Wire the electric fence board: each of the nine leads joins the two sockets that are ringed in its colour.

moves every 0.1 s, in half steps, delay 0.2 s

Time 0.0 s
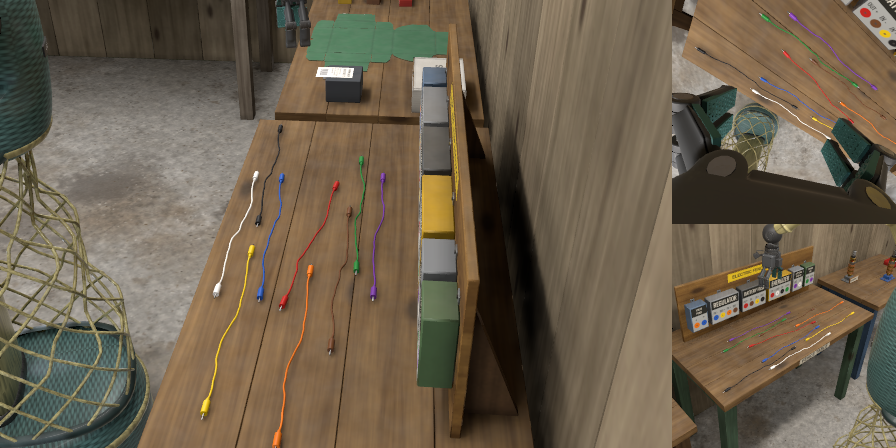C535 R470659664500600500521500402112e381530627

hold
B504500496
B515500487
B528499474
R508506497 B539499463
B547498458
B551498454
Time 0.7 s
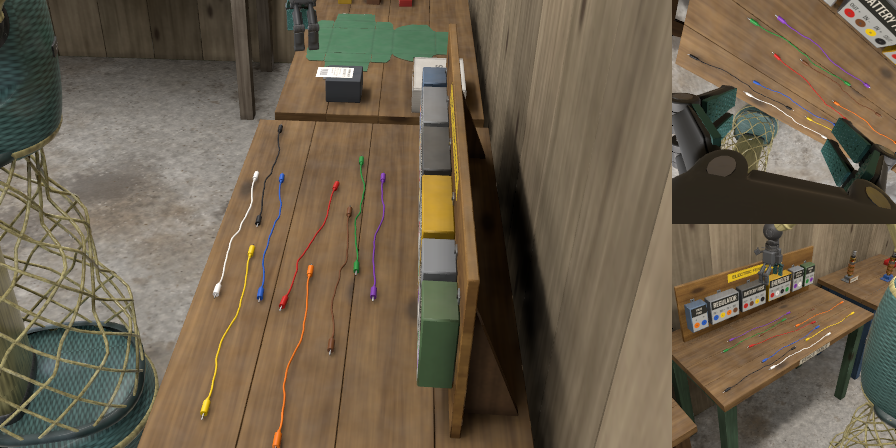C535 R481659653501600500514500401112e389530622

B550498455
B543498461
B534499469
B522499482
hold
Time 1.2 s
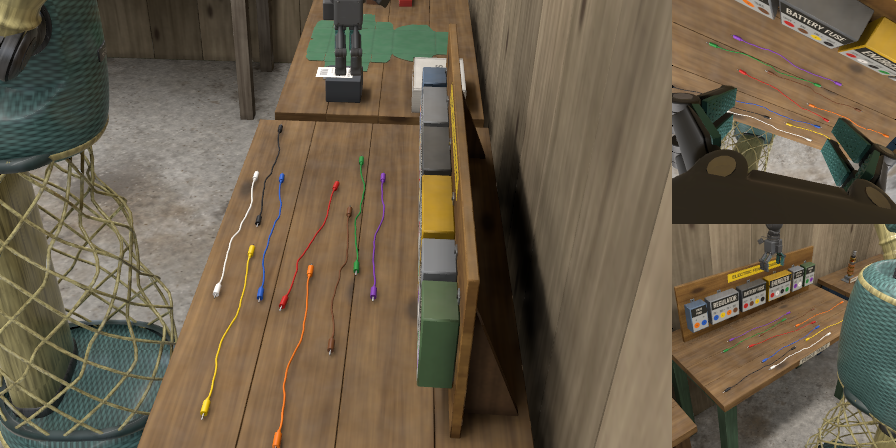C535 R502659625500600500499500400112e406530609

R494494506
hold
hold
hold
hold
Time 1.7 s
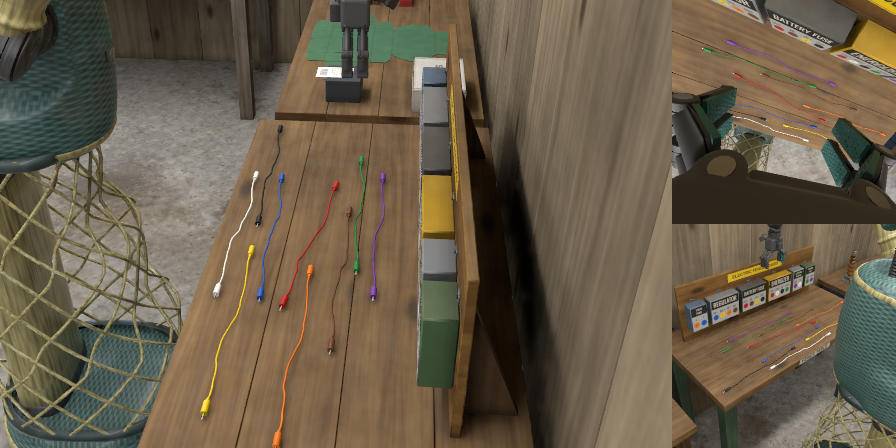C535 R503658623501600500498500400112e408530608

hold
hold
hold
hold
hold
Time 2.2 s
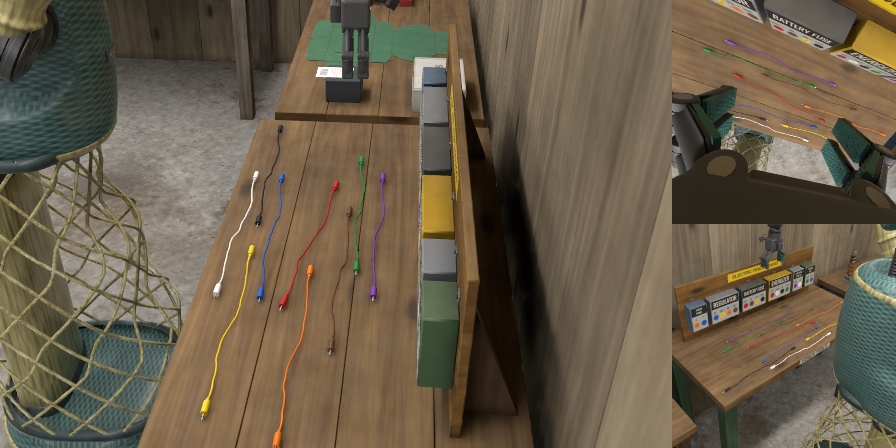C535 R503659623501600500498500400112e408530608

R499498501
Re496504499
Re493508499
Re492512500
Re490512499
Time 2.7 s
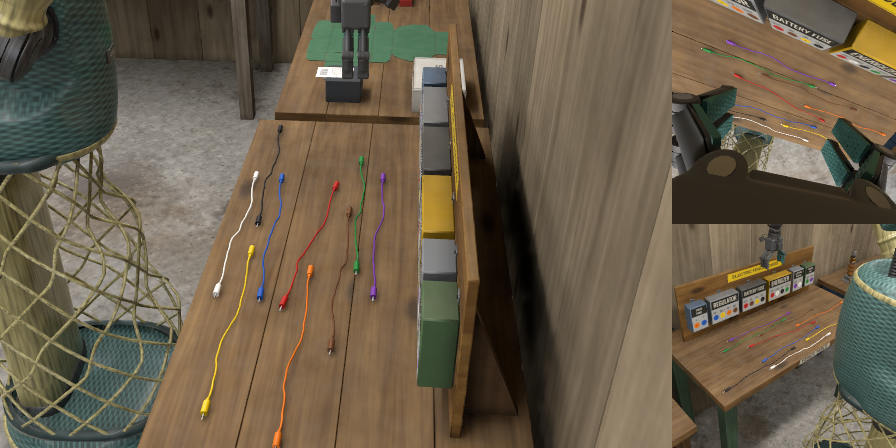C535 R503659623501600500498500400112e407531608

R500498500e489516497
Re487518499
Re484522499
Re484524499
Re483526497
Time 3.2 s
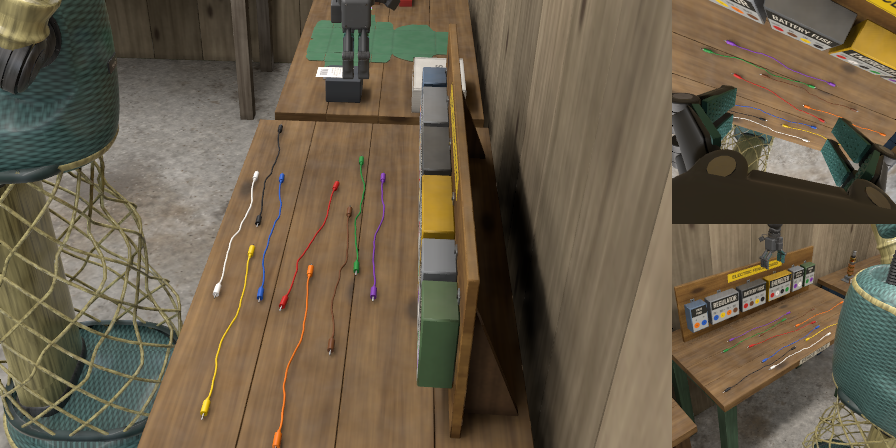C535 R503659623501600500498500400112e404536607

Re483528497
Re482530499
Re482532499
Re483532497
Re483532497
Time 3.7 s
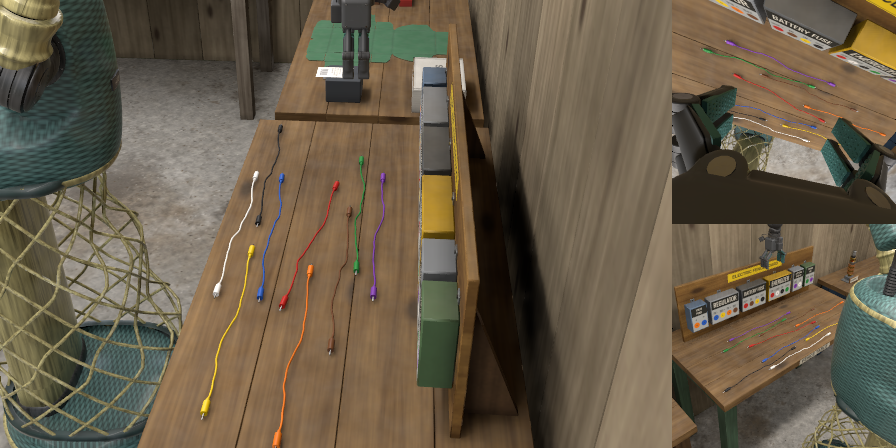C535 R503659623501600500498500400112e399544607

Re484532499
Re484532499
Re484532499
Re487534499
Re487534499
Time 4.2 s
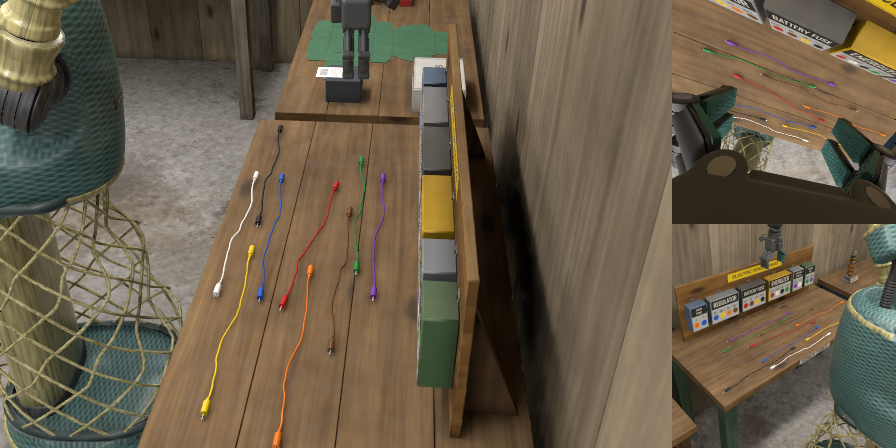C535 R503658623501600500498500400112e394552606

Re487534499
Re487534499
Re489536500
Re489536500
Re490534499
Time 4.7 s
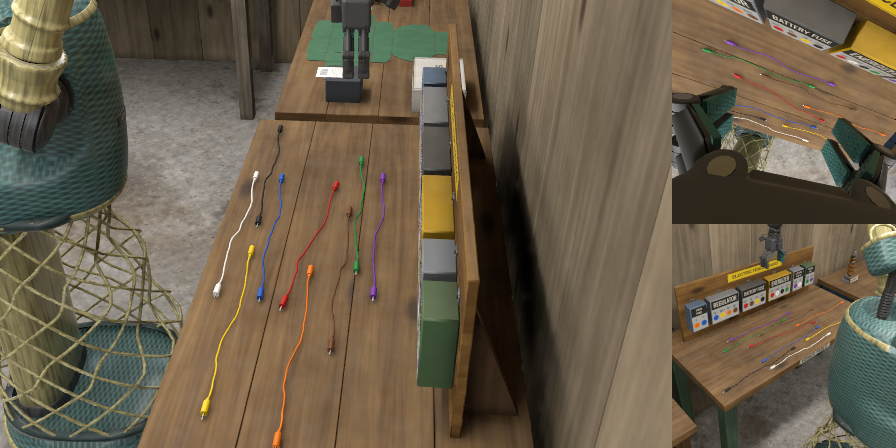C535 R503658623501600500498500400112e391562606

R501500501e493528499
Re494524500
Re494518500
Re497516500
R500502500
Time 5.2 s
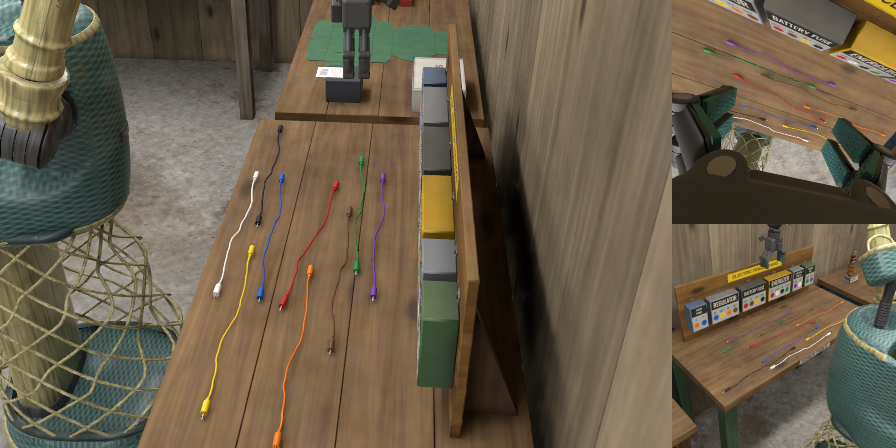C535 R503658623501600500498500400112e388569606

Re499508499
hold
hold
hold
hold
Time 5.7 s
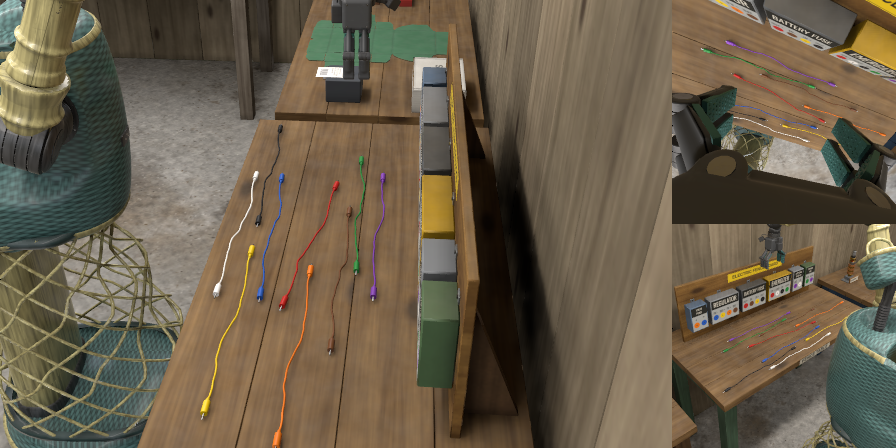C535 R503658623501600500498500400112e388571606

R499524504500488500496
R497550509500476500488
R496576513500464500500
R496592516501454499490
R493608518501446499500
R493614518501442499490
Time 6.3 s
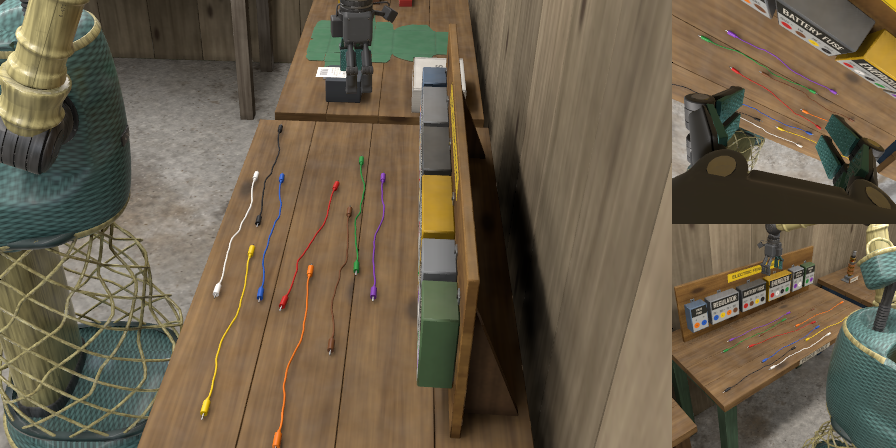C535 R503671625501600500519500402097e393573601

R495618520501440499500
R495616520501442499490
R493616521501442499500
R495616520501442499490
R495618520501440499500
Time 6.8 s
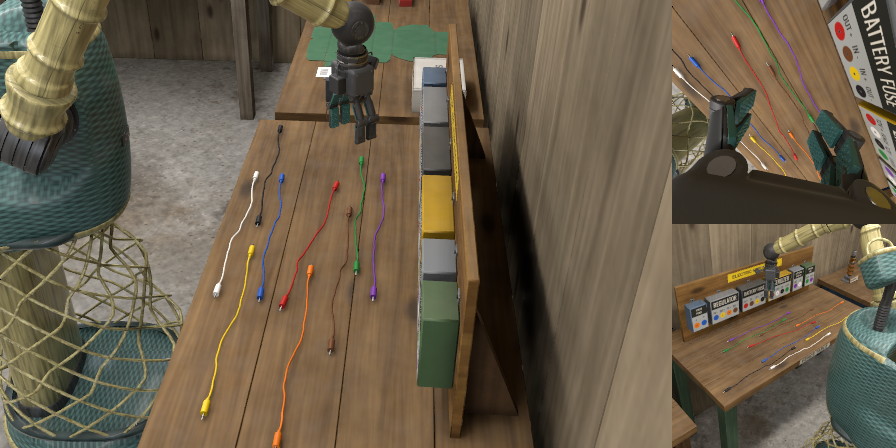C535 R502703630501600501568500426072e408583592

R493616518501442499493
R493604518501448499500
R493590516503454500496
R496572513503464500500e542546480
R497554509501474499500e531536486
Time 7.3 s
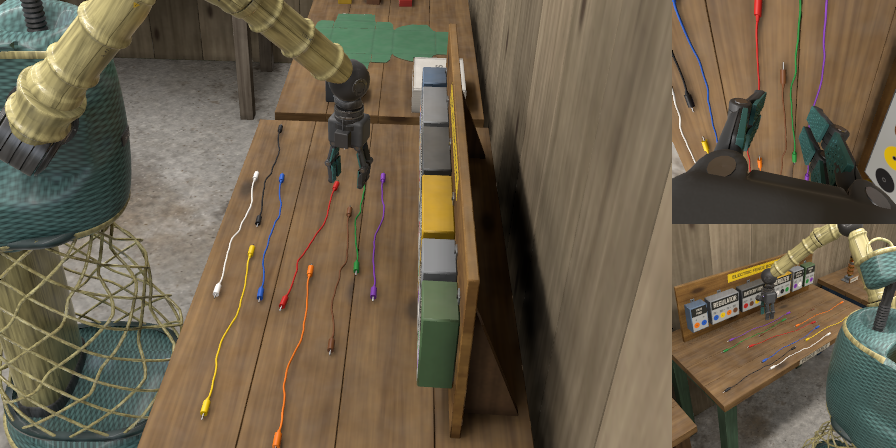C535 R500734636500600502596500472053e425598587

R497536506501482499500e520522494
R497520506501488499500e513512498
R497508503e506506500
R500502500500498500497
hold
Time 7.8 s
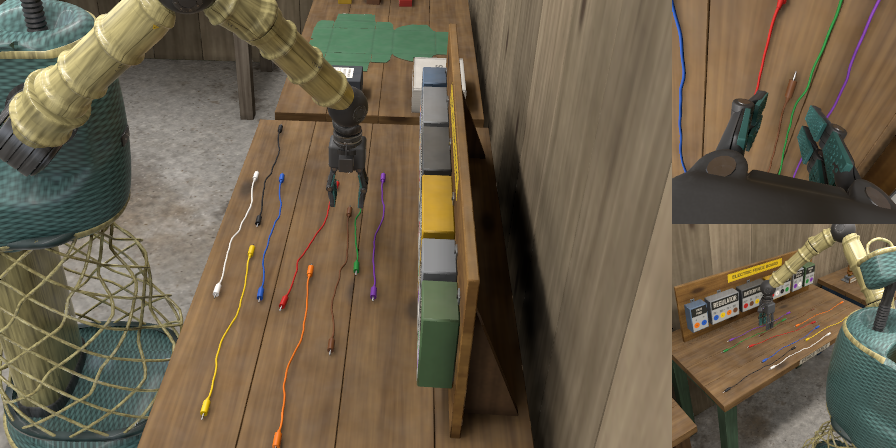C535 R499745637500600504600500492052e430604585

hold
hold
hold
R501516499500500500486
R503532497499500499474
R503544497
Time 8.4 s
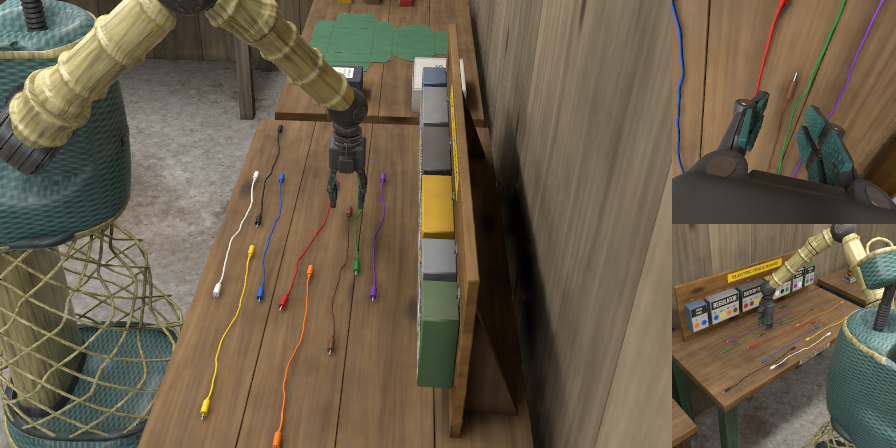C535 R500746637500600504600500492037e431604585

R501544499
R501534499
R501526499
R499520499
R500516500
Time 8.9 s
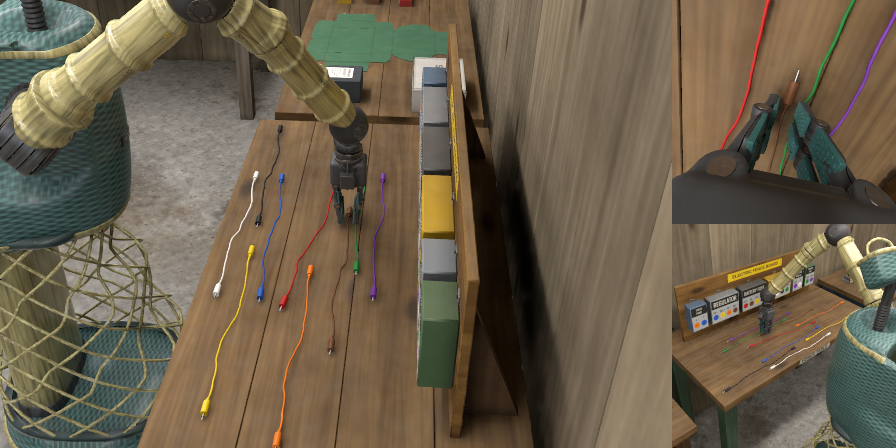C535 R500757637501600503600500492023e436609588

R497516500500500500477
hold
hold
R494514500501500504500
hold
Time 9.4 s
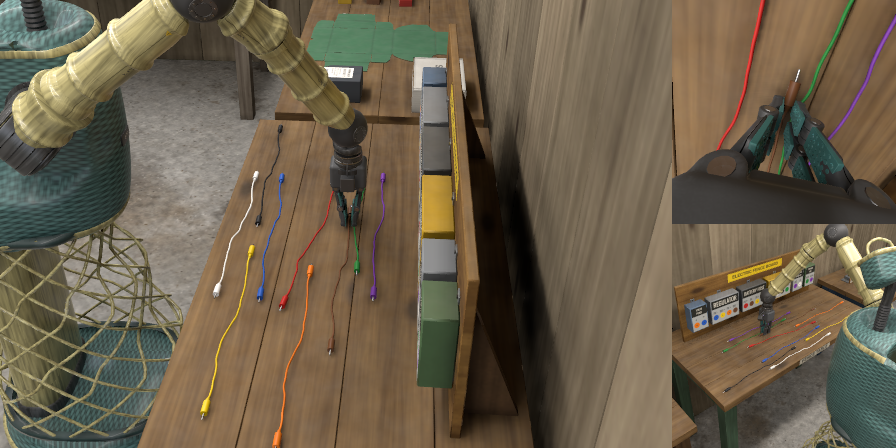C535 R501757636502600502600498492012e436609589

hold
R493492504501502504500
R485472513501506504500
R468458536501518501500
R448456561500528500500
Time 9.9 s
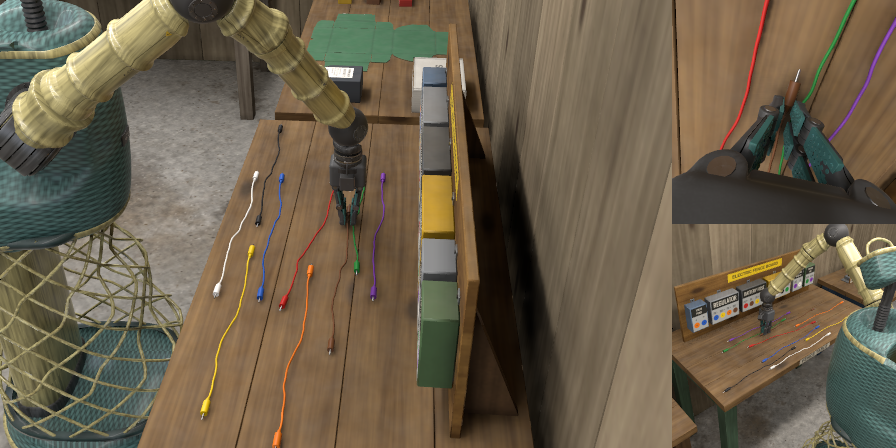C535 R499755638500600503600500490012e434608589

R434466581499534499500
R429476587499542501500
R443474573500554503500
R465464550501566501500
R507454504500572500500
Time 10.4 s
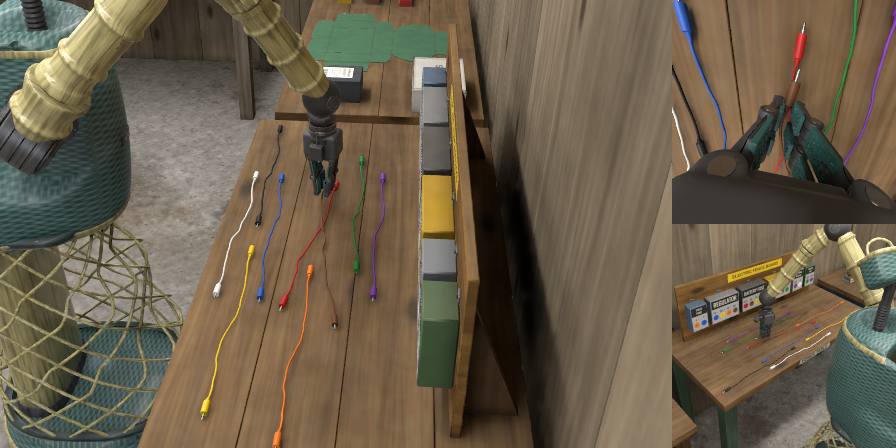C535 R483746657502600502589499454012e423594611

R549448461500572500500
R573448434501568501500
R580452424500566500500
R580450424499564499500
R579452429499562499500e503502497
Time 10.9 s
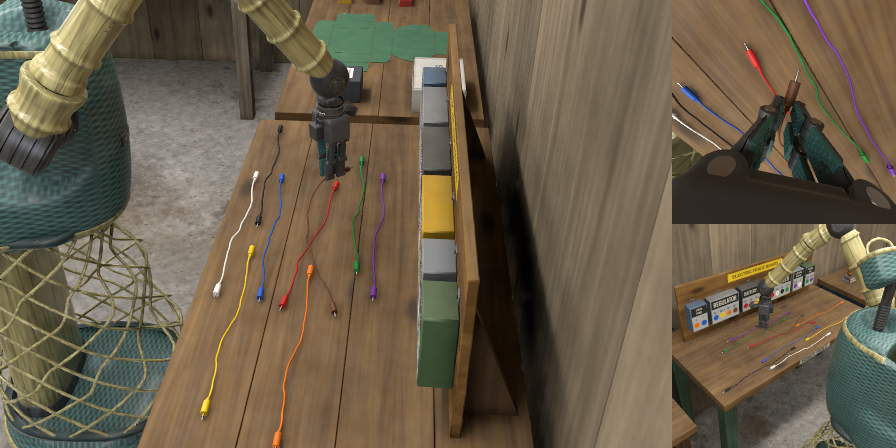C535 R495733647502600502542501409012e416588616

R574462433499556499500e511510500
R567478440499548499500
R553498457499534499500
R539514477499520499500
R525522488499510499500
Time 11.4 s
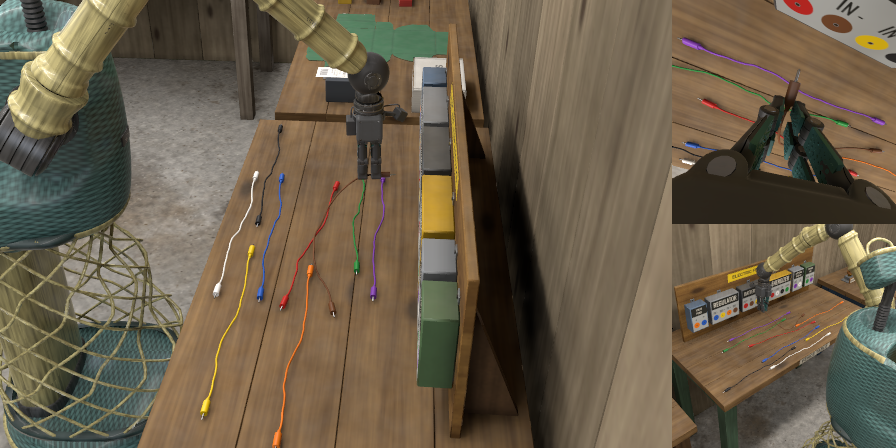C535 R514724630503600500495500400012e420592616

R513518496
R503510500
hold
hold
hold
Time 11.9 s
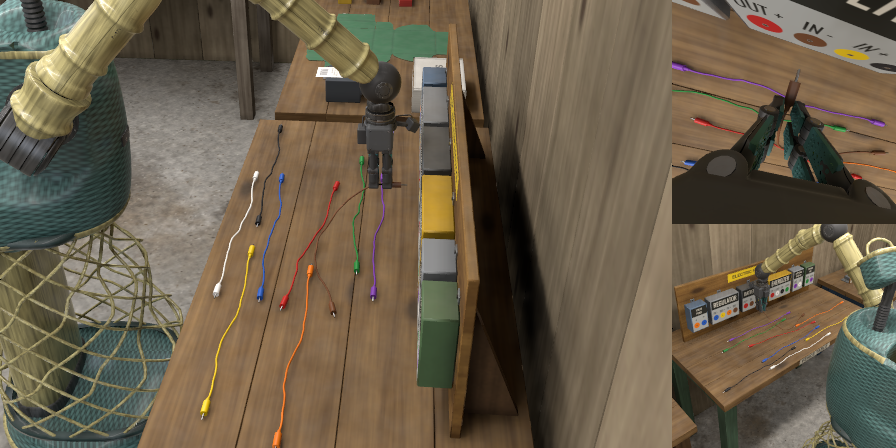C535 R518728629504600500490500400012e424595617

R507498499
R514498497500498500500
R520500497
R523502497
R524500498
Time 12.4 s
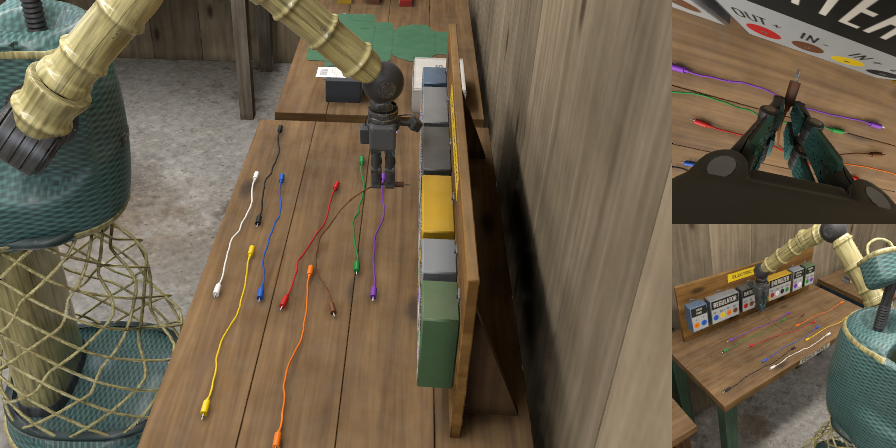C535 R520728628503600500491500400012e425596616

R521498498
R517500500
R514500500
R508500500
hold
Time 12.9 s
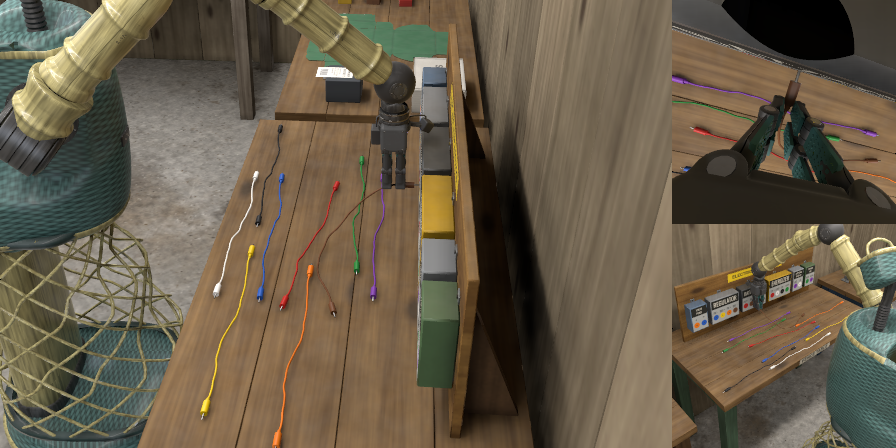C535 R526728628503600500491500400012e428599616

hold
R506500500
R510500499
R517502500500500497500
R521502498499500496500
R524500498500500492500
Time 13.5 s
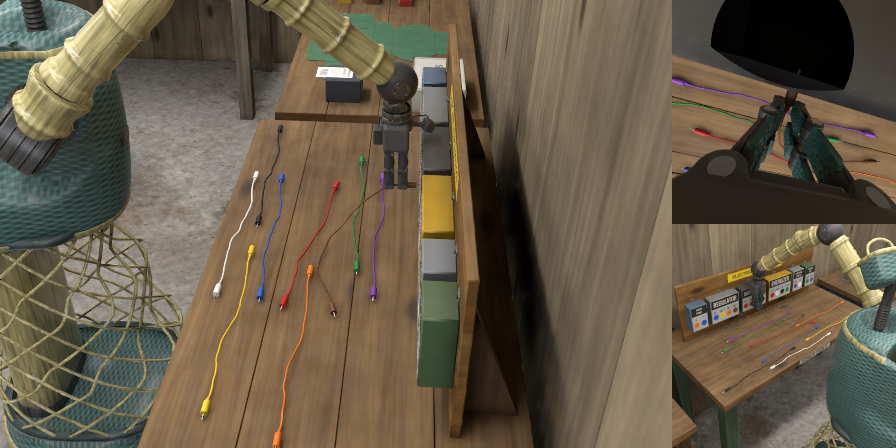C535 R527728628503600500491500400012e429600616

R528500497500500489500
R523500497499500490500
hold
hold
R507498499
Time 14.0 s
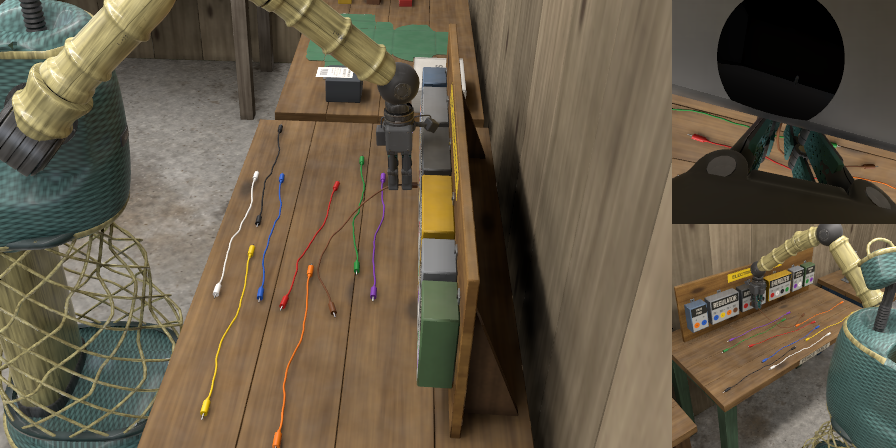C535 R529728628506600499491499400012e429600616

R501500499500500494522
hold
R499498501
hold
hold
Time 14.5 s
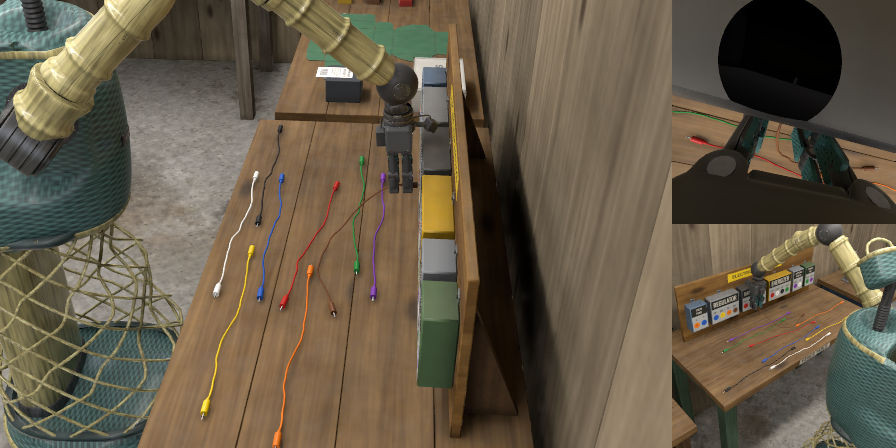C535 R529728628508600499491500400034e428599617

hold
hold
R487504502501500510494
R476506502502500516487
R482506502500500511500
R490500501
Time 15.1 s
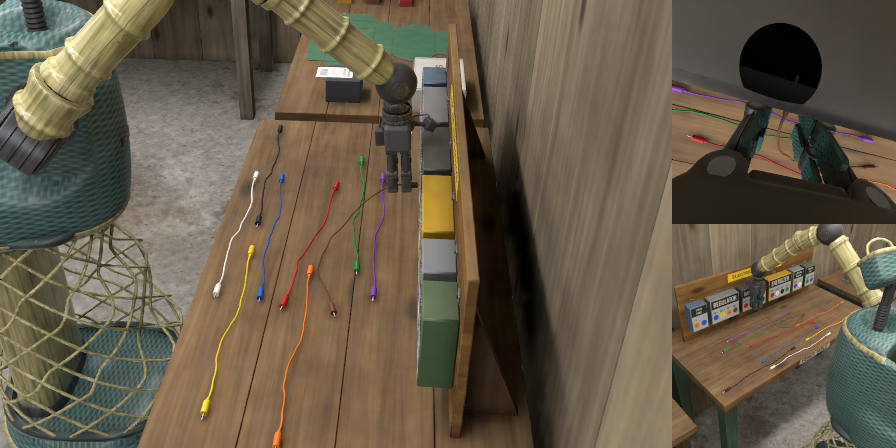C535 R527729628504600499491500400023e429600616

R496498501
hold
R500500500500500500479
R500500500
hold
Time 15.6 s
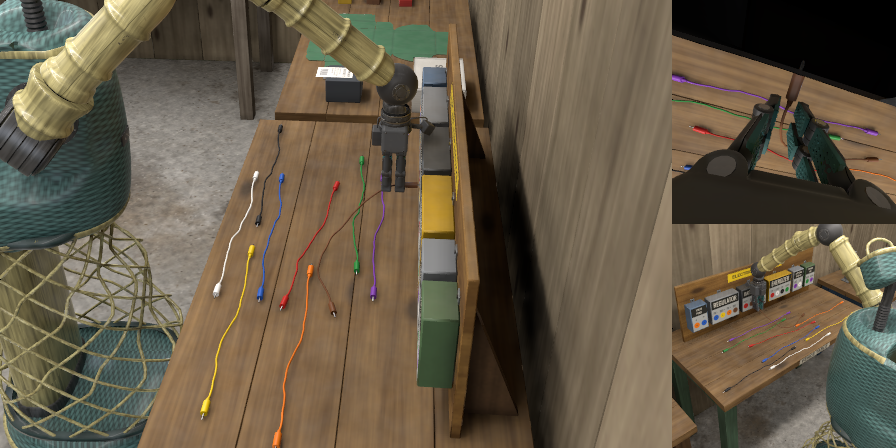C535 R525729628501600499491499400017e429600616

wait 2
R503498500
R507496501
R511496500
R517496500
R521498498
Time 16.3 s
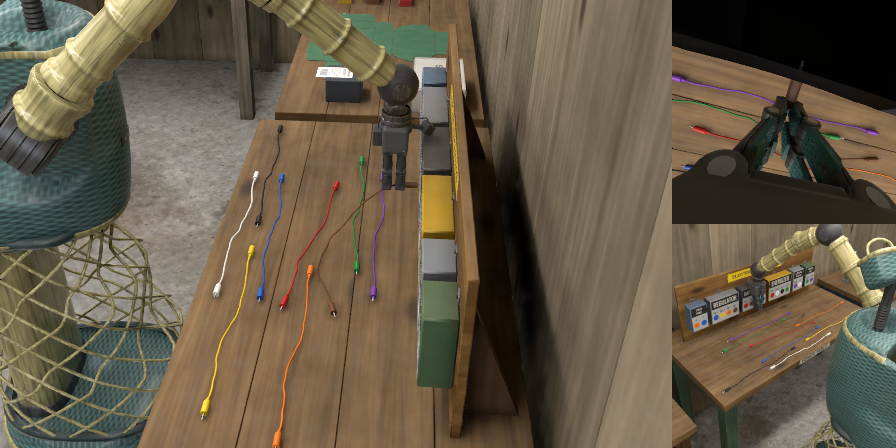C535 R525729628499600499491499400006e430601616

R523498497
hold
R514498497501500496500
hold
hold
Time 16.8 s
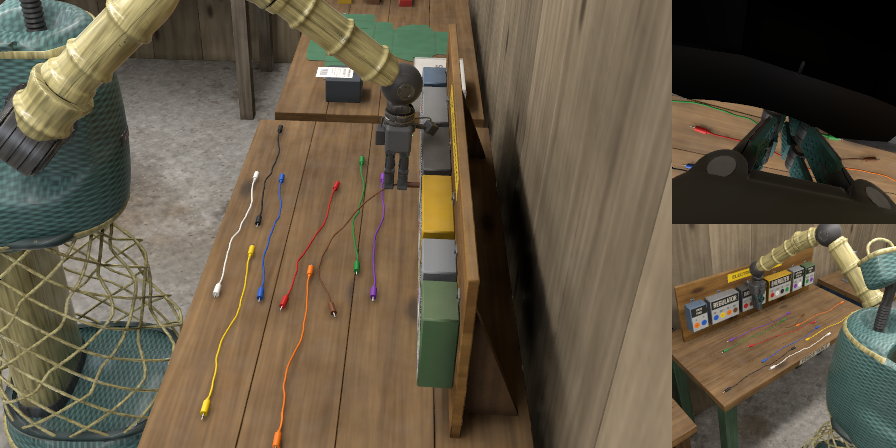C535 R526729628499600500491499400006e431602615

R507498499
R503498500499500496528
R500498500
hold
hold
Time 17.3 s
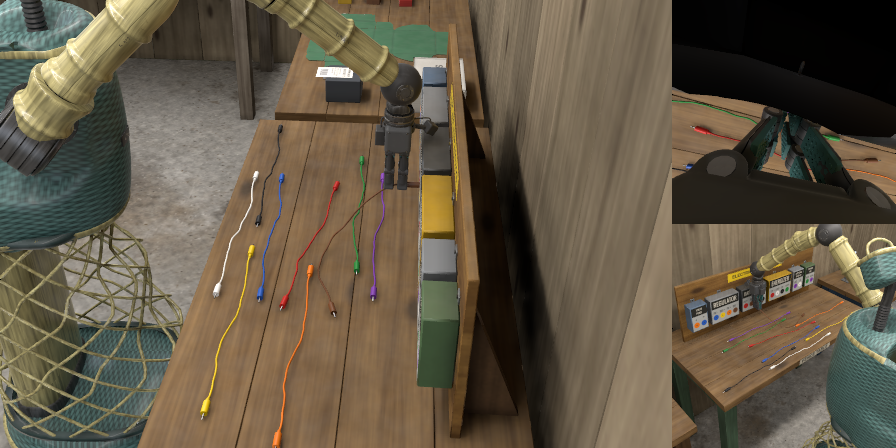C535 R526729628500600500491500400011e430601616

R500500500
hold
hold
R484484502500500497500
R469468497500504494500
R453462479500520494500
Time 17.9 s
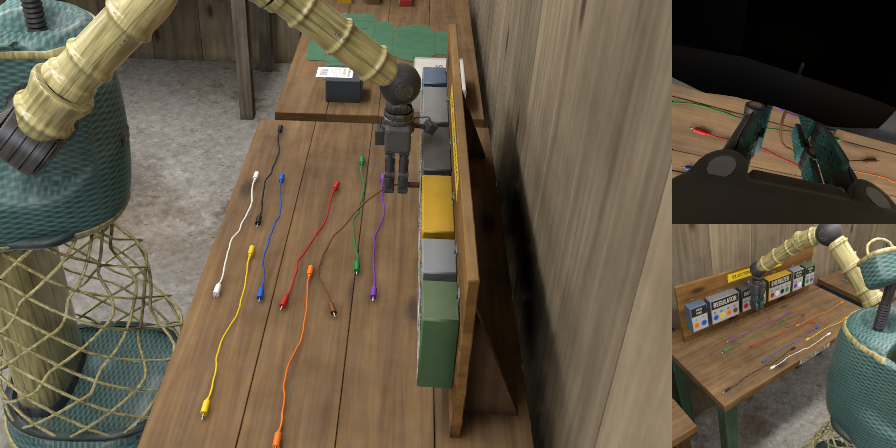C535 R525728628501600500491500400034e428599616

R443470455499538496504
R446496430499556499500
R451518413500568500504
R454534407500572503500
R454540407500572503500
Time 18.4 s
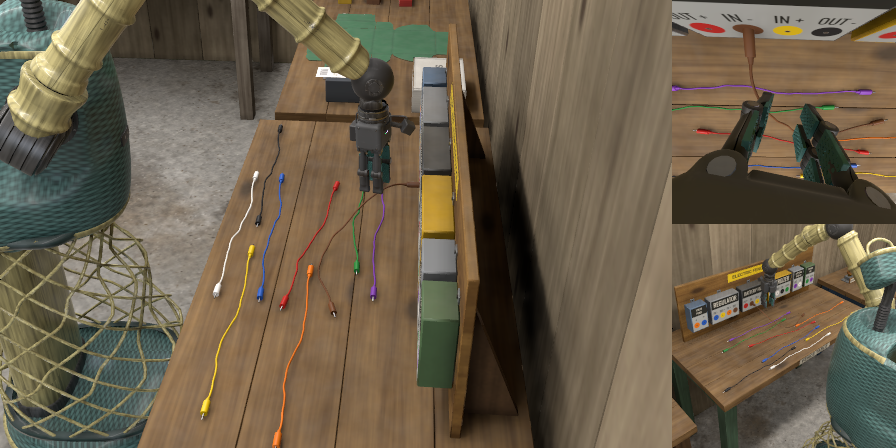C535 R512724613504600498452500412041e417589618

R454542407499572501500
R455540408499574501505
R455542408500574500500
R455542408500570500500
R458538417499564501500
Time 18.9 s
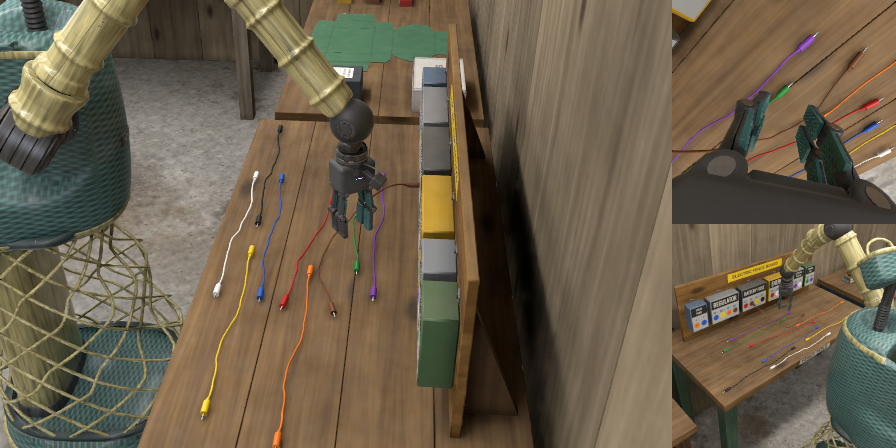C535 R499735588501600497407500464046e420591618

R465532430499556501503
R470528445499546501500
R477520455497534500500
R486512469499522499500
R490508485500514500500
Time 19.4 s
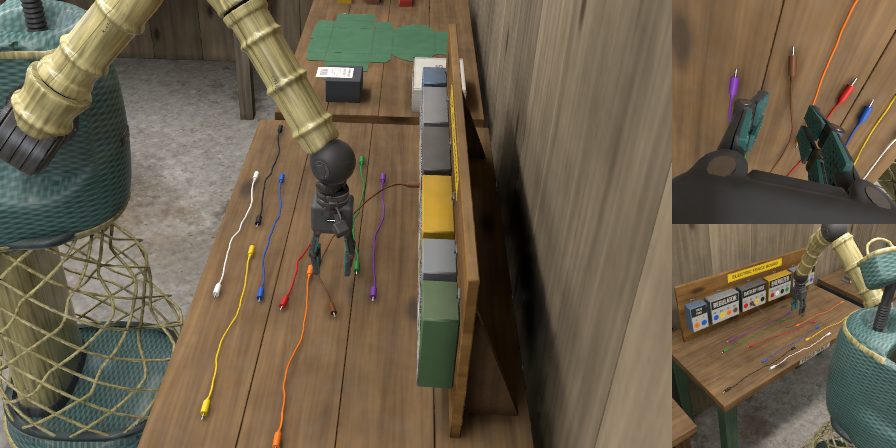C535 R490744569499600497401500512049e425596615

hold
R499500499
hold
hold
R501504499500490500494
R501508496500476500481
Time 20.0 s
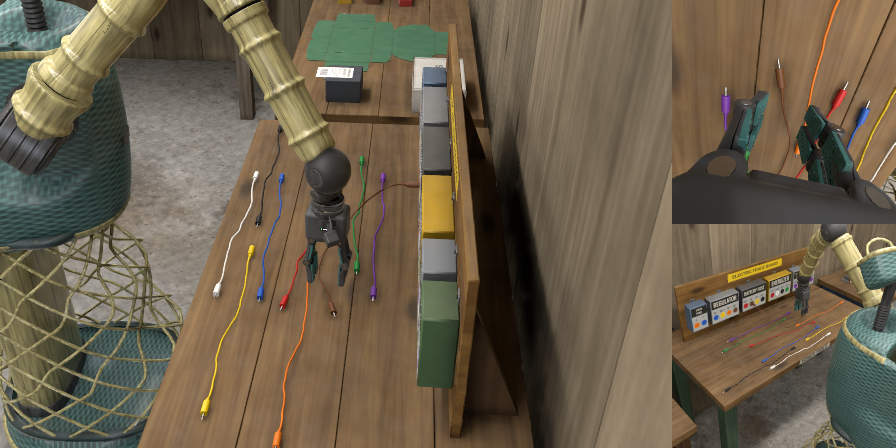C535 R489745567499600497402500519049e425596614

R503514491500464500500
R503520489499458499485
R503532491499462499500
R500540494500470500500
R500540497500484500500
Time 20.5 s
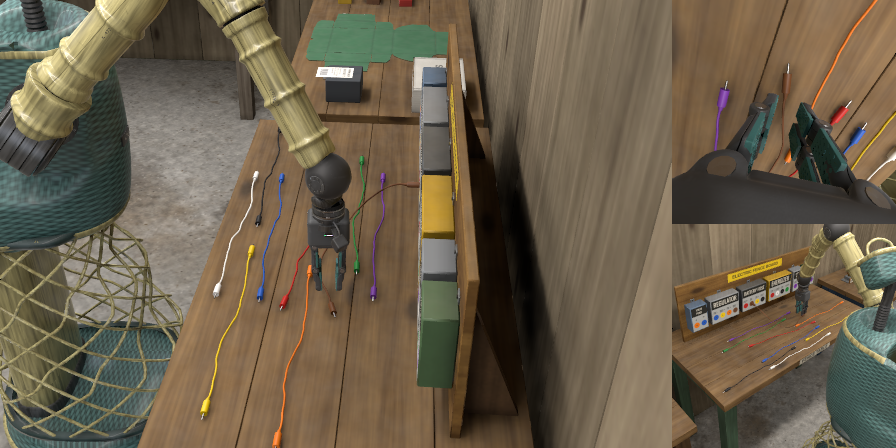C535 R489749565500600496400500490023e427597605

R500532500
R500520500
R500512500500500500477
hold
hold
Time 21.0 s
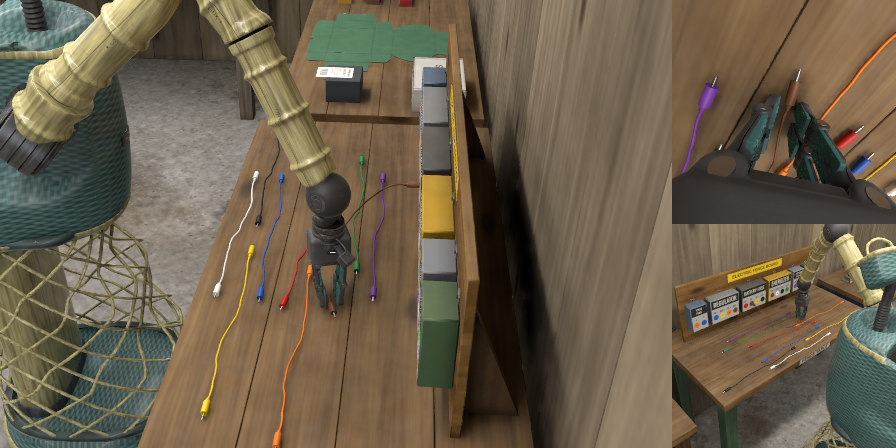C535 R490758564501600496402500480023e430601601

hold
hold
hold
R499480504500498500500
R502456513500496500500
R510440538500486500500
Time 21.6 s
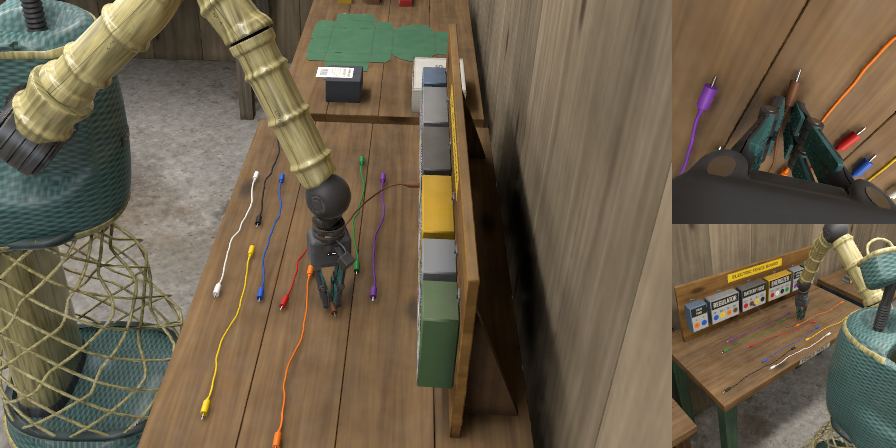C535 R490758564501600496402500480011e430600601

R520438568500474500500
R529444590500466500500
R532450604501462501500
R533452609501458501500
R533454609500458500500
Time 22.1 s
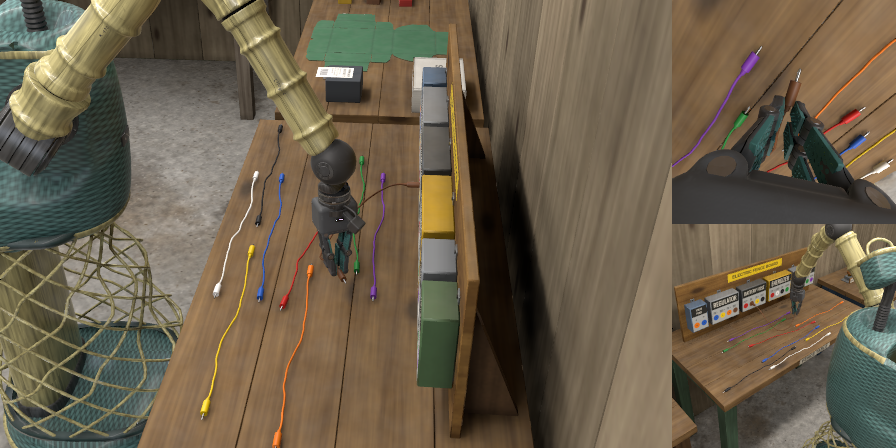C535 R495743581502600496409500459011e421592613

R532456607501458499500
R533456611503458500500
R533458609501458501500
R535462610500458500500
R535470613501458499500
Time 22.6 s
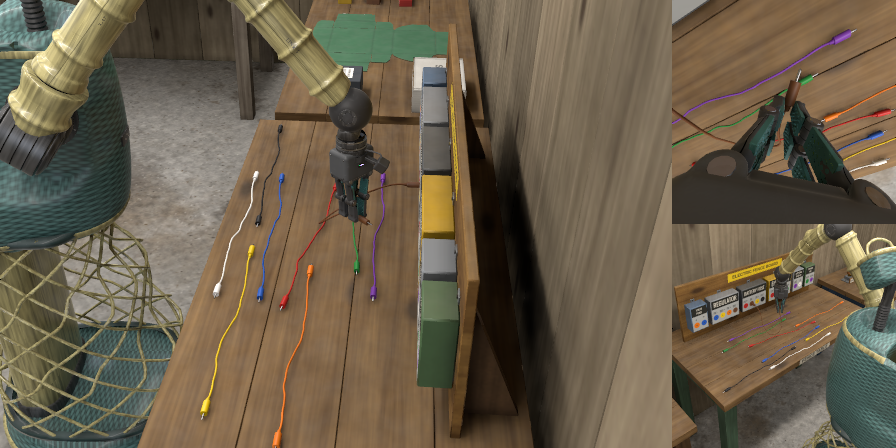C535 R504730611503600497432500427011e416589624

R535478613503456500500
R535482616503454500500
R535486613501456499500
R533492603501462499500
R530500586501468501500
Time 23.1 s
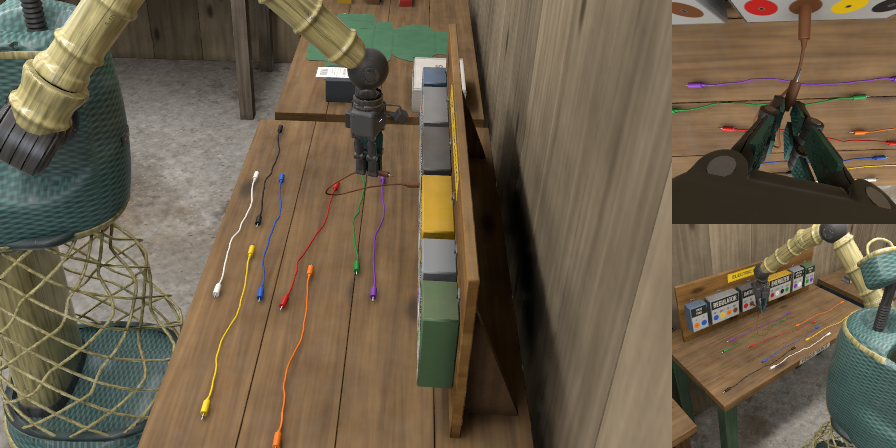C535 R514723642503600499468500405011e418592632

R529516556501476501500
R526530531501486499500
R518530513
R510520501
R503508500
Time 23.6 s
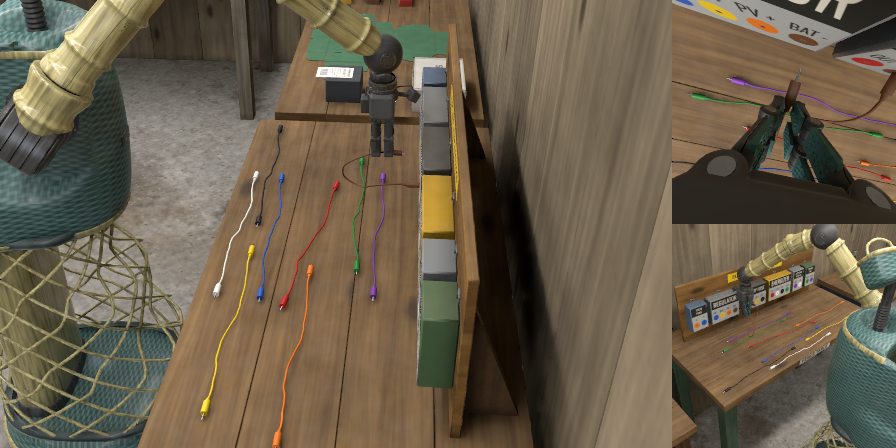C535 R522726659503600500491500400011e425600635

R500502500
hold
hold
hold
R507498499
R517498497500498500500
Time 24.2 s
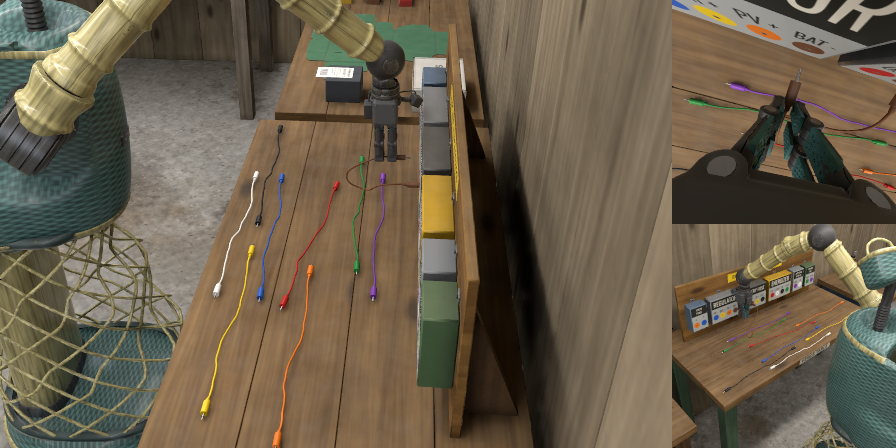C535 R522728659504600500490500400011e426601635

R523500497
R523502497
R521500498
R520498500
R518500498500500497500
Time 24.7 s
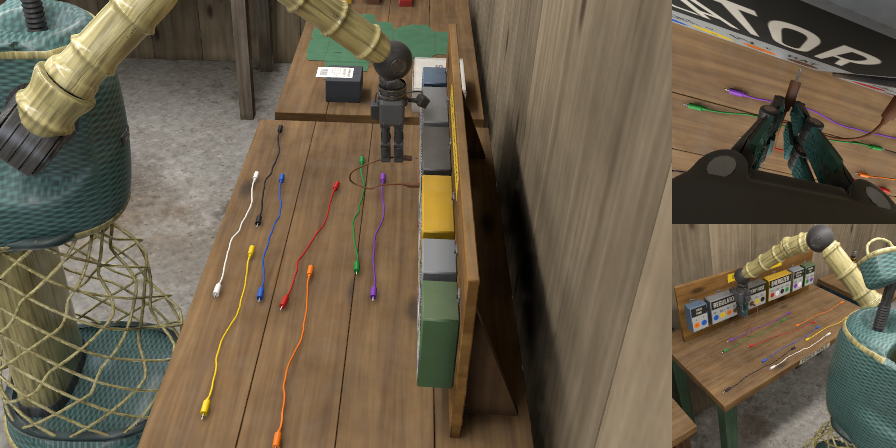C535 R527728658504600500491500400011e429604634

R521500498
R521500498499500493500
R523500497499500490500
R518498498500500492500
hold
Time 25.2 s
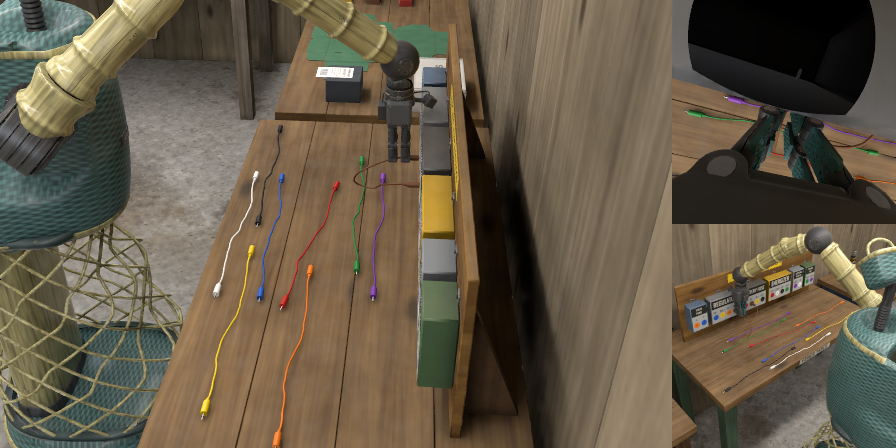C535 R531728658505600499491500400012e430605635

hold
hold
hold
R507500499
R503500500500500494522
R500500500
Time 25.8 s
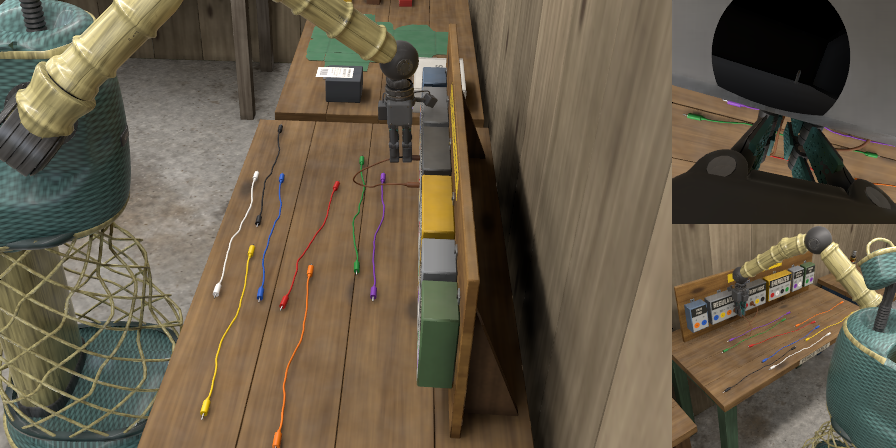C535 R531728658506600499491500400011e430605635

hold
hold
R500498500
hold
hold
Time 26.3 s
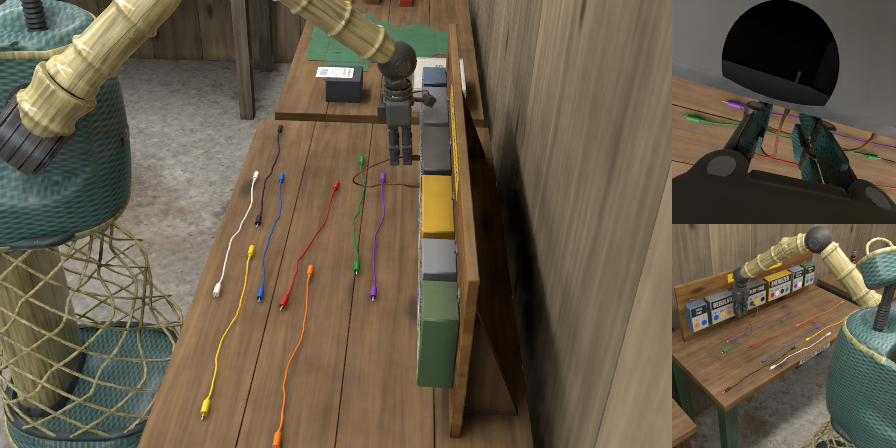C535 R531728658509600499491500400034e429604635

R486484500500500503500
R470468496501504504503
R460460469501520504503
R458466437499536504504
R468482410499550504500
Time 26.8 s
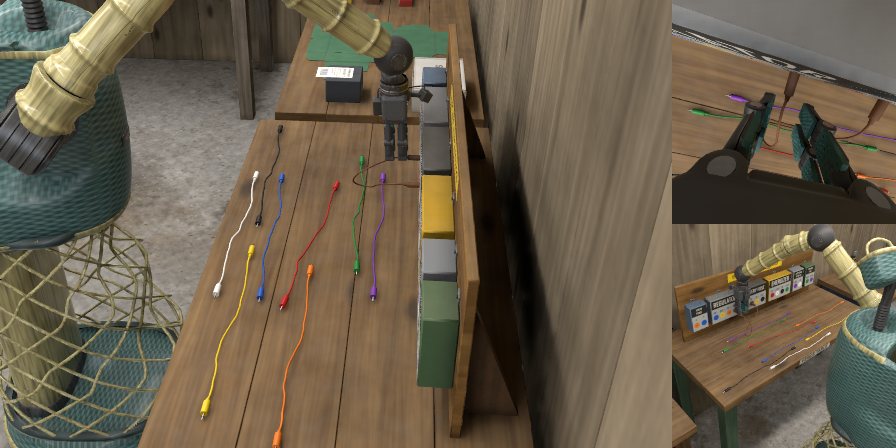C535 R526723655506600500485500401037e425599634

R479500396500558503503
R486506388501562501500
R486510386501562501500e500494477
R485514387499560501500e505500480
R486524391499560501504
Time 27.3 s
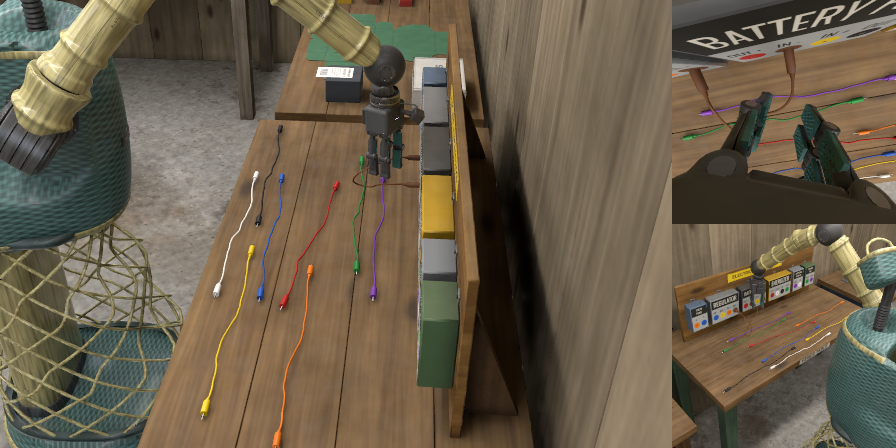C535 R520722627504600498436501423041e420594630

R488538398499558501500
R488550401499556501500
R486554403499554499500
R486556403499552499504
R489548414500546500500
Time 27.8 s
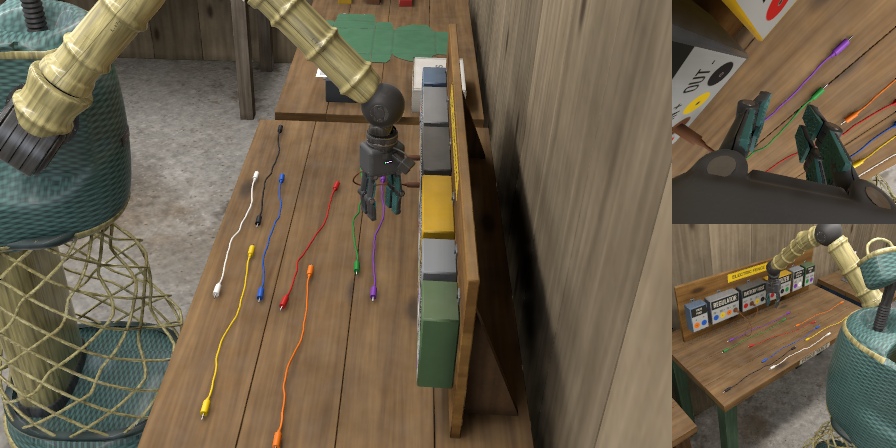C535 R516733598501600497405500468045e426598624

R491542427499542501500
R492534439497534500500
R494526455499526499500
R496516470500516500500
R496510482500510500500
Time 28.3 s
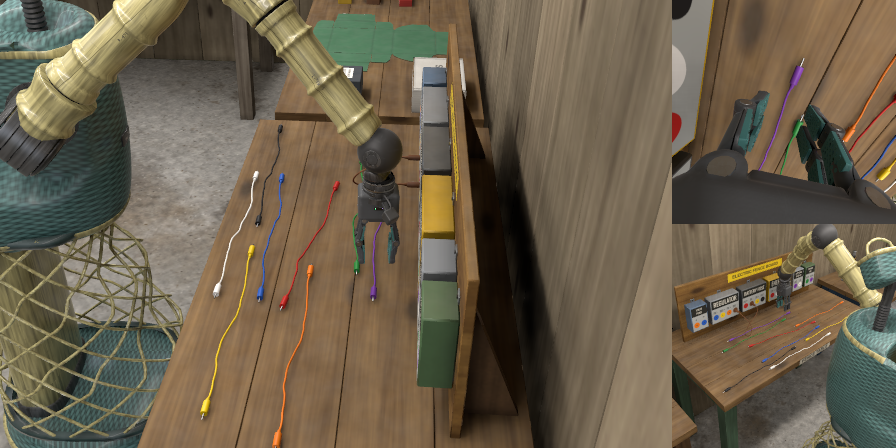C535 R514744579500600497400500504049e433605618

R499504493
hold
hold
hold
R500516500499500501485
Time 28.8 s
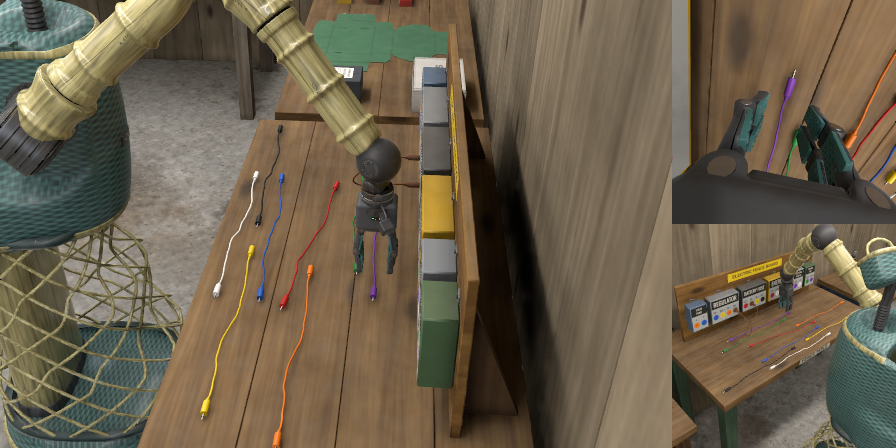C535 R513745577500600497400500509049e434606617

R500532500499500501474
R500542500
R499544501500500500491
R499536501
R499526501
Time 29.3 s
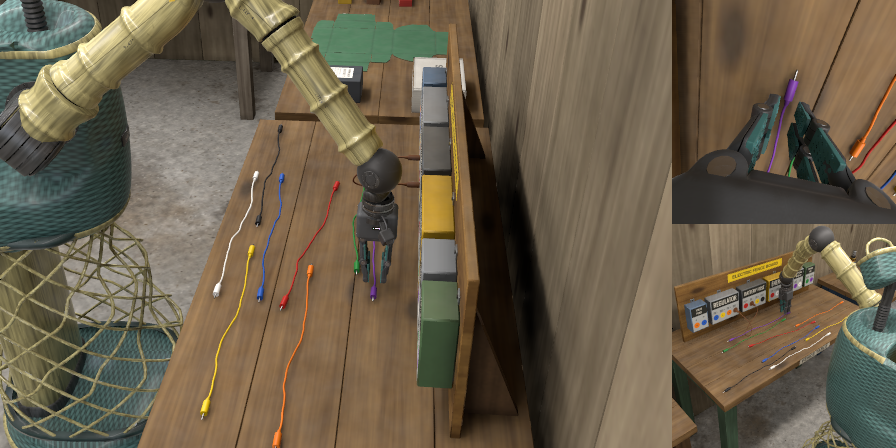C535 R513754577499600496400499509021e438611617

R500516500
R500508500
R500504500
hold
R500504500500500500479
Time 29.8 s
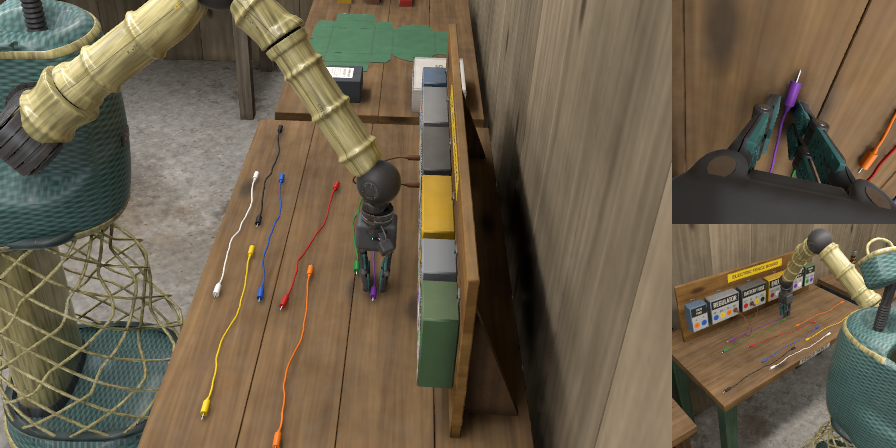C535 R513758577499600497400500509021e440613616

hold
hold
hold
hold
hold
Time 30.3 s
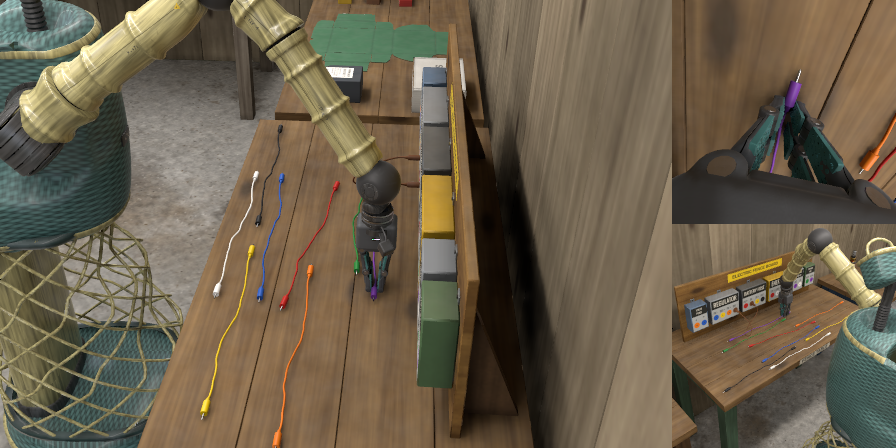C535 R513758577500600497400500509011e440613616

R497480494
R494460483499498501500
R493454451500494500500
R489464417500490500500
R488480390500486500500
R485490379500486500500
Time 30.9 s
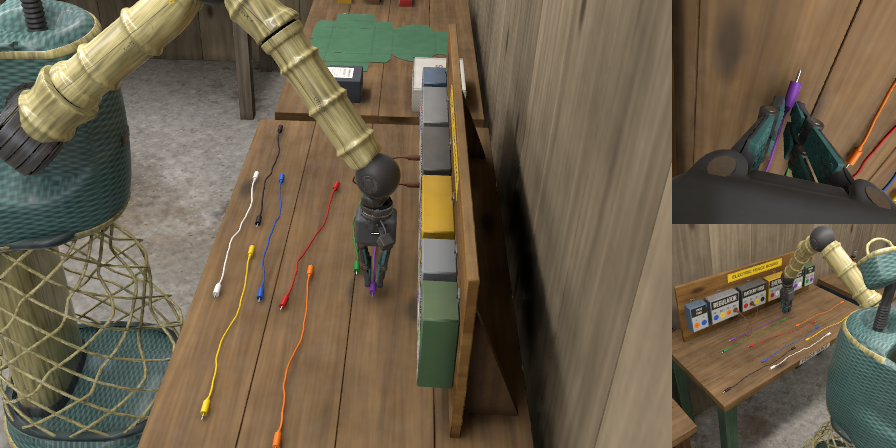C535 R512750569500600496400500506011e437608609

R481492380500486500500
R481492377499484499500
R483494377499484499500
R483496377499486501500
R485494379499486501500
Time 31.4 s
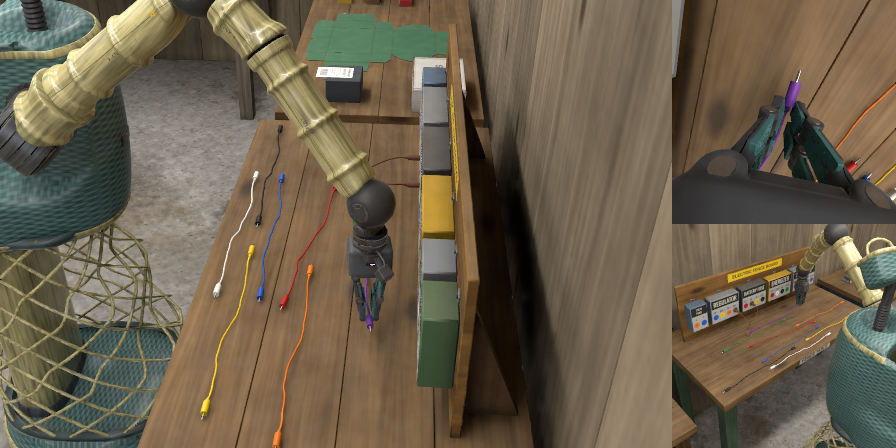C535 R508747536501600497400500491011e434608583

R482494379499486499500
R482494379499486499500
R482492379500484500500
R485494379500484500500
R485492381499482499500
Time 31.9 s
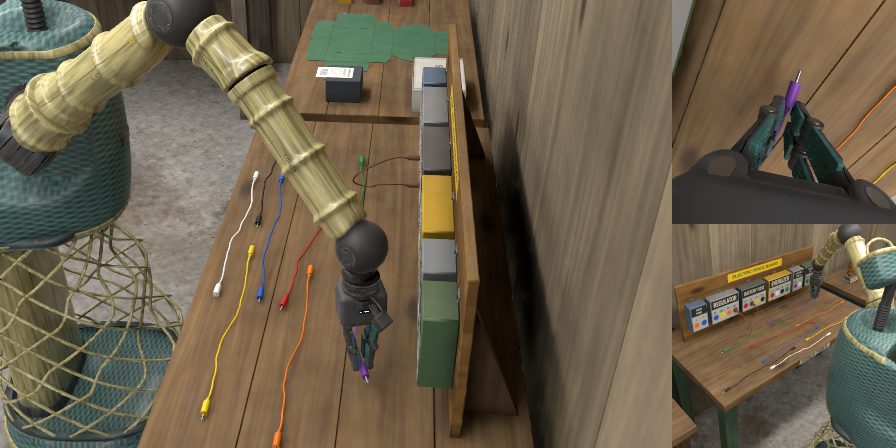C535 R503746502500600497403500478011e429613559

R486480391499470499500
R489466411499452499500
R498452462499436499500
R507442515499424499500
R513436552497418500500
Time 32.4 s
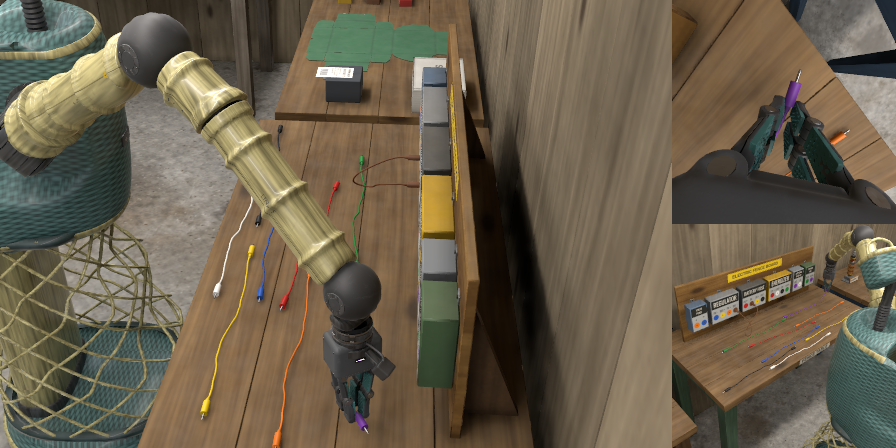C535 R499741473502600497415500448011e419618539

R513438569499420501500
R518448568501428501500
R517462556501438501500
R519490538503452500500
R520510522503468500500
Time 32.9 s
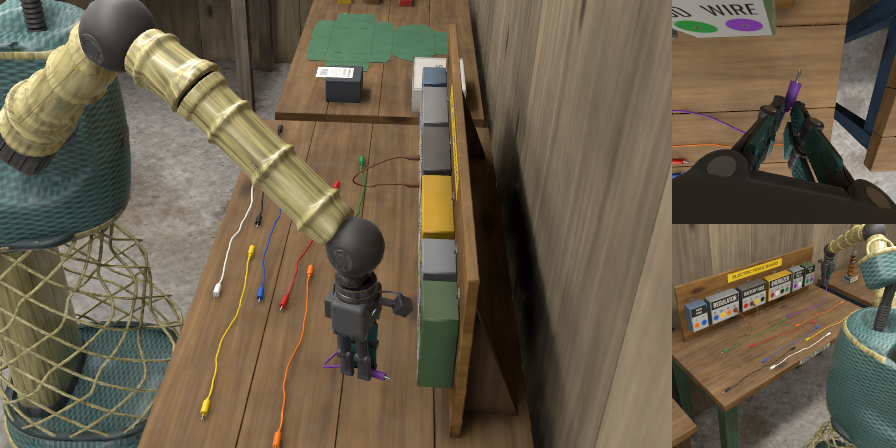C535 R503726487504600498471499404011e409608538

R517516514500484500500
R511512508
R503506503
R500502500
hold
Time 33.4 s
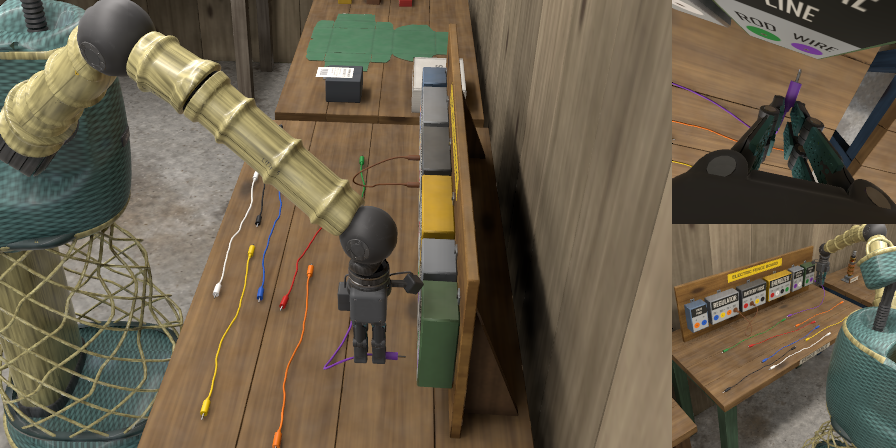C535 R507728492503600499491500400011e411611537

hold
hold
hold
R499498501
R499496504
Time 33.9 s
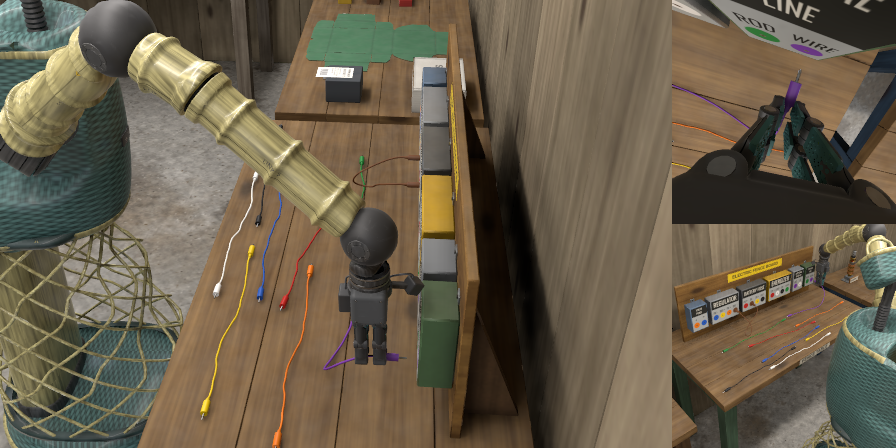C535 R507728491504600499491500400011e411611537

hold
hold
hold
hold
R507500499
R516500498
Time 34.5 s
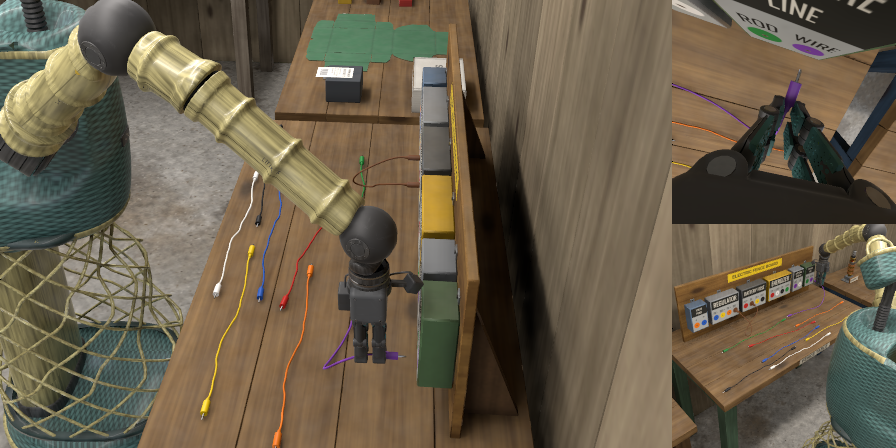C535 R507728492504600499491500400011e411611537

R521502498
R521500498501498499500
R520498500
R520498500
R520498500500502497500
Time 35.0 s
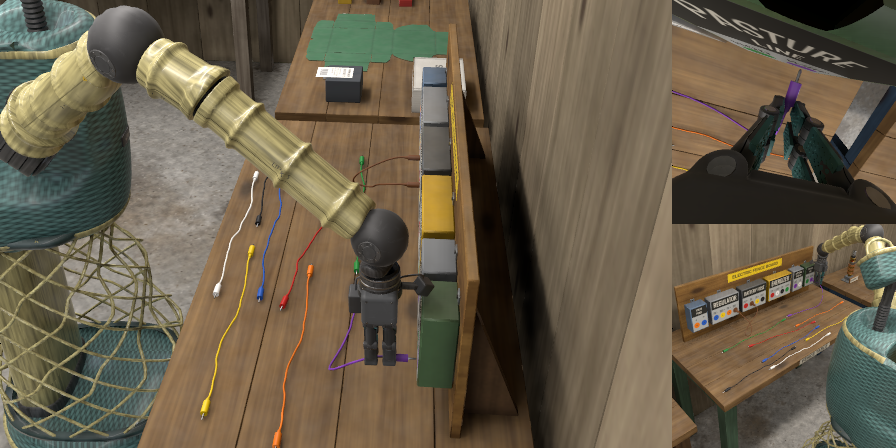C535 R512728491504600500492500400011e414614537

R520498500499502496500
R518498498499500493500
R518498498499500490500
R516498498
hold
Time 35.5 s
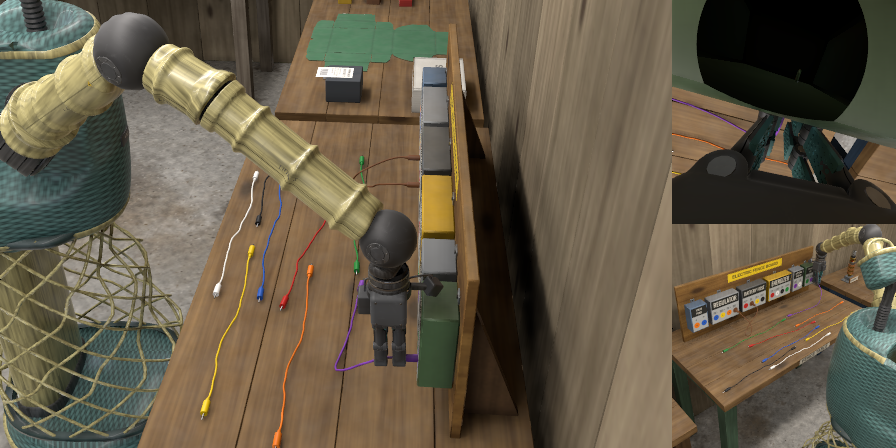C535 R515728491506600500492501400012e415616536

R516498501
hold
hold
hold
R507498501
R501498501499500496522
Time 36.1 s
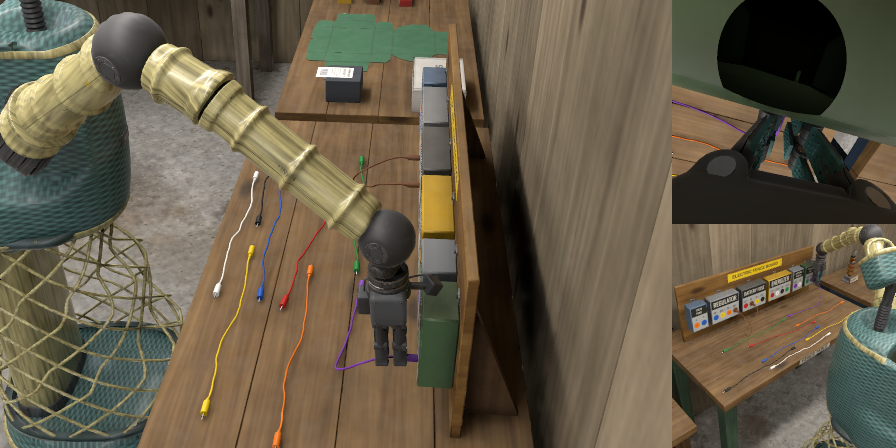C535 R516728491507600500491500400011e416616537

R500498500
hold
hold
R496498499
hold
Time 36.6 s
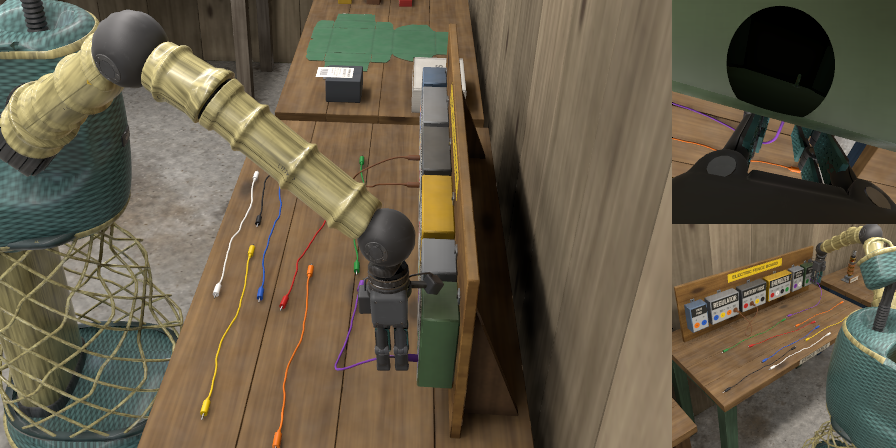C535 R516728491508600499491500400034e415615537

hold
hold
R501498504
hold
hold
R484482504
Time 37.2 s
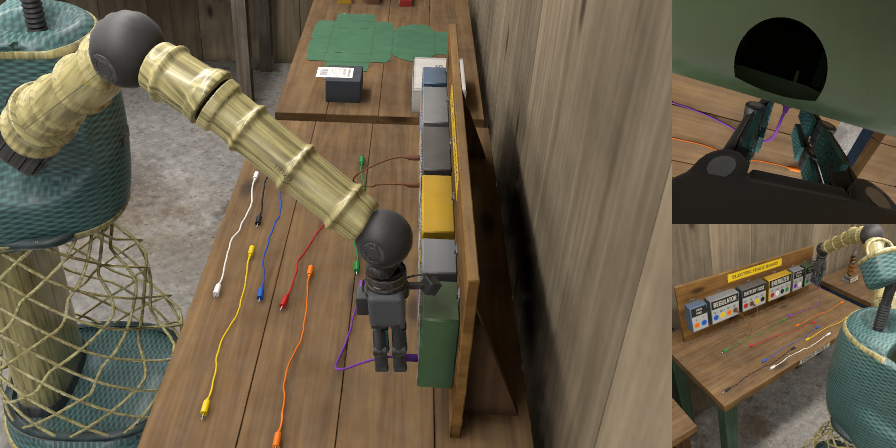C535 R516728491508600499491500400034e415615537

R469466512500496503503e469472497
R462462539500480506500e462462502
R464476568500464506504
R478502594500450503500
R490524610500440503503
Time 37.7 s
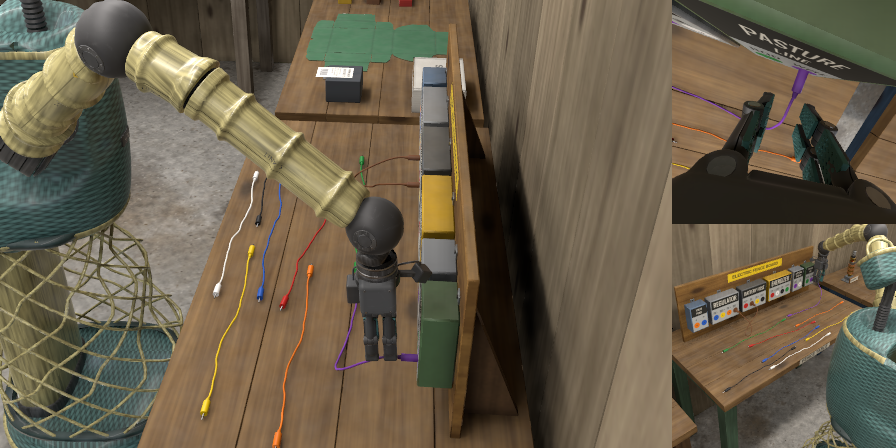C535 R509723496506600500502500400038e407607537

R494536615500436503500
R495540613501436501500
R494540615501436501500
R494540612501436501505
R494540612500436500500
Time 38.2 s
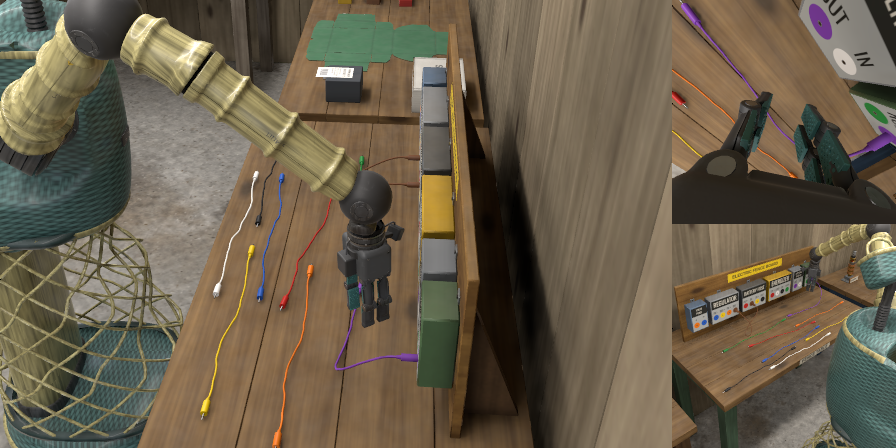C535 R507730526504600502556500417041e407605540

R494540612500438500500
R494534600501444501500
R497530586501450501503
R496526569501460499500
R498520554501470499500e513514498
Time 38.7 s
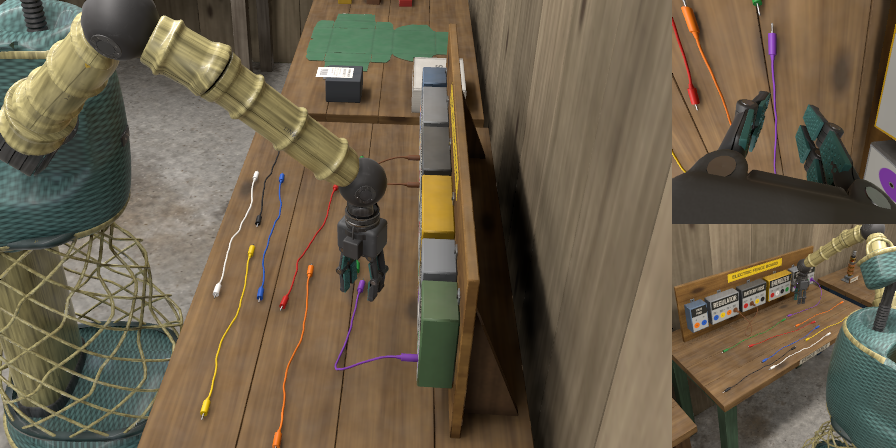C535 R505741555501600503592500461048e413608544

R497512537500480500500
R499506521501488501500
R500502511
hold
hold
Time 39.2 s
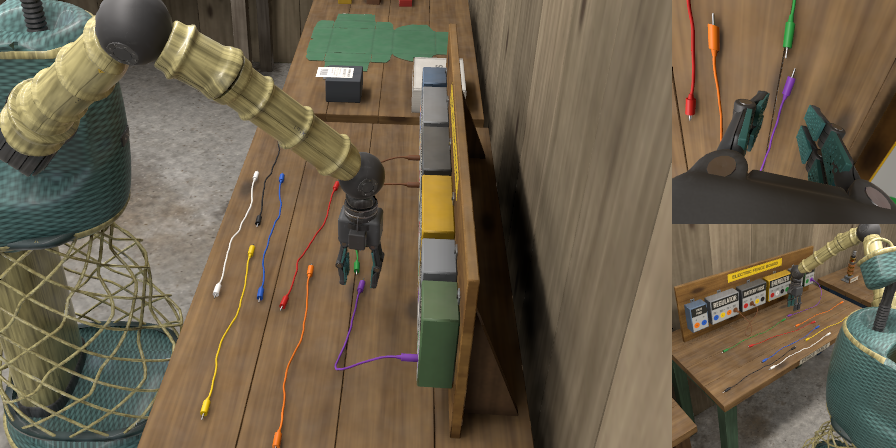C535 R505745566500600503598501483049e416610544

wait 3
R500500500
hold
R500500500
hold
hold
R497516500499502499485
R496532499499504499473
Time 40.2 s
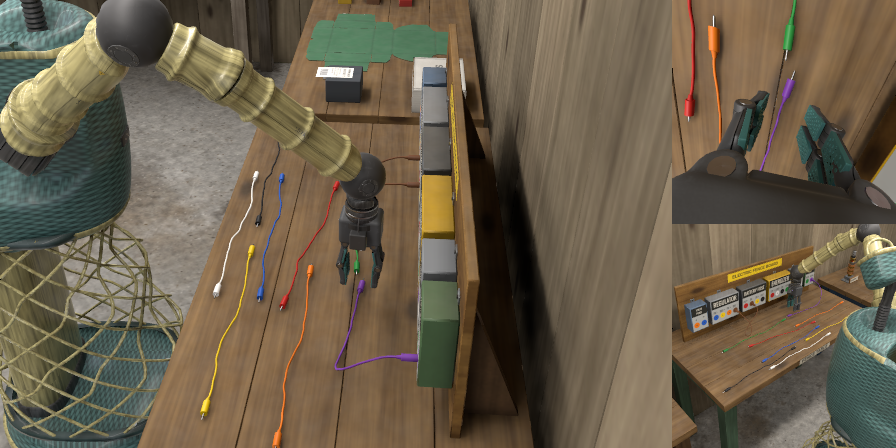C535 R505745566500600504598501482049e416610544

R496542499499506499500
R496542499500504500488
R496534499500502500500
R499526501
R500516503
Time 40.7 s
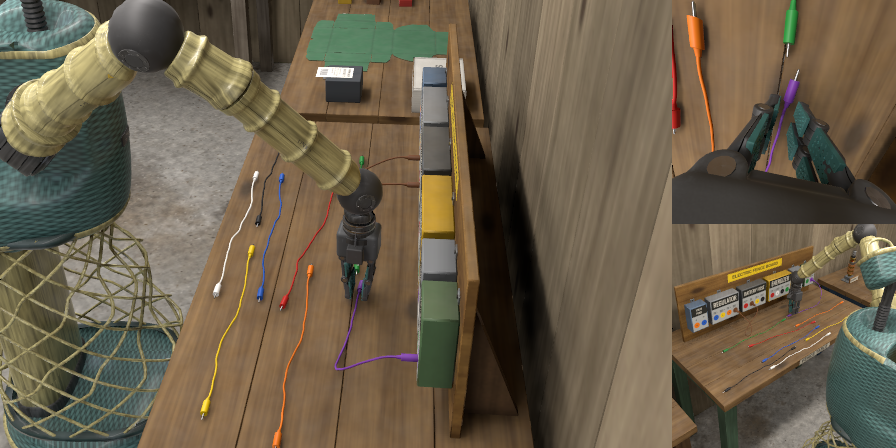C535 R504756566501600503598500479021e421614545

R499508501
hold
R500504500
R500504500500500500479
hold
hold
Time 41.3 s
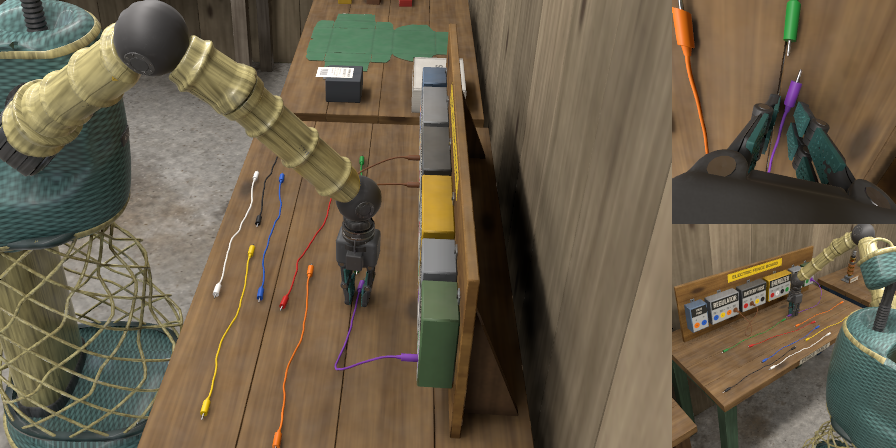C535 R504758566501600503598500479021e422614546

R500502500
hold
hold
R500480497500502500500
R501456493500510500500
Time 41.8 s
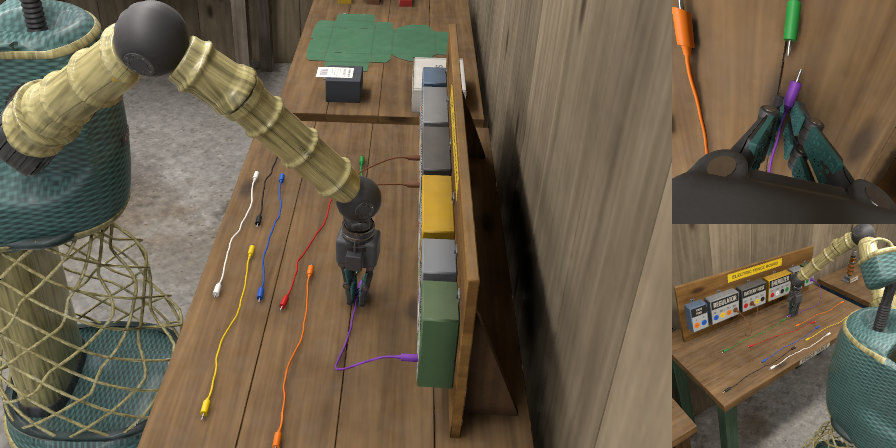C535 R504758566501600503598500479011e422615546

R501436479500530500500
R502430460500552500500
R504434448500566500500
R504442442499572501500
R505446441499576501500
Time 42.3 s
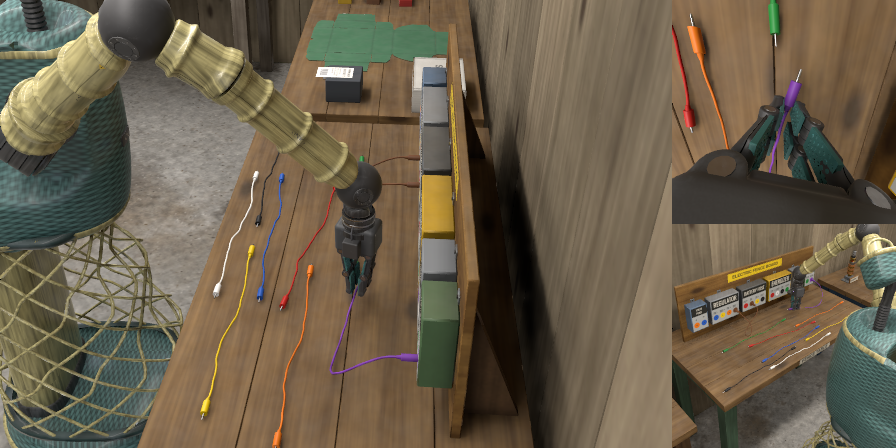C535 R505744559502600503588499452011e414605548

R507446442499576501500
R505446441497576500500
R505450441497574500500e492476531
R507460448500566500500
R509472453500558500500
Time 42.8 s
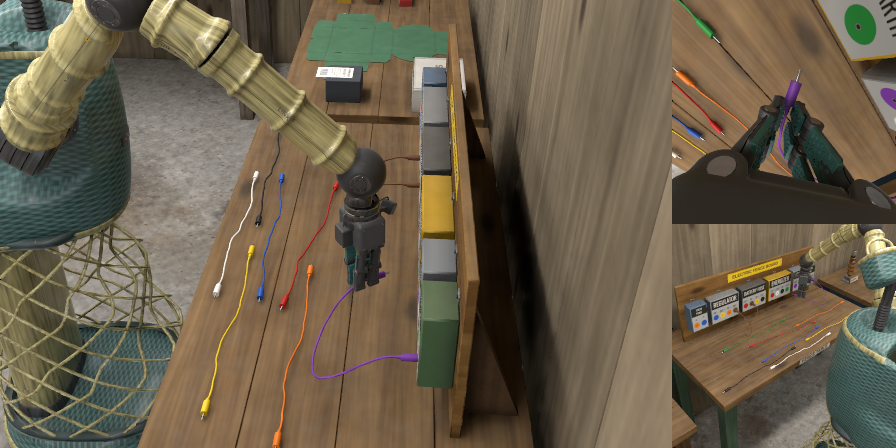C535 R506729543503600501534500406011e410597556

R515494465497544500500
R517512477499528501500
R513518490500514500500
R507516496
R503508500
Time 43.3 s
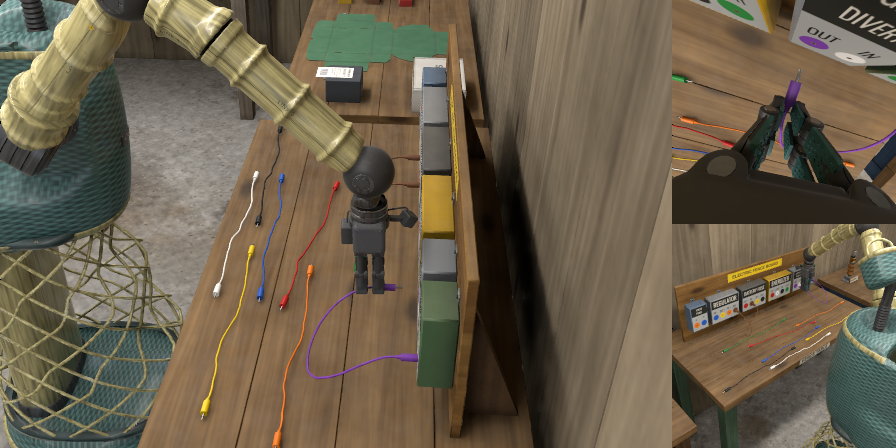C535 R509726533503600500492500400011e414599559

hold
hold
hold
hold
R511500500
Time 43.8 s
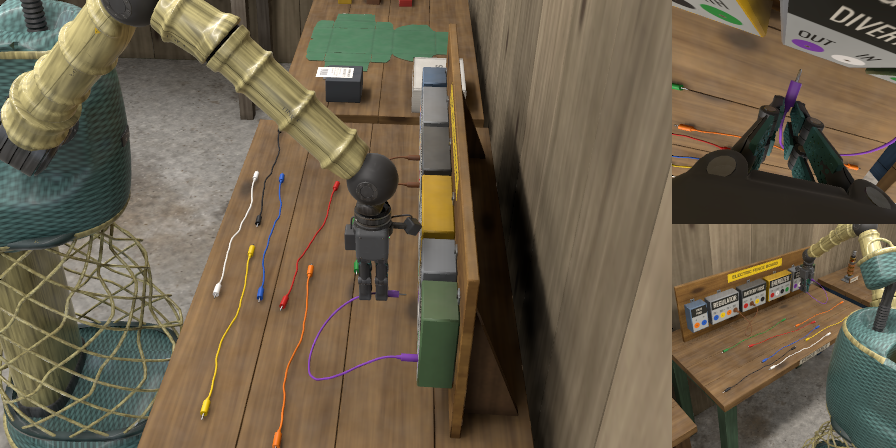C535 R510728532503600499491500400011e415599559

R520500500
R523500500
R523498500
R520498500
R520498500
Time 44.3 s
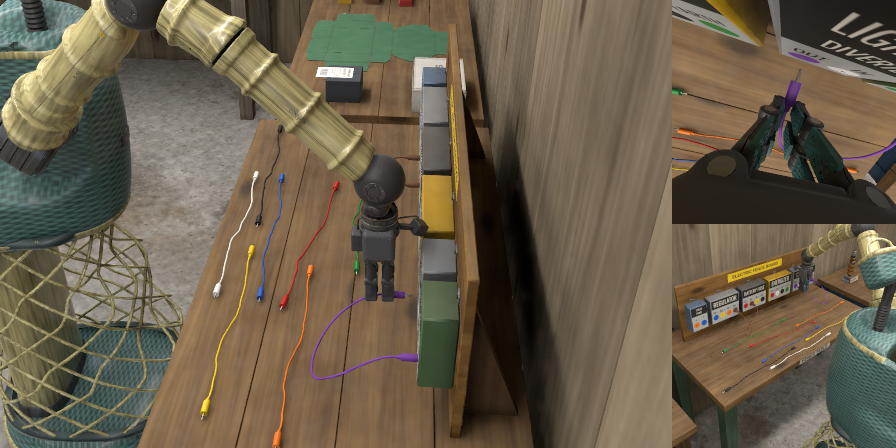C535 R514728532503600500491500400011e418602559

R520500500500500497500
R521500498499500496500
R520500497499500493500
R523498497499500490500
R521498498499500490500
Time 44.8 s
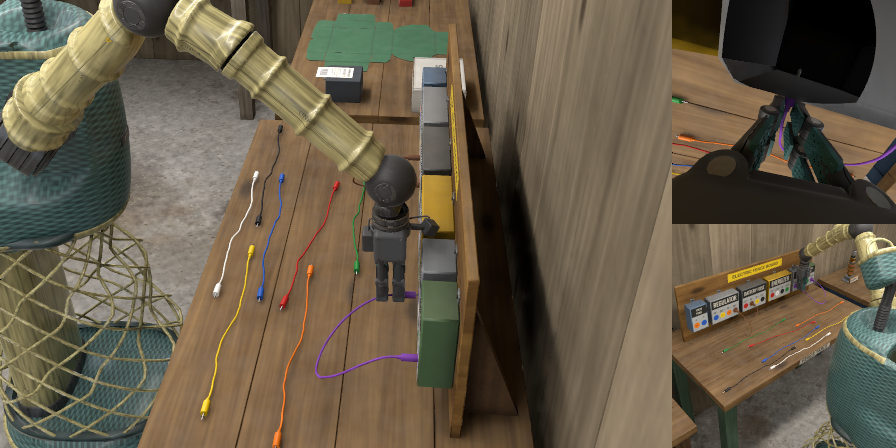C535 R518728532504600499491500400011e420604559

R517498500
hold
hold
R506498500
R500498500500500497522
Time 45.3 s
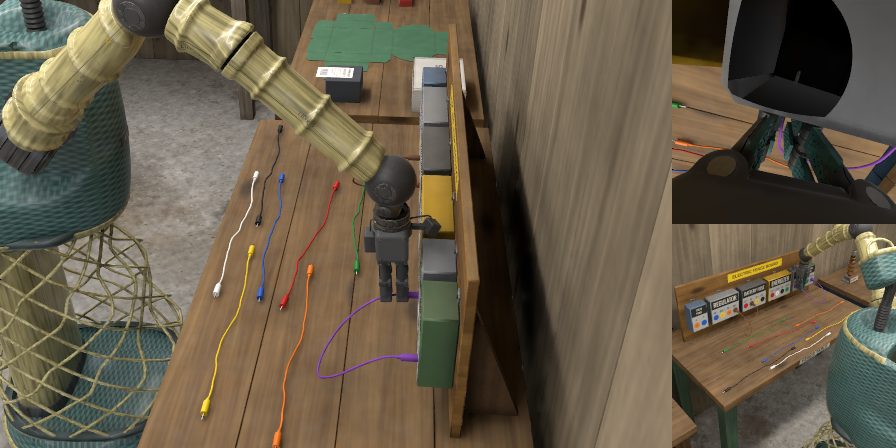C535 R519728532507600499491500400011e420604559

R500498500500500497500
hold
hold
hold
R499500499
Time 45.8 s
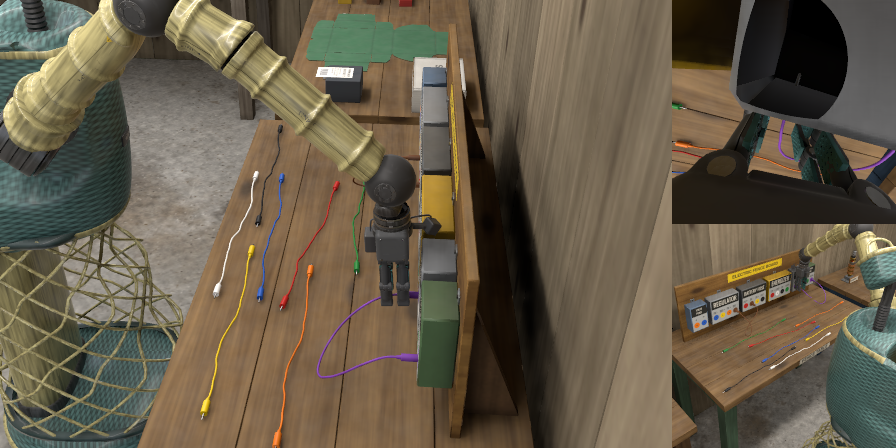C535 R520728532508600499492500400034e420603559

hold
R499498501
hold
R500498503
hold
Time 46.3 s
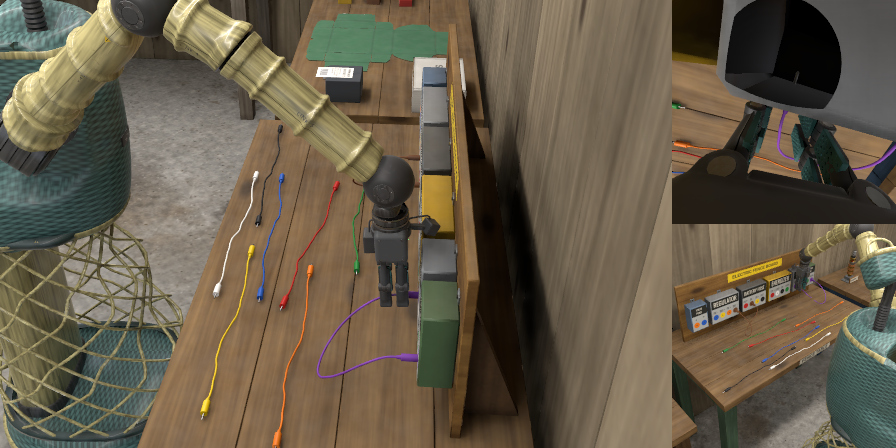C535 R519728531508600499491500400034e419603559

R493492501
R477476503500500503500
R465464519501510504503
R459464547501528504503
R465482575499544504500
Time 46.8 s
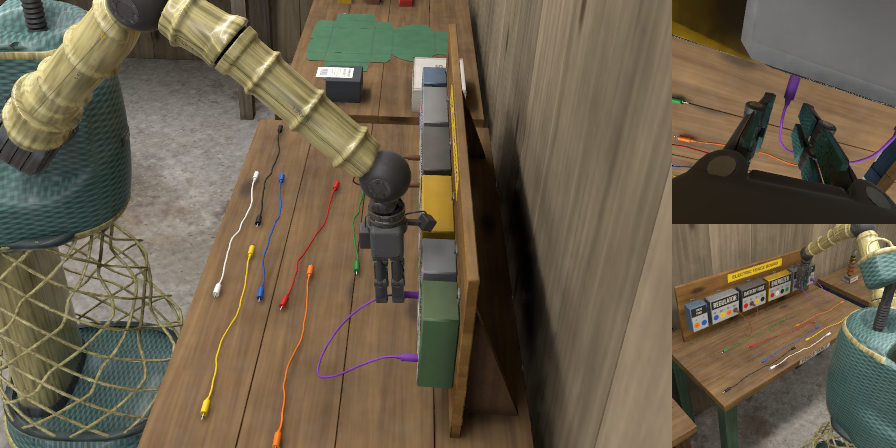C535 R515724533507600499488500401036e416599561

R477508592499558504500
R487530602500566503504
R488540601501568501500
R487542599501566501507
R488540601500566500500
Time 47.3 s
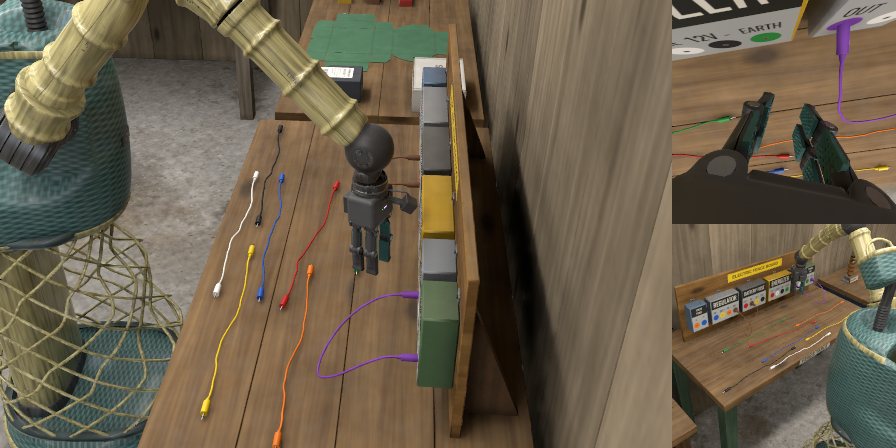C535 R509728557503600497438500421041e420593589

R487542602500566500503
R487544602501566501500
R488540595501562501500
R488536584501556501500
R491528569500546500503
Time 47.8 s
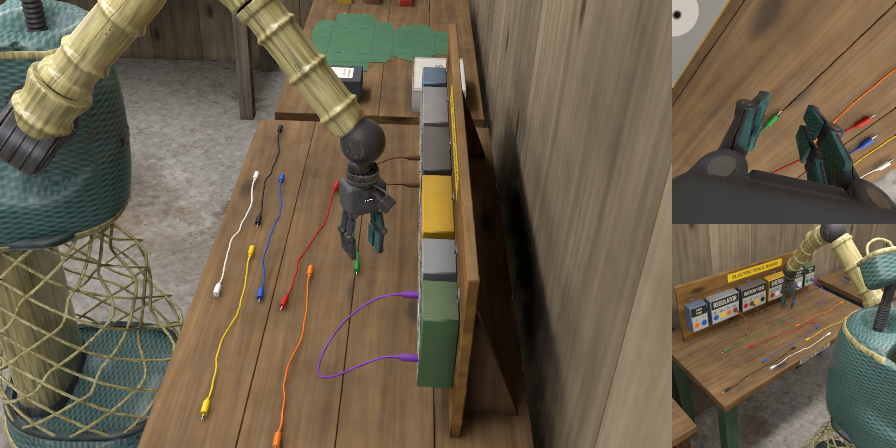C535 R506739584501600496404499472047e426598621

R493524555501536499500e503514545
R495518540501526499500e502506516
R497510523500516500500e500500500
R499504513500508500500
hold
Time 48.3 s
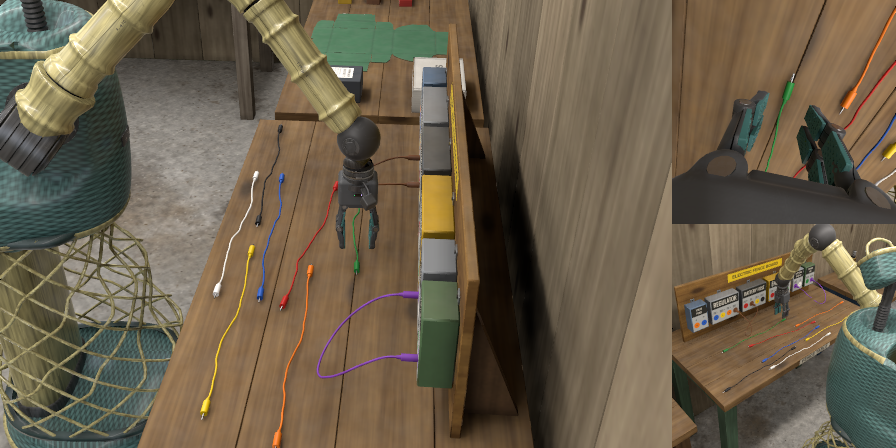C535 R504745598500600496400500504050e427601632

hold
hold
R500516500501500501484
R501532501501498501473
R503544500
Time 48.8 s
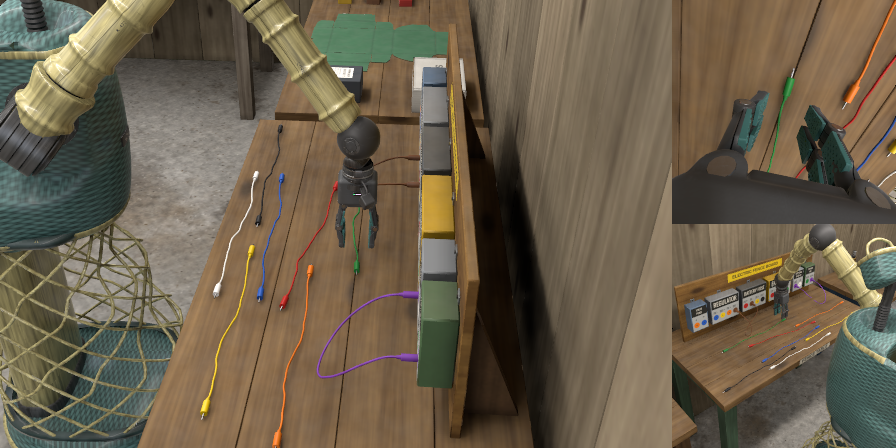C535 R504746599499600497400500505049e428602632

R501544499500500500490
R499536499
R500524500
R500516500
R500510500
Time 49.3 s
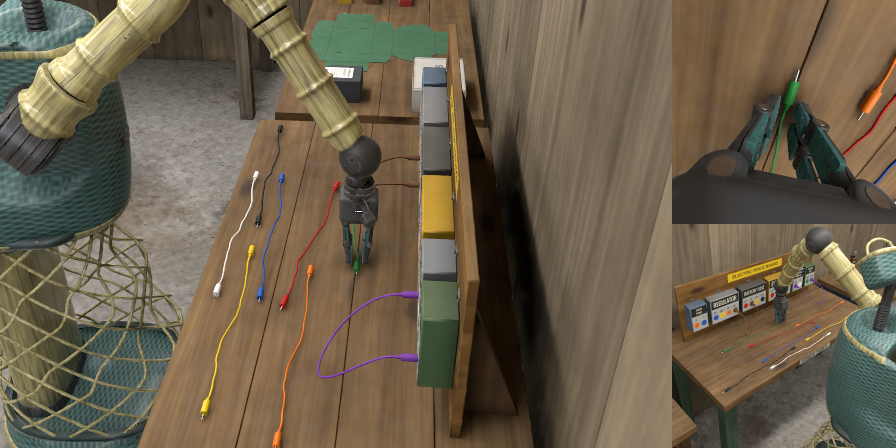C535 R505757599499600497400499504021e434608630

hold
R497504500500500500479
hold
hold
hold
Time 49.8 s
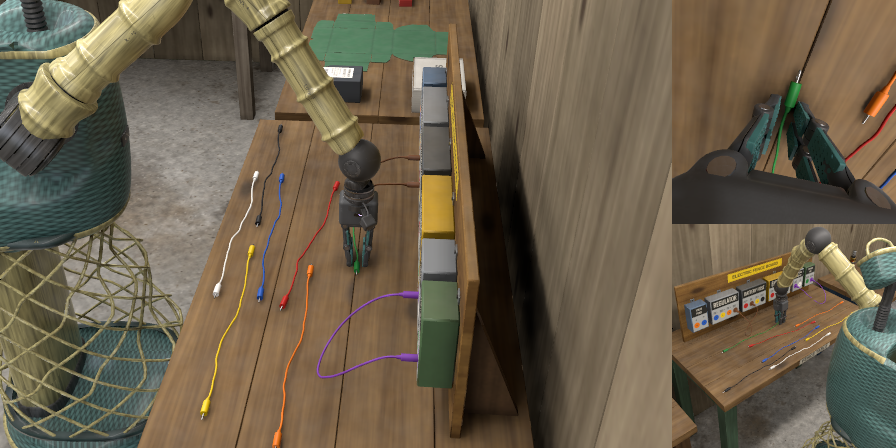C535 R505758598500600497400500504012e434608629

hold
hold
R499480499500498500500
R499456490500494500500
R500438463500484500500
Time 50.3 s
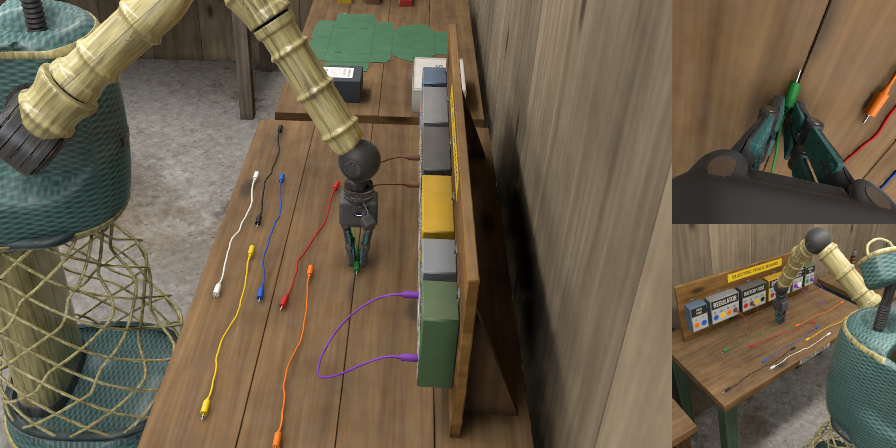C535 R505757598500600497400500503011e433607629

R499436435500472500500
R502438412501460501500
R501444400501454501500
R498446394500452500500
R499446393499452499500
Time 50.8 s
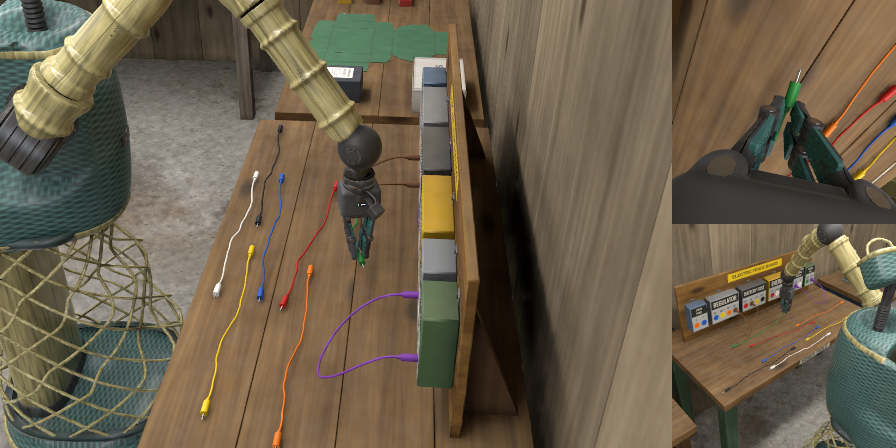C535 R505740580500600498403500474011e426597612

R500446394500452500500
R500448394500450500500
R500456391500450500500
R500464388499450501500
R500476385497448500500
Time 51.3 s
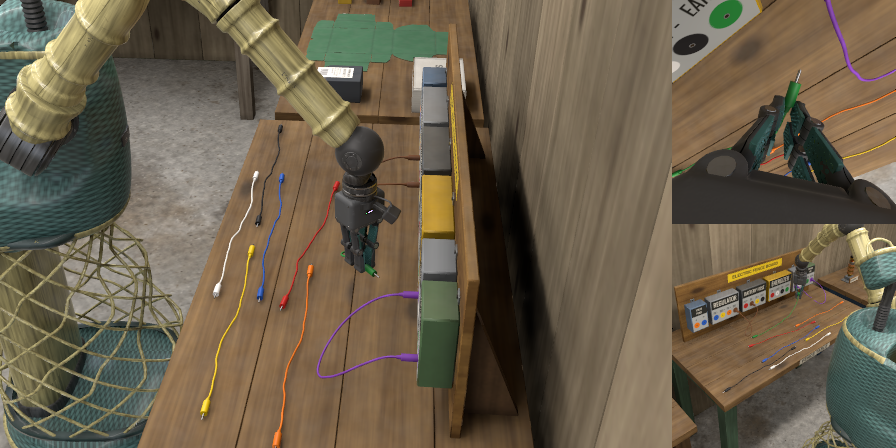C535 R504726550502600498426500433011e417592583

R500484383499446499500
R499488384500446500500
R499492384500446500500
R503498397499452499500
R505506412499460499500
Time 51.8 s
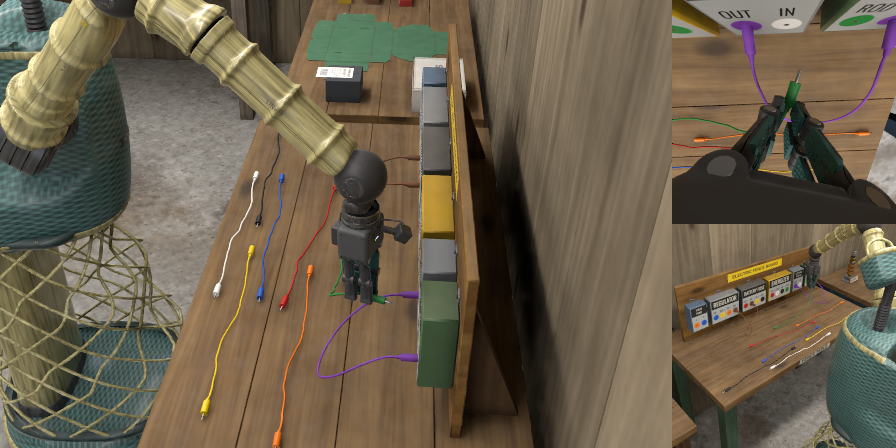C535 R504722517502600499468500405011e409598553

R511518441499472499500
R517528466499484499500
R514528486
R508518500500498500500
R503508503
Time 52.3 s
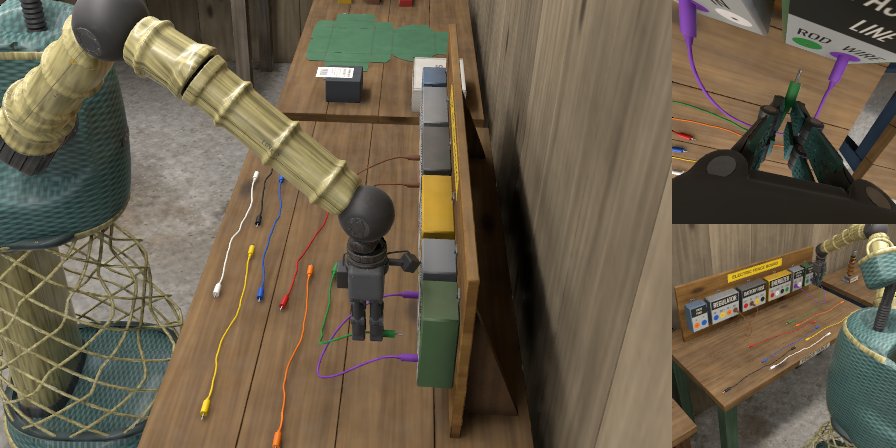C535 R507727502503600500491500400011e410607540

hold
hold
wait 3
R500496503
hold
hold
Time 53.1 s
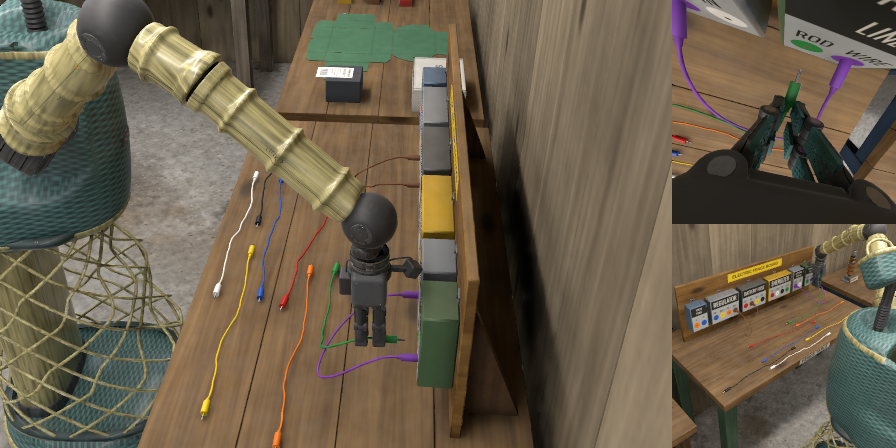C535 R507728502503600500491500400011e410608540

hold
R510500501499500499500
R520500503
R523500503
R521500501
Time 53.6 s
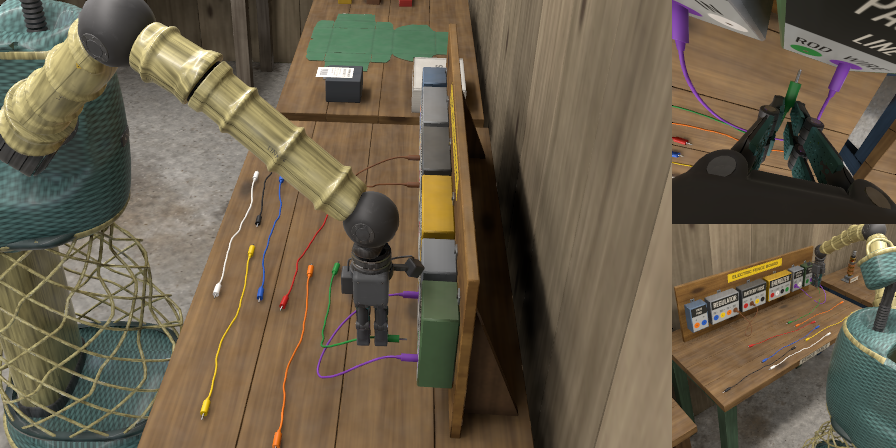C535 R510728502504600499491500400011e412609541

R521500498
R518500498
R520498500500500497500
R520498500500500494500e504508493
R520498500499500493500e499506490
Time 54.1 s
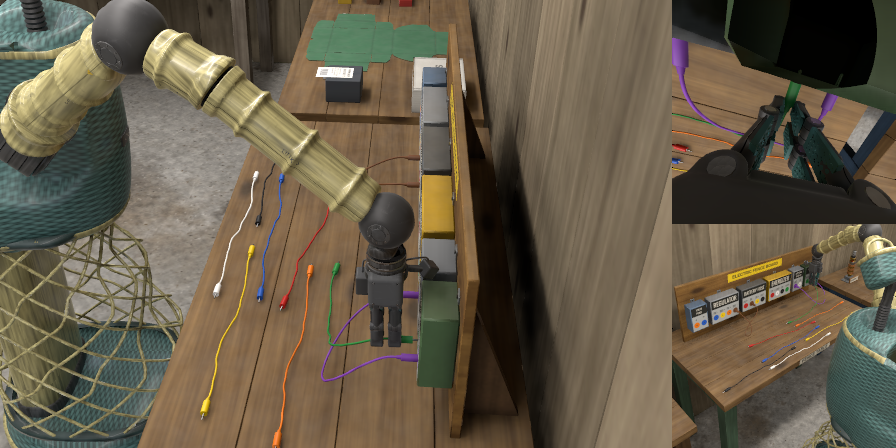C535 R515728502503600499491500400011e415612541

R523498500499500490500e496502493
R520498500499500490500
R516496501
hold
hold
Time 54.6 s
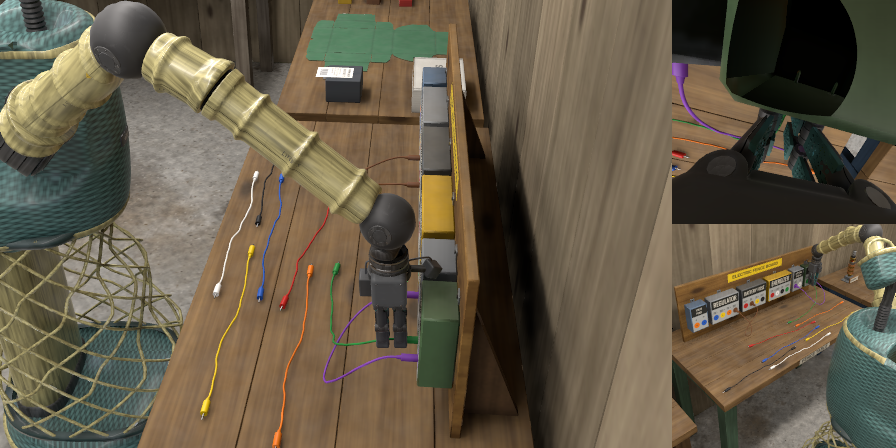C535 R517728502507600499491500400011e415613540

hold
R507498501
R501498504499500496522
R499498501
hold
hold
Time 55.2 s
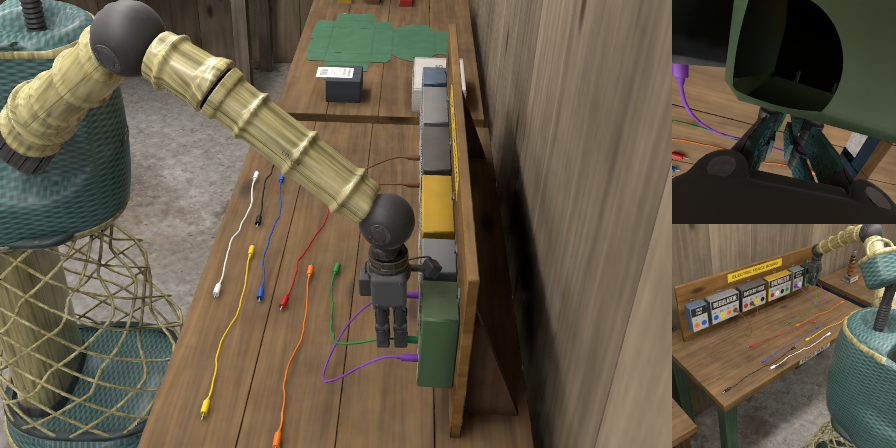C535 R517728502508600498491499400022e415612540

R497498500
R499500499
hold
R499498501
R501498504
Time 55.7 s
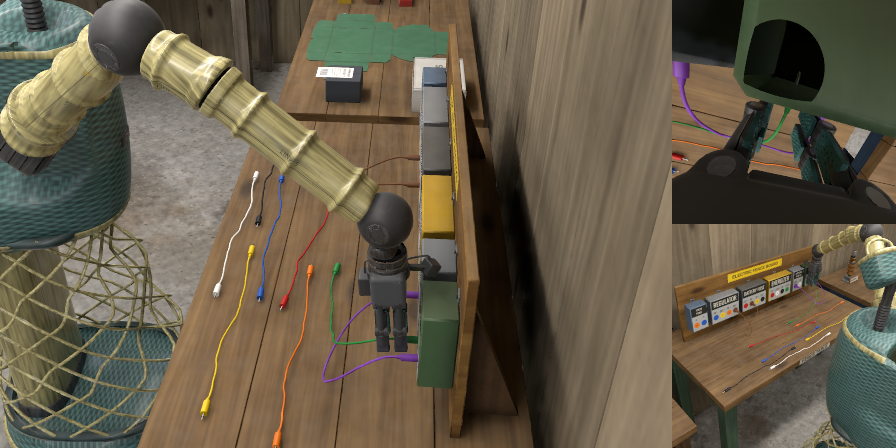C535 R517728502509600498491499400034e414612539

R499496504
R486482506501500501500
R470468510501496504503
R459462533500484506503
R455468563499470504500
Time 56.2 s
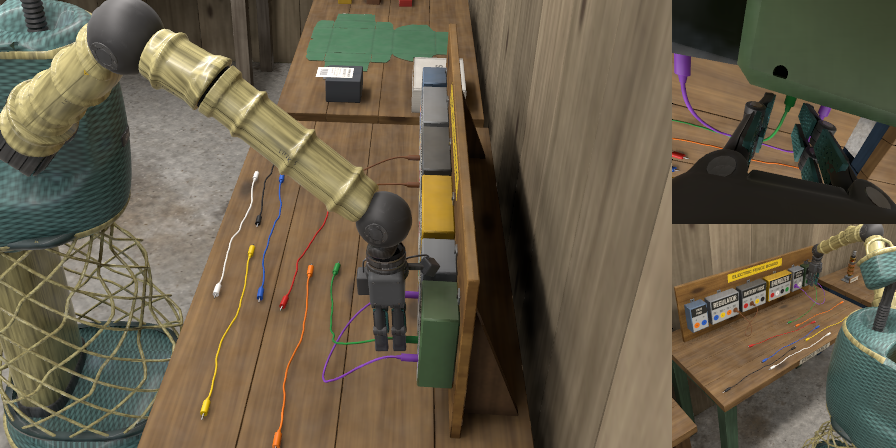C535 R515726502508600499491500400034e411609540

R461484588500458503500
R468502604500448503504
R474514609500444503500
R477518609501444501506
R477520609501446501500e490492499
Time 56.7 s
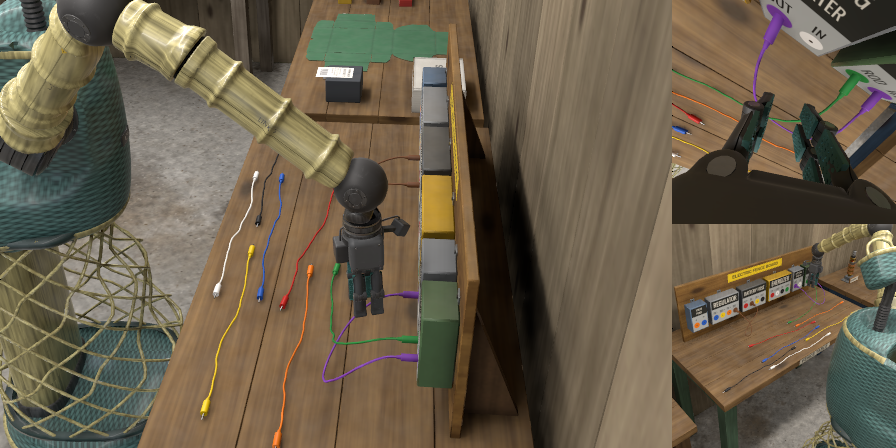C535 R504722523505600500528499404040e403599544

R477526606501446501500
R477534603501448501500
R477542601501450501504
R478546599500450500500
R477548598500450500500
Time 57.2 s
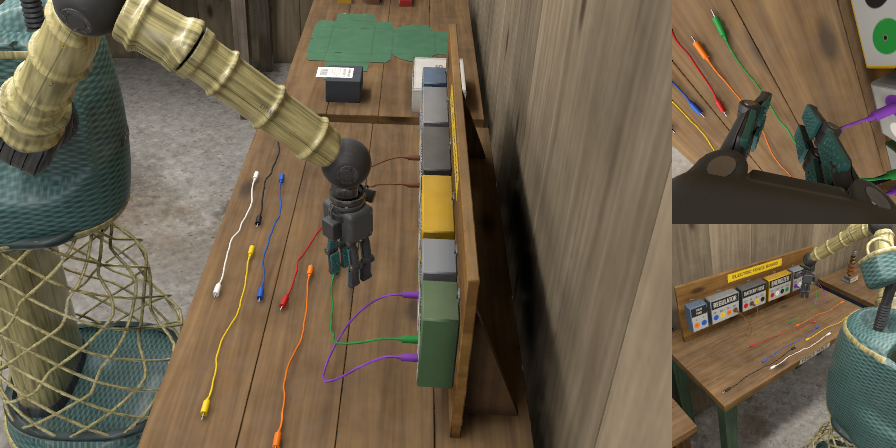C535 R498730552503600502571499430045e403598546

R480544589501456501500
R482538575501462501503
R486530560503468500500
R489522545501476499500
R492516531500484500500
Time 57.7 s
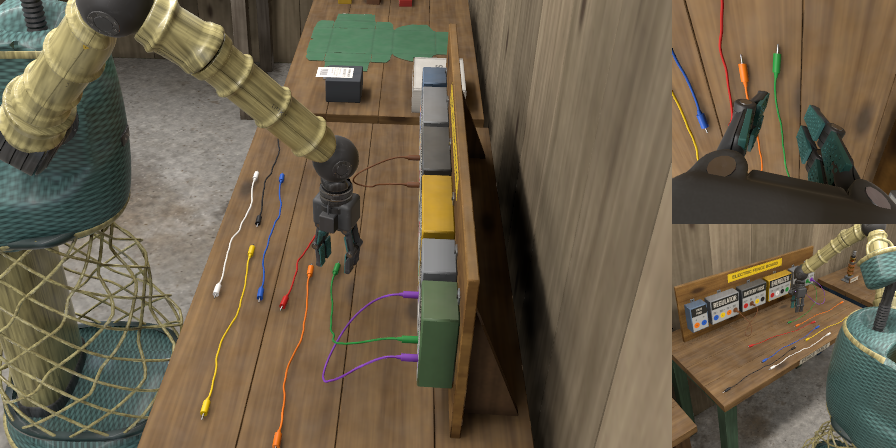C535 R493742576502600503594500466050e411601550

R496508521500490500500
R499504510
hold
hold
hold
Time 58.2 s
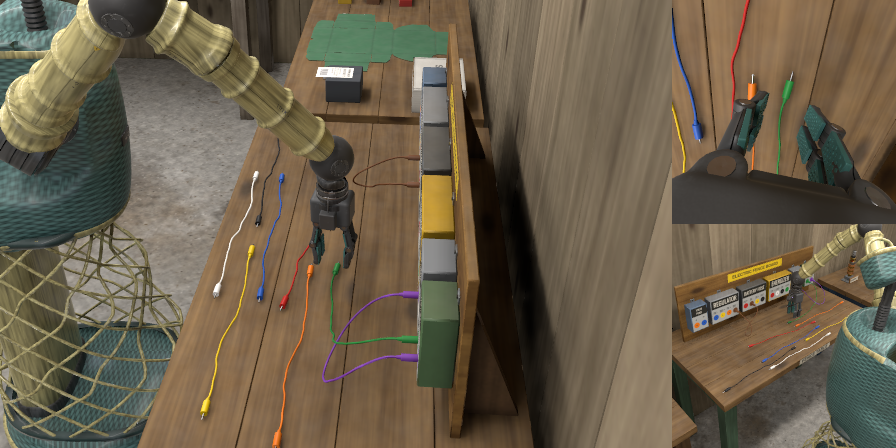C535 R492745582502600503597499476050e413601552

hold
hold
hold
R499500499
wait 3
R500516500501498501484
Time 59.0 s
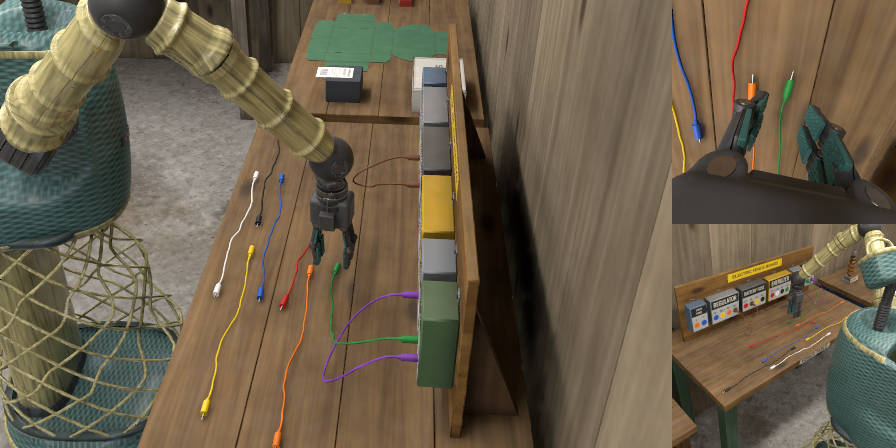C535 R492745582502600503597499476050e412601551

R500532497501496501473e517522489
R499542496e521526493
R500542497500498500494e521522498
R497534500e520518503
R499526501e516512504
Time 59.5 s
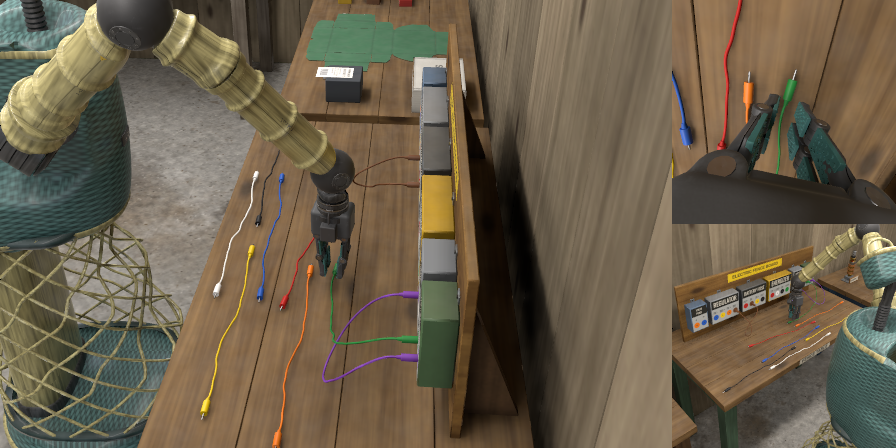C535 R492754581501600504598500478021e417606550

R499516501e510508504
R500510500e506506500
hold
hold
hold
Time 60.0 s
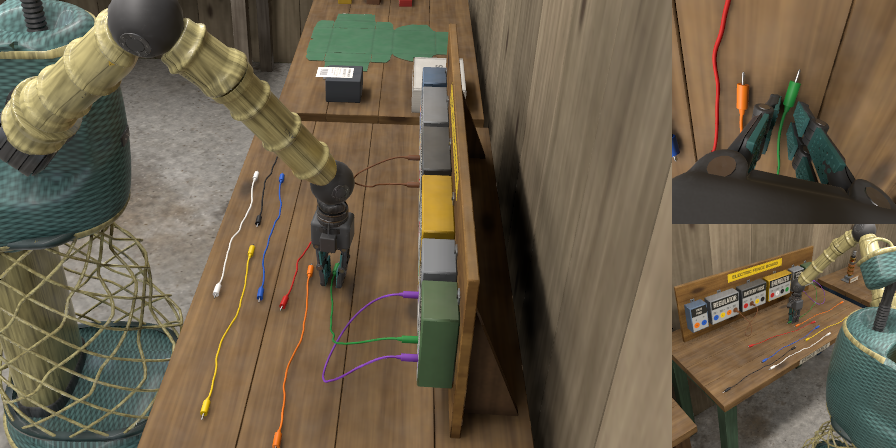C535 R491758581501600504598500478021e419608550

R500502500500500500479
hold
hold
hold
hold
hold
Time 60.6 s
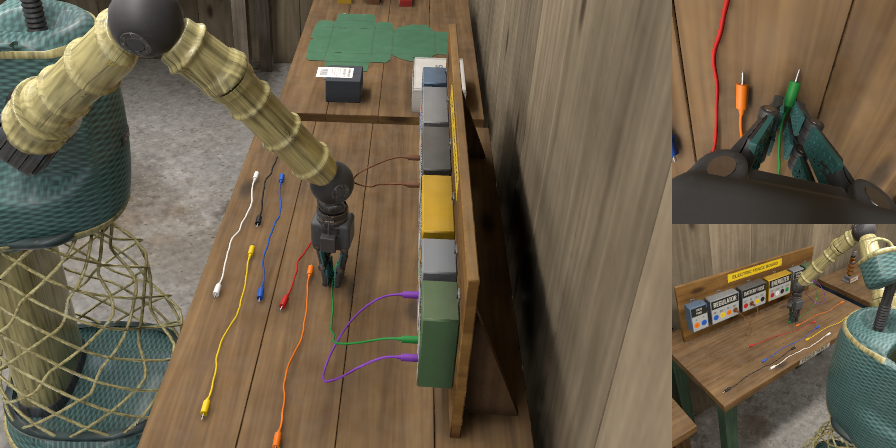C535 R492758581501600504598500478011e419608550

R500478500499502501500
R503456494499508501500
R513436482500530500500
R520430466500552500500
R528436457500566500500
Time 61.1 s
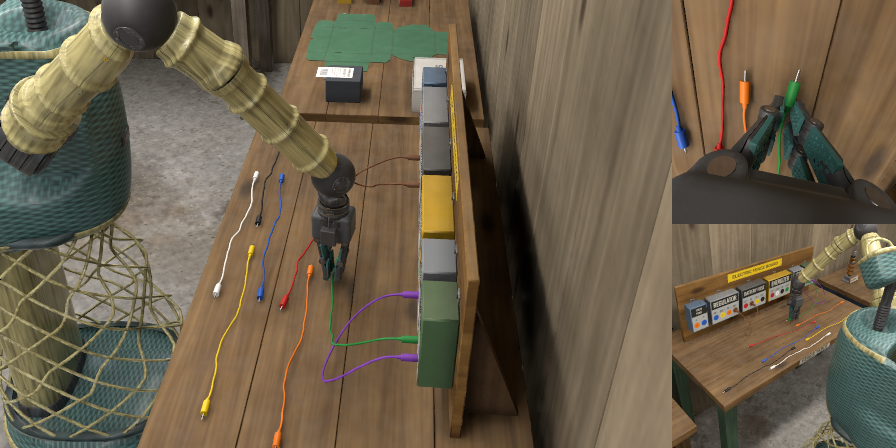C535 R493750579501600503595500468011e415604551

R532442453500572500500
R534446452499576501500
R531448449499576501500
R532446450499576499500
R532448450499574499500
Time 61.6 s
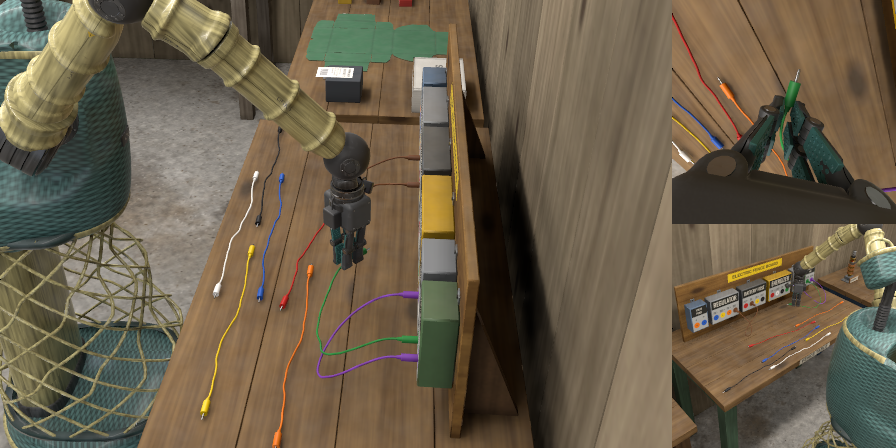C535 R501734566503600503553501415011e410596558

R531460454497568500500e507490535
R529474462499558501500e516500530
R529496470499542501500
R527512481499528499500
R520518491499514499500
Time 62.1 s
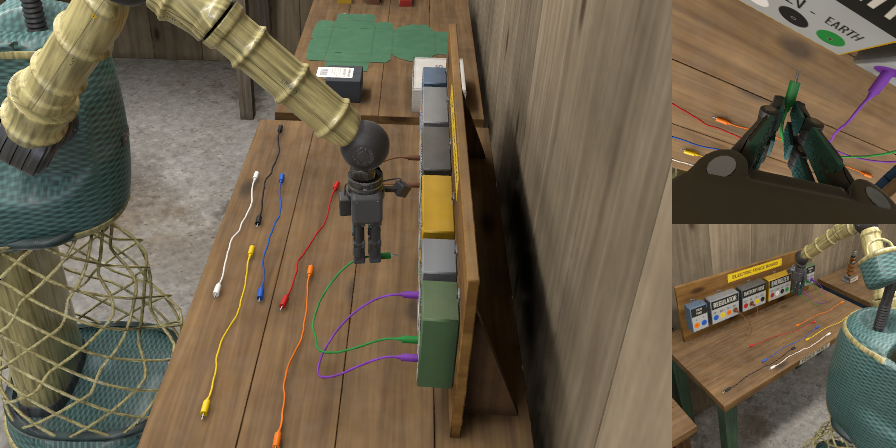C535 R509725554503600501497501400011e413594567

R510516499
R503508500
hold
hold
hold
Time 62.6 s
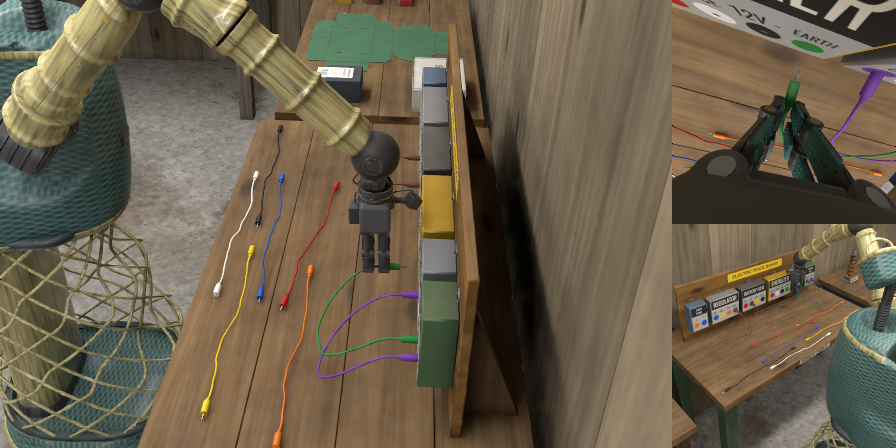C535 R512728553504600500491500400011e417596568

R511500500
R520502500
R523502500
R521500498
R521498498
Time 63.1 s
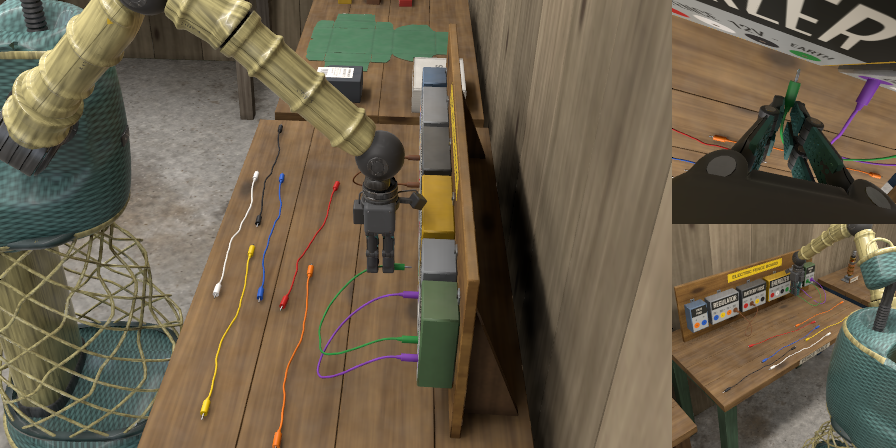C535 R516728553503600500491500400011e419598568

R520498500
R520500500500500497500
R521500501
R521500498499500493500
R524498498499500490500
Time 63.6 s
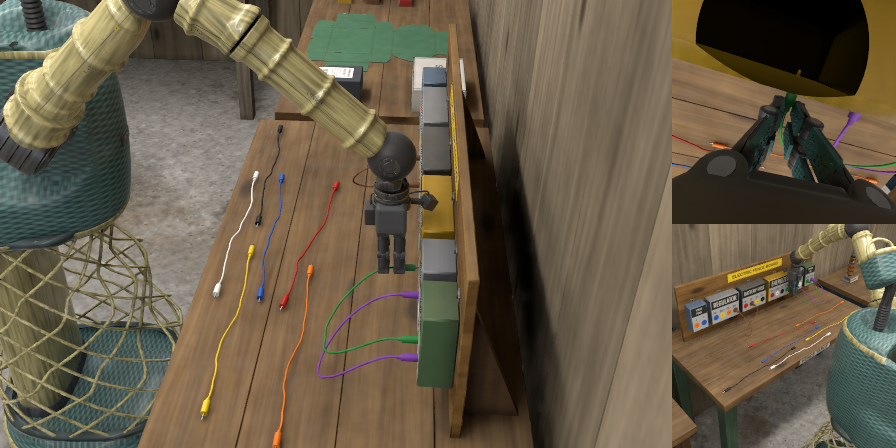C535 R520728552503600500491500400011e422601568

R521498498499500490500
hold
R516498501
hold
R508496500
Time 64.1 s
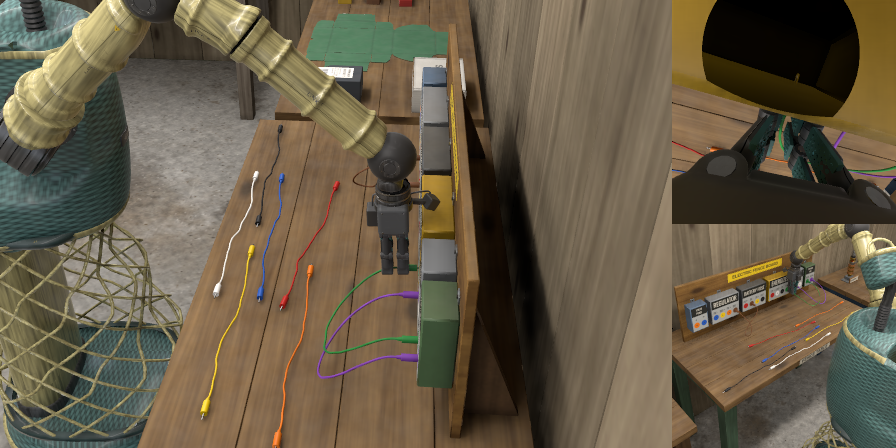C535 R522729552507600499491500400011e422601568

R508496500500500497500
hold
R504496501
R501498501500500500522
R500498503
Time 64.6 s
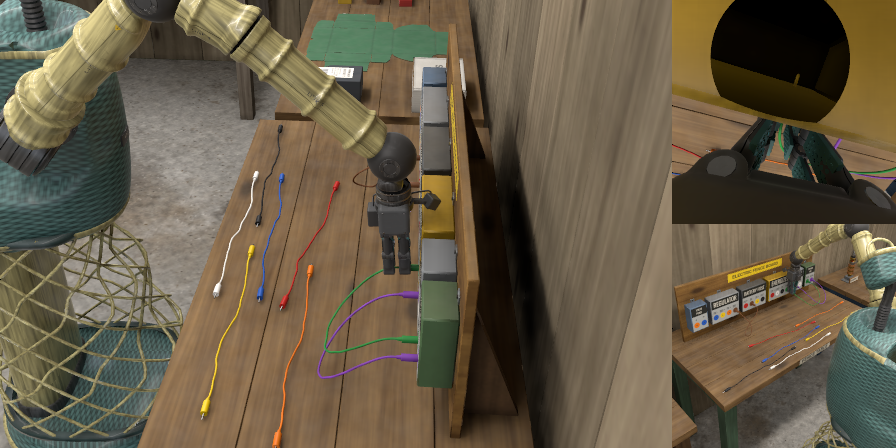C535 R522729552509600499491500400012e421601568

hold
hold
hold
hold
R483482503
R463464506500494503500
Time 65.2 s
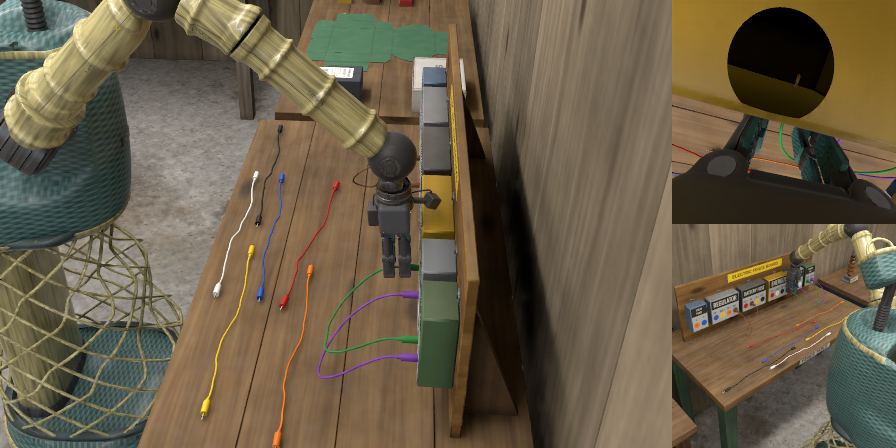C535 R522728552508600499491500400034e421601568

R444462517500474506503
R431478530500454506506
R430506540501436504500
R433528546500424503503
R434542547500420503500
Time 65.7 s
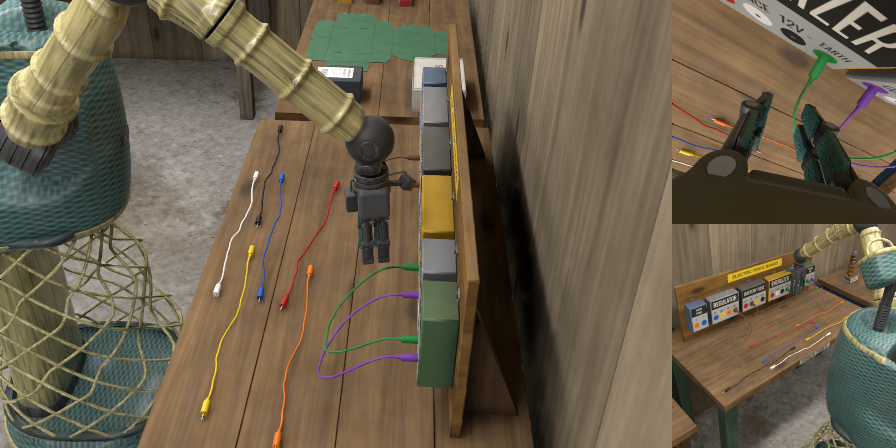C535 R507723558505600501523500403040e409592563

R435546549501418501503e477512444
R434550550501418501500e481518442
R435550546500420500500e488520452
R442548542500428500500e495520462
R449542537500438503504
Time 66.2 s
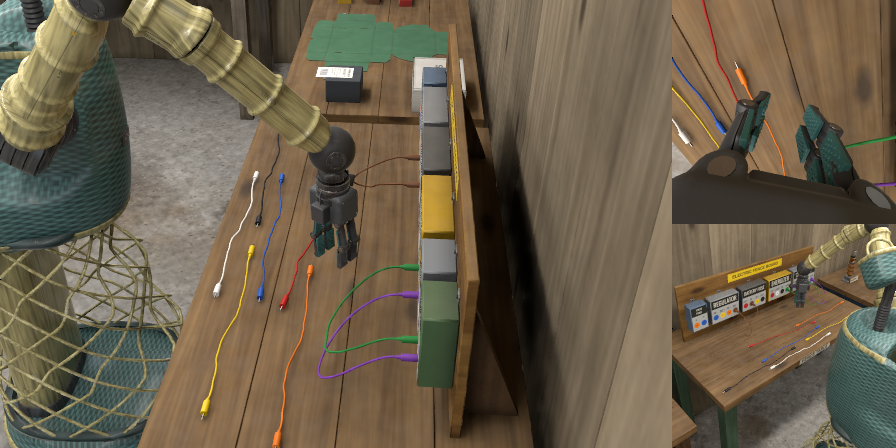C535 R489736571503600503585499447046e404595550

R459532530500450503500
R468526524500462500500
R478518517500474500500
R487510510501484501500
hold
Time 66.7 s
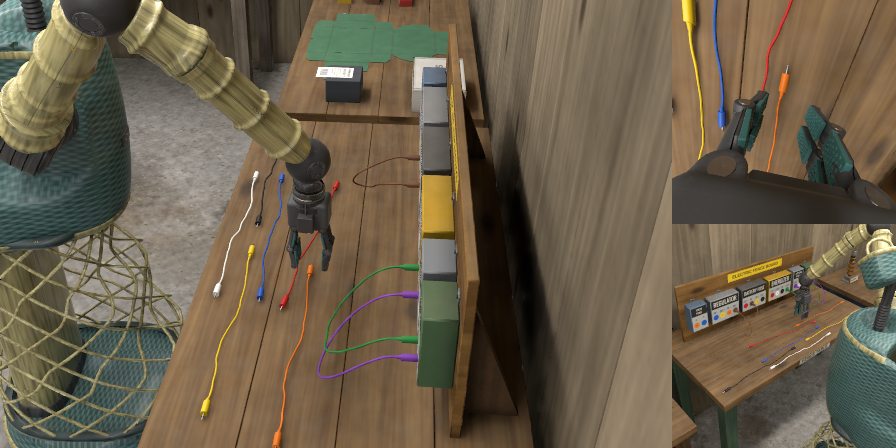C535 R479745579500600503599500488050e404599546

R499500501
hold
hold
R499516501499500499484
R497534500499500499473
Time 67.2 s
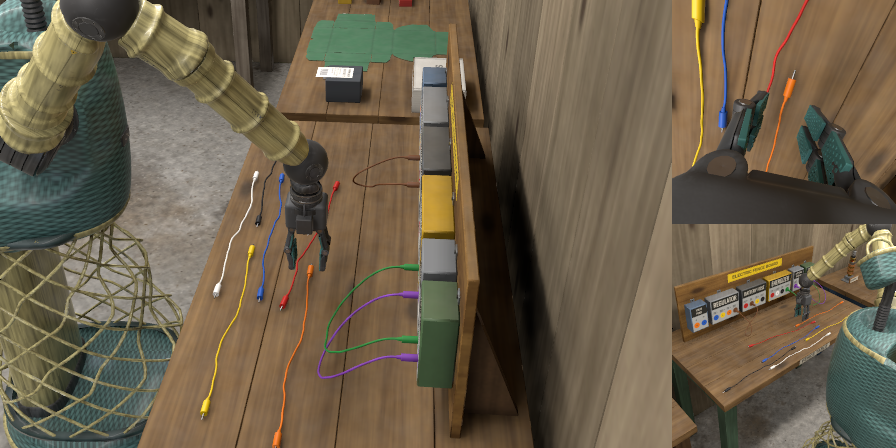C535 R478745579500600504600500491050e404599545

R499544501
R500542500500502500489
R500534500
R499526501
R499516501
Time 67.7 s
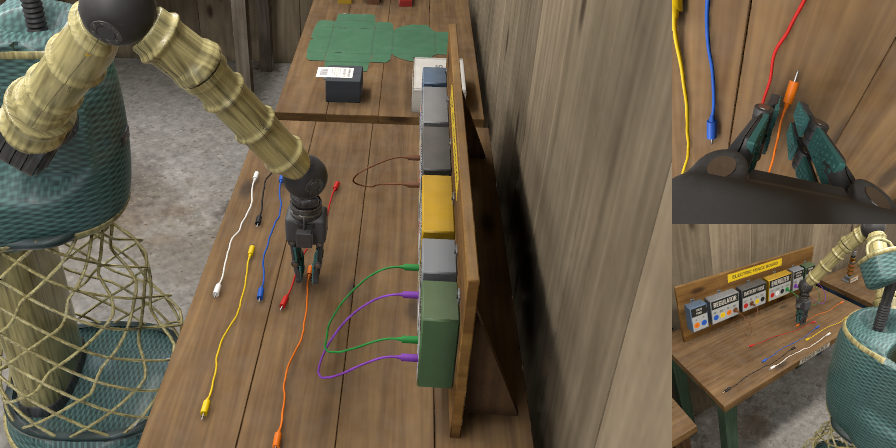C535 R478756579500600503600500491021e411603547

R499510501
hold
hold
hold
R500502500500500500490
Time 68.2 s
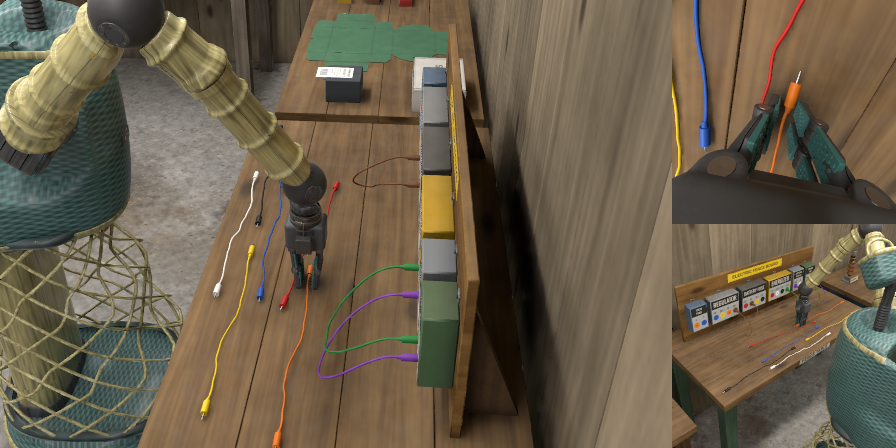C535 R478758579501600503600500491020e413604548

R500502500500500500490
R500502500501500501490
R500502500501500501494
R500502500500500500494
R499502501500500500494
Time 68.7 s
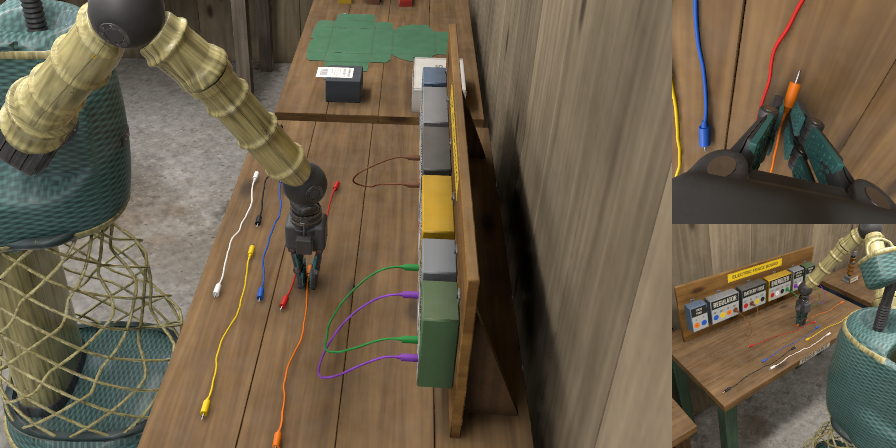C535 R478758579500600503600500491012e413604548

hold
hold
R501478504
R504456513500504500500
R516442538500518500500
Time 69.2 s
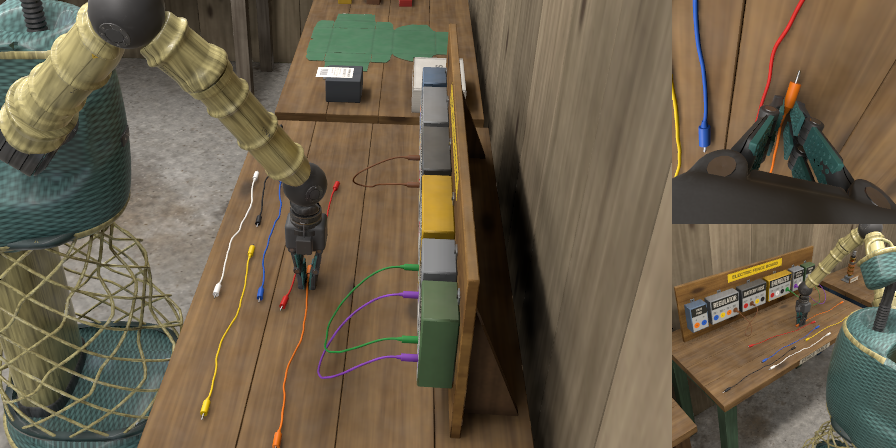C535 R478757580500600503600500491011e412603548

R529440565500532500500e499466552
R540448587500542500500e515468579
R545454600500548500500e522470597
R546456604500552500500e524474604
R546458604500552500500
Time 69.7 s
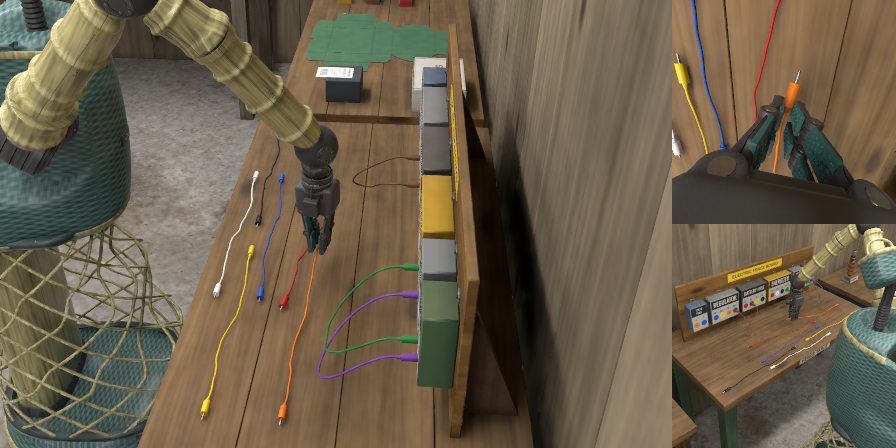C535 R487742598501600503592500460011e413594565

R548460606500552500500
R548464606501552499500
R549466607501552499500
R548470606500552500500
R549472607500554500500
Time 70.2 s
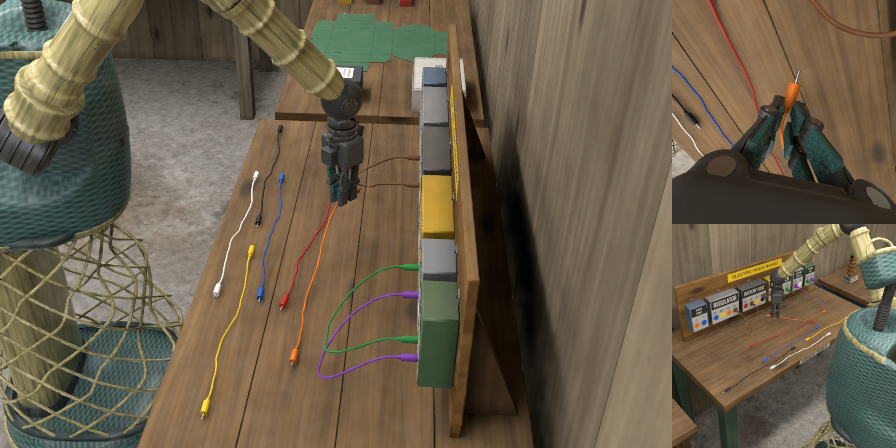C535 R500731627502600502561500421011e418590596

R548474608500554500500
R548474608500552497500
R548476606500552497500
R546482596501548499500
R542492580500540500500e515532571
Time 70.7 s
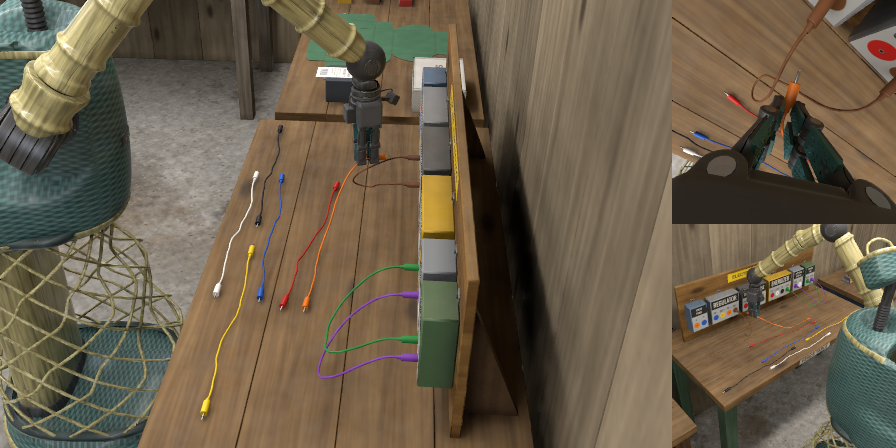C535 R513724657503600500515499401011e420594628

R536510555500528500500e526534534
R530524529501516499500e531532503
R520526511e527524493
R513520501501502499500
hold
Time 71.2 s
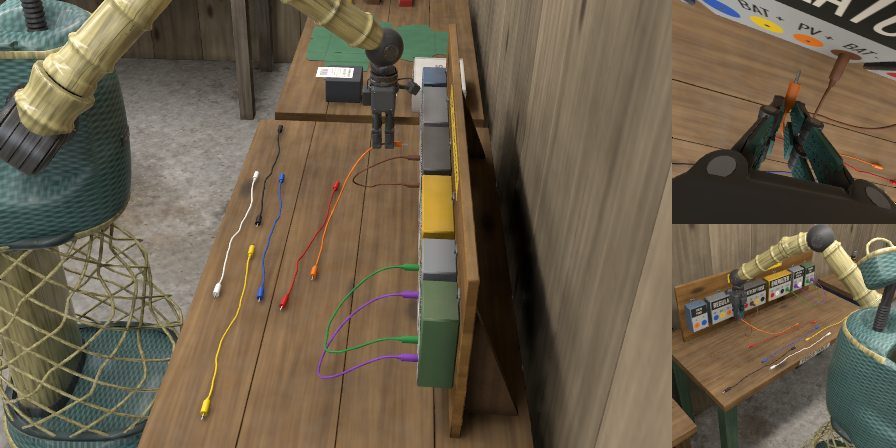C535 R522727670503600499491500400011e427602637

hold
hold
hold
hold
hold
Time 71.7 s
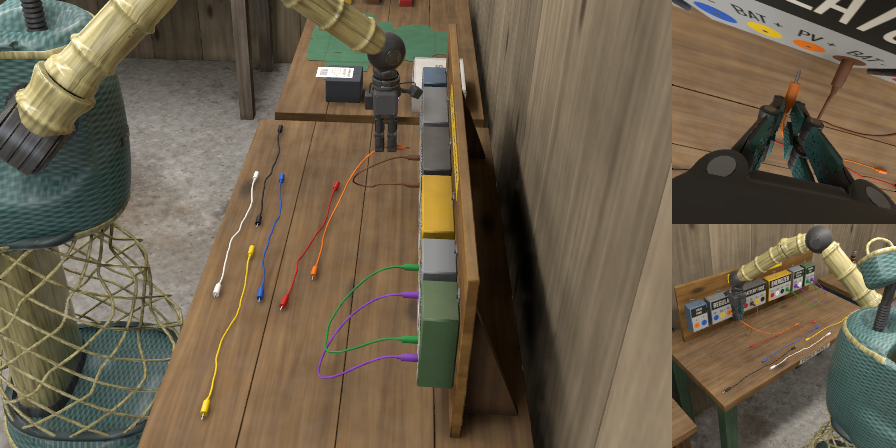C535 R523728670503600500491500400011e428603637

R510500499
R521502496
R524502496
R524500498
R520498500500500497500
R520498500
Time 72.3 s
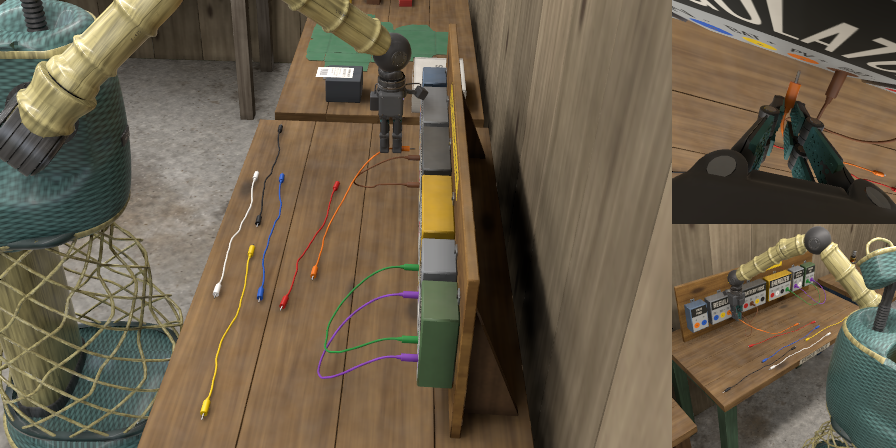C535 R527728669503600500491500400011e431606637

R518502498500500497500
R518502498
R518500498500500494500
R521500498499500490500
hold
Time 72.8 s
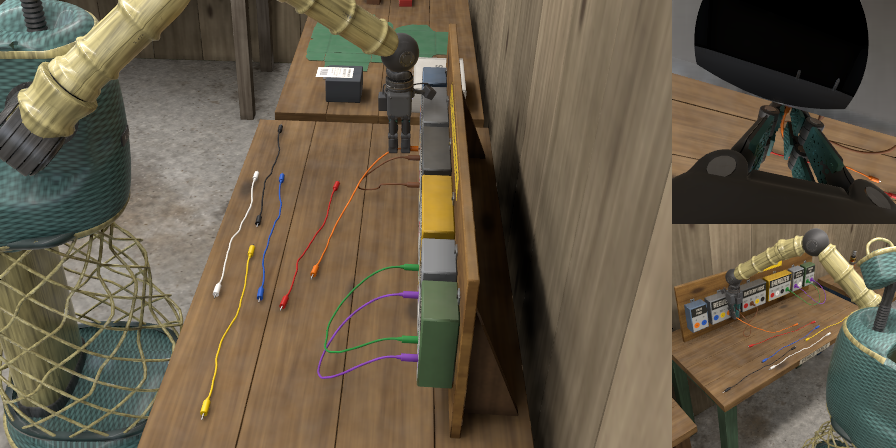C535 R532728669504600500491500400011e432608637

hold
hold
R507498499
R501498499501500496522
hold
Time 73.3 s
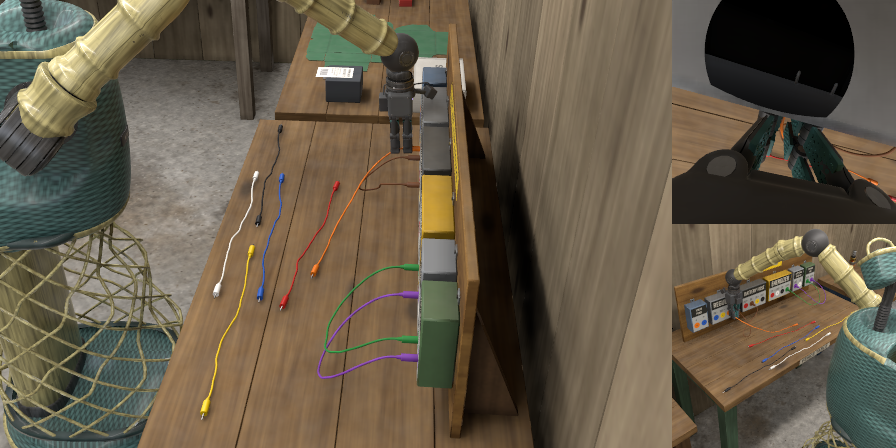C535 R532728669507600499491499400011e432608638

R499498499
R497500500
hold
hold
hold
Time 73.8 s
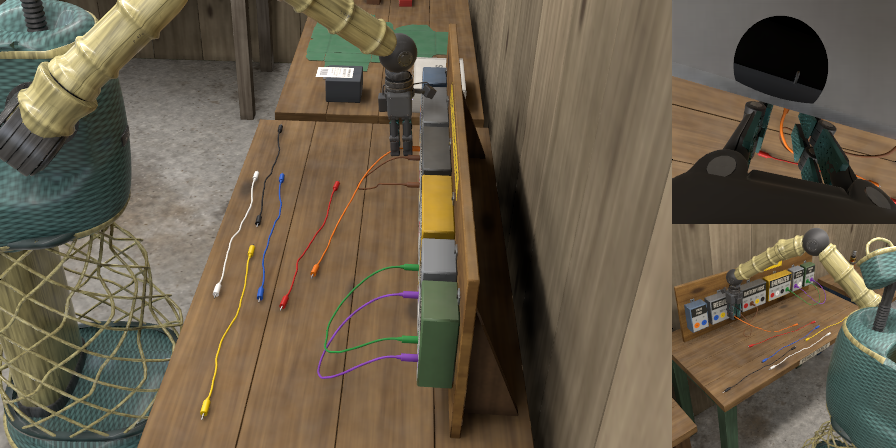C535 R532728669508600499491500400034e431607637

hold
R484484502499502501500
R469468497500504503503
R450462476501518504503
R439470451500538506504
R439492426500556503500
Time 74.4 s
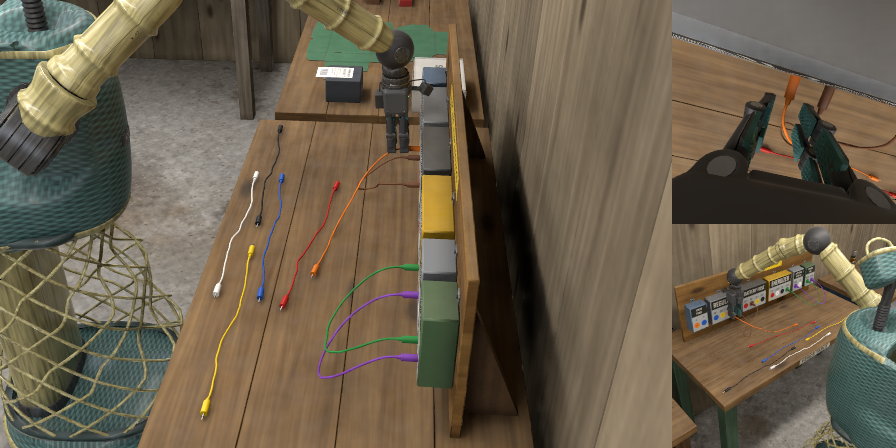C535 R528724668507600499488500401036e426601637

R444510409500568503500e465466493
R448522401500572503500e479474473
R450526400500572503504e481480479
R447528403499570501500e482484496
R445528404499572501500e484488504
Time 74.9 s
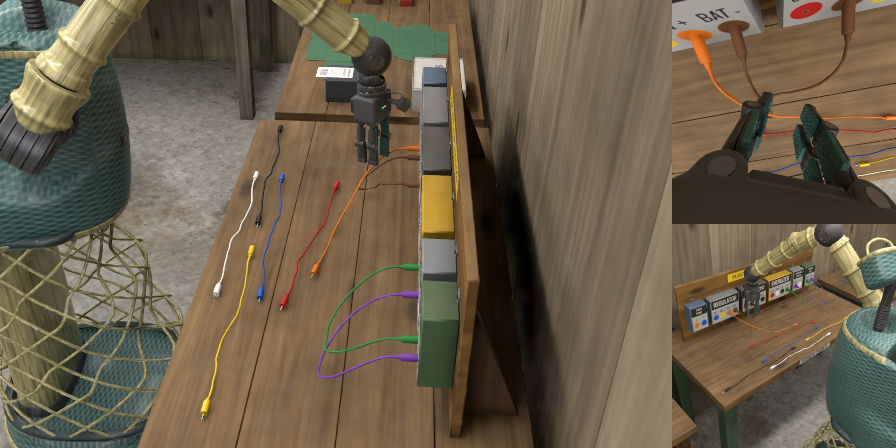C535 R512725645504600497435500424041e417592634

R447528406500572500503
R450532403500570500505
R448538404499568501500
R450540409499566501500
R455540420499560501500
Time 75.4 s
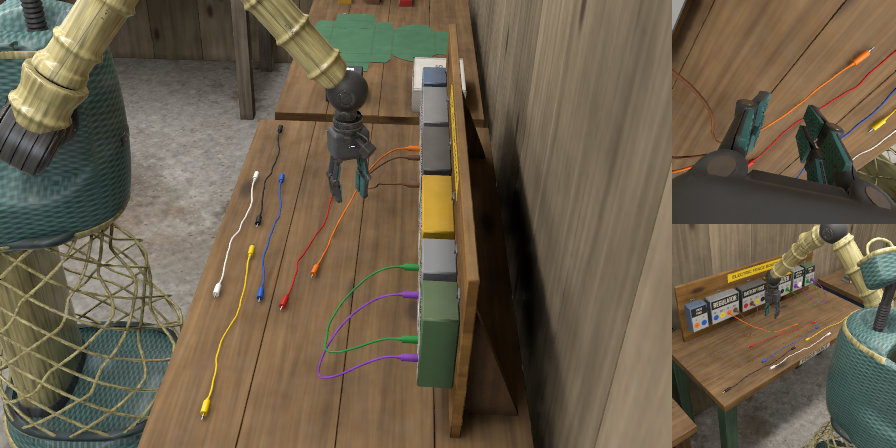C535 R497733619501600497402501481047e414590633

R461538431499552501503
R468532444499542501500
R477524458500532500500
R484516473500520500500
R490508485499512499500
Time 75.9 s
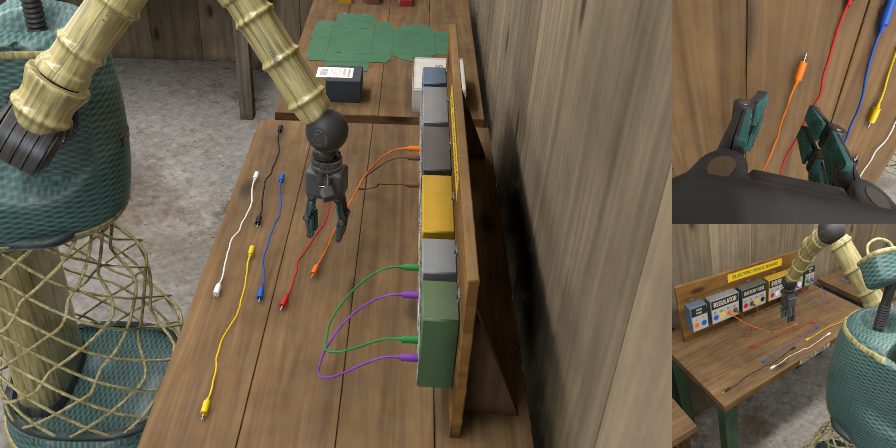C535 R487744599499600497405500531050e419593630

R497502492
hold
hold
R497516500500490503484
R493532499500482503473
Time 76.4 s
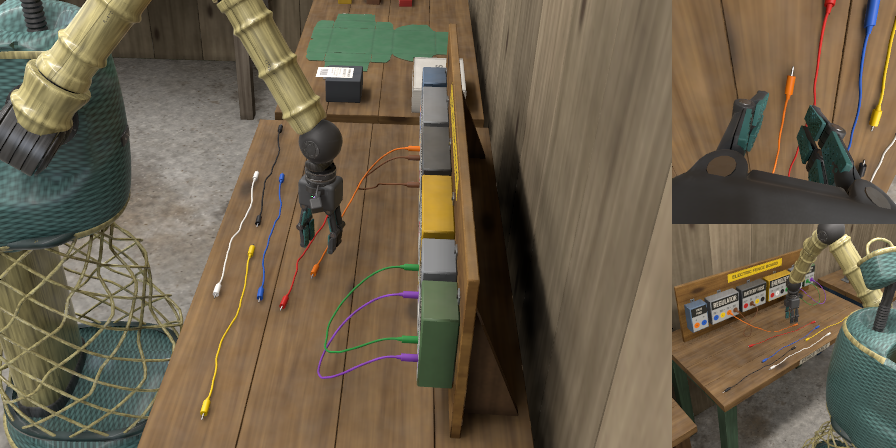C535 R485745596499600497408500539050e419593630

R494542497500482500500
R496544499500486500489
R496536501500492500500
R499526501
R499516501
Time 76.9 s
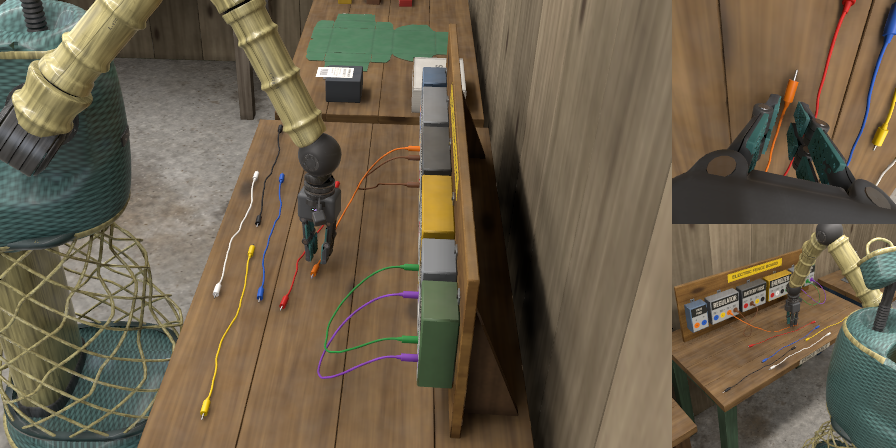C535 R484755595498600497404499527021e425598625

R500510500
hold
hold
hold
R497504500499500501479
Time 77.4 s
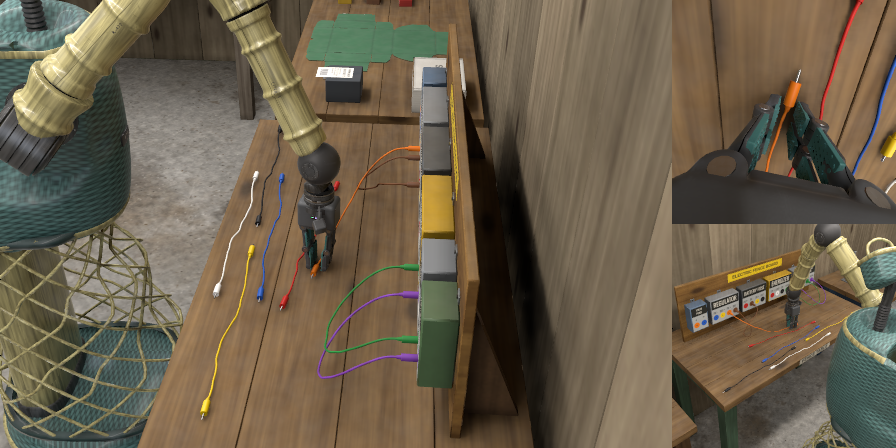C535 R484758596499600497403500526020e427599624

hold
hold
hold
hold
hold
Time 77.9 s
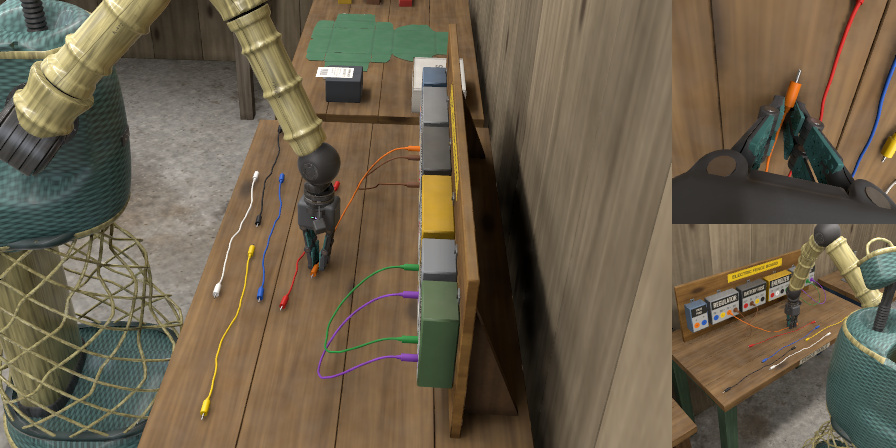C535 R484758596499600496403500526011e427599625

R499480504
R502456513501496501500
R512438539500484500500
R522436569500472500500
R532440593500464500500
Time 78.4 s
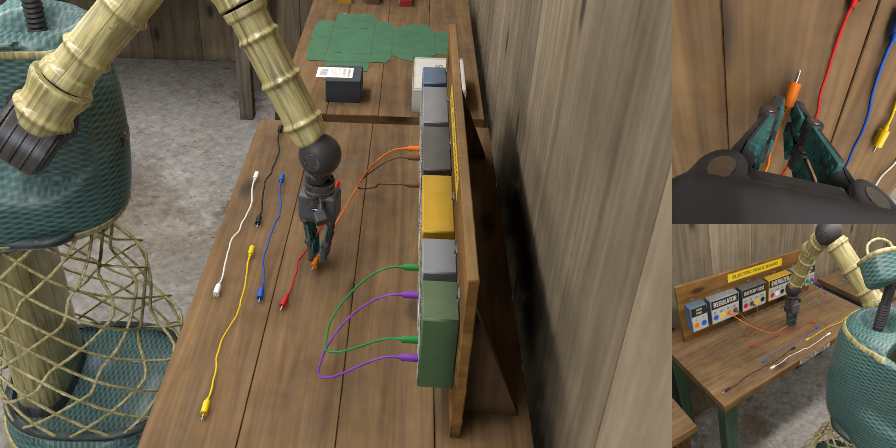C535 R485750599499600497402499521011e421594628

R535448607500458500500e468482533
R533458611501456501500e479484507
R536462614503454500500e487490504
R539470617503454500500e497498494
R539476620500454500500e507504493
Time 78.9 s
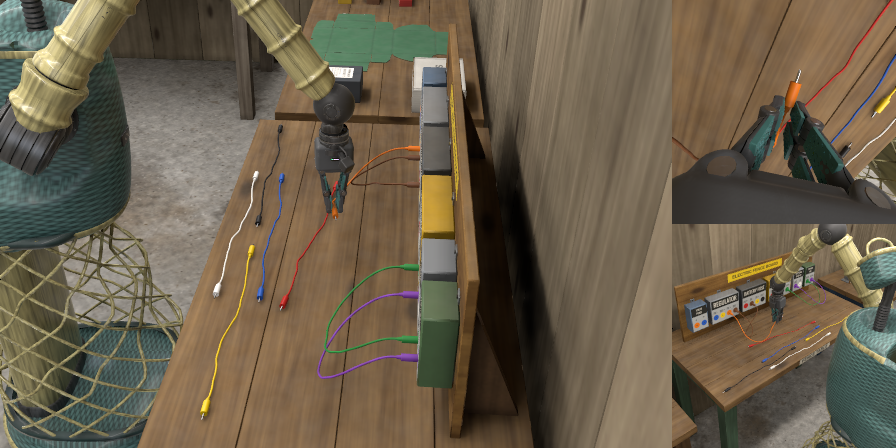C535 R494736628500600496402499481011e413590637

R539478620501452499500
R538480618503452500500e521514496
R538482618503454500500e525520494
R539482617503454500500e526526511
R536484620500452500500e530530512
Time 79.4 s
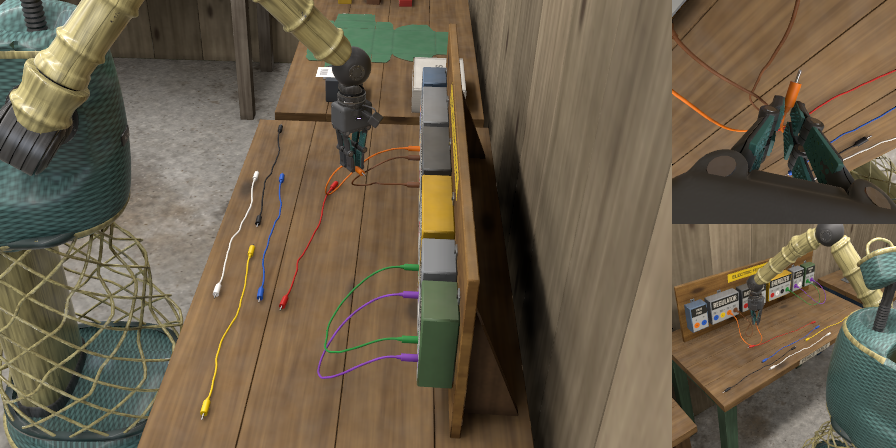C535 R505730661502600496420499440011e417593637

R538482621501452499500e540536500
R538482618503454500500e540540508
R539482617503454500500e545548508
R538482618501452499500e548556508
R536484617501454499500e541560524
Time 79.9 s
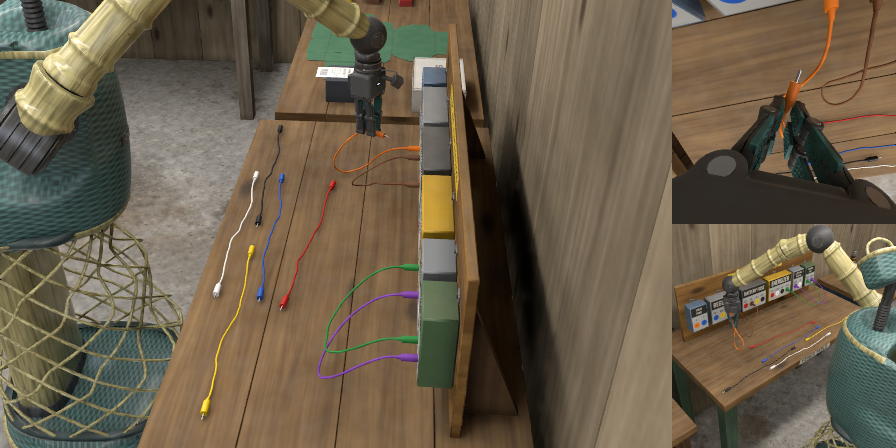C535 R515725694503600497454499411011e428604641

R535490607501458499500e543564525
R533498592501464499500e544566518
R532514562503476500500e537562517
R527530535503486500500e528552517
R517530517501492499500e521536507
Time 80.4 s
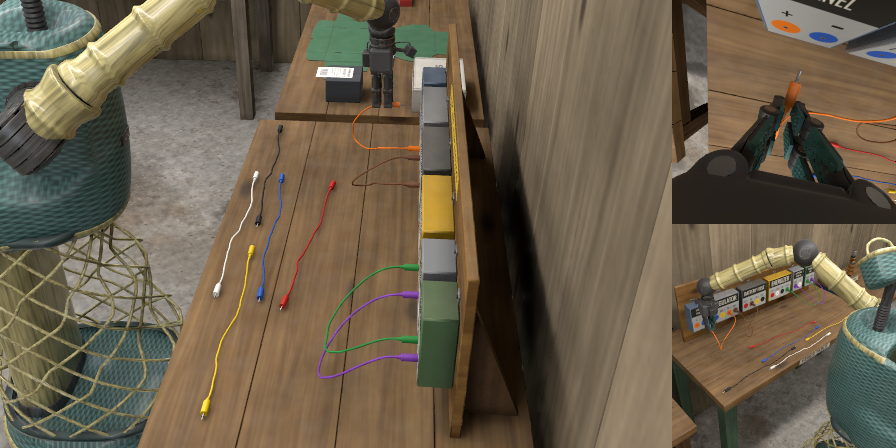C535 R525723720503600498488499401011e439622647

R510520504e516520496
hold
R500502497
hold
hold
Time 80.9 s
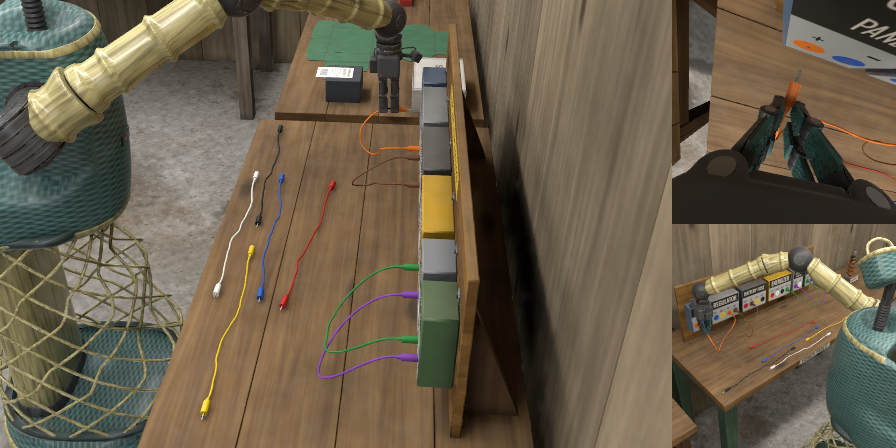C535 R528728722504600499491499400011e443627647

R511500500
R523502497501502501500
R525502497
R523500497
R518498498
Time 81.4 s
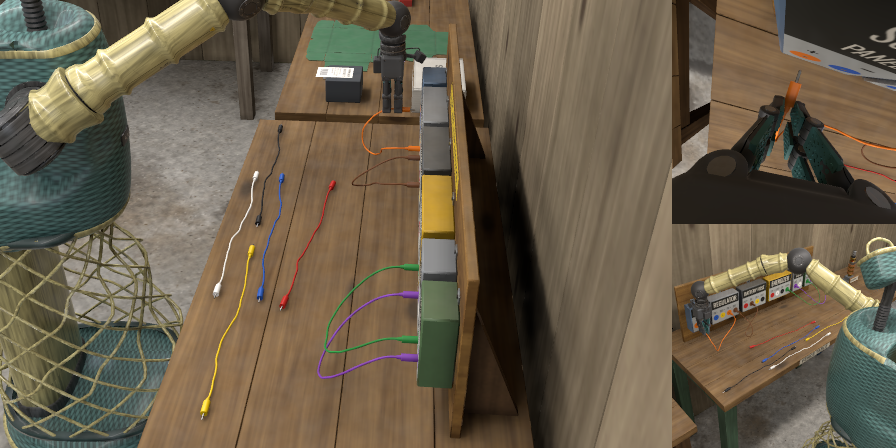C535 R532728721503600500490500400011e444630647

R518498498
R521500498500500497500
R523502497500500494500
R521500498500500492500
R523500497499498490500
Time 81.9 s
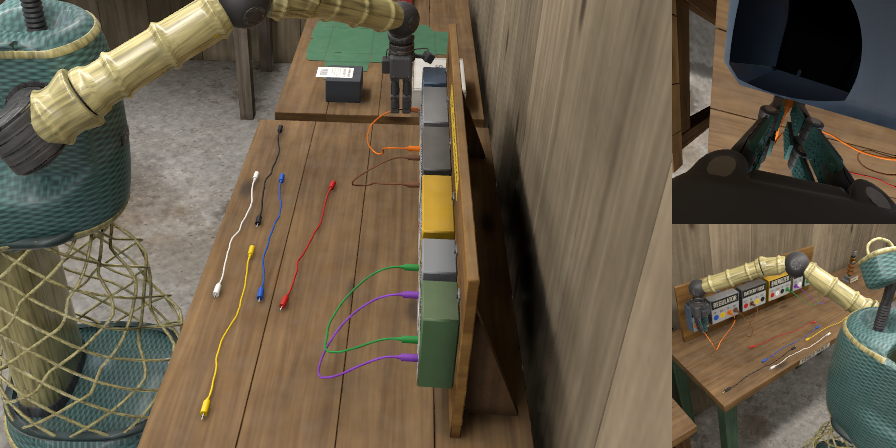C535 R536728721504600499490500400011e446634649

R520500497500498492500
hold
R514498497
hold
hold
R507498499
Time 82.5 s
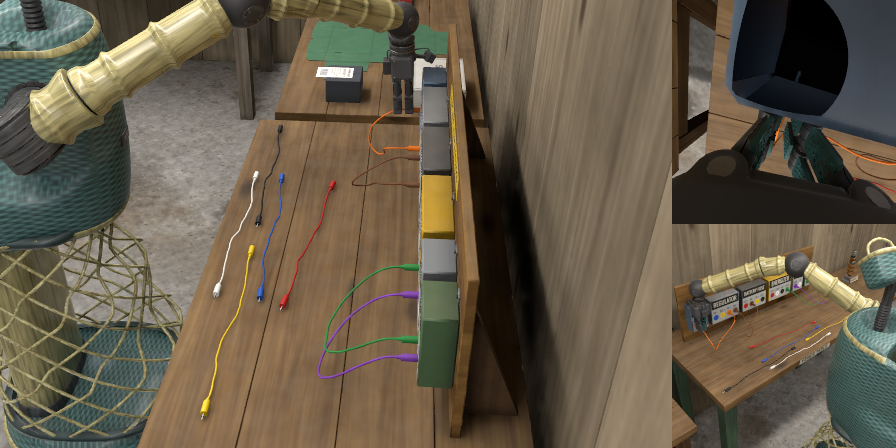C535 R537728721507600499491500400011e445634649

R501500499501500496522
hold
R501498499
R500498500499500499500
hold
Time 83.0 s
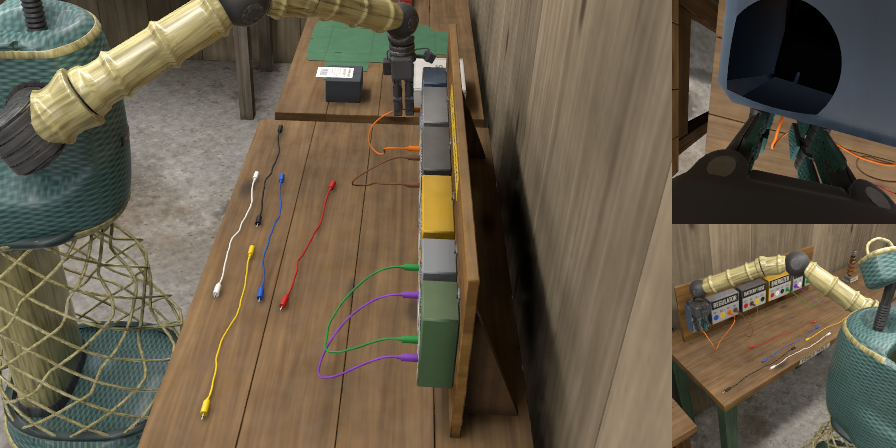C535 R537728721508600500491500400034e445632649

hold
hold
R483482500500500503500
R462466496501496504503
R442464474500478503500e483440449
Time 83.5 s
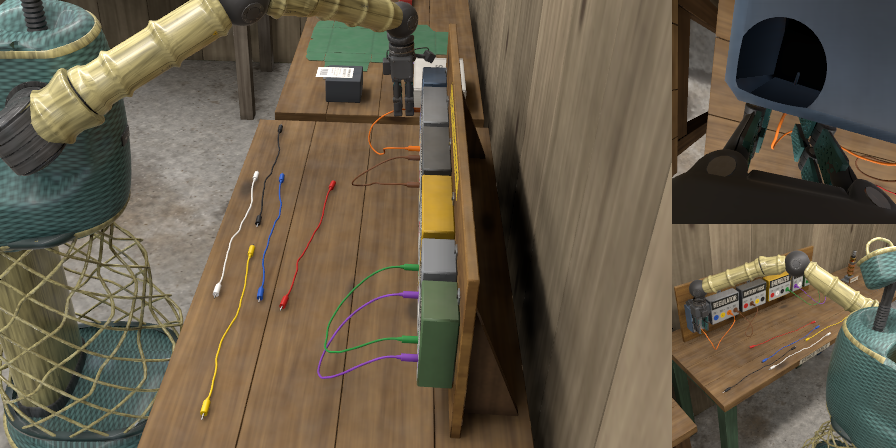C535 R536727721507600499491500400033e444631649

R427476445499458504505
R427500420500440506500
R428522404501428504503
R430536400500426503500e500472374
R428538399499426501503e502484376
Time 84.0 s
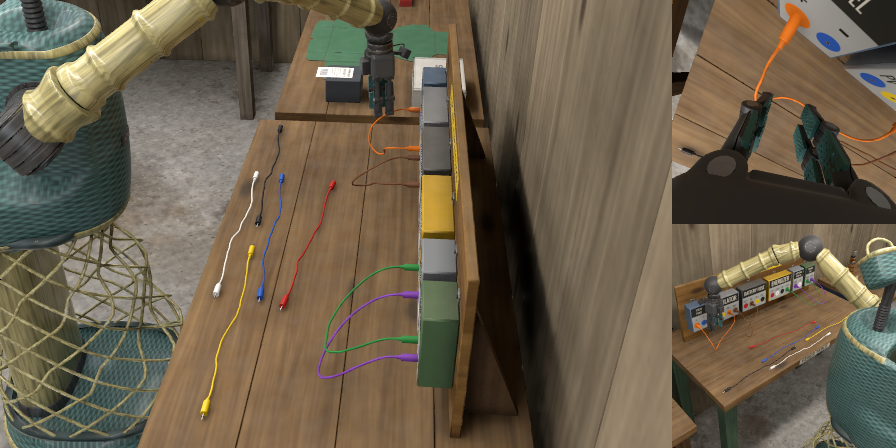C535 R518724705505600502534500406043e440615626

R428540402500424503500
R431542402500426503500
R437540410497434503500
R446534424499442501504
R457526441499452501500e499516424
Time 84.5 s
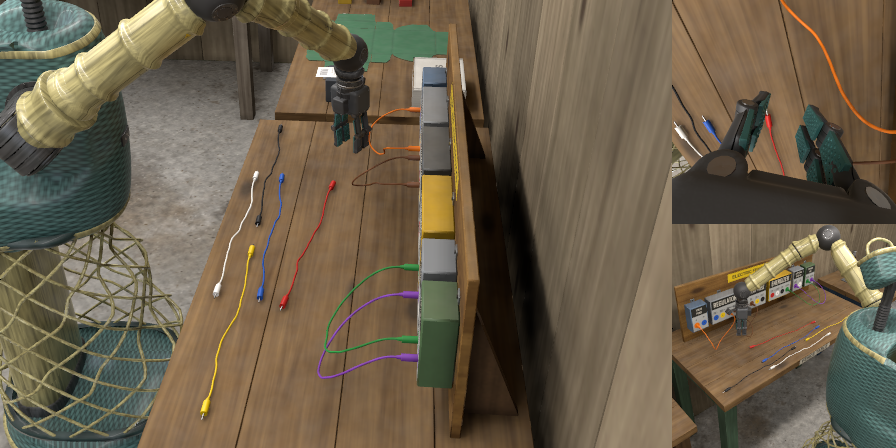C535 R499735678503600503585499448046e439612595

R467522454499464501500
R479516468499476501500
R487508482499486501500
R493502493
hold
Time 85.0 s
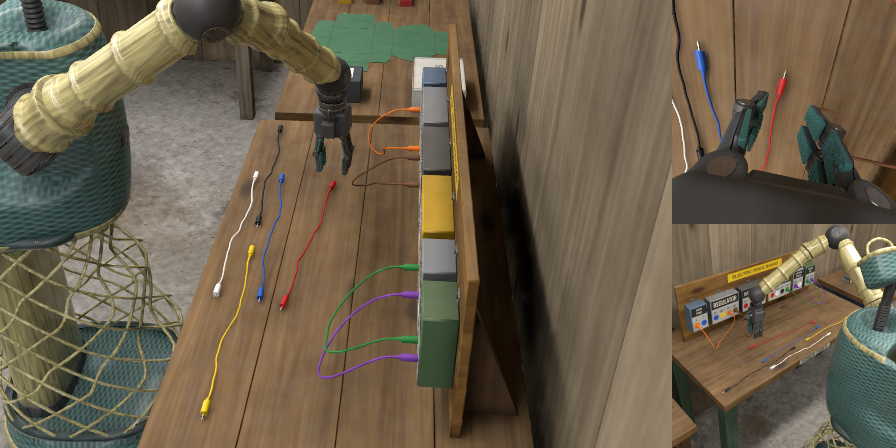C535 R491740667501600503597499477050e438615581

hold
hold
R497512503500500500490
R493528501500500500476
R490546501
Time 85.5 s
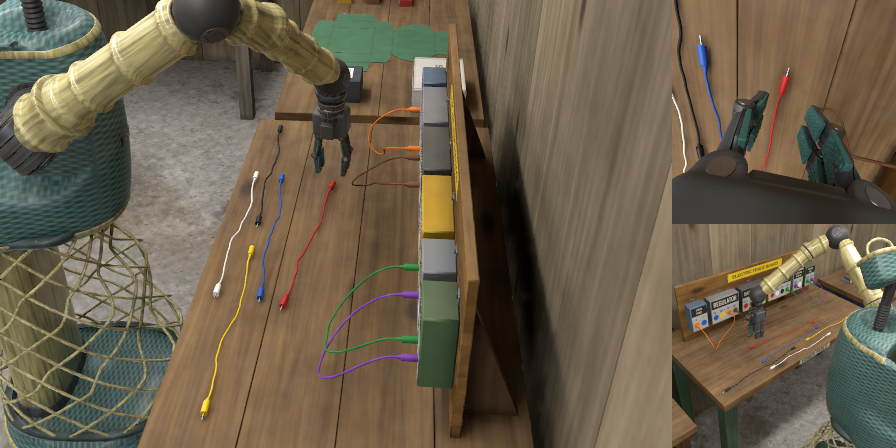C535 R491741667501600503597500477050e439615581

R490552501500502500486
R493550501e518524510
R497542500e517524506
R500530500e513516507
R499522501e509510506
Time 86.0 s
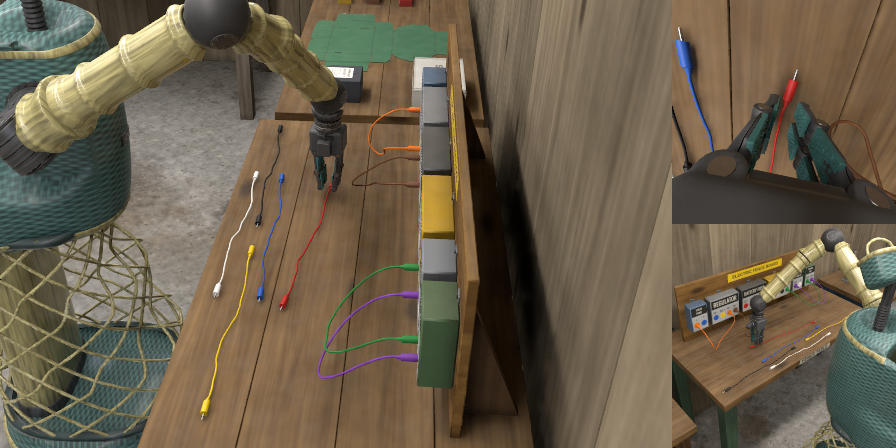C535 R489754667501600503597500476022e443620584

R499514501e504508504
R500510500e503504503
Re501502501
hold
R500502500501500501478
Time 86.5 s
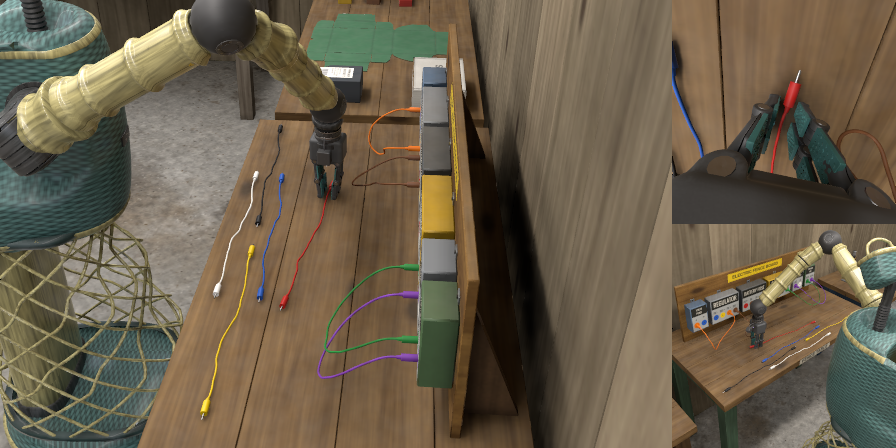C535 R489758667501600503597500476022e444622586

hold
hold
hold
hold
hold
hold
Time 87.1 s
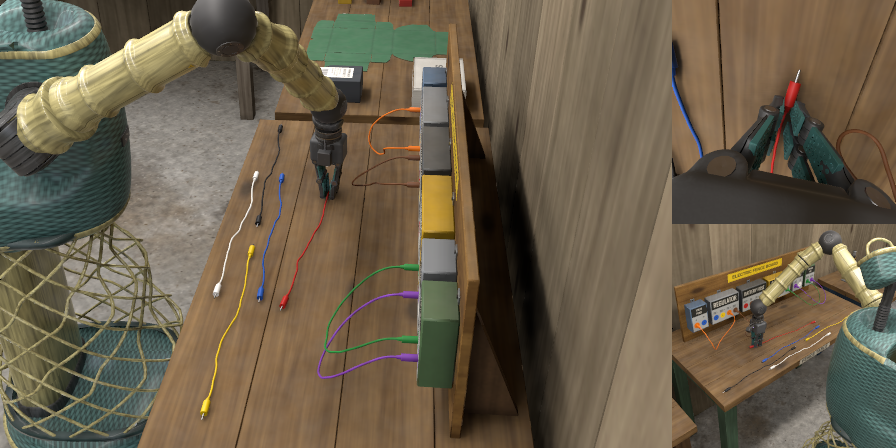C535 R489758667501600504597500476011e444623585

R500478500
R503452497500504500500
R513426487499520499500
R527416476499538501500
R542424463499558501500e465458485
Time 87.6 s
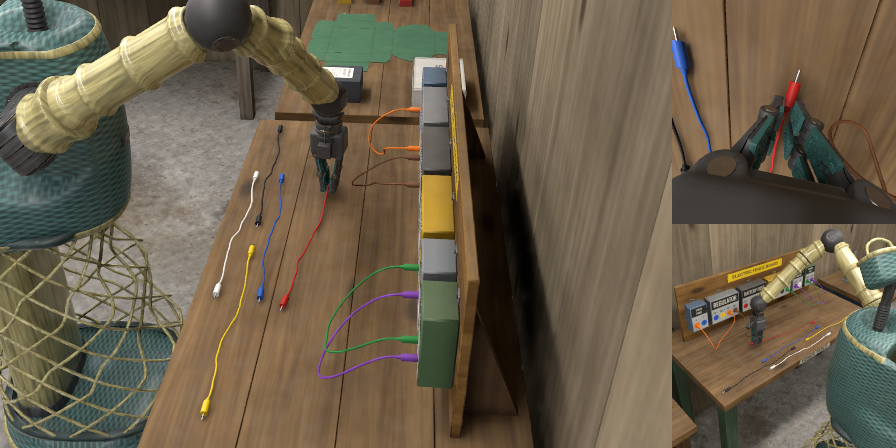C535 R490749665501600504595500470011e440617583

R550440451500572500500e467462493
R555450447500578500500e472464503
R555452447497580500500e476466510
R556456449497580500500
R558458450499578499500
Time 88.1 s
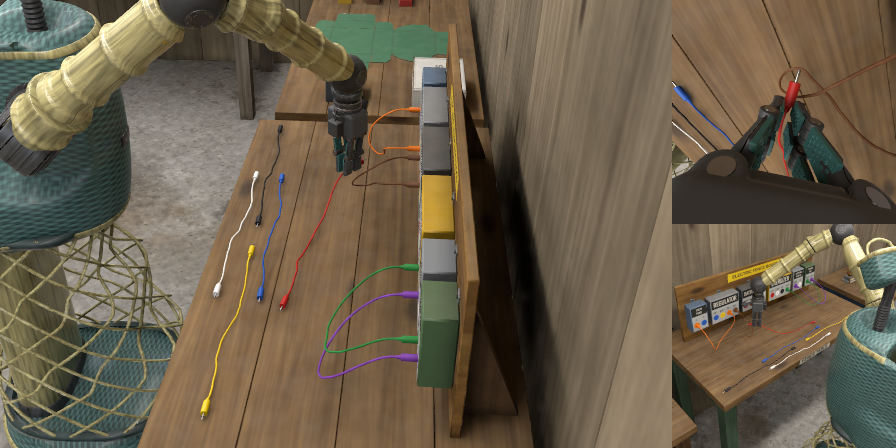C535 R503731653502600502556501417011e432607581

R552464453499570499500
R545476460499560499500
R542498471499546499500e507504515
R535518481500530500500e517516511
R524524490500514500500e516516510
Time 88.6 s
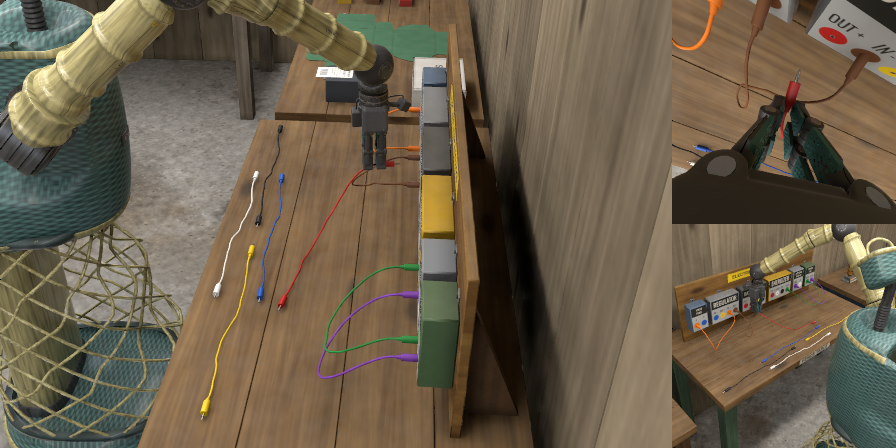C535 R517724641503600500497500400011e430603587

R513516496
R503508500
hold
R499500501
hold
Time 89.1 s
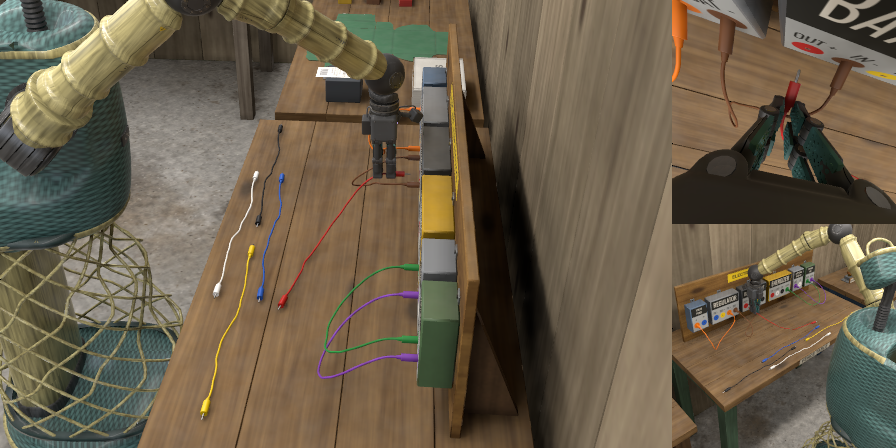C535 R521728639504600500491500400011e432605588

hold
hold
R510500499
R518500498
R521500498
R521498498
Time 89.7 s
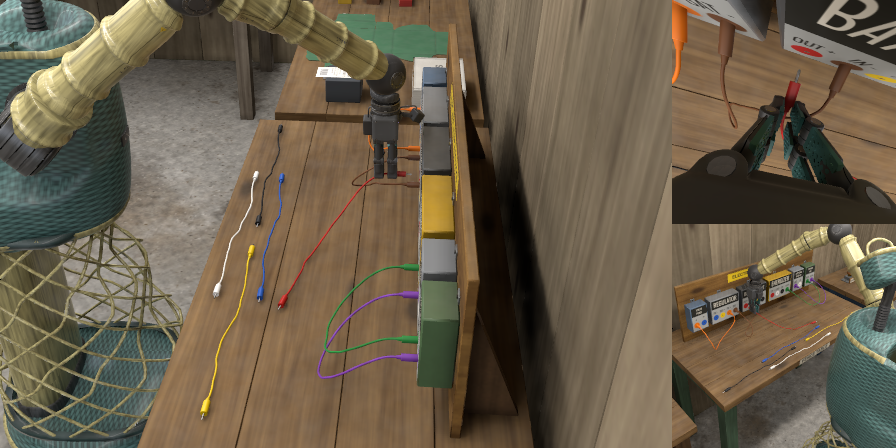C535 R522728639503600500491500400011e433606588

R521498498499500499500
R521500498
R520502500500500497500
R520500500
R520500500499500493500
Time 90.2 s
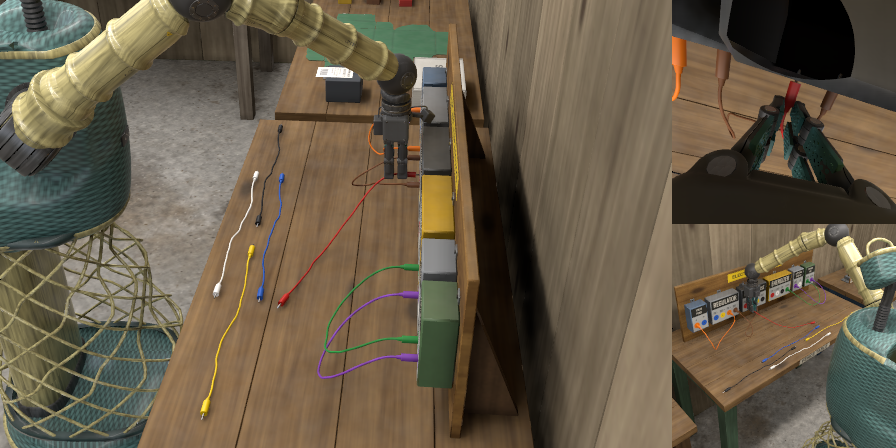C535 R528728639504600500491500400011e435609589

R523500500499500490500
R518498498500500492500
hold
hold
hold
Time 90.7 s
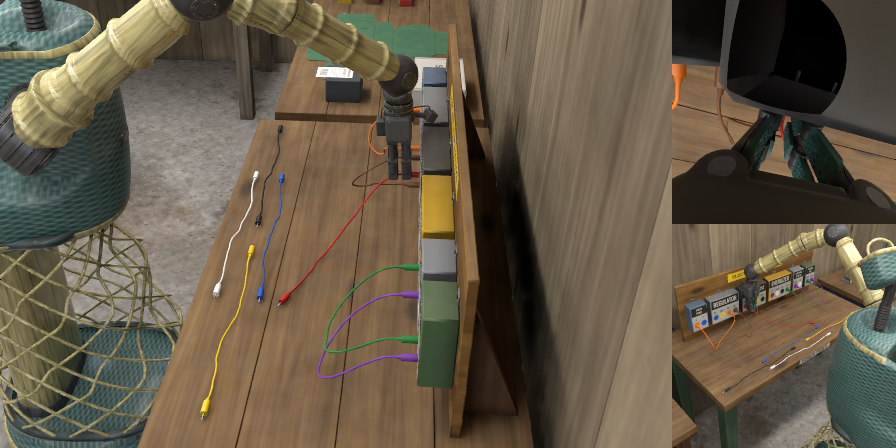C535 R529728639507600499491500400011e436609590

R507498499
R500498500500500494523
hold
hold
hold
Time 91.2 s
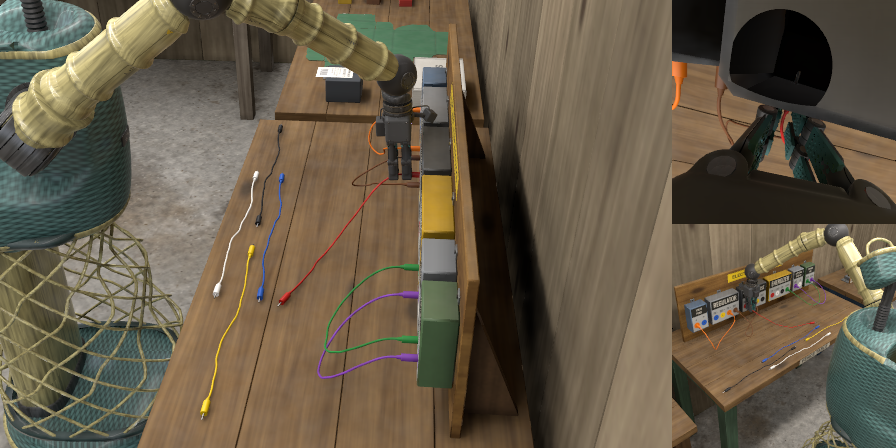C535 R530728639508600499491500400033e435608591

hold
hold
hold
R484484502500500503500
R466468497500504506500e477476483
R446464481501520504500e460460481
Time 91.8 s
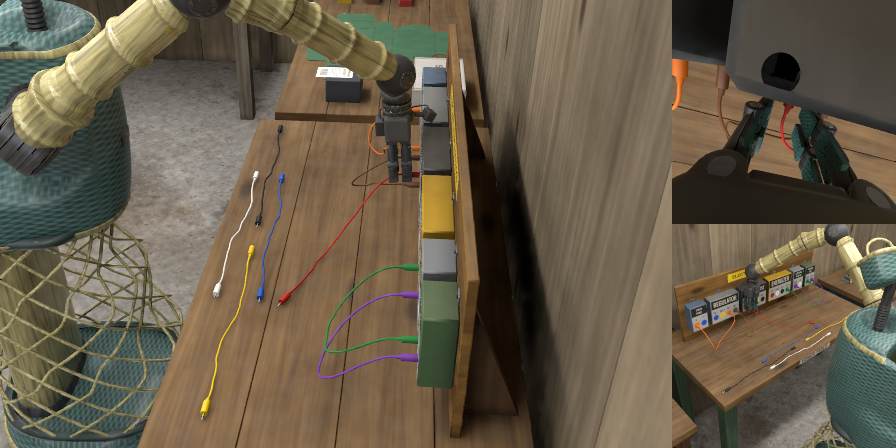C535 R528727639508600499491500400034e434607590

R435472458501538504503e450450485
R430496434500556503500e449450492
R433518420500570503505e453456499
R433530411500574503500e459464505
R434534410499576501503e463468509
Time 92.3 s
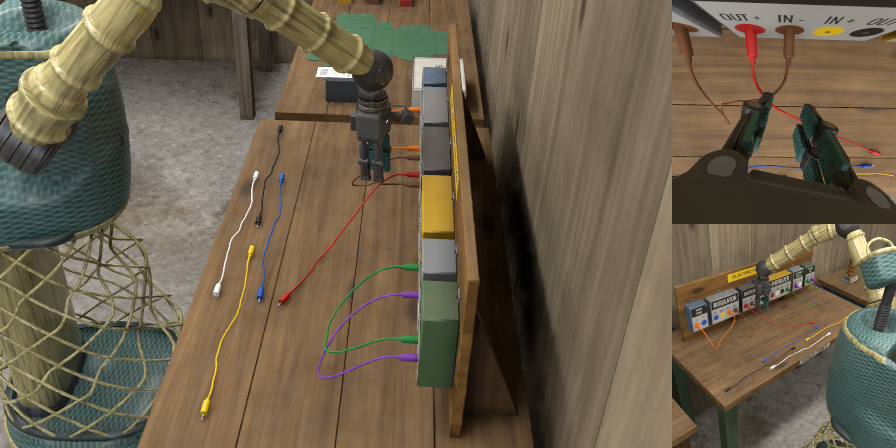C535 R511724625505600498452501412039e421594587

R433534411499576501500
R434534413499574501500
R434534413499574501500
R433536411499576501504
R433534411500576500500e487490504
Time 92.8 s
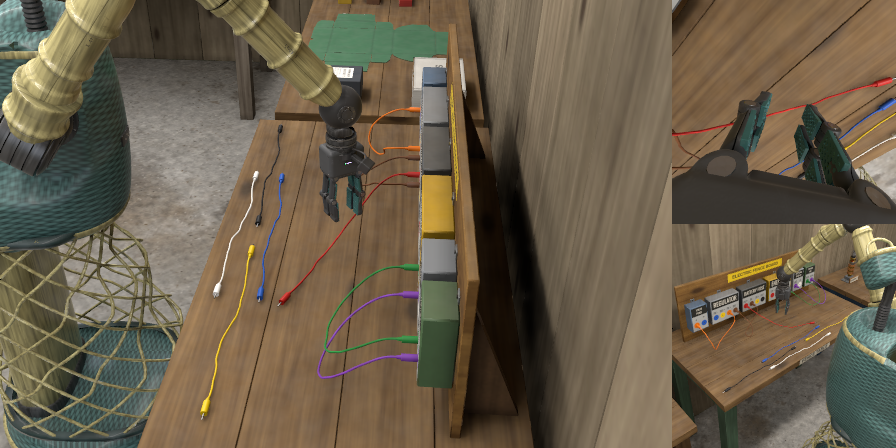C535 R493734601502600496406500466042e413587590

R436534414500574500500e491494497
R441530423499566501500
R450526434499556501503
R459520448499546501500
R469516458499536501500
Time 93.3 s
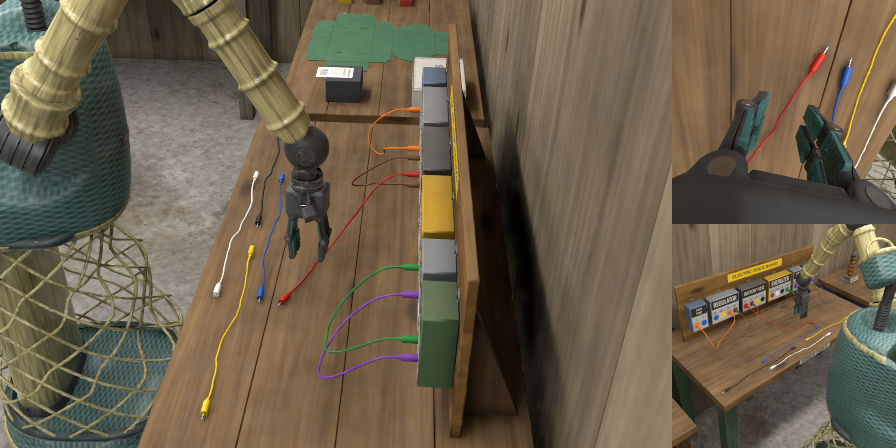C535 R476743578499600497405500531050e410585590

R480512472500524500500
R487508485500514500500
R494502494
hold
hold
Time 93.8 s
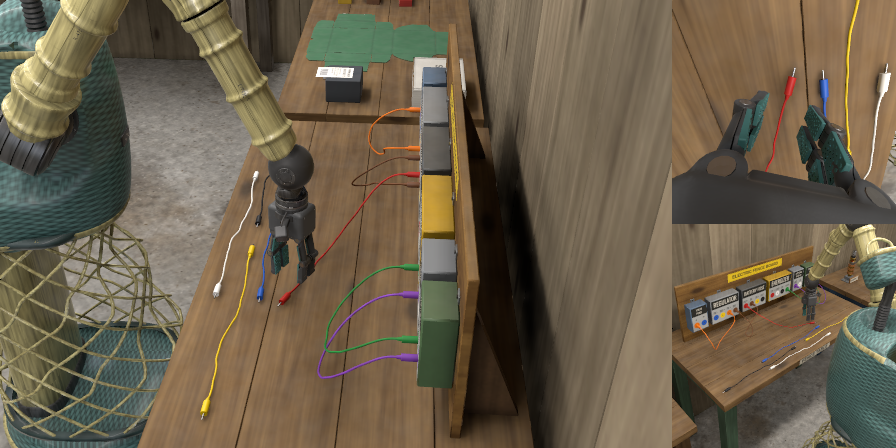C535 R471745571498600498414500551050e411586589

hold
R497516500500498500484
R497534500500494500473
R497544500499494501500
R499542501499496501485
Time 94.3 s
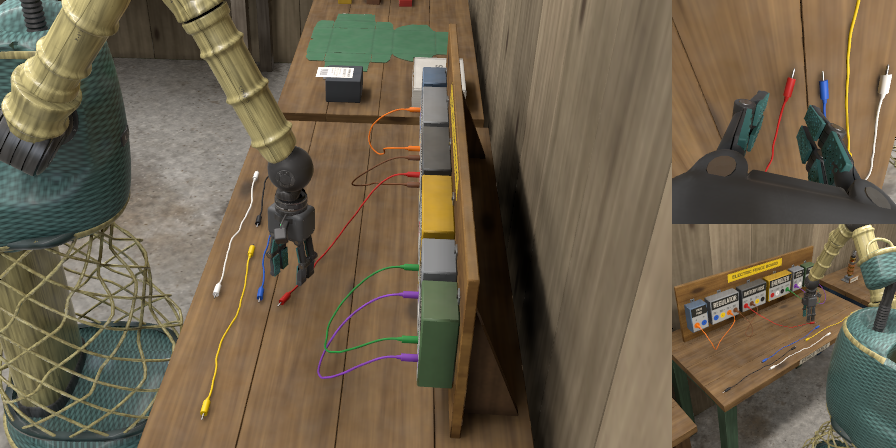C535 R470749571498600497413500549036e413588588

R499534501499498499500e524520490
R499526501e515516487
R497518500e511512494
R500510500e507506499
R501504501500500500490e506504500
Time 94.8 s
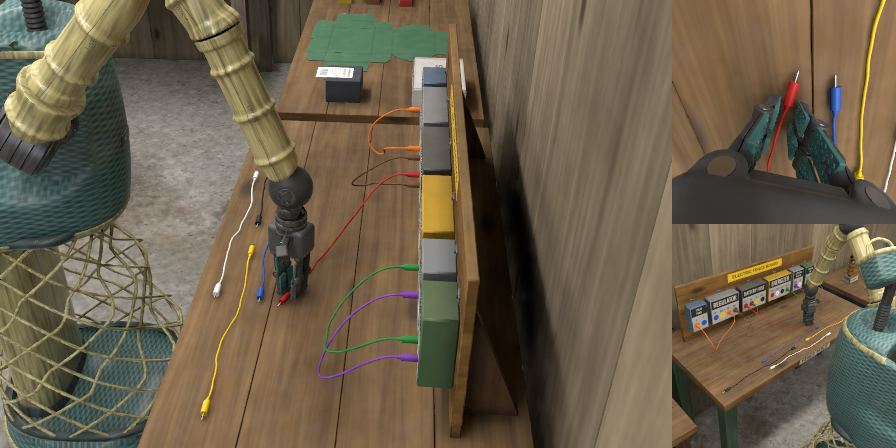C535 R470758571498600496412500547021e419593587

R501504501500500500490e504504501
R500504500500500500487e501502501
hold
hold
hold
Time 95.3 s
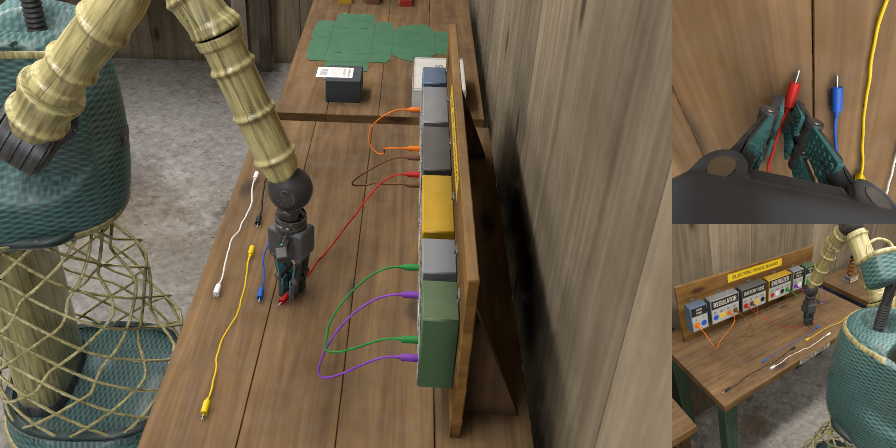C535 R470758571499600496412500547012e420593587

R501482501500496500500
R507460504500490500500
R521444510500470500500
R537440514500448500500
R550448515501436501500
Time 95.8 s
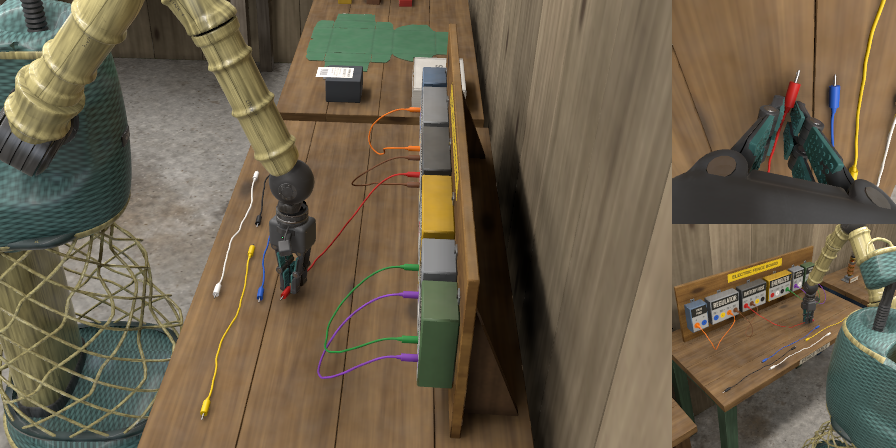C535 R472751572499600496407500537011e415589587

R554456519501430501500e481498453
R554460519500426500500e485504449
R554460519500426500500e490508448
R554462519501426499500e495512445
R554464519501428499500e497516443
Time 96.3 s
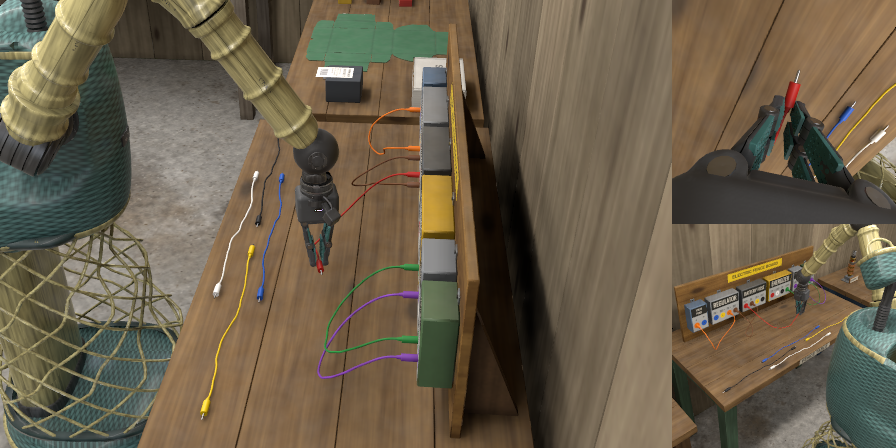C535 R487738577501600496404499471011e410588576

R554464519500428500500e500522443
R553464521500428500500
R555464521501426499500
R554466519501428499500
R551474517500436500500
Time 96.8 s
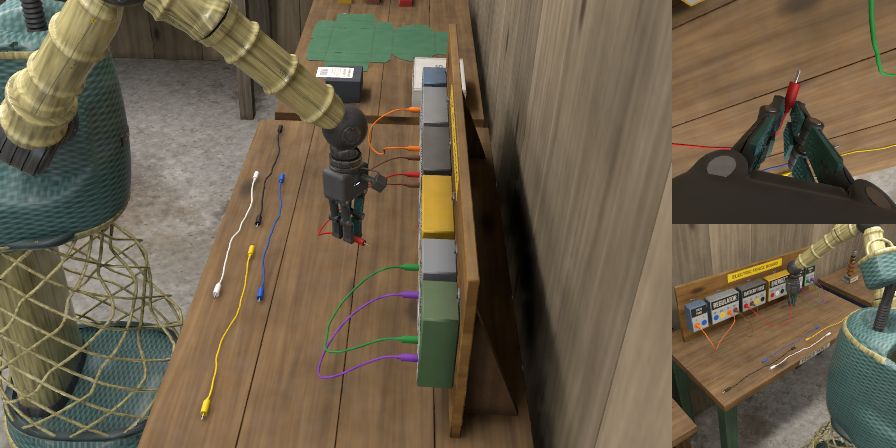C535 R502728583503600498446500416011e410594561

R547484515500444500500e521536464
R541502512501458499500
R533518507501474499500
R521522504500488500500
R511516503
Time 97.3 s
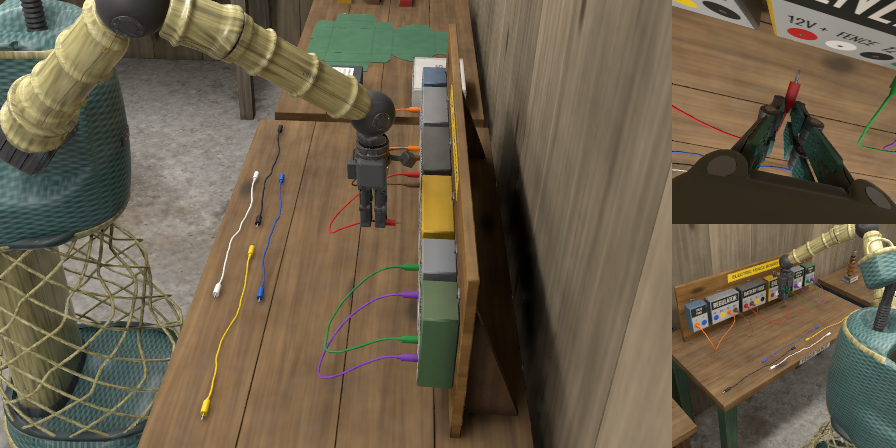C535 R514726586503600500489500401011e416604553

hold
R500500500
hold
hold
R510500499500498500500
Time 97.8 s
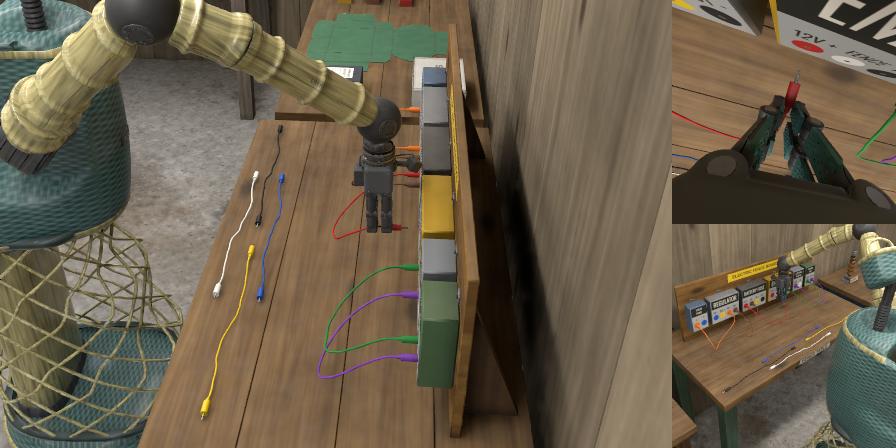C535 R515728586504600499491500400011e418605554

R520498497
R524500498
R523502500
R520500500
R518498501500500497500
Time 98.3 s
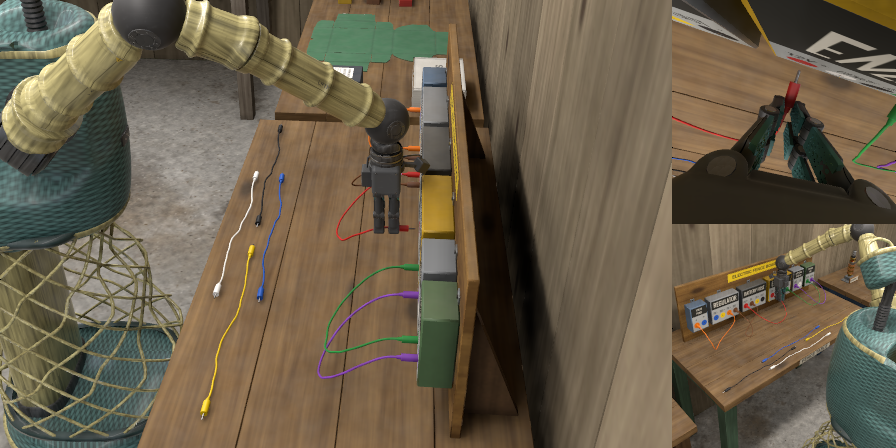C535 R520728585503600500491500400011e421607554

R520498500
R520498500501500496500
R520498500500500492500
R521498498499500490500
hold
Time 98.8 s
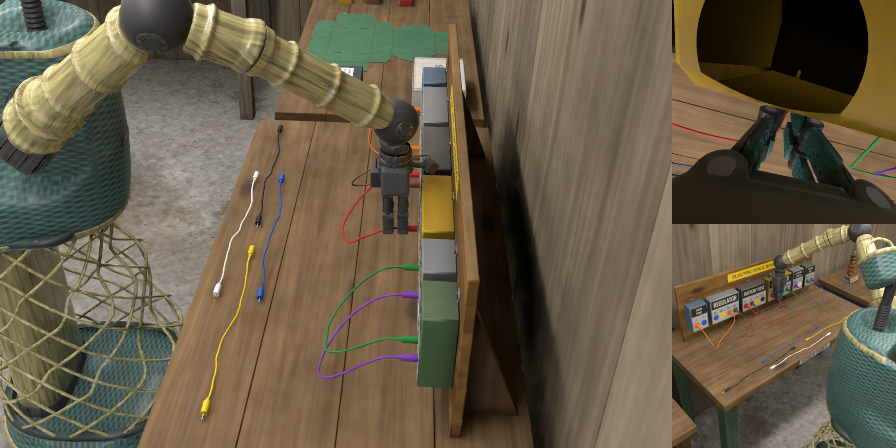C535 R524728585505600500491500400011e423609555

R514498500499500493500
hold
hold
R507498499e496502490
R501498499501500496522e491498489
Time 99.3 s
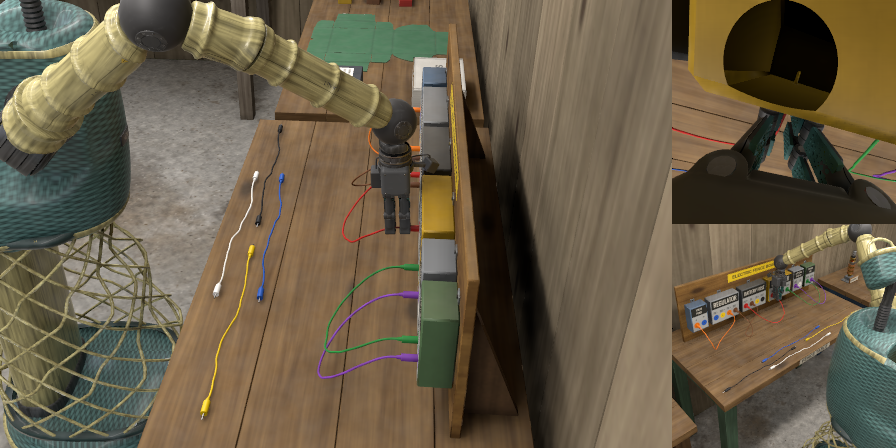C535 R524728585507600499491500400011e423609556

R500498500e493496496
Re497498500
hold
hold
hold
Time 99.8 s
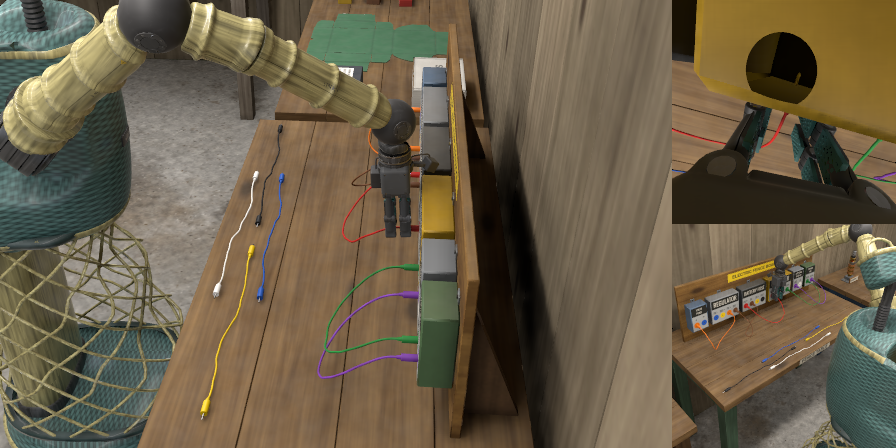C535 R525728585509600500491500400034e422608555

hold
hold
R482482504499500501500
R463468512499496504500
R444466534500484506500
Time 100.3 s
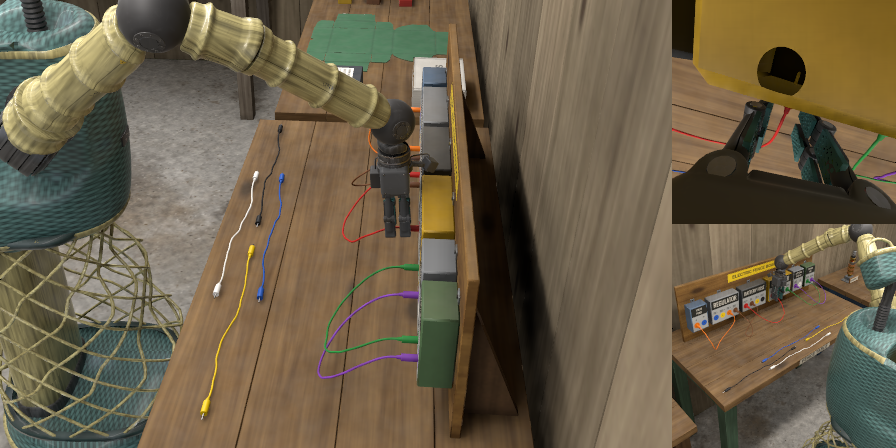C535 R523727585508600499491500400034e420607555

R431480559500470506504e470476490
R430502583500458503500e480484497
R430520597500452503504e496492507
R430528602500448503500
R430528605501446501500
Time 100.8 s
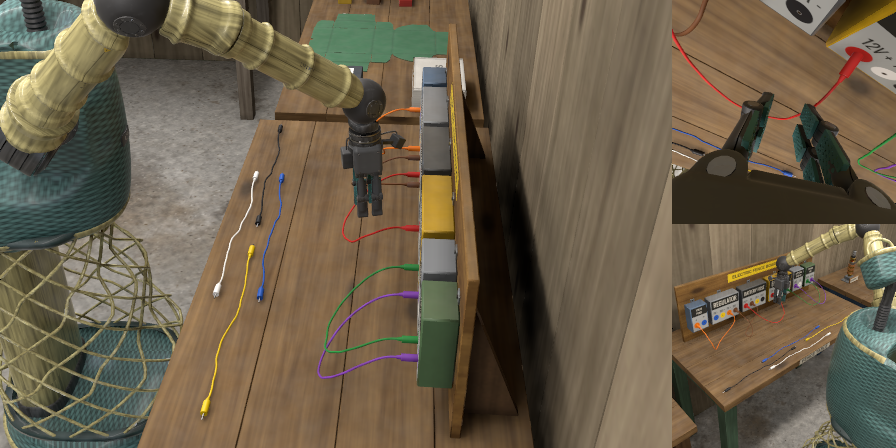C535 R506725602505600501521500402040e414601555

R432528604501446501500e514502520
R432528604501446501504e520506522
R433530602501448501500e523508528
R433530602501448501500e527508535
R432530601501446501500e530510541
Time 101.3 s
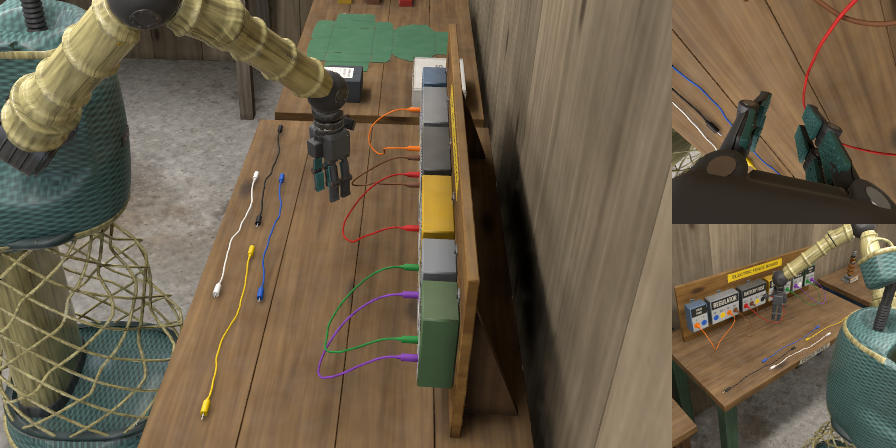C535 R487732631504600503566500425043e419601562

R432528601501446501504e532510545
R430528602501448501500e536514552
R433528600500450500500e536516555
R440526592500452500500e533516555
R447524580501458501500
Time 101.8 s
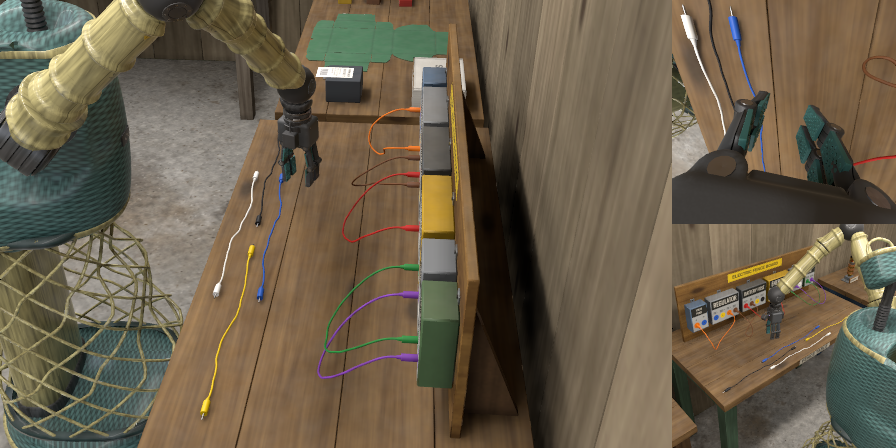C535 R469740659502600503594499466048e427603577

R458518563501468501500
R466514548501476501503
R478508534501482501500
R489506520501490501500
R494502509500496500500
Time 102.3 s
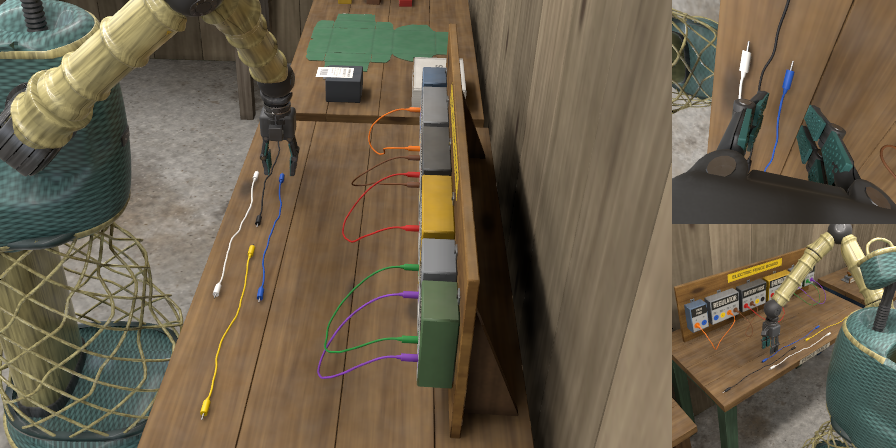C535 R458745675500600503600500495050e433606589

R499500501
hold
hold
hold
hold
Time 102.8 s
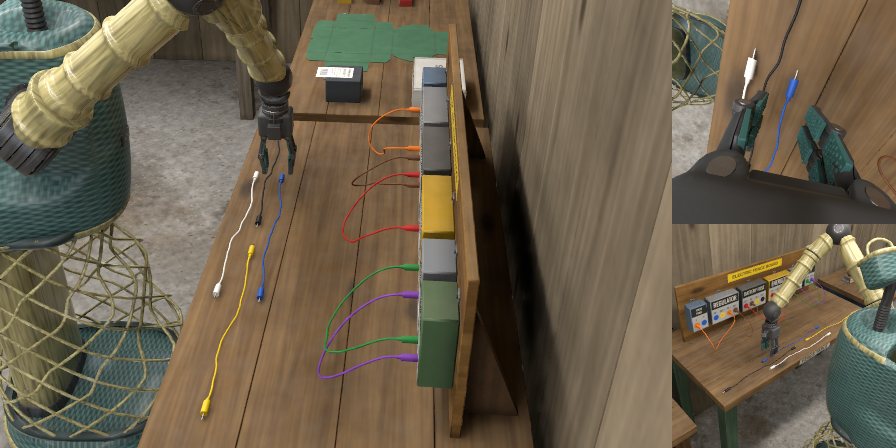C535 R457745676500600503600500497051e433606590

R501516501500500500483
R503532500500502500472e516518510
R503544500e520520514
R503544500501500499489
R500534500
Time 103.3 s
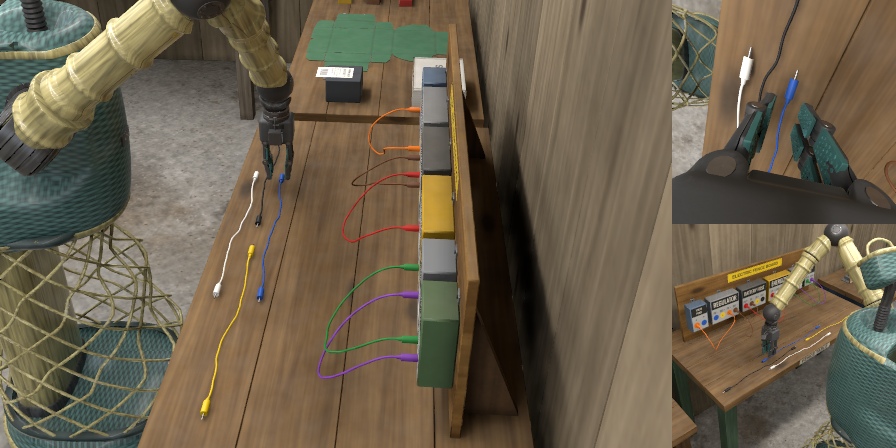C535 R458752676500600503600500496022e436609592

R499524501
R500516500
R500512500
R500506500
R500504500500502500490
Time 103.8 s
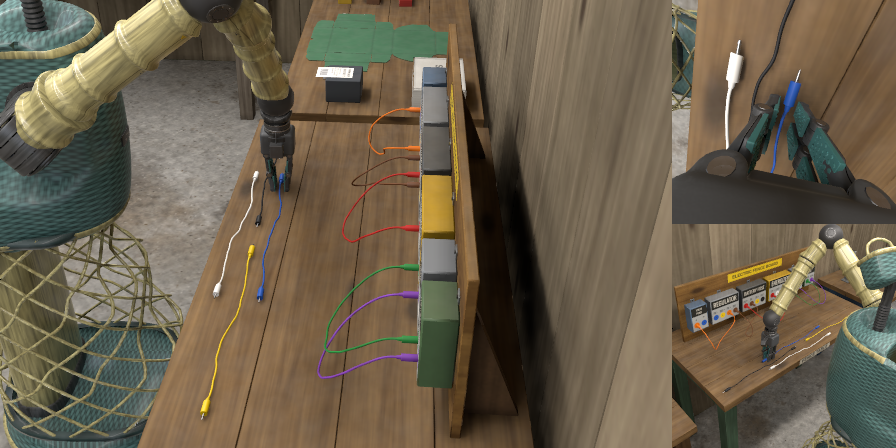C535 R458758676501600504600500497021e438611596

R500504500501502501490
R500504500501500501484
hold
hold
hold
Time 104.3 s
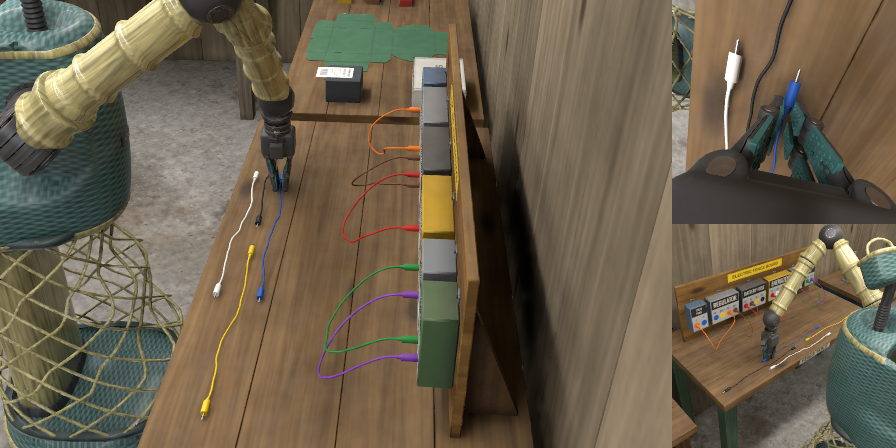C535 R458758676500600504600500496011e439612595

hold
R501480501500502500500
R510456507500508500500
R536440521500526500500e486482492
R563440536500546500500e492486511
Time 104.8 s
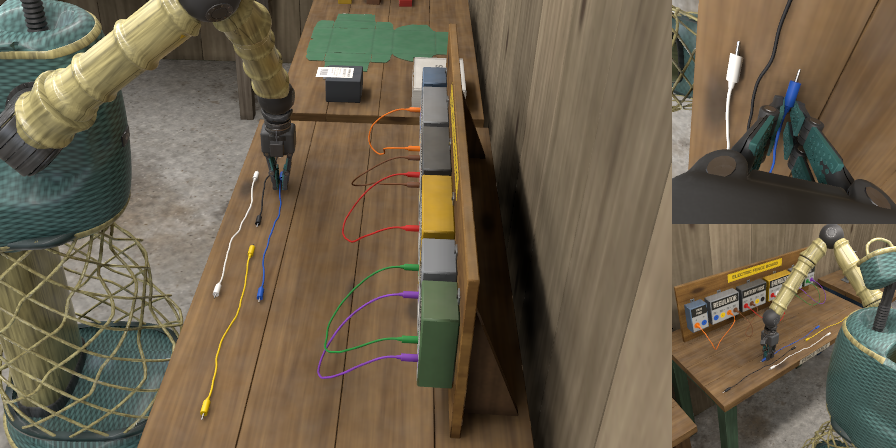C535 R459753676501600504600500493011e436609594

R587446549500560500500
R598452554500568500500
R601454557500572500500
R602456556499572499500e499500572
R602456556499572499500e502506575
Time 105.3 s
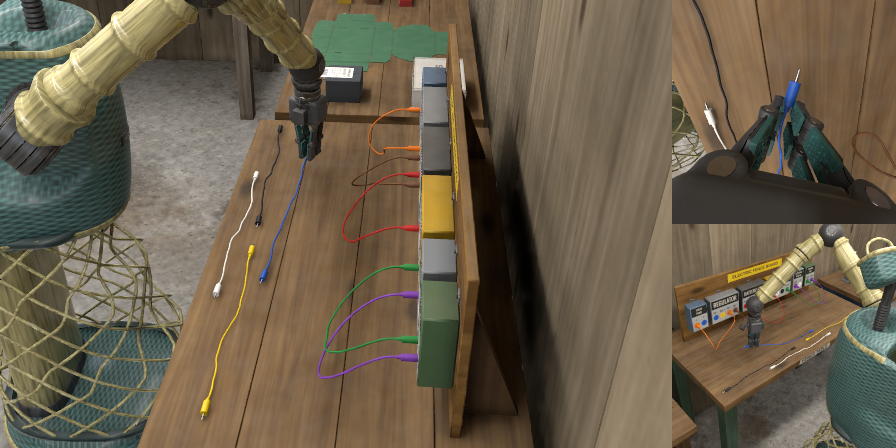C535 R482739689501600503580501440011e435607605

R601456557500574497500e502508578
R602454556500574497500
R601456554500572497500
R592466549500564497500
R581480543499554499500
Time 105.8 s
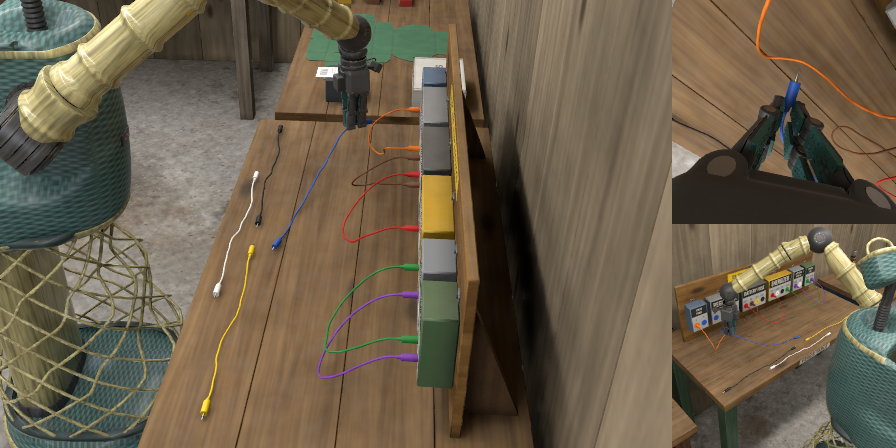C535 R510726704503600501523500403011e437610627

R564502529499538499500
R547520515500522497500e520540528
R527524504500510497500
R513520498
hold
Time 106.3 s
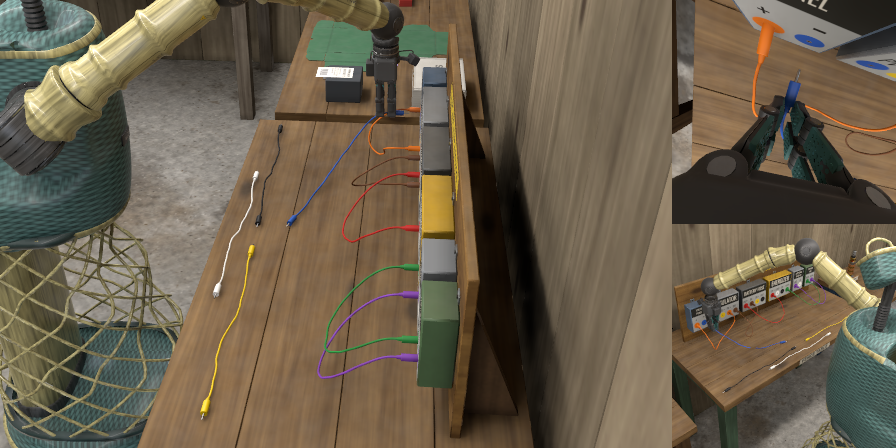C535 R526727711503600499491500400011e441621639

hold
hold
hold
hold
R510502499501500501500
R520502497
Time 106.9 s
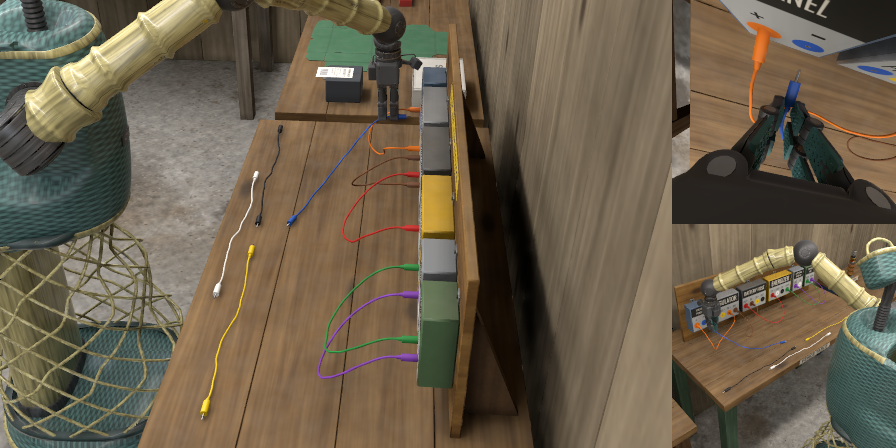C535 R527728711504600499491500400011e441621639

R524502498
R523500500
R520500500
R520500497
R520500497500500497500
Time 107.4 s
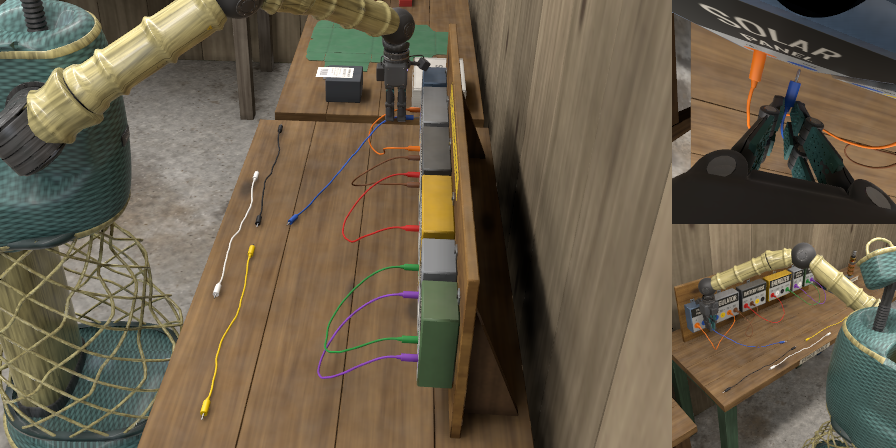C535 R532728710503600500491500400011e444626640

R521500498
R521500498500500492500
R524498498500500489500
R523498497
hold
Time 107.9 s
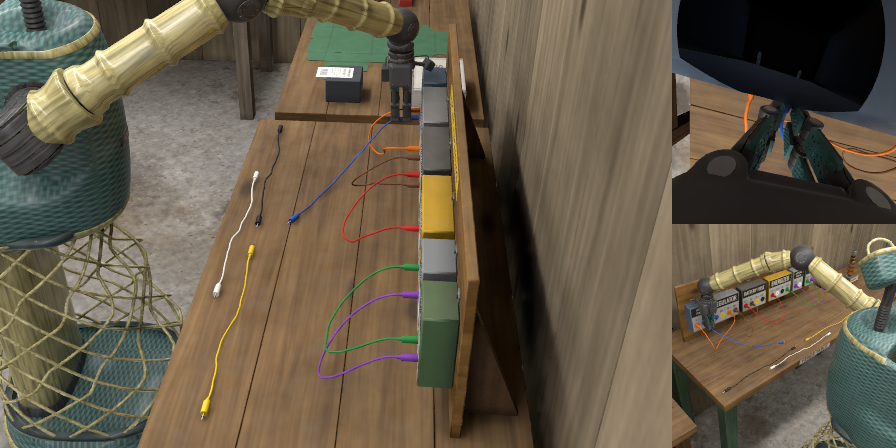C535 R535728710506600500491500400012e445628641

hold
R510498499
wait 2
R504498499
R501498499501500496523
R500498500500500497500
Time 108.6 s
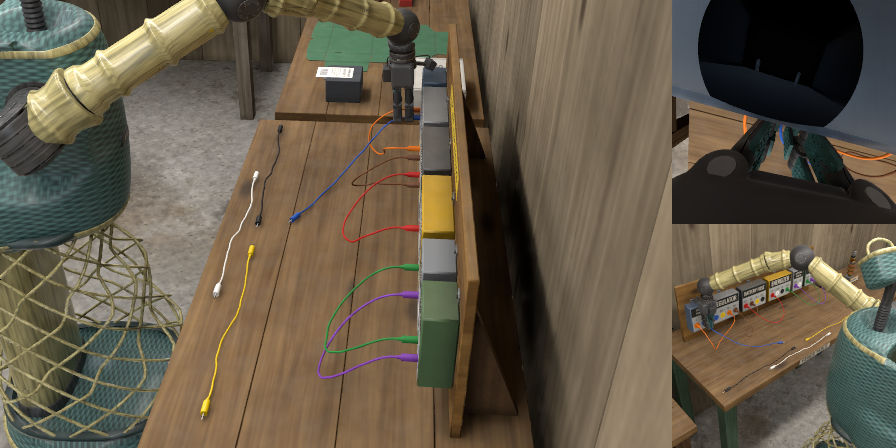C535 R536728710507600500491500400011e445628641

hold
hold
hold
hold
R483482500
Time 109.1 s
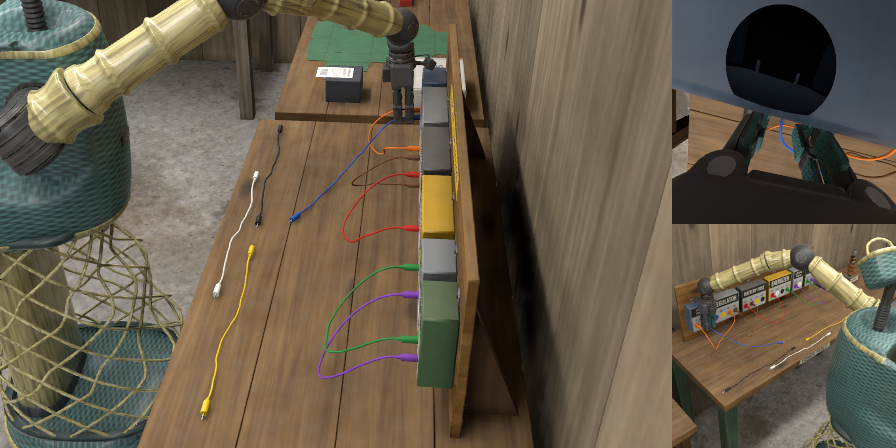C535 R537728710508600500491500400034e444627641

R465468496500506503500
R442468476501526504500e470442476
R426484453501548504503
R423504430501564504500
R424522417500576503506
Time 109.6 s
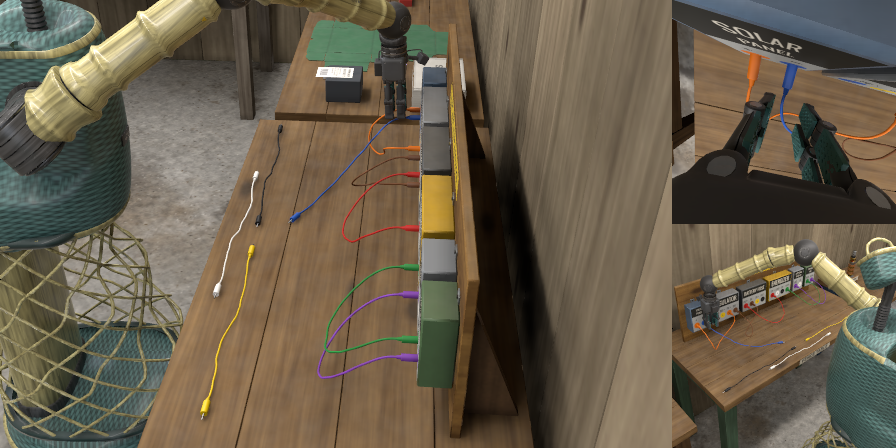C535 R527723707506600499478501403034e437614637

R427532414500580503500
R429532416500580503500e451450502
R429532413499580501500e452456506
R429532413499580501504
R427532414500580503500
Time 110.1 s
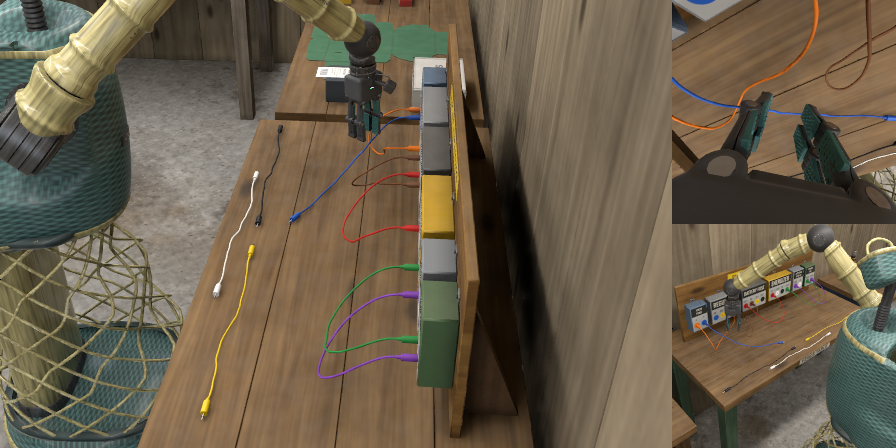C535 R507730685503600497419501441040e423598637

R430532417499580501500e462470513
R429532416499580501500e472474495
R430532417499576501504e477478492
R437528424500570500500
R444524437500562500500
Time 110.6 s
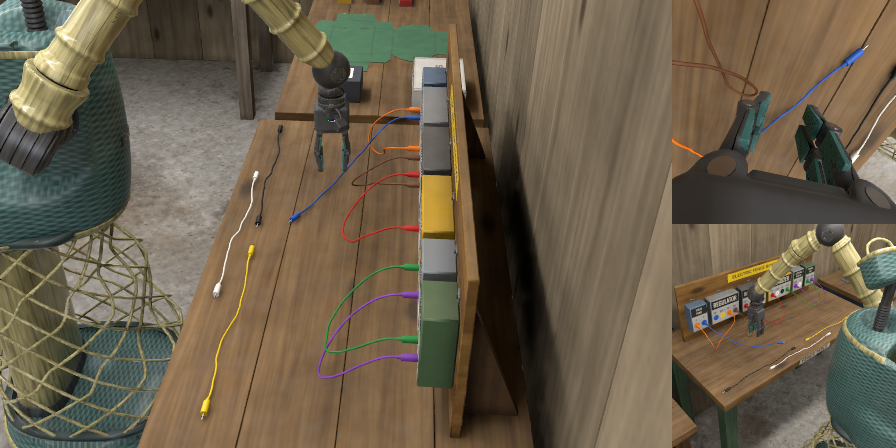C535 R487739661500600497401501514047e413590637

R454518449499550501500
R464516459499538501500
R479512473499524501500
R487506485499516501500
R494502494
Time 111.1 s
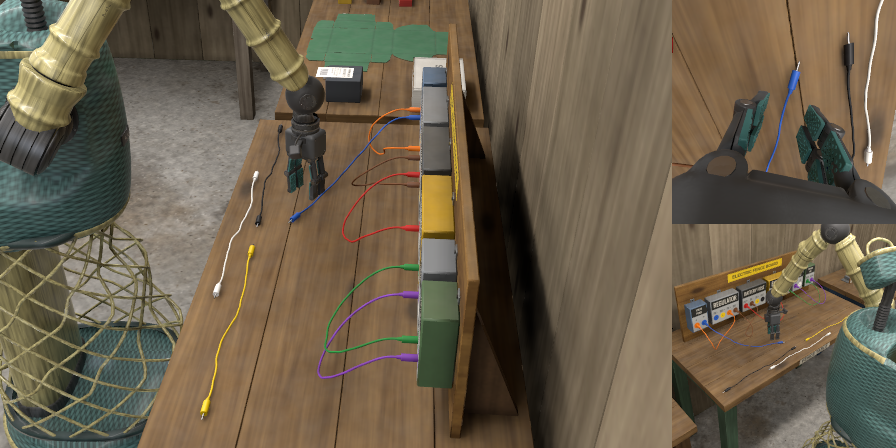C535 R474745646499600497419500559048e409588639

hold
hold
R500516503500492500485
R499532504500484500474
R500542506500482500500
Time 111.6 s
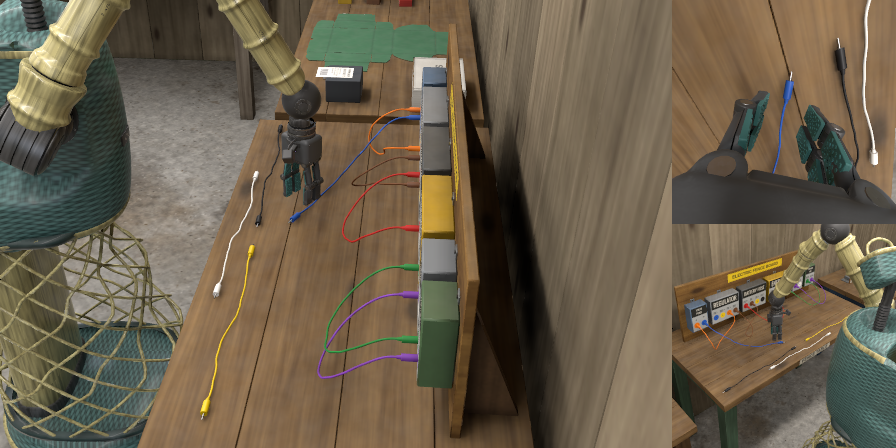C535 R473746645498600497422500562048e410588639

R500542506500486500497
R500534503e528520491
R499524501e520514491
R499516499e511510497
R500510500e507508501
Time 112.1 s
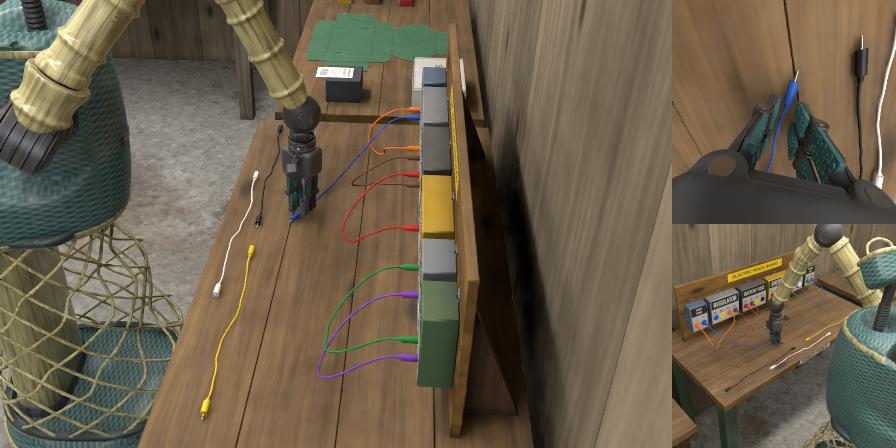C535 R473756646498600497415500553021e418594639

R500504500e504504501
Re503504503
R500504500500500500490
R500504500500500500490
R500504500499500501490
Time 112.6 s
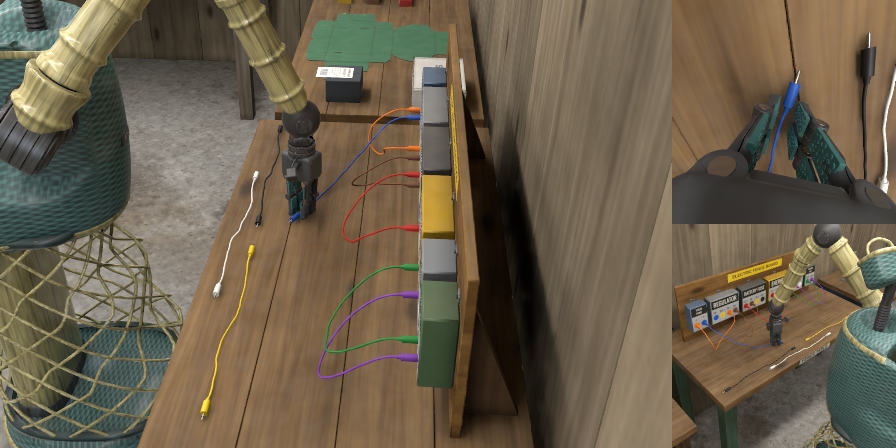C535 R473758646499600497415500553021e418594638

R501504499499500501488
hold
R500504500500500500500
hold
hold
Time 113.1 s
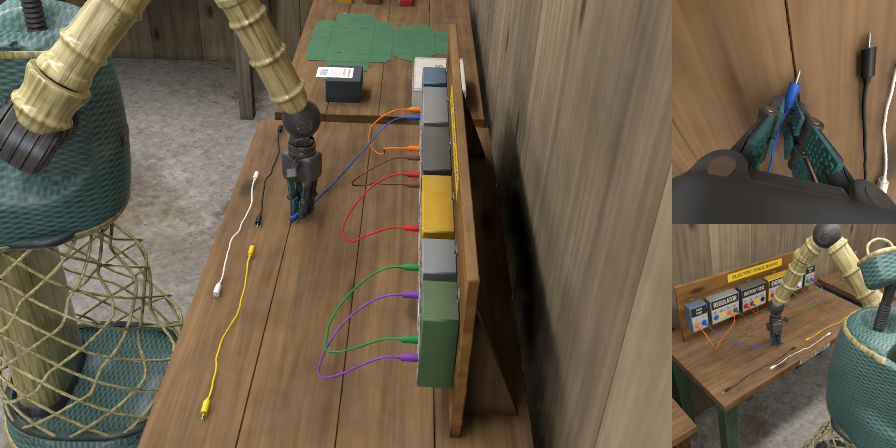C535 R473758646498600497415500553011e418594638

R503482503500498500500
R507458507500490500500
R524442524500470500500
R543442542500448500500
R557450553500434503500
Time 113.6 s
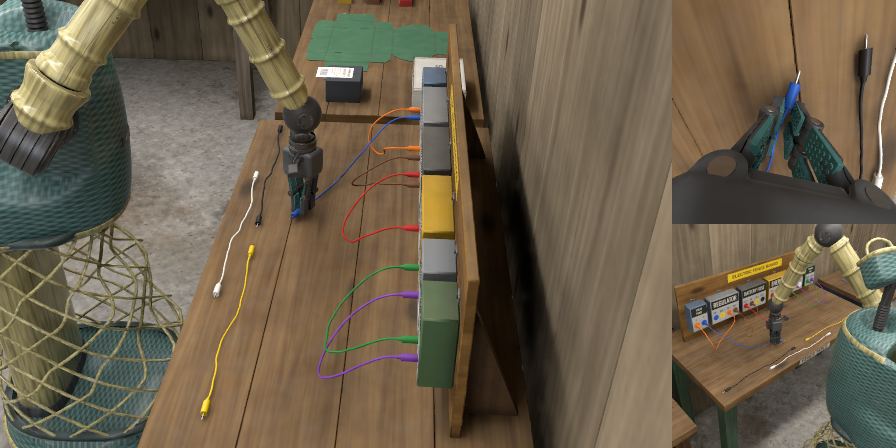C535 R474752647499600497412500548011e414591637

R563458559501426501500
R564462560501422499500e528512463
R564462560501424499500e532518462
R564462560500424500500e535522464
R563462562500422500500
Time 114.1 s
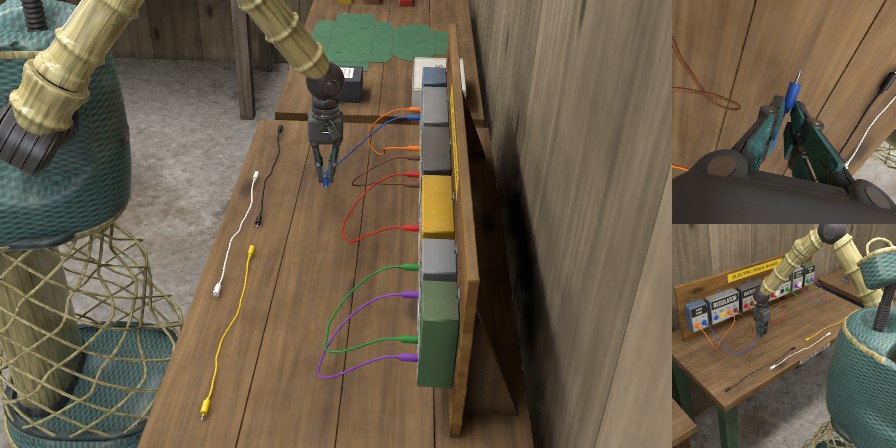C535 R490739662501600496402500483011e419593629

R563462562503424500500
R563462562503424500500
R564464560501424499500
R563466559501424499500e546548478
R558474555501432499500e545550483
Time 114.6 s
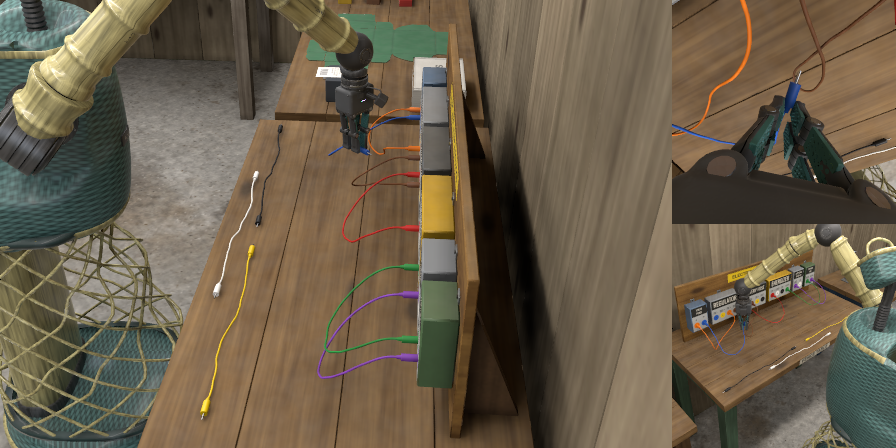C535 R508728679502600498439499421011e430602622

R554484545501442499500e542550494
R544504532501458499500
R536520521500474500500
R523522511500488500500
R511518503
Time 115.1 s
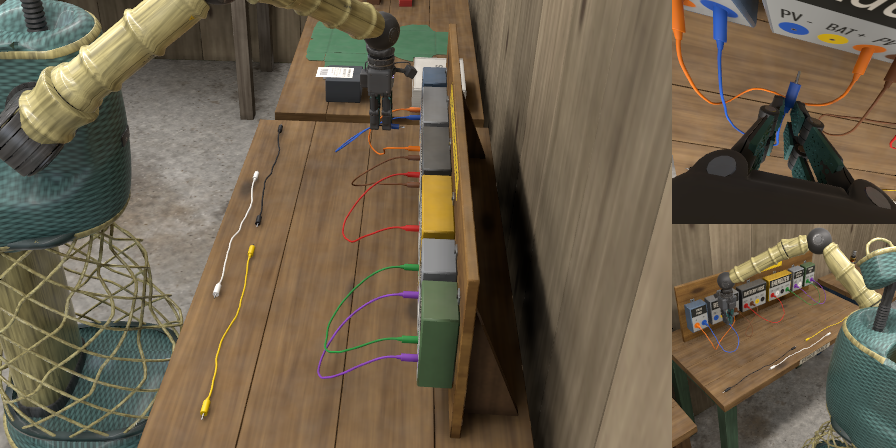C535 R523725691503600499488500401011e441615621

hold
R499502499
hold
hold
hold
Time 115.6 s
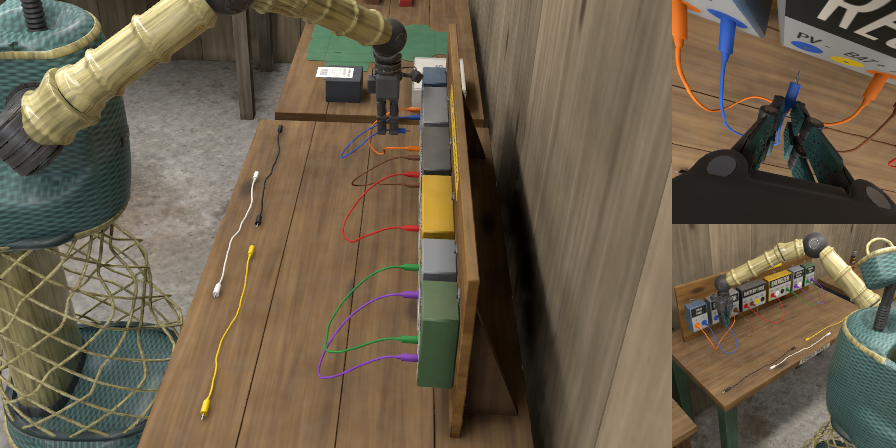C535 R525728691503600500491500400011e442617621

hold
hold
R511500500
R521500501
R523502500501498499500
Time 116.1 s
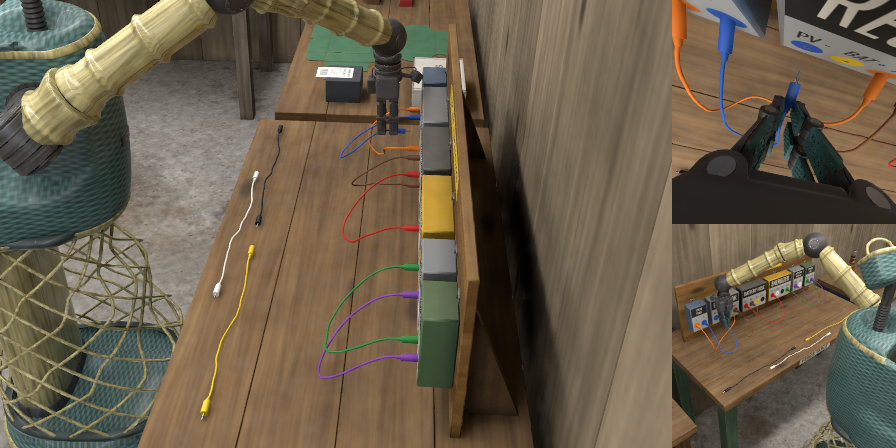C535 R526728691503600500491500400011e443618622

R521500498
R521498498
R521500498
R520502500500500497500
R518500498499500496500
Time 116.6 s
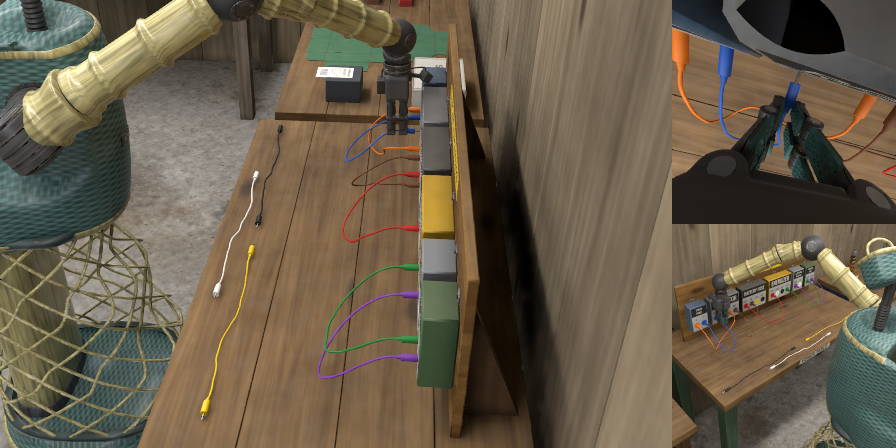C535 R532728691504600500492500400011e445621622

R518500498499500493500
R521500498500500489500
R517498500
hold
hold
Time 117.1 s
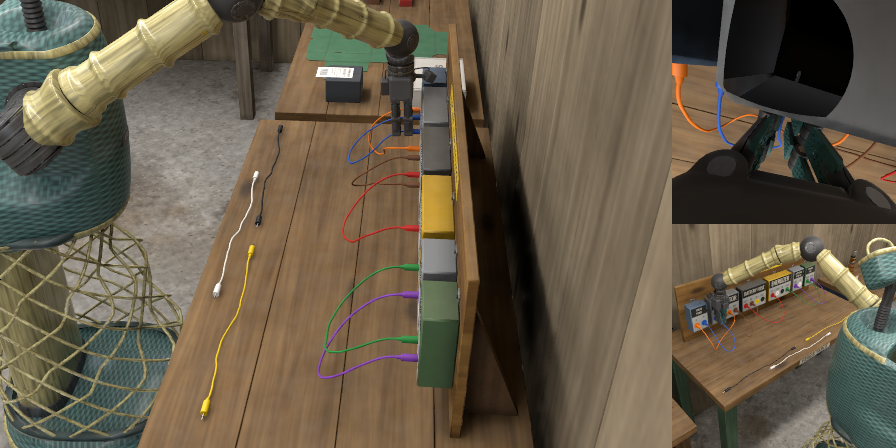C535 R534728691507600500491500400012e445621624

R507498499
R501498499499500496522e497494494
Re499496496
hold
R497500503
hold
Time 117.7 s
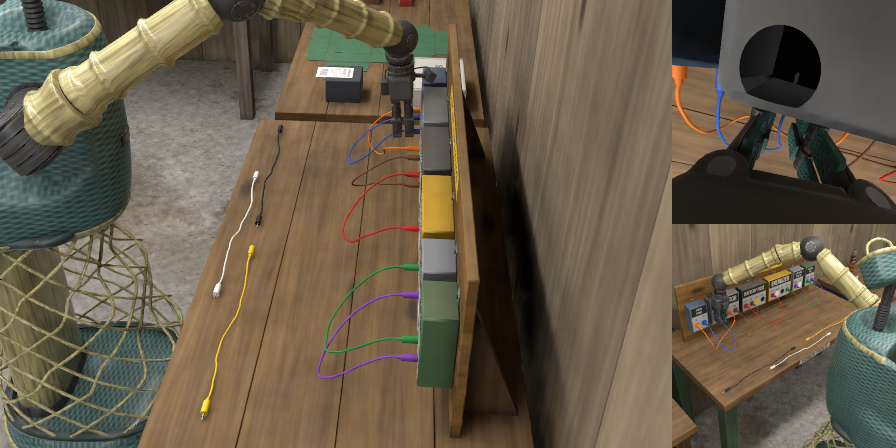C535 R535728690509600499491500400034e445621623

hold
hold
hold
R483482500501500501500
R462466499501504504500
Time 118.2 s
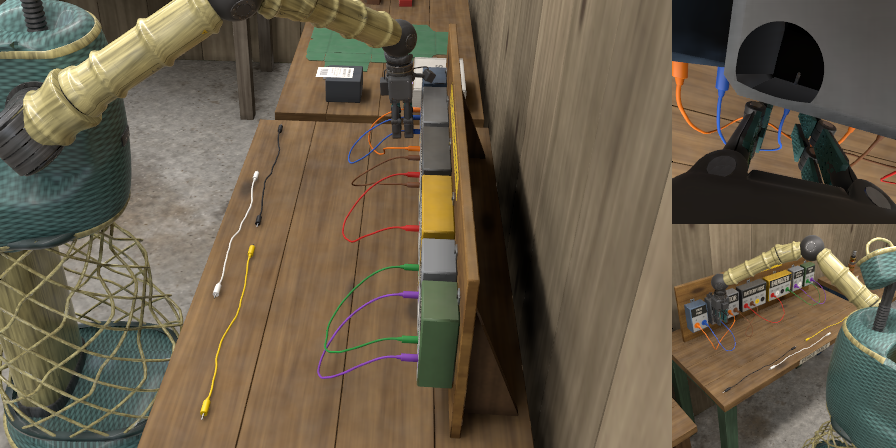C535 R535728691509600499491500400034e444621623

R435466484500516506503
R413482465500532506504
R401506450501546504500
R396524437500554503500e440432484
R396530434500558503500e442438491
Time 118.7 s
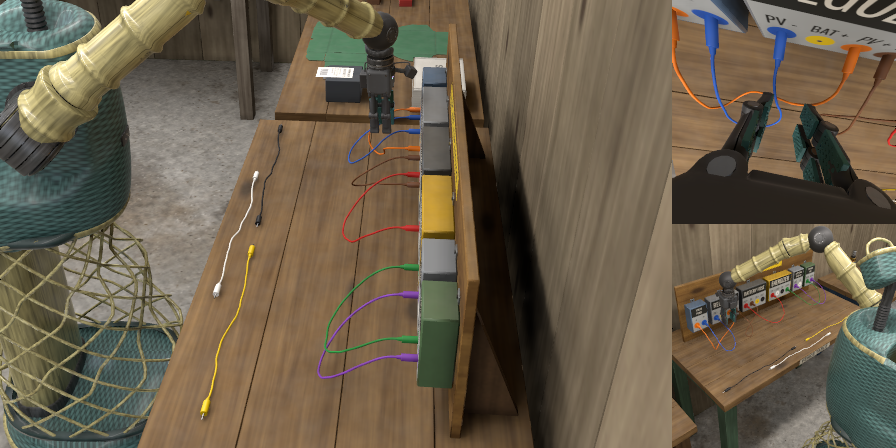C535 R516724684505600499470501405038e433605619

R398532433500560503505e441440503
R398532433499560501500e441446512
R395534433499560501500
R396534432500558503500
R398532433500558503504
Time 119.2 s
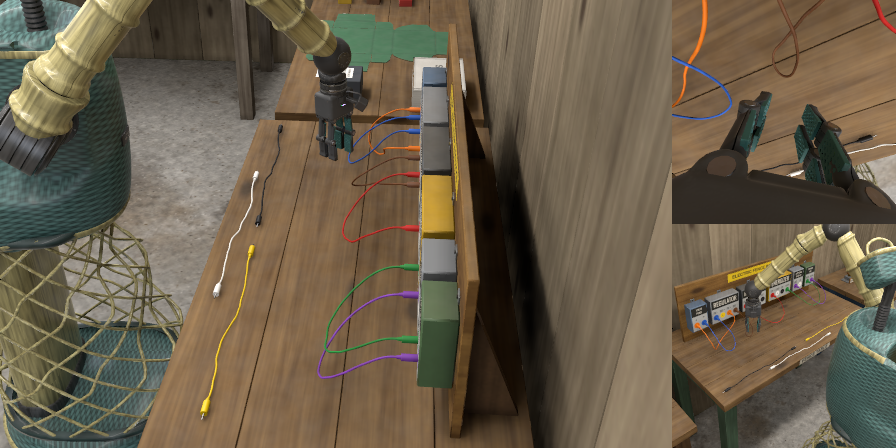C535 R487733666504600497424501435043e417589620

R396532434499560501500
R399532437499558501500e456474522
R409528441500552503500
R422526448500544503503
R436522460499536501500
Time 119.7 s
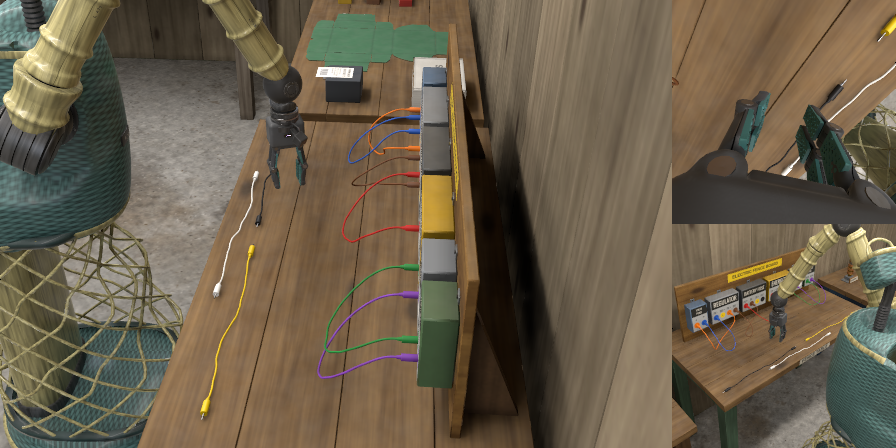C535 R460741649501600497401501484047e404581626

R450514471500528500500
R467508479500518500500
R481506485499510501500
R491504494499506501500
hold
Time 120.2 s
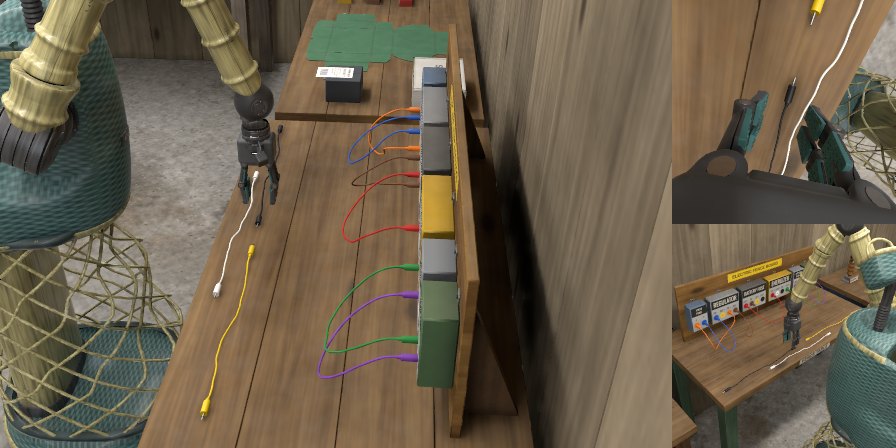C535 R448746641500600497400500508050e400579628

hold
hold
R500514508500496500485
R500532517500494500473
R502542518
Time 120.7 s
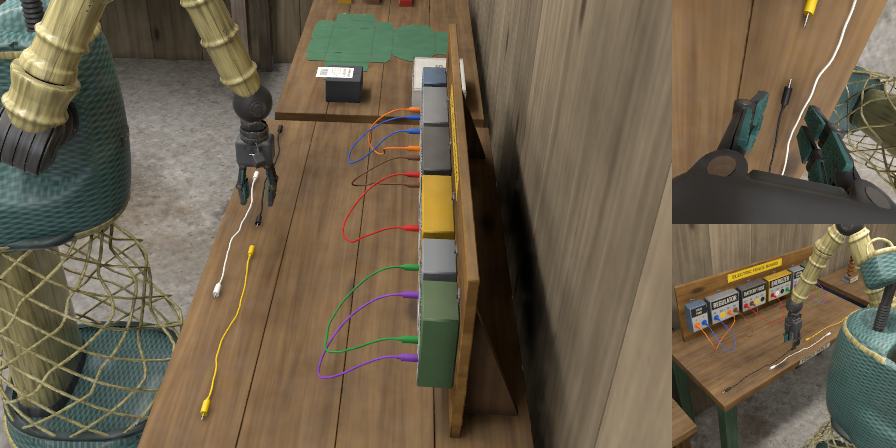C535 R448747641500600496400500508049e401580629

R502544513501496501485
R500536506
R499526501
R499516501
R499510501
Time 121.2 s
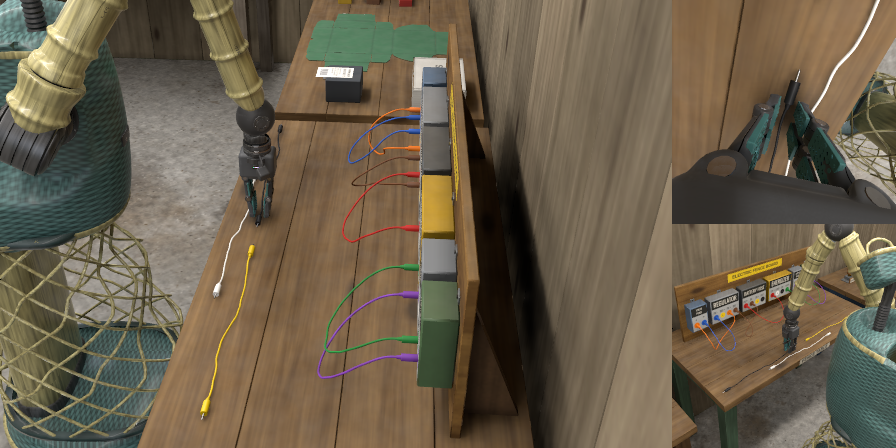C535 R448757644499600497400499505021e410587634

R500506500
R500504500500500500479
hold
hold
hold
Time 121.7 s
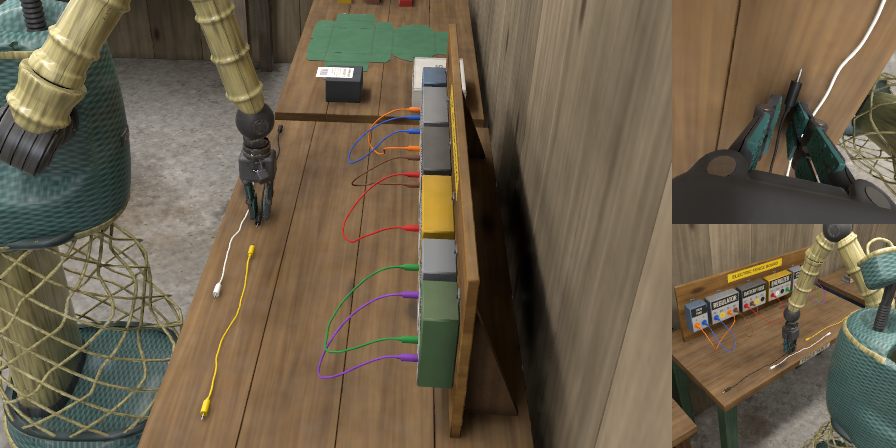C535 R448758644500600497400500505012e411587634

hold
hold
R500480497499498501500
R506458489499494501500e471472472
R525446466500482500500e474468438
R545448440500468500500e487476411
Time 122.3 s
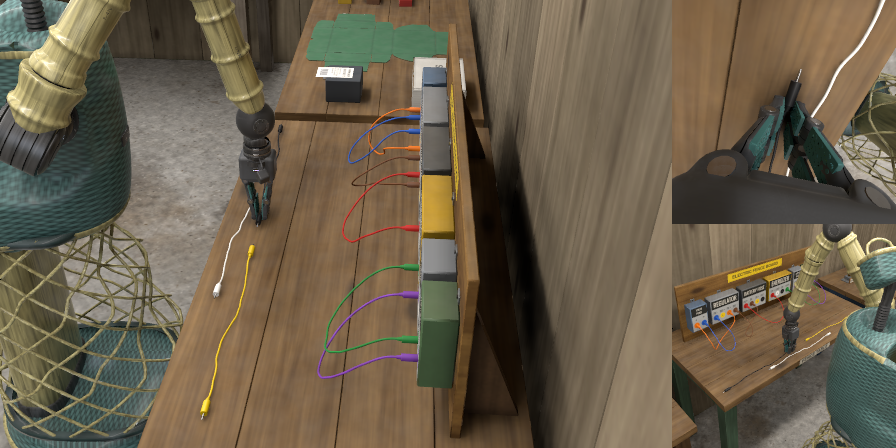C535 R449755644499600496400500504011e407584632

R563456422500458500500
R570462412500452500500
R571466407500448500500
R571466407499448499500
R573466409499450499500e500516380
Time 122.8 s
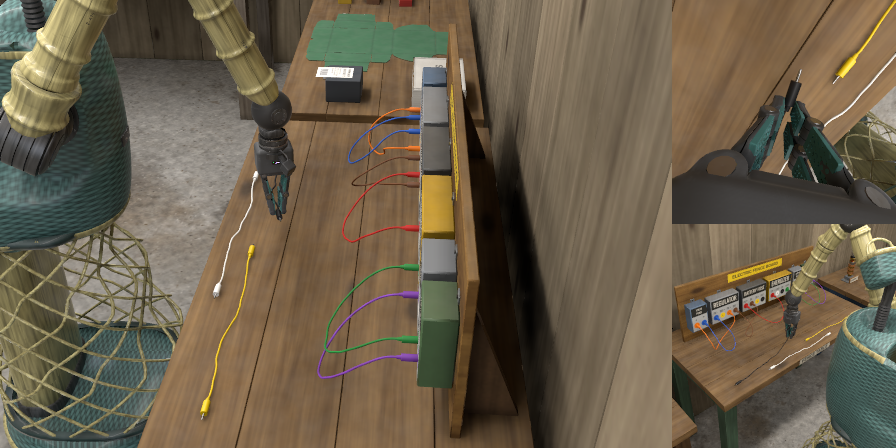C535 R463742625501600497405500468011e407581601

R573466409499448499500
R573466406499448499500
R573468406500448500500
R573466409500448500500e496542387
R573466409499450499500e496546395
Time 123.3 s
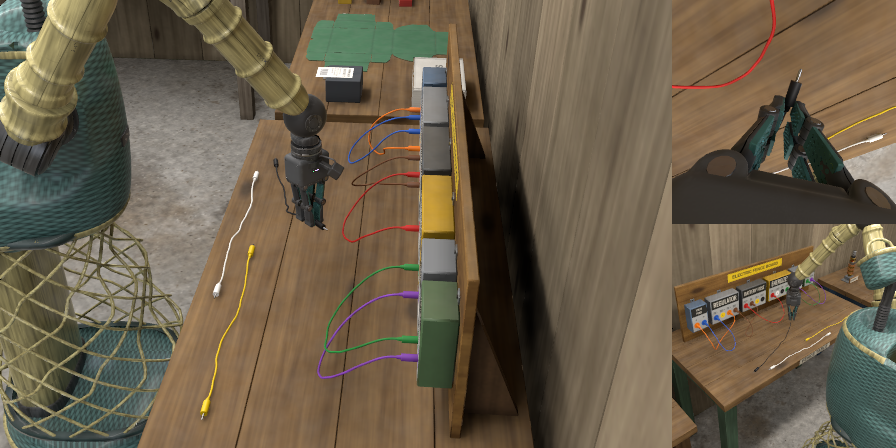C535 R483733599502600498432500427011e406589567

R573466409499448499500e496550404
R571468413499450499500e501552417
R567476420499454499500
R562486432499462499500
R548506452499474499500
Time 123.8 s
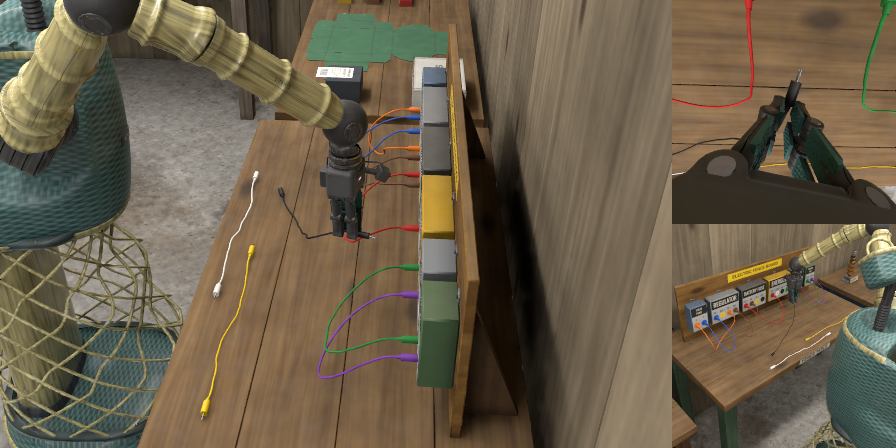C535 R502724573503600499474500404011e405602541

R537522474499484499500
R523524491
R511518500500498500500
R503508503
hold
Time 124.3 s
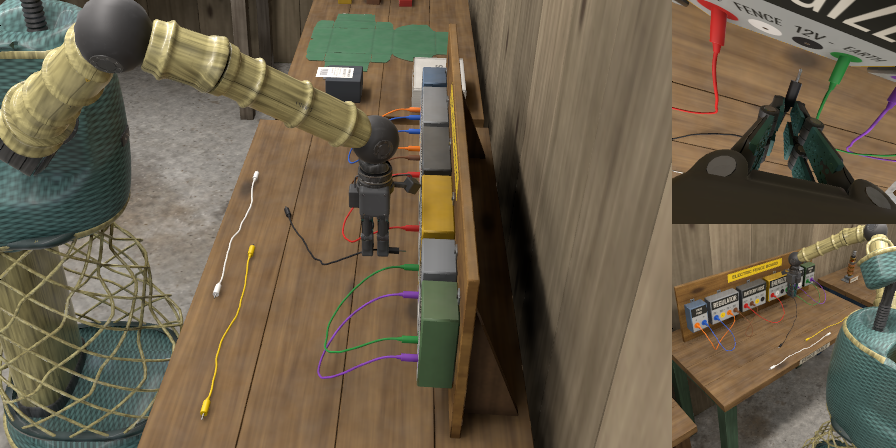C535 R513727564503600499491499400011e411610538

hold
hold
hold
R510498501501502499500
R520498500
R523500500
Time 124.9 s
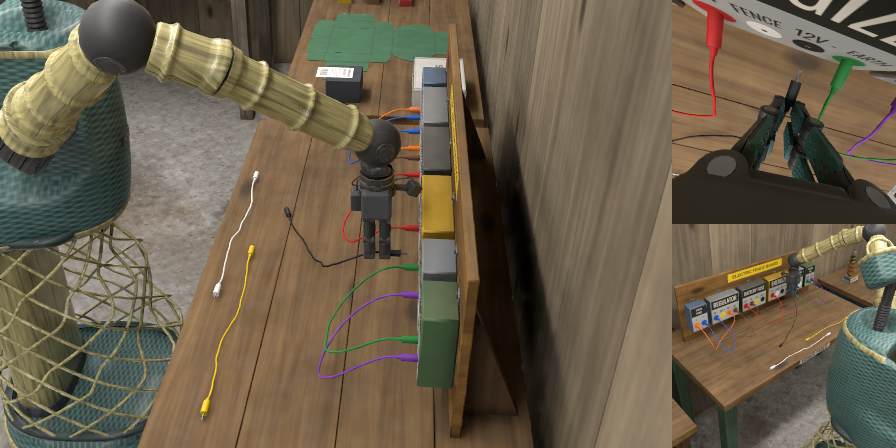C535 R514728564503600500491500400011e411611538

R523500500e513512501
R521498501499500499500e513512501
R520500500e510508504
R518500498500500497500
R521500498500500494500
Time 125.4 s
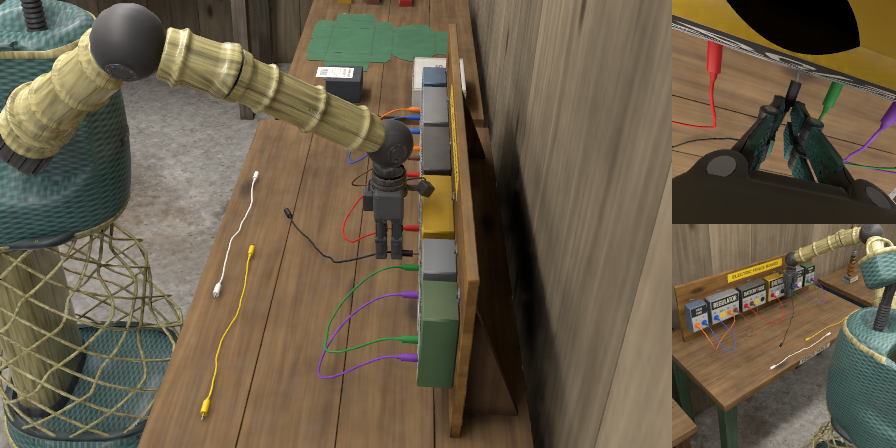C535 R520728563504600500491500400011e415613539

R521498498499500493500
R521498498499500490500
R521498498
hold
R514498500500500494500
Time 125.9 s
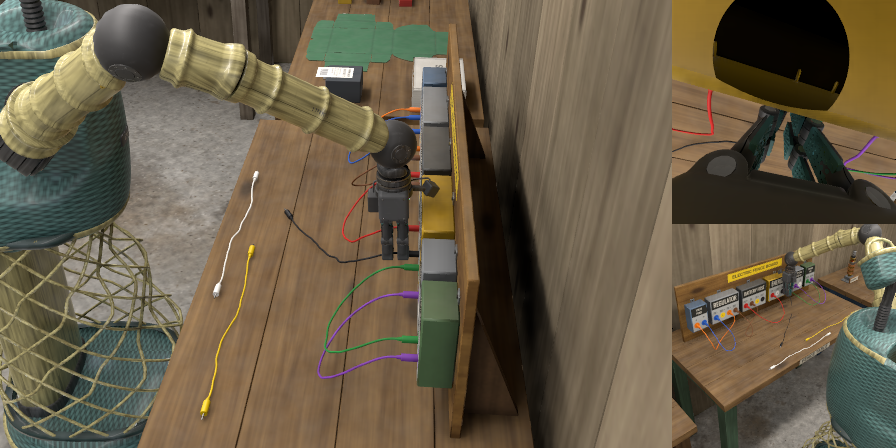C535 R522728563506600499491500400012e416614539

hold
R513498501
R511498500
hold
R506498500
R501498501501500496522
R500498503
hold
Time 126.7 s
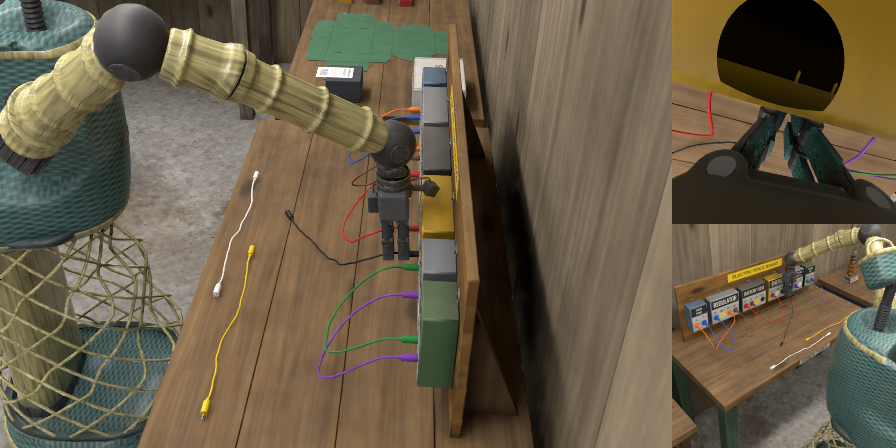C535 R522728563508600499491500400012e415613539

R497498500499500499500
hold
R499498499
hold
R500500503
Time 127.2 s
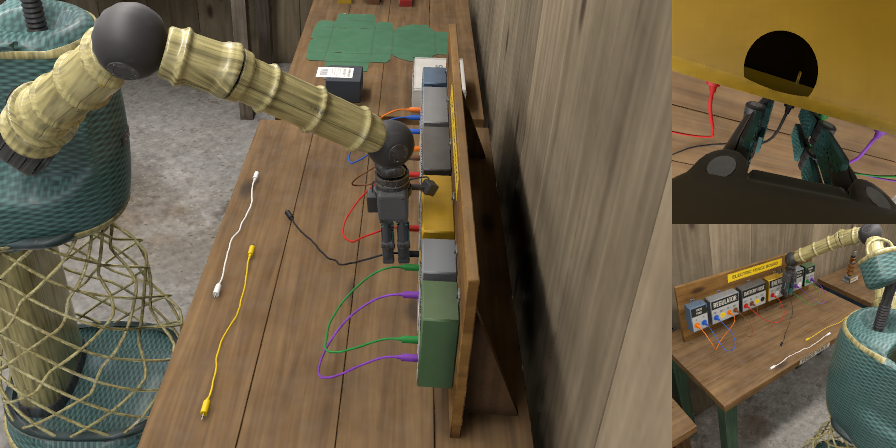C535 R522728563509600499491500400034e415613539

hold
hold
hold
R484482502500500503500
R466466509501494504503
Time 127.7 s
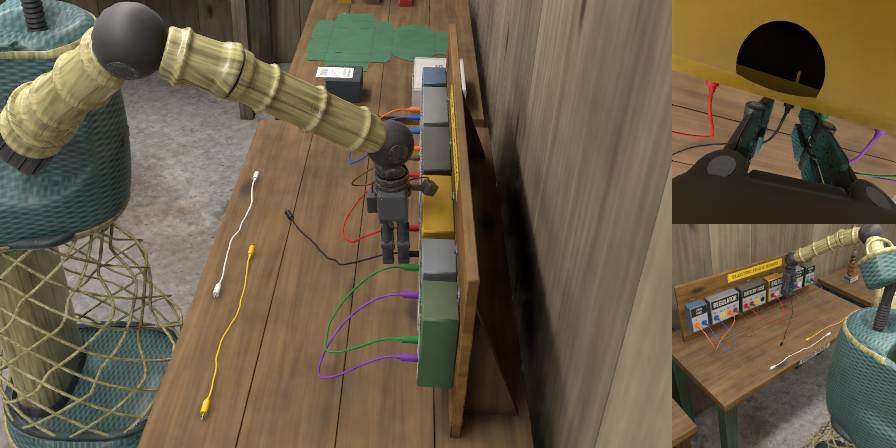C535 R522728563509600499491500400034e415613539

R447466534500478503500e465478485
R437478561499460504500e467484485
R437500581499442504500
R440518595500430503503
R441526602500424503500
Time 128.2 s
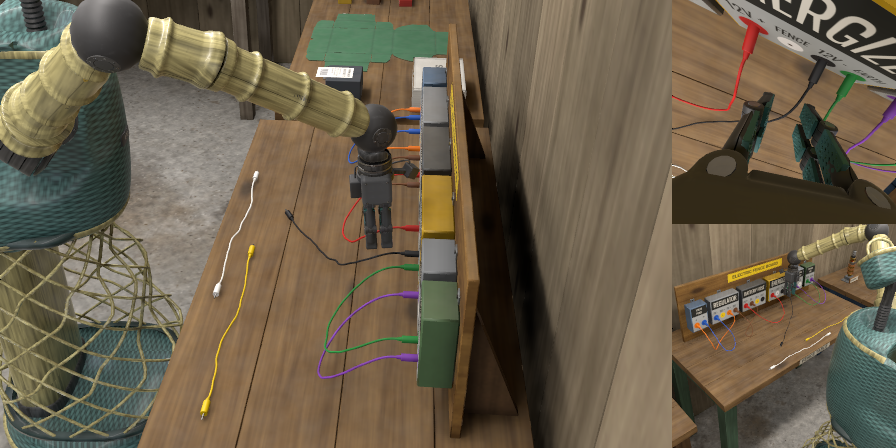C535 R510722572506600500513500401037e407608536

R443526604501424501500e511516494
R443526604501424501503e517520494
R441526602501424501505e523518503
R441526602501424501500e528516511
R442528605501424501500e534518520
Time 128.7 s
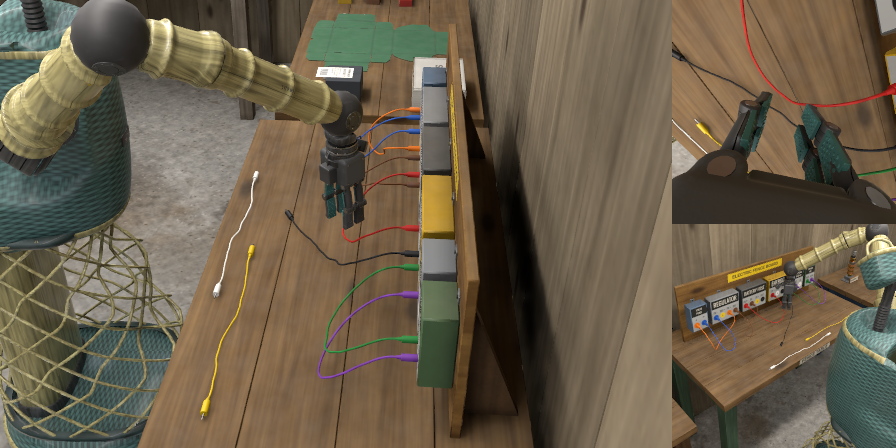C535 R494729600503600503575499434044e410611537

R442528605501422501500e538518524
R444526599501426501504e541518529
R448524590500432500500e540516531
R454520578500442500500e537516531
R464516565501452501500
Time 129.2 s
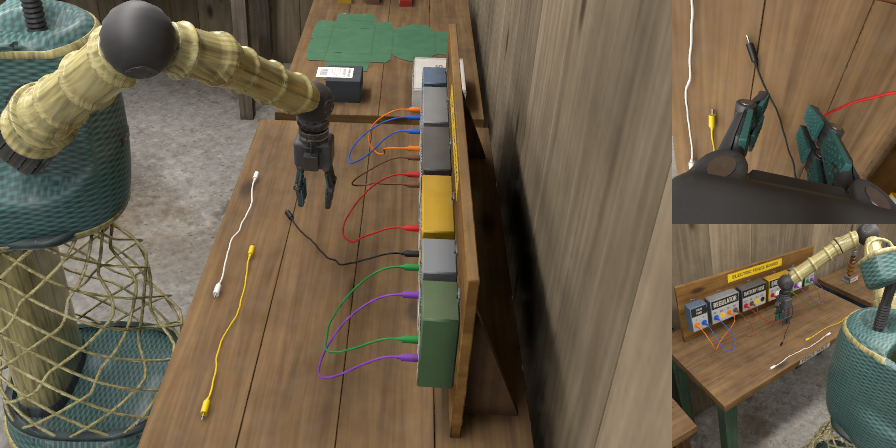C535 R479736628500600504600500499049e421614545

R472512551501462501500
R482510533501476501500
R489506520501486501500
R494502509
hold
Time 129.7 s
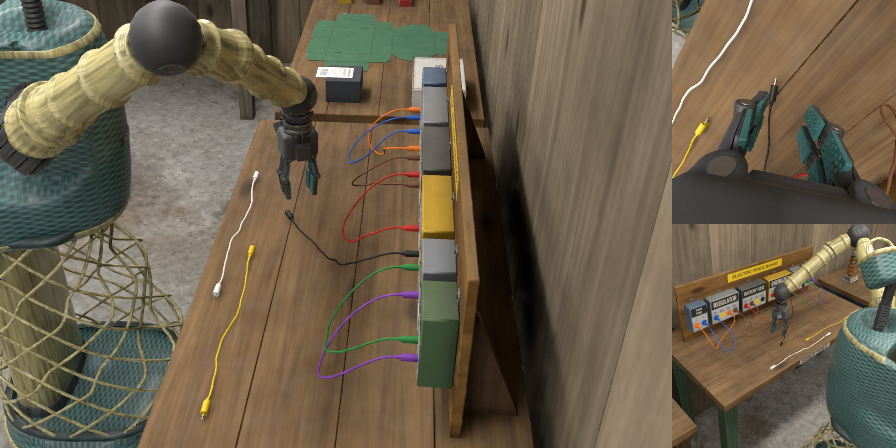C535 R471740642498600503594500535049e427617551

hold
R497508486500498500489
R493520470501494499475
R490536462501494499500e496520470
R491552463499496499500e504526479
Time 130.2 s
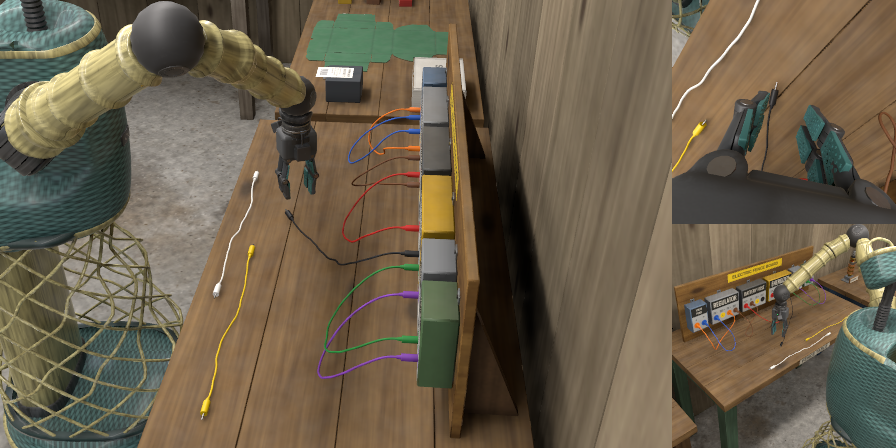C535 R470742640498600503593500538032e426618548

R497554477499496499500e514524494
R499550493500498500497e518520504
R499538501e518516510
R500526500
R500516500
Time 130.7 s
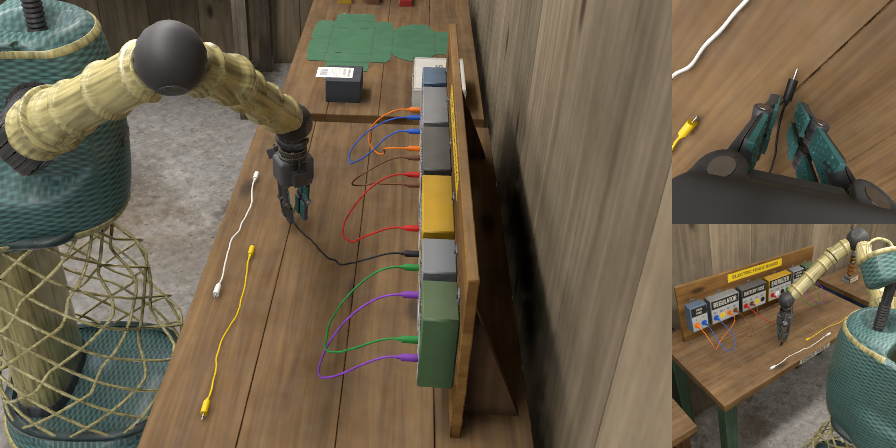C535 R469755634499600504591500541021e429624546

R499510501
R500504500
hold
R500504500500500500490
R500504500500500500490
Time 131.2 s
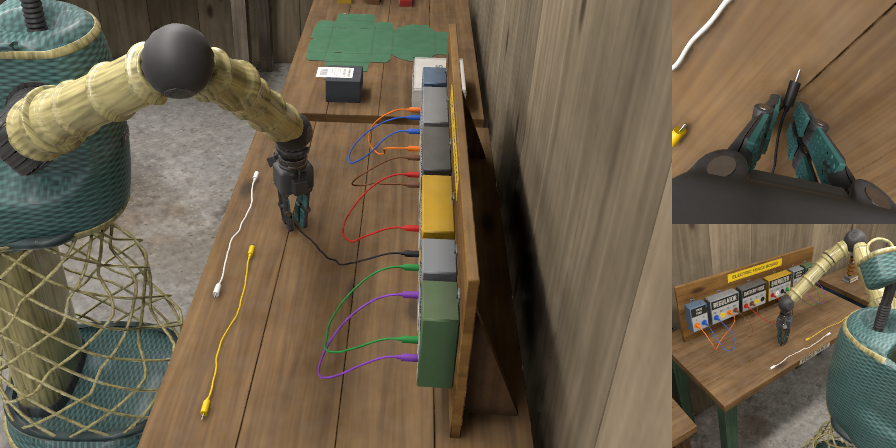C535 R469758634499600503591500541021e430625547

R500504500500500500482
hold
hold
hold
hold
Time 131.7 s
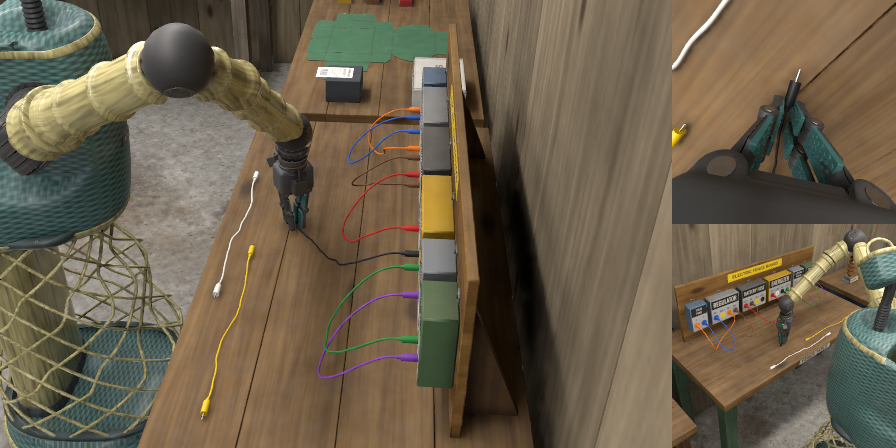C535 R469758634499600503591500541011e431625547

hold
R503480500500502500500
R507456496500510500500
R523442486500532500500e470474485
R541442476500556500500e470472488
R552450470499568501500e475470497
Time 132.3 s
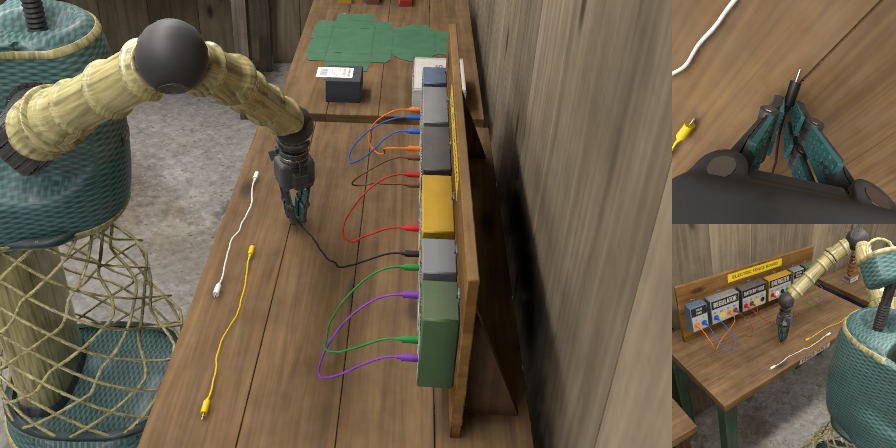C535 R471750632500600504595499530011e426621545

R559456468499574501500e479470507
R559460468499578499500e482468513
R558462467499578499500e485468516
R559462466499576499500e486468520
R559462466500578500500e489470526
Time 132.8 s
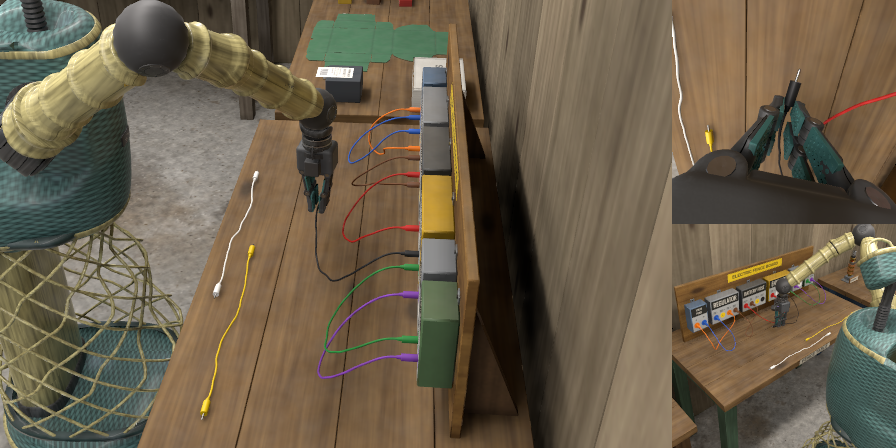C535 R486738623502600503592500461011e421613547

R559462466499578499500e490468530
R556462466499576499500e495472534
R558462467499578499500e497474537
R558466467499576501500
R555474470499568501500
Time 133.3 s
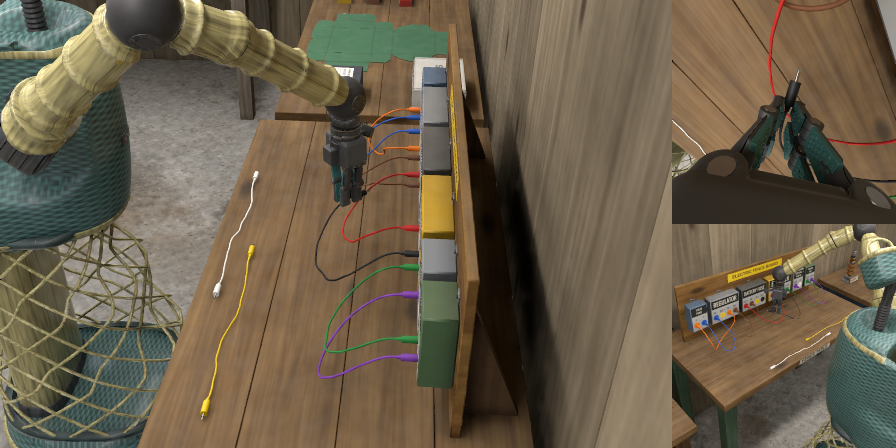C535 R503728613504600501541500409011e418605554

R551484474499558499500
R542502480499544499500
R535516487499528499500
R523522494499514499500
R510518499e513514498
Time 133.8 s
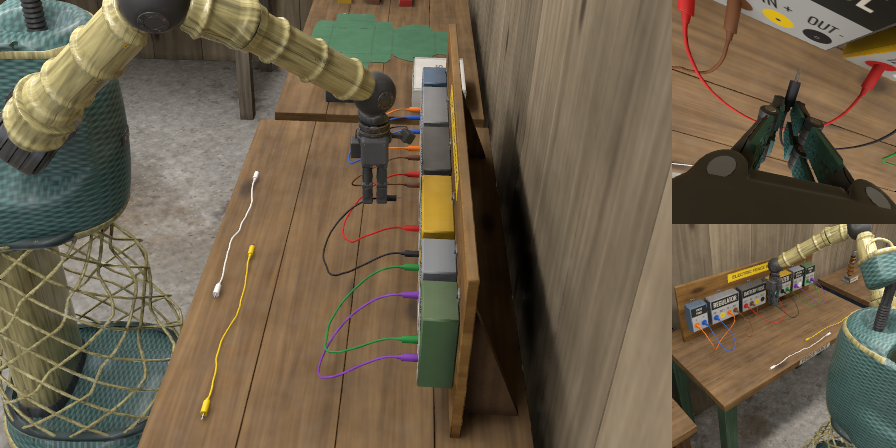C535 R516725607503600499493500400011e422604563

R503508500e504510493
Re500502497
hold
hold
hold
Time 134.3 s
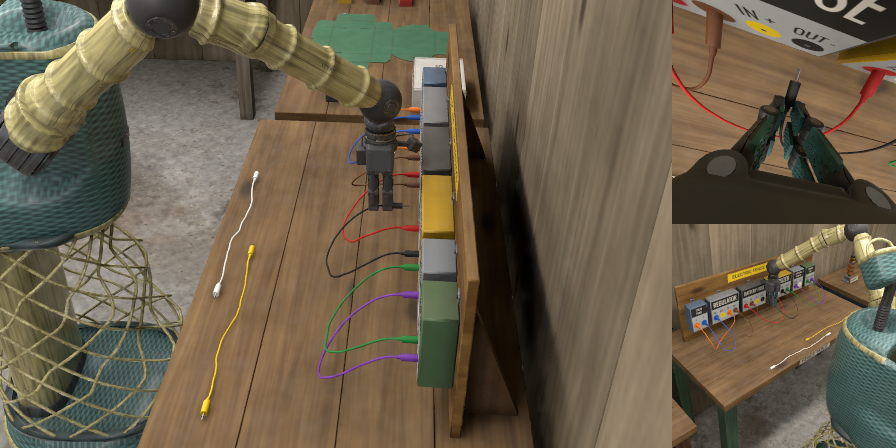C535 R517728606504600499491499400011e424606563

hold
R511500500
R523500500503500500500
R524500498
R521500498
R520498500
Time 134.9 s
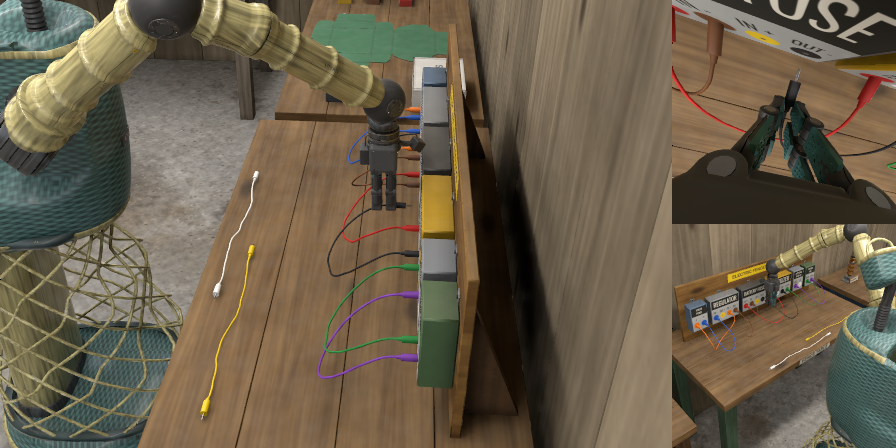C535 R520728606503600500491500400011e426608563

R520498500499500499500
R520500500
R520500500500498494500
R520500500500498492500
R523498500499500490500
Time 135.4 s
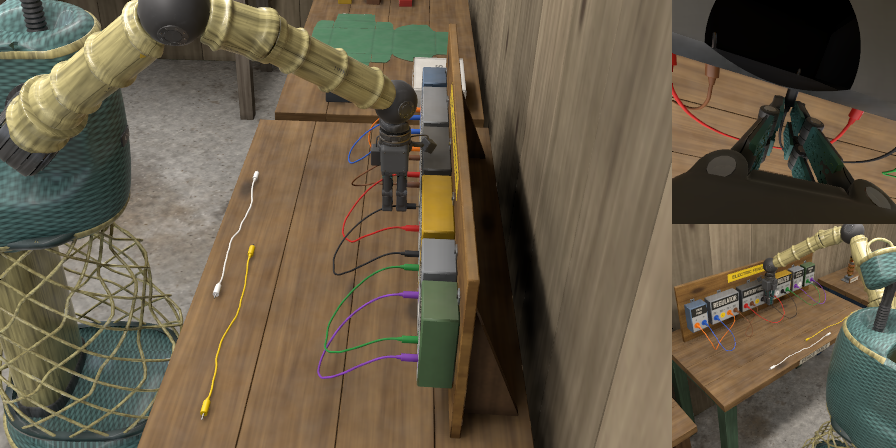C535 R525728606503600500491500400011e428610564

R520498500
hold
R514498500500500494500
hold
hold
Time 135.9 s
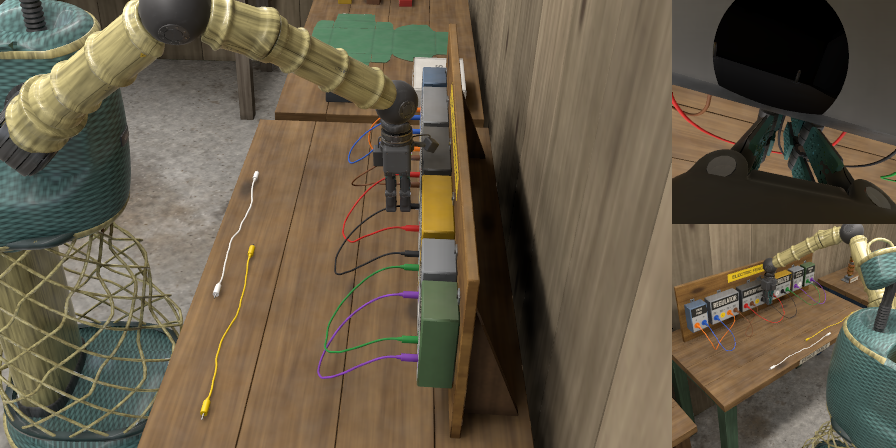C535 R526728606506600499491500400011e428609565

R508498500
R503498500501500496522
R501498501
hold
hold
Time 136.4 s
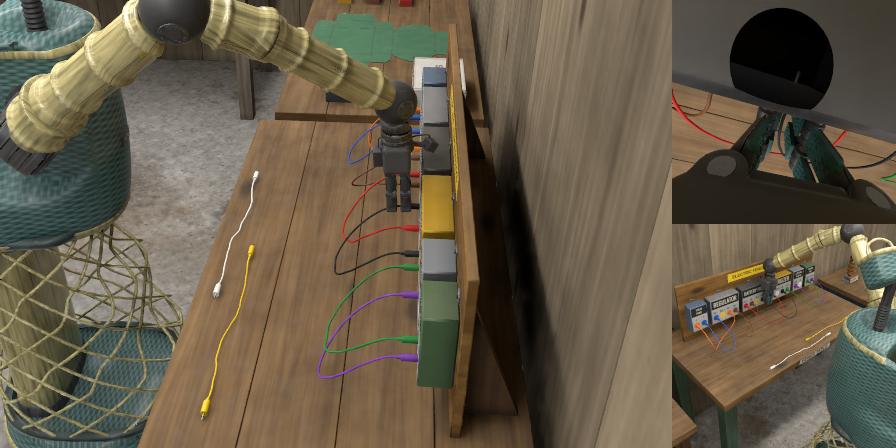C535 R527728606508600500491501400032e428609565

hold
hold
hold
hold
R482484502499498501500
R462470502500494503503e472478483
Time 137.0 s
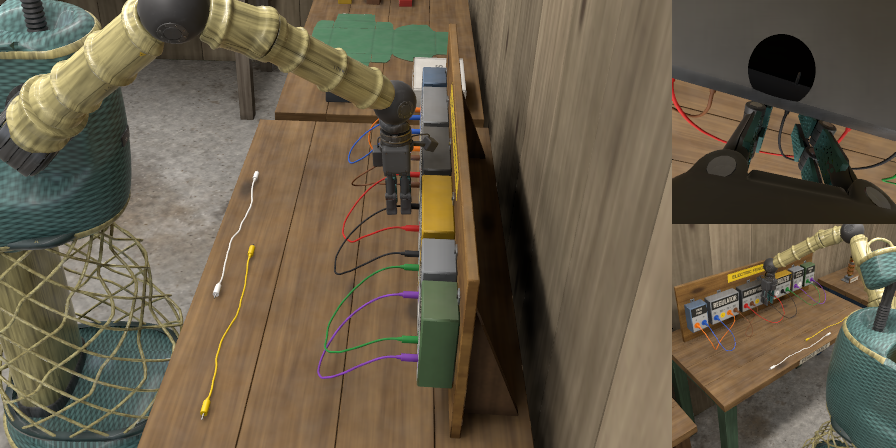C535 R527728606508600500491501400034e428609565

R435468501500482503503e459476462
R412482495500466506500
R397508491500448506500
R391528488500436503504
R387536487501432501500e453510420
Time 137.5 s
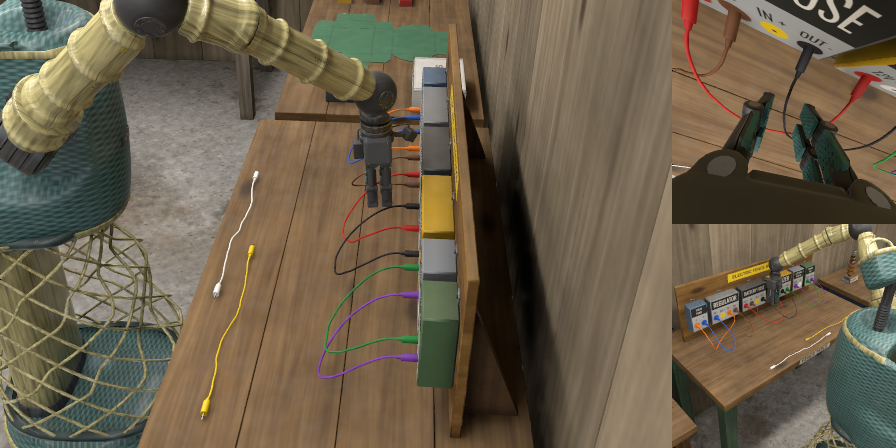C535 R510723605505600501510500401037e416603554

R387538487500432503504e454518418
R388540485500432503500e457522424
R390540487500430503503e456524428
R387538487499430501500e457526432
R388538485499432501500e458526437
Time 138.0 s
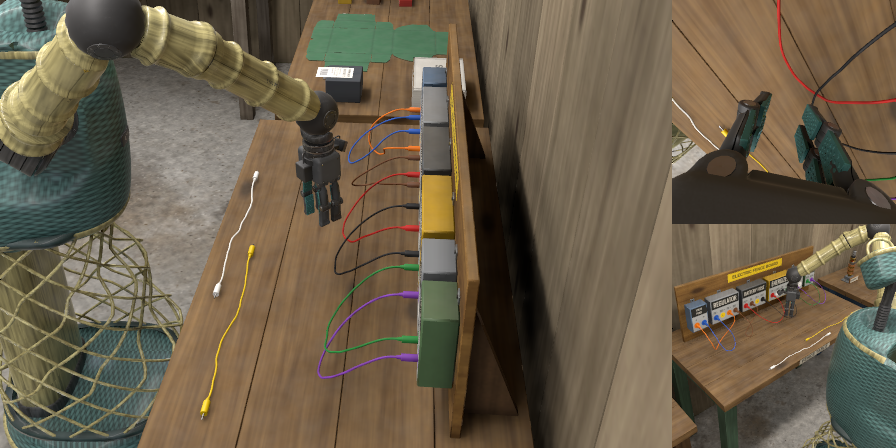C535 R480734602503600503568500427046e403607534

R399534488500438503500e463526444
R414530491500446503503e470524454
R431524494499458501500e476520465
R446518495499468501500e483514475
R463512497499478501500
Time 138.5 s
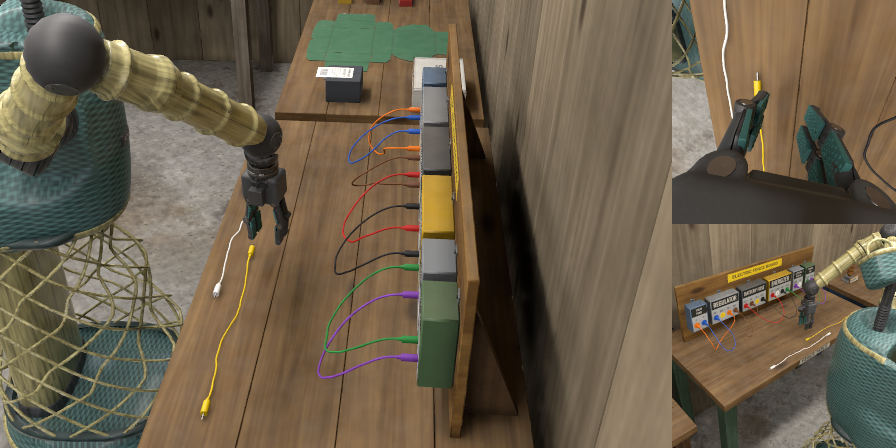C535 R453743598501600504597500477049e393613520

R479506499500486500500
R490504499
hold
hold
hold
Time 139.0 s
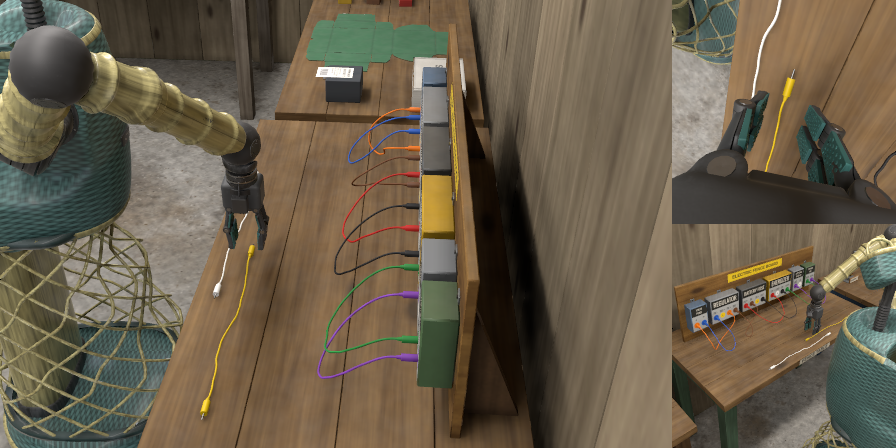C535 R445746597501600504600500492049e391614517

R500516503499500501484
R497532503500502503473
R500542503
R499542501500500500496e531516508
R499534501
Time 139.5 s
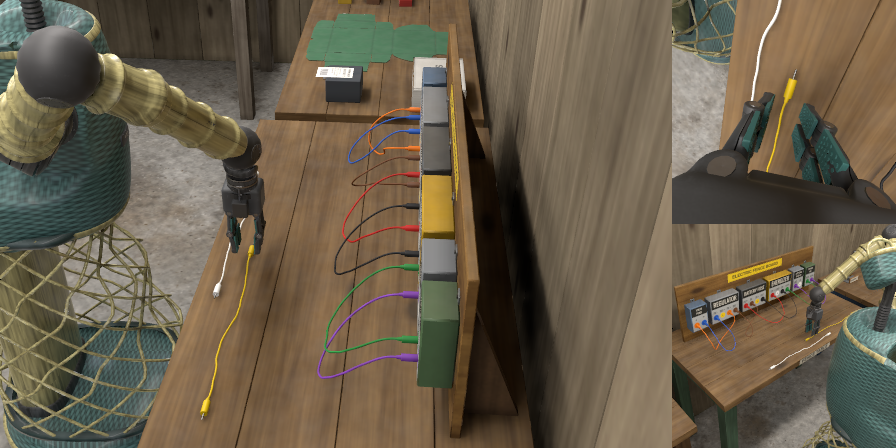C535 R445750598499600503600501491022e396616520

R499526501
R501516501
R500510500
hold
hold
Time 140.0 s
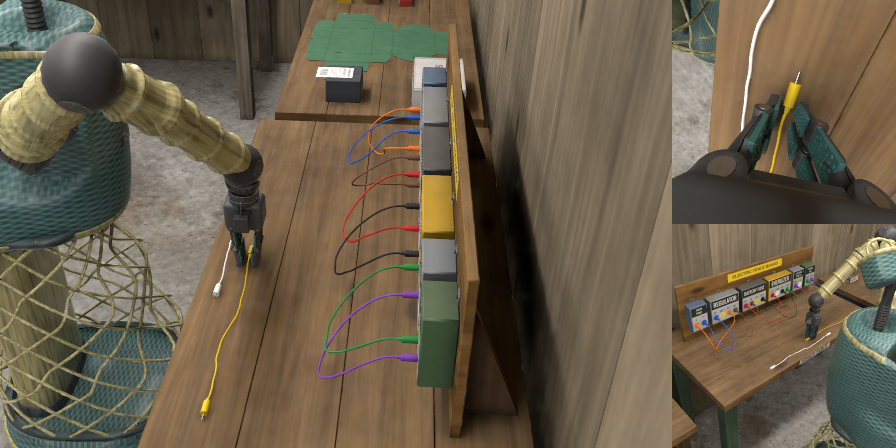C535 R445758598499600503600501491020e401618521

hold
R500504500500500500479
hold
hold
R497502500
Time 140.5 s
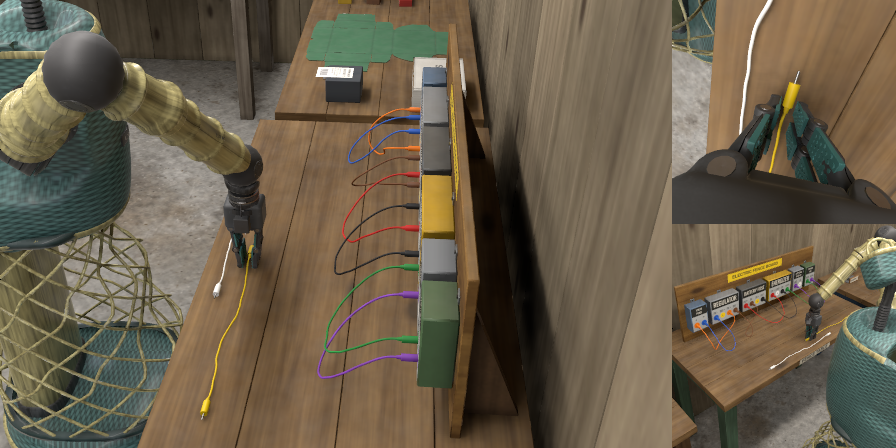C535 R445758598500600503600500491012e401618522

hold
hold
hold
R501480504501502501500
R507458510500506500500e480486497
R527446532500518500500
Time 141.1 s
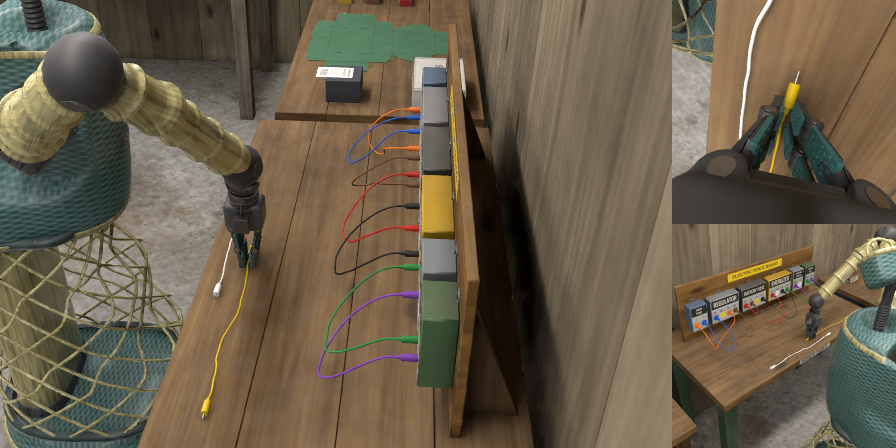C535 R445757598500600504600501491011e400617521

R549448556500530500500
R567458574499538501500
R576466583500544500500e559470589
R577468587500546500500e559476589
R577470587501546499500e555480590
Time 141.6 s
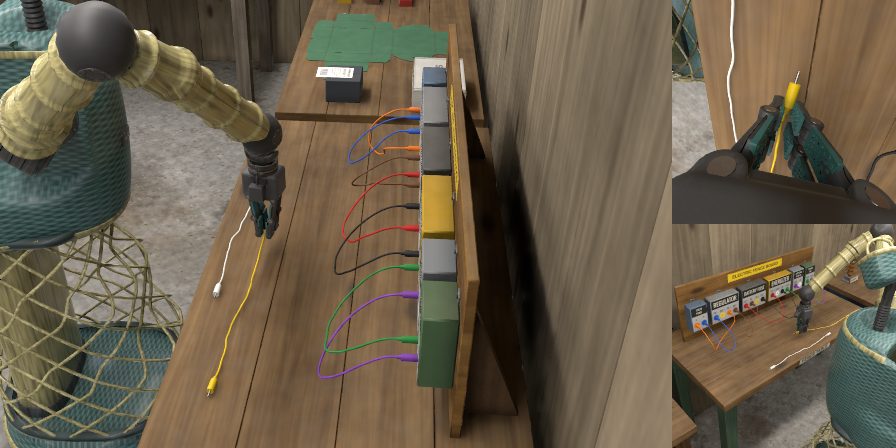C535 R460744614500600503593501462011e408608537

R579470588501546499500e549480593
R579470588501548499500e545484594
R579470586501548499500e542486594
R579470586501546499500e539490594
R579470586500546497500e535494596
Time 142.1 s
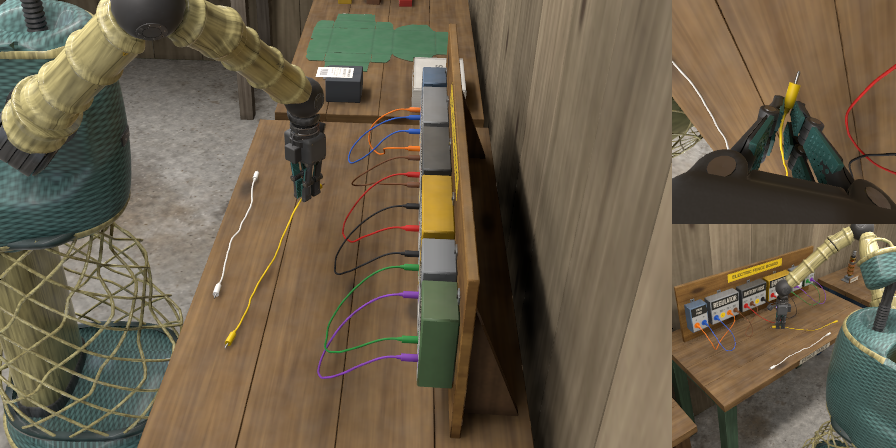C535 R481736637501600502567501426011e422603563

R577470587500546497500
R579470586500546500500
R579470586500546500500
R579470586500546497500e526510596
R576472586500546497500e525516592
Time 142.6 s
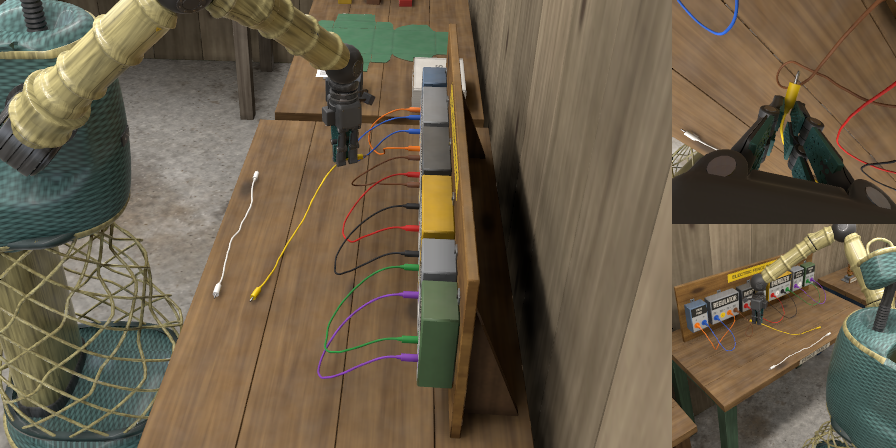C535 R503727661502600501529501404011e431603590

R570480574501542499500
R563490562501534499500
R551510542500524497500
R538524524500514497500
R523526508
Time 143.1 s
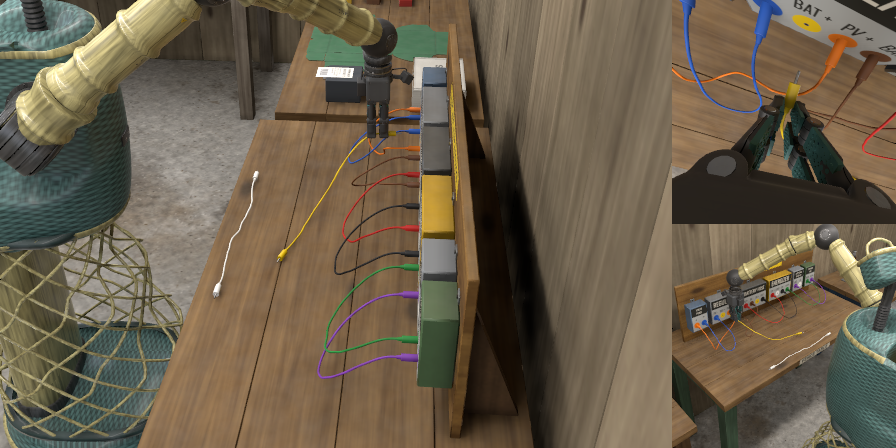C535 R521724680503600500494501400011e438610612

R511518497
R504508496500500500500
hold
hold
hold
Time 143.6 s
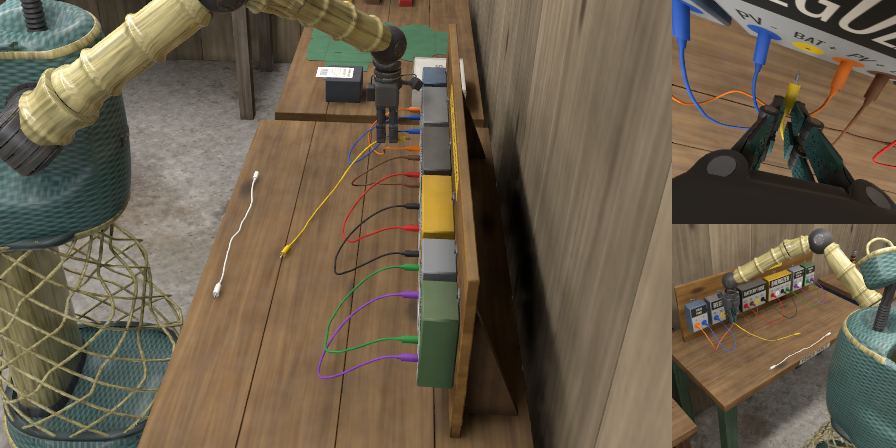C535 R524728681503600501491501400011e440613614

R510502499499500499500
R520502497
R521502498
R521500498e511514500
R521500498499500499500e511516500
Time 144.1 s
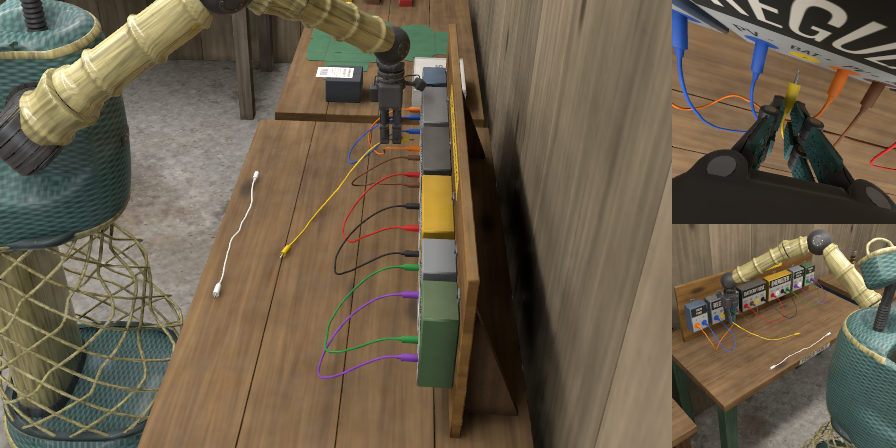C535 R528728680503600500491500400011e442615615

R521500498
R518502498500500497500
R518500498
R518500498500500494500
R521498498500500489500
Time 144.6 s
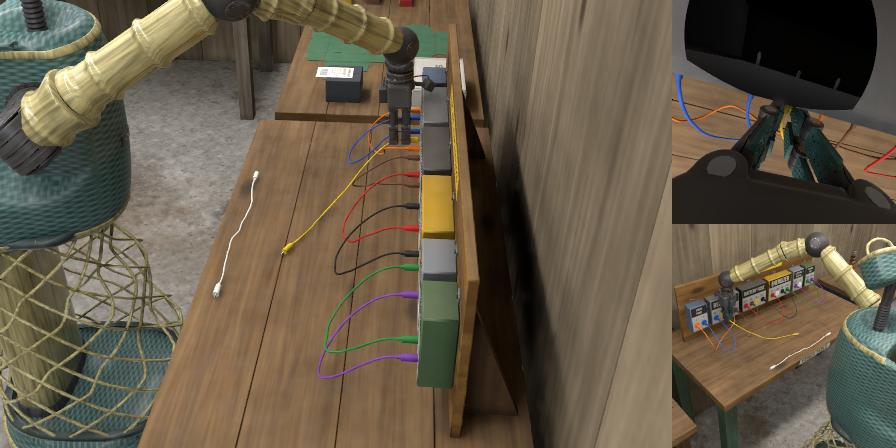C535 R532728680504600499491500400011e444619615

hold
R513498498
hold
hold
R507500499
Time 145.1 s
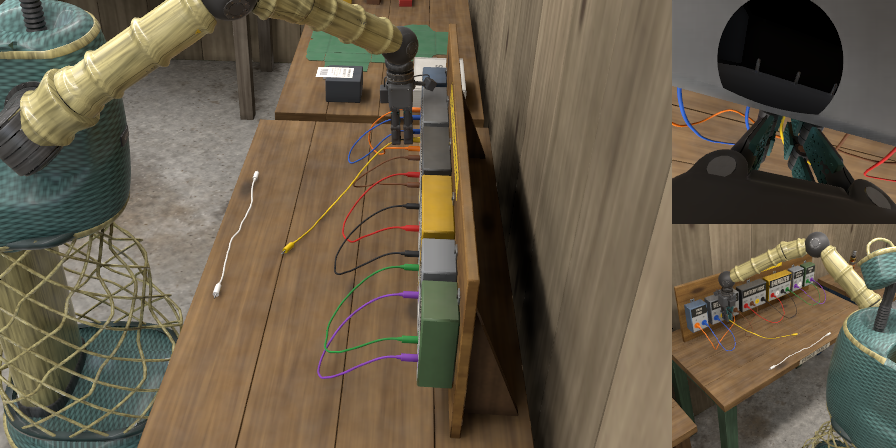C535 R534728680507600499491500400011e443618616

R501500499500500497522
R500500500
hold
hold
hold
hold
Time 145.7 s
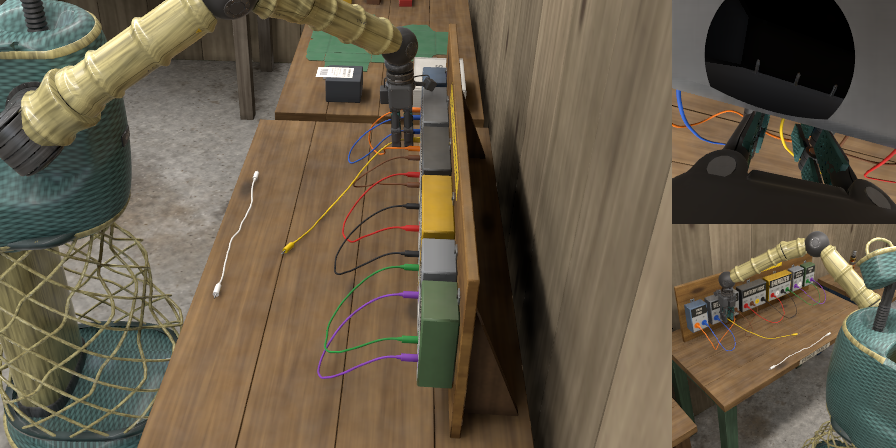C535 R534728680509600499491500400034e443617616

hold
hold
R483482500
R466468497500504503503
R445468479500522506503
R430482457500540506504e456444479
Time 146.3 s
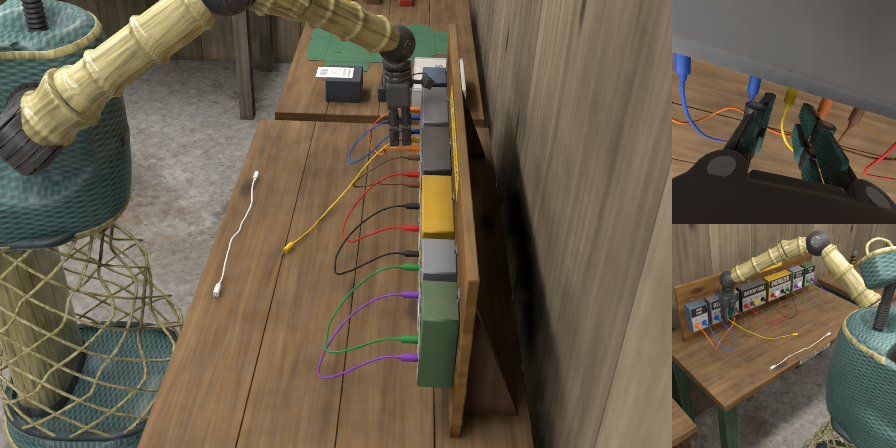C535 R530725680508600499490500401034e440613615

R426504436500558503500e452440481
R426522421500570503500
R426530416500574503500
R427532417500574503505
R429532416499576501500
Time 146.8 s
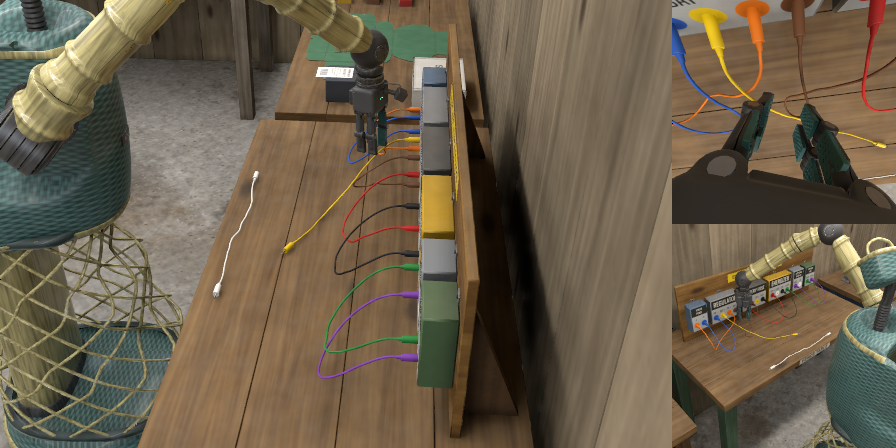C535 R510727662504600497439500421038e427598612

R427532414499576501500e458464512
R429532416499574501500e463470509
R429532416500574500504
R429534416500574500500
R430530420499572501500
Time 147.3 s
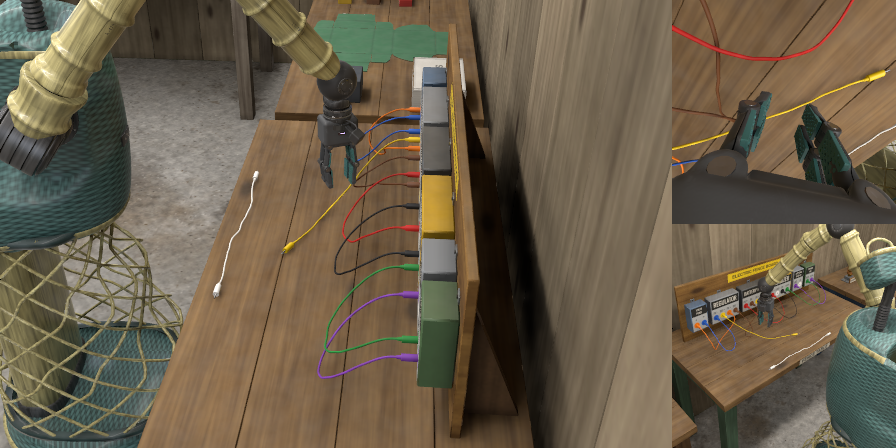C535 R491737639501600496402501481047e416588615

R436528426500566503500
R446524435499558501503e489492500
R456520448499546501500e494496500
R464516462500534500500
R477510475500524500500
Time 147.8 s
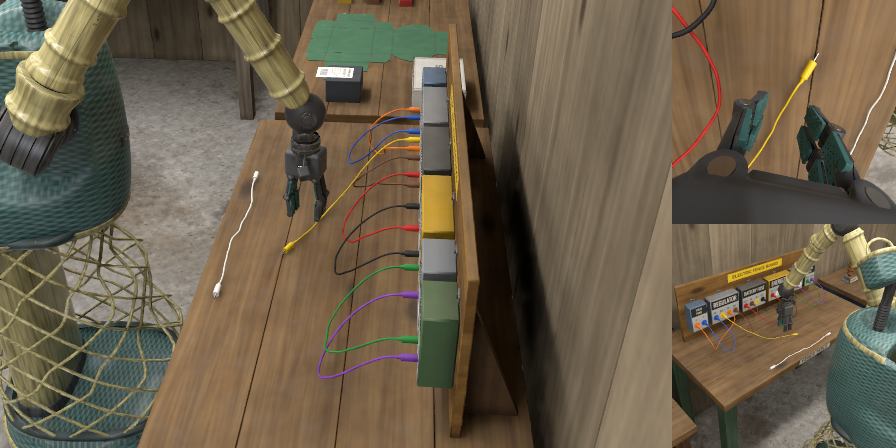C535 R474744620498600497408500539050e411585616

R487506485499514501500
R496502493499506501500
hold
hold
R499516501500502500484
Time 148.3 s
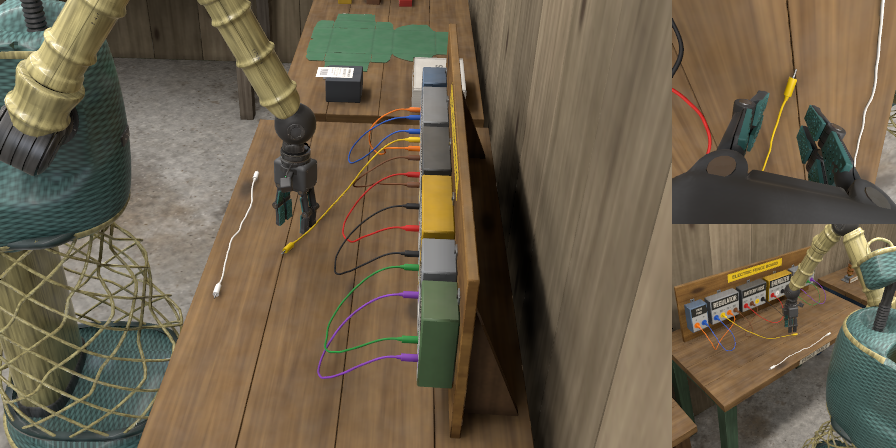C535 R471746616498600497414499550050e411585617

R499534499499504499473
R499544499499504499500
R500542500500502500496
R499534499
R499524499
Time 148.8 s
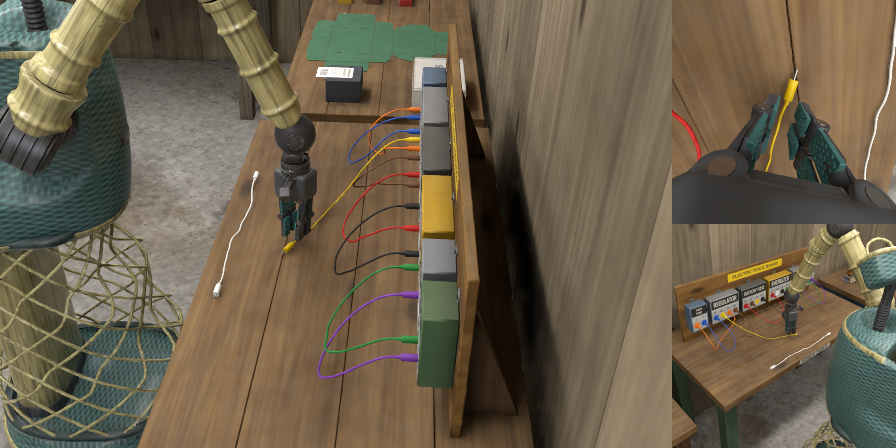C535 R471754616498600497415500552021e417590618

R499516501
R499510501
hold
R500504500500502500479
hold
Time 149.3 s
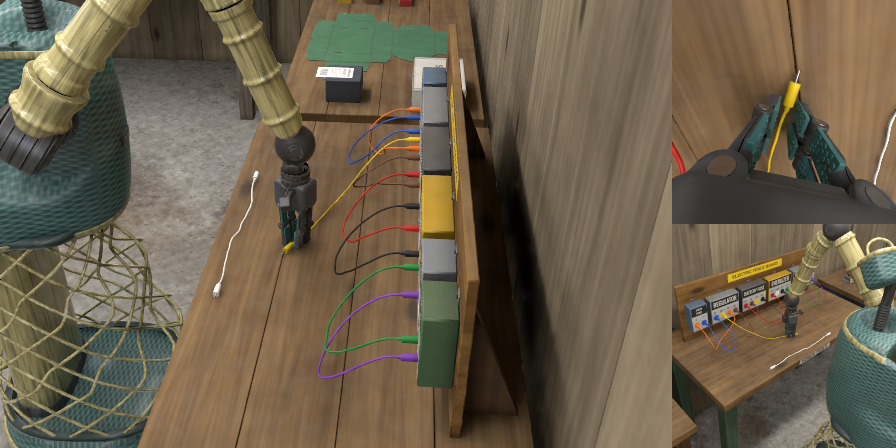C535 R470758616498600497415500552021e420592618

R500504500500500500500
hold
hold
hold
R501482501500496500500
R507458501500490500500e473476485
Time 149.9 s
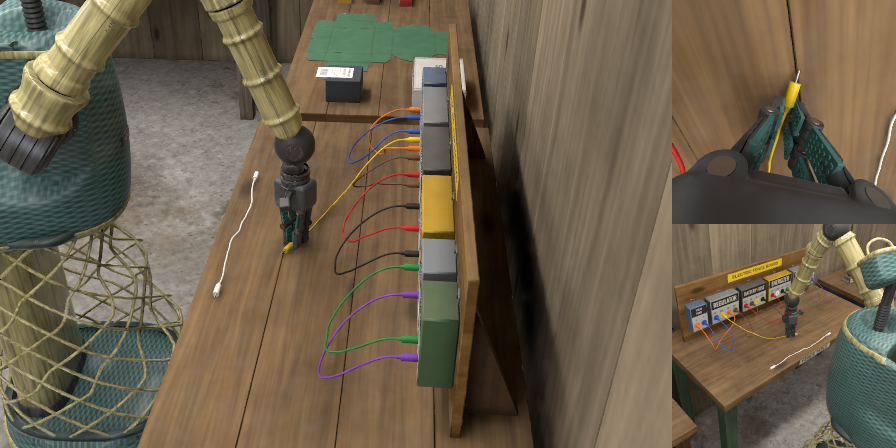C535 R471758615498600497415500553011e420592619

R524442501500468500500
R541442501500446500500
R552448504501432501500
R557458505501428501500
R558460504500426500500e502504432
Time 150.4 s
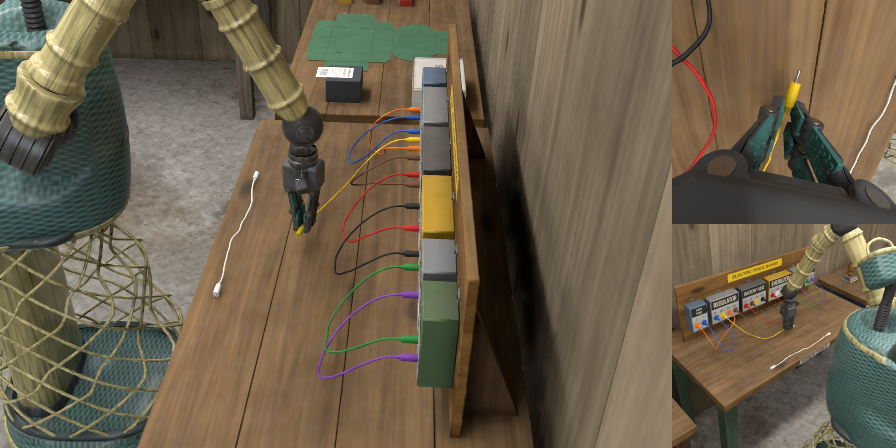C535 R478745616499600496402500518011e414586610

R557462502501424499500
R558462504501424499500
R558462504500424500500
R557464505500424500500e514522426
R557464505501426499500e515528425
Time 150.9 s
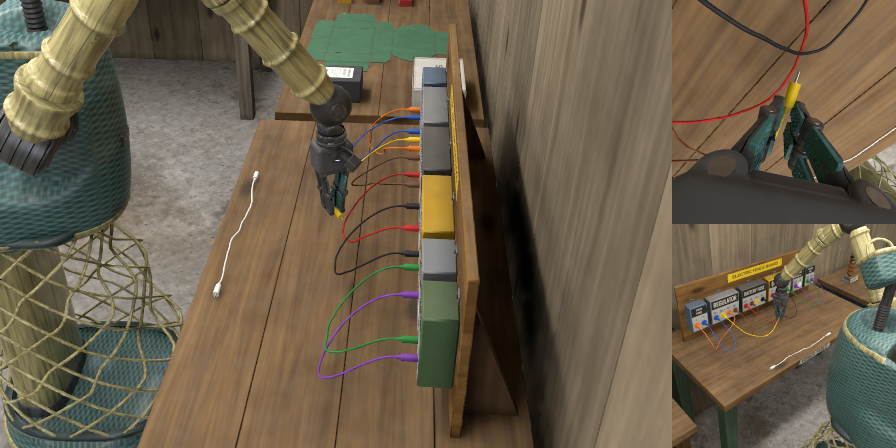C535 R494734617502600497415500448011e416589591

R557464502501426499500e516532429
R555466504500426500500e519538435
R554474505500432500500
R550486504500442500500
R542504502501458499500
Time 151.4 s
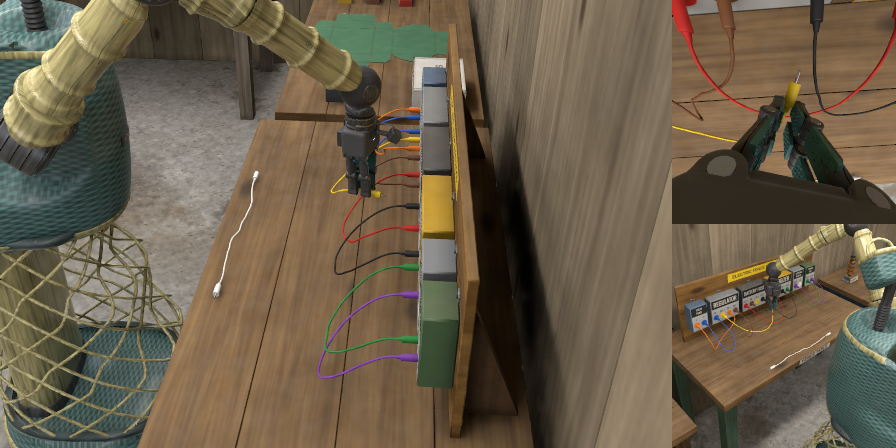C535 R510724618503600499468500405011e421599572

R535516501501472499500
R523520500500486500500
R510516501
R501510501
hold
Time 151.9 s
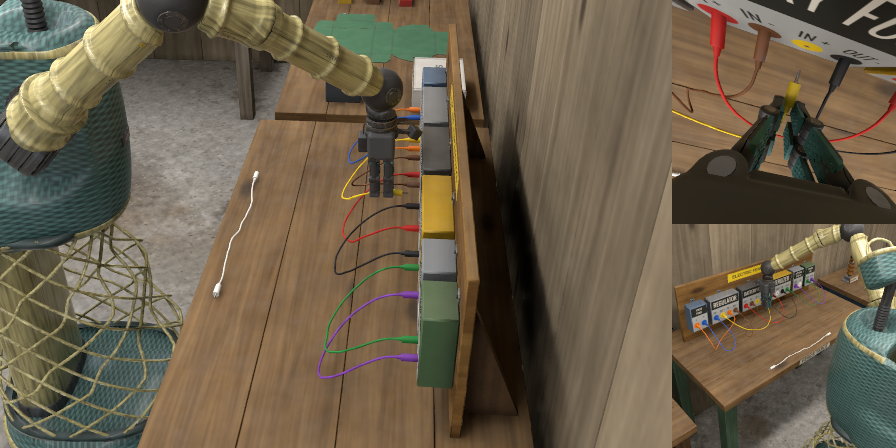C535 R518728617503600500491500400011e427606569

hold
R511500500
R521498498500498497500
R524500498
R521500498500500500500e513514498
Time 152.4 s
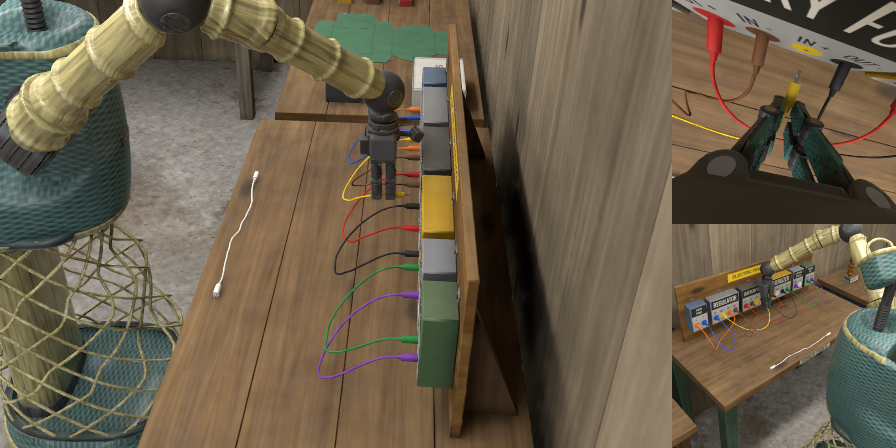C535 R521728617504600500491500400011e428607570

R521500498e513514498
R521500498499500499500e510510501
R518500498500500497500e507508504
R521500498500500494500e507506504
R521500498500500492500
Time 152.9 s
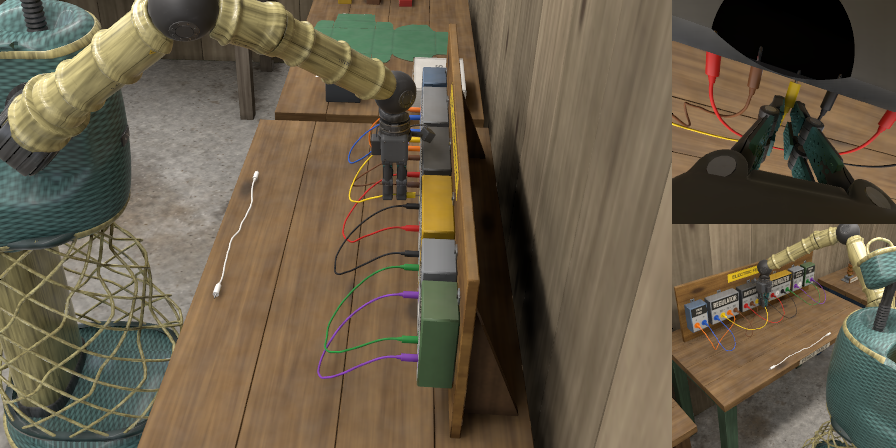C535 R526728617504600500491500400011e431610570

R524500498500500489500
hold
hold
hold
hold
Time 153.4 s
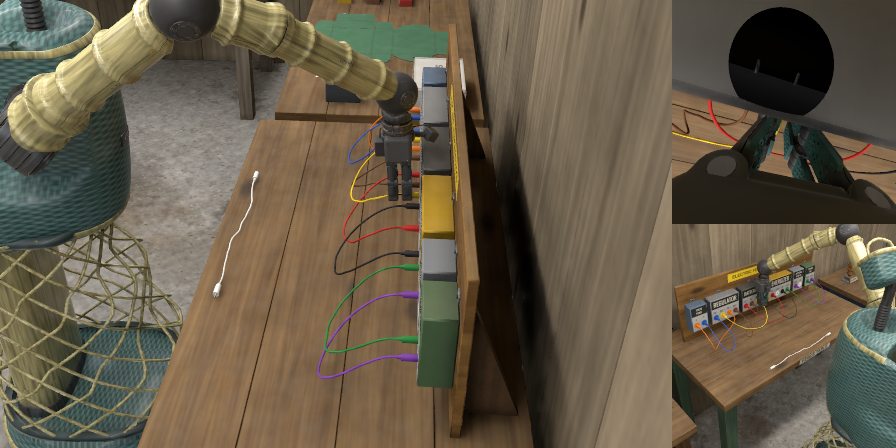C535 R528728616508600500491500400011e431610571

R506498500
R503498500500500497522
R501498501
hold
hold
hold
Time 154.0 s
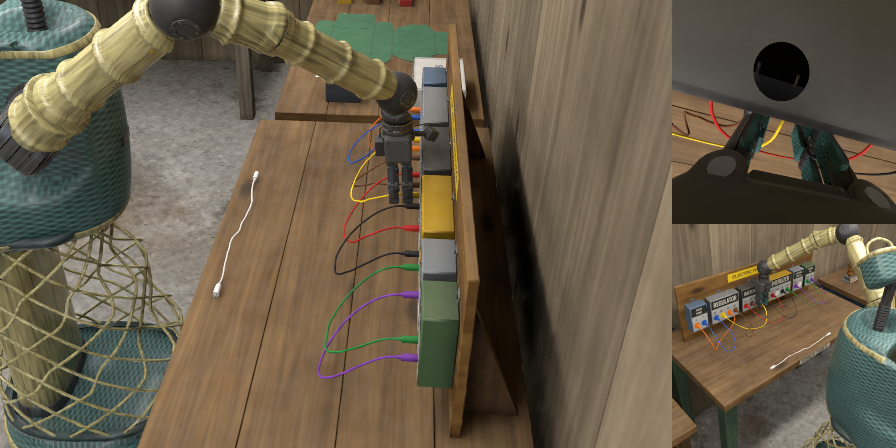C535 R528728617509600500491500400033e431609571

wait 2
R483482500
R465468499500504503500
R441466492500514506500
R419480482500524506504e449454489
R405500471500538503500e442450491
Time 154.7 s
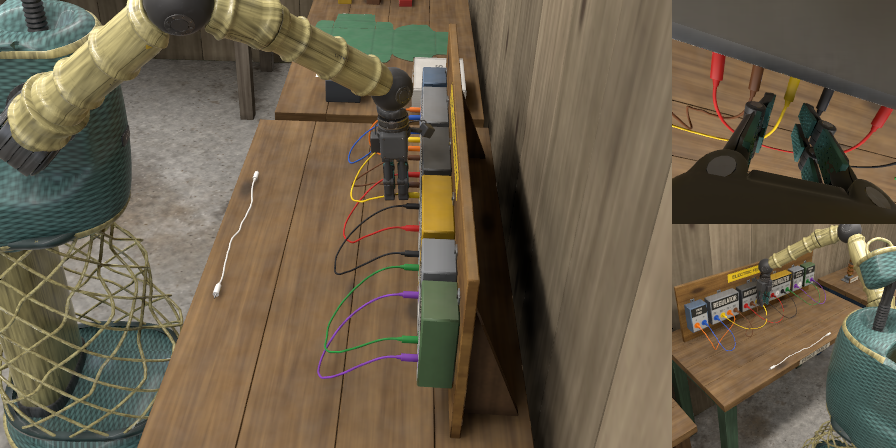C535 R523724616508600499489500401033e425604570

R398516461500546503504
R398524458500550503500
R398528458500552503500
R398530458499552501500e451456519
R399528457499552501504
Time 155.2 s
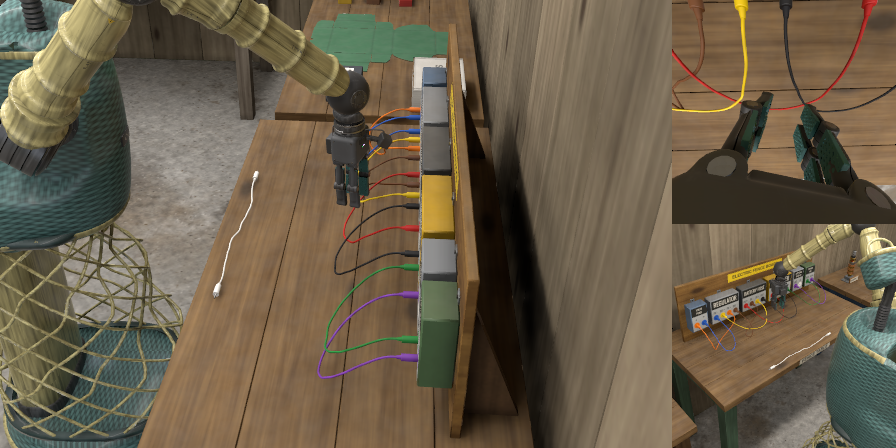C535 R497727607505600498451501413039e409590571

R398528456500552503500
R399528457500552503500
R399530457499552501500e466470531
R398528458499552501504
R401528458500550500500
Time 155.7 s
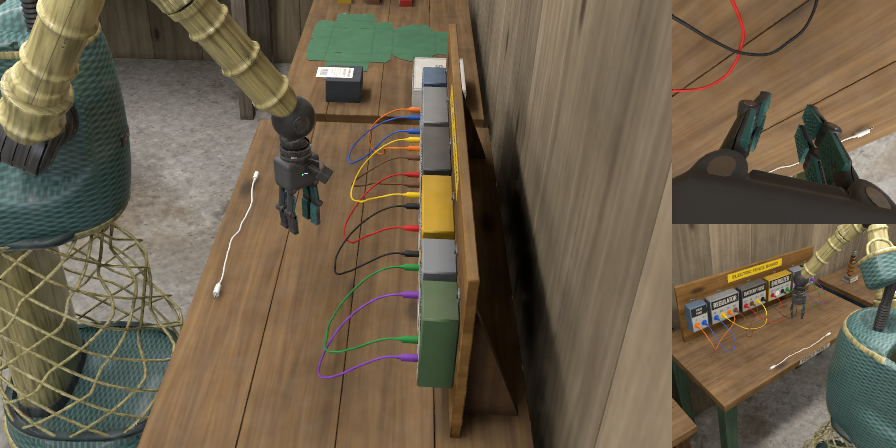C535 R469735595503600496415501447043e398580578

R401528458501550501500
R411524463500546503500
R421522467499540501500
R438518475499532501500
R452512481499524501503e497498503
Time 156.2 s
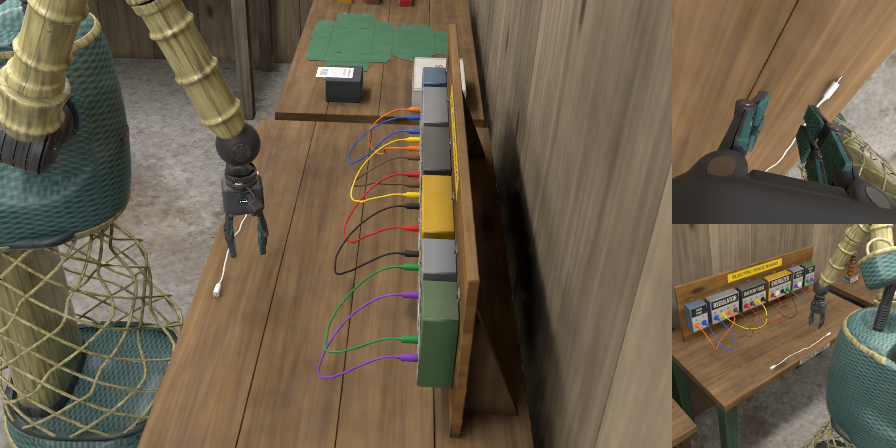C535 R442742584501600496400501490047e392575585

R467508488499516501500e499500499
R480506492500510500500e500500503
R491502497
hold
hold
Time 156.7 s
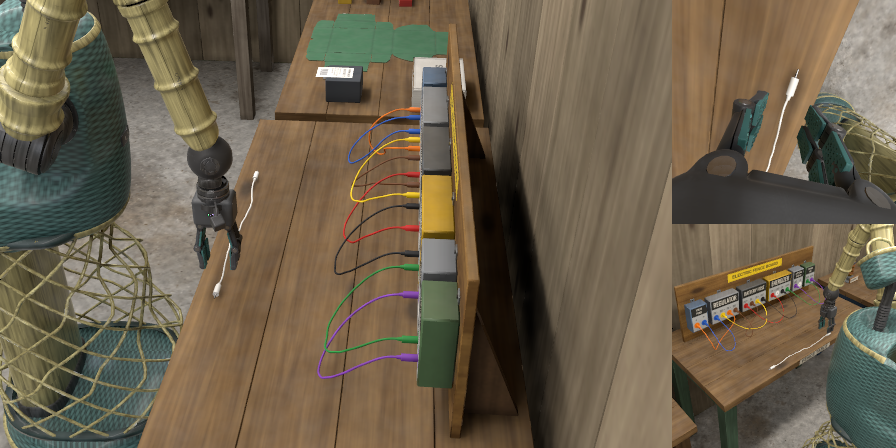C535 R432746580500600496400501508050e392575585

hold
hold
hold
R500516500500502500483
R499534499501502501472
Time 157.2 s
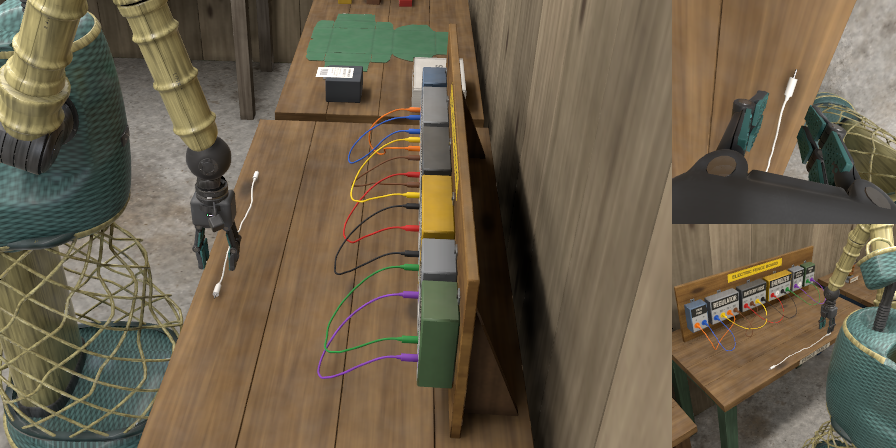C535 R432745580500600496400501508050e392575585

R500544500
R500544500500502500484
R499536501
R499526501500500500500
R500516500
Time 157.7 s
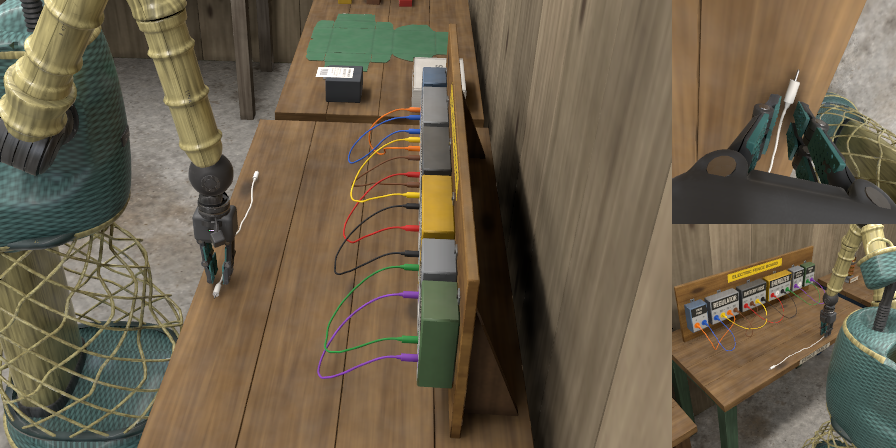C535 R432756580500600497400500510021e404582586

R500510500
hold
hold
R499504501499500501479
hold
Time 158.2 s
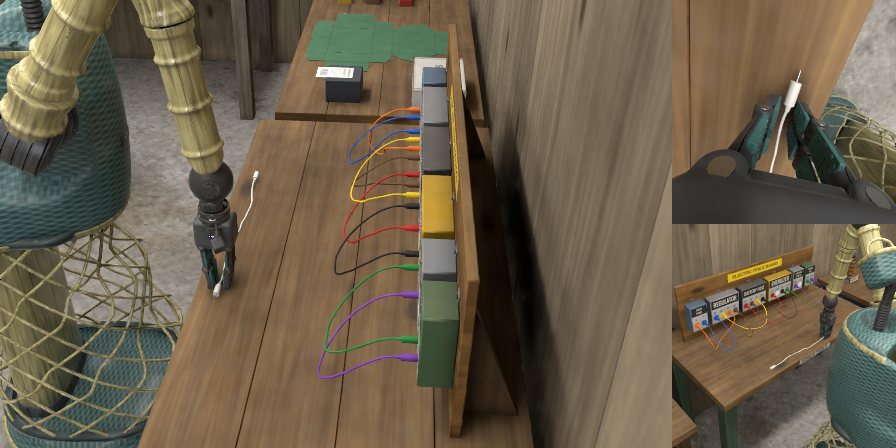C535 R432758580500600497400500510021e407583586

hold
hold
hold
hold
R501482499499498501500
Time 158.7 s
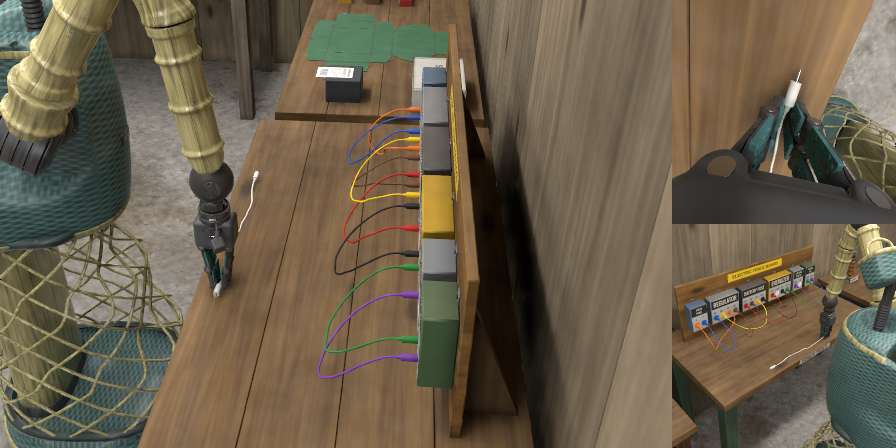C535 R432758580500600497400500510011e407583587

R507460493500494500500
R528446477500482500500
R552446459500468500500e443484433
R574454444500456500500
R586464436500450500500
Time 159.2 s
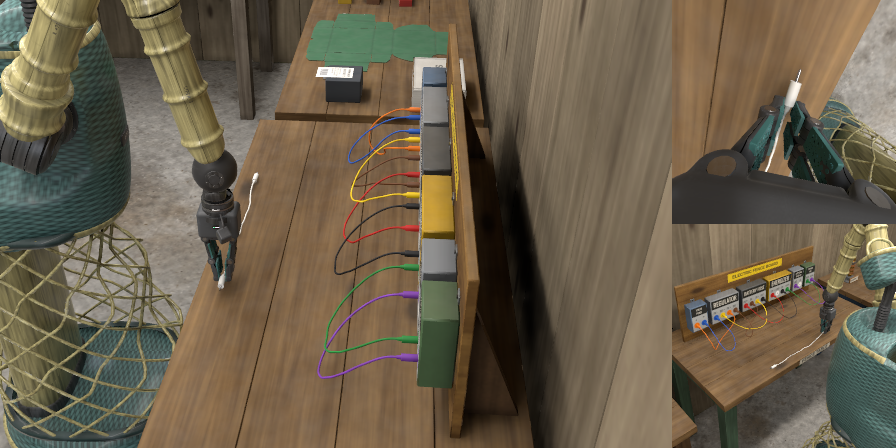C535 R438748575500600496400500496011e395578579

R587466434500448500500
R587466434500446500500e478532400
R586466433499446499500e479538401
R586466433499448499500e485544407
R587466434499448499500
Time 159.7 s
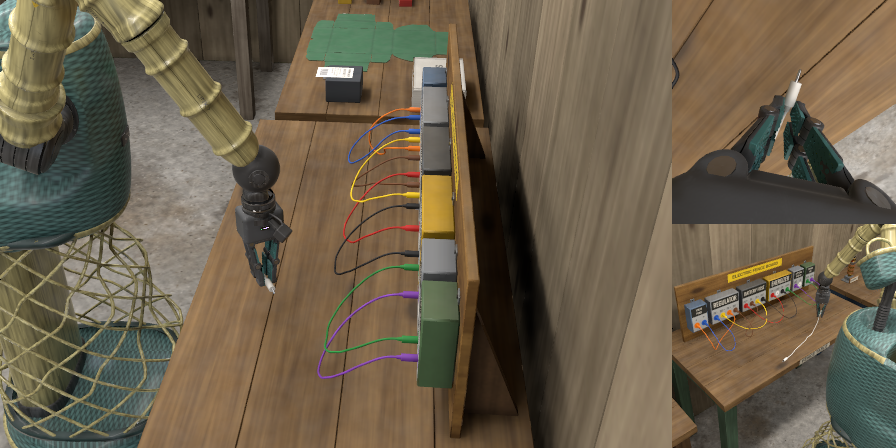C535 R462738556501600497415499448011e388586550

R587466434499446499500
R589466436499446499500
R587466434501448499500e506560431
R587468434501448499500e512564436
R587468434499448499500e521562450
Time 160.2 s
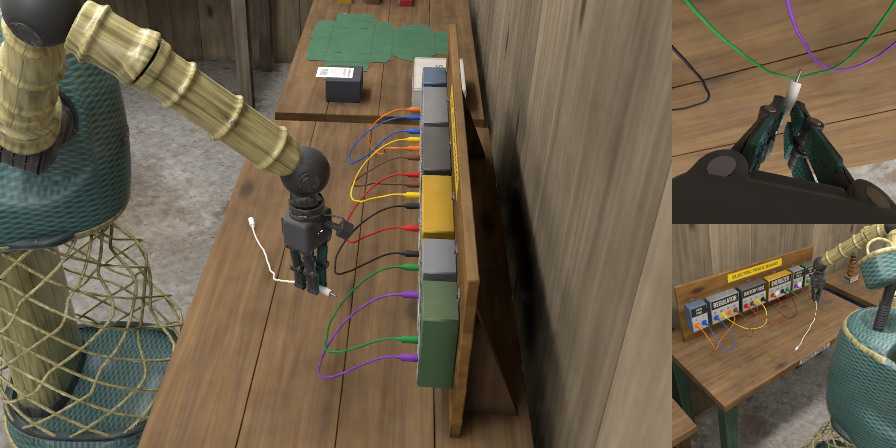C535 R486728538502600498450500413011e387600529

R579476443499454499500
R570488454499460499500
R555508470499472499500
R539522483500484497500
R523524494
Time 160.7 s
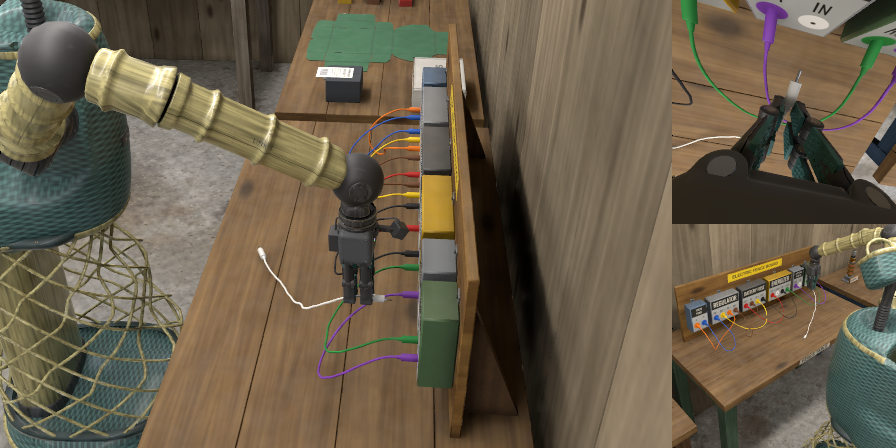C535 R506724522502600499488500401011e396615520

R511516500
R503508503499500499500
hold
hold
hold
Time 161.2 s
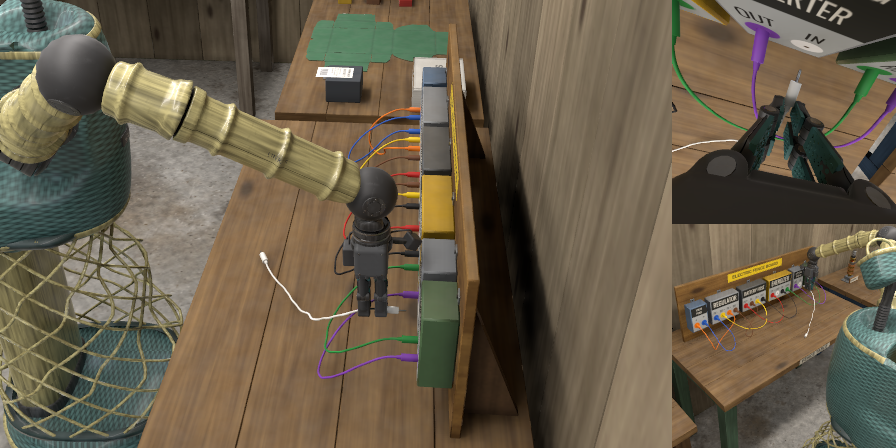C535 R509728521504600499491500400011e399618520

R510498501
R520498503501500501500
R524498501
R523500500e517512503
R520498500e514510503
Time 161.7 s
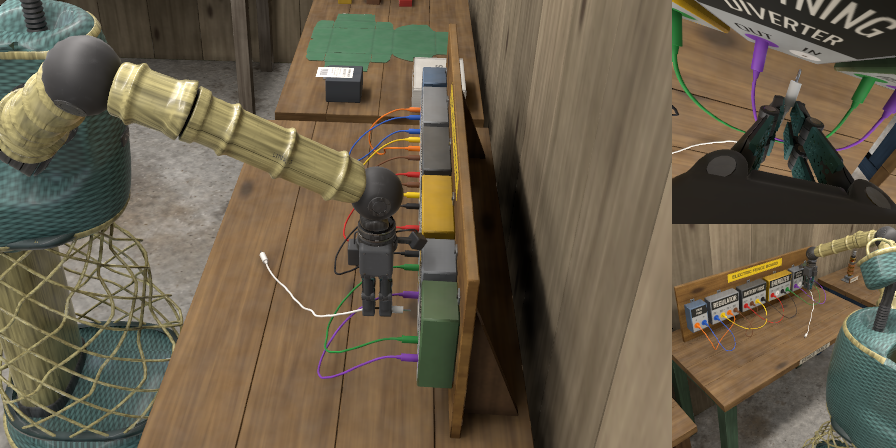C535 R513728521503600500491500400011e402619521

R517500500499500499500e513508504
R520498500
R520498500499500496500
R520498500500500492500
R521498498500500489500
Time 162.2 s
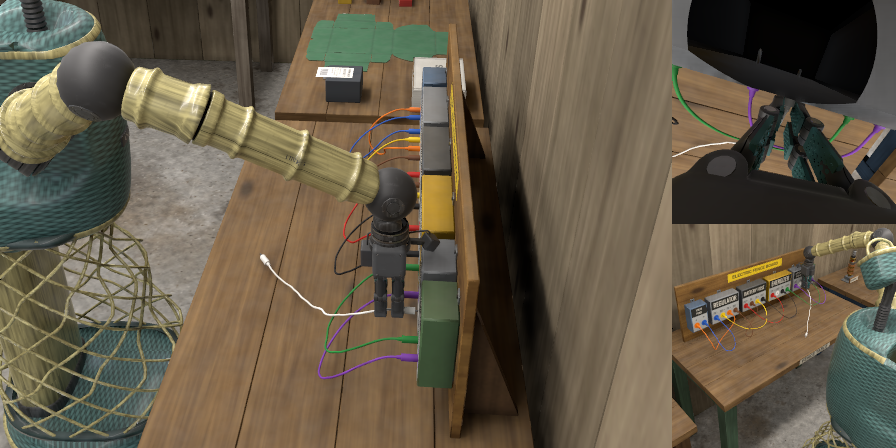C535 R517728521503600500491500400011e406622522

R518498498
R514496503
hold
hold
R507498501
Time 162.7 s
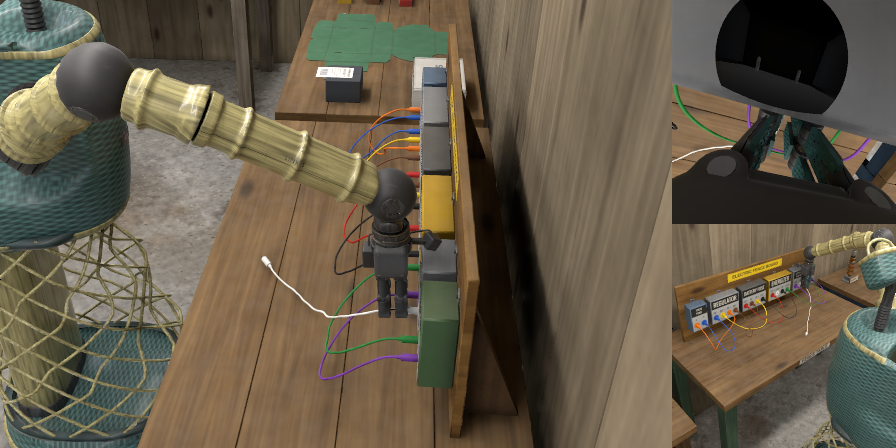C535 R518728521506600500491500400011e406622522

R503498503499500496522
R501498504
R499498501500500497500
hold
hold
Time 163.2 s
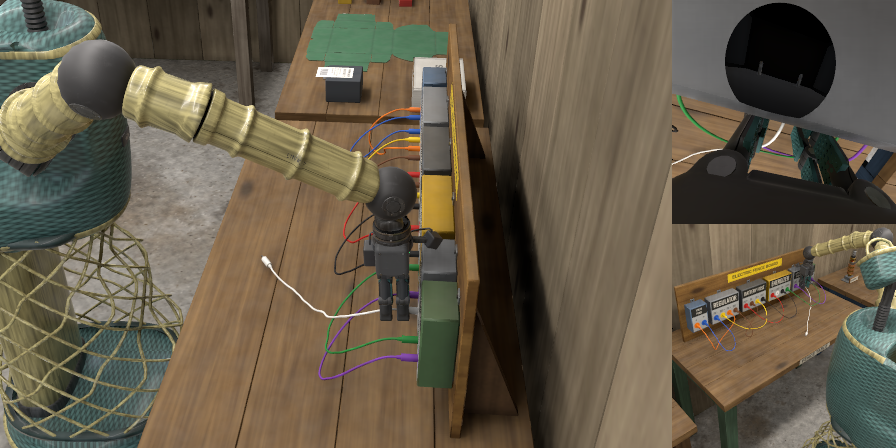C535 R519728521508600499491500400034e405621522

R499500499
hold
R499498501
R501496504
R499498504500500500494
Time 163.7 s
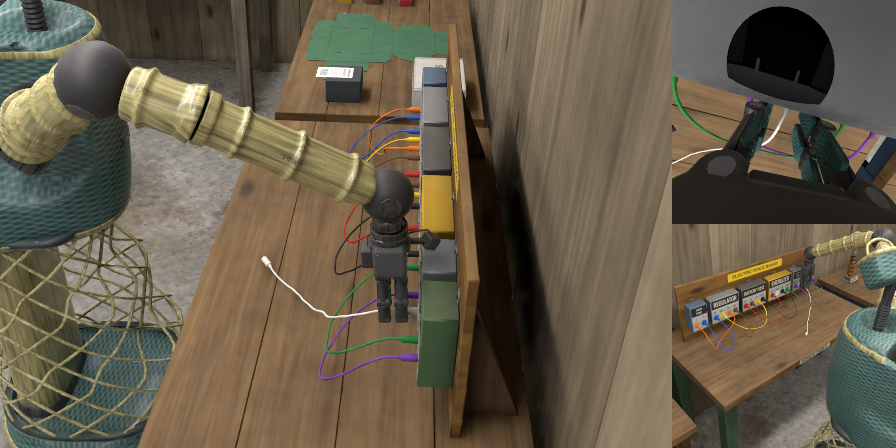C535 R518728520508600499491500400034e404621521

R490502504500500508500
R482504502502500516488
R486502503
R490500501
R493498501499500501500
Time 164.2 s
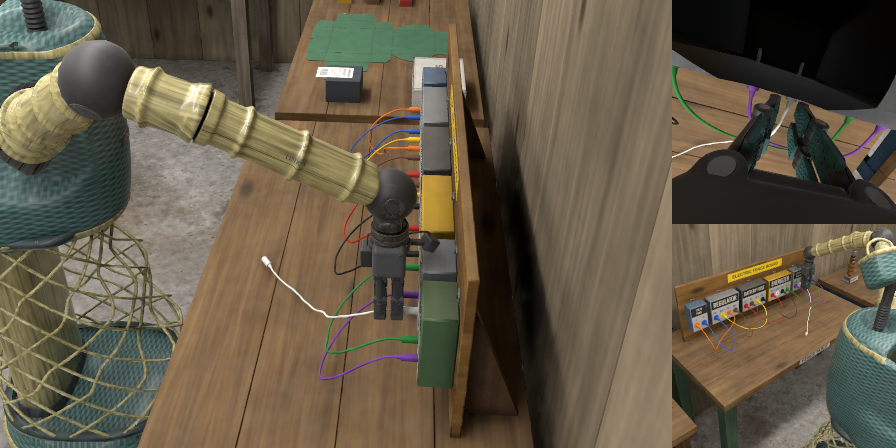C535 R516729521501600500491500400021e406621522

hold
hold
R500500500500500500479
hold
hold
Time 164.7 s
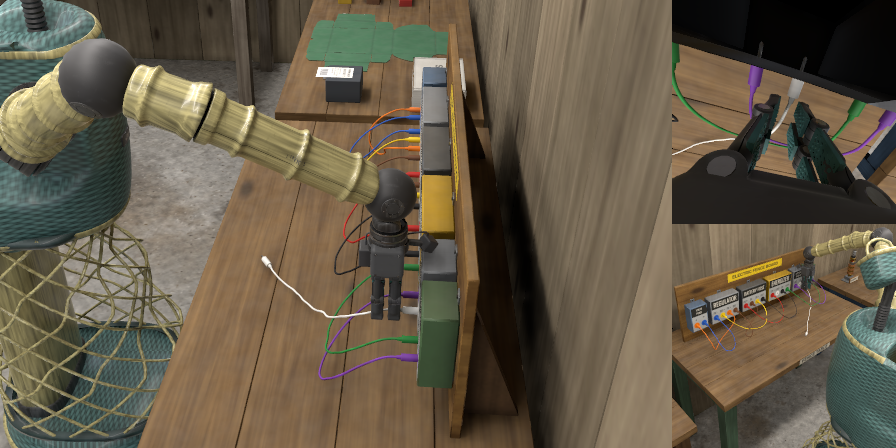C535 R515729521501600500491500400020e406621523

hold
hold
R504496501
R507496501
R513496501
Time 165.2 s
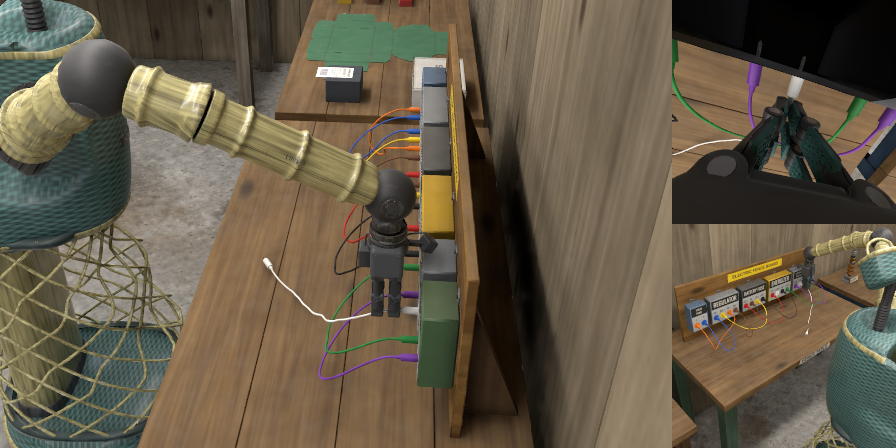C535 R515729521500600500491500400004e406621523

R516496501
R518496498
R521496498
R521496501
R521498501500500494500
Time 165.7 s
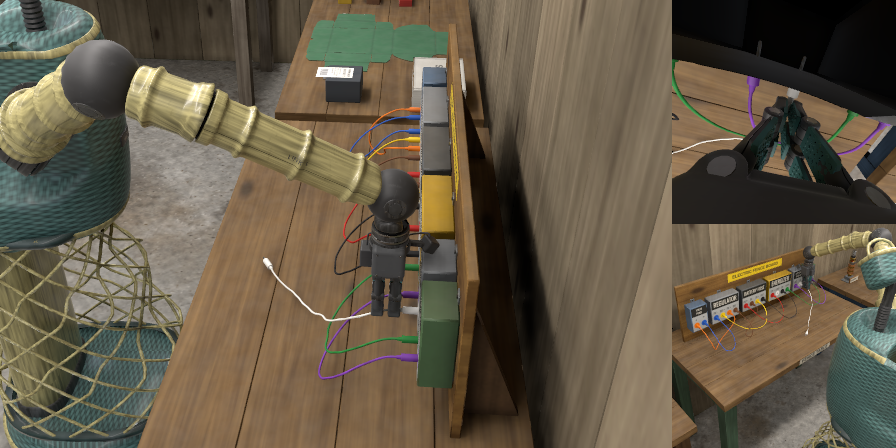C535 R515729521498600500491500400005e407622523

hold
hold
R510496501e491500492
R503496503500500494528
R500496503
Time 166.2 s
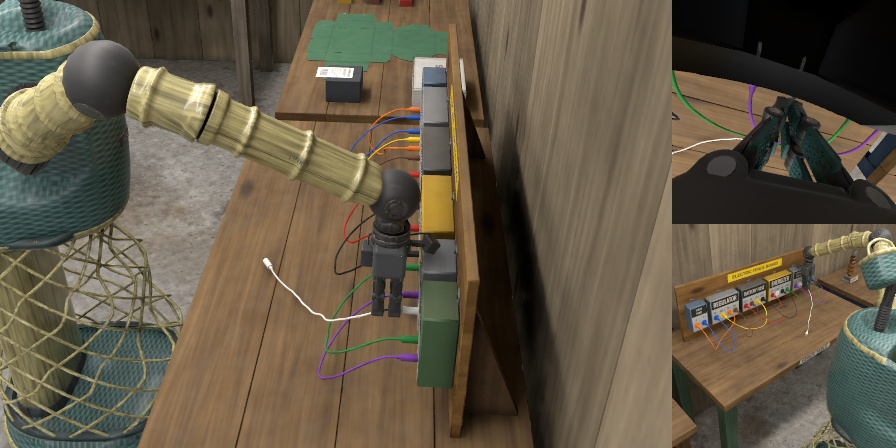C535 R515729521499600500491500400005e407622523

R499498501
hold
R496498496
hold
hold
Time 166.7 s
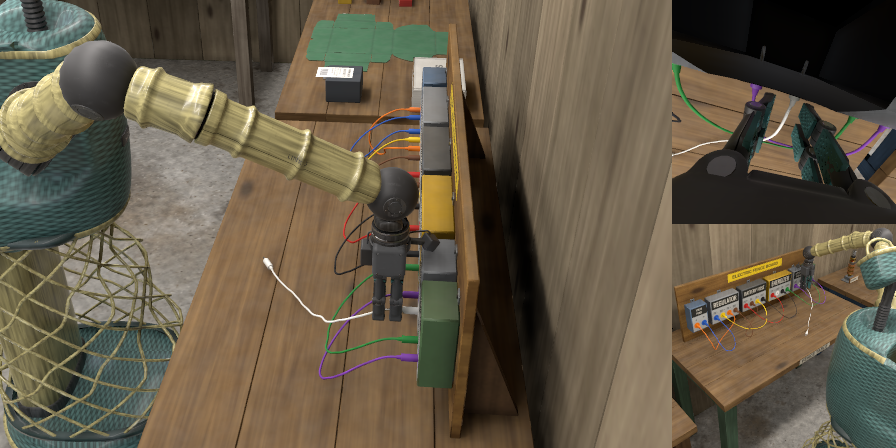C535 R515729521501600500491500400034e406622522

hold
R501498504
R501500504
hold
hold
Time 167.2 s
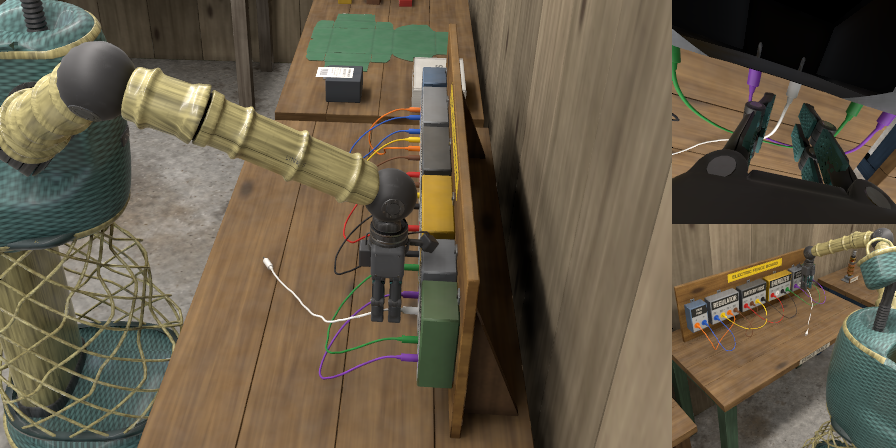C535 R515729521501600500491500400034e405622522

R500498503
hold
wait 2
R483482503500498497500
R465468510499494496500
R444464534500474494500
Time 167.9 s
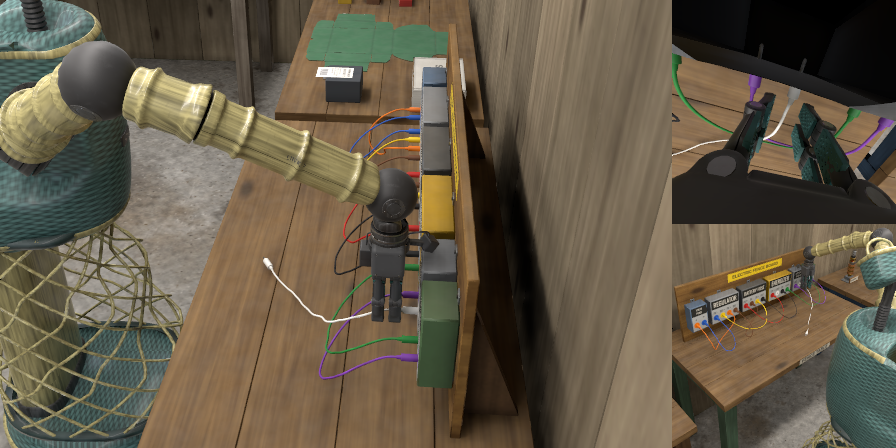C535 R515728521501600500491500400034e404620521

R434476559500452494504e432480469
R434500576500436497500e443496467
R438518583501426501500e464508471
R441526588500420503500e476514473
R441524591500418503504e481516476
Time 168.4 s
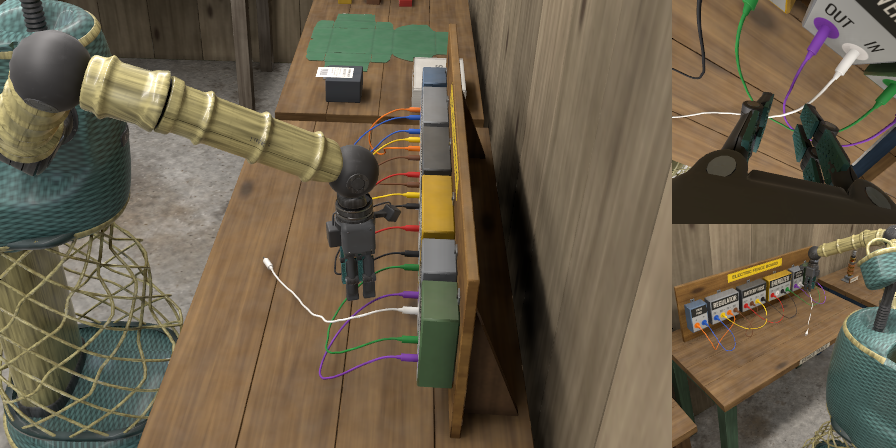C535 R499724535505600501530499405038e389616515

R440524590501420501500e487518482
R440526590501420501500e491518483
R441526588501420501503e500518486
R441526588501420501505e507518490
R440526590501420501500e511516494
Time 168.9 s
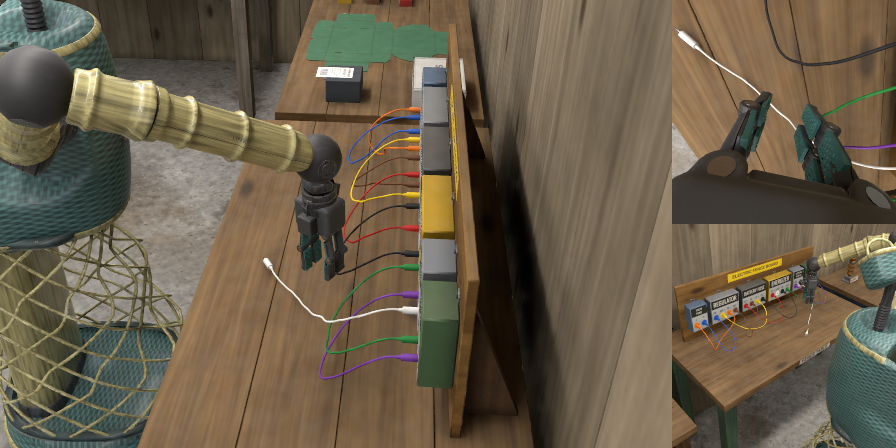C535 R483731559502600503588499453044e386620510

R441524588500422500500e517514500
R447522580500428500500e520512503
R455520568501438501500e521510507
R464516554501452501500e518508507
R472512543501462501503
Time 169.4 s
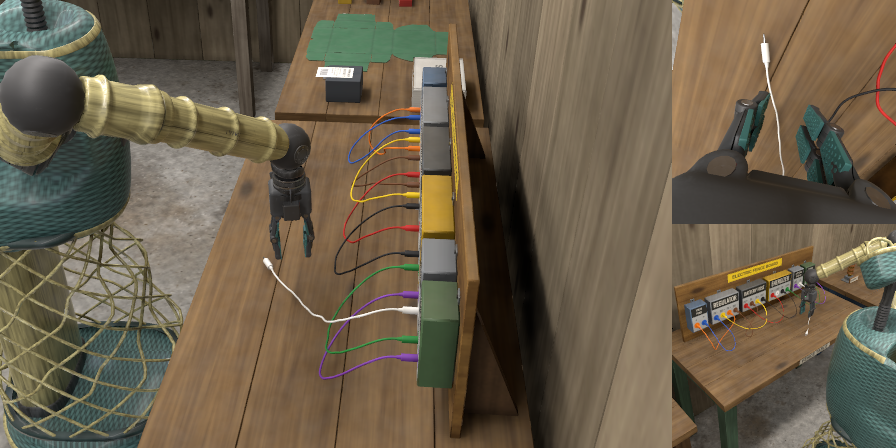C535 R468738582500600503597500523047e390623511

R482508530501474501500
R489504517500484500500
R494502509
hold
hold
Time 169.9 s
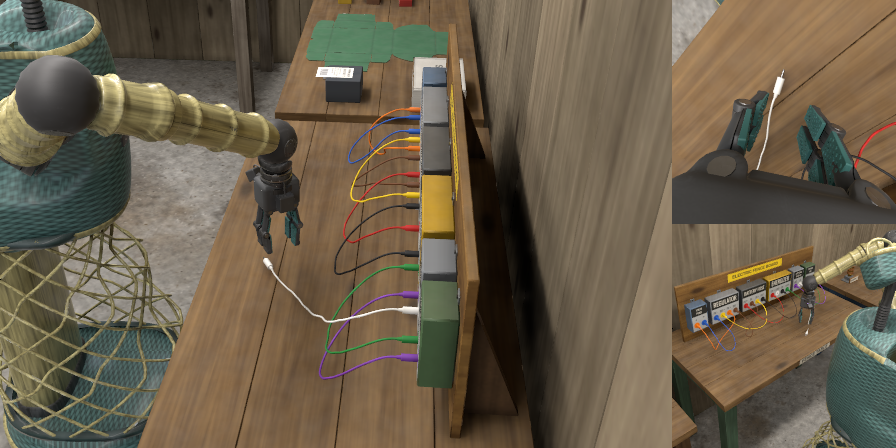C535 R462741591499600502587500549050e393623512

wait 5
R500498500
hold
hold
hold
R494512494501502501488
R489526486501506501475
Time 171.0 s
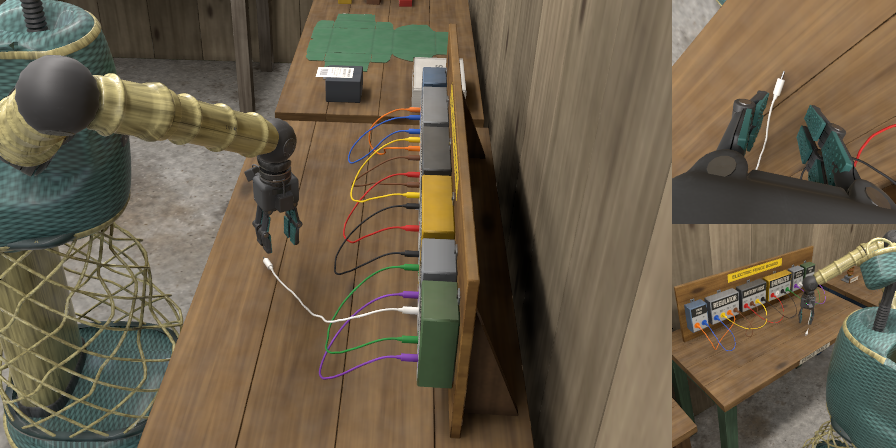C535 R462740590499600503587500549050e393623512

R486544483500508500500e501520487
R487554485500508500485
R491552492500506500500
R496544496
R497532500
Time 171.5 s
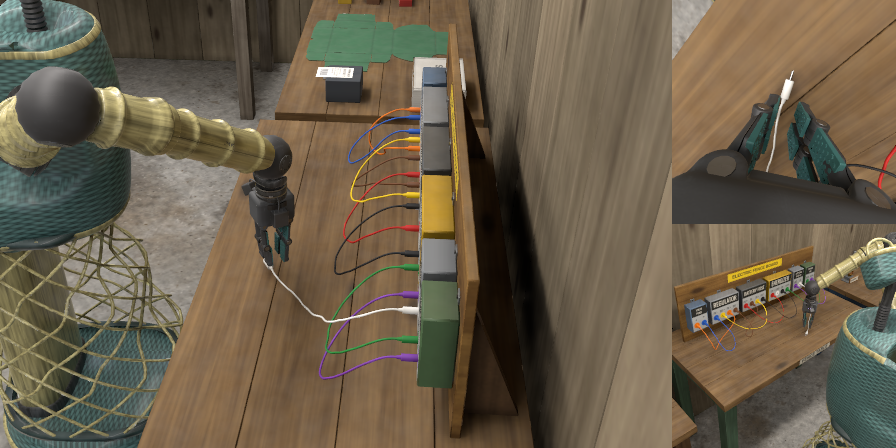C535 R460751587498600503590500544021e395628510

R497522500
R500514500
R500510500
hold
hold
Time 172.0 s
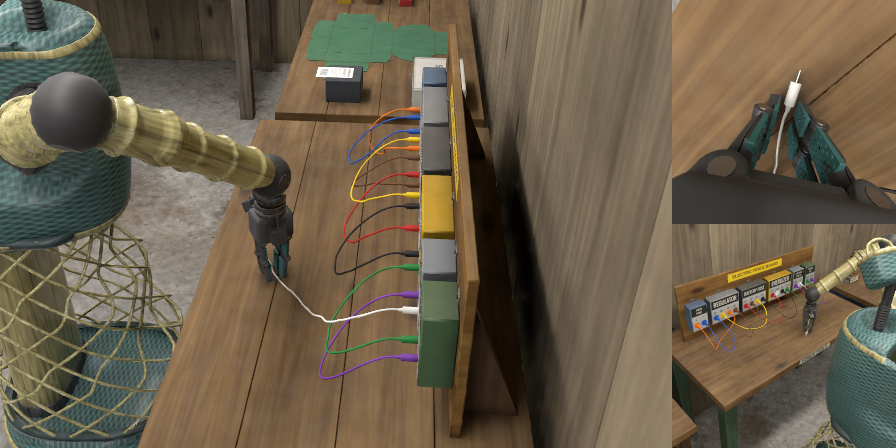C535 R459758586498600503590500543021e398629511

hold
R499502501501500501490
R499502501501500501490
R499504501500500500490
R499502501500500500488e501506496
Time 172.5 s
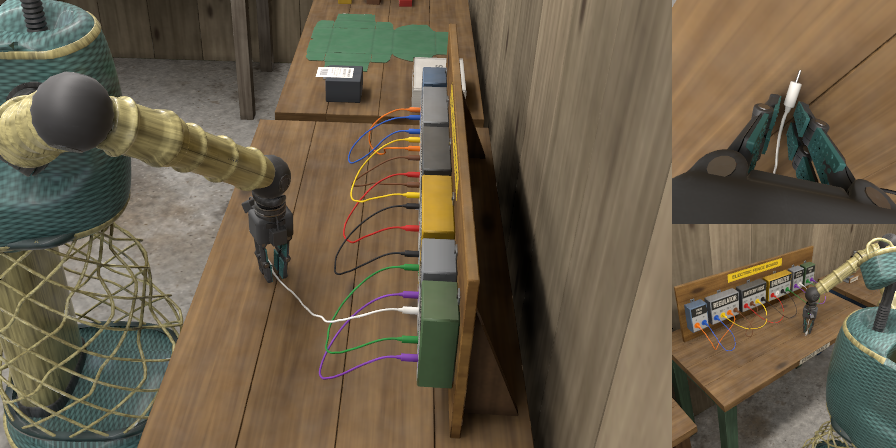C535 R459758587499600504590500543012e398629511

Re501508496
R500502500
hold
hold
R503480500499504501500
R510456499499512501500
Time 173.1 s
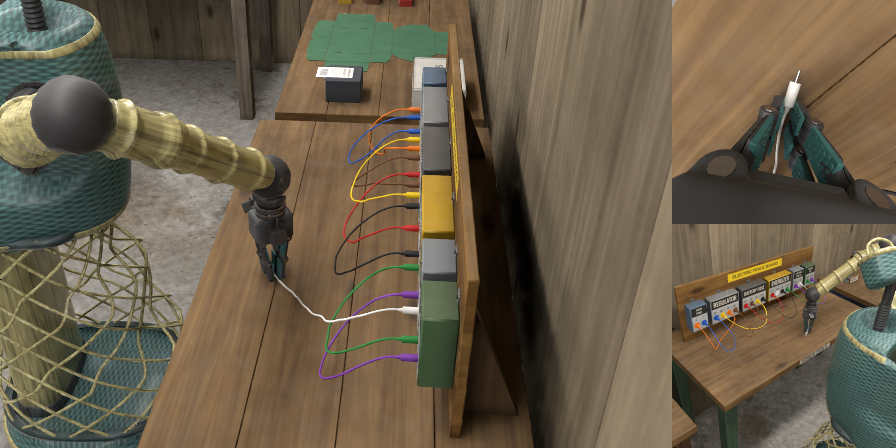C535 R459758587499600504590500543011e398630510

R527442496500532500500e480478503
R548440491500554500500e487474510
R561448487500570500500e500468523
R566458487500576500500e510464532
R566462487499578499500e516466535
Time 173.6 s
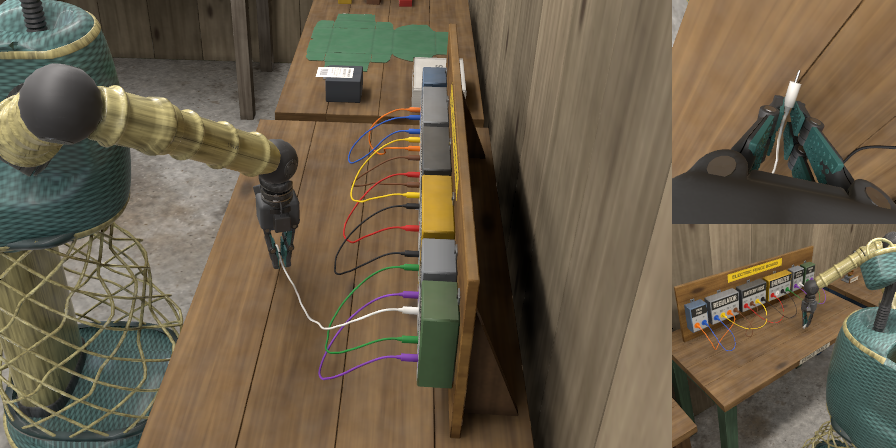C535 R467746585499600504599500513011e394623513

R568460488499578499500e517464539
R566462487500578500500e519464544
R566462487500578500500e519464547
R566462487499578499500e522466549
R566462487497578500500e524466552
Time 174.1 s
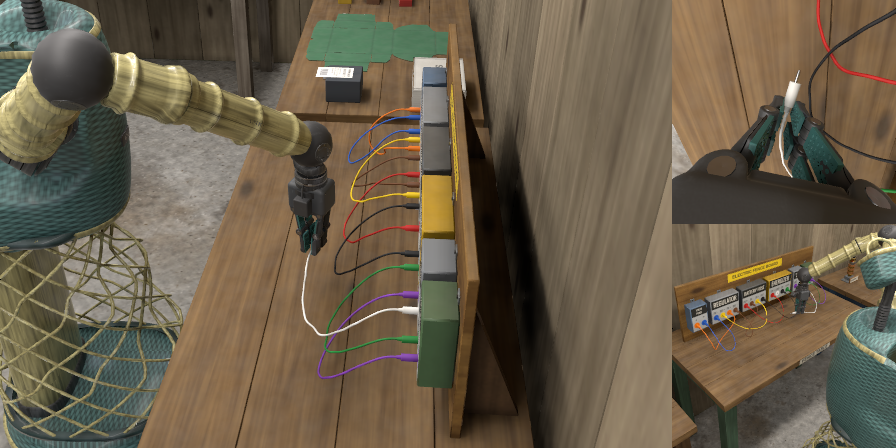C535 R485735581502600504582501442011e399613524

R566464487499578499500e526468556
R566466487499576499500e527470558
R562472488499570499500e529478553
R555484490500560500500
R548502491500544500500
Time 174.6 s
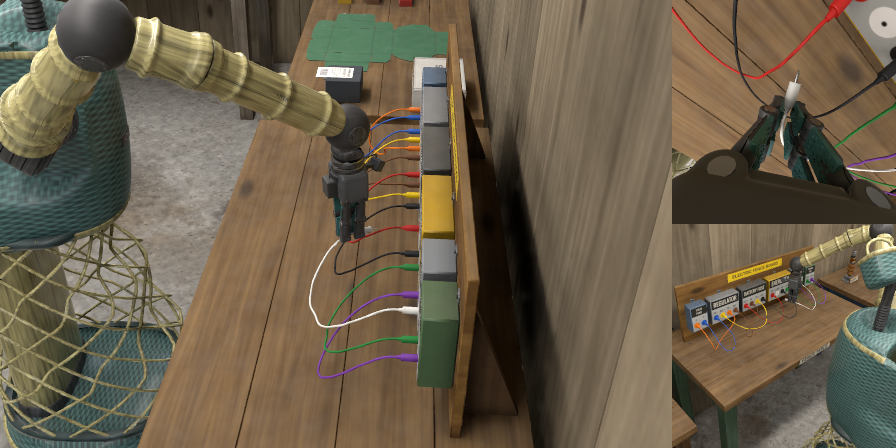C535 R503725577503600501522500402011e407606539

R538516493499528499500
R525522497499514499500
R511516500
R503508500
hold
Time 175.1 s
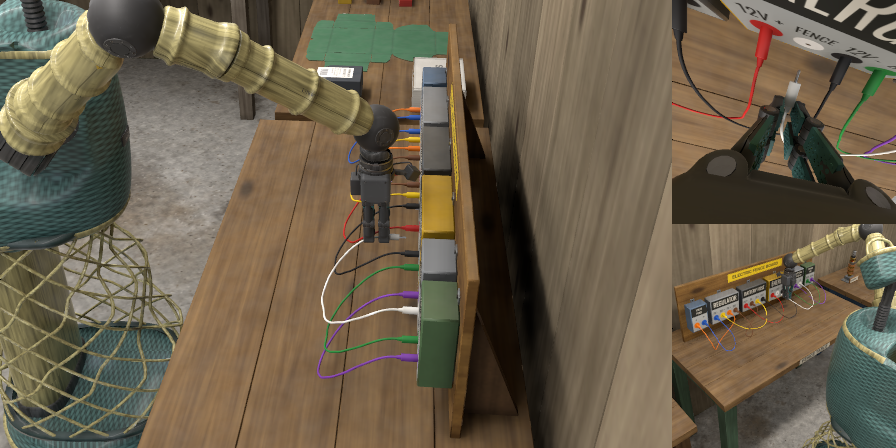C535 R514727575503600500491500400011e414607545

hold
R510500501
R520500500
R524500498
R524500498500502500500
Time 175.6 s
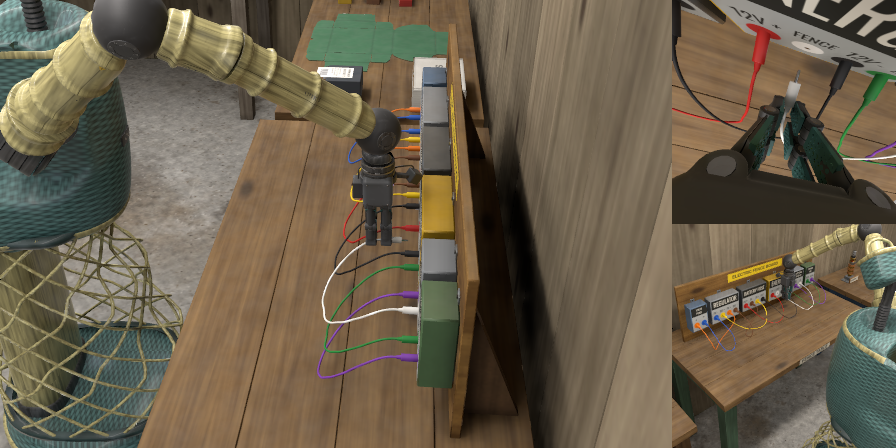C535 R516728575504600500491500400011e416608546

R520500500
R520500500
R520498500500500497500
R521498498500498494500e506510497
R521498498500498492500e503506494
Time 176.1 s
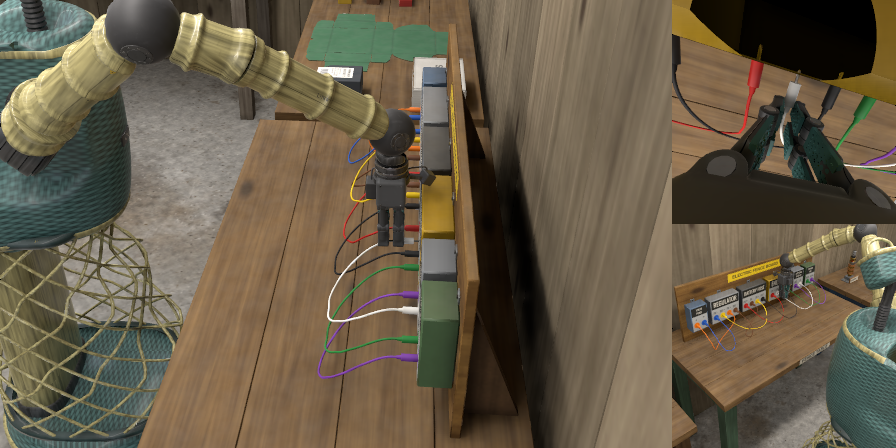C535 R521728574503600500490500400011e419611548

R521498498500500489500e500500497
R517500500
R514498500
hold
hold
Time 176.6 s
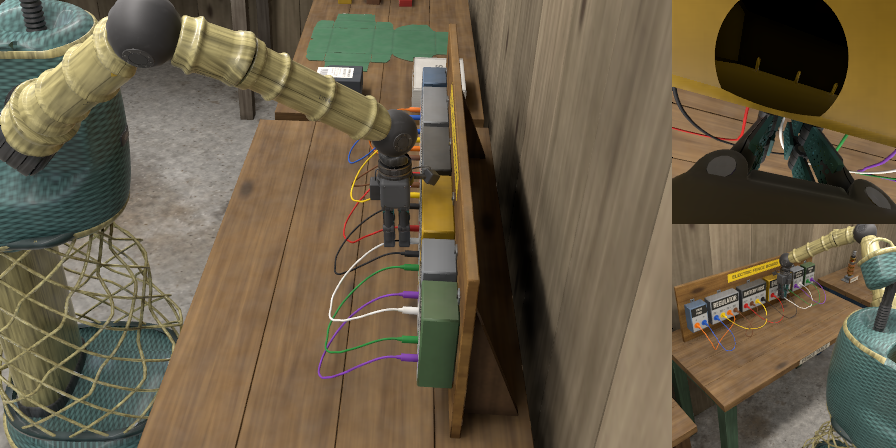C535 R523728574507600500491500400011e420611547

R506498500
R500498500499500496522
hold
hold
R499500501
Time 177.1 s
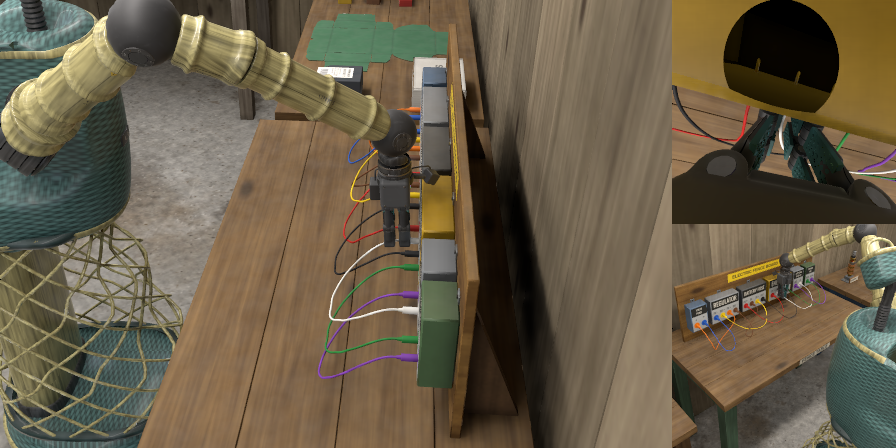C535 R524728574508600499491500400016e419610547

hold
hold
hold
hold
hold
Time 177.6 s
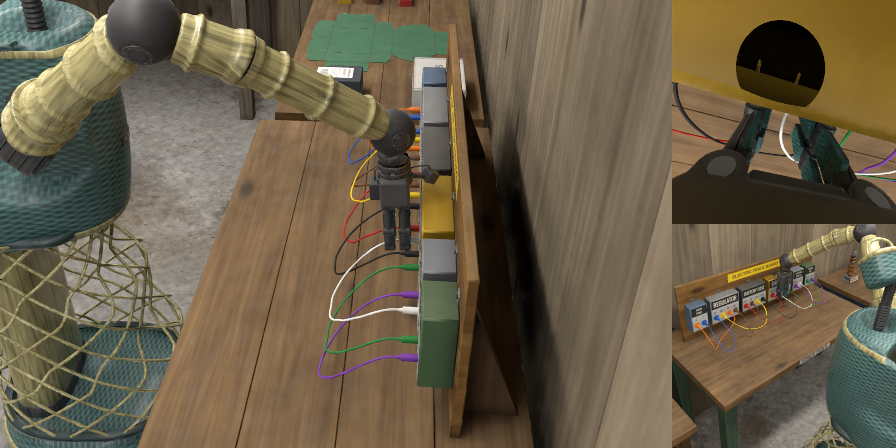C535 R524728574509600499491500400034e419610547

R484484502501500501500
R469466503500500503508
R453450505500500506500
R439440508500500506523e448464485
R428436508500500506500
R419436508501500507516
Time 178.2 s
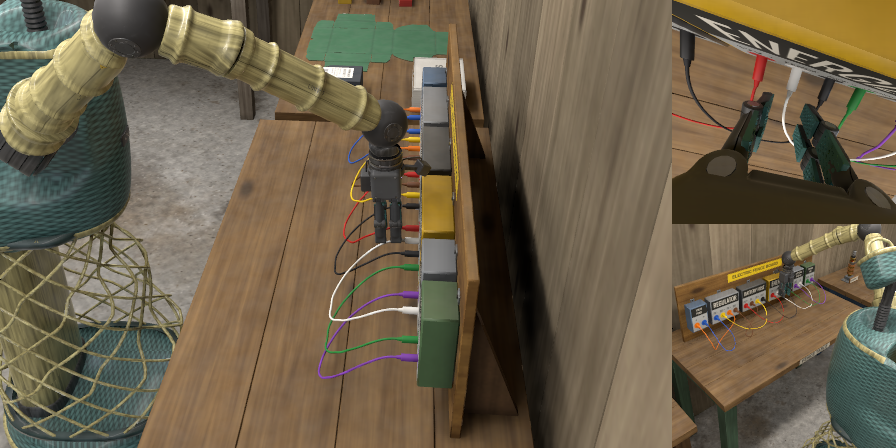C535 R516720575506600500491500400045e410604545

R422440508501500507500
R434448508500500506510e440470486
R448458505e453478488
R459468505500500506503e465484493
R473480504e479490496
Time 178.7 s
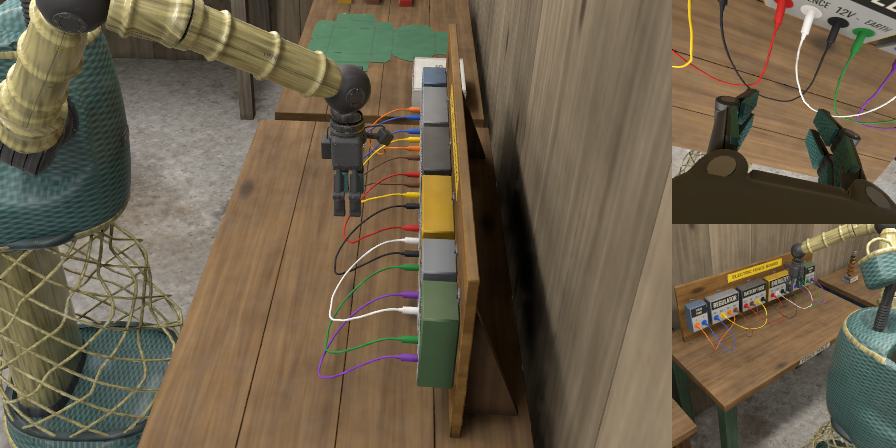C535 R496705576502600500491500400077e392594541

R483488503
hold
hold
hold
hold
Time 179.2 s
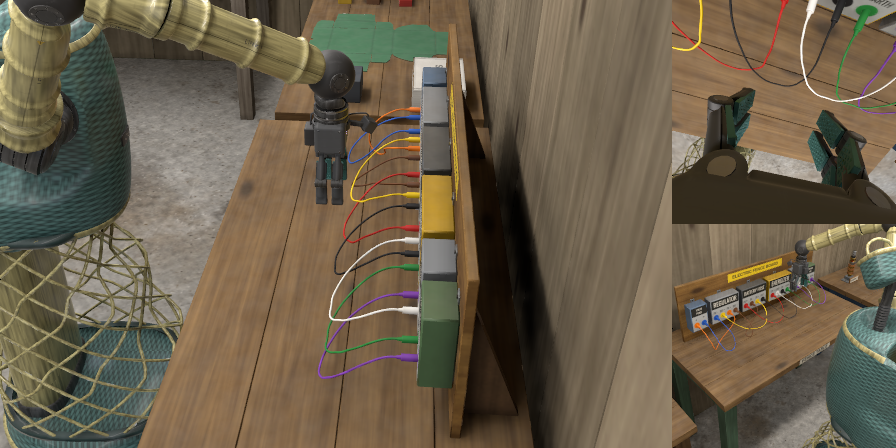C535 R491701577500600500491500400080e389592541

hold
hold
hold
hold
hold
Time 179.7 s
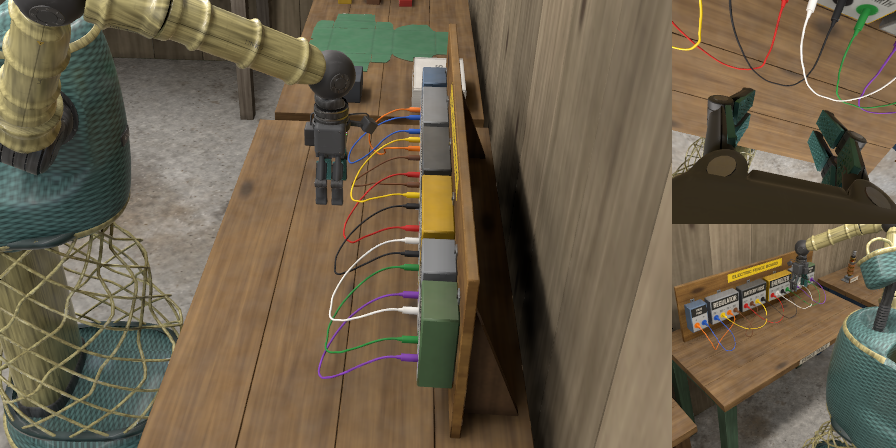C535 R491701577500600500491500400080e389592541

hold
hold
hold
hold
hold
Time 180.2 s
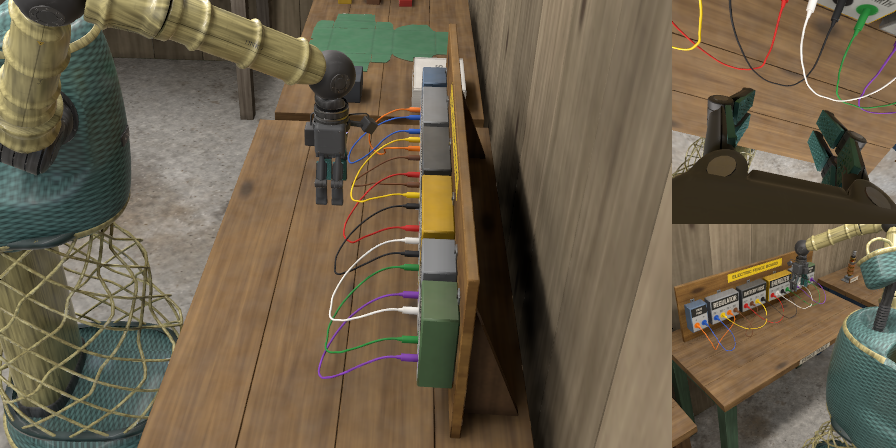C535 R491701577500600500491500400080e389592541

done
